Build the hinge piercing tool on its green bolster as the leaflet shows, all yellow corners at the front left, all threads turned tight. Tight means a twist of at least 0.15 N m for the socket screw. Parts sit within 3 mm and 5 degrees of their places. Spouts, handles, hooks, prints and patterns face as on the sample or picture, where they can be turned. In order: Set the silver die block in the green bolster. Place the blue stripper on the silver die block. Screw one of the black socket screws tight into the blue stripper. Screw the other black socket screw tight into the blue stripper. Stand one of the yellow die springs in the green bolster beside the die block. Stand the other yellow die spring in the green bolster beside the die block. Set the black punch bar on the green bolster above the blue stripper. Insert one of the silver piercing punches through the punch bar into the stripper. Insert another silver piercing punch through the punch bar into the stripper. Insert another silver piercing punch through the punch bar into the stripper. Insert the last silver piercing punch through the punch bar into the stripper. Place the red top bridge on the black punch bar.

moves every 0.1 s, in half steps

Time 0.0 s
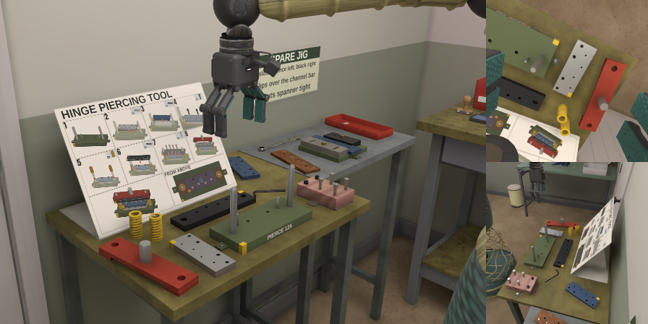C522 R500573487500600500440500420112e620506495

hold
R496508498
R490522498500502500500
R479546497500506500500
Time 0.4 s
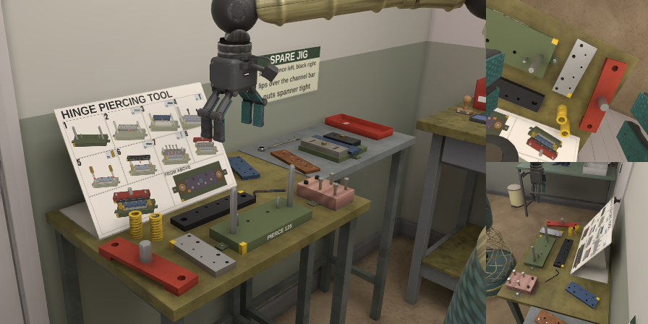C522 R498576486500600500440500420112e618506495

R467566500501508499460e460508503
R460584498504510496460e442512501
R456596499506512495461e429510496
R455602498506512497500e427514496
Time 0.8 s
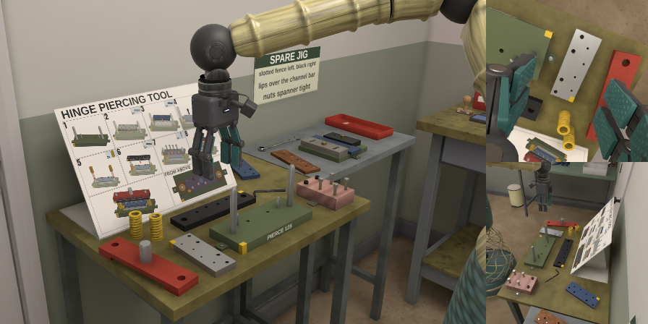C522 R490595486504600503433505425063e606508495

R456600496504512499500e431520500
R463602498501510501500e439526507
R470606500500508503500e444530510
R483602502e455532513
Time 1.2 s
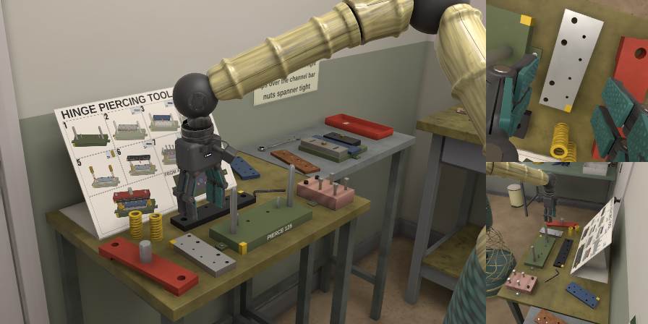C522 R482618486504600504429505430064e592514496

R494594503500502500500e467530514
R501574501e478524512
R503550500e487516509
R501526499
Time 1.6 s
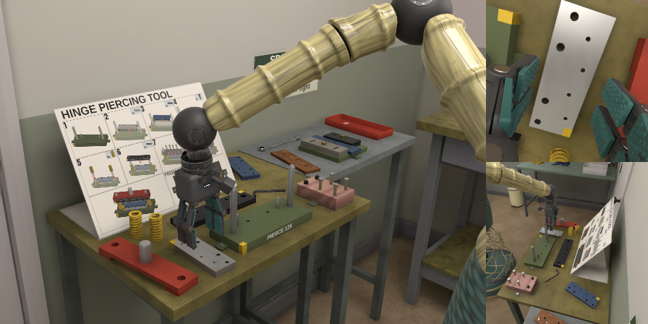C522 R482632487504600503428506431064e586519499

hold
hold
hold
hold
R500516503
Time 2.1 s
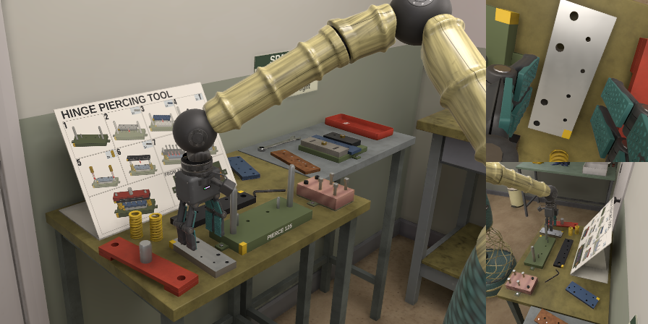C522 R482632487504600504428506431064e586519499

R500534506
R501544504
R501540501e490518509
R500530500
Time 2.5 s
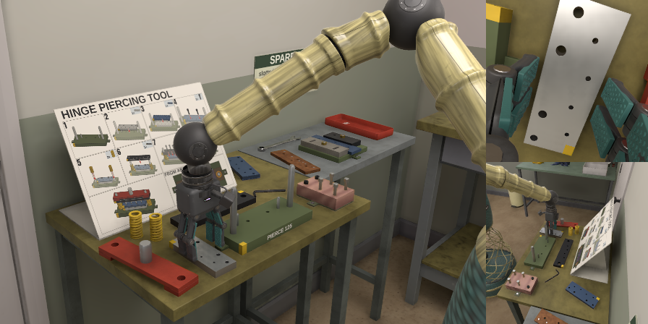C522 R482640488504600504428506431064e583522500

R500524500500500503460
R500514500501500501460
R501504499500500500460
R499500499500500500490
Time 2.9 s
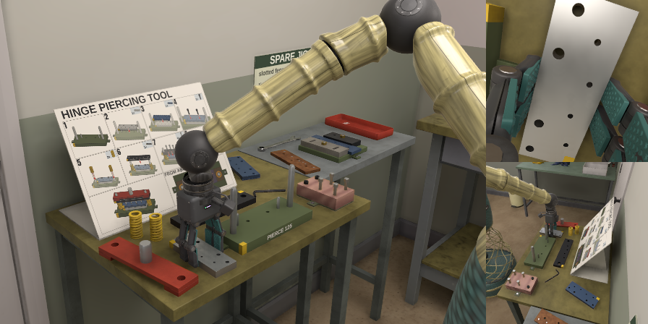C522 R482644488503600504428505431058e583524501

R499496499500500500490
R499482499500500500490
R499460499
R497424497e523474490
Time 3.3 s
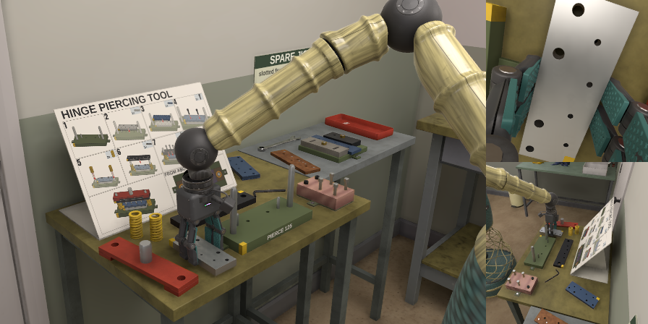C522 R482642488504600503428505431058e584522500

R497392494e533466486
R497376494e535462482
R499378499501496499500e533466483
R508390509501484499500
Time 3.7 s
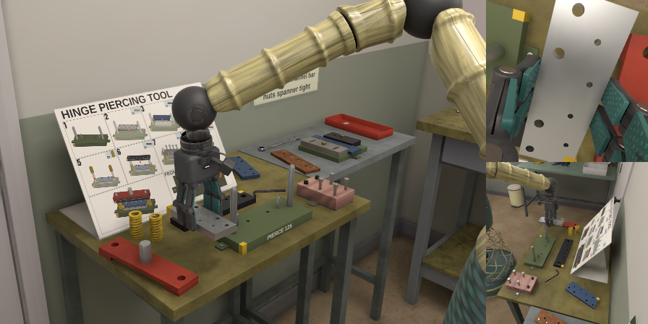C522 R482618487504600504429505430058e591515497

R520406522500468500500
R536424537501452501500e568506528
R547442546501440501500
R551458551500434500500
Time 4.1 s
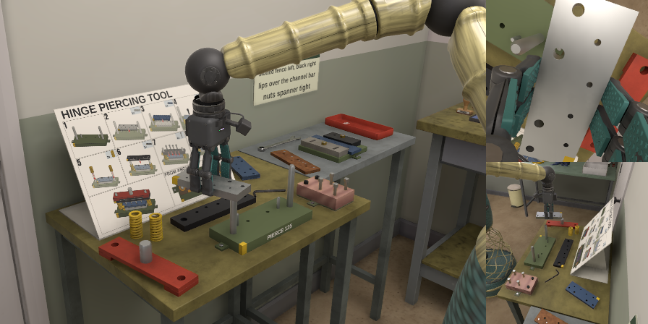C522 R489603494502600505456506410058e604516502

R551468551500434500500
R553472550500434500500e570538542
R553476550500436500500e569542541
R553478550500436500500e566542535
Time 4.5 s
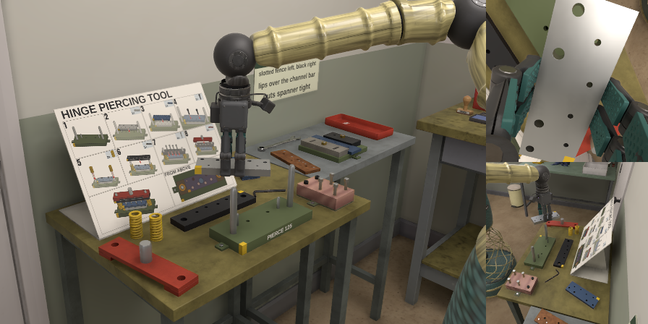C522 R500598505499600505505505400058e620523510

R553478550500434500500
R551482548501434499500
R551492548501436499500
R546512545501442499500e552550528
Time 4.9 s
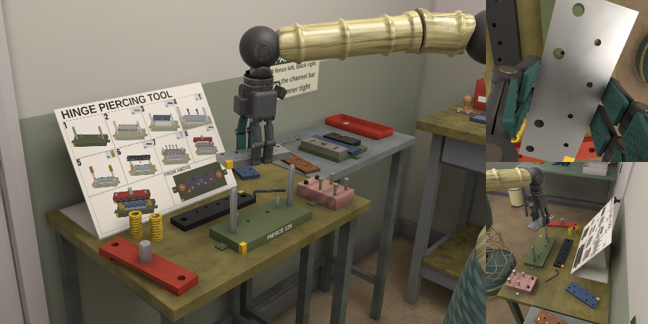C522 R512596516498600504551505414058e633532516

R538534536500452500500
R523564522500470500500
R509584508500486500500
R501590499e496534517
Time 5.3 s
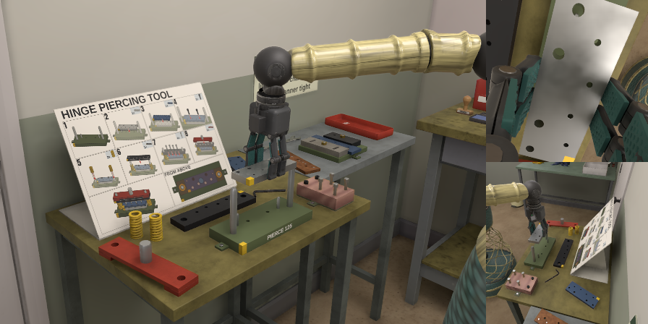C522 R517610522497600503571504430058e639542521

R502586496e493534517
R500566497
R499540496
R499512496
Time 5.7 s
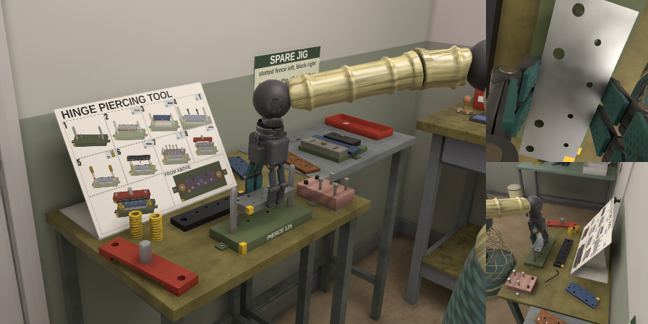C522 R517626522497600503571504430058e638547524

hold
hold
hold
hold
hold
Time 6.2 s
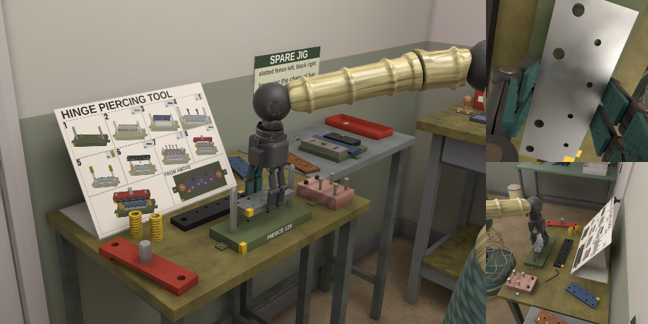C522 R517627522497600503571504430058e638547524

R499490496
R500490494
hold
R500492497
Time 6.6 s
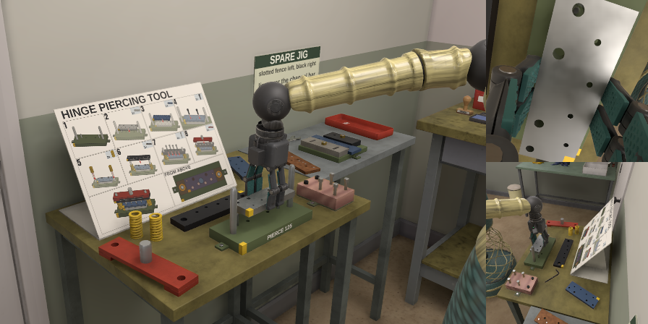C522 R517626522497600503571505430058e638547524

hold
hold
hold
R500494497
R500498500500498500500
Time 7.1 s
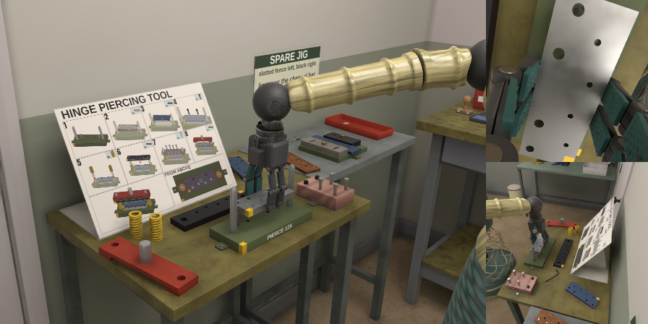C522 R517627522497600503571504430058e638547524

R499500501
R500500500
R500500497
R500500497
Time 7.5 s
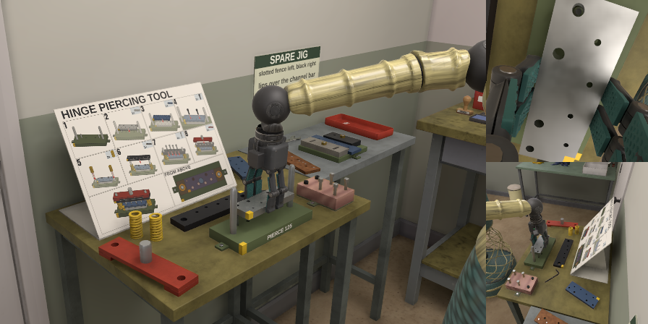C522 R517629522497600503571504430058e637548524

R500502497
R501504499
R501502499499500499500
R500502497
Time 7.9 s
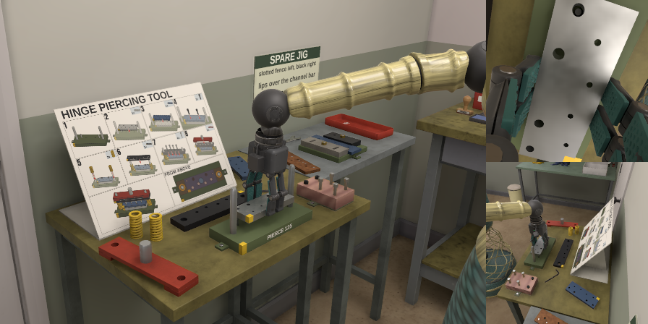C522 R517631522497600502571504430058e637548525

R499502499
R500504497
R500504497
R500506497
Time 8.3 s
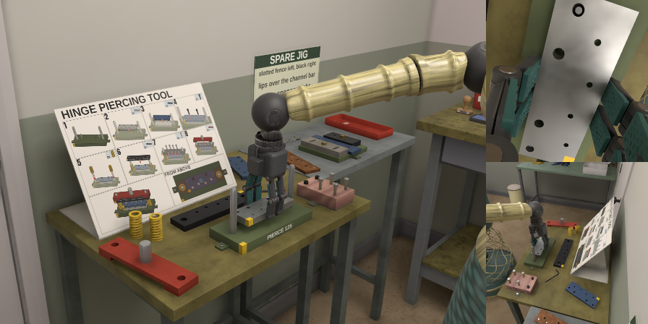C522 R517633522497600502571503430058e636549525

R500506497
R500504497
R500504497
R500504497e497508503
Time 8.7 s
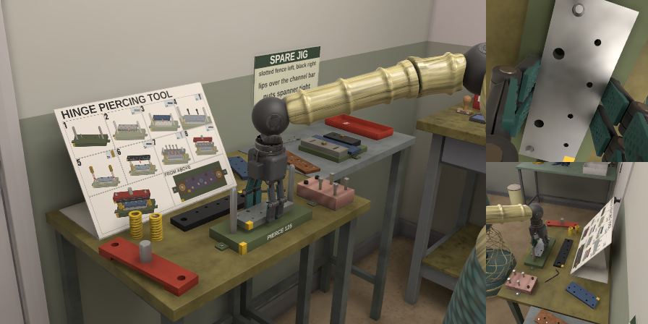C522 R517635522497600502571504430058e636549525

R500504497
R500502497
R500502497
R500500497501500499500
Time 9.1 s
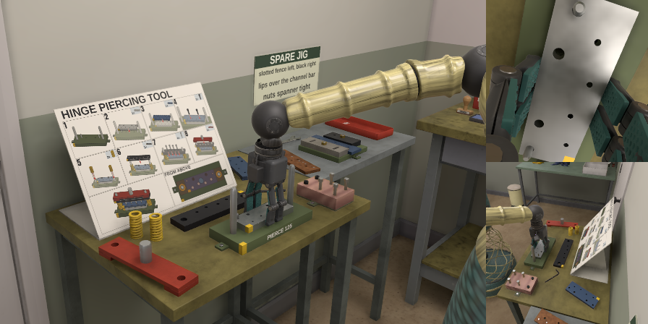C522 R517637522497600502571504430058e636551526

R500500497
R499498499
R500500497
R500502497
R500504497
R500506497
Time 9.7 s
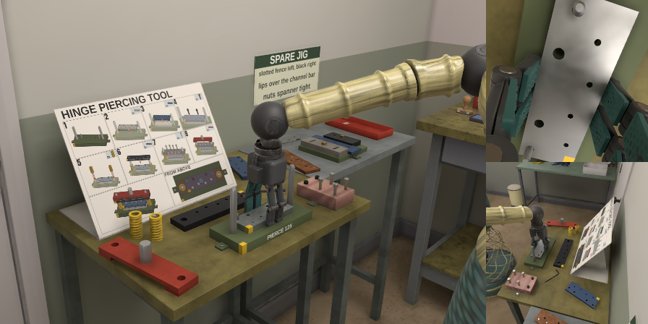C522 R517638522498600502571503430058e635551526

R500508497
R500510497
hold
hold
R500504497
R500502497501500501512
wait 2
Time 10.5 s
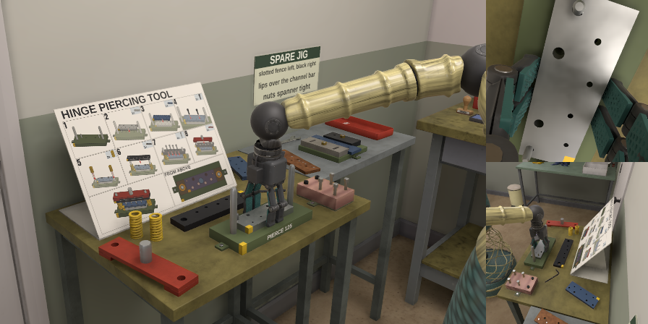C522 R517638522498600502571503430063e635550526

R500500500
R500496500
R500482500
R500468500499500499500
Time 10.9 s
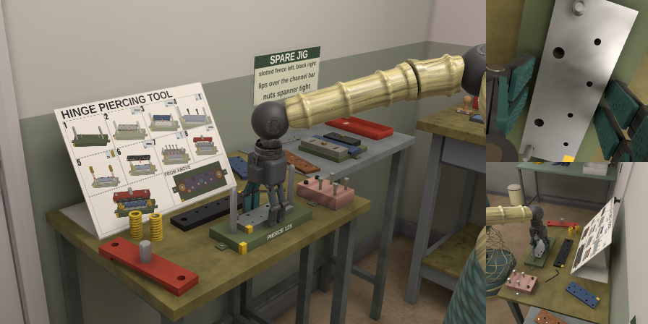C522 R517637522497600503571504430070e636550525

R498460513499508499500
R494464529499518499500e500494497
R490470558497536500500e492496500
R486476583497552500500e483494499
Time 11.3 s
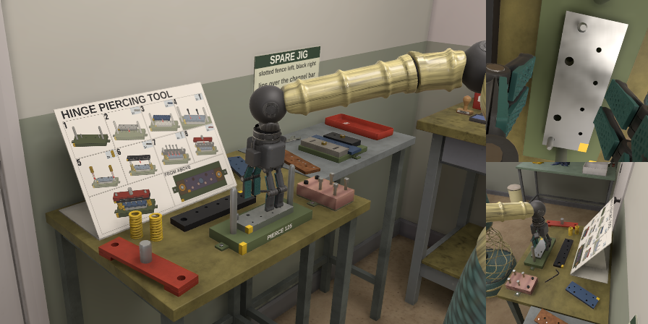C522 R516629529498600501561502420070e635548525

R480476601499562499500e473492497
R480476609499568499500e465492497
R480476612499570499500e459490496
R481474614499572499500e453492496
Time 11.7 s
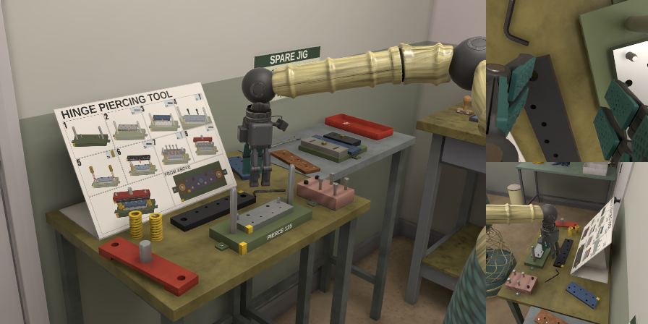C522 R513624548500600500523500403070e628546524

R481474614500572500500e448494496
R480476615501572499500e442496495
R480474615503570500500e435500496
R480474615503572500500e427506496
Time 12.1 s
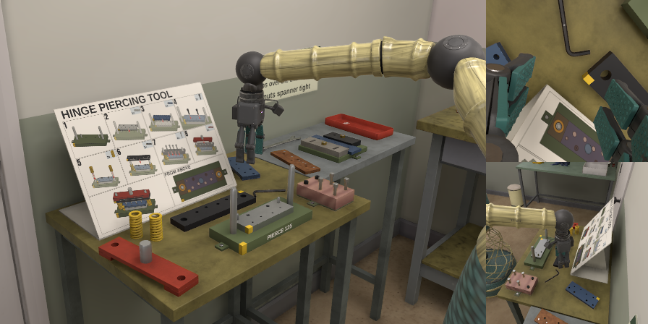C522 R509619573500600499470499405070e616546523

R480476615503572500500e417514494
R480478615501572499500e407526492
R480486607501566499500
R482496597503560500500
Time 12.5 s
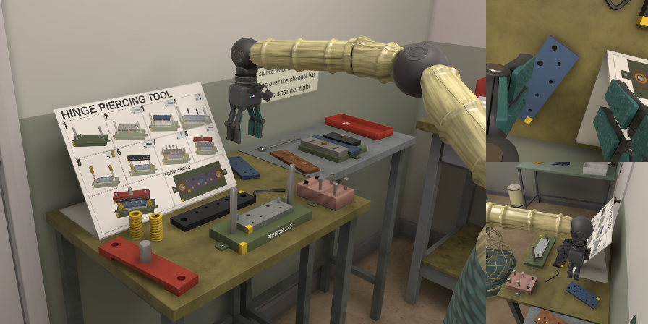C522 R505614597500600498426499433070e596552522

R487516576504548499500
R490536555504534499500
R494562529503518500500
R497578511
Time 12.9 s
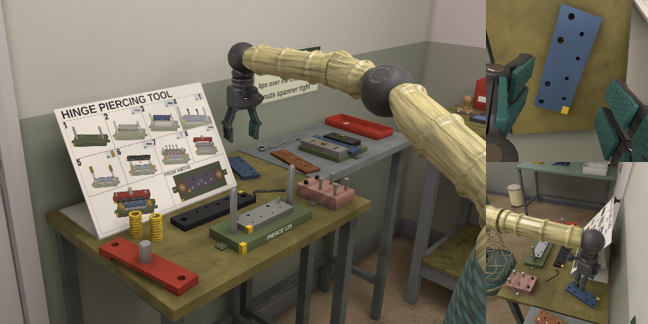C522 R503619612500600499409500459070e582563522

R501570501501502499500
R500548497
R497524497
hold
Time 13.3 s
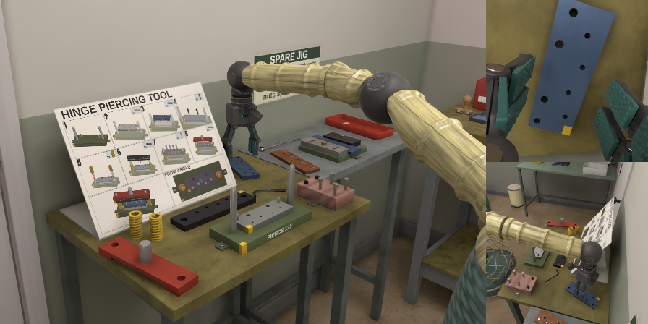C522 R502632613500600500408500460070e582567523

hold
hold
R503514497e511508506
R503532497
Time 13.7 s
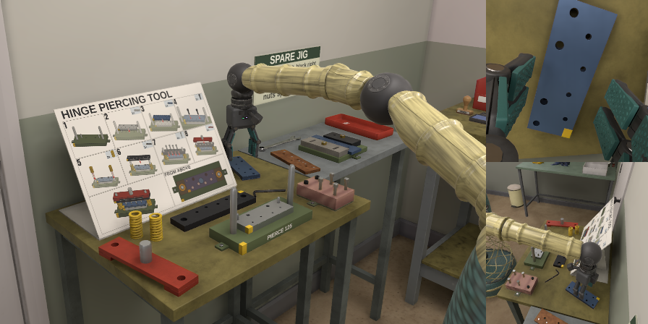C522 R503633613500600500408500460070e583567524

R503542500
R501538499
R500530497
R501522499501500501460
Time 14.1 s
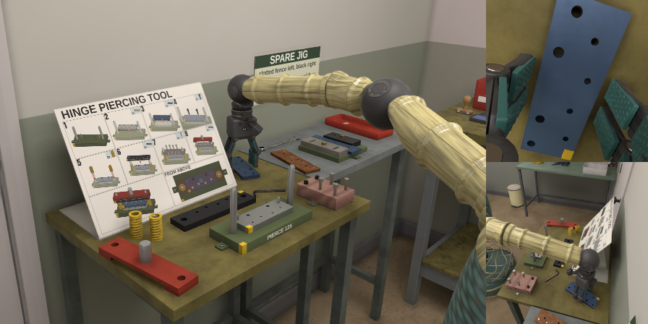C522 R503642613500600500408500460070e584570525

R501512499501500501460
R501502499500500500460
R499498499500500500460
R497494497500500500490
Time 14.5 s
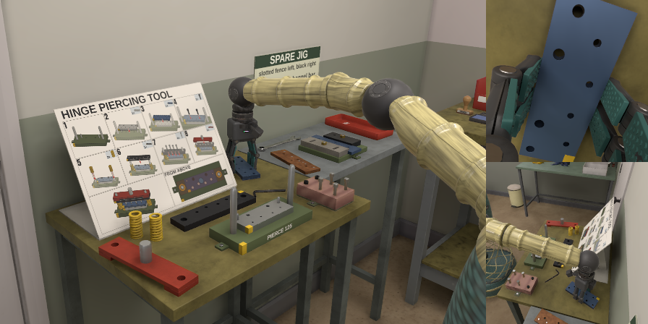C522 R503644613500600500408500460058e585570525

R499480499500500500490
R499458499500500500490
R500420497
R499388496
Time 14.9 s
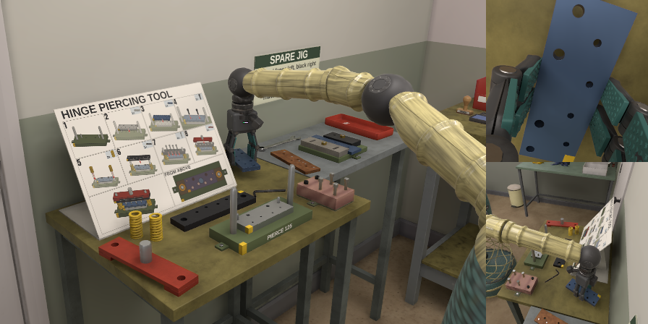C522 R503634613500600500408500460058e584567524

R500372497e489466488
R500374494500498500500e488470487
R502388487500492500500e495460486
R504398472500484500500
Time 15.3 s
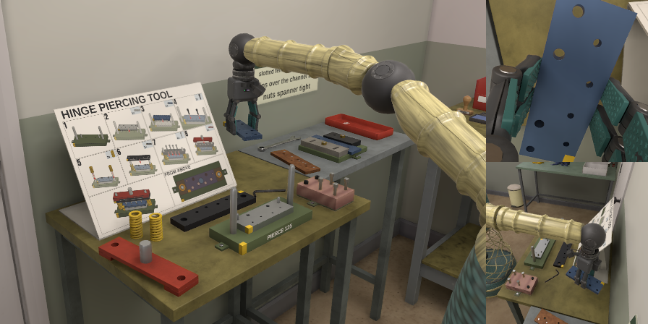C522 R503612612500600500409500458058e583560521

R509416441500466500500
R515432414500450500500
R518452398500440500500
R517468390500434500500
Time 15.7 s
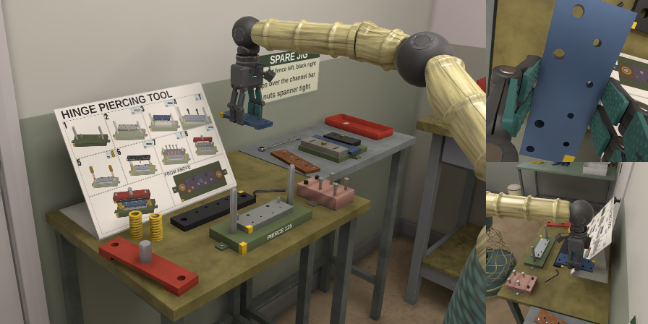C522 R506599597500600500428500431058e599544520

R517480388500432500500e595466501
R517482388499434501500
R517484388497434500500
R517484388499434499500
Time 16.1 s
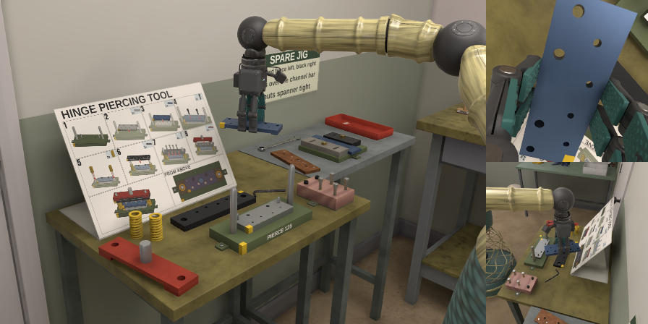C522 R510597570500600501476500403058e618538519

R516484386499432499500e561496502
R519482389500432500500
R519484392499434501500
R519486389499434499500
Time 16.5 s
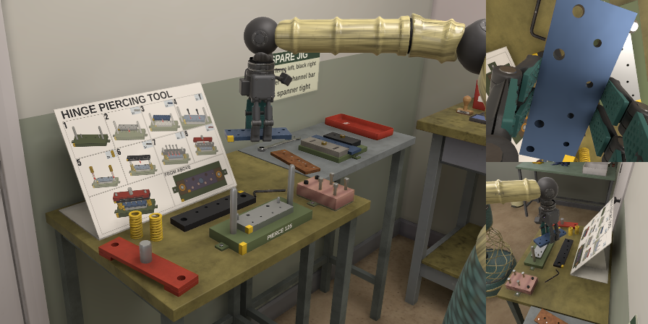C522 R514595547499600501525501403058e630537519

R517492388499432499500e535506501
R516502392499434499500e531514505
R515522409500444500500
R511544428500456500500
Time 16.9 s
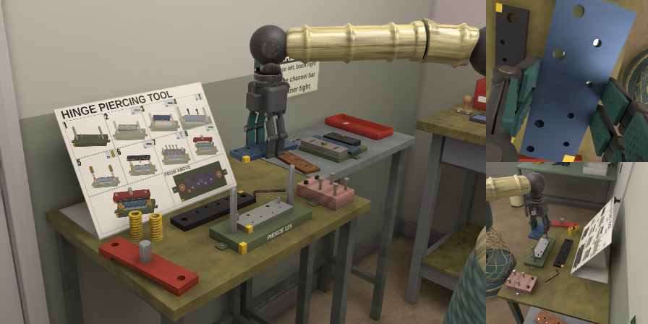C522 R517599527500600501565501424058e637538520

R507570454497474500500
R503588476497488500500e498534518
R499596493e493538519
R499592499
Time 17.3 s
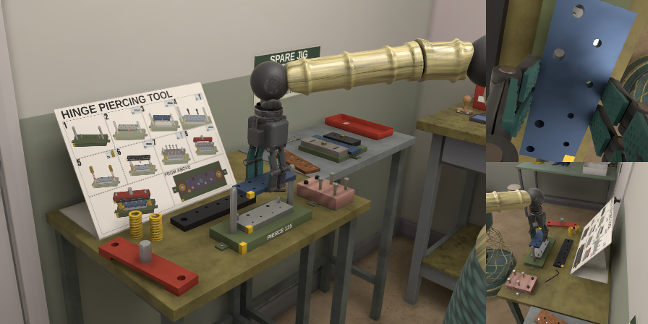C522 R517618522500600500571500430058e637545523

R500568497500500500500
R500540497
R500514497
R500500497
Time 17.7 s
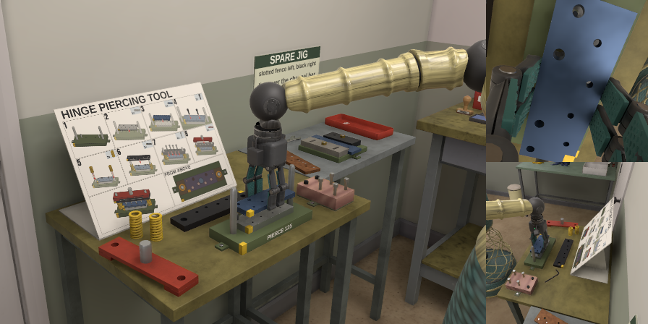C522 R518627522500600500571500430058e636548524

hold
hold
R499496499
R499498499
R499498499
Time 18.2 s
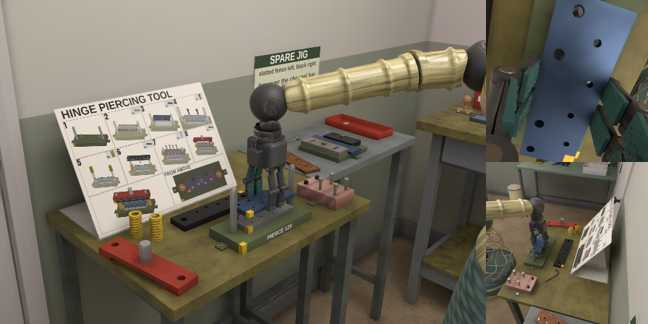C522 R517628522500600500571500430058e636548524

R499498499
R499500499
R499504499
R499506499499500499500
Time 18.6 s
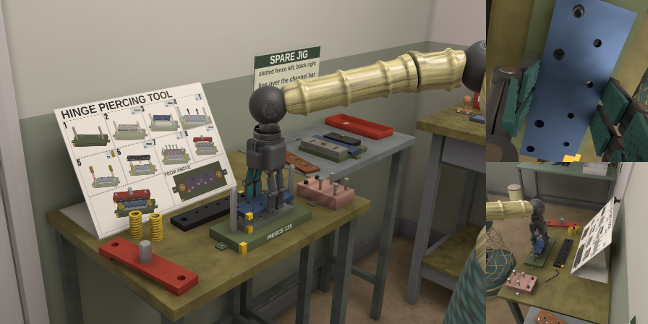C522 R517630522500600500571500430058e635548524

R500506497
R500504497
R501504499
R501504499
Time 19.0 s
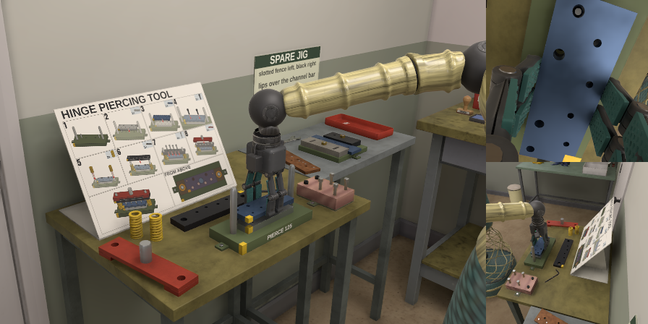C522 R517631522500600499571499430058e635549525

R500508497e496510504
R499508499e493508504
R499506499e493502501
R500504497e493496498
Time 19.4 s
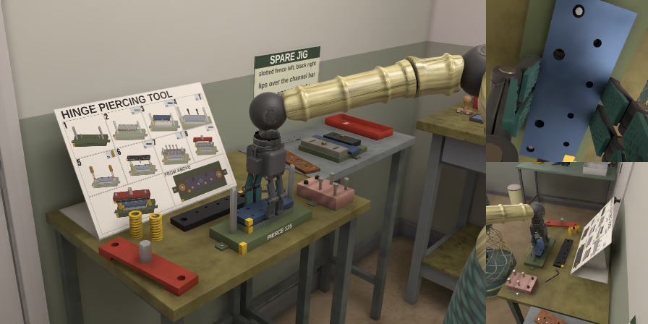C522 R517633522500600499571499430058e635551526

hold
R499502499
R500502500
R500504500
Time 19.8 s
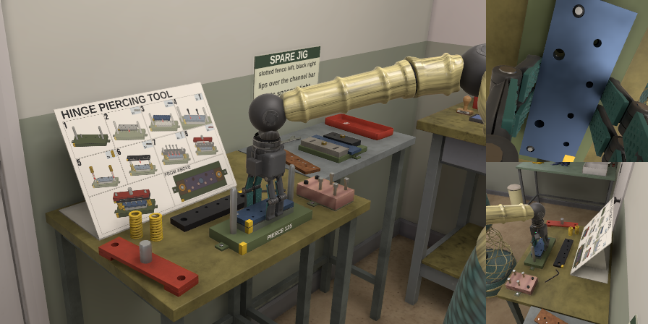C522 R517634522500600499571499430058e635550526

R500506497
R500506497
R500508497
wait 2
R500502500
R500502500500500500512
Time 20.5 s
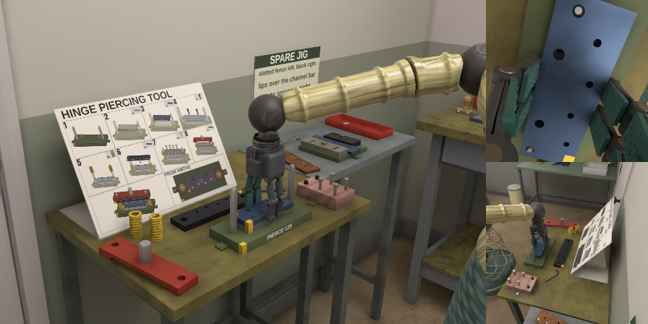C522 R517634522500600500571499430058e634550525

R501500499
hold
R499498499
R499496499
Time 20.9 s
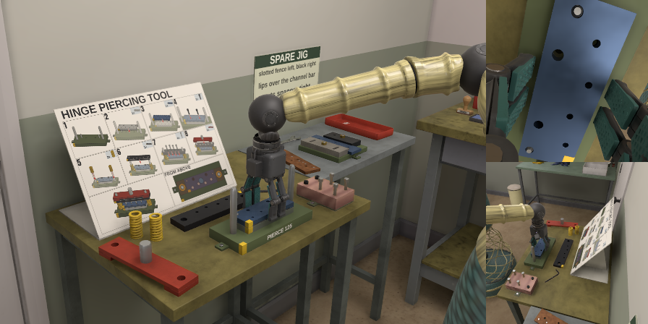C522 R517634522500600500571499430070e635550525

R499482499
R500464500
R500434500e509482492
R501414499500498500500e512478489
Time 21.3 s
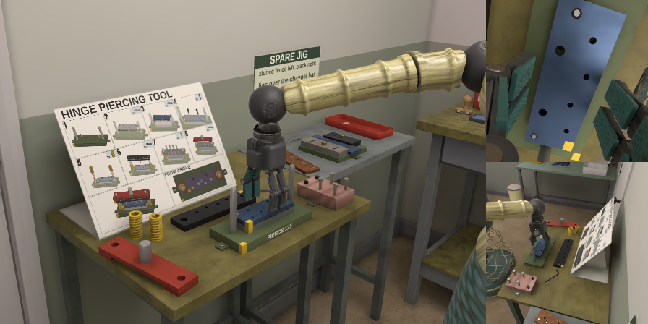C522 R517627522500600500571499430070e636548524

R505408506500494500500e516476488
R510416518500488500460e519482491
R526434541500474500460e530500497
R540454566501458499460e541518504
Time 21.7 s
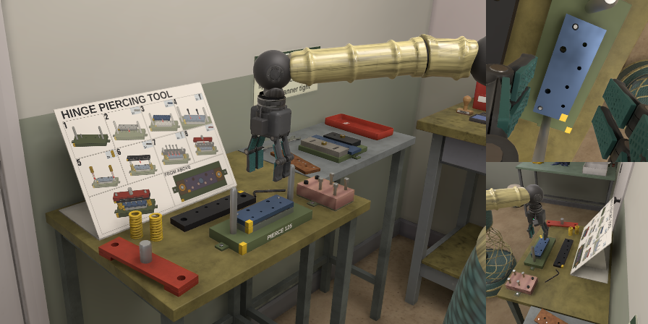C522 R520609527500600500578500438059e641545523

R554478584501446499465e551534508
R559492592503438500500e552542510
R561504595500436500500e549544510
R563508597501436499500e545542508
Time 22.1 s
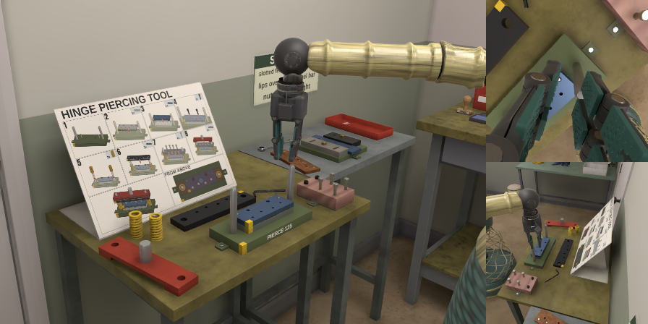C522 R533606546500600499597500477024e651553524

R561512595501436499500e541540506
R557516591503438500500e535540506
R545528575503450500500
R534542553501464499500
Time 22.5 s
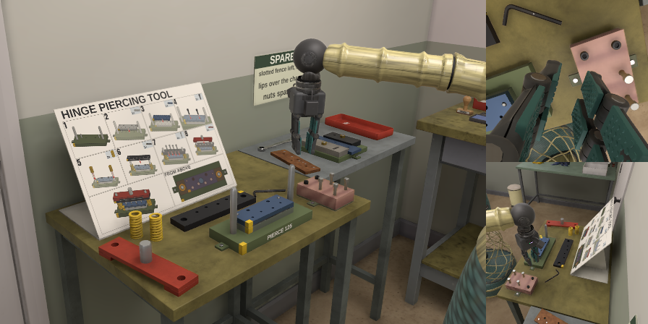C522 R544609563499600499599501516024e659561526

R517558528501480499500
R507566510501492499500
R500556500
R499538499
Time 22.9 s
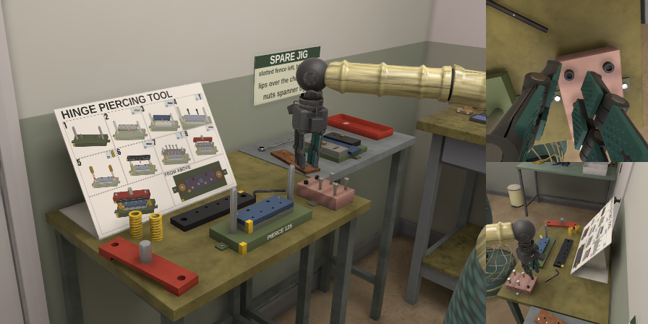C522 R548622568500600499596500529024e660565526

R500520497501500501500
R500506497
hold
hold
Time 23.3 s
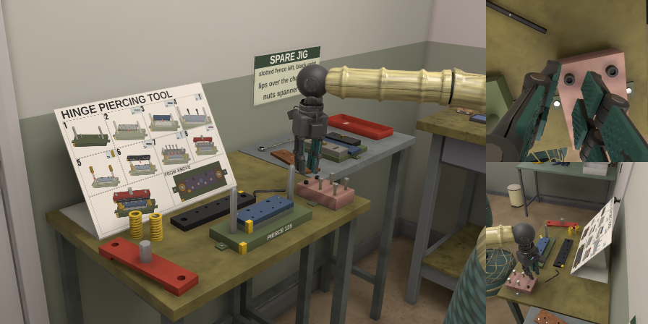C522 R548625568500600500596500529024e661566527

R499498499
hold
R501506499
R503518500
R504530499
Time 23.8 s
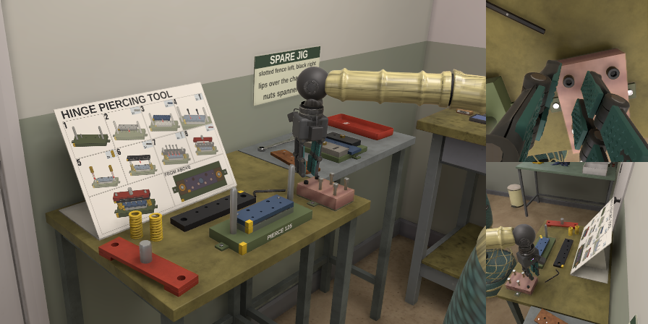C522 R548628569500600500596500529024e661567527

R503536497e505518503
R501532499
R500526500
R499514499501500499483
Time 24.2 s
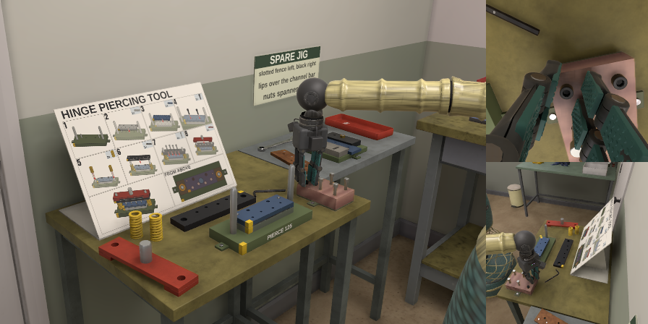C522 R548635569500600500596500529023e662570527

hold
R497500497500500500500
R499500499
R500490500
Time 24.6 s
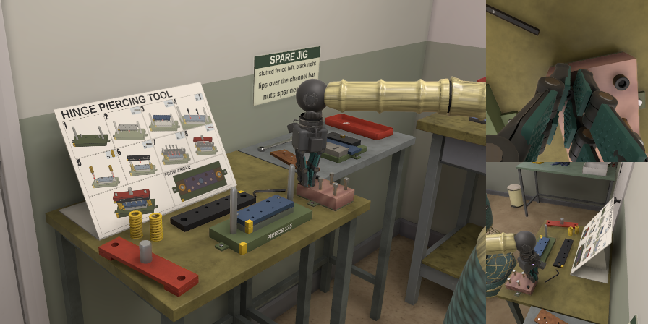C522 R548635568500600500596500529007e661570527

R501474499
R500448497
R500422497
R496412496500498500500e496478496
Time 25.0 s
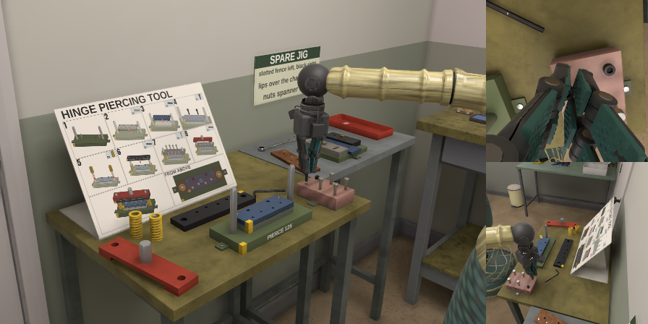C522 R548622568500600500596500529007e662567526

R493418490500494500500
R482430474500482500500
R463436450501466499500
R446444428501454499500
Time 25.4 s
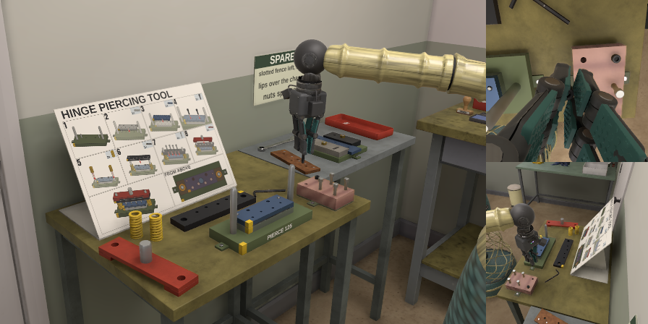C522 R543608561500600500589500546007e659561526

R437452414501446499500e458468498
R436456410499442499500e453472499
R436460410499440499500e450470499
R438472416500444500500
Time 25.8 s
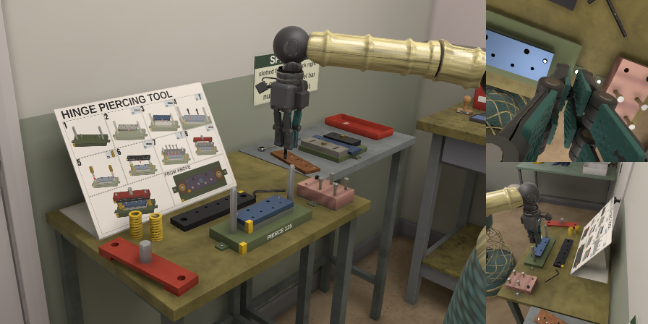C522 R529599543500600501562499579007e649554525

R445492423500450500500
R457518440499460501500
R474546462497474500500
R487568482499486501500e490522509
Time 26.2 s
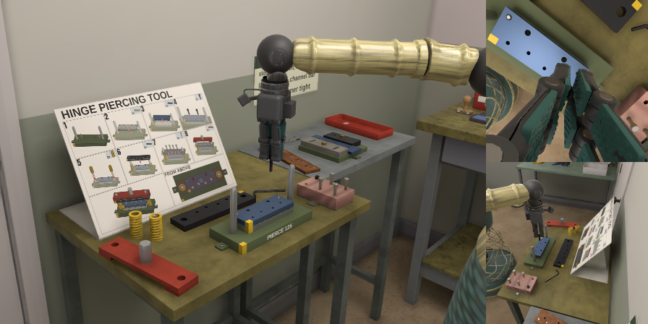C522 R521605532501600500540499592007e641551525

R495584494e498534513
R499578499e501534513
R500556500
R500530497
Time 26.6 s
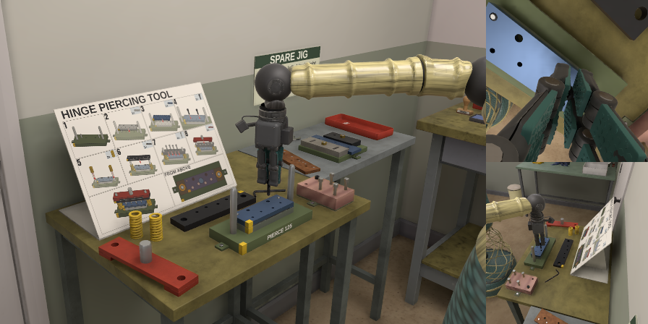C522 R520619531500600500539500592007e641557528

R500510497
hold
R500498500
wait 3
R500500500
hold
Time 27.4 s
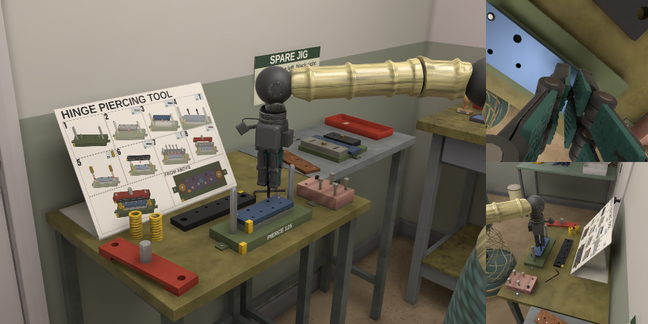C522 R520620531500600500539500592007e641557528

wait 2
R499502499
R497506500
R497510500
R499510499
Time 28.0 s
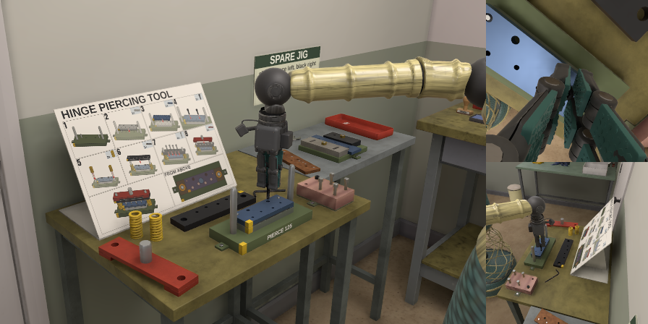C522 R520621532500600500539500592007e641558528

R500510497
R500510497
R499510499499500499500
R500510500
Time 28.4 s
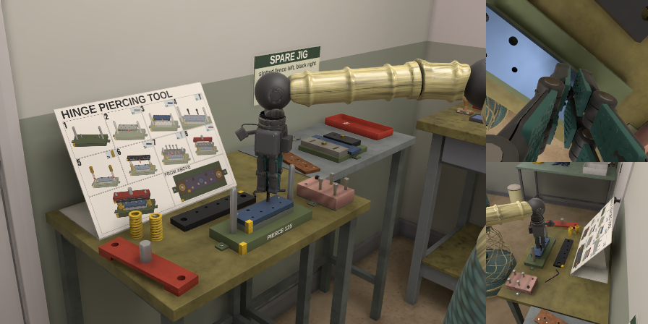C522 R520624531500600500539500592007e640558528

R500510500
R500510497
R500510497
R499512499
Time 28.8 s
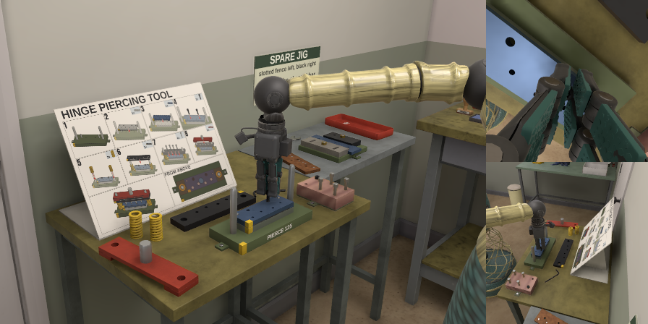C522 R520626531500600500539500592007e640559528

R500510500
R500510500
R499508499
R500506497
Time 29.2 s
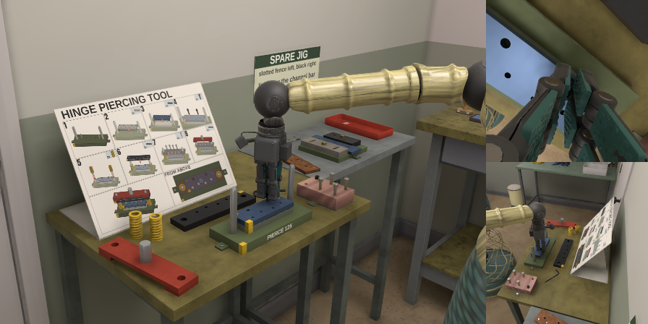C522 R520629532500600500539500592007e640559528

R500504497
R500504500
R500504500
R500504500
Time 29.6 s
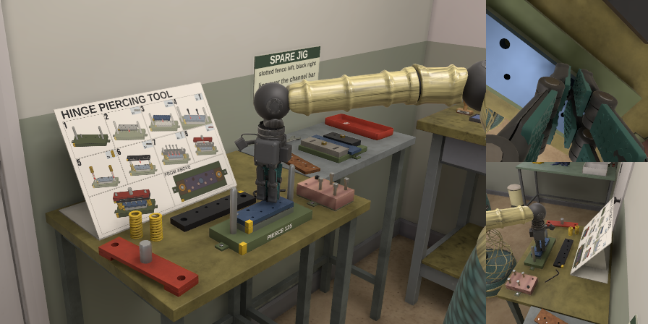C522 R520630531500600499539500592007e640560529

hold
hold
R499502501501518499500
R499502501500540500500e497500500
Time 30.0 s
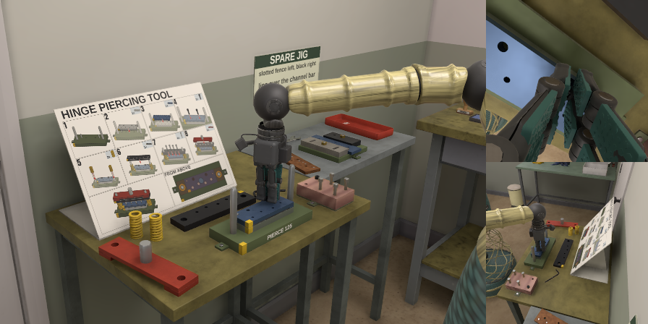C522 R520630531501600500547500588007e640559528

R499502501500568500500
R500502500500592500500
R500502500500606500500e499486496
R500502500500608500500
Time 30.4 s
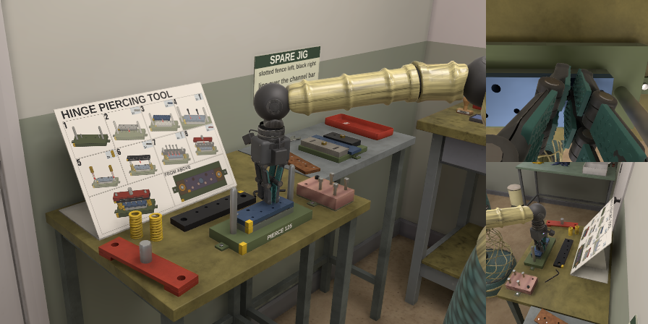C522 R520630531500600499592500540007e640557528

R499502501500608500500e496486496
R499502501501608499500
R499502501501606499500e496482493
R500502500500608500500
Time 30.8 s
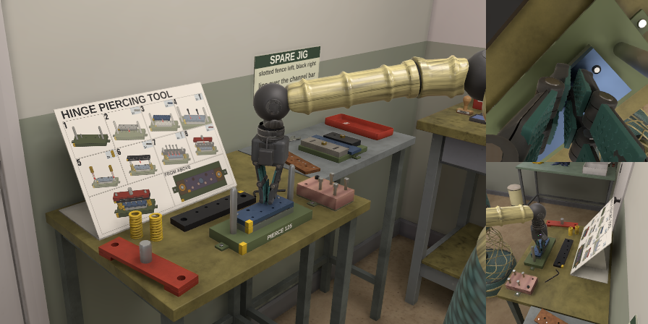C522 R520630531501600500593499463007e639553526

R500502500500608500500e496482493
R500502500500608500500
R500502500500608500500e495478491
R500502500500608500500
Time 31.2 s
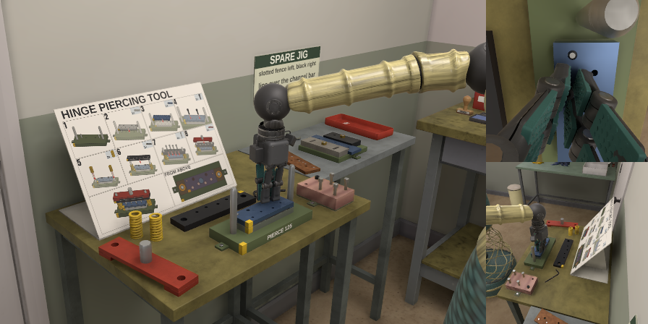C522 R520630531500600500538500408007e638549525

R500502500500606500500e492478491
R500502500500606500500
R500502500500608500500e492474488
R500502500499608499500
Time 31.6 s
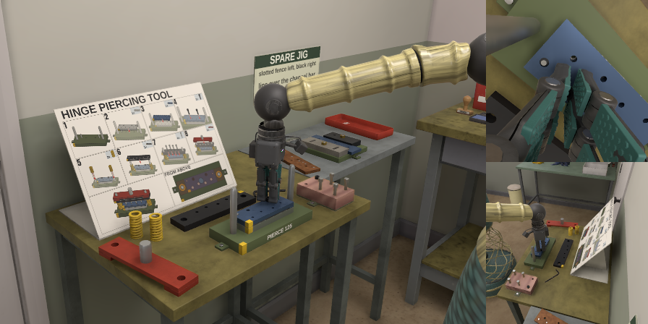C522 R520630531500600500461500408007e637543522

R499502499499606499500e488472487
R499502499500606500500
R499502499500606500500e488468484
R500502500501606499500
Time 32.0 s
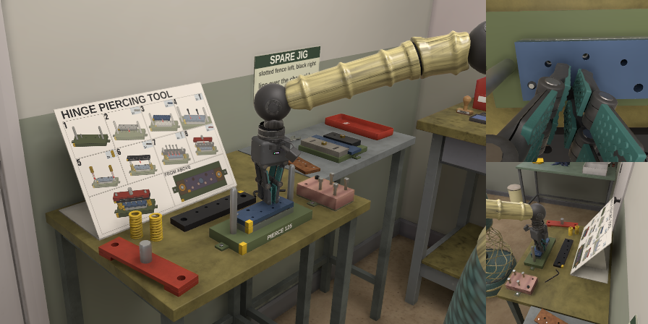C522 R520630531500600500407500463007e635537519

R500502500499608499500e483464481
R499502499500610500500e483464478
R499502499500612500500
R499502499500610500500e476456470
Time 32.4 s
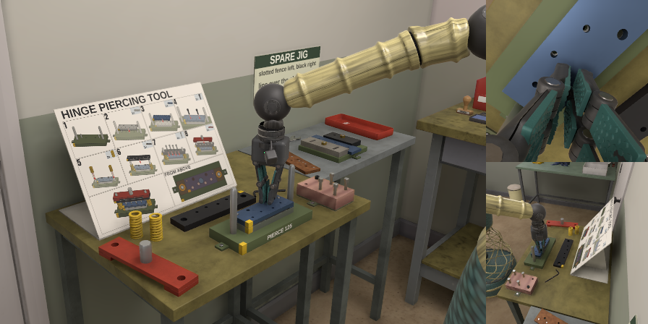C522 R520630531500600500409500542007e631528514

R499502499500612500500e473456470
R499502499500612500500e469454466
R499504499499608499500e467452463
R499504499499584499500
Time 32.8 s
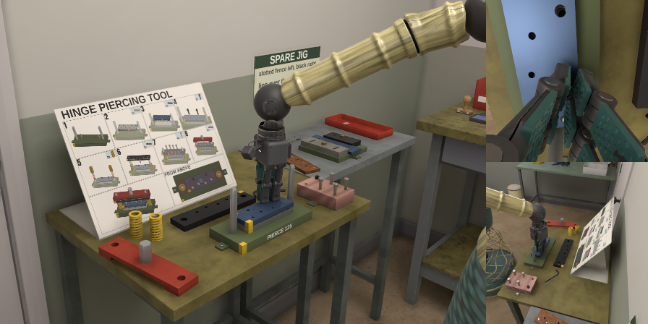C522 R520630532500600500466500594007e625519507

R499504499501552499513e480476480
R499502499501510499500
R499502499500472500500
R500500500500434500500e523532525
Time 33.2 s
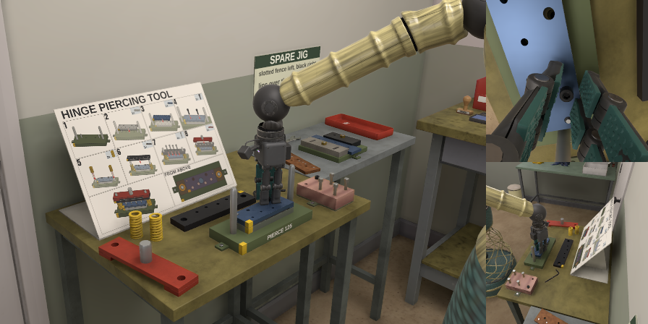C522 R520630531500600500465500594020e623517505

R501500499500406500500
R500500500500394500500e531550537
R500498500500392500500
R500500500500394500500e524546532
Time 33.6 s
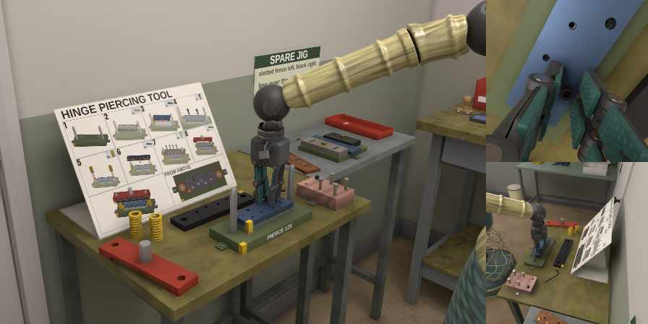C522 R520630532501600500414501551020e629526512

R499498499500394500500
R499500499500394500500e518544526
R500500500500392500500
R500500500500394500500e517540522
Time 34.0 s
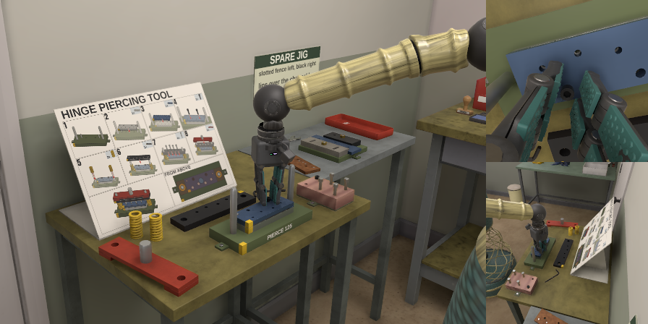C522 R520630532501600500406501465020e634535518

R499498499500392500500
R499500499500394500500e510534518
R499498499500394500500
R500500500500394500500e511532515
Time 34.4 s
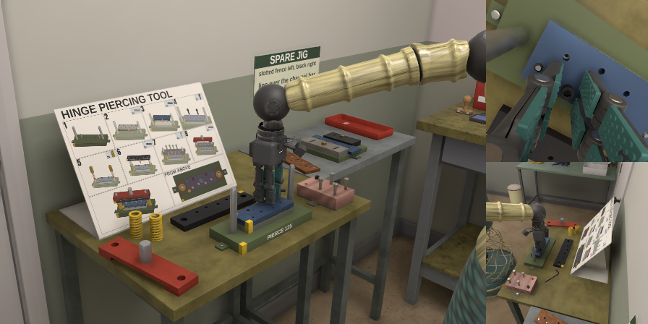C522 R520630531501600500459500409020e636542522

R500500500500392500500
R499500499500394500500e506528513
R499498499500394500500
R500500500500394500500e508526512
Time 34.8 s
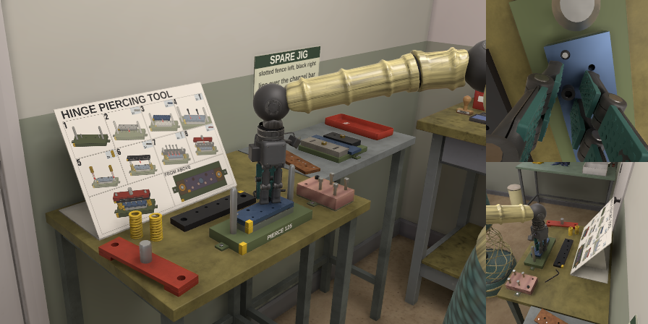C522 R520630532501600500536500407020e638548524

R501500499500392500500
R500500497500394500500e505524509
R499500499501392501500
R499498499501392501500e507522507
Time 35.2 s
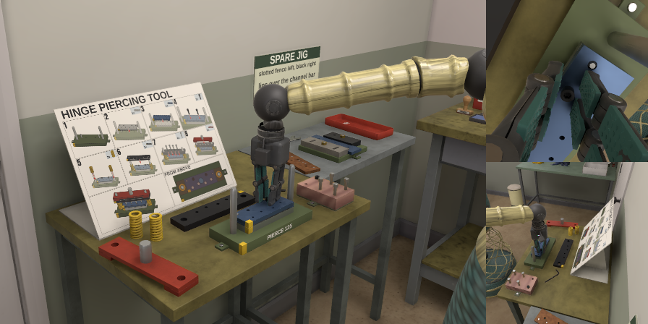C522 R520630532500600500587500452020e639553526

R499498499500394500500
R500500500501394499500e501520507
R500498500500398500500
R501500499500420500500
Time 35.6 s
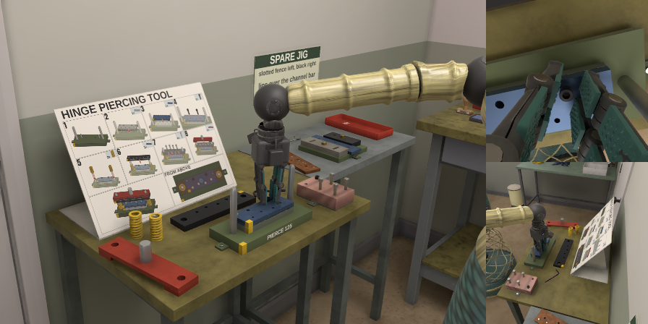C522 R520630532500600500594500534020e639557528

R499498499500446500500
R499500499500472500500
hold
hold
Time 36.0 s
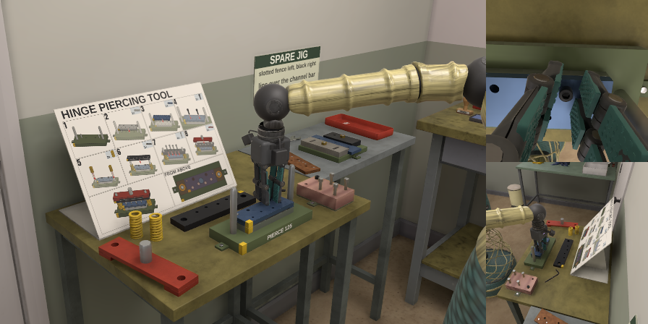C522 R520630532500600500586500551020e640557528

hold
R500498497500518500487e499502501
R500498497500540500500
R499500499500568500500
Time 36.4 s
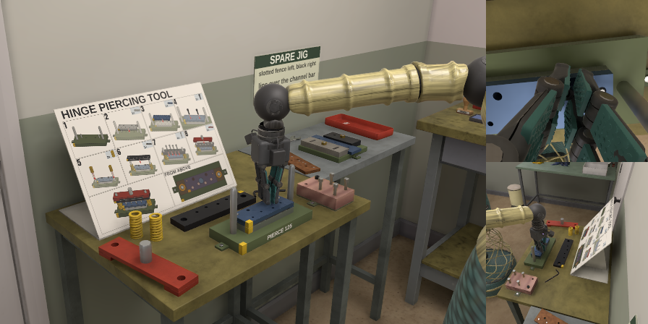C522 R520630531500600500595500532008e640557528

R499500501500594500500e496488496
R499500501500606500500
R500500500500608500497e499482493
R500500500501606499500
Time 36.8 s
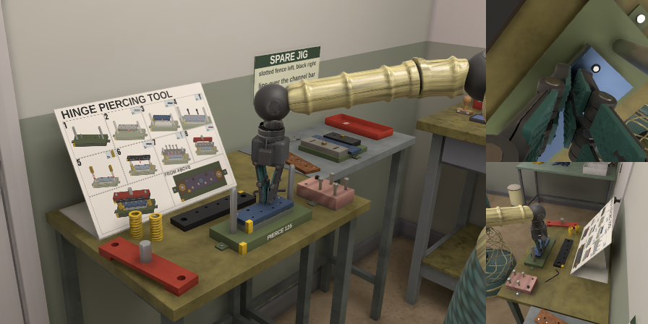C522 R520630531500600500590500457006e639554526

R500500500500606500500e496480493
R500500500500608500500
R500500500500608500500e495480491
R500500500500606500500
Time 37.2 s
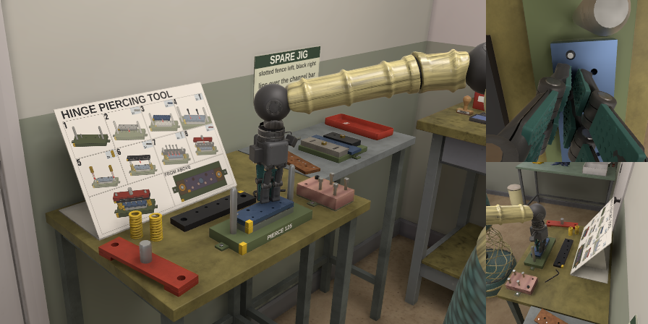C522 R520630531500600500542500409006e638549525

R500500500500606500500e492478491
R500500500500608500500
R499500499500608500500e491476490
R500500500499608499500
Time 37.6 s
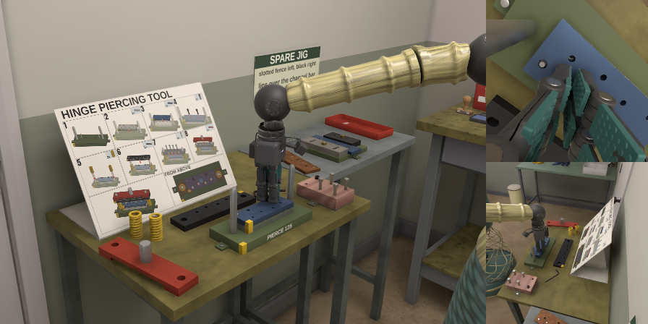C522 R520630531500600500456500410006e637544522

R500500500499606499500e488472487
R499500499501606499500
R499500499501606499500e487466482
R499500499500606500500
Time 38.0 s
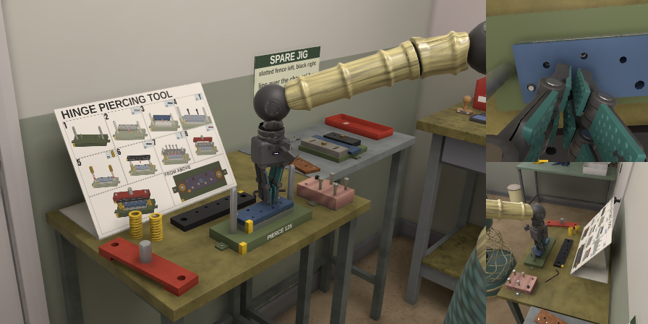C522 R520630531500600500405500468006e634537519

R500500500500608500500e485466481
R500500500500608500500
R499500499500606500500e481462476
R499500499499606499500
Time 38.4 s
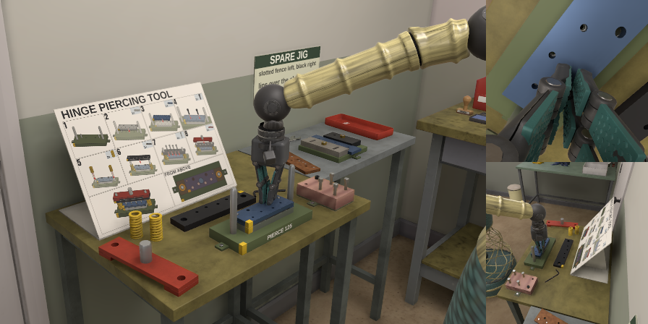C522 R520630531500600500411500545006e631529514

R499500499499608499500e475458472
R499500499501608499500
R499500499501602499500e469456466
R499500499500580500500
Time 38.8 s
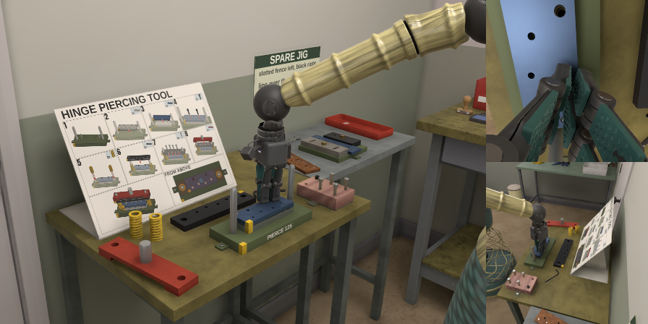C522 R520630531500600500467500594006e625519508

R499500499500550500514
R499500499500510500500
R499500499500472500500e509516513
R500500500500434500500e523534528
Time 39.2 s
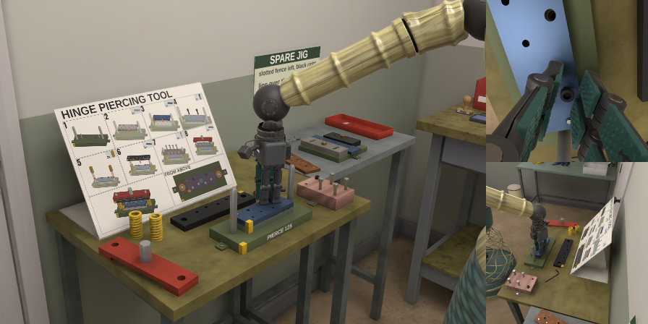C522 R520630531500600500465500594020e624518506

R501500501500406500500e529544536
R500500500500394500500e529546536
R499500499500392500500e527546533
R500500500500392500500e524546530
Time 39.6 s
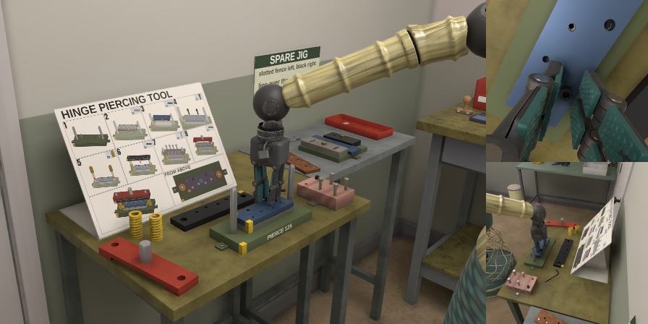C522 R520630531501600500409501542020e630527513

R500500500501394501500
R500500500500394500500e519540524
R500500500500392500500
R500500500500392500500e514540522
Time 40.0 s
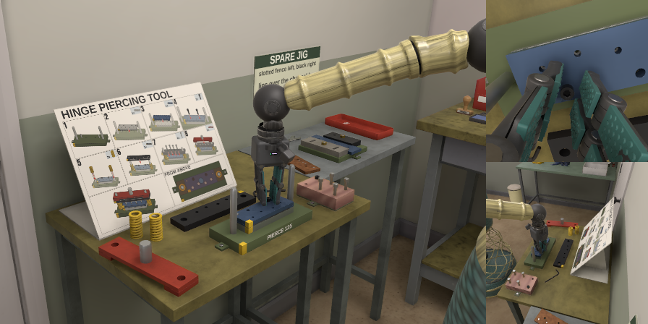C522 R520630532501600500406500465020e634536518

R499498499500392500500
R499500499500392500500e510534518
R499498499501394501500
R501500499500394500500e511532515
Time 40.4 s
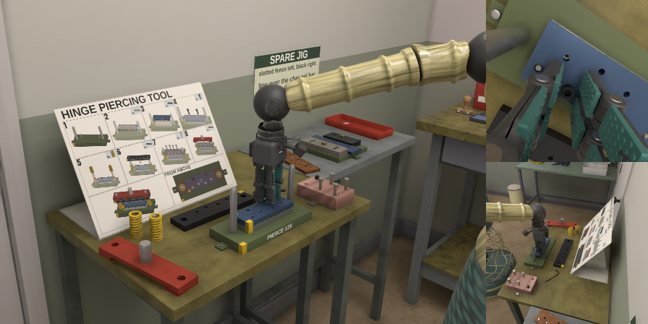C522 R520630532500600500459500409020e636543522

R501498499500394500500
R499500499500394500500e506528513
R499498499500392500500
R500500500500392500500e505528512
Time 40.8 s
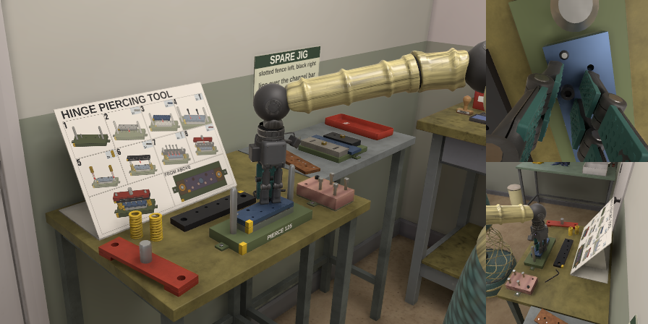C522 R520630532501600500537499407020e638548525

R500500500500392500500
R499500499501394501500
R499498499501392501500e504520507
R500498497501394499500
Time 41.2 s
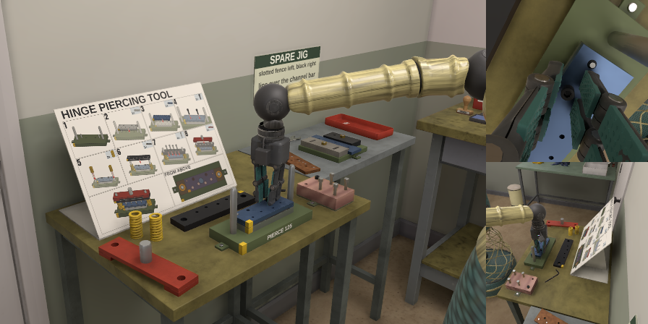C522 R520630531500600500592500461020e639553526

R500500500500394500500e502524509
R499500499500394500500
R500500500500398500500
R499498499500418500500e501514504
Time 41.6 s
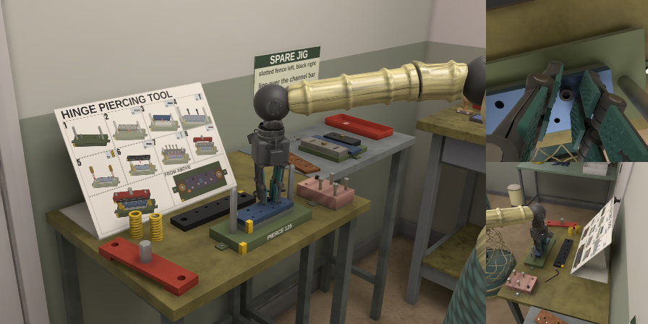C522 R520630532501600500594500534020e639556528

R499498499500446500500
R501500499500474500500
R500500497500492500500
hold
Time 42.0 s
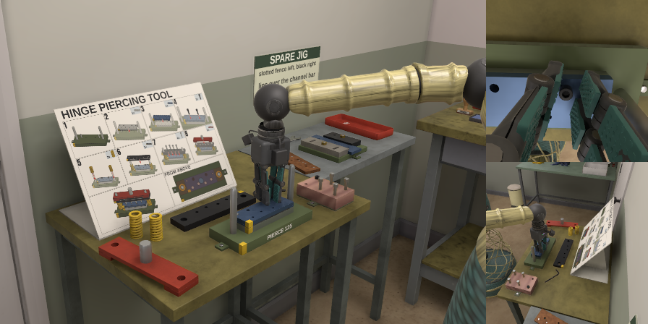C522 R520630531500600500586500551020e640558528

R499498499
R500498500500504500487
R500500500500518500500
R499500499500538500500
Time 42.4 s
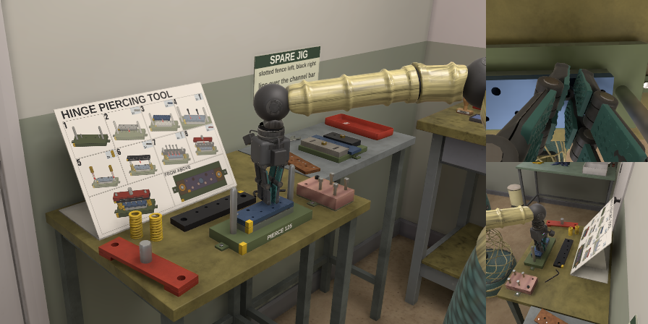C522 R520630531501600499591500542008e640558528

R500498500500568500500e499494499
R500498500500592500500
R500498500501604499500
R500498500501608499497e496480493
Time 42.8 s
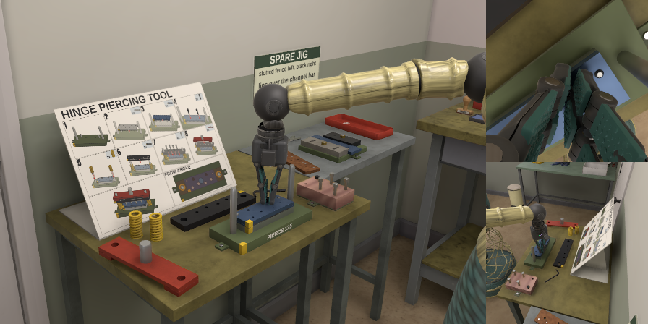C522 R520630531501600499599499486007e639555527

R500498500500608500500
R500498500501608501500e497484494
R500498500500606500500
R499498501500606500500
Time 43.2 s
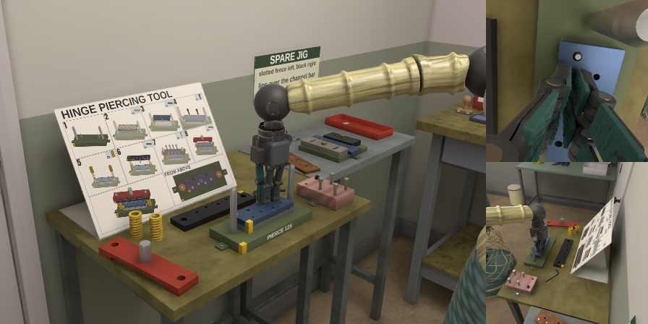C522 R520630531500600500560500420005e639551526

R500500500500608500500e493476490
R500500500501608499500
R499500501500606500500e493478490
R499500501500606500500
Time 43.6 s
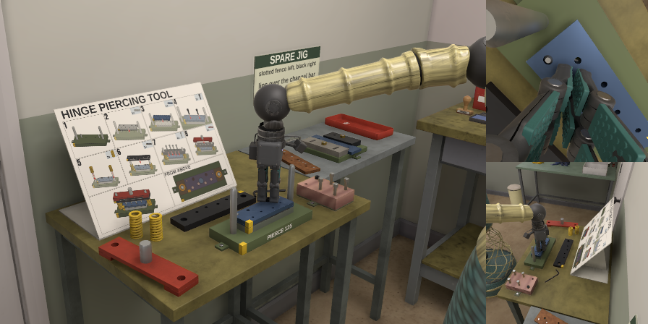C522 R520630531500600500475500403004e637546523

R500500500500606500500e492474488
R500500500500608500500
R500500500500608500500e489470485
R500500500501606499500e488470484
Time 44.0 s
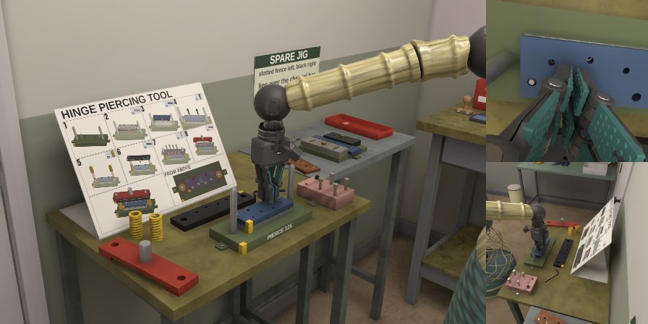C522 R520630531500600500413500450003e635539520

R500500500501606499500
R499500499500606500500e485464481
R499500499500608500500
R499500499500608500500e481462476
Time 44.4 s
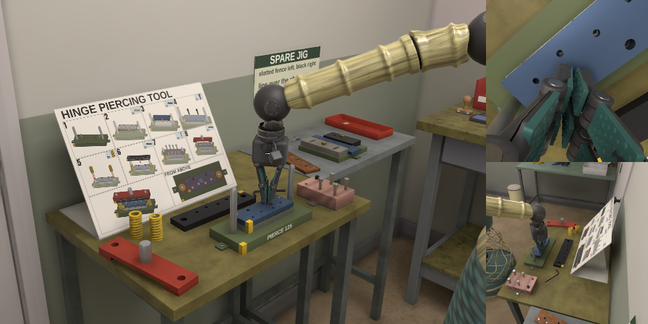C522 R520630531500600500404500527003e632532516

R499500499500606500500
R499500499500606500500e479460473
R499500499499606499500
R499500499499602499500e472456469
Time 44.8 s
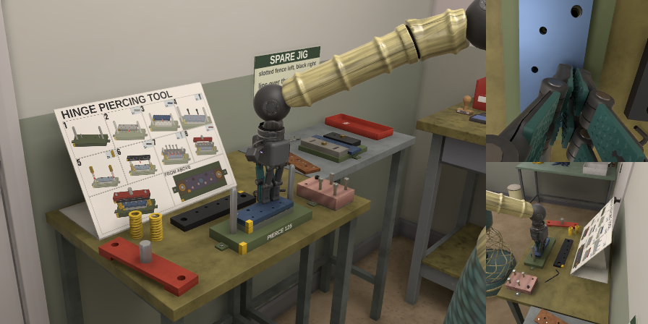C522 R520630531500600499451501587003e628523510

R499500499501582499500
R499500499501550499514e485478481
R499500499500510500500
R500502500500472500500
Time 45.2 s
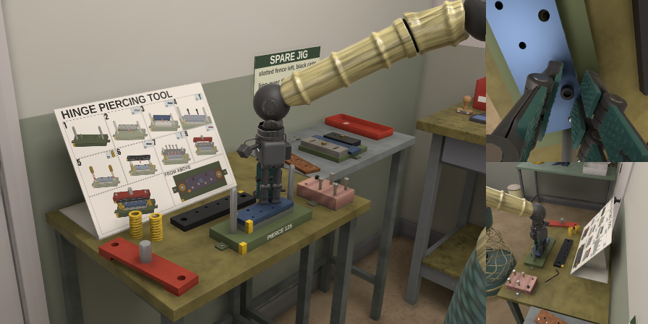C522 R520630531500600500475500597020e624518506

R500502500500432500500e520530525
R499500499500406500500e528544534
R500500500500396500500e529548536
R500500500500392500500
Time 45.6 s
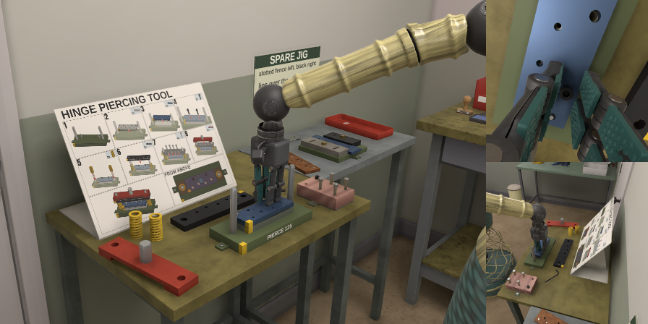C522 R520630531501600500420501559020e629526512

R499498499500394500500e523542528
R499498499500394500500
R500500500500394500500e520542525
R500500500500394500500
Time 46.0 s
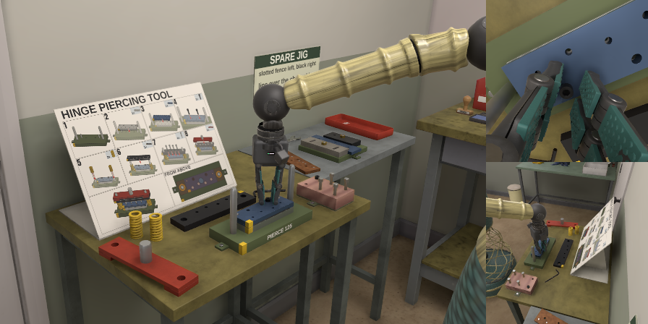C522 R520630532501600500400501495020e633534518

R501500499500392500500e516538521
R499498499500394500500
R499500499500394500500e512534516
R499498499500394500500
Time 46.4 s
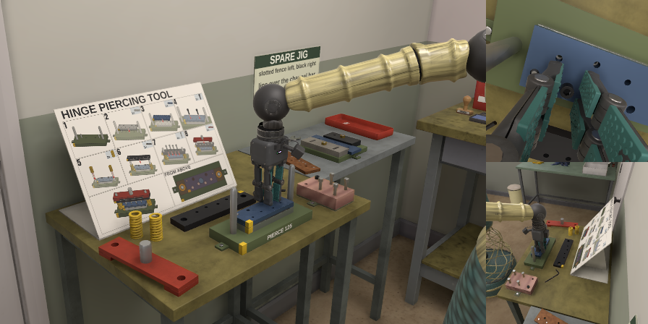C522 R520630531501600500441500419020e636542522

R501500499500392500500e512530513
R499498499500392500500
R499500499500394500500e506528513
R500498500500392500500
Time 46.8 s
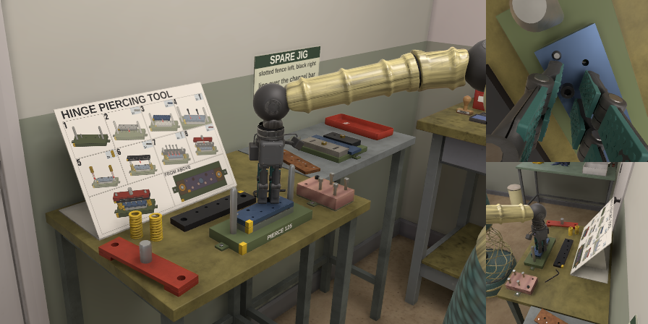C522 R520630531501600500507500400020e637547524

R500500500500392500500e507526510
R499498499500392500500
R499500499500394500500e505524509
R500498500501394501500
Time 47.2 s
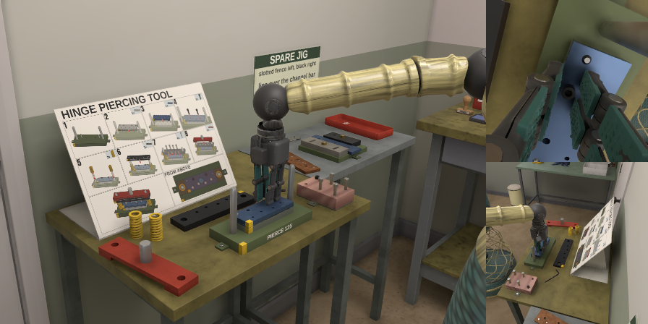C522 R520630532501600500582499443020e638552526

R501500499501394501500e507522507
R500500497500392500500
R499500499501392499500e501518507
R500500500501396499500
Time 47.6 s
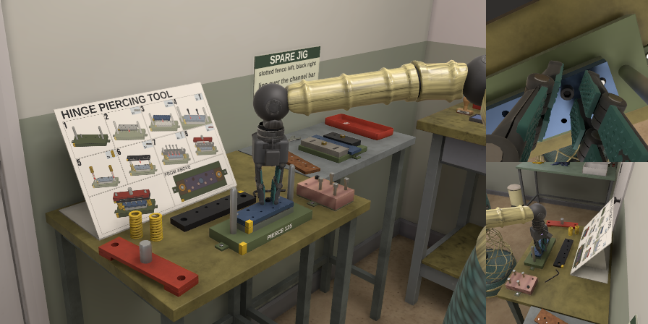C522 R520630531501600500598499518020e639556528

R500500500500420500500
R499498499500446500500
R499498499500474500500
R500500497500492500500
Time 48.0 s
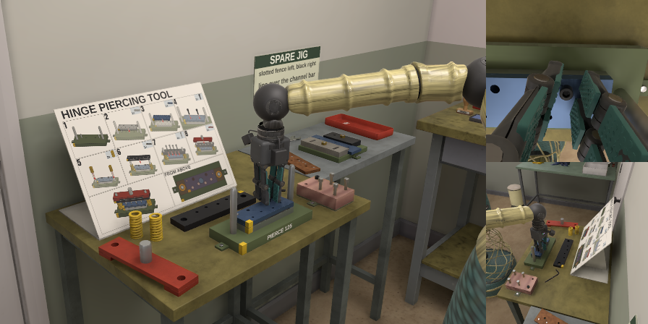C522 R520630532501600500587499550020e639558528

hold
hold
R499498499500518500480e501504501
R499498499500540500500
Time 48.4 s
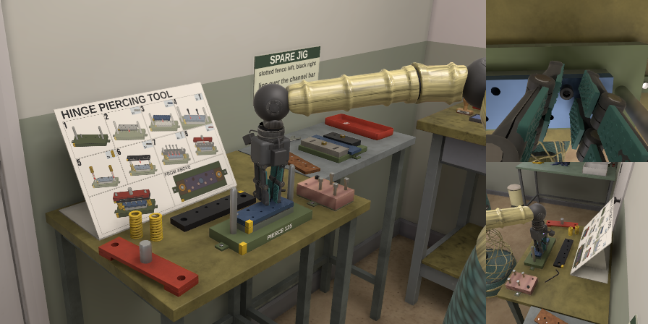C522 R520630531501600500591499542012e640558528

R500500500500568500500
R500500500500592500500e499488496
R500500500500602500500
R500500500500604500500
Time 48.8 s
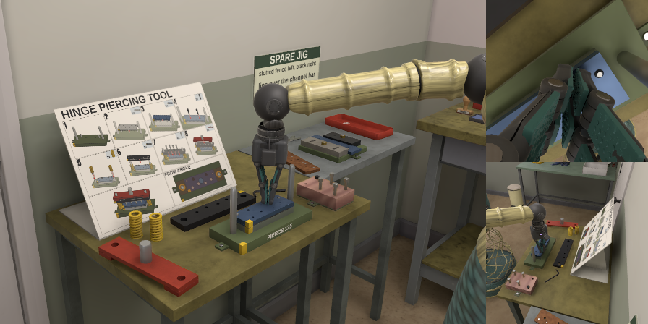C522 R520630531500600500597499477003e639555527

R500500500500606500500e497484494
R500500500500606500500
R500500500500606500500e496482493
R500500500500604500500
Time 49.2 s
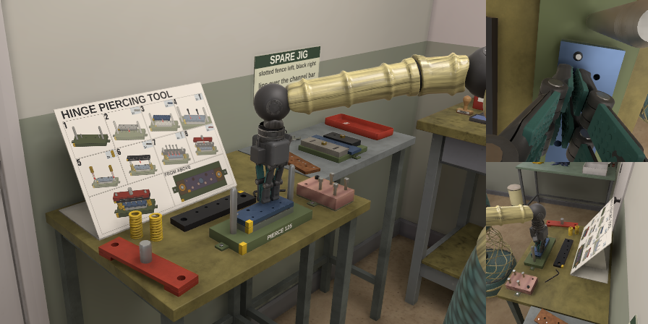C522 R520630531500600500561500421003e639551526

R500500500500604500500e495478491
R500500500500606500500
R500500500500606500500e492478491
R500500500500606500500
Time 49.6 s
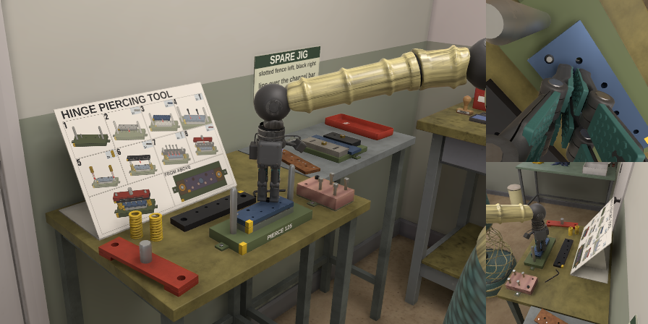C522 R520630531500600500488500401003e638546524

R500500500500606500500e491476490
R500500500500604500500
R500500500500606500500e488472487
R499500499499608499500
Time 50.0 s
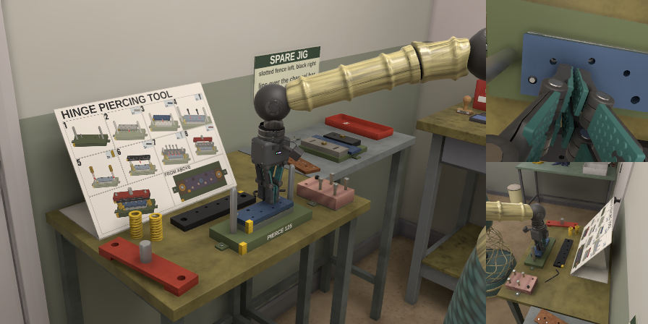C522 R520630531500600500416500446003e636541521

R499500499499610499500e487468482
R499502499500612500500
R499500499500458500500e505510506
hold
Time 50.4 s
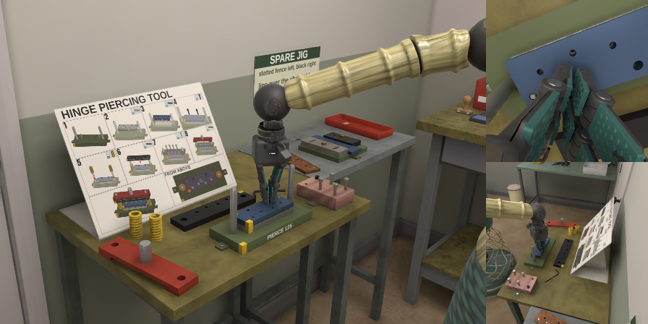C522 R520630531501600500403501475004e634535518

hold
hold
hold
R499500499500530500500
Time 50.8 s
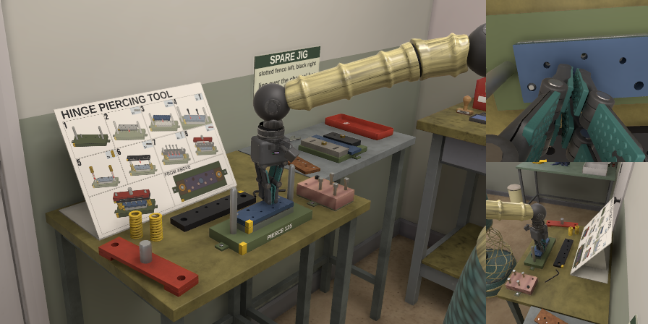C522 R520630531501600499410500457003e635538520

R499500499500560500500e495482491
R499500499500548500500
hold
hold
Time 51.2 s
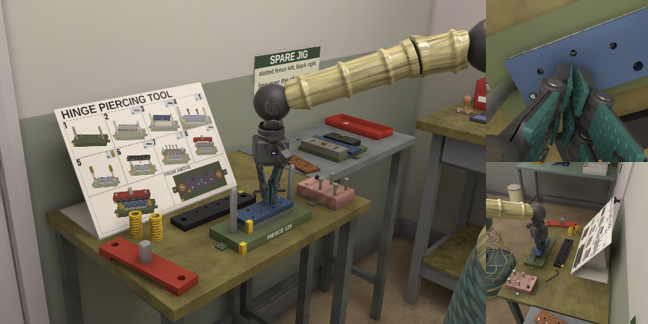C522 R520630531500600499401500484004e634536519

hold
R499500499500502500518
hold
hold
hold
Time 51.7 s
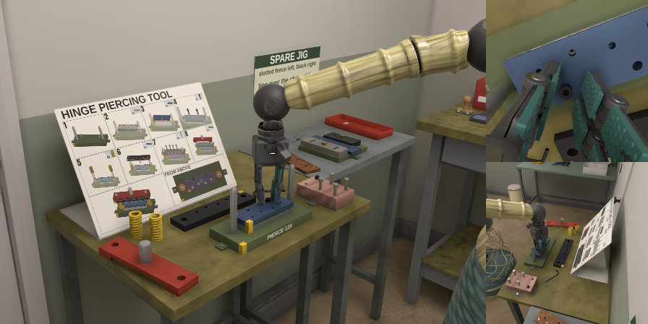C522 R520630531500600499401500485024e634536519

R500490500
R500472500
R501446499
R500418497e516478485
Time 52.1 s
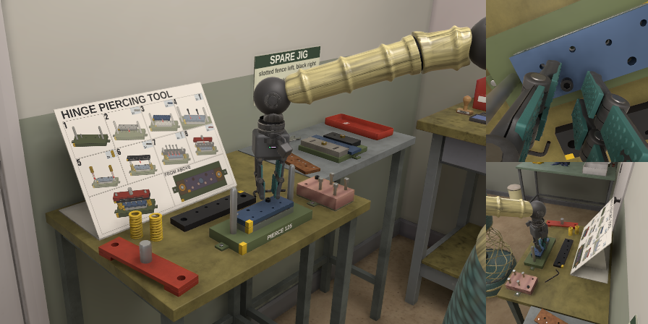C522 R520624532500600499401500485024e635533517

R503408503503492500500e521482487
R509416513503480500500
R520438525500462500500
R530460540500442500500e533522510
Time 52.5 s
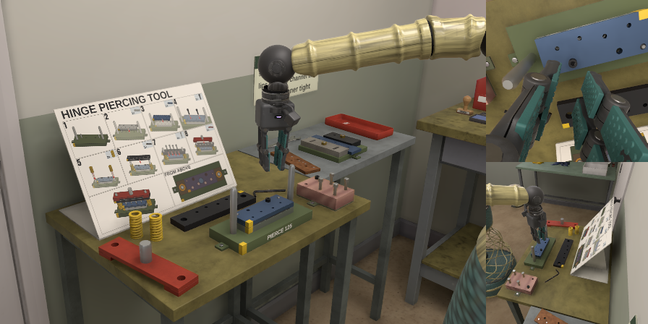C522 R522608533500600500403500475024e640531515

R537480550501430499500e537538518
R540496553501426499500e536542519
R538504552501424499500e534542517
R538508549501424499500e533542516
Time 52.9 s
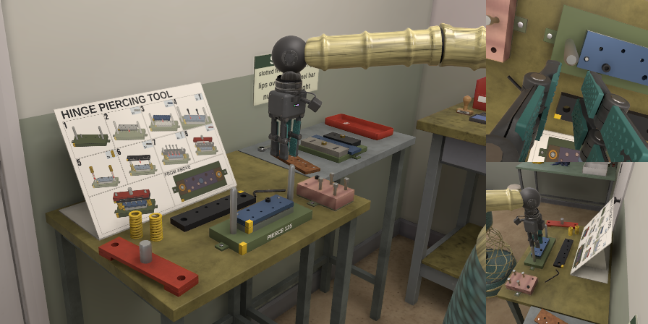C522 R531605545500600500433500425024e649540519

R538510549501424499500e533540513
R540508553501424499500e532538512
R538508552501424499500e528536510
R538510552501424499500e525536510
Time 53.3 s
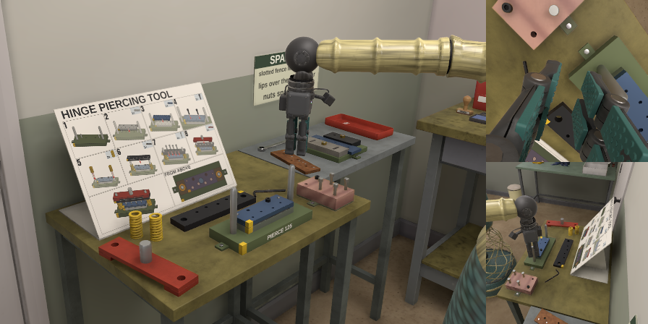C522 R539607556500600500483500401024e655548522

R538510552501424499500e526534509
R540508550501424499500e525532507
R538508549501424499500e524530506
R538510549501422499500e520526504
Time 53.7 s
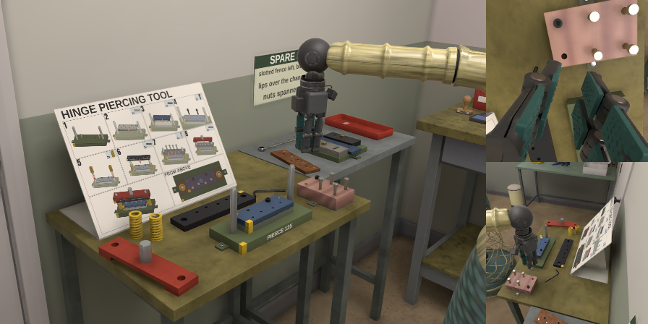C522 R548609567500600500539500408024e661556523

R536516549501426499500e520528504
R533524546501432499500
R526540535501448499500
R515556516500472500500
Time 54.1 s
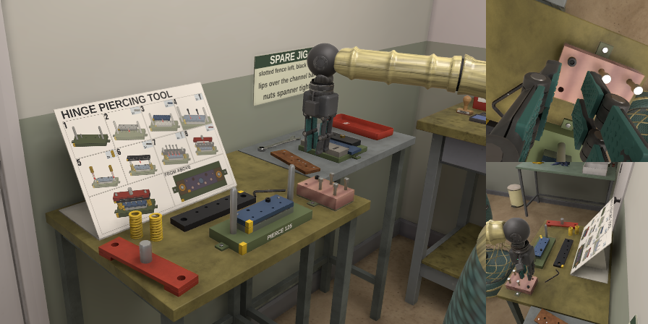C522 R555615577500600500577500437024e664561524

R504558504501488501500
R500548500
R499530499
hold
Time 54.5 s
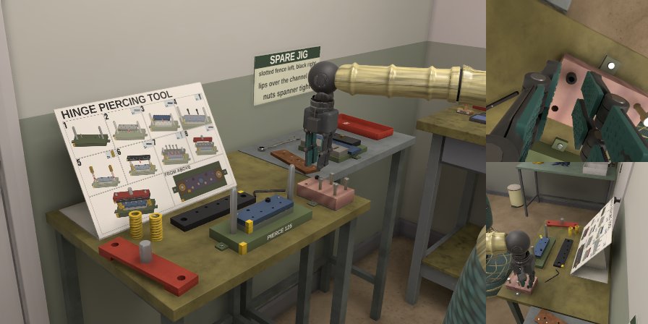C522 R556626578500600500581500441024e665565525

hold
hold
R500498497
R500500497
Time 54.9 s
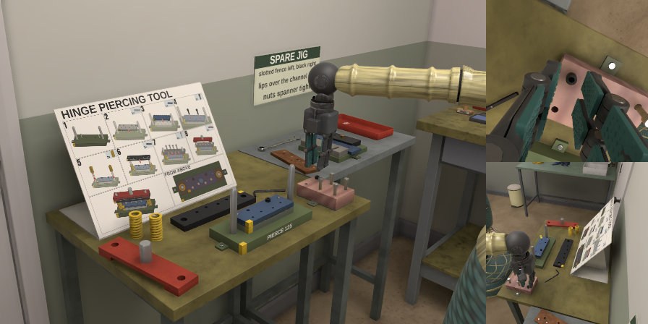C522 R556626578499600500581501441024e665565525

R503512497
R504524496
R507532496e505518503
R504534496e504520504
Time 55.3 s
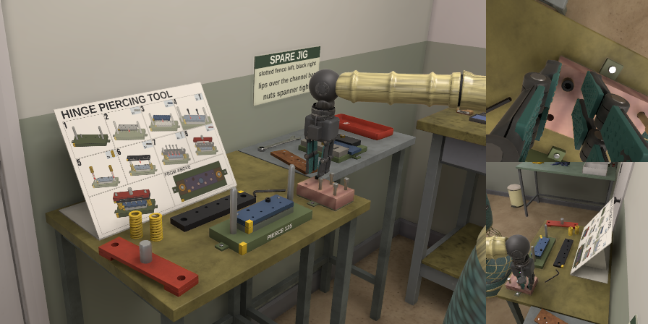C522 R557631577500600500581501441024e666567525

R500528497500502500500
R499520499500502500483
hold
hold
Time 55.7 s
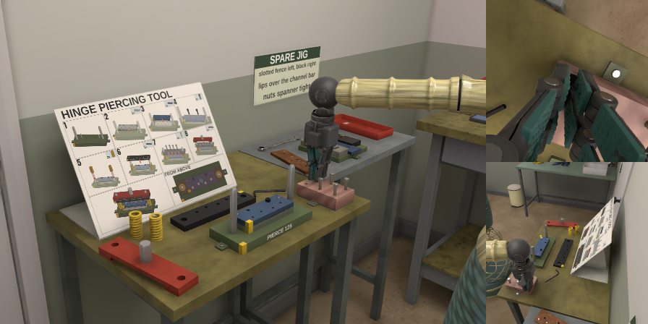C522 R557635577500600500580500440008e666568526

hold
hold
R500482497500500500497
R500458497
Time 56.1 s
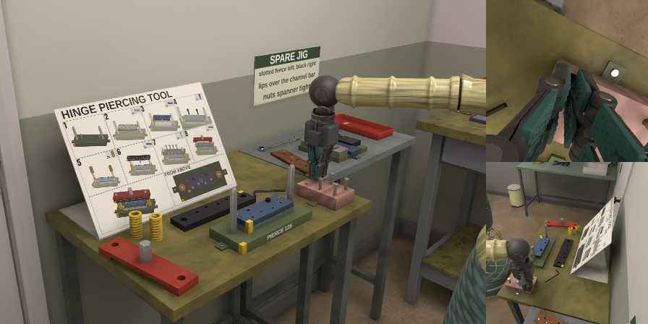C522 R557633577500600500580500440007e666568525

R497426497500498500500
R495406491500494500500
R481398476501480499500e489468494
R467404457501464499500
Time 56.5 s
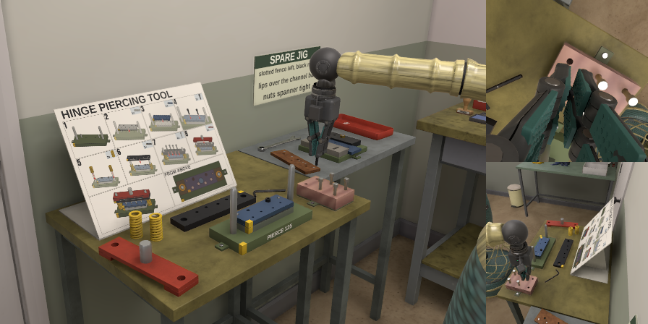C522 R555613574499600501586501449007e666563524

R448422439500444497500
R438440424500430497500
R431458417500424500500e457470501
R431470417500424500500e456478502
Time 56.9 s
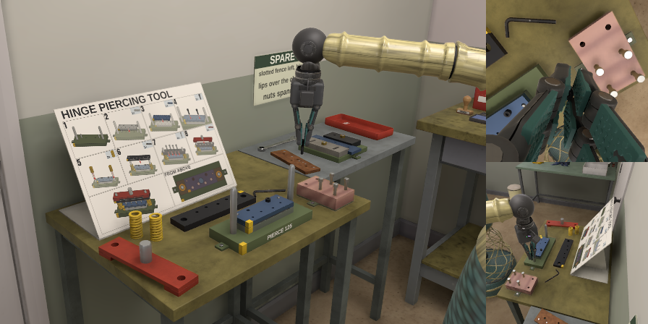C522 R541601558500600501600500498007e658554523

R434480417499424499500
R432482418500424500500
R432484416500424500500
R432488416500422500500e445482501
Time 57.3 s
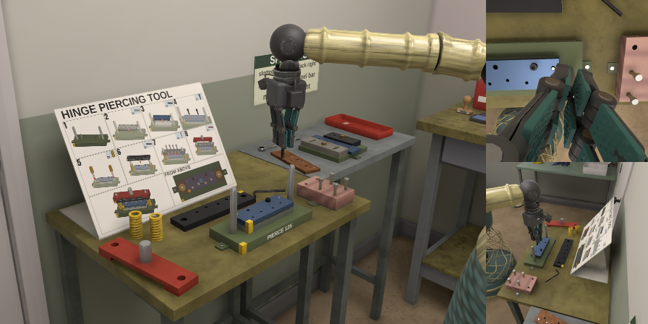C522 R527598541500600501585499552007e647548523

R431498417500422500500e443488503
R432512418499424501500e440492502
R438532424497430500500e445500504
R444554432499438501500e447510507
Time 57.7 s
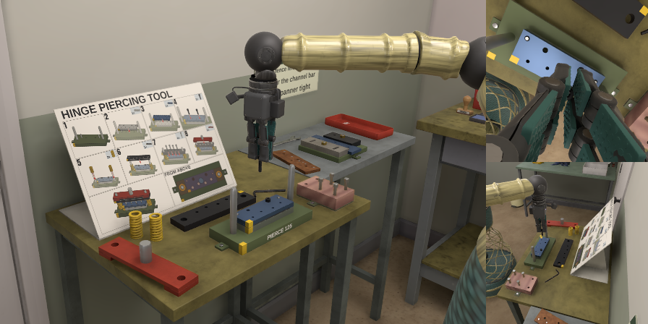C522 R513602524500600500546499589007e635546524

R459576451500454500500e461520511
R476582470500472500500
R489568488499488501500
R497546497
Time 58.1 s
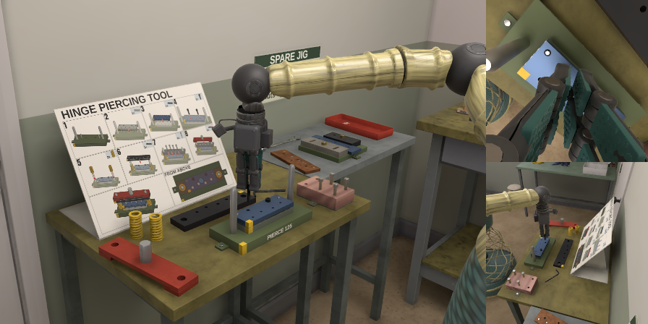C522 R508618519500600500529500596007e628550526

R501522499
hold
R499500499
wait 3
R500502500
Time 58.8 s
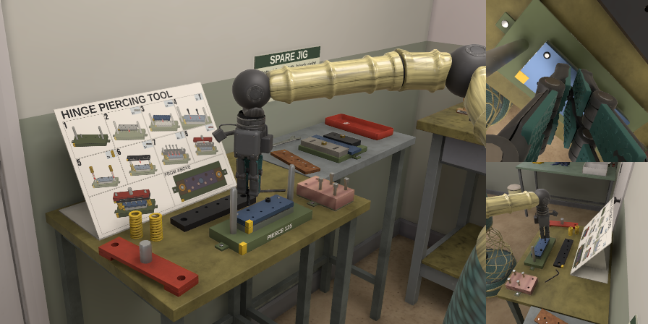C522 R508620519500600500529500596007e628551526

R500506500
R499510499
R499510499
R499510499
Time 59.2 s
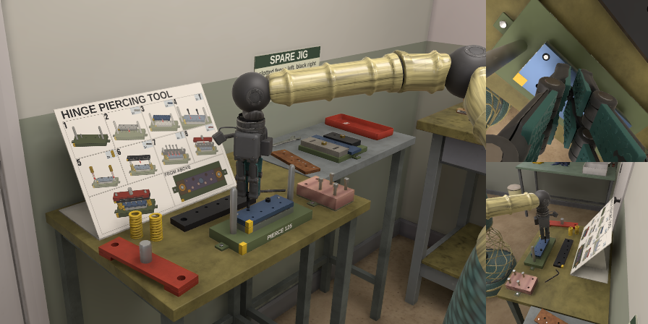C522 R508622519500600500529500596007e627552526

R501510499
R501510499
R500508500
R499508499
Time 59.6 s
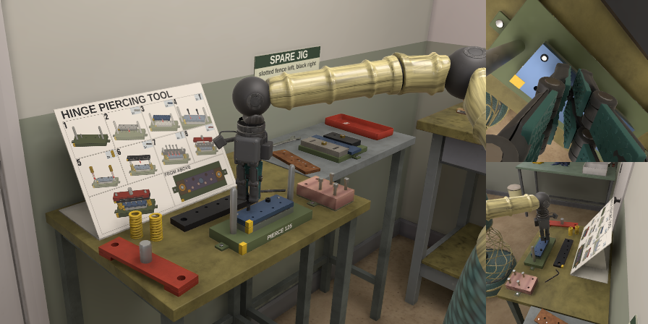C522 R508624519500600500529500596007e627552527

R499510499
R500510497
R500510497
R499510499e497508503
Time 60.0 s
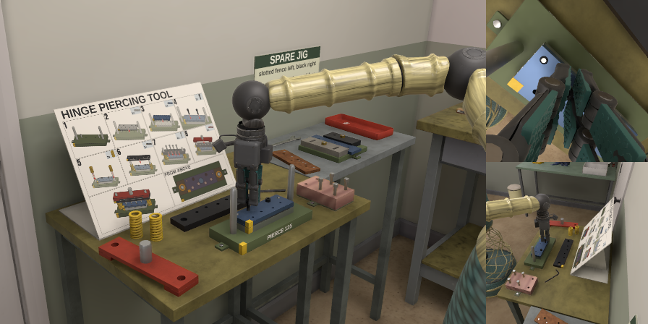C522 R508626519500600500529500596007e627553527

R500510500e496510504
R500510500e497508503
R501510499
R500508497
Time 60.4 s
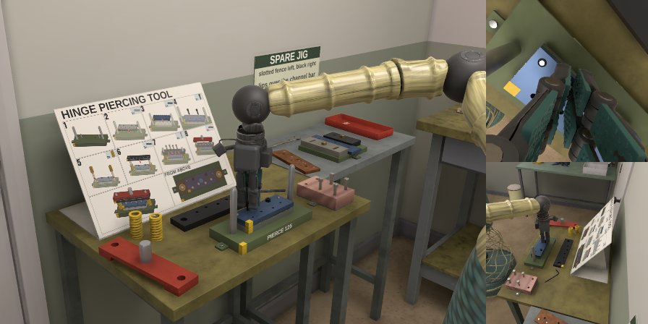C522 R508629519500600500529500596007e627555528

R499506499
hold
R500504500
R500504500
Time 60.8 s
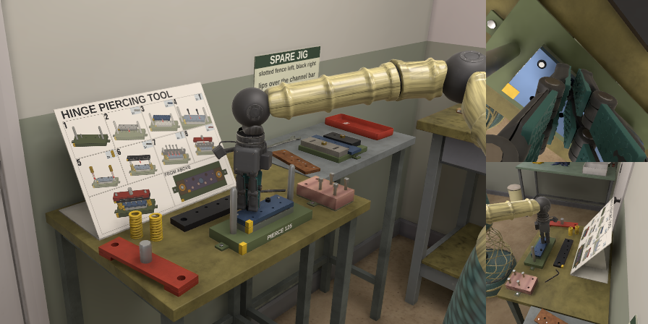C522 R508630519500600500529500596007e627555528

R500504500
hold
hold
R500504500499516499500
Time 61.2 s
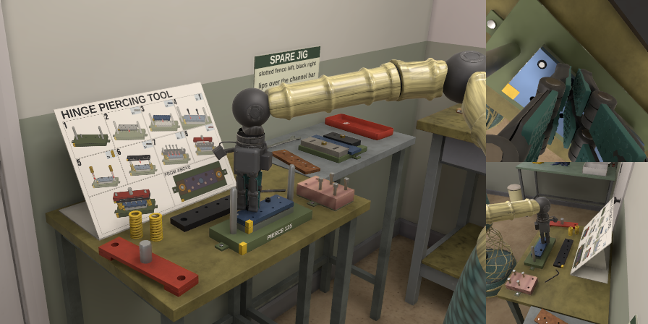C522 R508630519500600500529500596006e627555528

R500504500499538499500
R500504500501568499500e496488496
R500504500501592499500
R500504500500604500500e496482493
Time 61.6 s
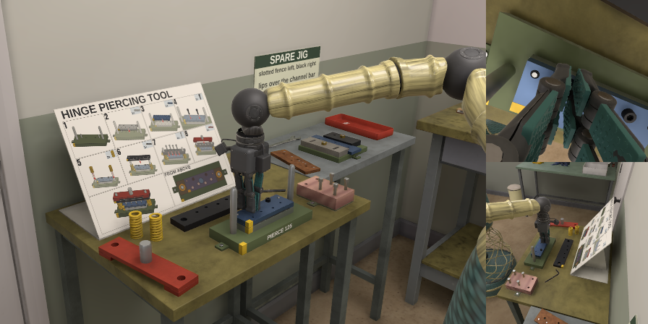C522 R508630519501600500568499573006e626552527

R500504500500606500500
R500504500500606500500e496482493
R500504500500608500500
R500504500500606500500
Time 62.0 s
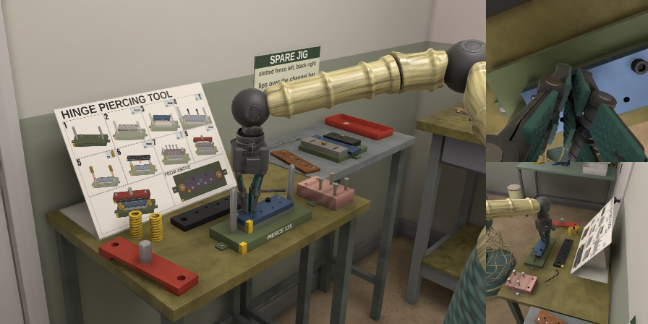C522 R508630519500600500600500504006e625548525

R500504500500606500500e495476488
R500504500500606500500
R500504500500606500500e495476488
R500504500500606500500
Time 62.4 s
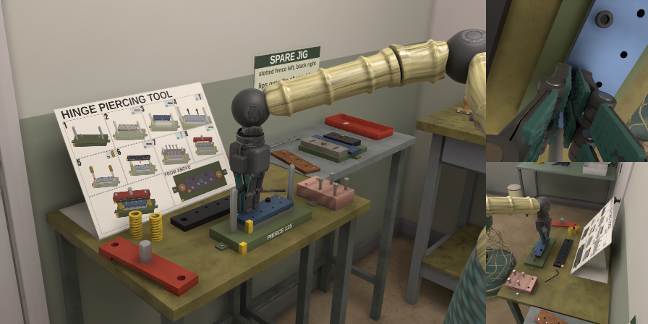C522 R508630519501600500574500433006e624542522

R500504500500606500500
R500504500500606500500e490470482
R500504500500606500500
R500504500500606500500e488468481
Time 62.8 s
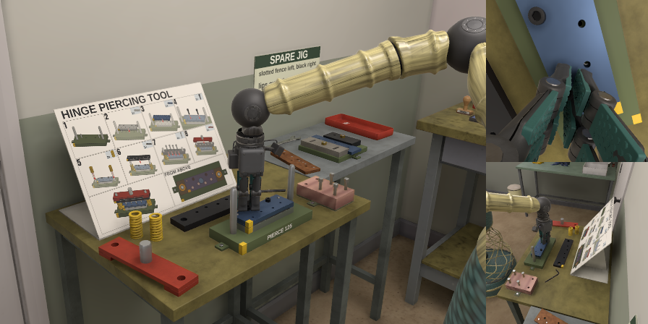C522 R508630519500600500506500400006e622535518

R500504500500604500500
R501506499500604500500e484462476
R500506497500604500500
R500506497499606499500e479460471
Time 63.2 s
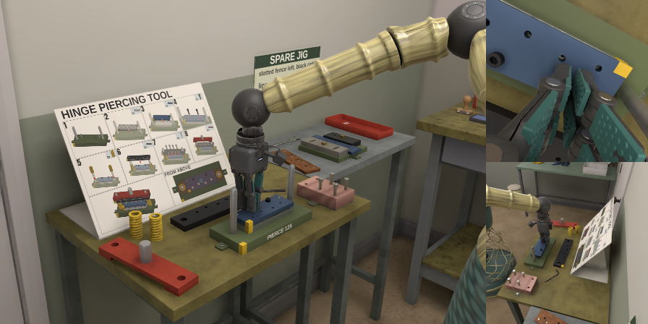C522 R508630519500600500434500424006e619527513

R500506497499606499500
R501506499500604500500e476458465
R501506499500604500500
R501506499499606499500e468456459
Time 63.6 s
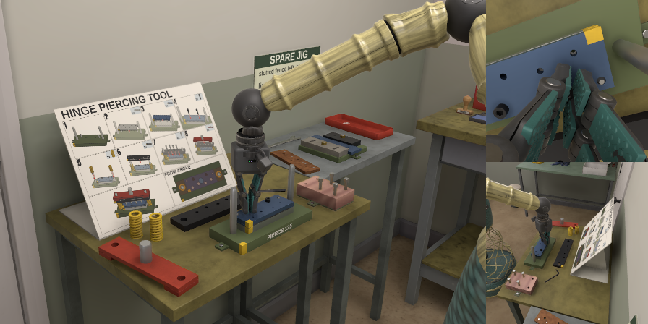C522 R508630519500600500400500492006e614517505

R500506497500604497500e464456457
R500506497500604497500
R500506497500606500500e456454445
R501506499500606500500
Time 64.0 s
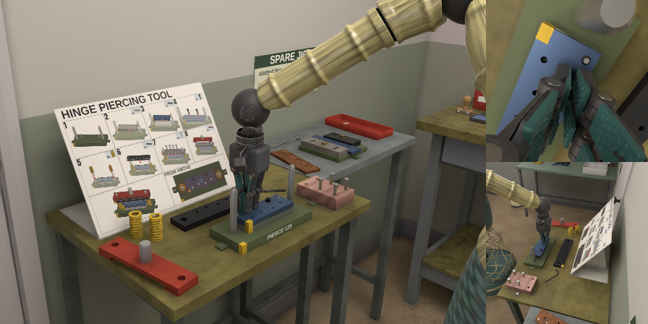C522 R508630519500600500423500564006e606508495

R501506499499602499500e452462444
R501506499500580497500
R501506499500550497514e473484470
R501506499501510499500
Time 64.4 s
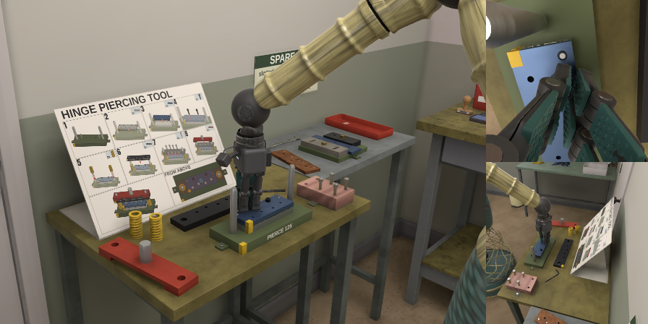C522 R508630519500600500471500596006e599501485

R501506499500472500500
R501506499499432499500e529526541
R501506499499404499500e541540560
R501506499500394500500e546548563
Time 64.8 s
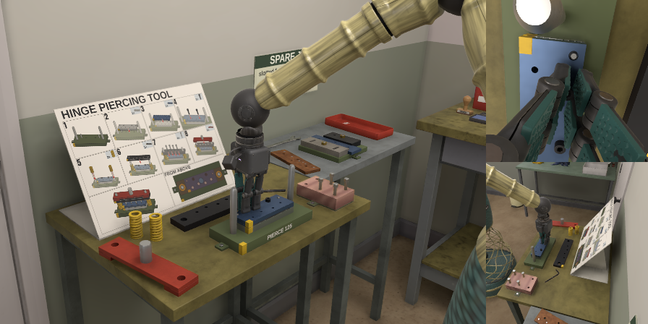C522 R508630519501600500435500576014e604506492

R500504497499392501500
R499502499500392500500e539552556
R500502500500392500500
R501502499500392500500e530550548
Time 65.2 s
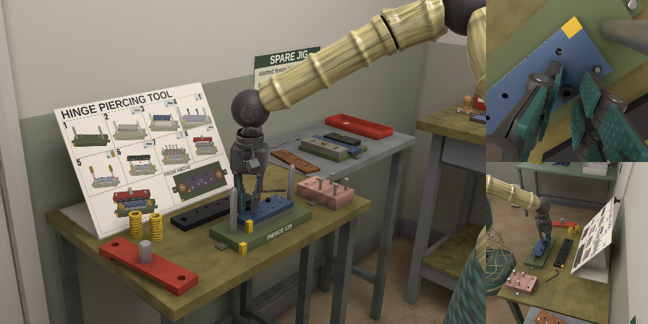C522 R508630520500600500400500508020e613516504

R500502494500390500500
R499502499500392500500e523550541
R499502501500392500500
R500502500500394500500e519548534
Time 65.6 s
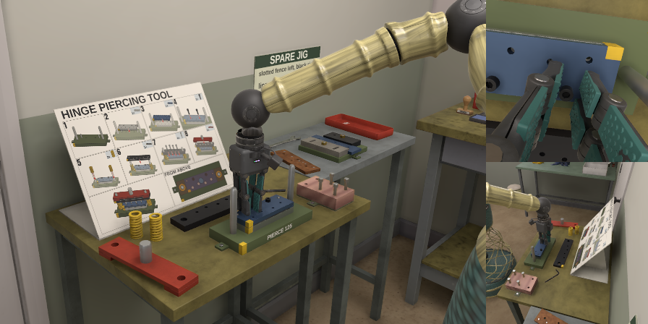C522 R508630519500600500419500442020e618526512

R500502500500392500500
R500500500500394500500e517542528
R499500499500392500500
R500500500500392500500e513538523
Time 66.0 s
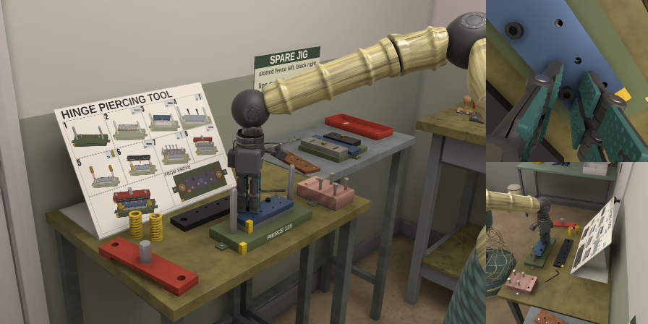C522 R508630519501600500495500400020e622534518

R500500500500394500500
R500502500500394500500e510538520
R499500499500394500500
R499500499500394500500e509532516
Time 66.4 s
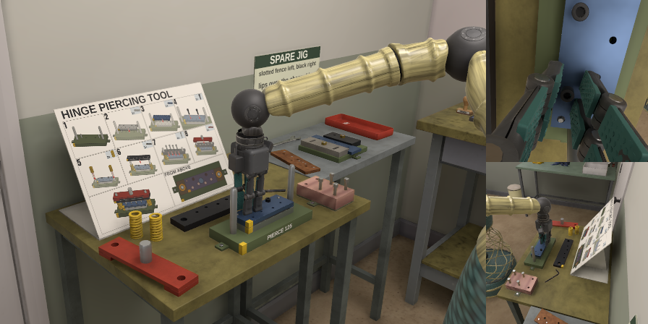C522 R508630519501600500567499426020e624542522

R500500497500392500500
R501500499500392500500e506528513
R500500500500394500500
R499500499500394500500e505526512
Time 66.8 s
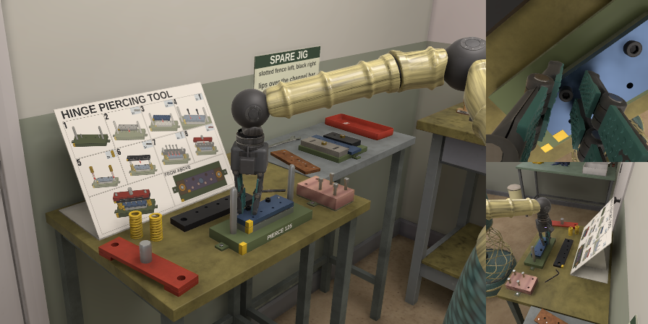C522 R508630519501600500599499487020e625548525

R499500499500398500500
R500500500500420500500
R500500500500446500500e503514506
R500500497500472500500
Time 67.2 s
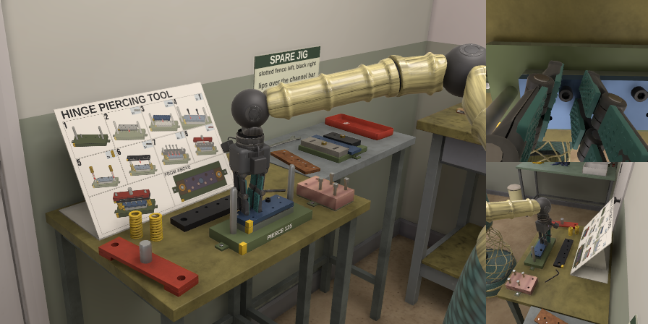C522 R508631519501600500585499553020e626551526

hold
hold
R499500499500518500487
R500500500500540500500
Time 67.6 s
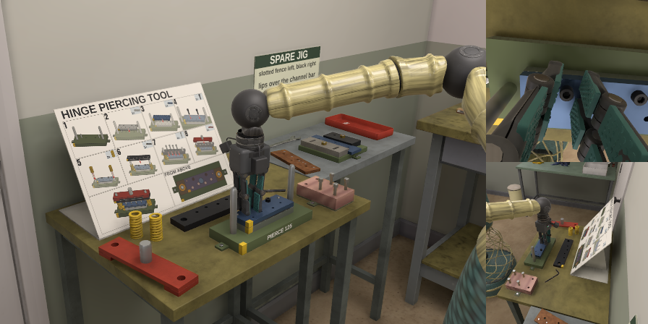C522 R508631519501600500585500553020e626552526

R500500500500570500500e497486494
R499500499500592500500
R500500497500604500500e496478490
R500498497500608500500
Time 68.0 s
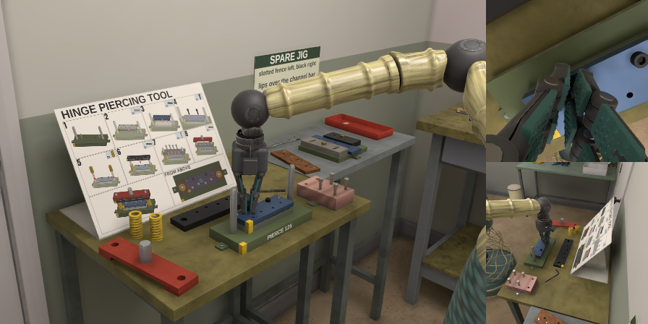C522 R508631519501600500600499493007e625548525

R500498500500606500500e495474488
R500498500500606500500
R500498500500608500497e494474487
R500498500500608500500
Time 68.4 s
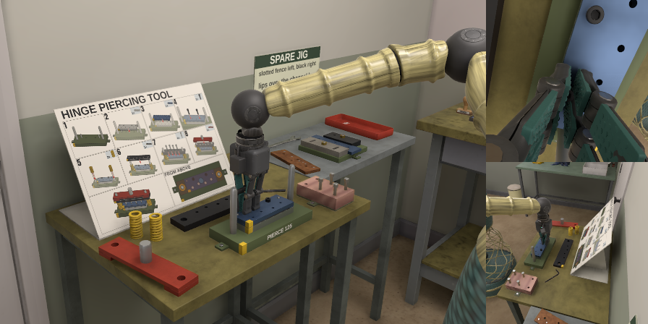C522 R508631519501600500565499424006e624542522

R500498500500606500500e494470484
R500498500500608500500
R500498500500608500500e491466481
R500498497500608500500
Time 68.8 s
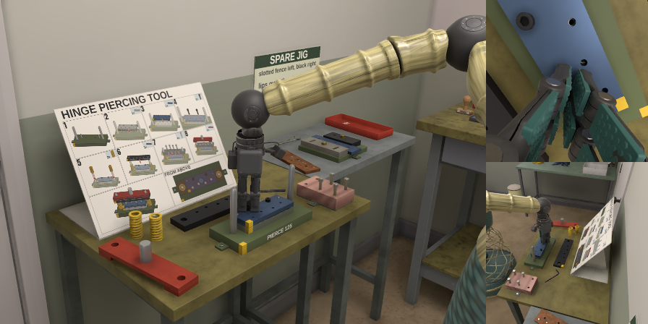C522 R508631519501600500492500400006e622535518

R500498497500606500500e487464477
R501500499500608500500
R501500499500608500500e483460472
R501500499500608500500
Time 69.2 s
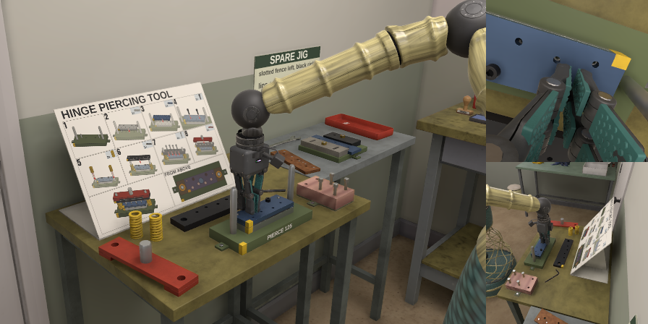C522 R508631519501600500423500436006e618526512

R500500497500606500500e478458466
R500500497500606500500
R500500497500606500500e471454459
R500500497499606499500
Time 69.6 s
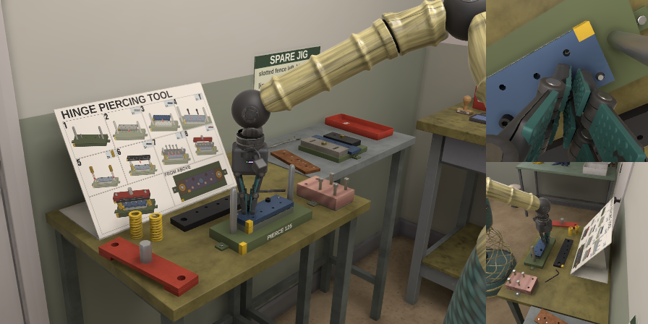C522 R508630519500600500400500509006e613516504

R501502499499608499500e464454451
R501502499500608500500e463456450
R501502499500608500500e460458447
R501502499499604499500
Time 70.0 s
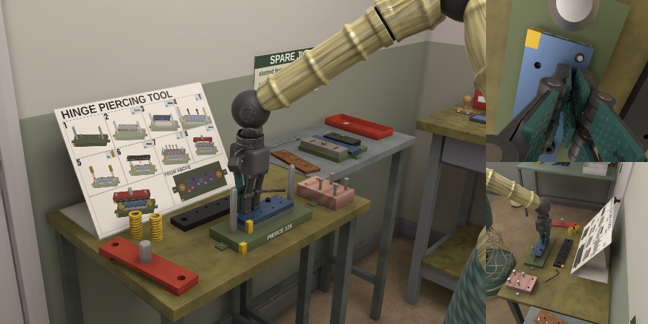C522 R508630519500600500437500578005e605506493

R501502499499580499500e464470454
R501502499500550500514
R501502499500510500500
R501502499500472500500e513512521
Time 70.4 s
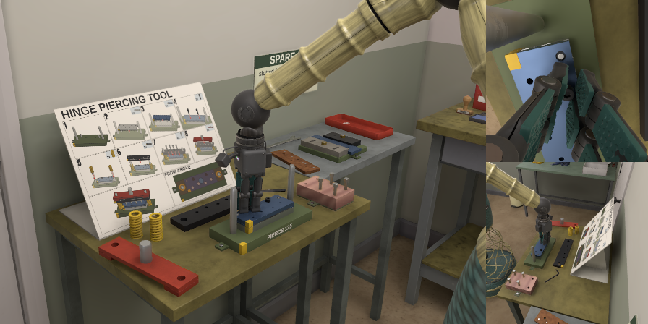C522 R508630519500600500472500596011e600502486

R501504499499432499500e533530546
R501504499499404499500e542542559
R500504500500392500500
R499502499500390500500e542550559
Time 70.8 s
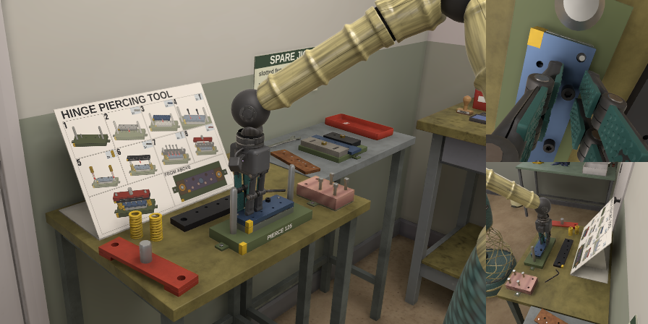C522 R508630519501600500422501562020e607509496

R499502499500390500500
R500502500500392500500e535552552
R499502499500390500500
R499502496500390500500e526552544
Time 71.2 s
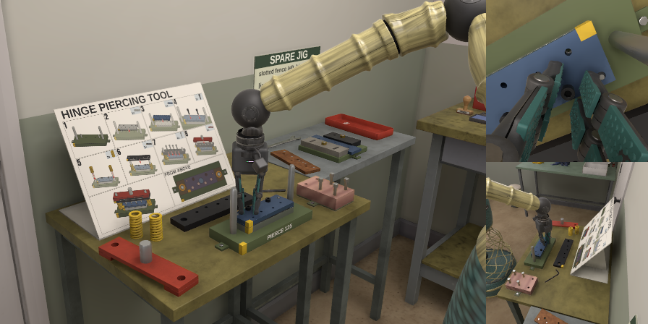C522 R508630519500600500401500488020e615519507

R499502499500390500500
R500502500500394500500e522548537
R500502500500394500500
R500500500500392500500e518544529
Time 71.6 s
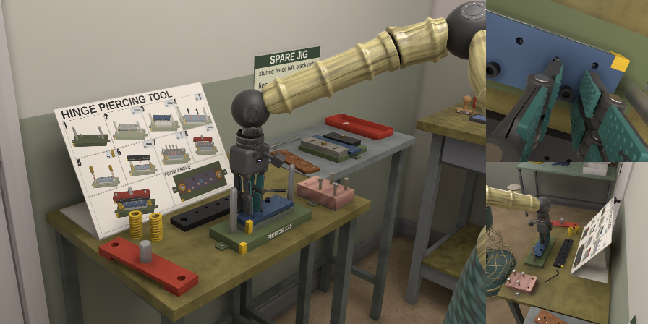C522 R508630519501600500440500420020e620529514

R499500501500392500500
R500500500500392500500e514542525
R499500499500394500500
R499500499500394500500e510536520
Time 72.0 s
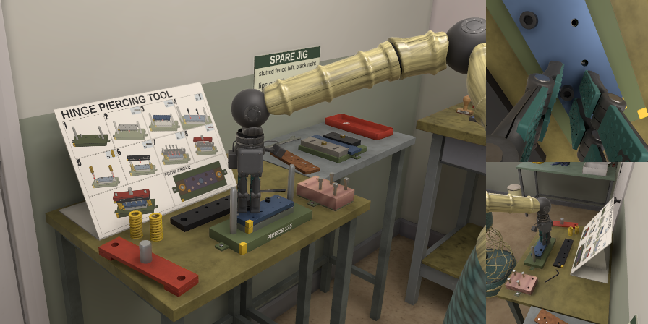C522 R508630519501600500515500401020e623537519

R499500499500394500500
R500502500500394500500e509530516
R500500500500394500500e509532516
R500500500500394500500
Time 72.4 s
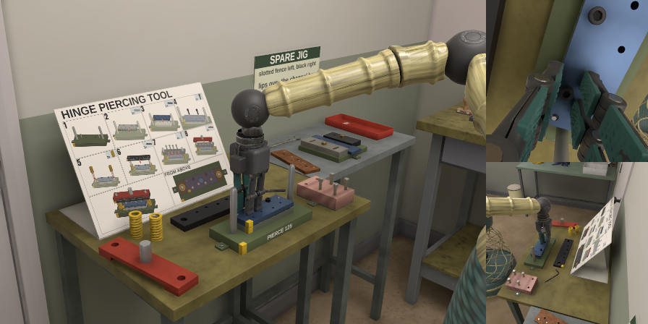C522 R508630519501600500581499441020e624544523

R499500499500392500500e506528513
R500500497500394500500
R500500500500394500500e508526512
R500500497500398500500
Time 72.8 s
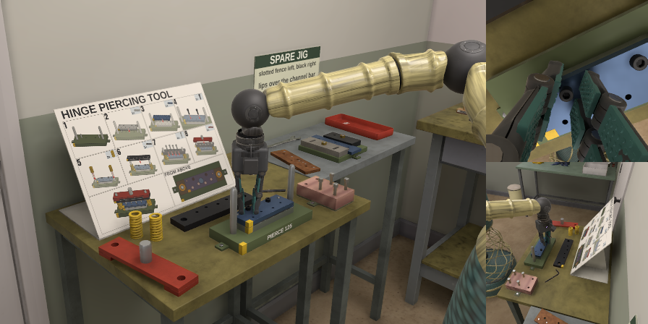C522 R508631519501600500599499516020e626550526

R499500499500418500500
R499500499500444500500e503514506
R500500500500474500500
R501500499500492500500
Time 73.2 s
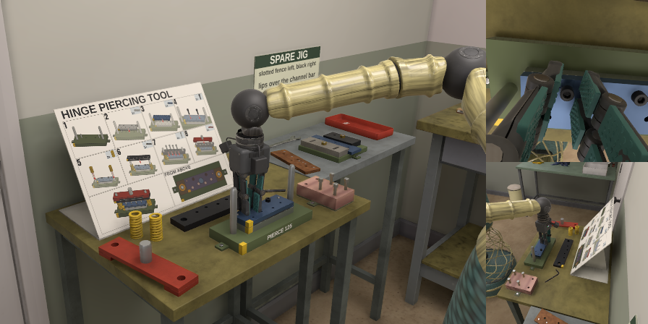C522 R508631519501600500583500555020e626553527

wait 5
R500500500
hold
hold
hold
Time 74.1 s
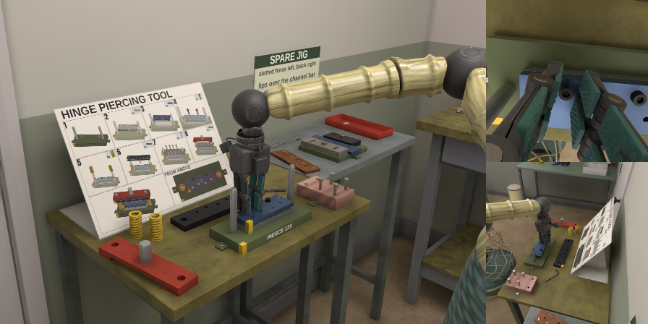C522 R508631519501600500583500556020e626552527

R499500499500518500487
R499500499500540500500
R499500499500568500500e497486494
R500500500500592500500
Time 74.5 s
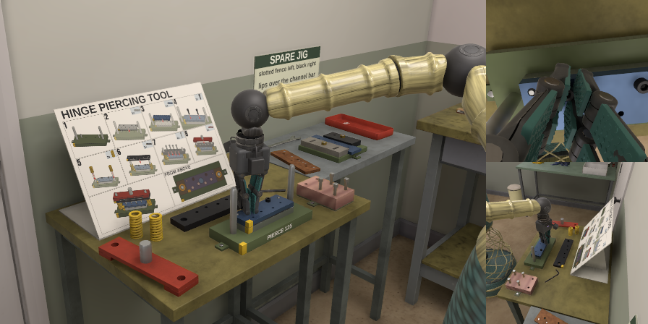C522 R508631519501600500595499531007e626551526

R500500500500604500500e496476490
R500500500501606499497e496476490
R500500500500606500500
R500500500500608500500e495474488
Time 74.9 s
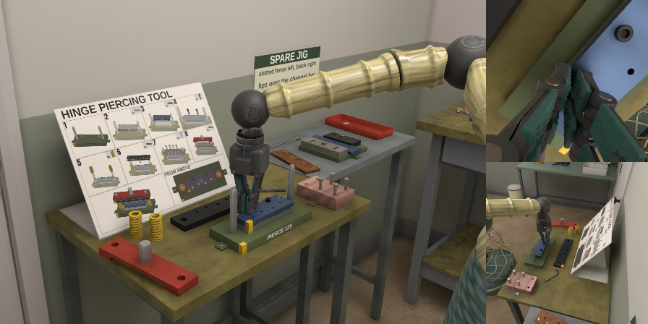C522 R508631519500600500589500455007e625545524

R500500500500608500500
R500500500500608500500e492472485
R500500500500606500500
R500500500500606500500e491470484
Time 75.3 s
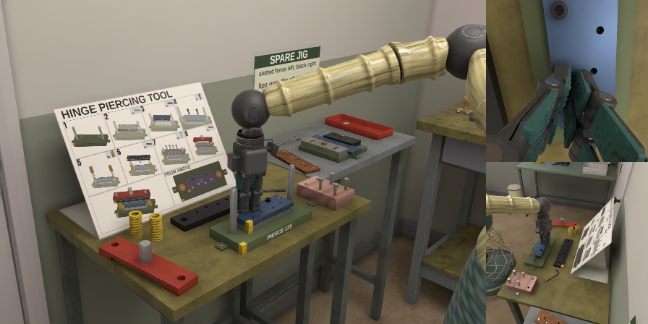C522 R508631519500600500531500405007e623539520

R500500500500608500500
R500500500500608500500e490466480
R500500500500606500500
R500502500500606500500e486462475
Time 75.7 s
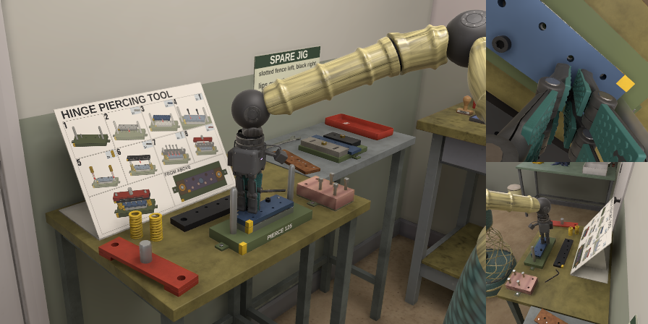C522 R508631519500600500454500411007e621531516

R501502499500606500500
R501502499500606500500e482460471
R501502499501608499500
R501502499501608499500e475456463
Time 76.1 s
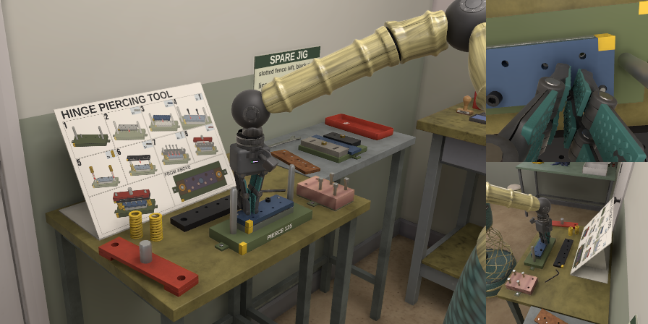C522 R508631519500600500408500461007e616522509

R500502497500606500500
R501502499500606500500e470454457
R501502499500608497500
R501504499499606499500e460454450
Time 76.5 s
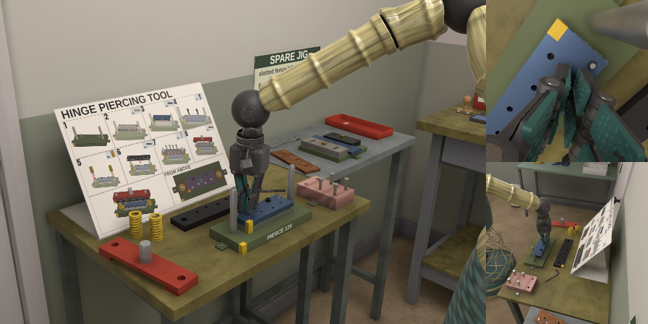C522 R508630519500600500412500547007e610512500

R501504499500608500500e459456448
R501504499501604499500
R501504499500580497500e463470455
R501504499499550499513
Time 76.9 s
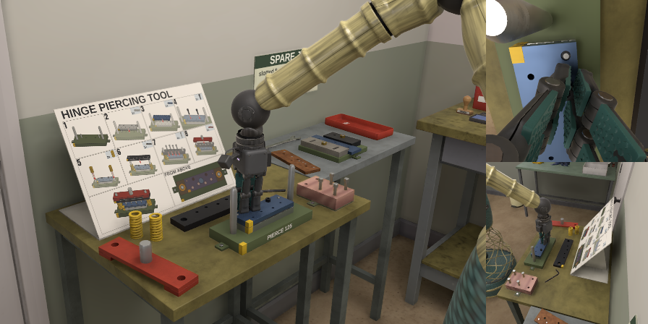C522 R508630519500600500465500593007e602504490

R501504499500510500500
R501504499501470499500
R500506497500432500500e529530541
R501506499499406499500
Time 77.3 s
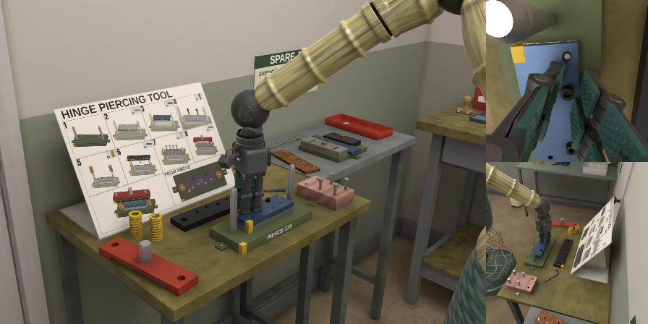C522 R508630519500600500451500587019e604505492

R501504501500392500500e542550562
R499504499500390500500
R500504500500390500500e537554556
R500504500500388500500
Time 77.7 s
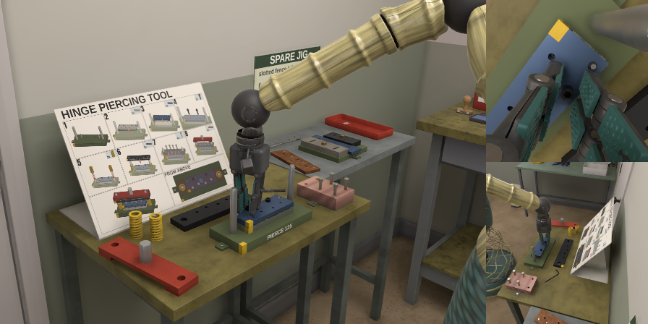C522 R508630519500600500407500537020e612515503

R500504500500390500500e529554547
R499504496500390500500
R497504497500390500500e523552541
R500502500500390500500
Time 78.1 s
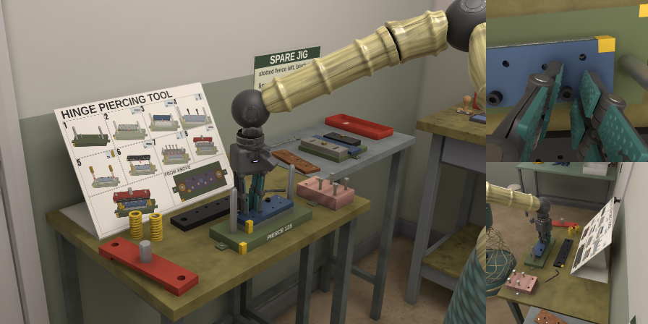C522 R508630519501600500413501451020e618525512

R500502500500390500500e518546532
R500502500500392500500
R497502500500390500500e514544528
R499502501500390500500
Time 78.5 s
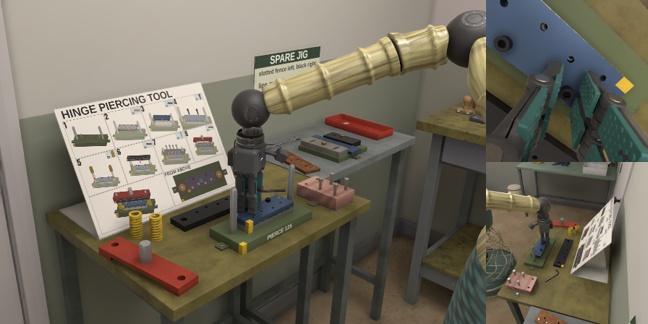C522 R508630519501600500475500403020e622534518

R500502500500392500500e512538522
R499502499500392500500
R500502497500392500500e509536519
R499502499500392500500
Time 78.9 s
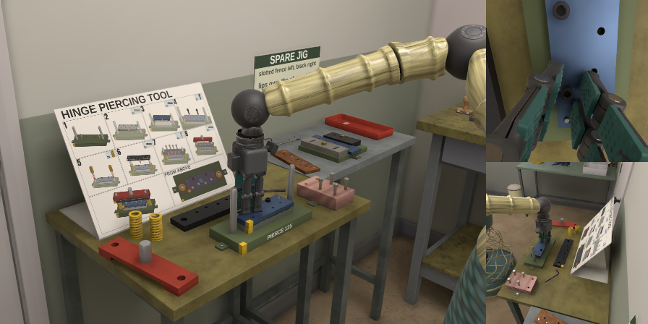C522 R508630519501600500551500414020e624541522

R500502500500392500500e509532516
R499502501500392500500
R500502500500392500500e506530513
R500502500501392501500
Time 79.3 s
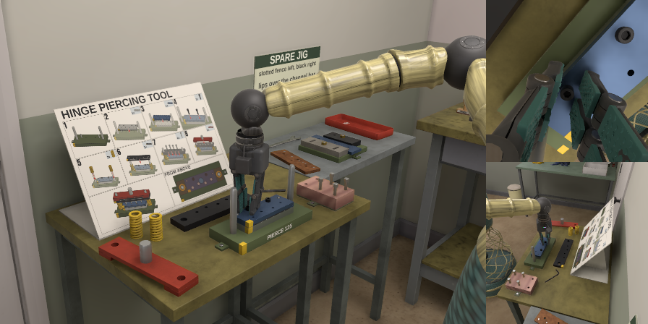C522 R508631519501600500597499476020e625547525

R501502499500392500500e508528512
R500502497501396499500
R497500500500418500500
R500502500500446500500e503514506
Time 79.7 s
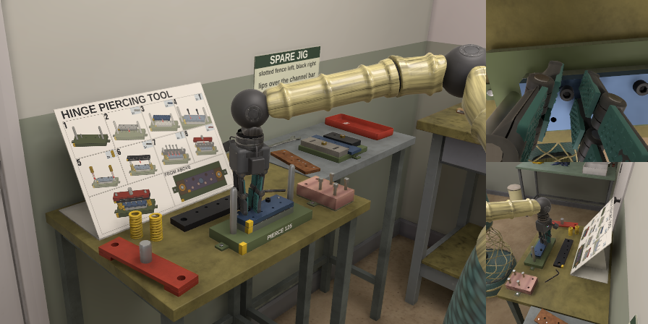C522 R508631519501600500589499546020e626552526

R501500499500472500500
hold
hold
R500500500500518500480
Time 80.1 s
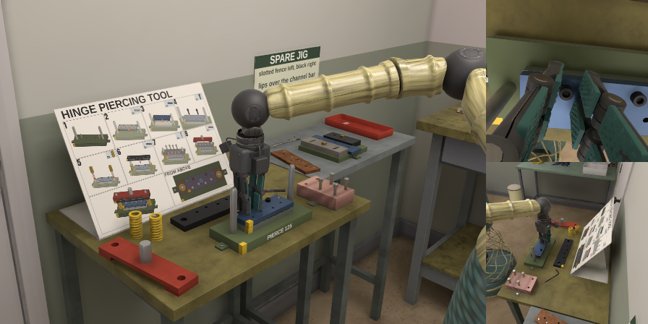C522 R508631519501600500582500557020e626553527

R500500500500540500500
R499500499500568500500e499488496
R500500500500592500500
R500500500500602500500e498478491
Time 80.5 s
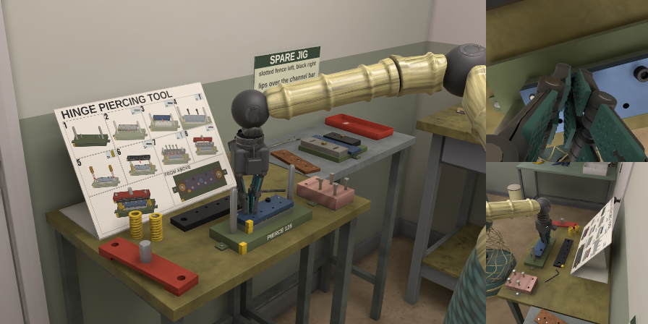C522 R508631519501600499597499523006e626550526

R500500500501606499500
R500500500500606500500e495476488
R500500500500606500500
R500500500500606500500e495476488
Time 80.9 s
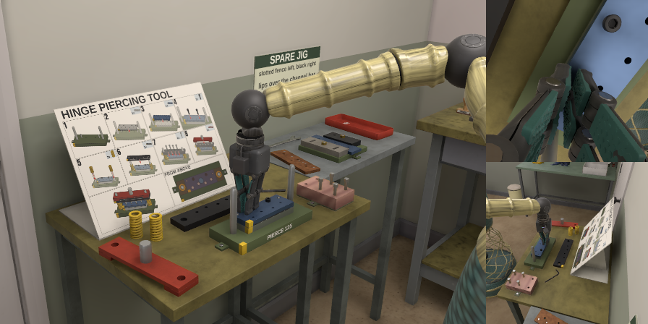C522 R508631519501600500580499440006e625544523

R500500500500606500500
R500500500500606500500e492472485
R500500500500608500500
R500500500500608500500e491466481
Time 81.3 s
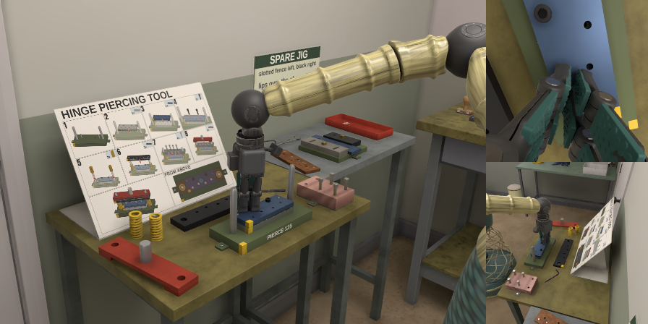C522 R508631519501600500513500401006e623538520

R500500500500610500500e490468482
R500500500500612500500
R501500499500610500500e486460475
R501502499500610500500
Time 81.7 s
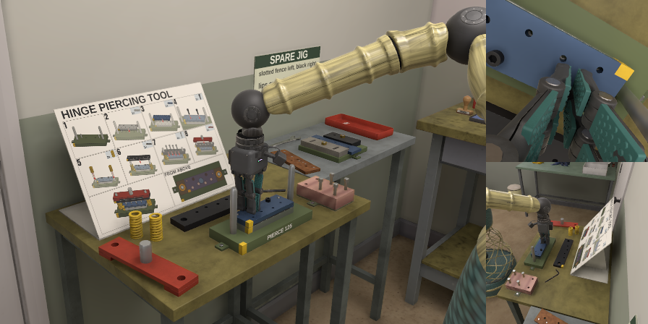C522 R508631519500600500445500417006e620530515

R501502499500610500500e482460471
R501502499500610500500
R501502499500610500500e475456463
R501502499499612499500e472454460
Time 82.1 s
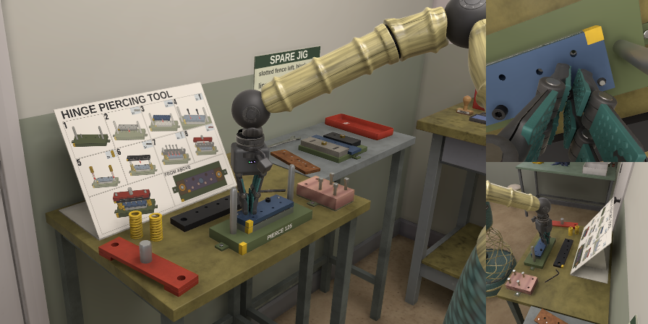C522 R508631519500600500402500482006e616521508

R501502499499612499500e468452456
R501502499499610499500e464452451
R501504499500612500500e462452448
R501504499501610499500e459454445
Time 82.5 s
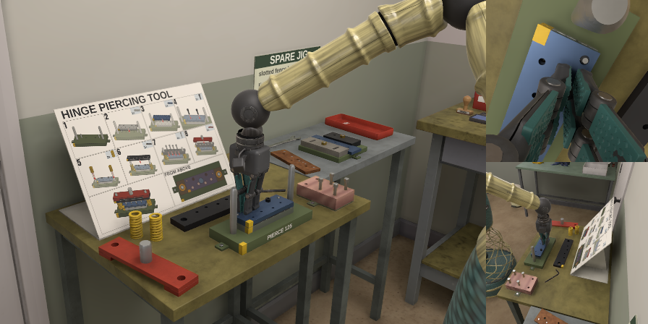C522 R508630519500600500420500560006e609510498

R501504499500612497500
R501504499499584499500e463466453
R500500500500458500500e520518525
hold
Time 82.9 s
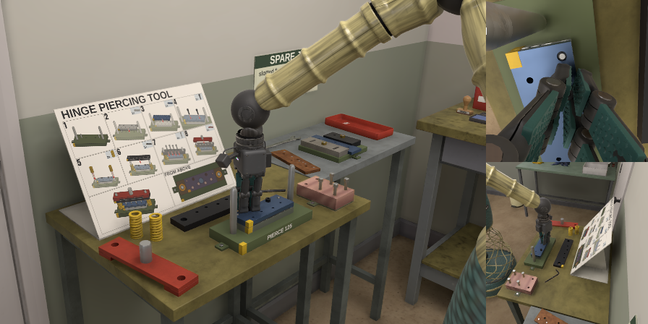C522 R508630519500600500457500590006e604506492

hold
hold
hold
R500500500500532500500
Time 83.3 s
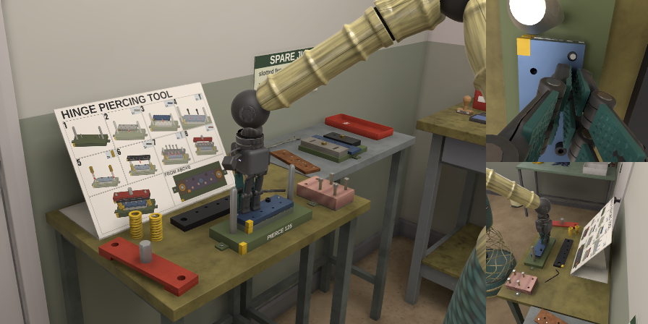C522 R508630519500600500444500583005e606508495

R500500500500562500500e474474465
R500500500500550500500
hold
hold
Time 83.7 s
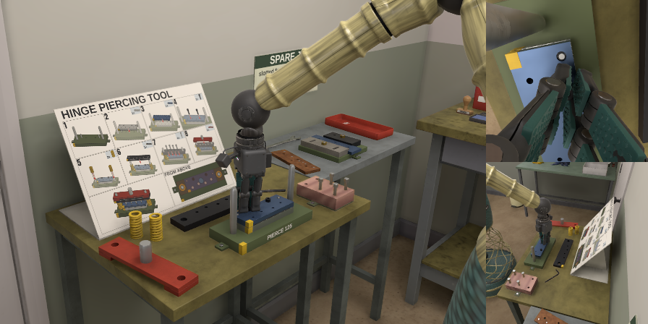C522 R508630519500600500470500595006e602504490

hold
R500500500500500500500
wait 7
R500500500500500500518
hold
hold
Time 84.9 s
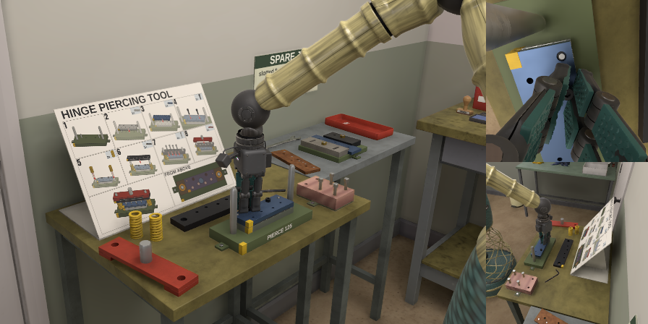C522 R508630519500600500470500595017e602504490

hold
hold
hold
R500498497
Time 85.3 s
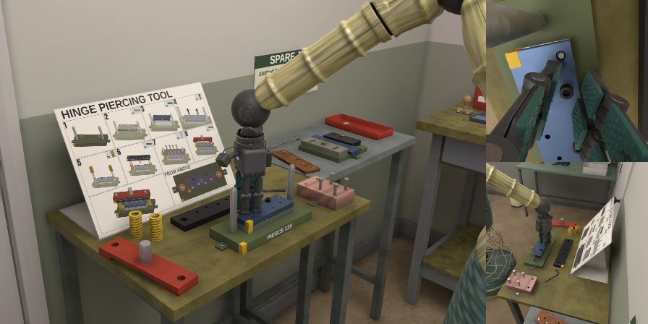C522 R508630519500600500470500595024e602504490

R499482499500502500500
R500458500500504500500
R500424500e531478483
R499402499e538476479
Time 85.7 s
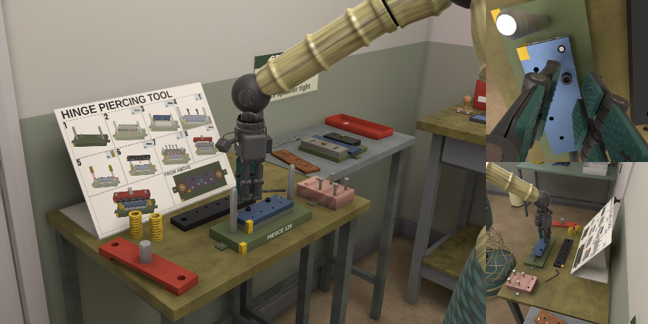C522 R508619519500600500472500596024e605501487

R493398498e531476478
R479412495500498500520e510480478
R453442486e477490483
R426474480e443504487
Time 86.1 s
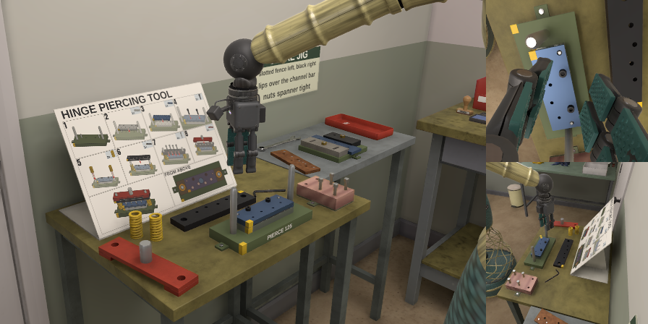C522 R501602517500600500471500596045e608497483

R402506475500498500500e413516492
R388528471e397526493
R387540470500498500500e393534494
R388544471500496500500e394540493
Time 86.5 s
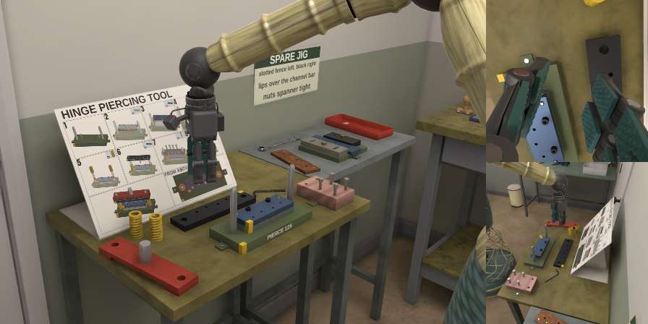C522 R481607512500600500470500595044e587502481

R390546470e396544491
R394546472e403546490
R415542477501498501500e423542492
R439536482
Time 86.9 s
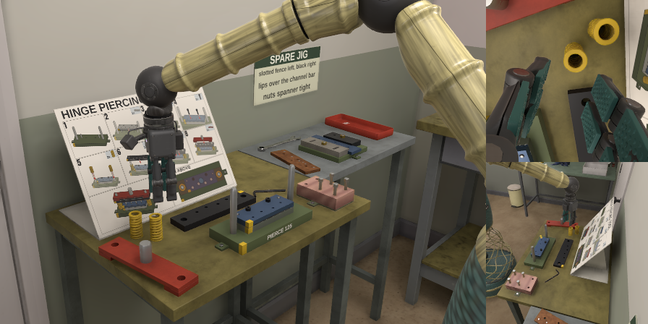C522 R458617506501600500467500595044e566511479

R468532491
R490530498500500503500
R500518500
hold
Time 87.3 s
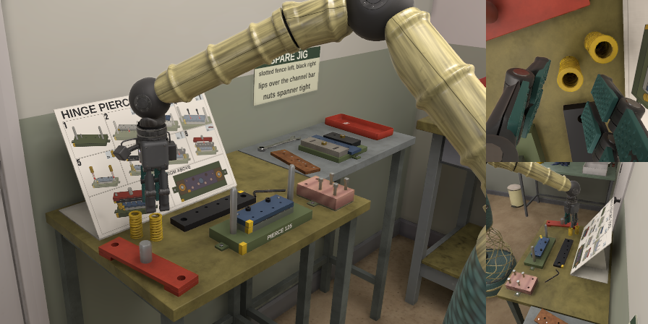C522 R455622506500600500467500595044e562515479

hold
R499516501
R498536504
R497550505
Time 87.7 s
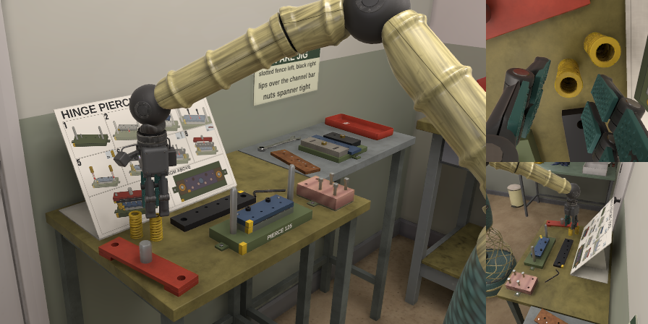C522 R455625506500600500467500595044e560516480

R497550503e487522512
R500540500e491518511
R501528499500500500478e494512505
hold
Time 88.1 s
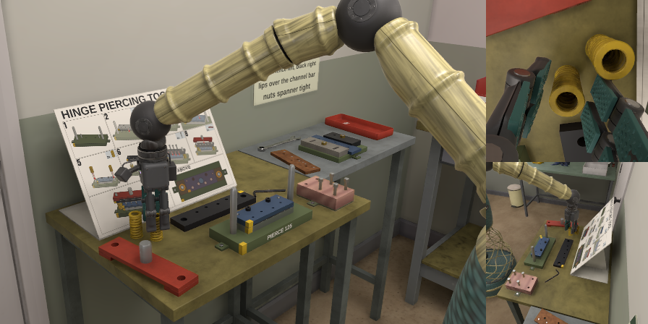C522 R455634507500600500467500595043e558520481

R499502499
hold
R500496500
R500480500500500500494
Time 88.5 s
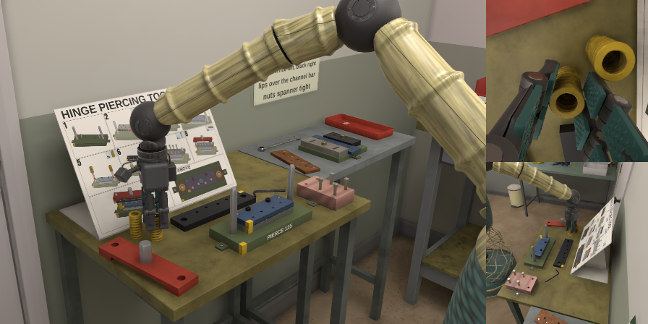C522 R454634507500600500467500595027e558520481

R503462500
R516446499500496500500
R536438498500492500500e548464503
R561432496500486500500e573454510
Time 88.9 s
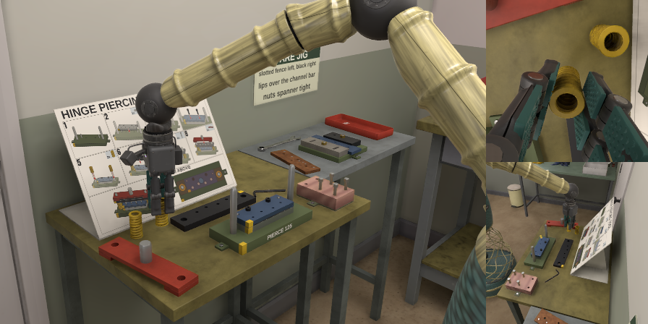C522 R459623506500600500464500593027e564515481

R584426495500480500500e594446509
R594422494500476500500e604446509
R597422494499474499500e609452507
R595424495500476497500e607458506
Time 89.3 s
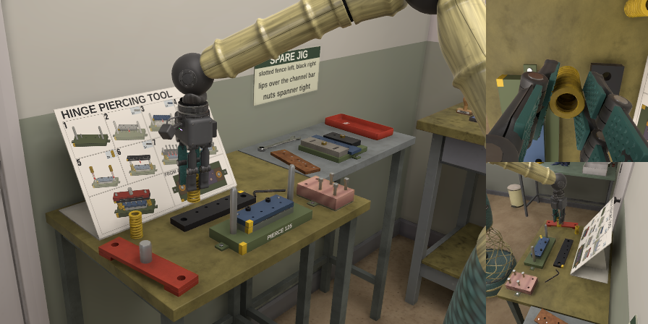C522 R479607505499600500448499585027e586503482

R594426497500476497500
R588430496499478499500
R577442496499482499500
R553470496500486497500e559492506
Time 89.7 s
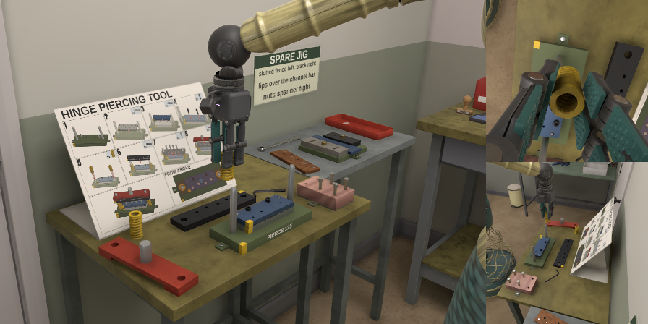C522 R497594504499600500436499577027e607497482

R530498497500492497500e532502509
R511520501
R504528499
R501518499
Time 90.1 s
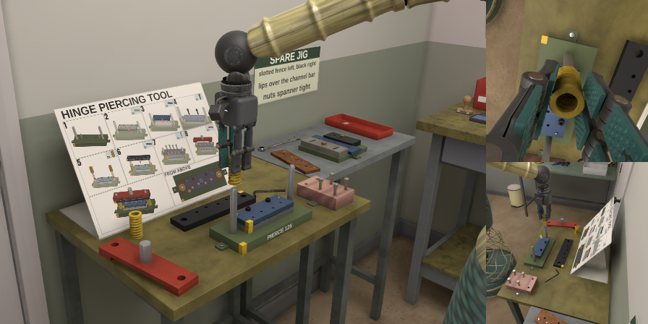C522 R500598504500600500434500575027e611497484

hold
hold
hold
R496508498
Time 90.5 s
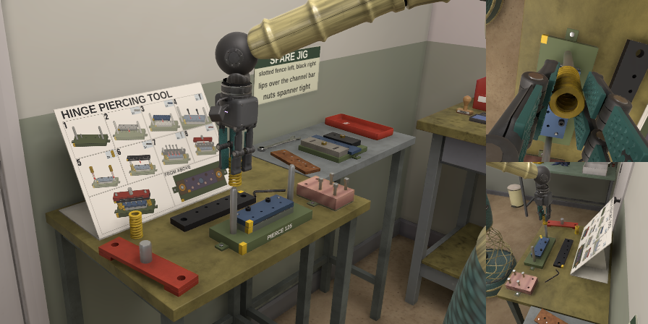C522 R500598504500600500434500575027e610497484

R494518500
R497524500
R499528499
R500542497e491514516
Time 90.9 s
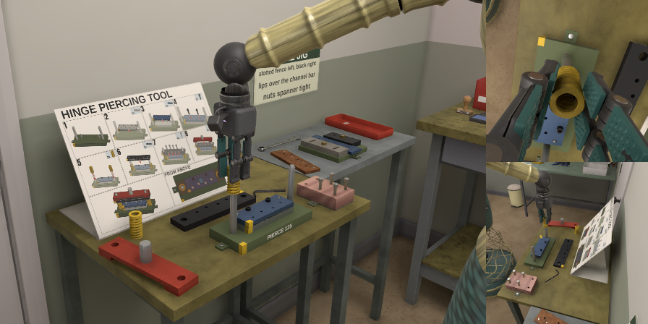C522 R499604504500600500434500575027e608498484

R499560499
R500572500499498501500
R500574500
R500568497e475520514
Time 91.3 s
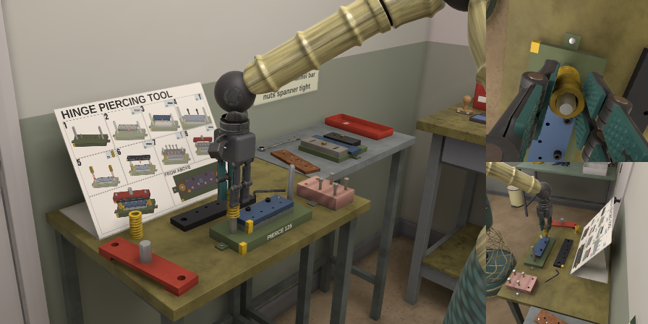C522 R499617504500600499433500575027e604502488

R500564497e475520514
R500544500e482514510
R501524499e490506507
R500510497e494502503
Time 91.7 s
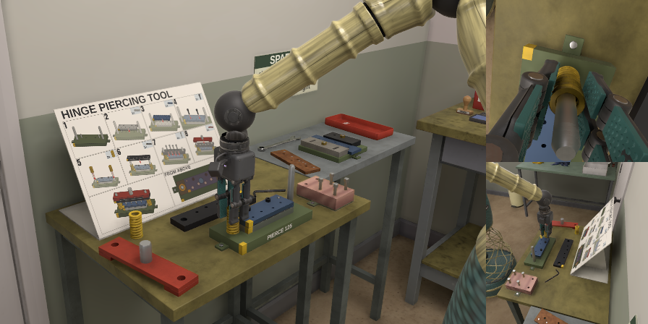C522 R499628504500600500433500575027e600505490

R501506499e496502501
Re499502501
hold
hold
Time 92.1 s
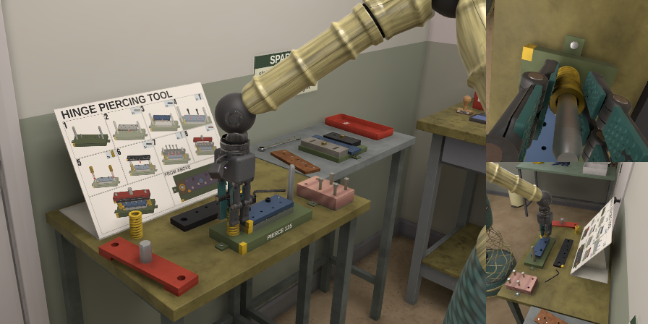C522 R499629504500600500433500575027e599505491

R499500499500500500517
hold
hold
hold
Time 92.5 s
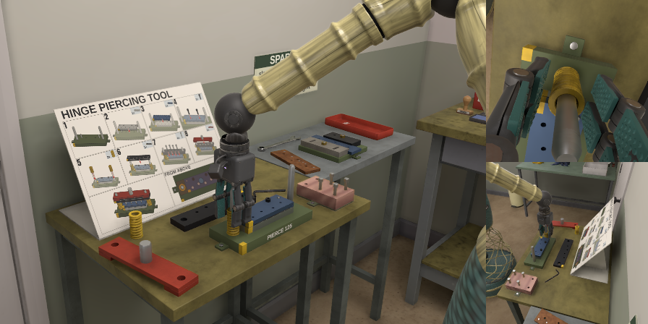C522 R499629504500600500433500575044e599505491

R500490500
R500472500
R500444500e522486488
R500416497e533480483
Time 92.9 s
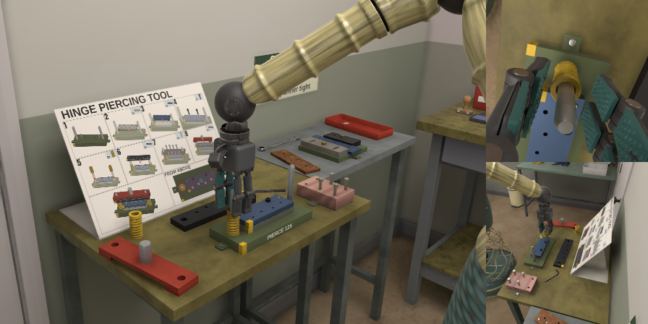C522 R499623505500600500433500575044e602504489

R494408500e528478483
R480414502e512482484
R456442502501496499500e479496489
R425470503501492499500e442512495
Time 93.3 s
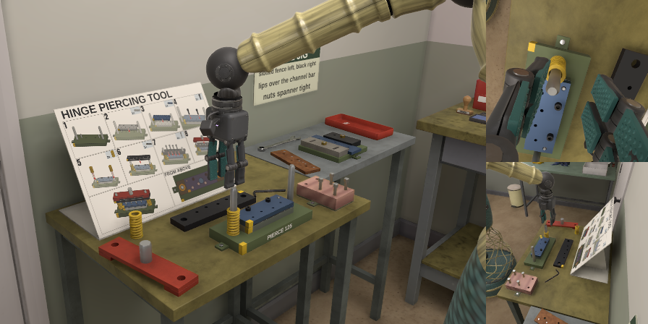C522 R493605505500600500432500573044e604500486

R399496504500492500500e411526499
R386518508500490500500e397538501
R383532508500490500500e389548502
R384538505501490501500e391556501
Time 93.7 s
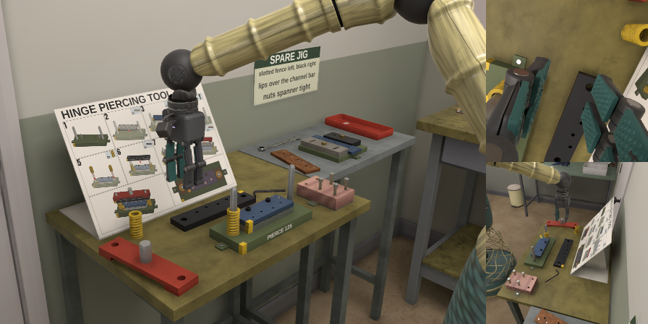C522 R469608506501600500427501568044e583508486

R386540505501490501500e394560498
R388538507501490501500e398564494
R401536506501490501500
R423534504501492501500
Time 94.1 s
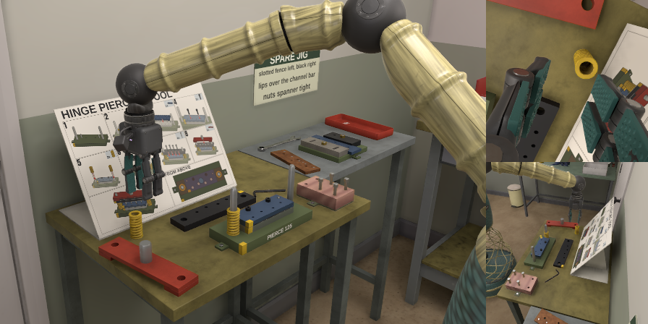C522 R447616508501600500422501563044e561521485

R453532502
R482530500
R496524501
R500512500
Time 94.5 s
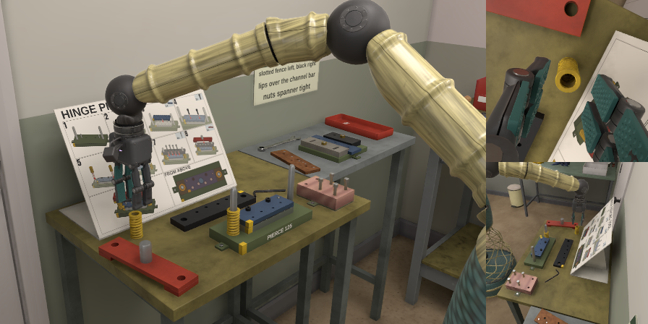C522 R442622508500600500422500562044e555526485

hold
hold
hold
R501516504
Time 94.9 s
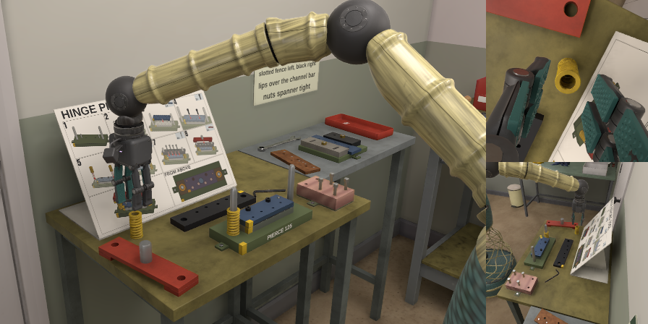C522 R442622508500600500422500562044e555526485

R501536504e496518514
R501550504
R500552503
R500538500
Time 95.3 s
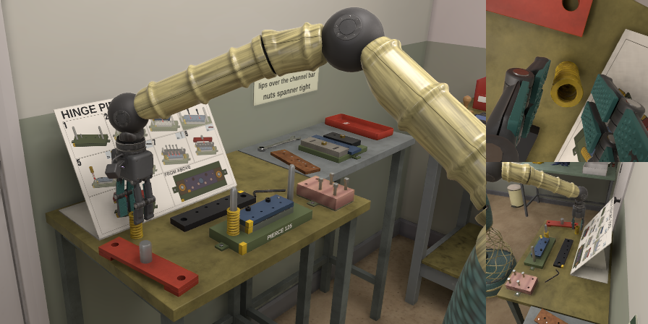C522 R443632509500600500422500562044e553530487

R500526497499500501478
R500512500
R501504501
hold
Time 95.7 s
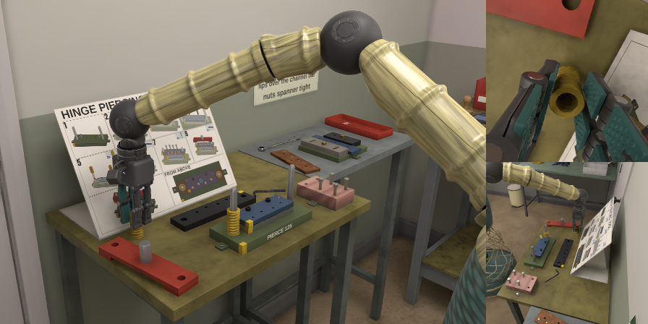C522 R443635509500600499422500562027e553532488

R500496497
R500484500501500499494
R507468502
R529458509e535474509
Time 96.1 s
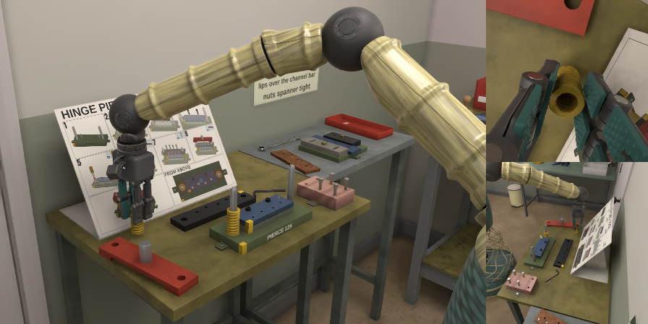C522 R443632509500600500422500562027e553530487

R554456519
R581456530499500501500
R596458532
R603456534e599456527
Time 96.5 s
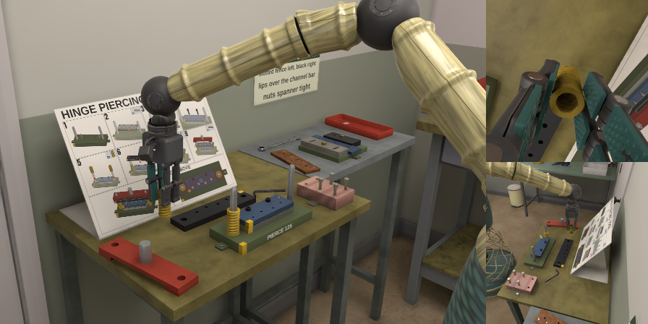C522 R459623515499600500422499562027e569521491

R604456535e601462525
R606458537e602466521
R606458537e601470517
R604456535e601474514
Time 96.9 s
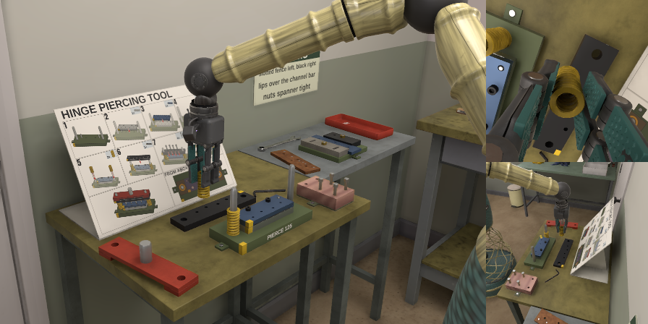C522 R481614522499600500422499562027e591513496

R606456537e601476511
R604458535e603480510
R604458535e603486507
R603456537e603490504
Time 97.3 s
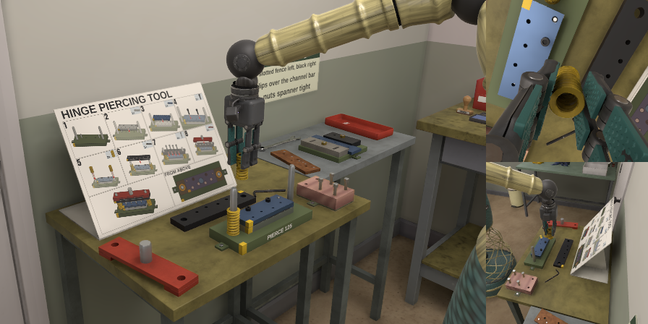C522 R507604531499600500422499562027e614509498

R603456537e600494501
R603458537e599496500
R599462535501498499500e595502498
R582472529e577504499
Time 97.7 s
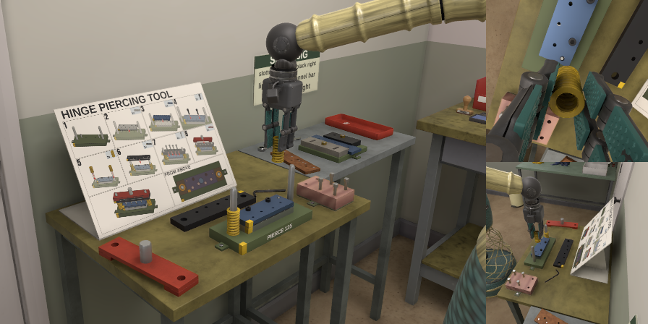C522 R526597537499600500421499562027e636509498

R563486522500500497500e555506499
R533502513
R514514506
R503512500
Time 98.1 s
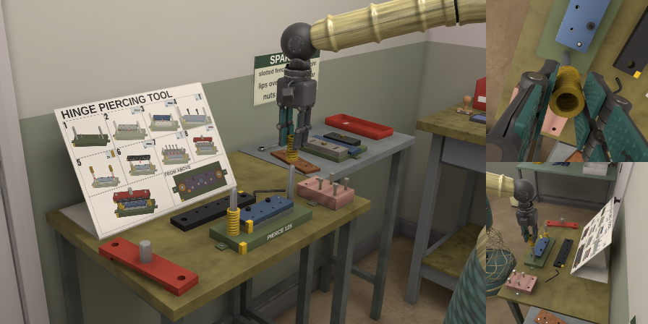C522 R535597541500600500421500562027e644510498

hold
hold
hold
R499510499
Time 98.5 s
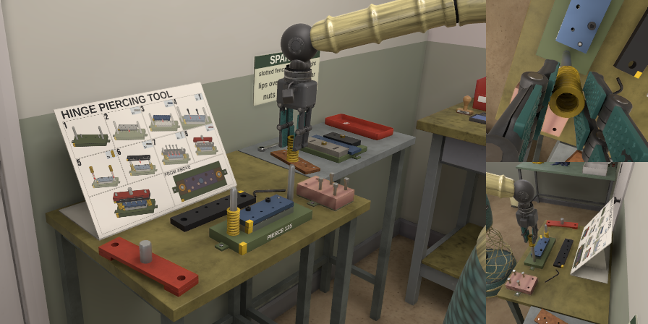C522 R535597540500600500421500562027e644510498

R500518497
R500522497
R500524497e498510510
R499540499e496516514
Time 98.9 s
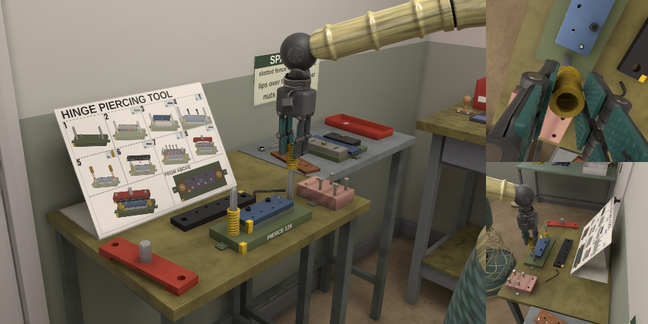C522 R535603540500600500421500562027e643511499

R500558500e492518518
R500572500e488518519
R500576497e486520520
R500574497
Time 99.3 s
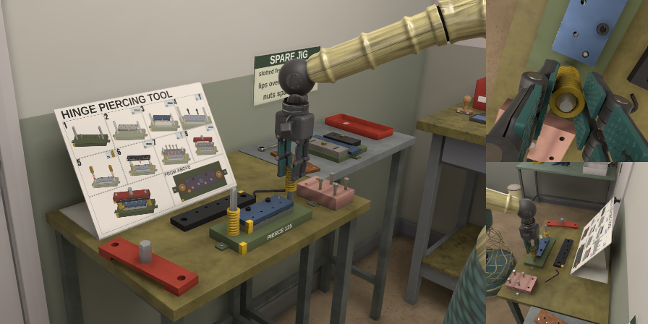C522 R535619540500600500421500562027e640515503

R500566500
R499544499
R500524497
R500510497e501510507
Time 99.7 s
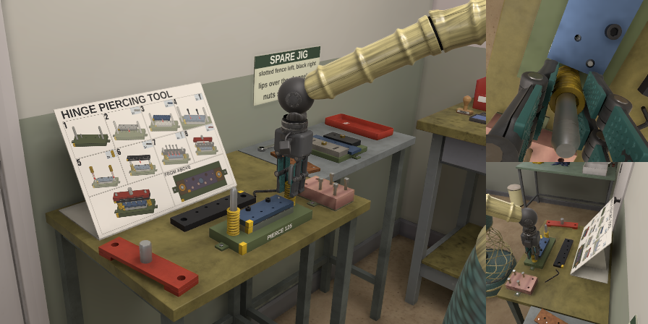C522 R535628540500600500422500562027e637517505

R501506499e504510507
R500504500e501504504
Re499500501
hold
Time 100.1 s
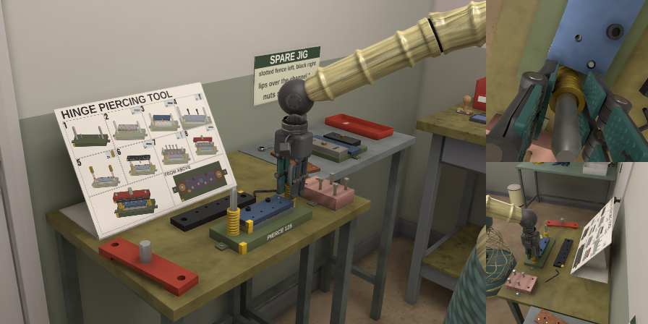C522 R535629540500600500421500562027e638518506

hold
R500500500500500500517
hold
hold
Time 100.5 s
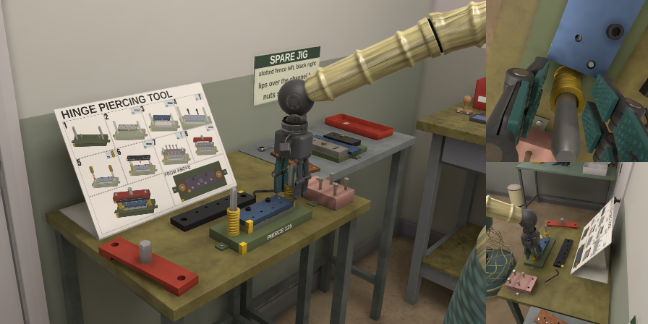C522 R535629540500600500421500562044e637518506

hold
R500496497
R500480497
R500460500
R500430500e517482482
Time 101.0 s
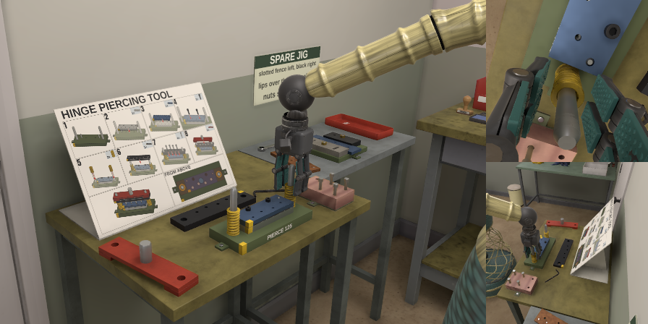C522 R535625540500600500421500562044e638517505

R497408500e521478478
R487408498e507476478
R470426497500502500526e484478482
R439456498500506500500e447484489
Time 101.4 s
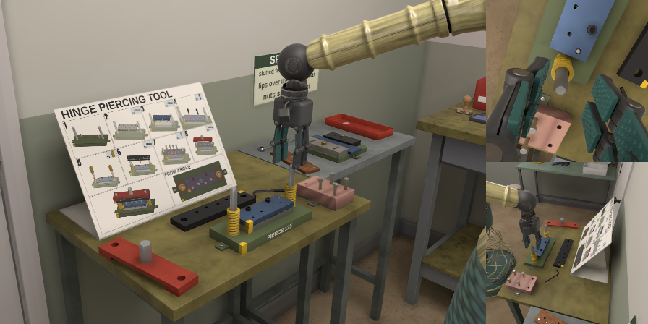C522 R532607540499600500422500562045e640512501

R412482501500508500500e414490497
R395510500500508500500e392500503
R387528497500508500500e382508503
R385538498500510500500e379518503
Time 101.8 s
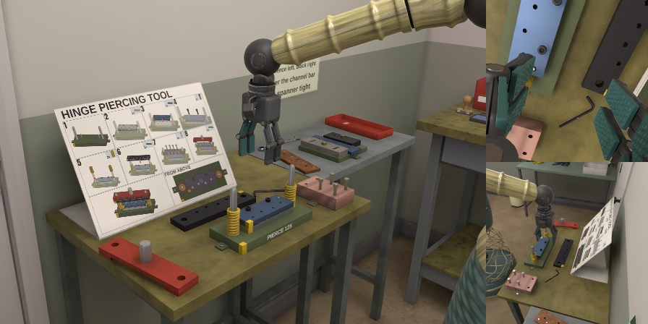C522 R511607540500600500426500567070e618511501

R387544499501510501500e384526502
R398554497501508501500e395532503
R417564497501506501500e410536505
R449574500e440534511
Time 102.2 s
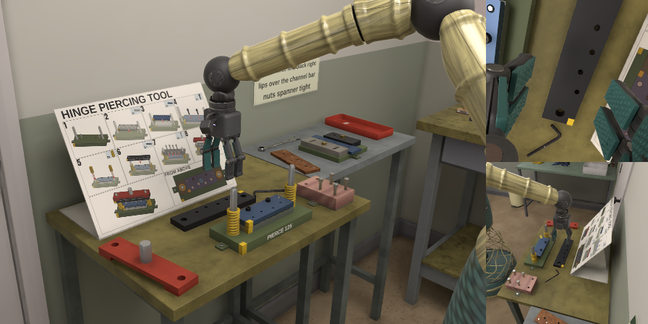C522 R489618540501600500430501571070e595518501

R479576500500502503500e467530514
R497564500e485524513
R500544500e492516509
R500522500e497508505
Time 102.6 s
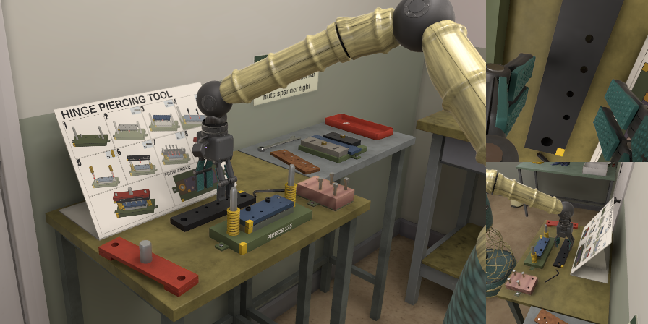C522 R486632540500600499430500572070e590523504

Re501502501
hold
R501498499
hold
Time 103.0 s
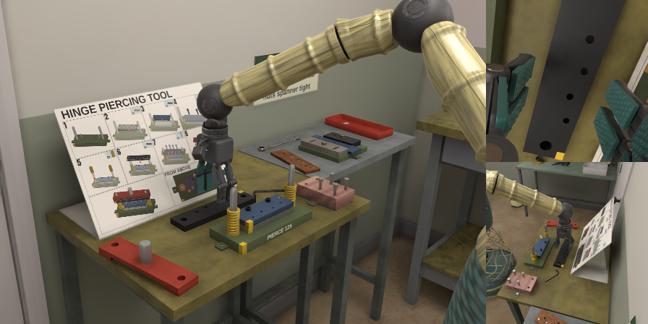C522 R487632540500600500430500572070e590523504

hold
R501516501
R503534503
R500542503
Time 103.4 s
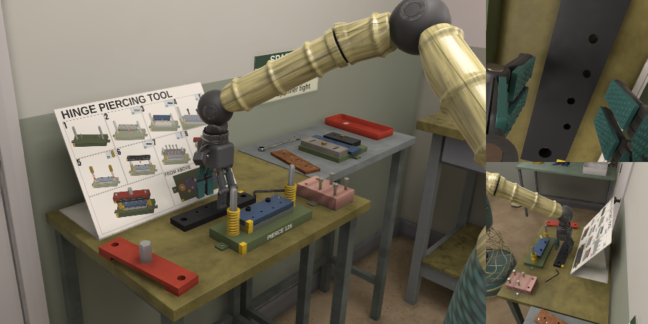C522 R487637541500600500430500572070e589525505

R499538501e490516509
R501530499e494514508
R501524499500500500460e494510505
R499512499500502500460e497506503
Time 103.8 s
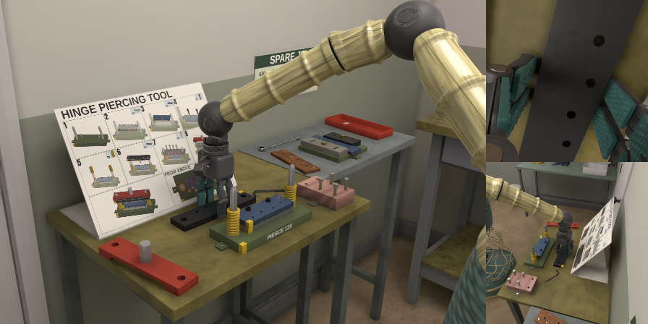C522 R487644541500600500430500572059e587528506

R499504499500502500460
R499500499500500500490
R499496499500500500490
R499482499500500500490
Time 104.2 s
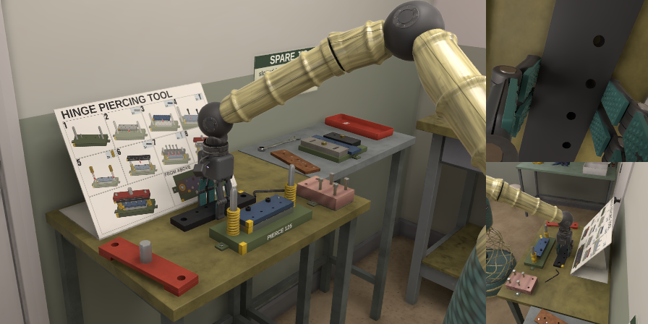C522 R487644541500600500431500572058e587528506

R499458499
R499418499e522470486
R500382497e531458480
R502360496503498500500e531456478
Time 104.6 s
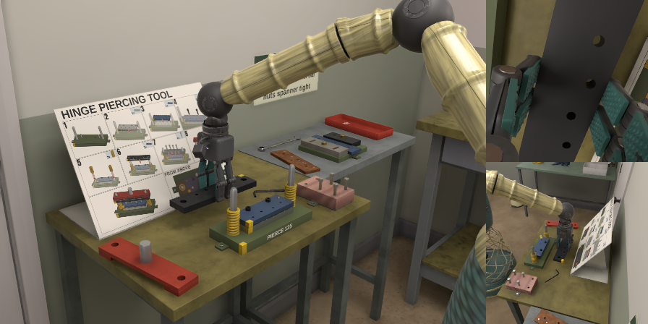C522 R487628541500600500431500572058e590523504

R500364497503494500500
R507386493501476501500
R515410489500456500500
R521434487500442500500e545498514
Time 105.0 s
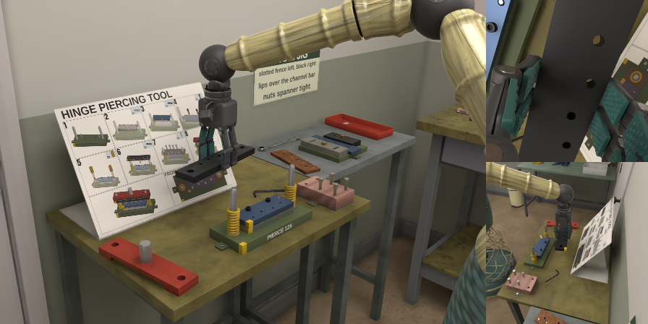C522 R489608540500600500416500553058e597516501

R522452486500436500500
R524470484499434501500
R522476483500436500500
R522480483501436501500e538516522
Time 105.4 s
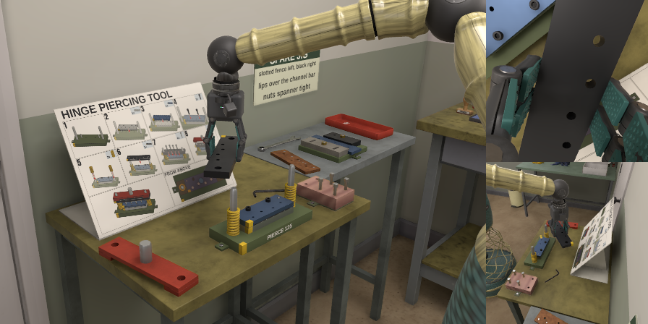C522 R494604537500600500400500506058e606518504

R524482481500434500500
R525484483500434500500
R524484484500434500500e534520520
R522484483500436500500
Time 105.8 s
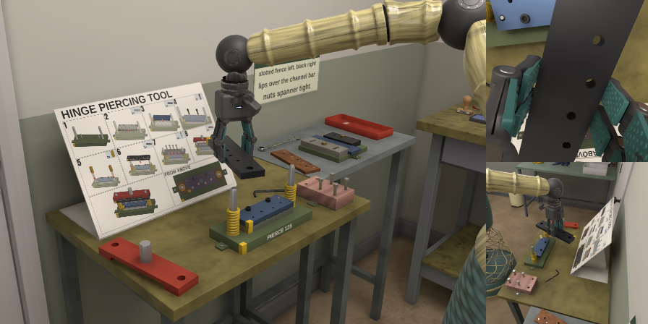C522 R499603534500600501410500456058e614522509

R524486481500436500500
R522486483500436500500
R522484483500434500500e529522517
R522484483500434500500e530524519
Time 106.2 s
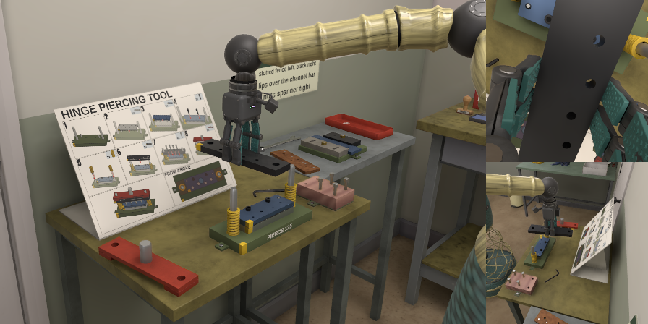C522 R504603531500600500443500418058e621527513

R525486483500436500500e527520516
R525486483501436499500e528518513
R522486483501436499500
R522484483500434500500
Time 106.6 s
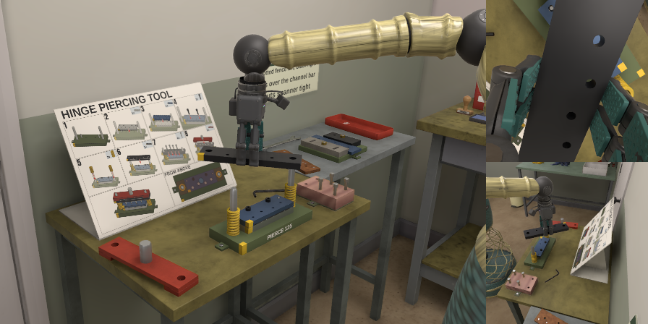C522 R509602528500600500490500400058e628532516

R522484483500434500500
R525484483500434500500e525522513
R525486483500436500500
R524486484500436500500
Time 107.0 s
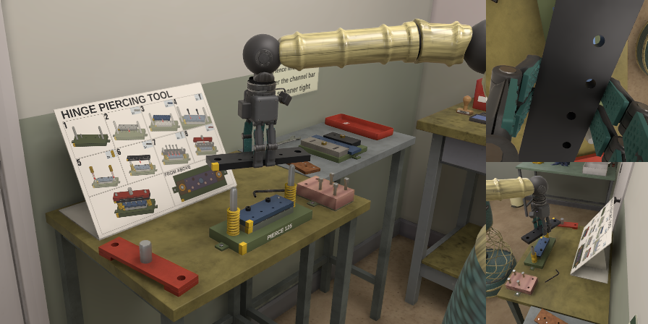C522 R514602525500600500540500408058e634536519

R522486483501436499500
R518490484501446499500
R513498488500460500500e515522511
R509508492500478500500e509522510
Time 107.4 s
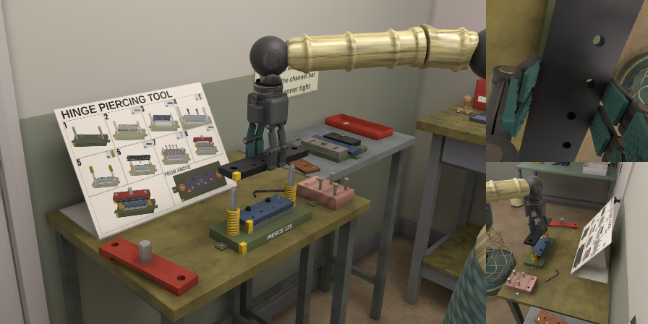C522 R517603522500600500571500429058e638540521

R504516496e503512506
R500508497e499502501
Re500498500
hold
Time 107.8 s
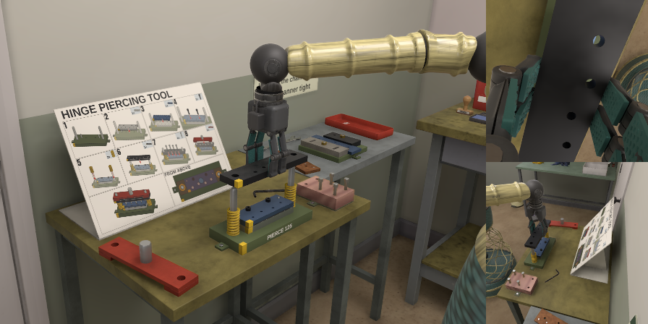C522 R517606522500600500571500430058e638542522

hold
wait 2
R500486494
R500484494
hold
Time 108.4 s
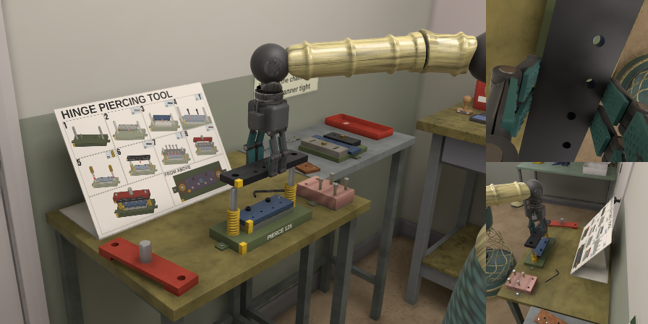C522 R517606522500600500571500430058e638542522

hold
hold
R499488496
R497492494
R496494496
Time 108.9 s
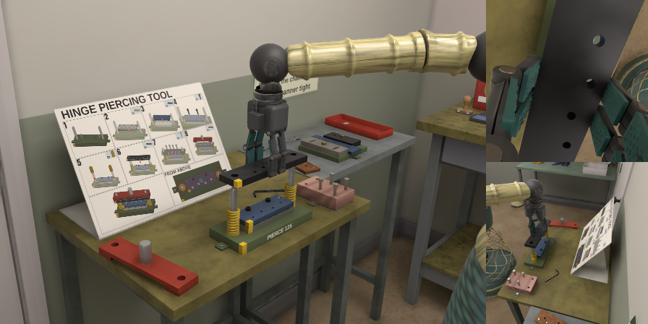C522 R517606522500600500571500430058e638542522

R497494497
R497494497
R499496496
R502498496
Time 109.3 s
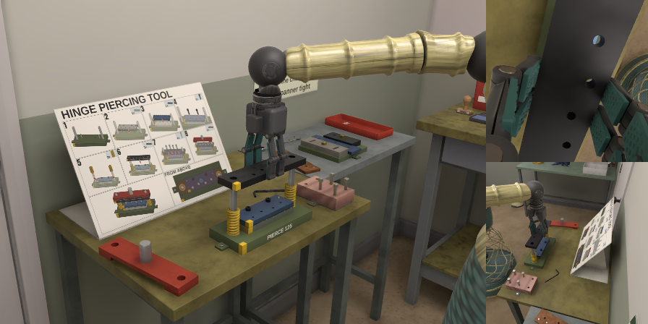C522 R516608522500600500571500430058e637542522

R502500496
R502500496
R500498497
R500498497
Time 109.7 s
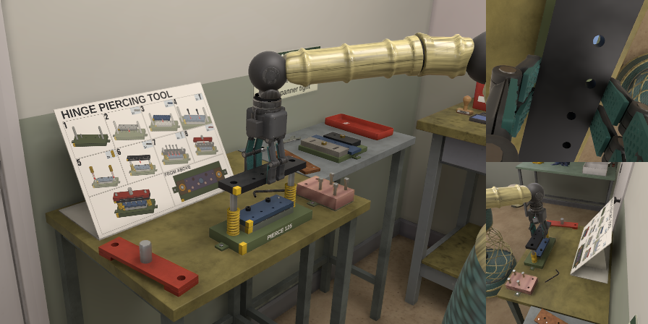C522 R517611522500600500571500430058e637543522

R500498497
R500500497
R500500497
R500500497
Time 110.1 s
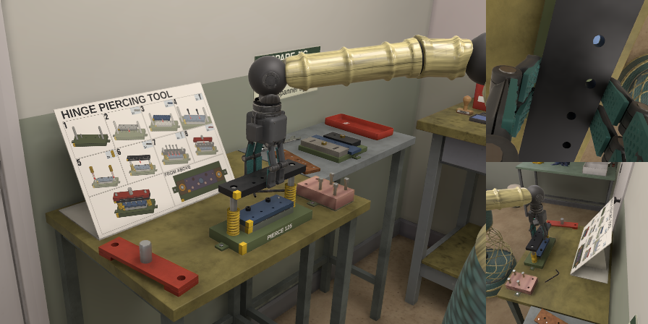C522 R517613522500600500571500430058e637543522

R500498497
R500498497
R500498497
R502498496500500500500
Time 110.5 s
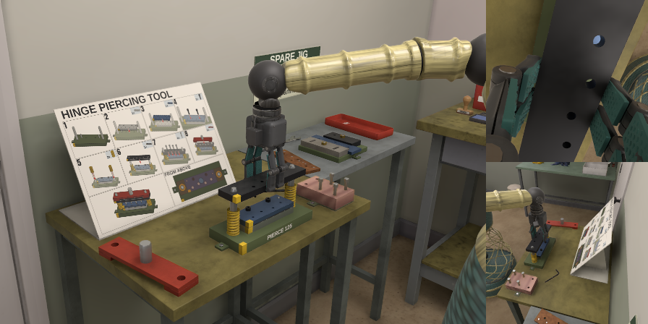C522 R517615522500600500571500430058e636544523

R502500496
R500500497
R500498497
R500498497
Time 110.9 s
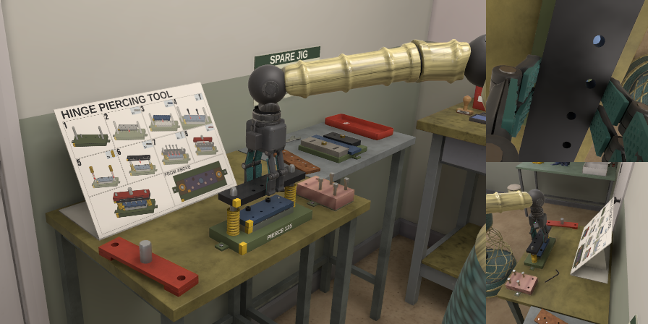C522 R517618522500600500571500430058e636545523

R502498496
R502500496
R500500497
R500500497
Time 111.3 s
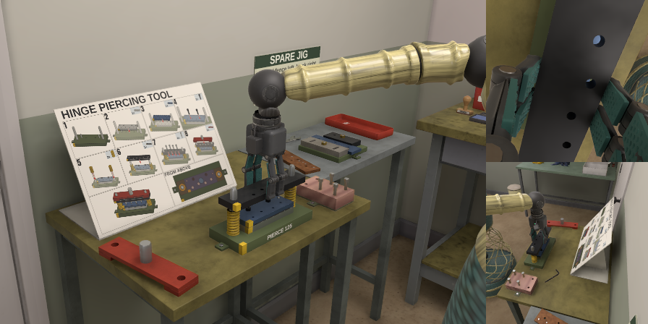C522 R517620522500600500571500430058e636545523

R500498497
R500496497
R500494497
R500492497
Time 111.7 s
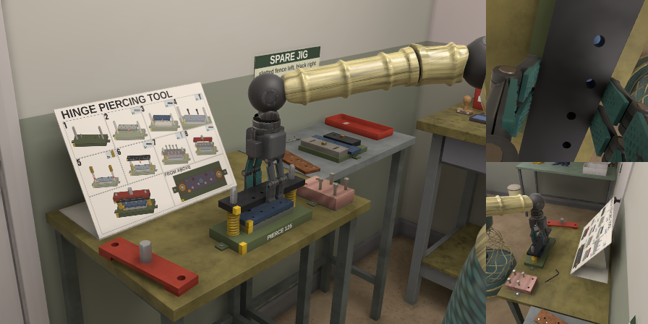C522 R517622522500600500571500430058e636546524

R500492497
hold
R500492497
R500492497
R500494497e500508503
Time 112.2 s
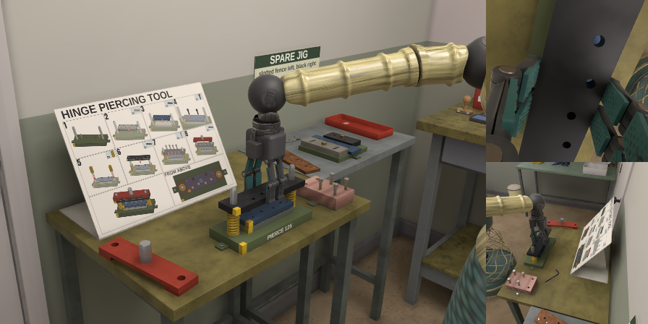C522 R517623522501600500571500430058e636546524

R500496497e500508503
R500498497
R500500497
R500502497
R500504497
hold
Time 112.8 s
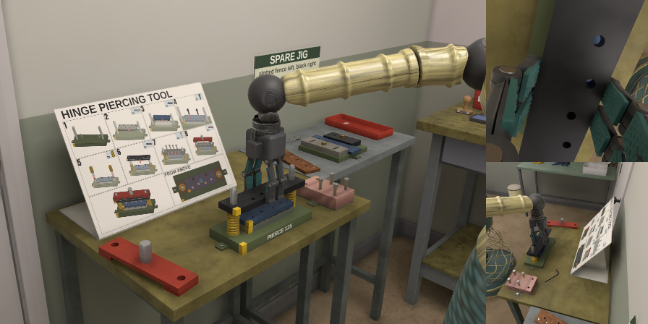C522 R517623522501600500571499430058e636547524

hold
R500496497
R500500497500500500512
hold
hold
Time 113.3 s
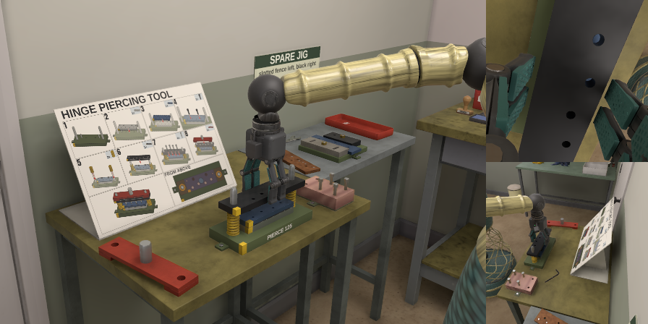C522 R517623521501600500571499430070e635547524

hold
R500496500
R501482499
R501462499
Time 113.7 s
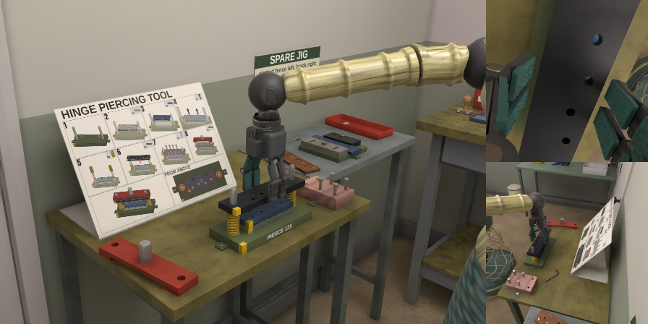C522 R517620522500600500571500430070e636546524

R501442499500502500500
R505432503500506500460
R519440518500522500460e523488493
R535456533500540500460e539498495
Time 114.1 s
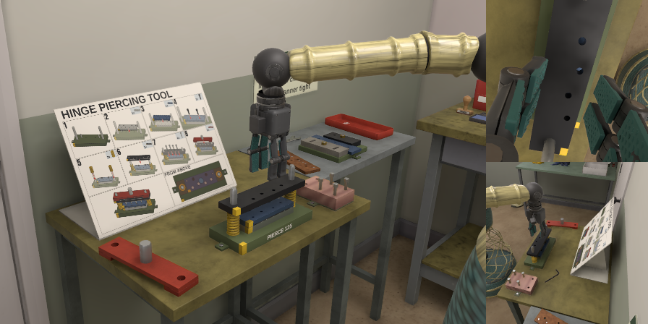C522 R520608524500600500563500422036e639542522

R551478551500558500474e551506497
R561492559500568500500e557512497
R565498563500574500500e562518498
R566502562500576500500e560520498
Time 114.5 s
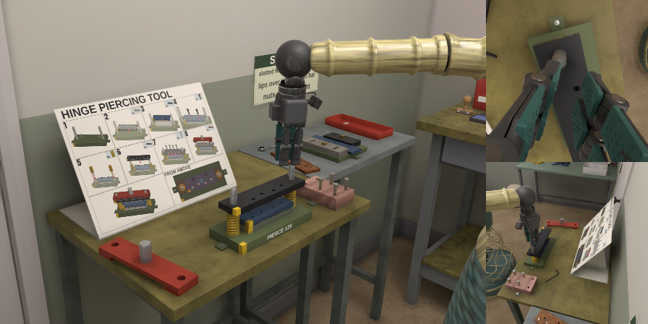C522 R533606537499600500516500401024e651545521

R567504563500576500500e555520496
R565502563501574499500e553520496
R565502563501576499500e550524496
R563504562500574500500
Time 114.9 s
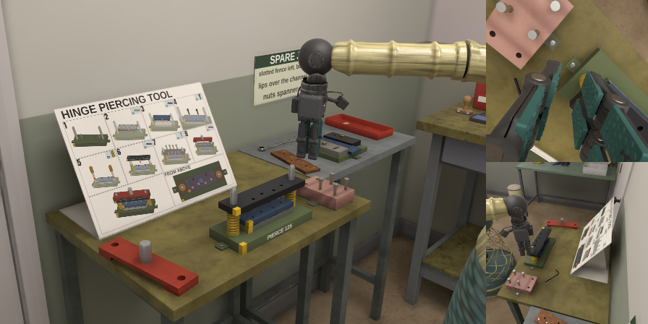C522 R546607549499600500468500405024e663550520

R561510559500568500500
R551518548499558499500
R532534530500538497500
R515546514501518499500e511524506
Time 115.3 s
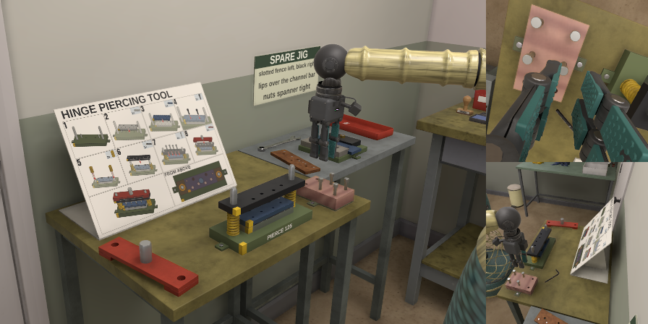C522 R557611559500600499432499427024e671555519

R503546503501506499500e507524507
R500538500e501512504
R499520499e501506501
Re500500500
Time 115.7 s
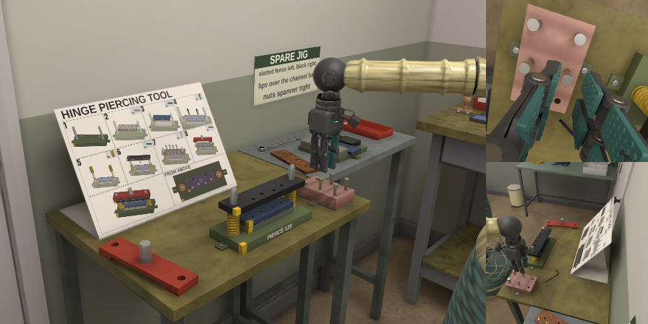C522 R557620560500600500430500429024e671558521

hold
hold
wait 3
R499500499
hold
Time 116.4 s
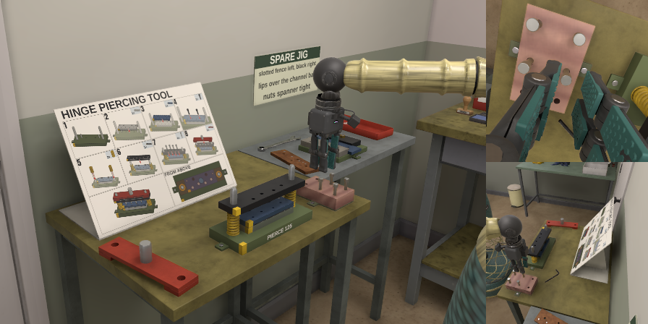C522 R557620560500600500430500429024e671558521

R500500500
hold
hold
R499512499
R497524500
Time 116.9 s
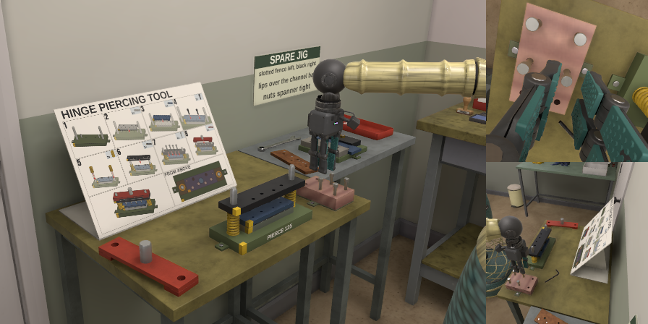C522 R557621560500600500430500429024e671558521

R499534501500502500500
R500534500
R499528499
R499518499501500501483
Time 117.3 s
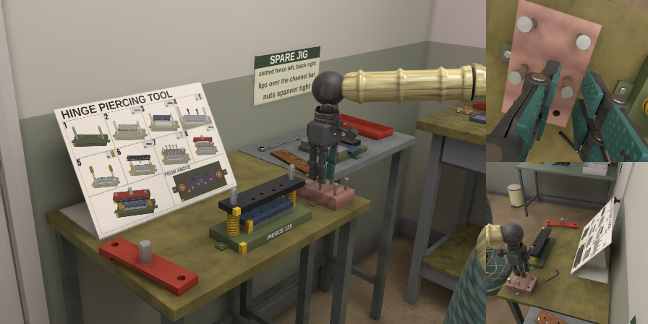C522 R557628560500600500429500429024e671560521

R499508499
hold
hold
R499496499
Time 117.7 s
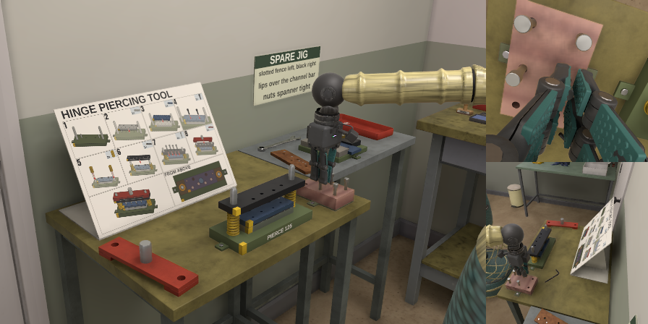C522 R557629560500600500429500429007e671560521

R501482499
R501462499e500492497
R499432499e499486496
R499408499e498474491
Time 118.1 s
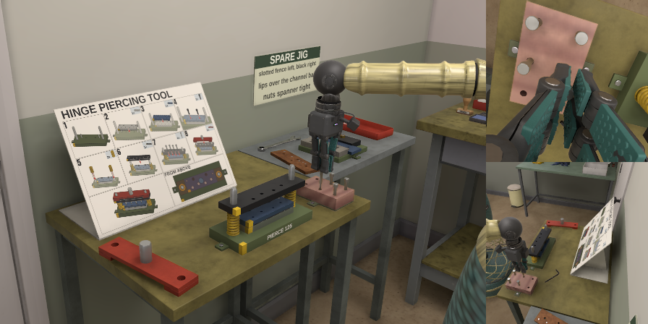C522 R557619560499600500429500429007e671559521

R499396496e491464490
R495396491e489460488
R479410476e478456490
R460428455e467450490
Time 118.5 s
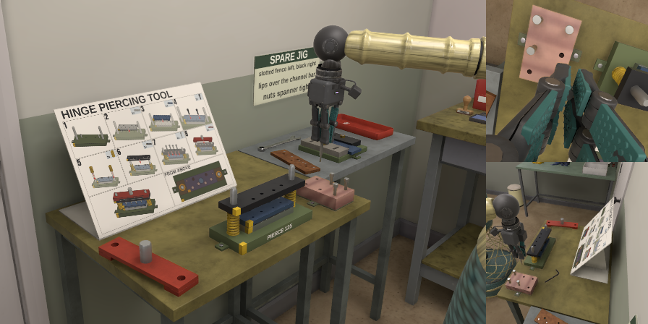C522 R554598557499600500429500429007e669551518

R441450434e457448491
R429468421e447448491
R423482414e441450491
R421490412e438454491
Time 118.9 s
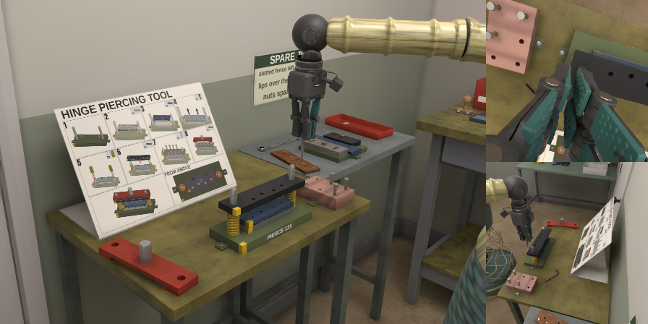C522 R539592541500600501429500429007e659539516

R420494411e434456489
R420494411e430456488
R421494412e429458486
R423496414499498501500e427460485
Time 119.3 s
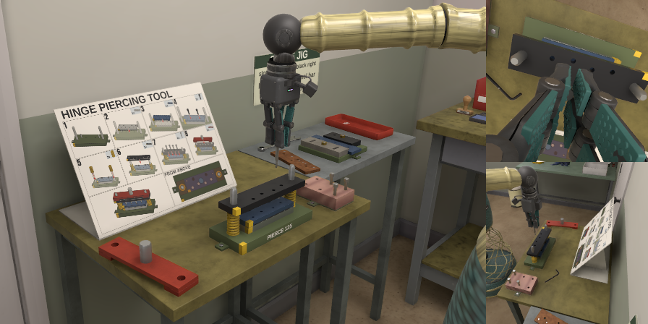C522 R524591524500600501429501429007e644529514

R429504421e431468486
R441514434499500501500e442478490
R464532460e460494498
R483546481e480508505
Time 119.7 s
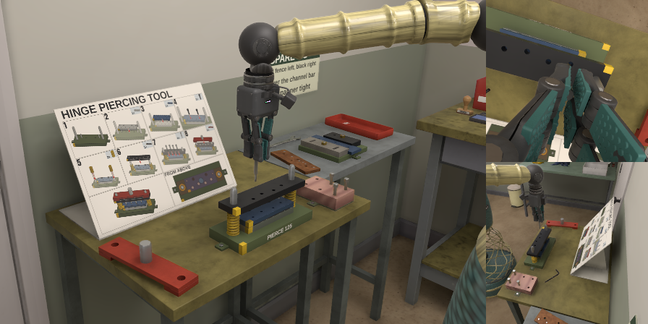C522 R511596510501600501430501429007e631524511

R495548494e492514509
R499536499e497514508
R499520499
hold
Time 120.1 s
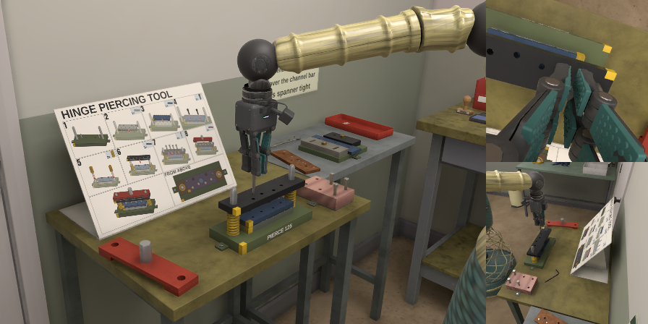C522 R510602510500600500430500429007e630527513

hold
hold
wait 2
R500504500
R501508501
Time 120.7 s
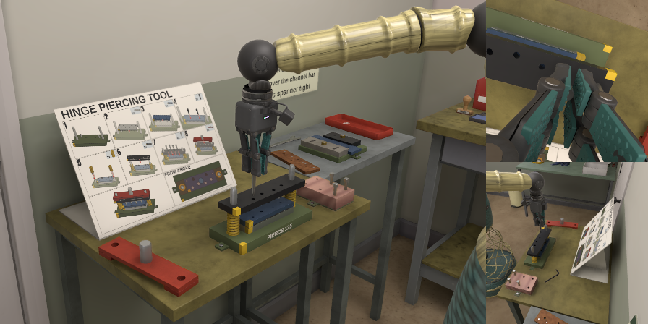C522 R510603510500600500430500429007e630527513

R501510501
R500510500
R499510499499500499500
R499510499
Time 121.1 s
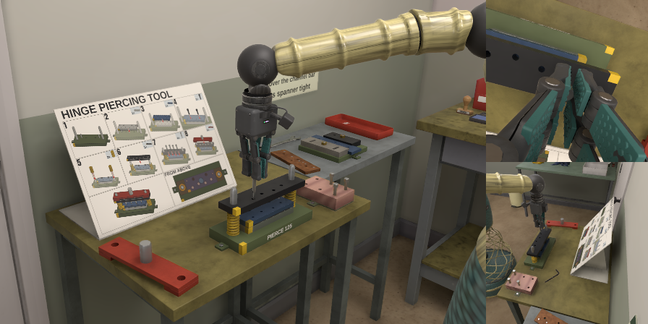C522 R511605510500600500430500429007e629527513

R499510499
R500510497
R500510497
R500510500
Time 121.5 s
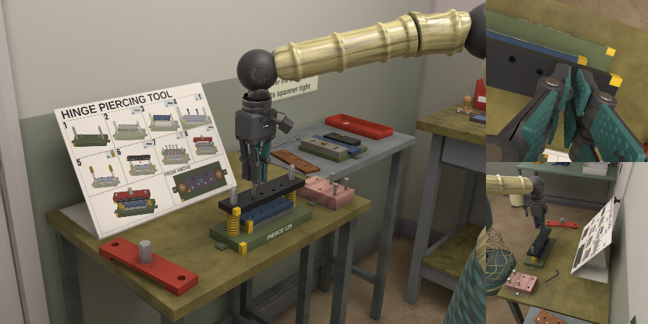C522 R511608510500600500430500429007e629528514

R500510500
R501510499
R500510497
R499510499
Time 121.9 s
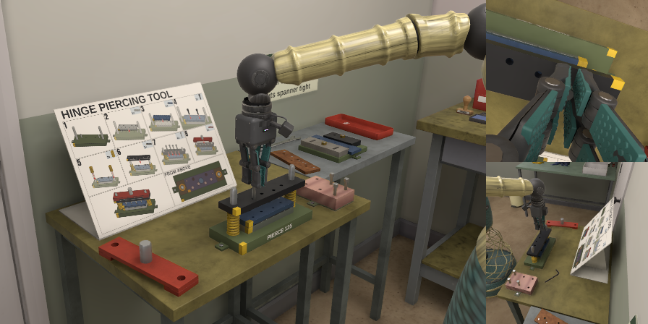C522 R511610510500600500430500429007e629528514

R500512500
R500512500
R500510500e500510508
R500510500500500500500e500510508
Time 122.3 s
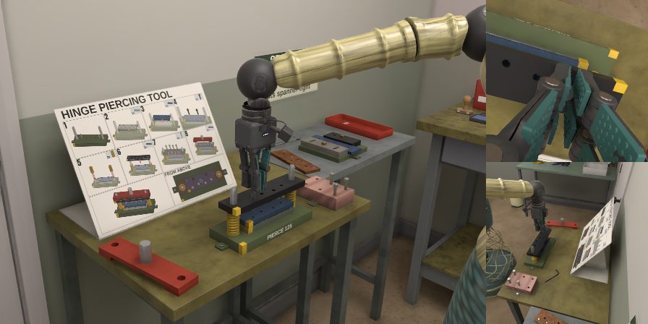C522 R511612510500600500430500429007e628529515

R500512500
R500510500
R501510499
R501510499
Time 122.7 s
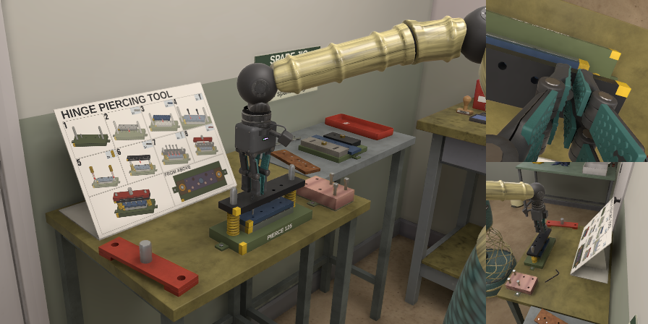C522 R511615510500600499430500429007e628530516

R500510500
R500510500
R500512500
R501512499
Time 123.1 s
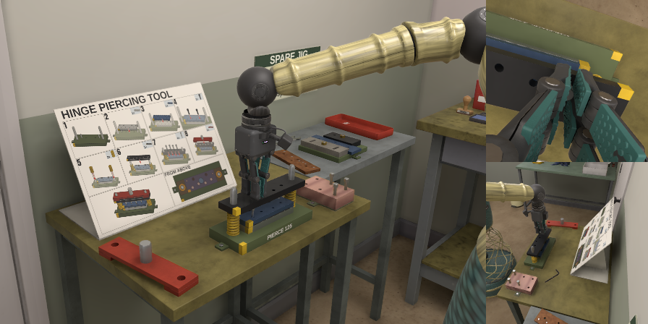C522 R510616510500600499430500429007e628531516

R500500500
hold
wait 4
R501500499
hold
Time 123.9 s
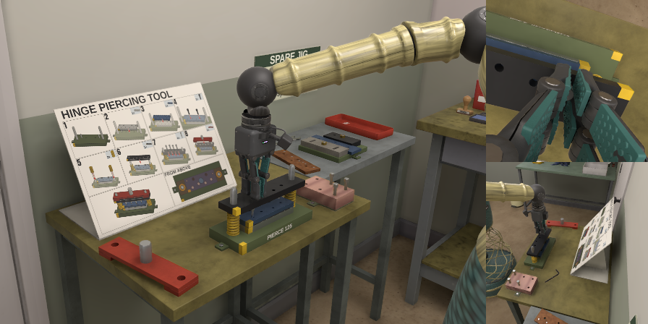C522 R510616510500600499430500429007e628530516

R501502499
R500504500
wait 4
R501504501
R501506499
hold
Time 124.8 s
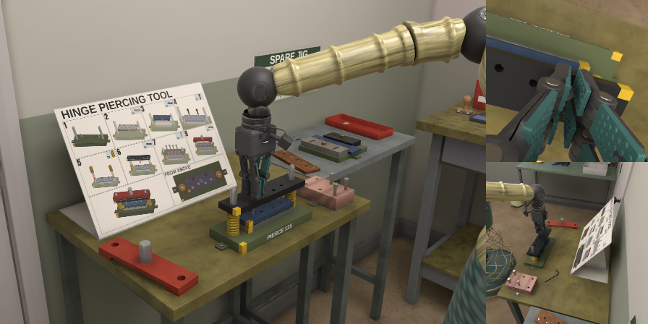C522 R511616510500600499430500429007e628530516

R499504499
hold
R497504500
R499504501
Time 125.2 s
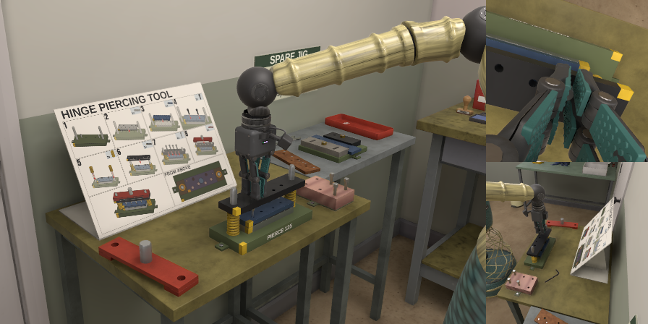C522 R511616510500600500430500429007e627530515

R500504503
hold
R501504501
R503504503
R504506502
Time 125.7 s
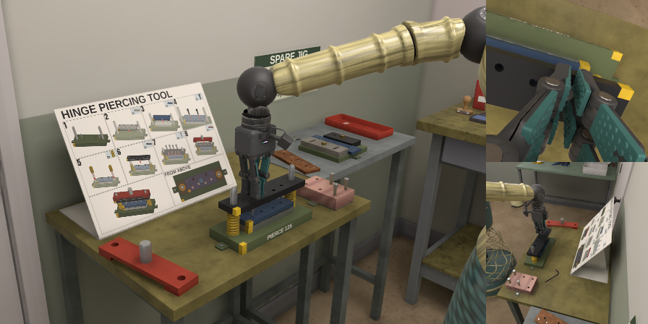C522 R510616510500600499430500429007e628530516

R506504500
R504504499
R503504497
R501504499
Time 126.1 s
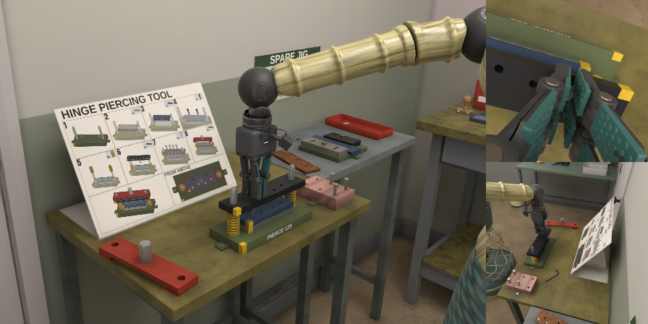C522 R511617510500600500430500429006e628530516

R501504499
R500506500
hold
hold
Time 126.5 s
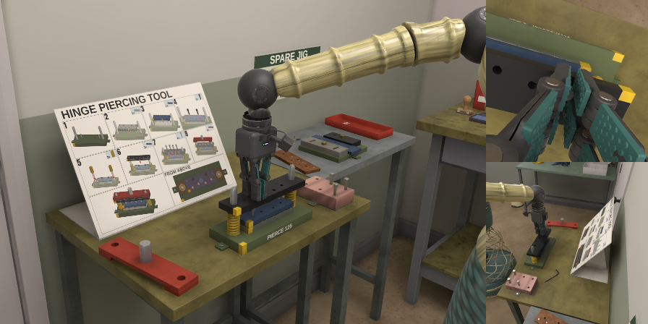C522 R511618510500600499430500429006e628530516

R501502499
R501504499
R499504499
hold
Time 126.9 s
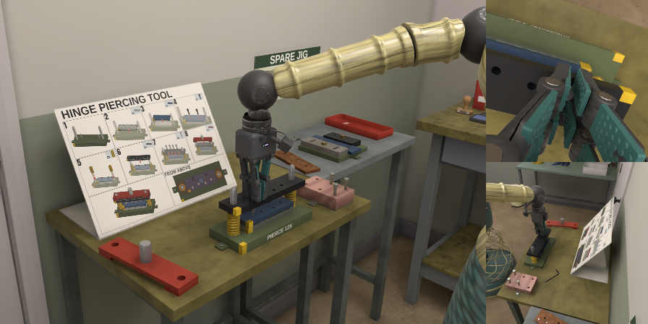C522 R511618510500600500430500429006e627531516

R499502499
R500502497
R501504499
R500504500501500499500
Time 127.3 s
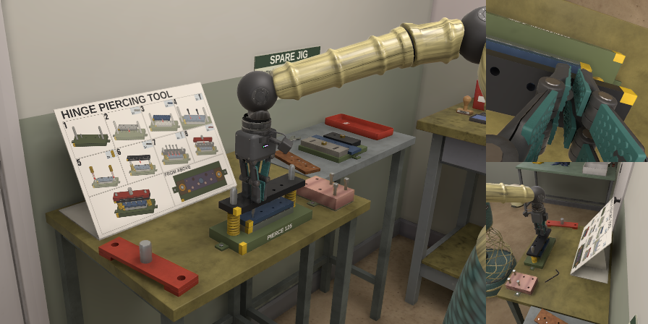C522 R511619510500600500430500429006e627530516

R500506500
R500508500
hold
R500506500501500499500
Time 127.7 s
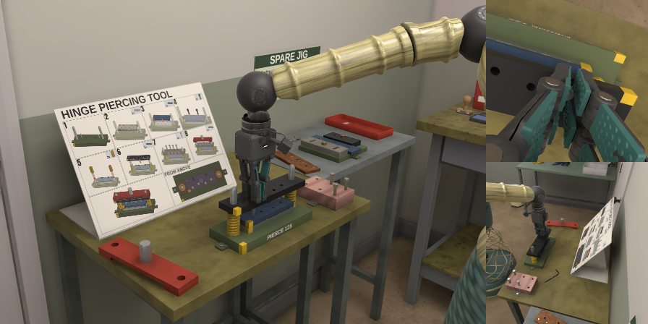C522 R511619510501600500430501429006e627530515

hold
R500504500
hold
R500500500
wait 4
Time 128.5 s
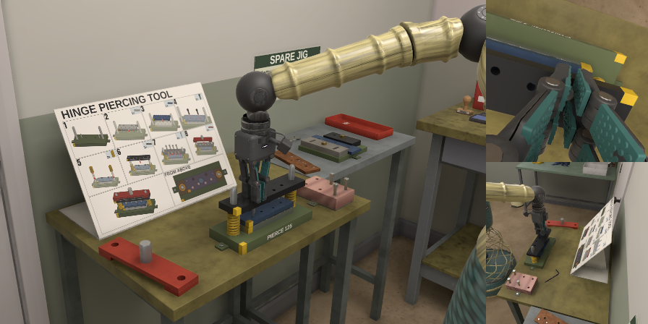C522 R511619510501600501430501429006e626530515

R500500500500500500512
hold
hold
hold
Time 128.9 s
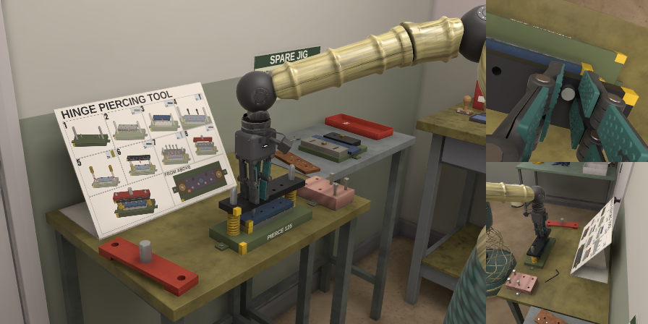C522 R511619510501600501430501429019e626530515

R499492499
R499476499
R503458500
R505448503e519490494
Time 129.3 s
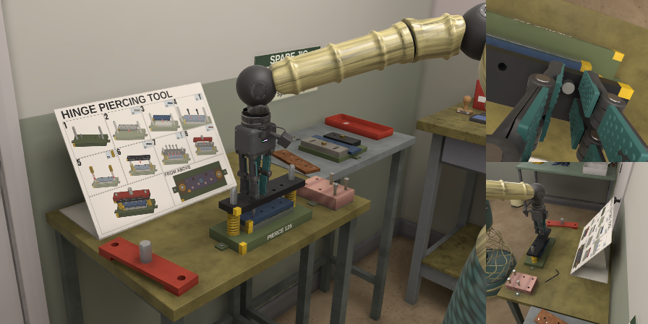C522 R511615511501600501430501429019e627528514

R522452515500500500505
R545466535500500500500
R569478553e580524511
R583490563499500501500e591540515
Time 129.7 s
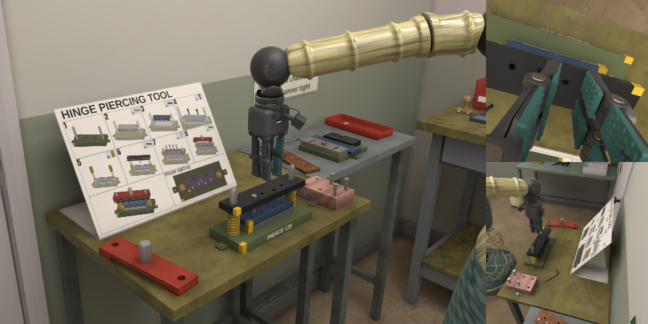C522 R520606517501600501430501429024e639530515

R588498569e596546514
R590500570e593548511
R591498569e590550508
R592498570501500499500e586554503
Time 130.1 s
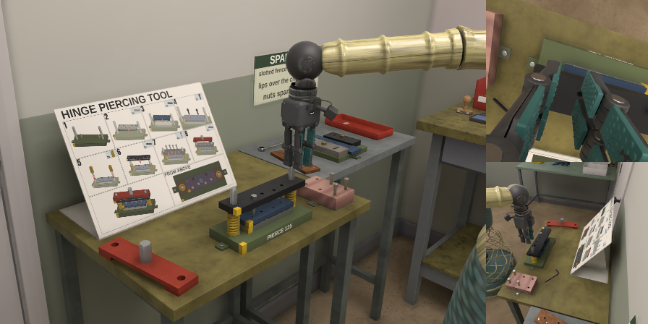C522 R539606532500600500430499429024e659541517

R592498570e582558502
R590498570e576562501
R581506564e566572505
R569518553e552582510
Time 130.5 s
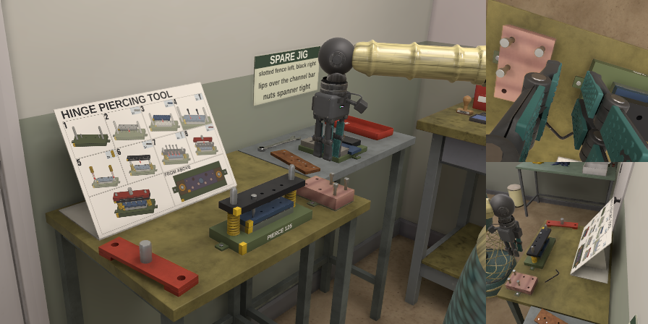C522 R559606547499600500430499429024e676555518

R549536537e538572509
R526554520
R507556505
R499544499
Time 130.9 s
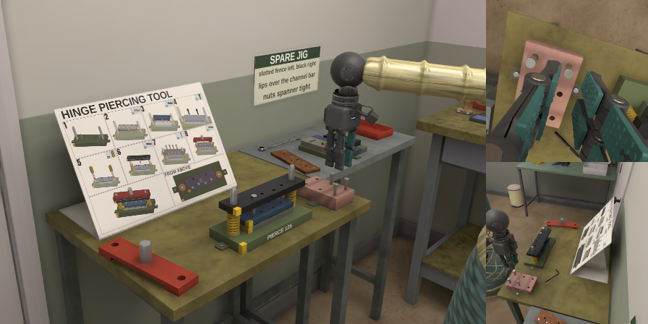C522 R566615552500600499430499429024e681566519

R497526497
R497510497
hold
hold
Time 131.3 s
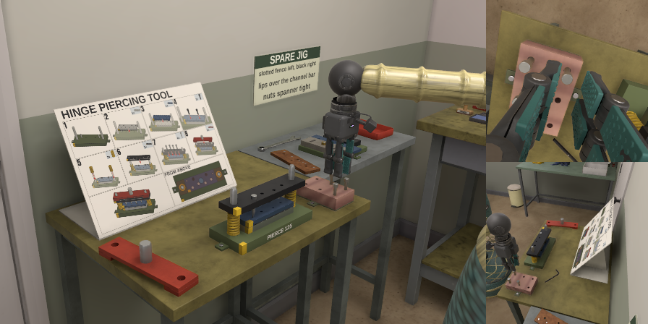C522 R566619552500600500430500429024e681567519

hold
hold
R500512497
R499524496
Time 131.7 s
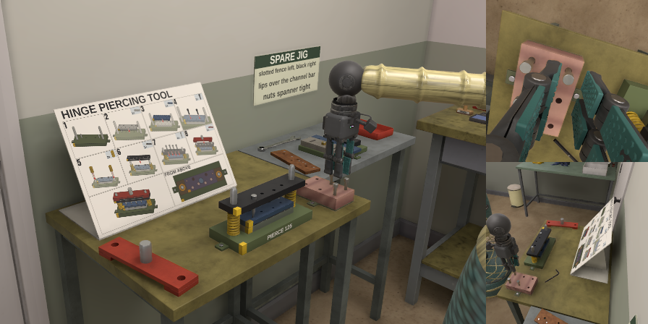C522 R566621552500600500430500429024e682568519

R499534499
R499536499
R500530497
R500520497501498501483
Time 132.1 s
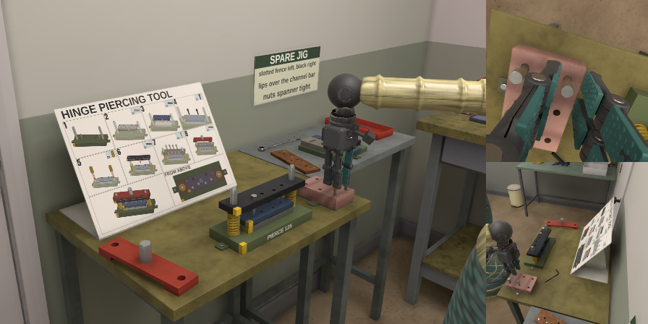C522 R566628552500600500430500429024e682570520

R499508499
R499502499500500500500
hold
R499496499
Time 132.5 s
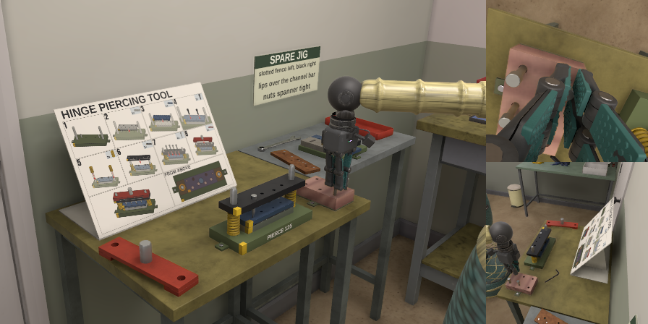C522 R566629552500600500430500429007e682570520

R499478499
R499456499
R495428494e495478497
R486410488e486466496
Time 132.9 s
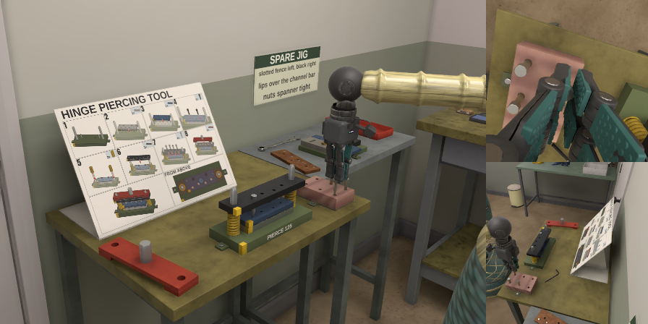C522 R565621551500600500430500429007e681568519

R462410472
R435422454
R413440439
R403458428e418420496
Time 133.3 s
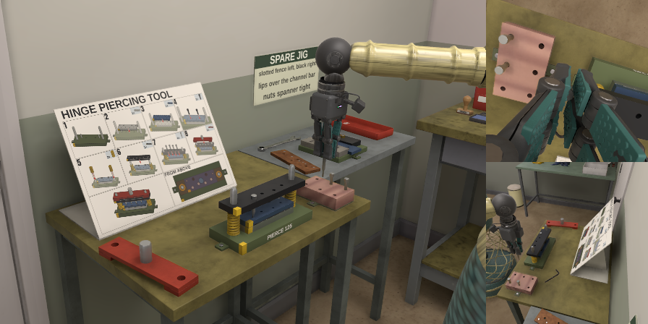C522 R555605545500600500430500429007e671551518

R399470424e412430495
R399476427e408434494
R398478428e404438489
R399482429e404444486
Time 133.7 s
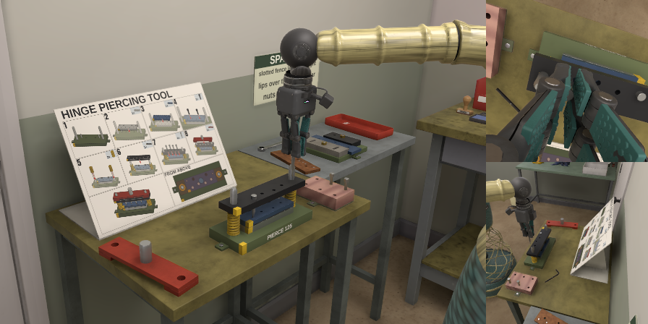C522 R531598528501600501430501429007e651536517

R411492437e417458488
R432506451e434474492
R462524472e462494499
R484532488
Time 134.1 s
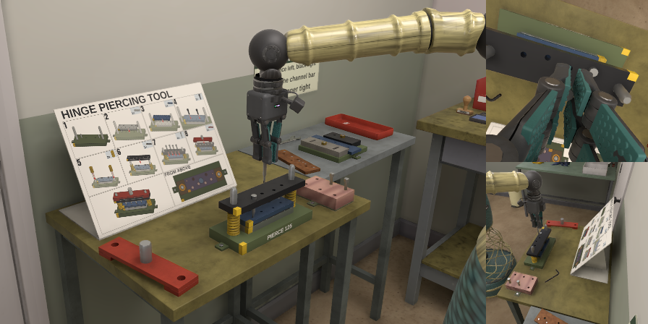C522 R516599517501600501430501429007e636530515

R497522497
hold
hold
hold
R499502499
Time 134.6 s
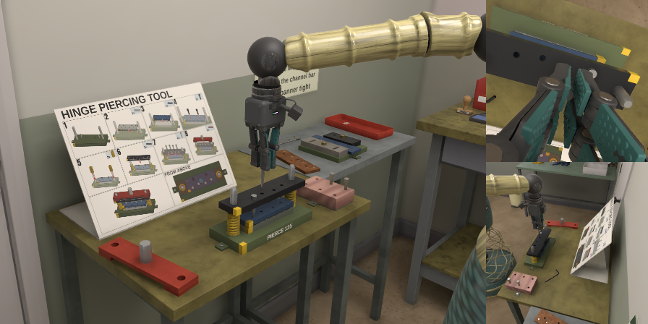C522 R516602517500600500430500429007e635531515

R497506500
R497510500
R499510501
R500510500499500499500
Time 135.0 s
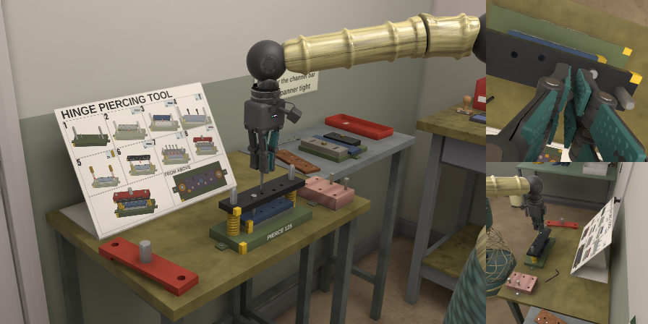C522 R515604517500600500430500429007e635531516

R500510500
R499510499
R500510497
R501510499
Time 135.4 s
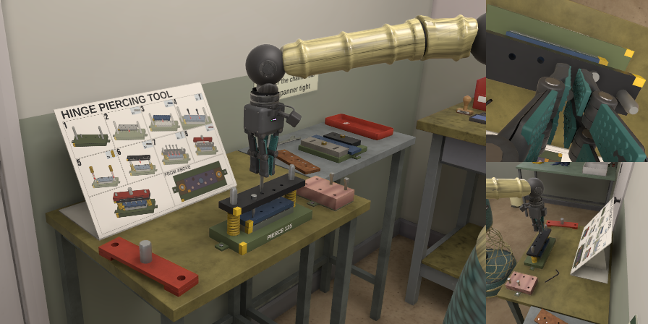C522 R515606517501600500430500429007e634532516

R500510500
R499510499
R499510499
R500510497
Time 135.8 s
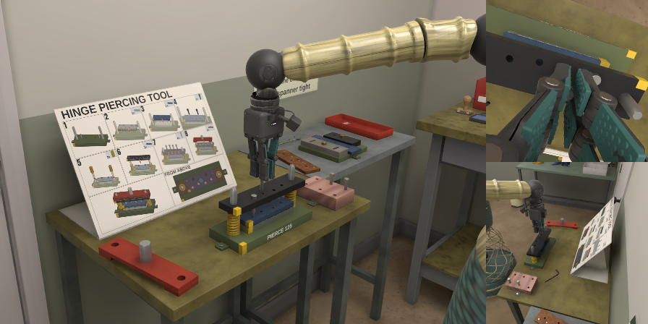C522 R515609517501600500430500429007e634532516

R501510499
R500512500e500510506
R499512499e498510507
R499512499
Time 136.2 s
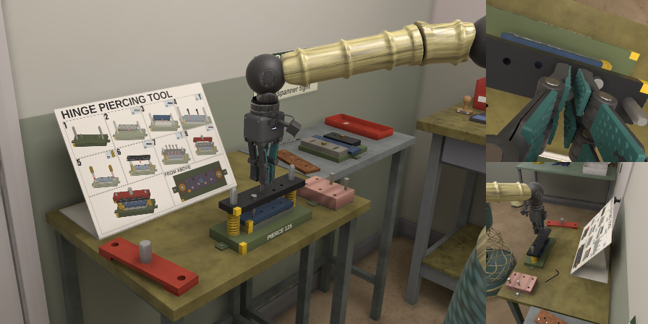C522 R515611517501600500430500429007e634534517

R499508499
R499510499
R499510499
R499510499
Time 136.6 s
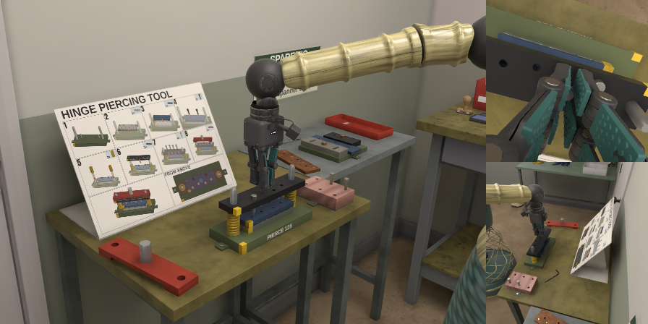C522 R515614517501600500430500429007e633534518

R499510499
R500510497
R500512497
R499512499
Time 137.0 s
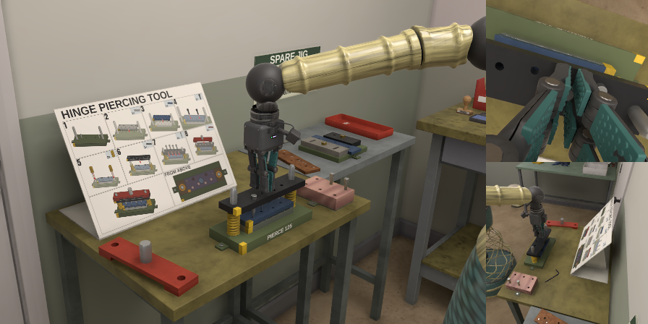C522 R516616517501600500430500429007e633534518

R499510499
R499508499
R499508499
R499506499
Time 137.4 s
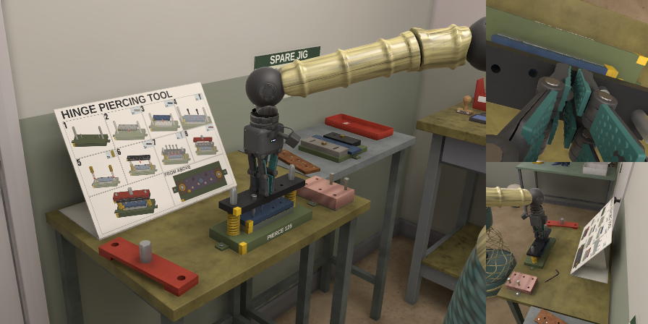C522 R515618517501600500430500429007e633535518

R499504499
R499504499
R499504499
R499504499
hold
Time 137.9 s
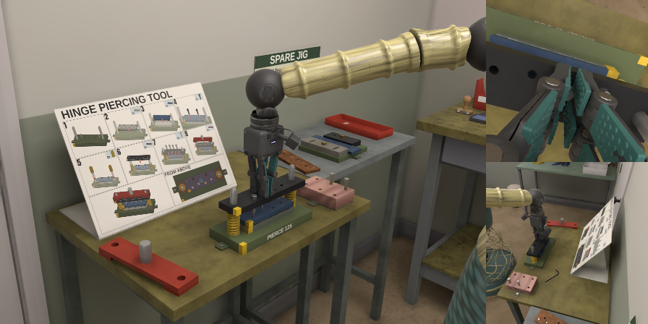C522 R515619517501600500430500429007e633535518

R499500499
hold
hold
hold
hold
hold
R499500499500500500511
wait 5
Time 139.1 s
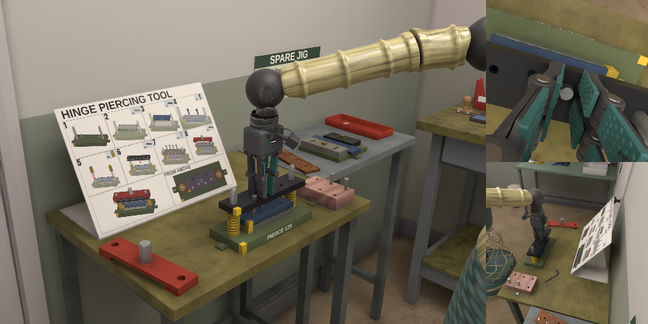C522 R515619517501600500430500429018e633535518

R500496497
R500480497
R500462500
R504450504
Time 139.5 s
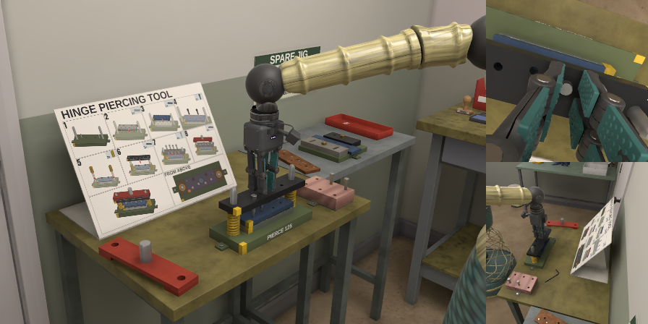C522 R515615517501600500430500429018e633533517

R516450515500500500506
R536464537e544510504
R555480558e560528510
R570494575e572536511
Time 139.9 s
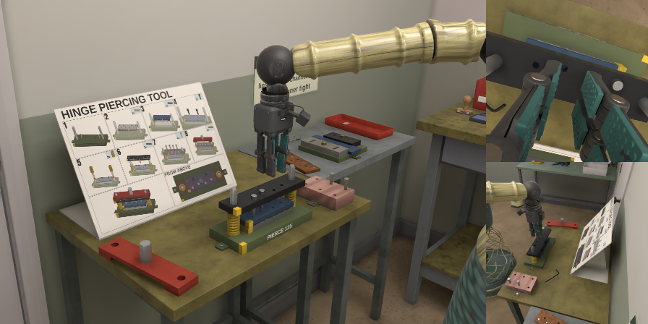C522 R521607523500600500430500429024e642535517

R578500581e576542510
R579500582e577544508
R580502584503500500500e573546507
R580502584e568546504
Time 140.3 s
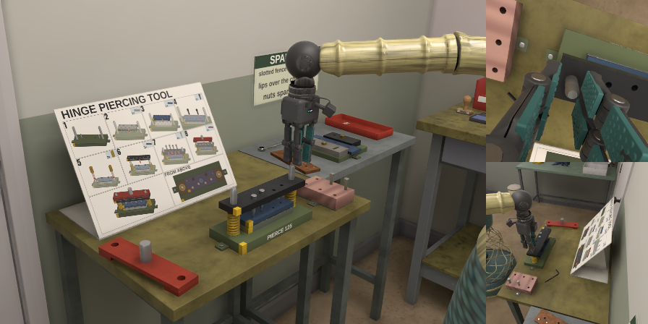C522 R540607542500600500430499429024e658545519

R580502584e561546502
R580500584e558548502
R579504582
R570512572
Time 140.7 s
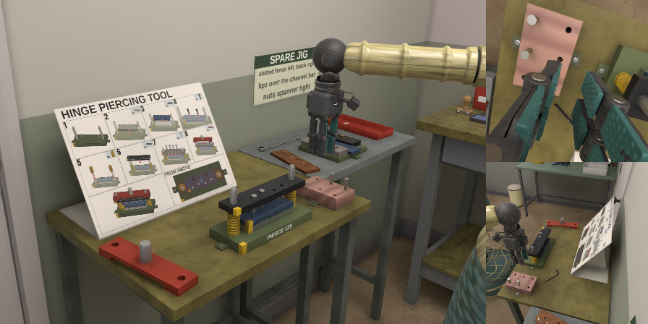C522 R557608560499600500430499429024e671555520

R556522560
R533536537
R515548516
R503546503
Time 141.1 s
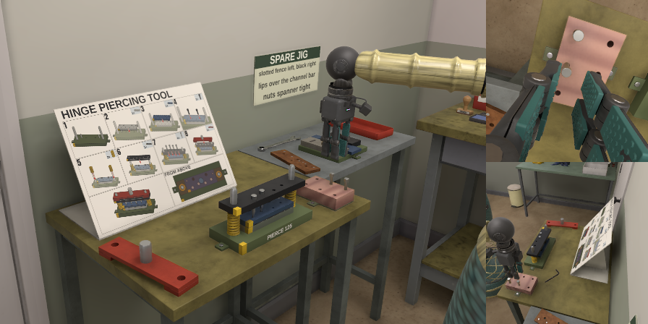C522 R566616569500600500430500429024e676561520

R499532499e501516504
R500514497
R500504497
hold
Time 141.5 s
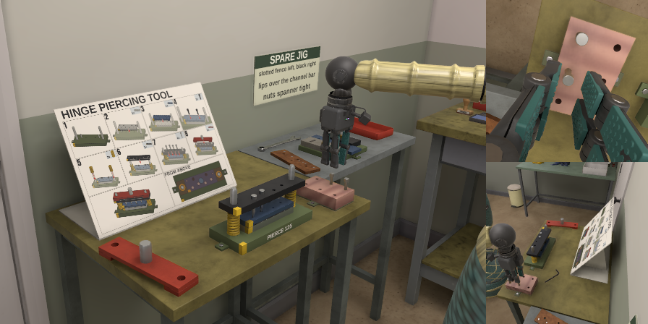C522 R566620569500600500430500429024e677564520

hold
R497510497
R497524497
R497532500
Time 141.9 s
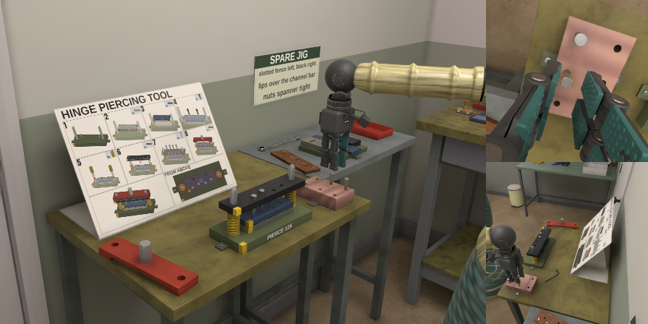C522 R566623569500600500430500429024e676564520

R499530499
R499524499
R499518499500502500483
R499510499
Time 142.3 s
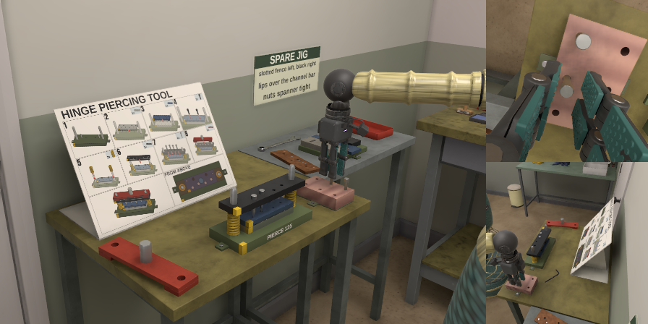C522 R566628569500600500430500429023e676565521

R500502497500500500500
hold
R500496497
R499480499
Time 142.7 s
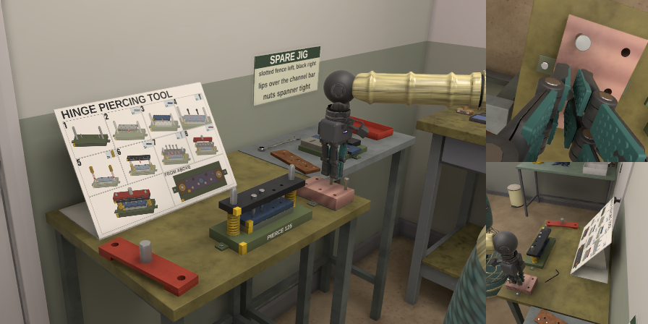C522 R566629569500600500430500429007e676565521

R499460499
R496430496e495482497
R491408490e490472495
R475400472e481456493
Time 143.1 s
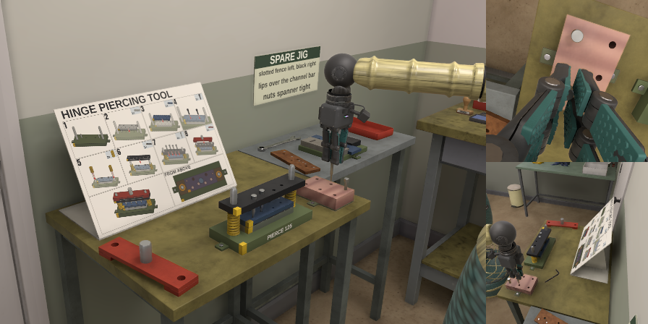C522 R565616568500600500430500429007e676561520

R457408450
R439422432
R429438421
R424452415e448444493
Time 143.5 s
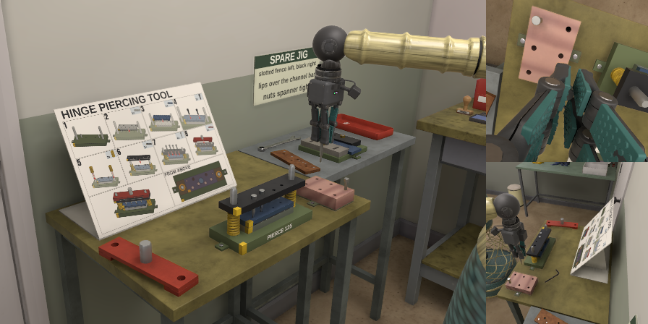C522 R553599555500600500430500429007e667548518

R424460412e445450493
R423468414e441450491
R421474412e437446487
R421486412e436452488
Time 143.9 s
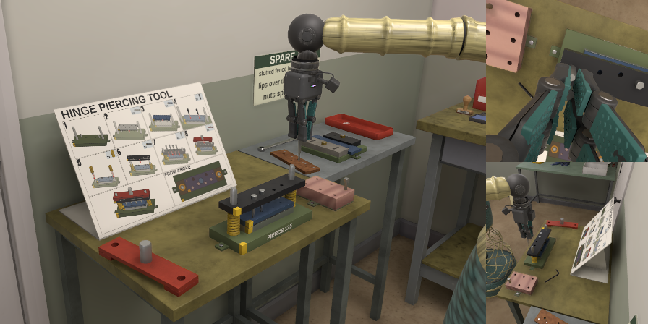C522 R536592537500600501430501429007e655536516

R425502417e437462489
R443528436e449480497
R463550458e466498504
R481552479e483508508
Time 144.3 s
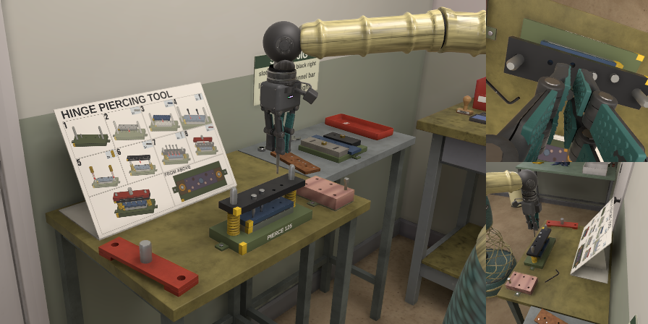C522 R523596523501600501430501429007e643531515

R493544493e495514510
R499522499499500501500
hold
R501500499
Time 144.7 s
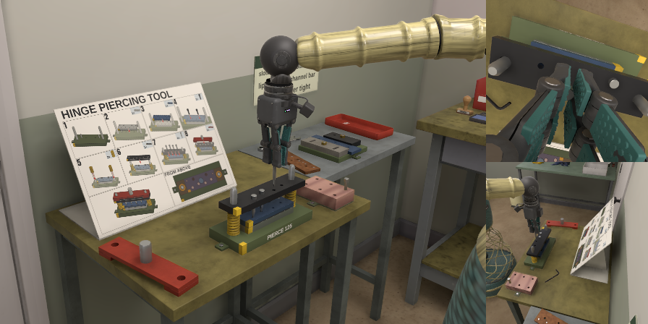C522 R523602522500600500430500429007e642533516

hold
hold
hold
R500500500
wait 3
R500502500
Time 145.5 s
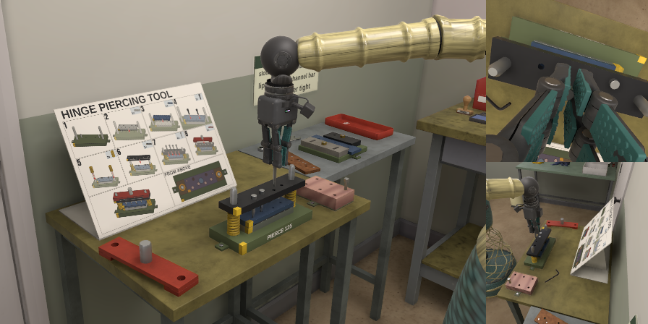C522 R523602522500600500430500429007e643533516

R499506501
R499510501
R499510499
R500510497
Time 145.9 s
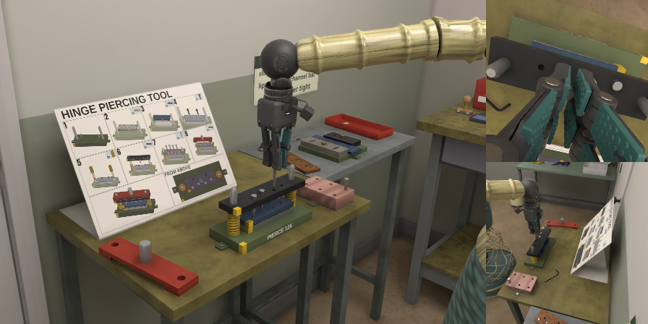C522 R523604523500600500430500429007e642533516

R500510497
R499510499
R499510499
R500510500499500499500
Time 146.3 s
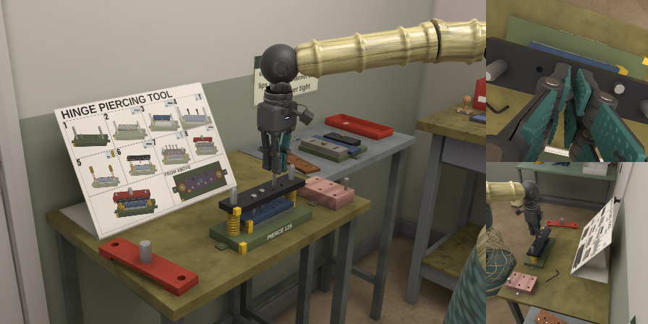C522 R523607523500600500430500429007e642534517

R501508499
R500508497
R500510497
R499510499
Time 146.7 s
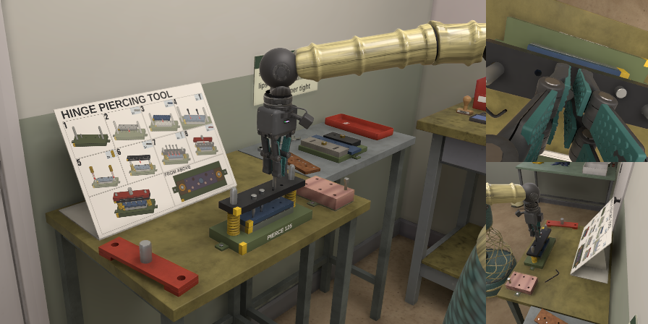C522 R523609523501600499430500429007e642534517

R500510500
R500510500
R499510499
R499510499
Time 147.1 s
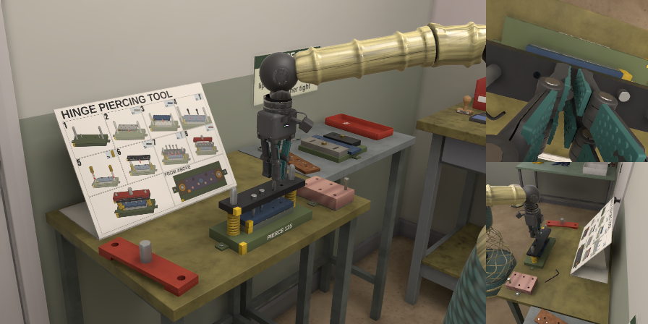C522 R523611523501600499430500429007e641535517

R499512499
R501510499
R501510499e503510506
R500510500
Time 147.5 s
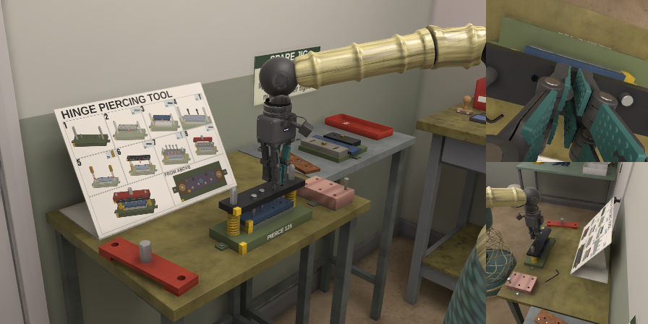C522 R523614523501600500430500429007e641536518

R500512500
R499510499
R500508497
R500510497
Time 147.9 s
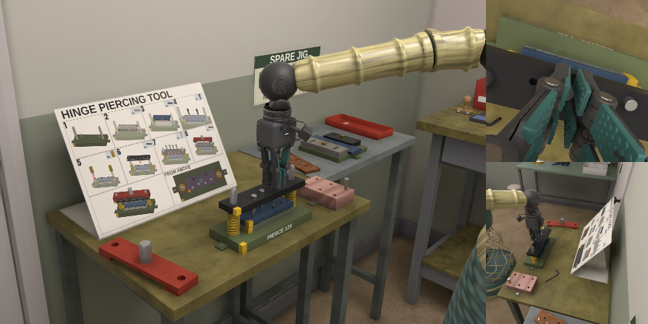C522 R523616523501600499430500429007e641537519

R499510499
R499508499
R499506499
R501504499
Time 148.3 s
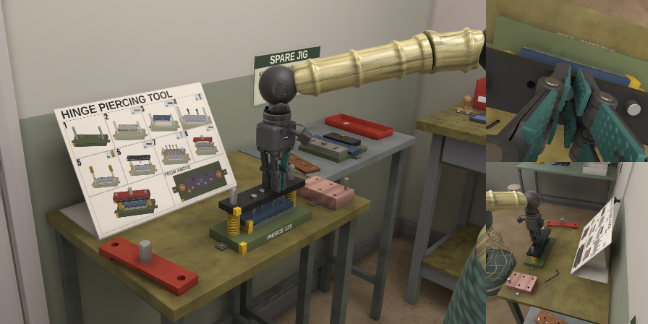C522 R523618523501600500430500429007e640537519

R501504499
R499504499
R499504499
hold
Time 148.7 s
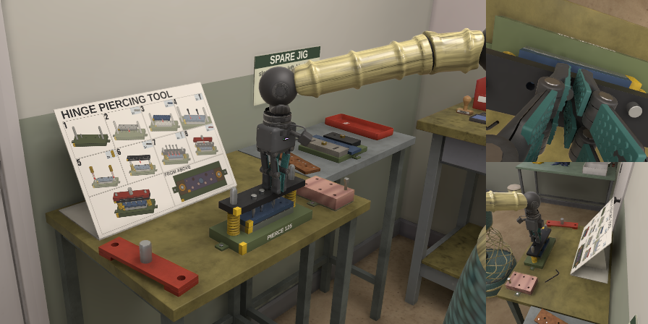C522 R523619523501600500430500429007e640537519

hold
hold
R500502500500500500511
R500500500
hold
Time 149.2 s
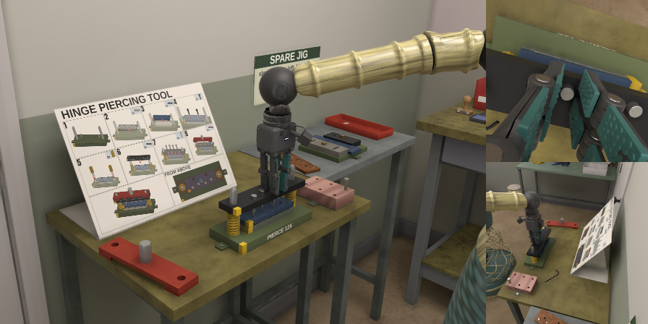C522 R523619523501600500430500429018e641537519

hold
R499498499
R499482499
R500464500e507494496
R507448502e514494495
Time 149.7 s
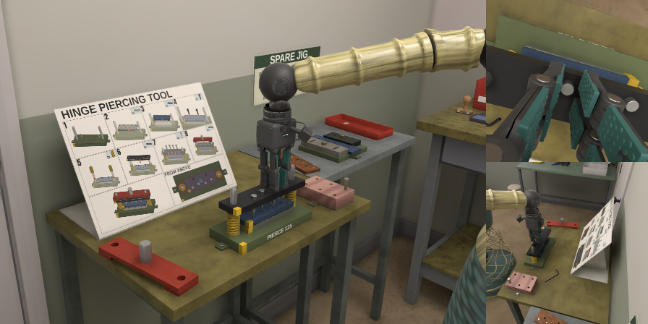C522 R523615523501600500430500429018e641536518

R516448509500500500506
R541462531
R565478552
R586492566e586546506
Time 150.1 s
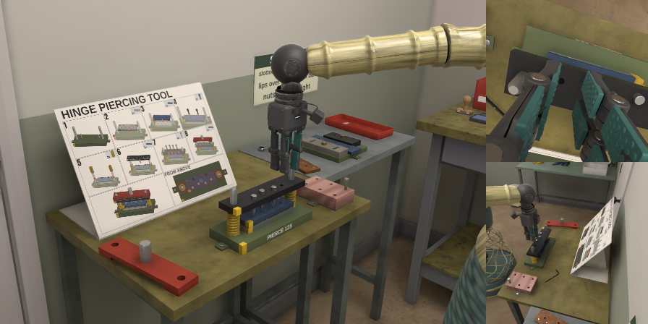C522 R531607529500600499430500429024e651538518

R594500569e590558508
R597504572501500499500e590564505
R597502572e585564502
R597502572e579566499
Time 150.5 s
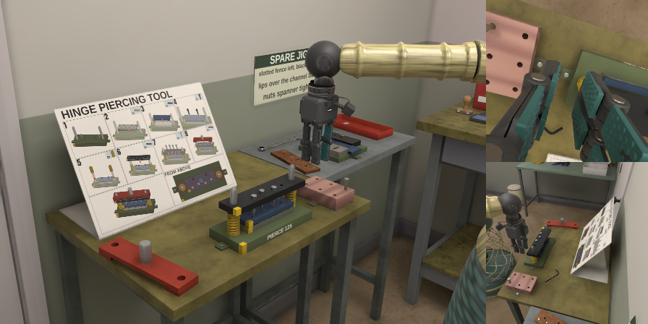C522 R552607544500600499430499429024e670551519

R597502572501500499500e574568496
R588508566e567574497
R578518557501500499500e551584503
R550534538e534572505
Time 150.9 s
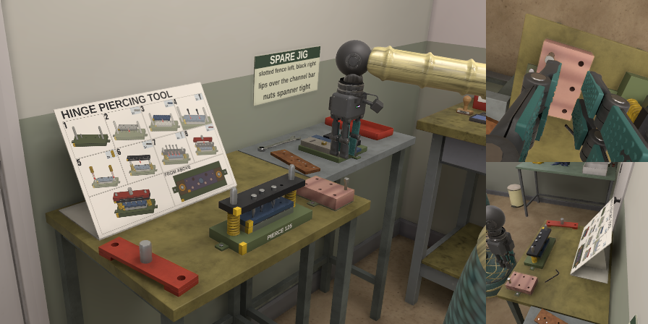C522 R571609558499600499430499429024e684568518

R526548520
R508548506
R500536497
R497518494
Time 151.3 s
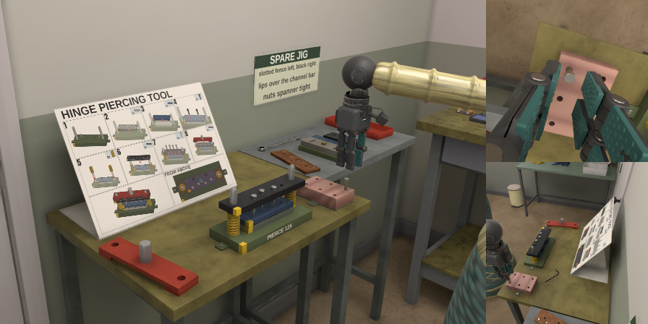C522 R575619561500600500430500429024e687575519

hold
R496498496
hold
R499500499
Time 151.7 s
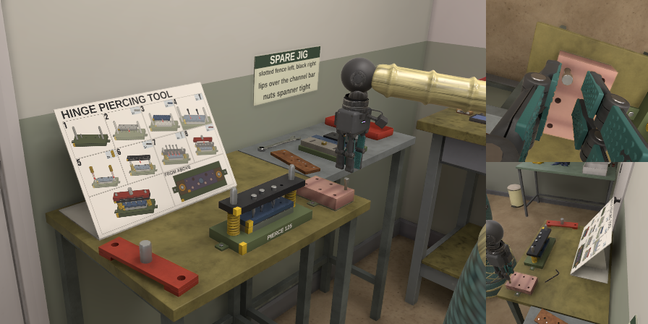C522 R575619560500600500430500429024e686575519

hold
hold
R503504503
hold
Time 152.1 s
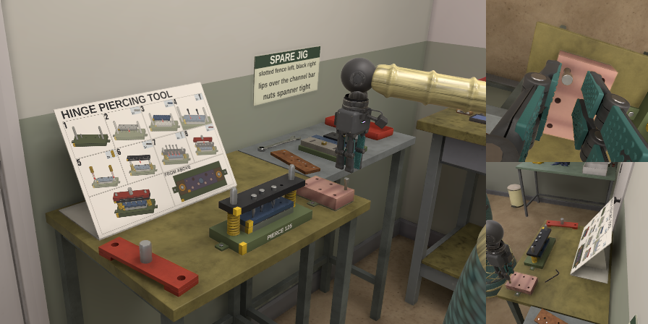C522 R575620561500600500430500429024e687576519

hold
hold
R496510496
R496524496
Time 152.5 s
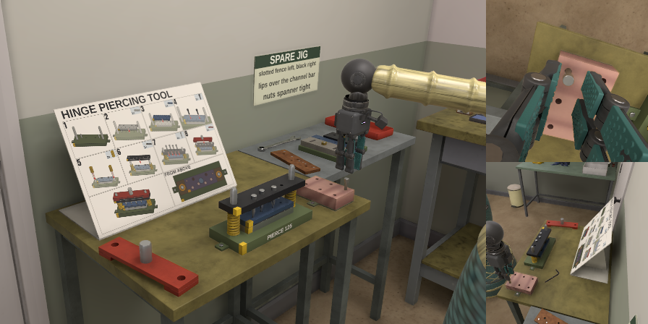C522 R575621561500600500430500429024e687576519

R497532497
R499532499
R500528500
R499520499500500500483
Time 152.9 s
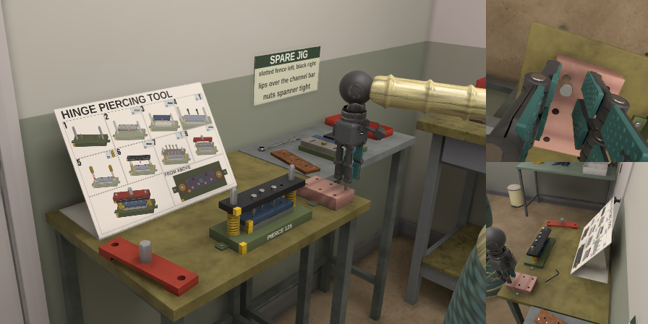C522 R574628560500600500430500429024e687578519

R497508497
hold
hold
R500496497
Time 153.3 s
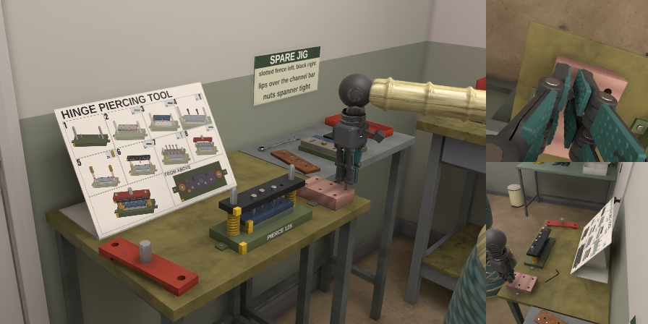C522 R574629560500600500430500429007e687578519

R500482497
R499462499500500500497
R500434500
R499414499
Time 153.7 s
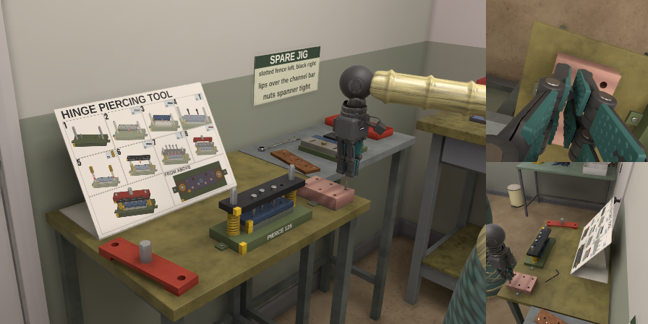C522 R574624560500600500430500429006e687575519

R493410493e486468499
R482418486e483462499
R458432471
R433440452
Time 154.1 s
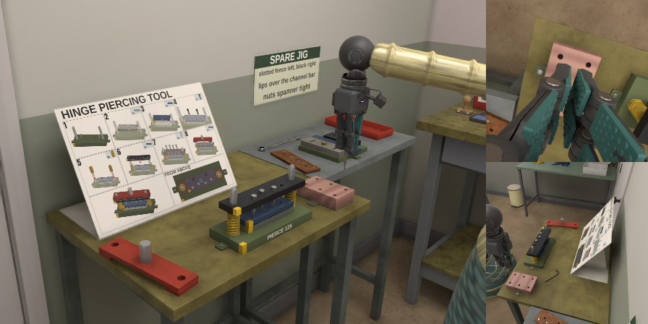C522 R570604558500600500430500429006e682566519

R417452440
R409462434
R405466432e429432499
R406468434e425438497
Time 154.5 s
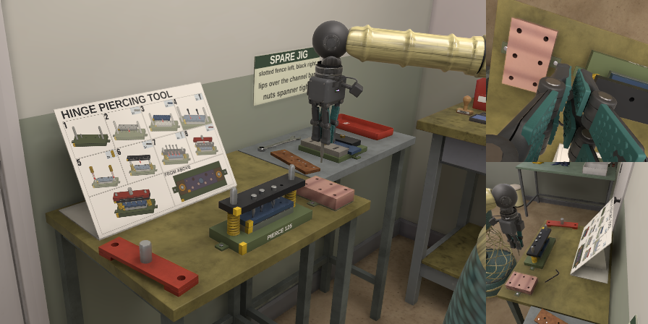C522 R551595544501600501430501429006e668548518

R410472438e425442495
R413474441e425444492
R424488448
R440506457
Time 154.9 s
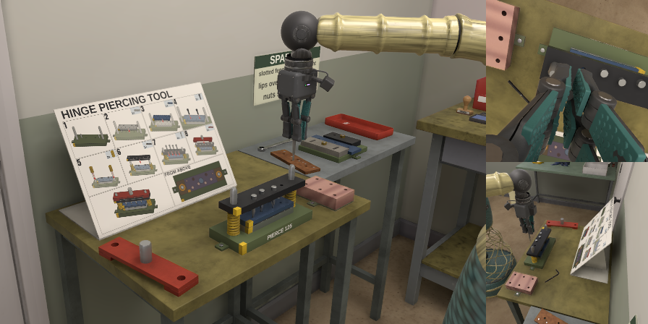C522 R533590532501600501430501429006e652536517

R467534476
R486554491
R497554500e501524513
R499538499
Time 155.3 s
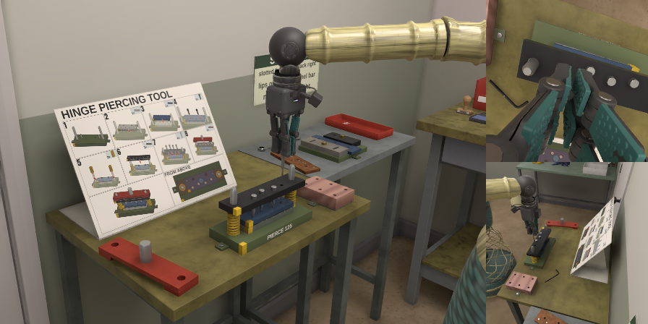C522 R528599529501600500430501429006e647537518

R500520497
hold
hold
R500498500
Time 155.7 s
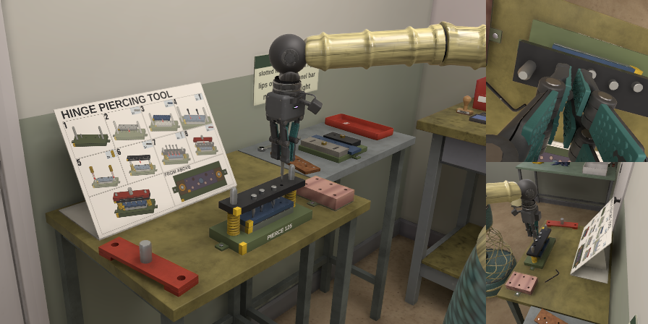C522 R528602529500600500430500429006e647538518

hold
hold
R500498497
R500496497
hold
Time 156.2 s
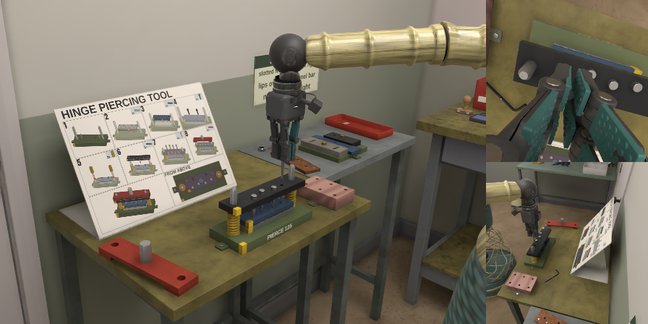C522 R528602529500600500430500429006e648538518

R499498499
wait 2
R500500500
R500502500
R499504501
R499506501
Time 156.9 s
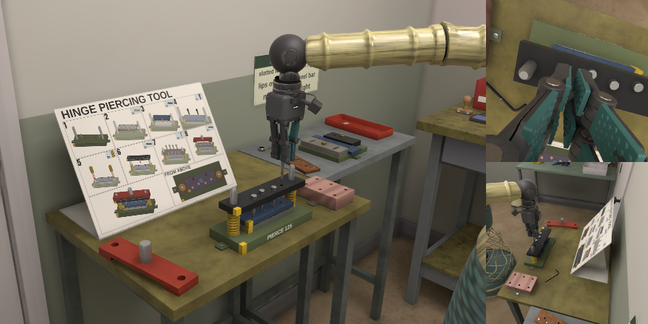C522 R528602529500600500430500429006e647538518

R499506501
R500508500
R500510500
R499510499497500500500
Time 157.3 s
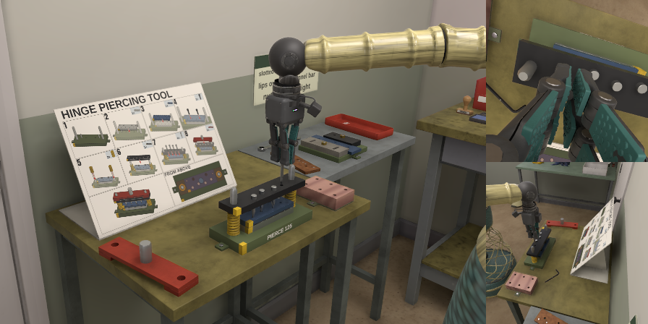C522 R528604530500600500430500429006e647539519

R499508499
R500510497
R501510499
R500510500
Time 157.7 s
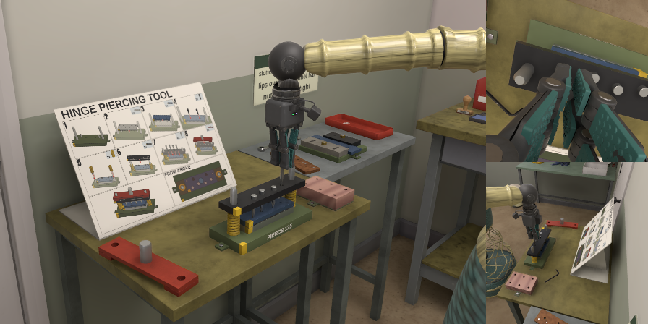C522 R528606530500600499430500429006e647539519

R499510499
R500510497
R500510497
R499510499
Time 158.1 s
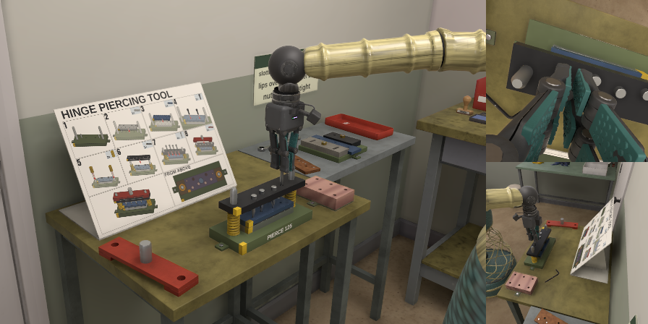C522 R528609530500600499430500429006e647540519

R499510499
R500510500
R499510499
R499510499e501510504
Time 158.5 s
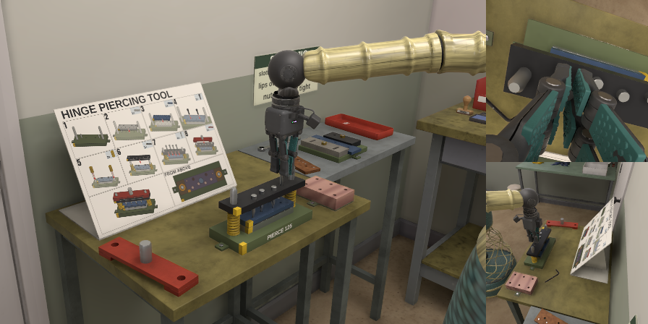C522 R528611530500600499430500429006e647540520

R499510499
R500510497
R500508497
R499508499
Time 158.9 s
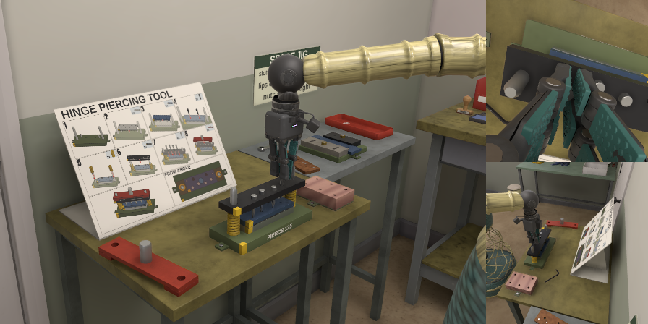C522 R528613530501600499430500429006e647542520

R499510499
R499510499
R500510497
R500510497
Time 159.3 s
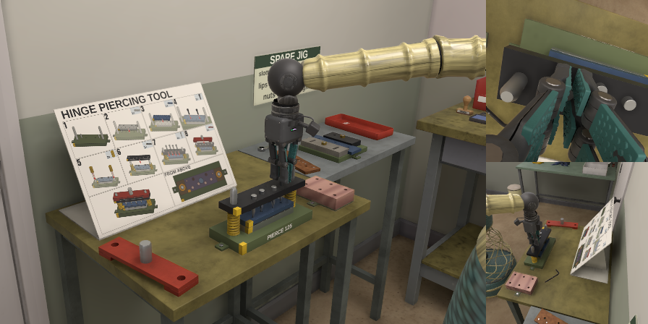C522 R528615530500600499430500429006e647542521

R499510499
R499510499
R499508499
R499506499
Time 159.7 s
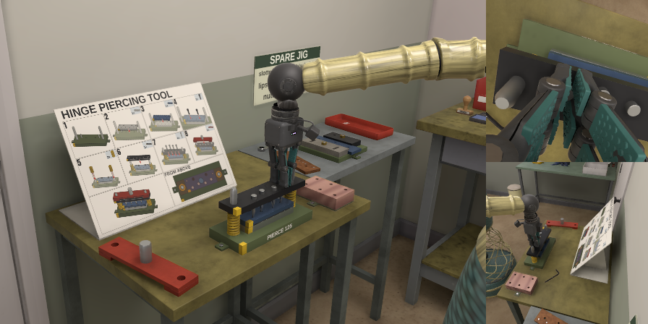C522 R528618530501600499430500429006e646543521

R499504499
R500504497
R500504497
R499504499
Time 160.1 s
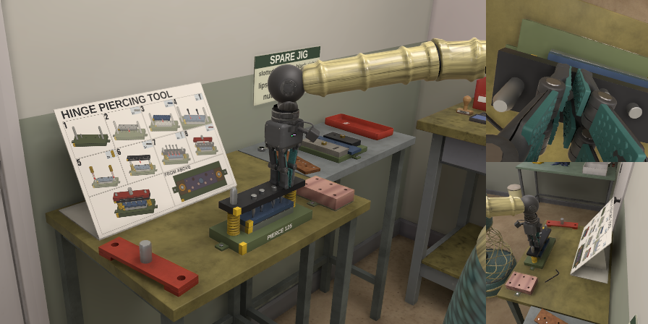C522 R528619530500600499430500429006e646543521

R499506499
R499500499
hold
hold
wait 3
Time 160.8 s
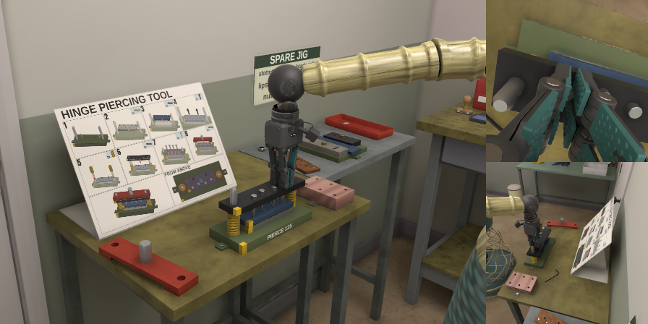C522 R528619530500600499430500429006e646543521

R499500499500500500512
hold
hold
hold
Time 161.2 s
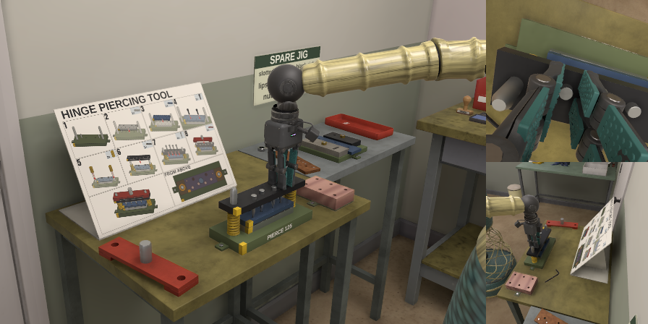C522 R528619530500600499430500429018e646543521

R500492500
R500476500
R499452499
R497430494
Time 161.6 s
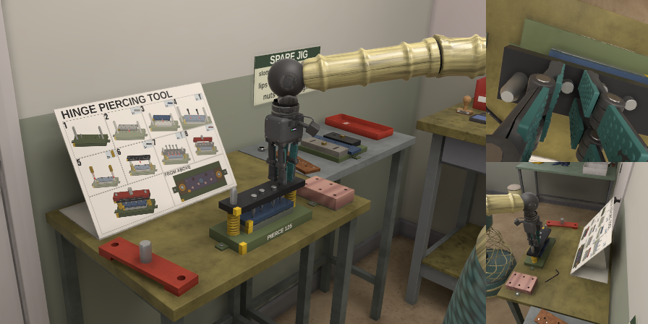C522 R528615530500600499430500429018e647541520

R488426489503498500540e494474487
R470442476503498500540e474474489
R447466459500498500540e450468489
R423486441500496500531e424464487
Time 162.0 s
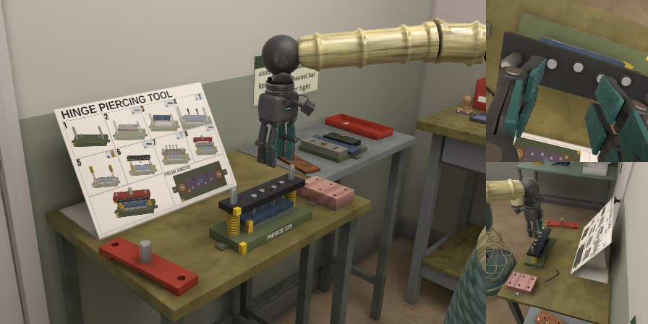C522 R522601525500600500431500428061e641535517

R409502431500494500500e407466486
R405512427500494500500e402470483
R406518428500496500500e400476482
R406518425500496500500e401480479
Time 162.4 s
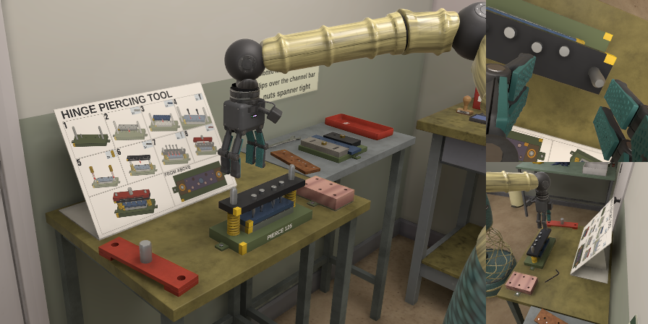C522 R504603512501600500433501426070e621528514

R405516427499494501500e399486478
R405516427500494503500e399490475
R406518428500494503500e400494472
R405518427e398498468
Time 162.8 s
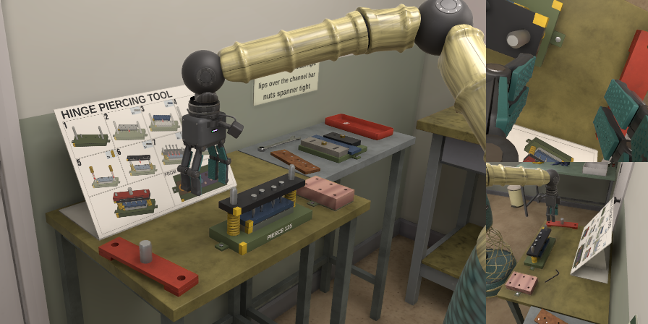C522 R484606497501600500436501423070e598525508

R405518427499496501500e400502466
R406522428499494501500e400506463
R416530436501494501500e407512465
R431546447501496501500e422522473
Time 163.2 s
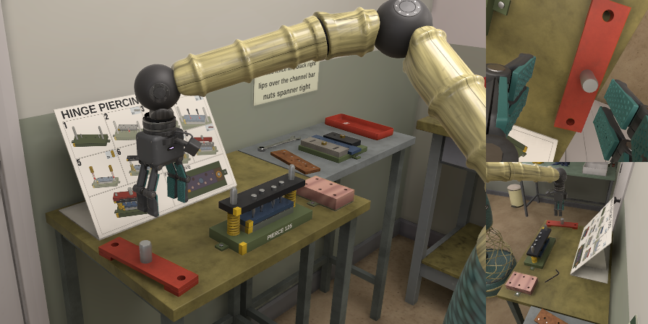C522 R462612480501600500439501420070e577526500

R451562463
R474576483
R493574495e480528510
R501556501
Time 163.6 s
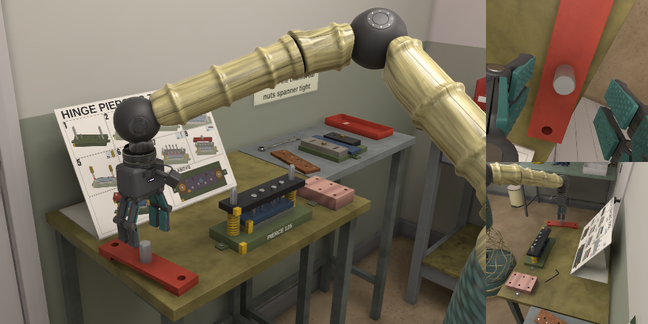C522 R455625475501600500440501420070e567532499

R501534501
R500514500
hold
hold
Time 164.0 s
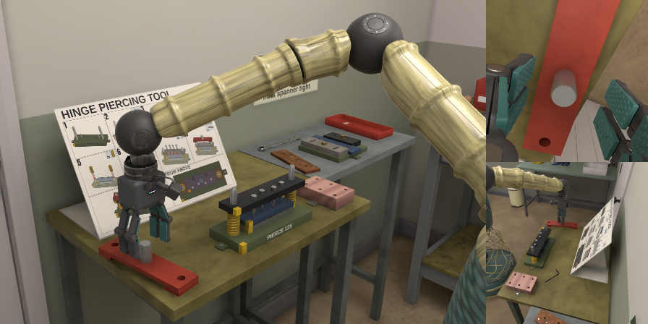C522 R455631475500600500440500420070e566534500

hold
R501500499
R500508500500498500500
R500524503
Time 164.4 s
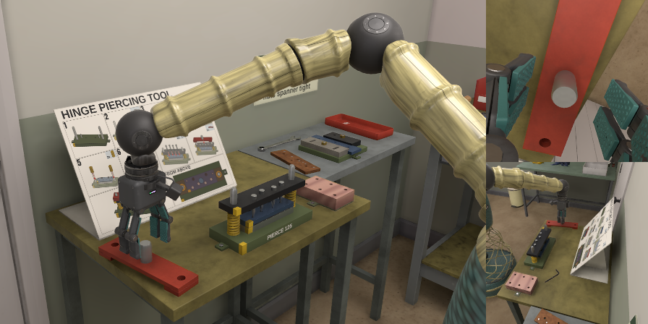C522 R455631475500600500440500420070e566534500

R498540504
R499544501e491524508
R499538501e491522508
R500530500
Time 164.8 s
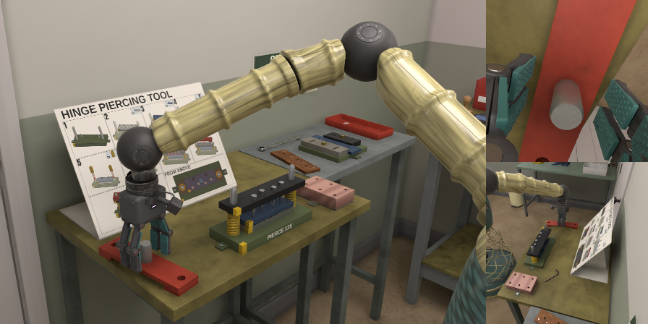C522 R455640476500600500441500419070e564538501

R501520499500500500460
R500510497500500500460
R500502500499500501460
R499500501500500500490
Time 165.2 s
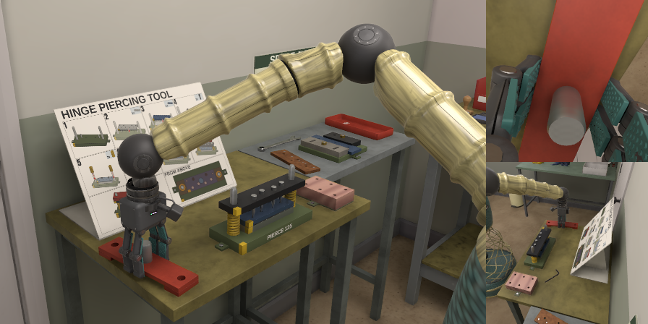C522 R455643476500600500441500420058e563539501

R499492501500500500490
R499474501499500501490
R501444501500498500500
R505402503501496501500e530466497
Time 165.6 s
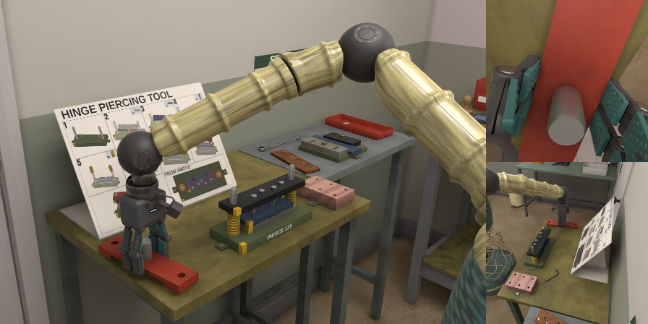C522 R455640477501600499441500419058e564537501

R516366509501490501500e545460502
R534364523501478501500
R553384538501466501500
R571404552501456501500e592486536
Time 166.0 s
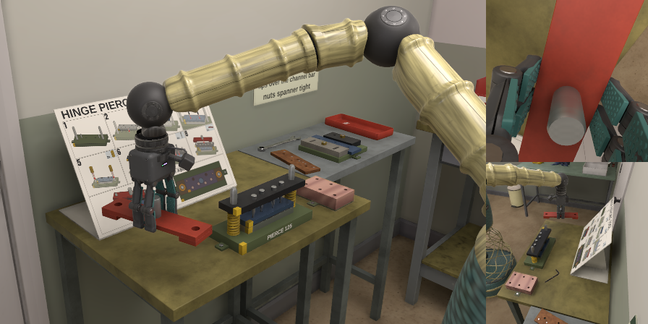C522 R461616481500600500455500411058e577530503

R584422561500448500500
R591440569500442500500
R595454570500440500500e608520548
R598464571500440500500
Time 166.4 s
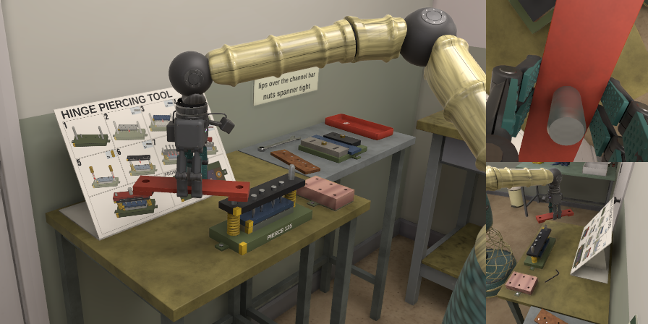C522 R480606495500600500497500400058e599533513

R599468572501438501500
R599472572501438501500e608536537
R600472569501438499500e606542534
R597474569501440499500
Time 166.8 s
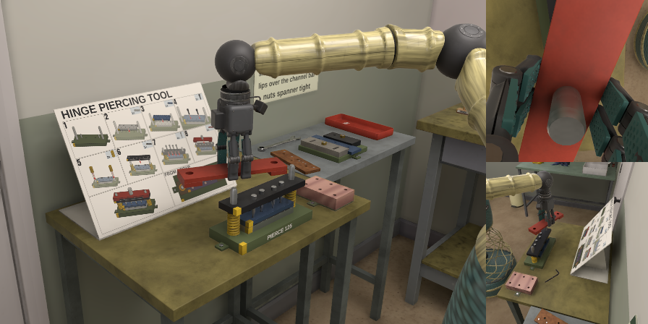C522 R502603511500600500544500410058e622541521

R584478561500448500500
R568484546501460501500
R545494529503472500500
R522506513501486499500e522520507
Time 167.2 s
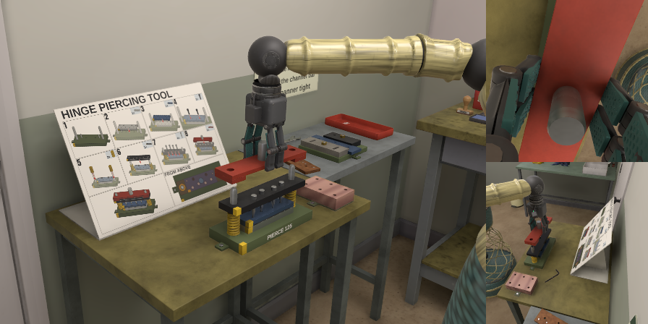C522 R517603522500600500570500429058e637547524

R506508500500496500500
R500498497
hold
hold
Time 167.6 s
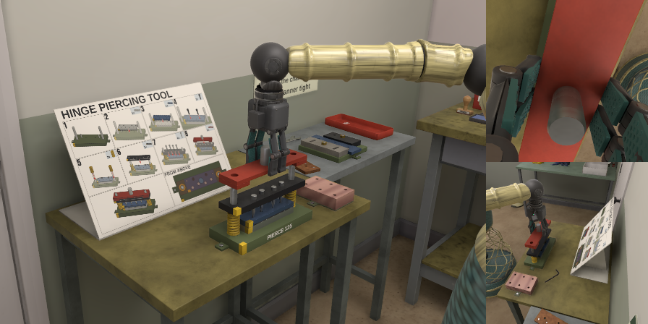C522 R517606523500600500571500430058e638550525

hold
hold
hold
R500486494
hold
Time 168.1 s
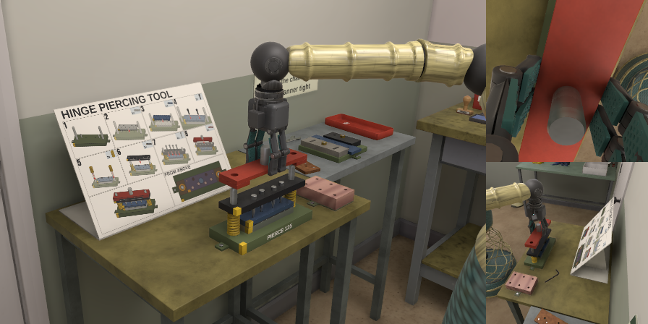C522 R517606522500600500571500430058e638550525

hold
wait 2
R499492496
R499496496
R499498496
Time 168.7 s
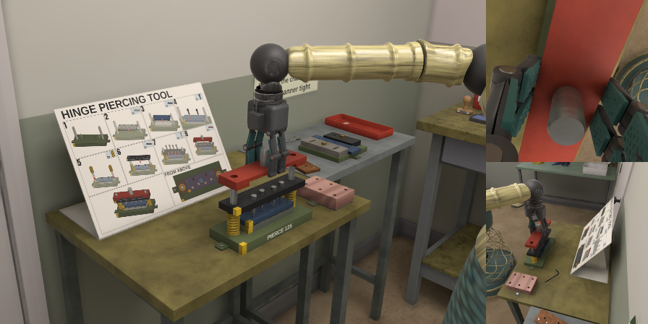C522 R517607522500600500571500430058e638550525

R502496496
R502496496499500499500
R502496496
R500498497
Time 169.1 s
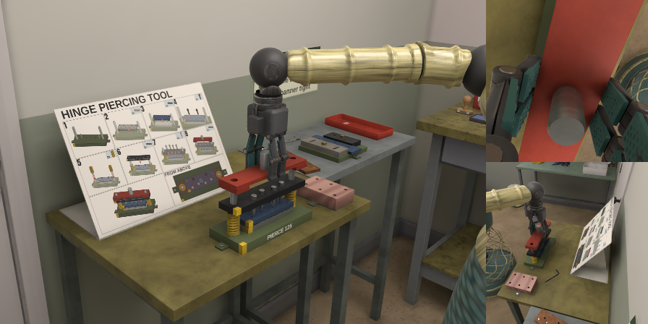C522 R517609522501600499571499430058e638551525

R500498497
R500496497
R500496497
R502496496
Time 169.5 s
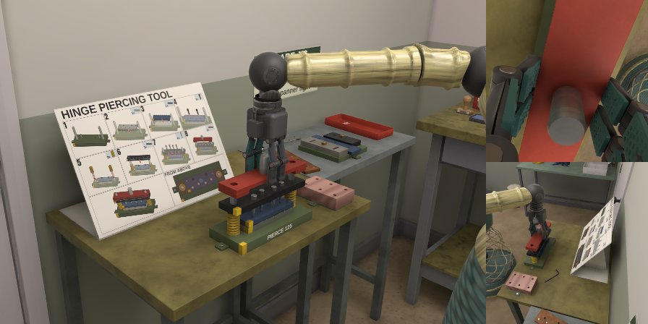C522 R517611522501600499571499430058e637551526

R502496496
R500496497
R499496496
R499496496
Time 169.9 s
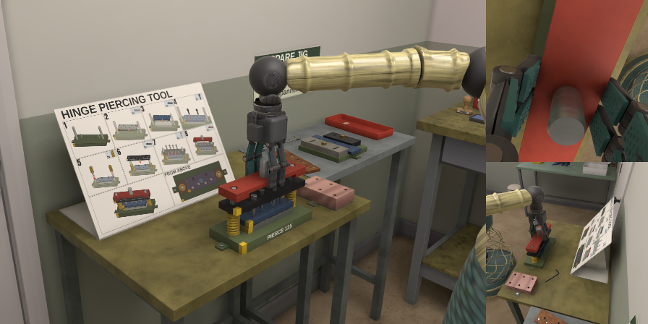C522 R517613522501600499571499430058e637552526

R502496496
R502496496
R500496497
R500496497
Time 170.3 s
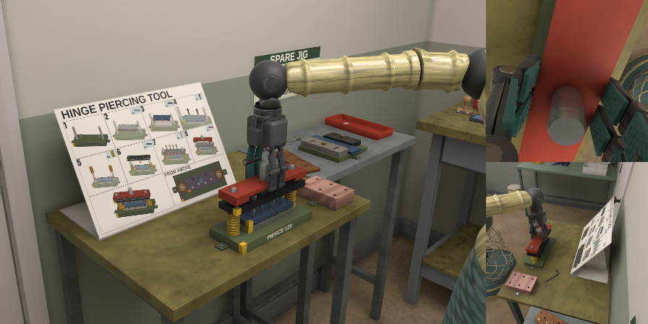C522 R517615522501600499571499430058e637552526

R499496496
R500494494
R502492496
R500490497
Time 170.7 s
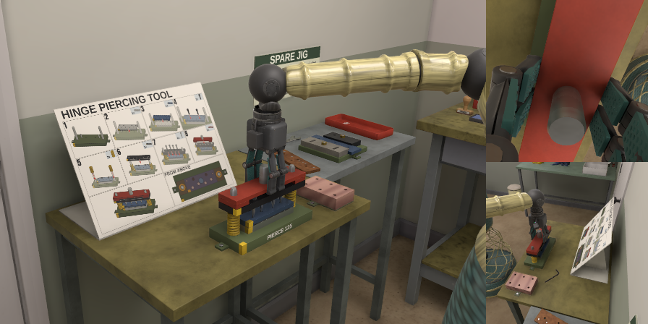C522 R517617522501600499571499430058e637553526

R500492497
hold
R500494497
R500496497e500508503
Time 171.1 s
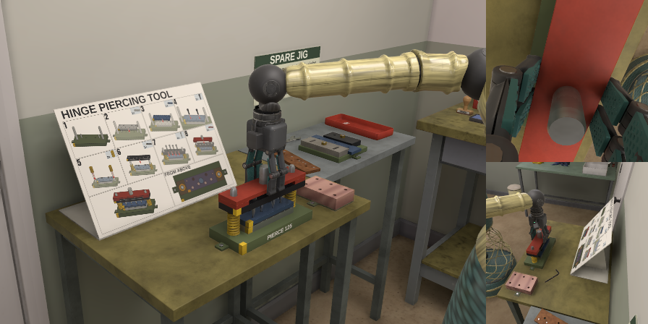C522 R517618522501600499571499430058e637553526

R500498497
R500500497
R500502497
R500504497
R500506497
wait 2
R500498497
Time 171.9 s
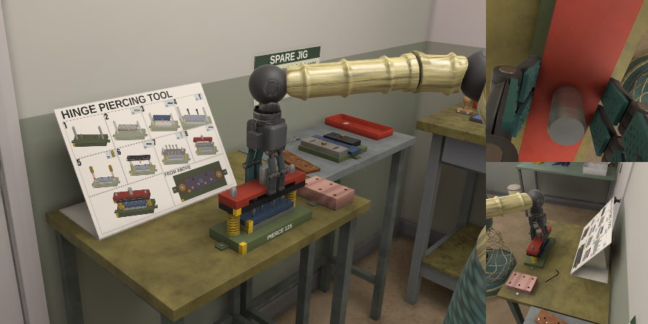C522 R517618522501600499571499430058e637554527

R500502497500500500512
R500500497
hold
hold
R501498499
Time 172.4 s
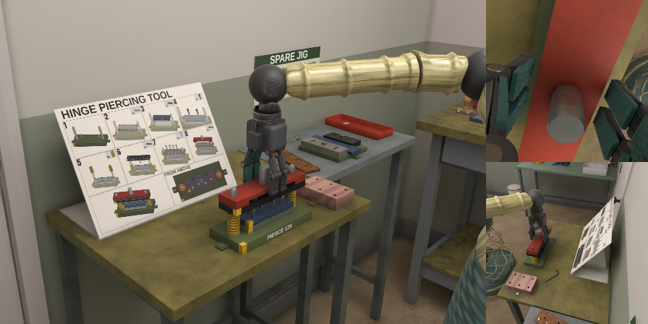C522 R517618522501600499571499430070e637553527

R500484497
R499466499
R499440499501500501500
R501420499e505476490
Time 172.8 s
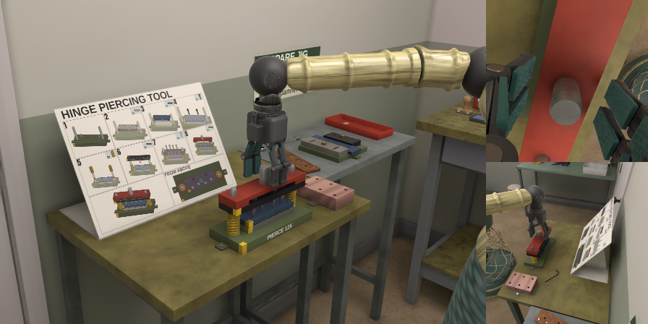C522 R517611522500600499571499430070e638551526

R506410500e506476489
R514412504e511476488
R531422507e526484490
R543432509e536492492
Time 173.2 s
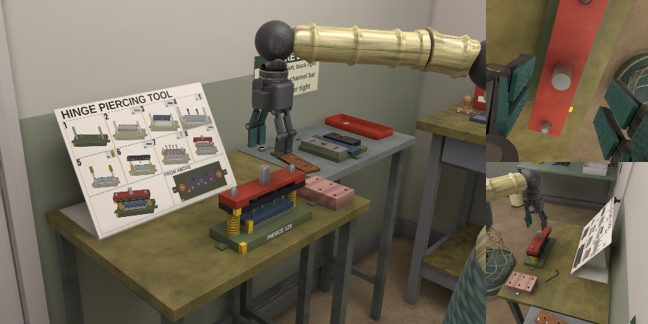C522 R519594522500600500571500430070e641546523

R539452508e531498496
R524470506
R510488502
R503496500
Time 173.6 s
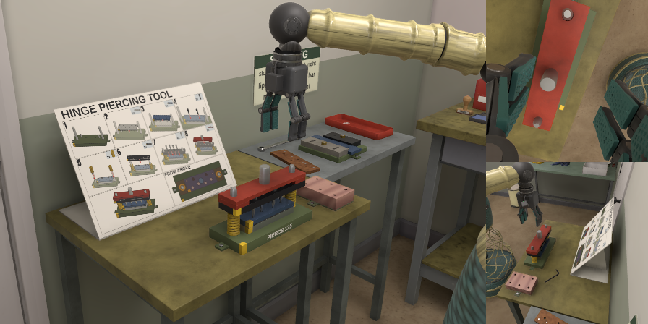C522 R526585524500600499571500430070e646546523

hold
hold
hold
hold
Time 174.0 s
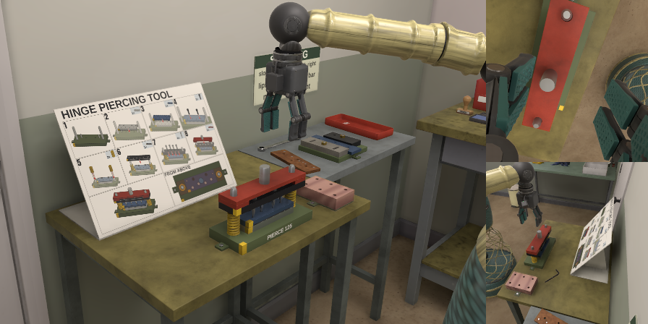C522 R527585524500600499571500430070e646546523

R500500500
hold
hold
R499500499
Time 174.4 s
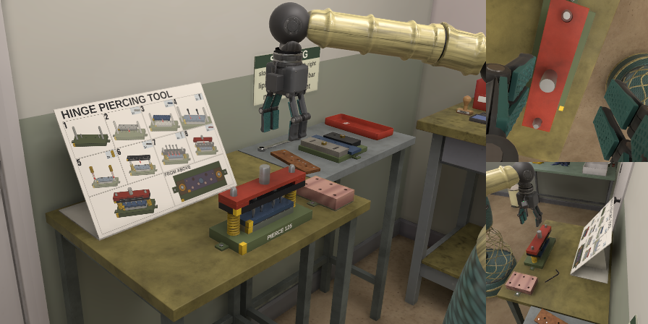C522 R527585524500600499571500430070e646546523

hold
hold
hold
hold
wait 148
done
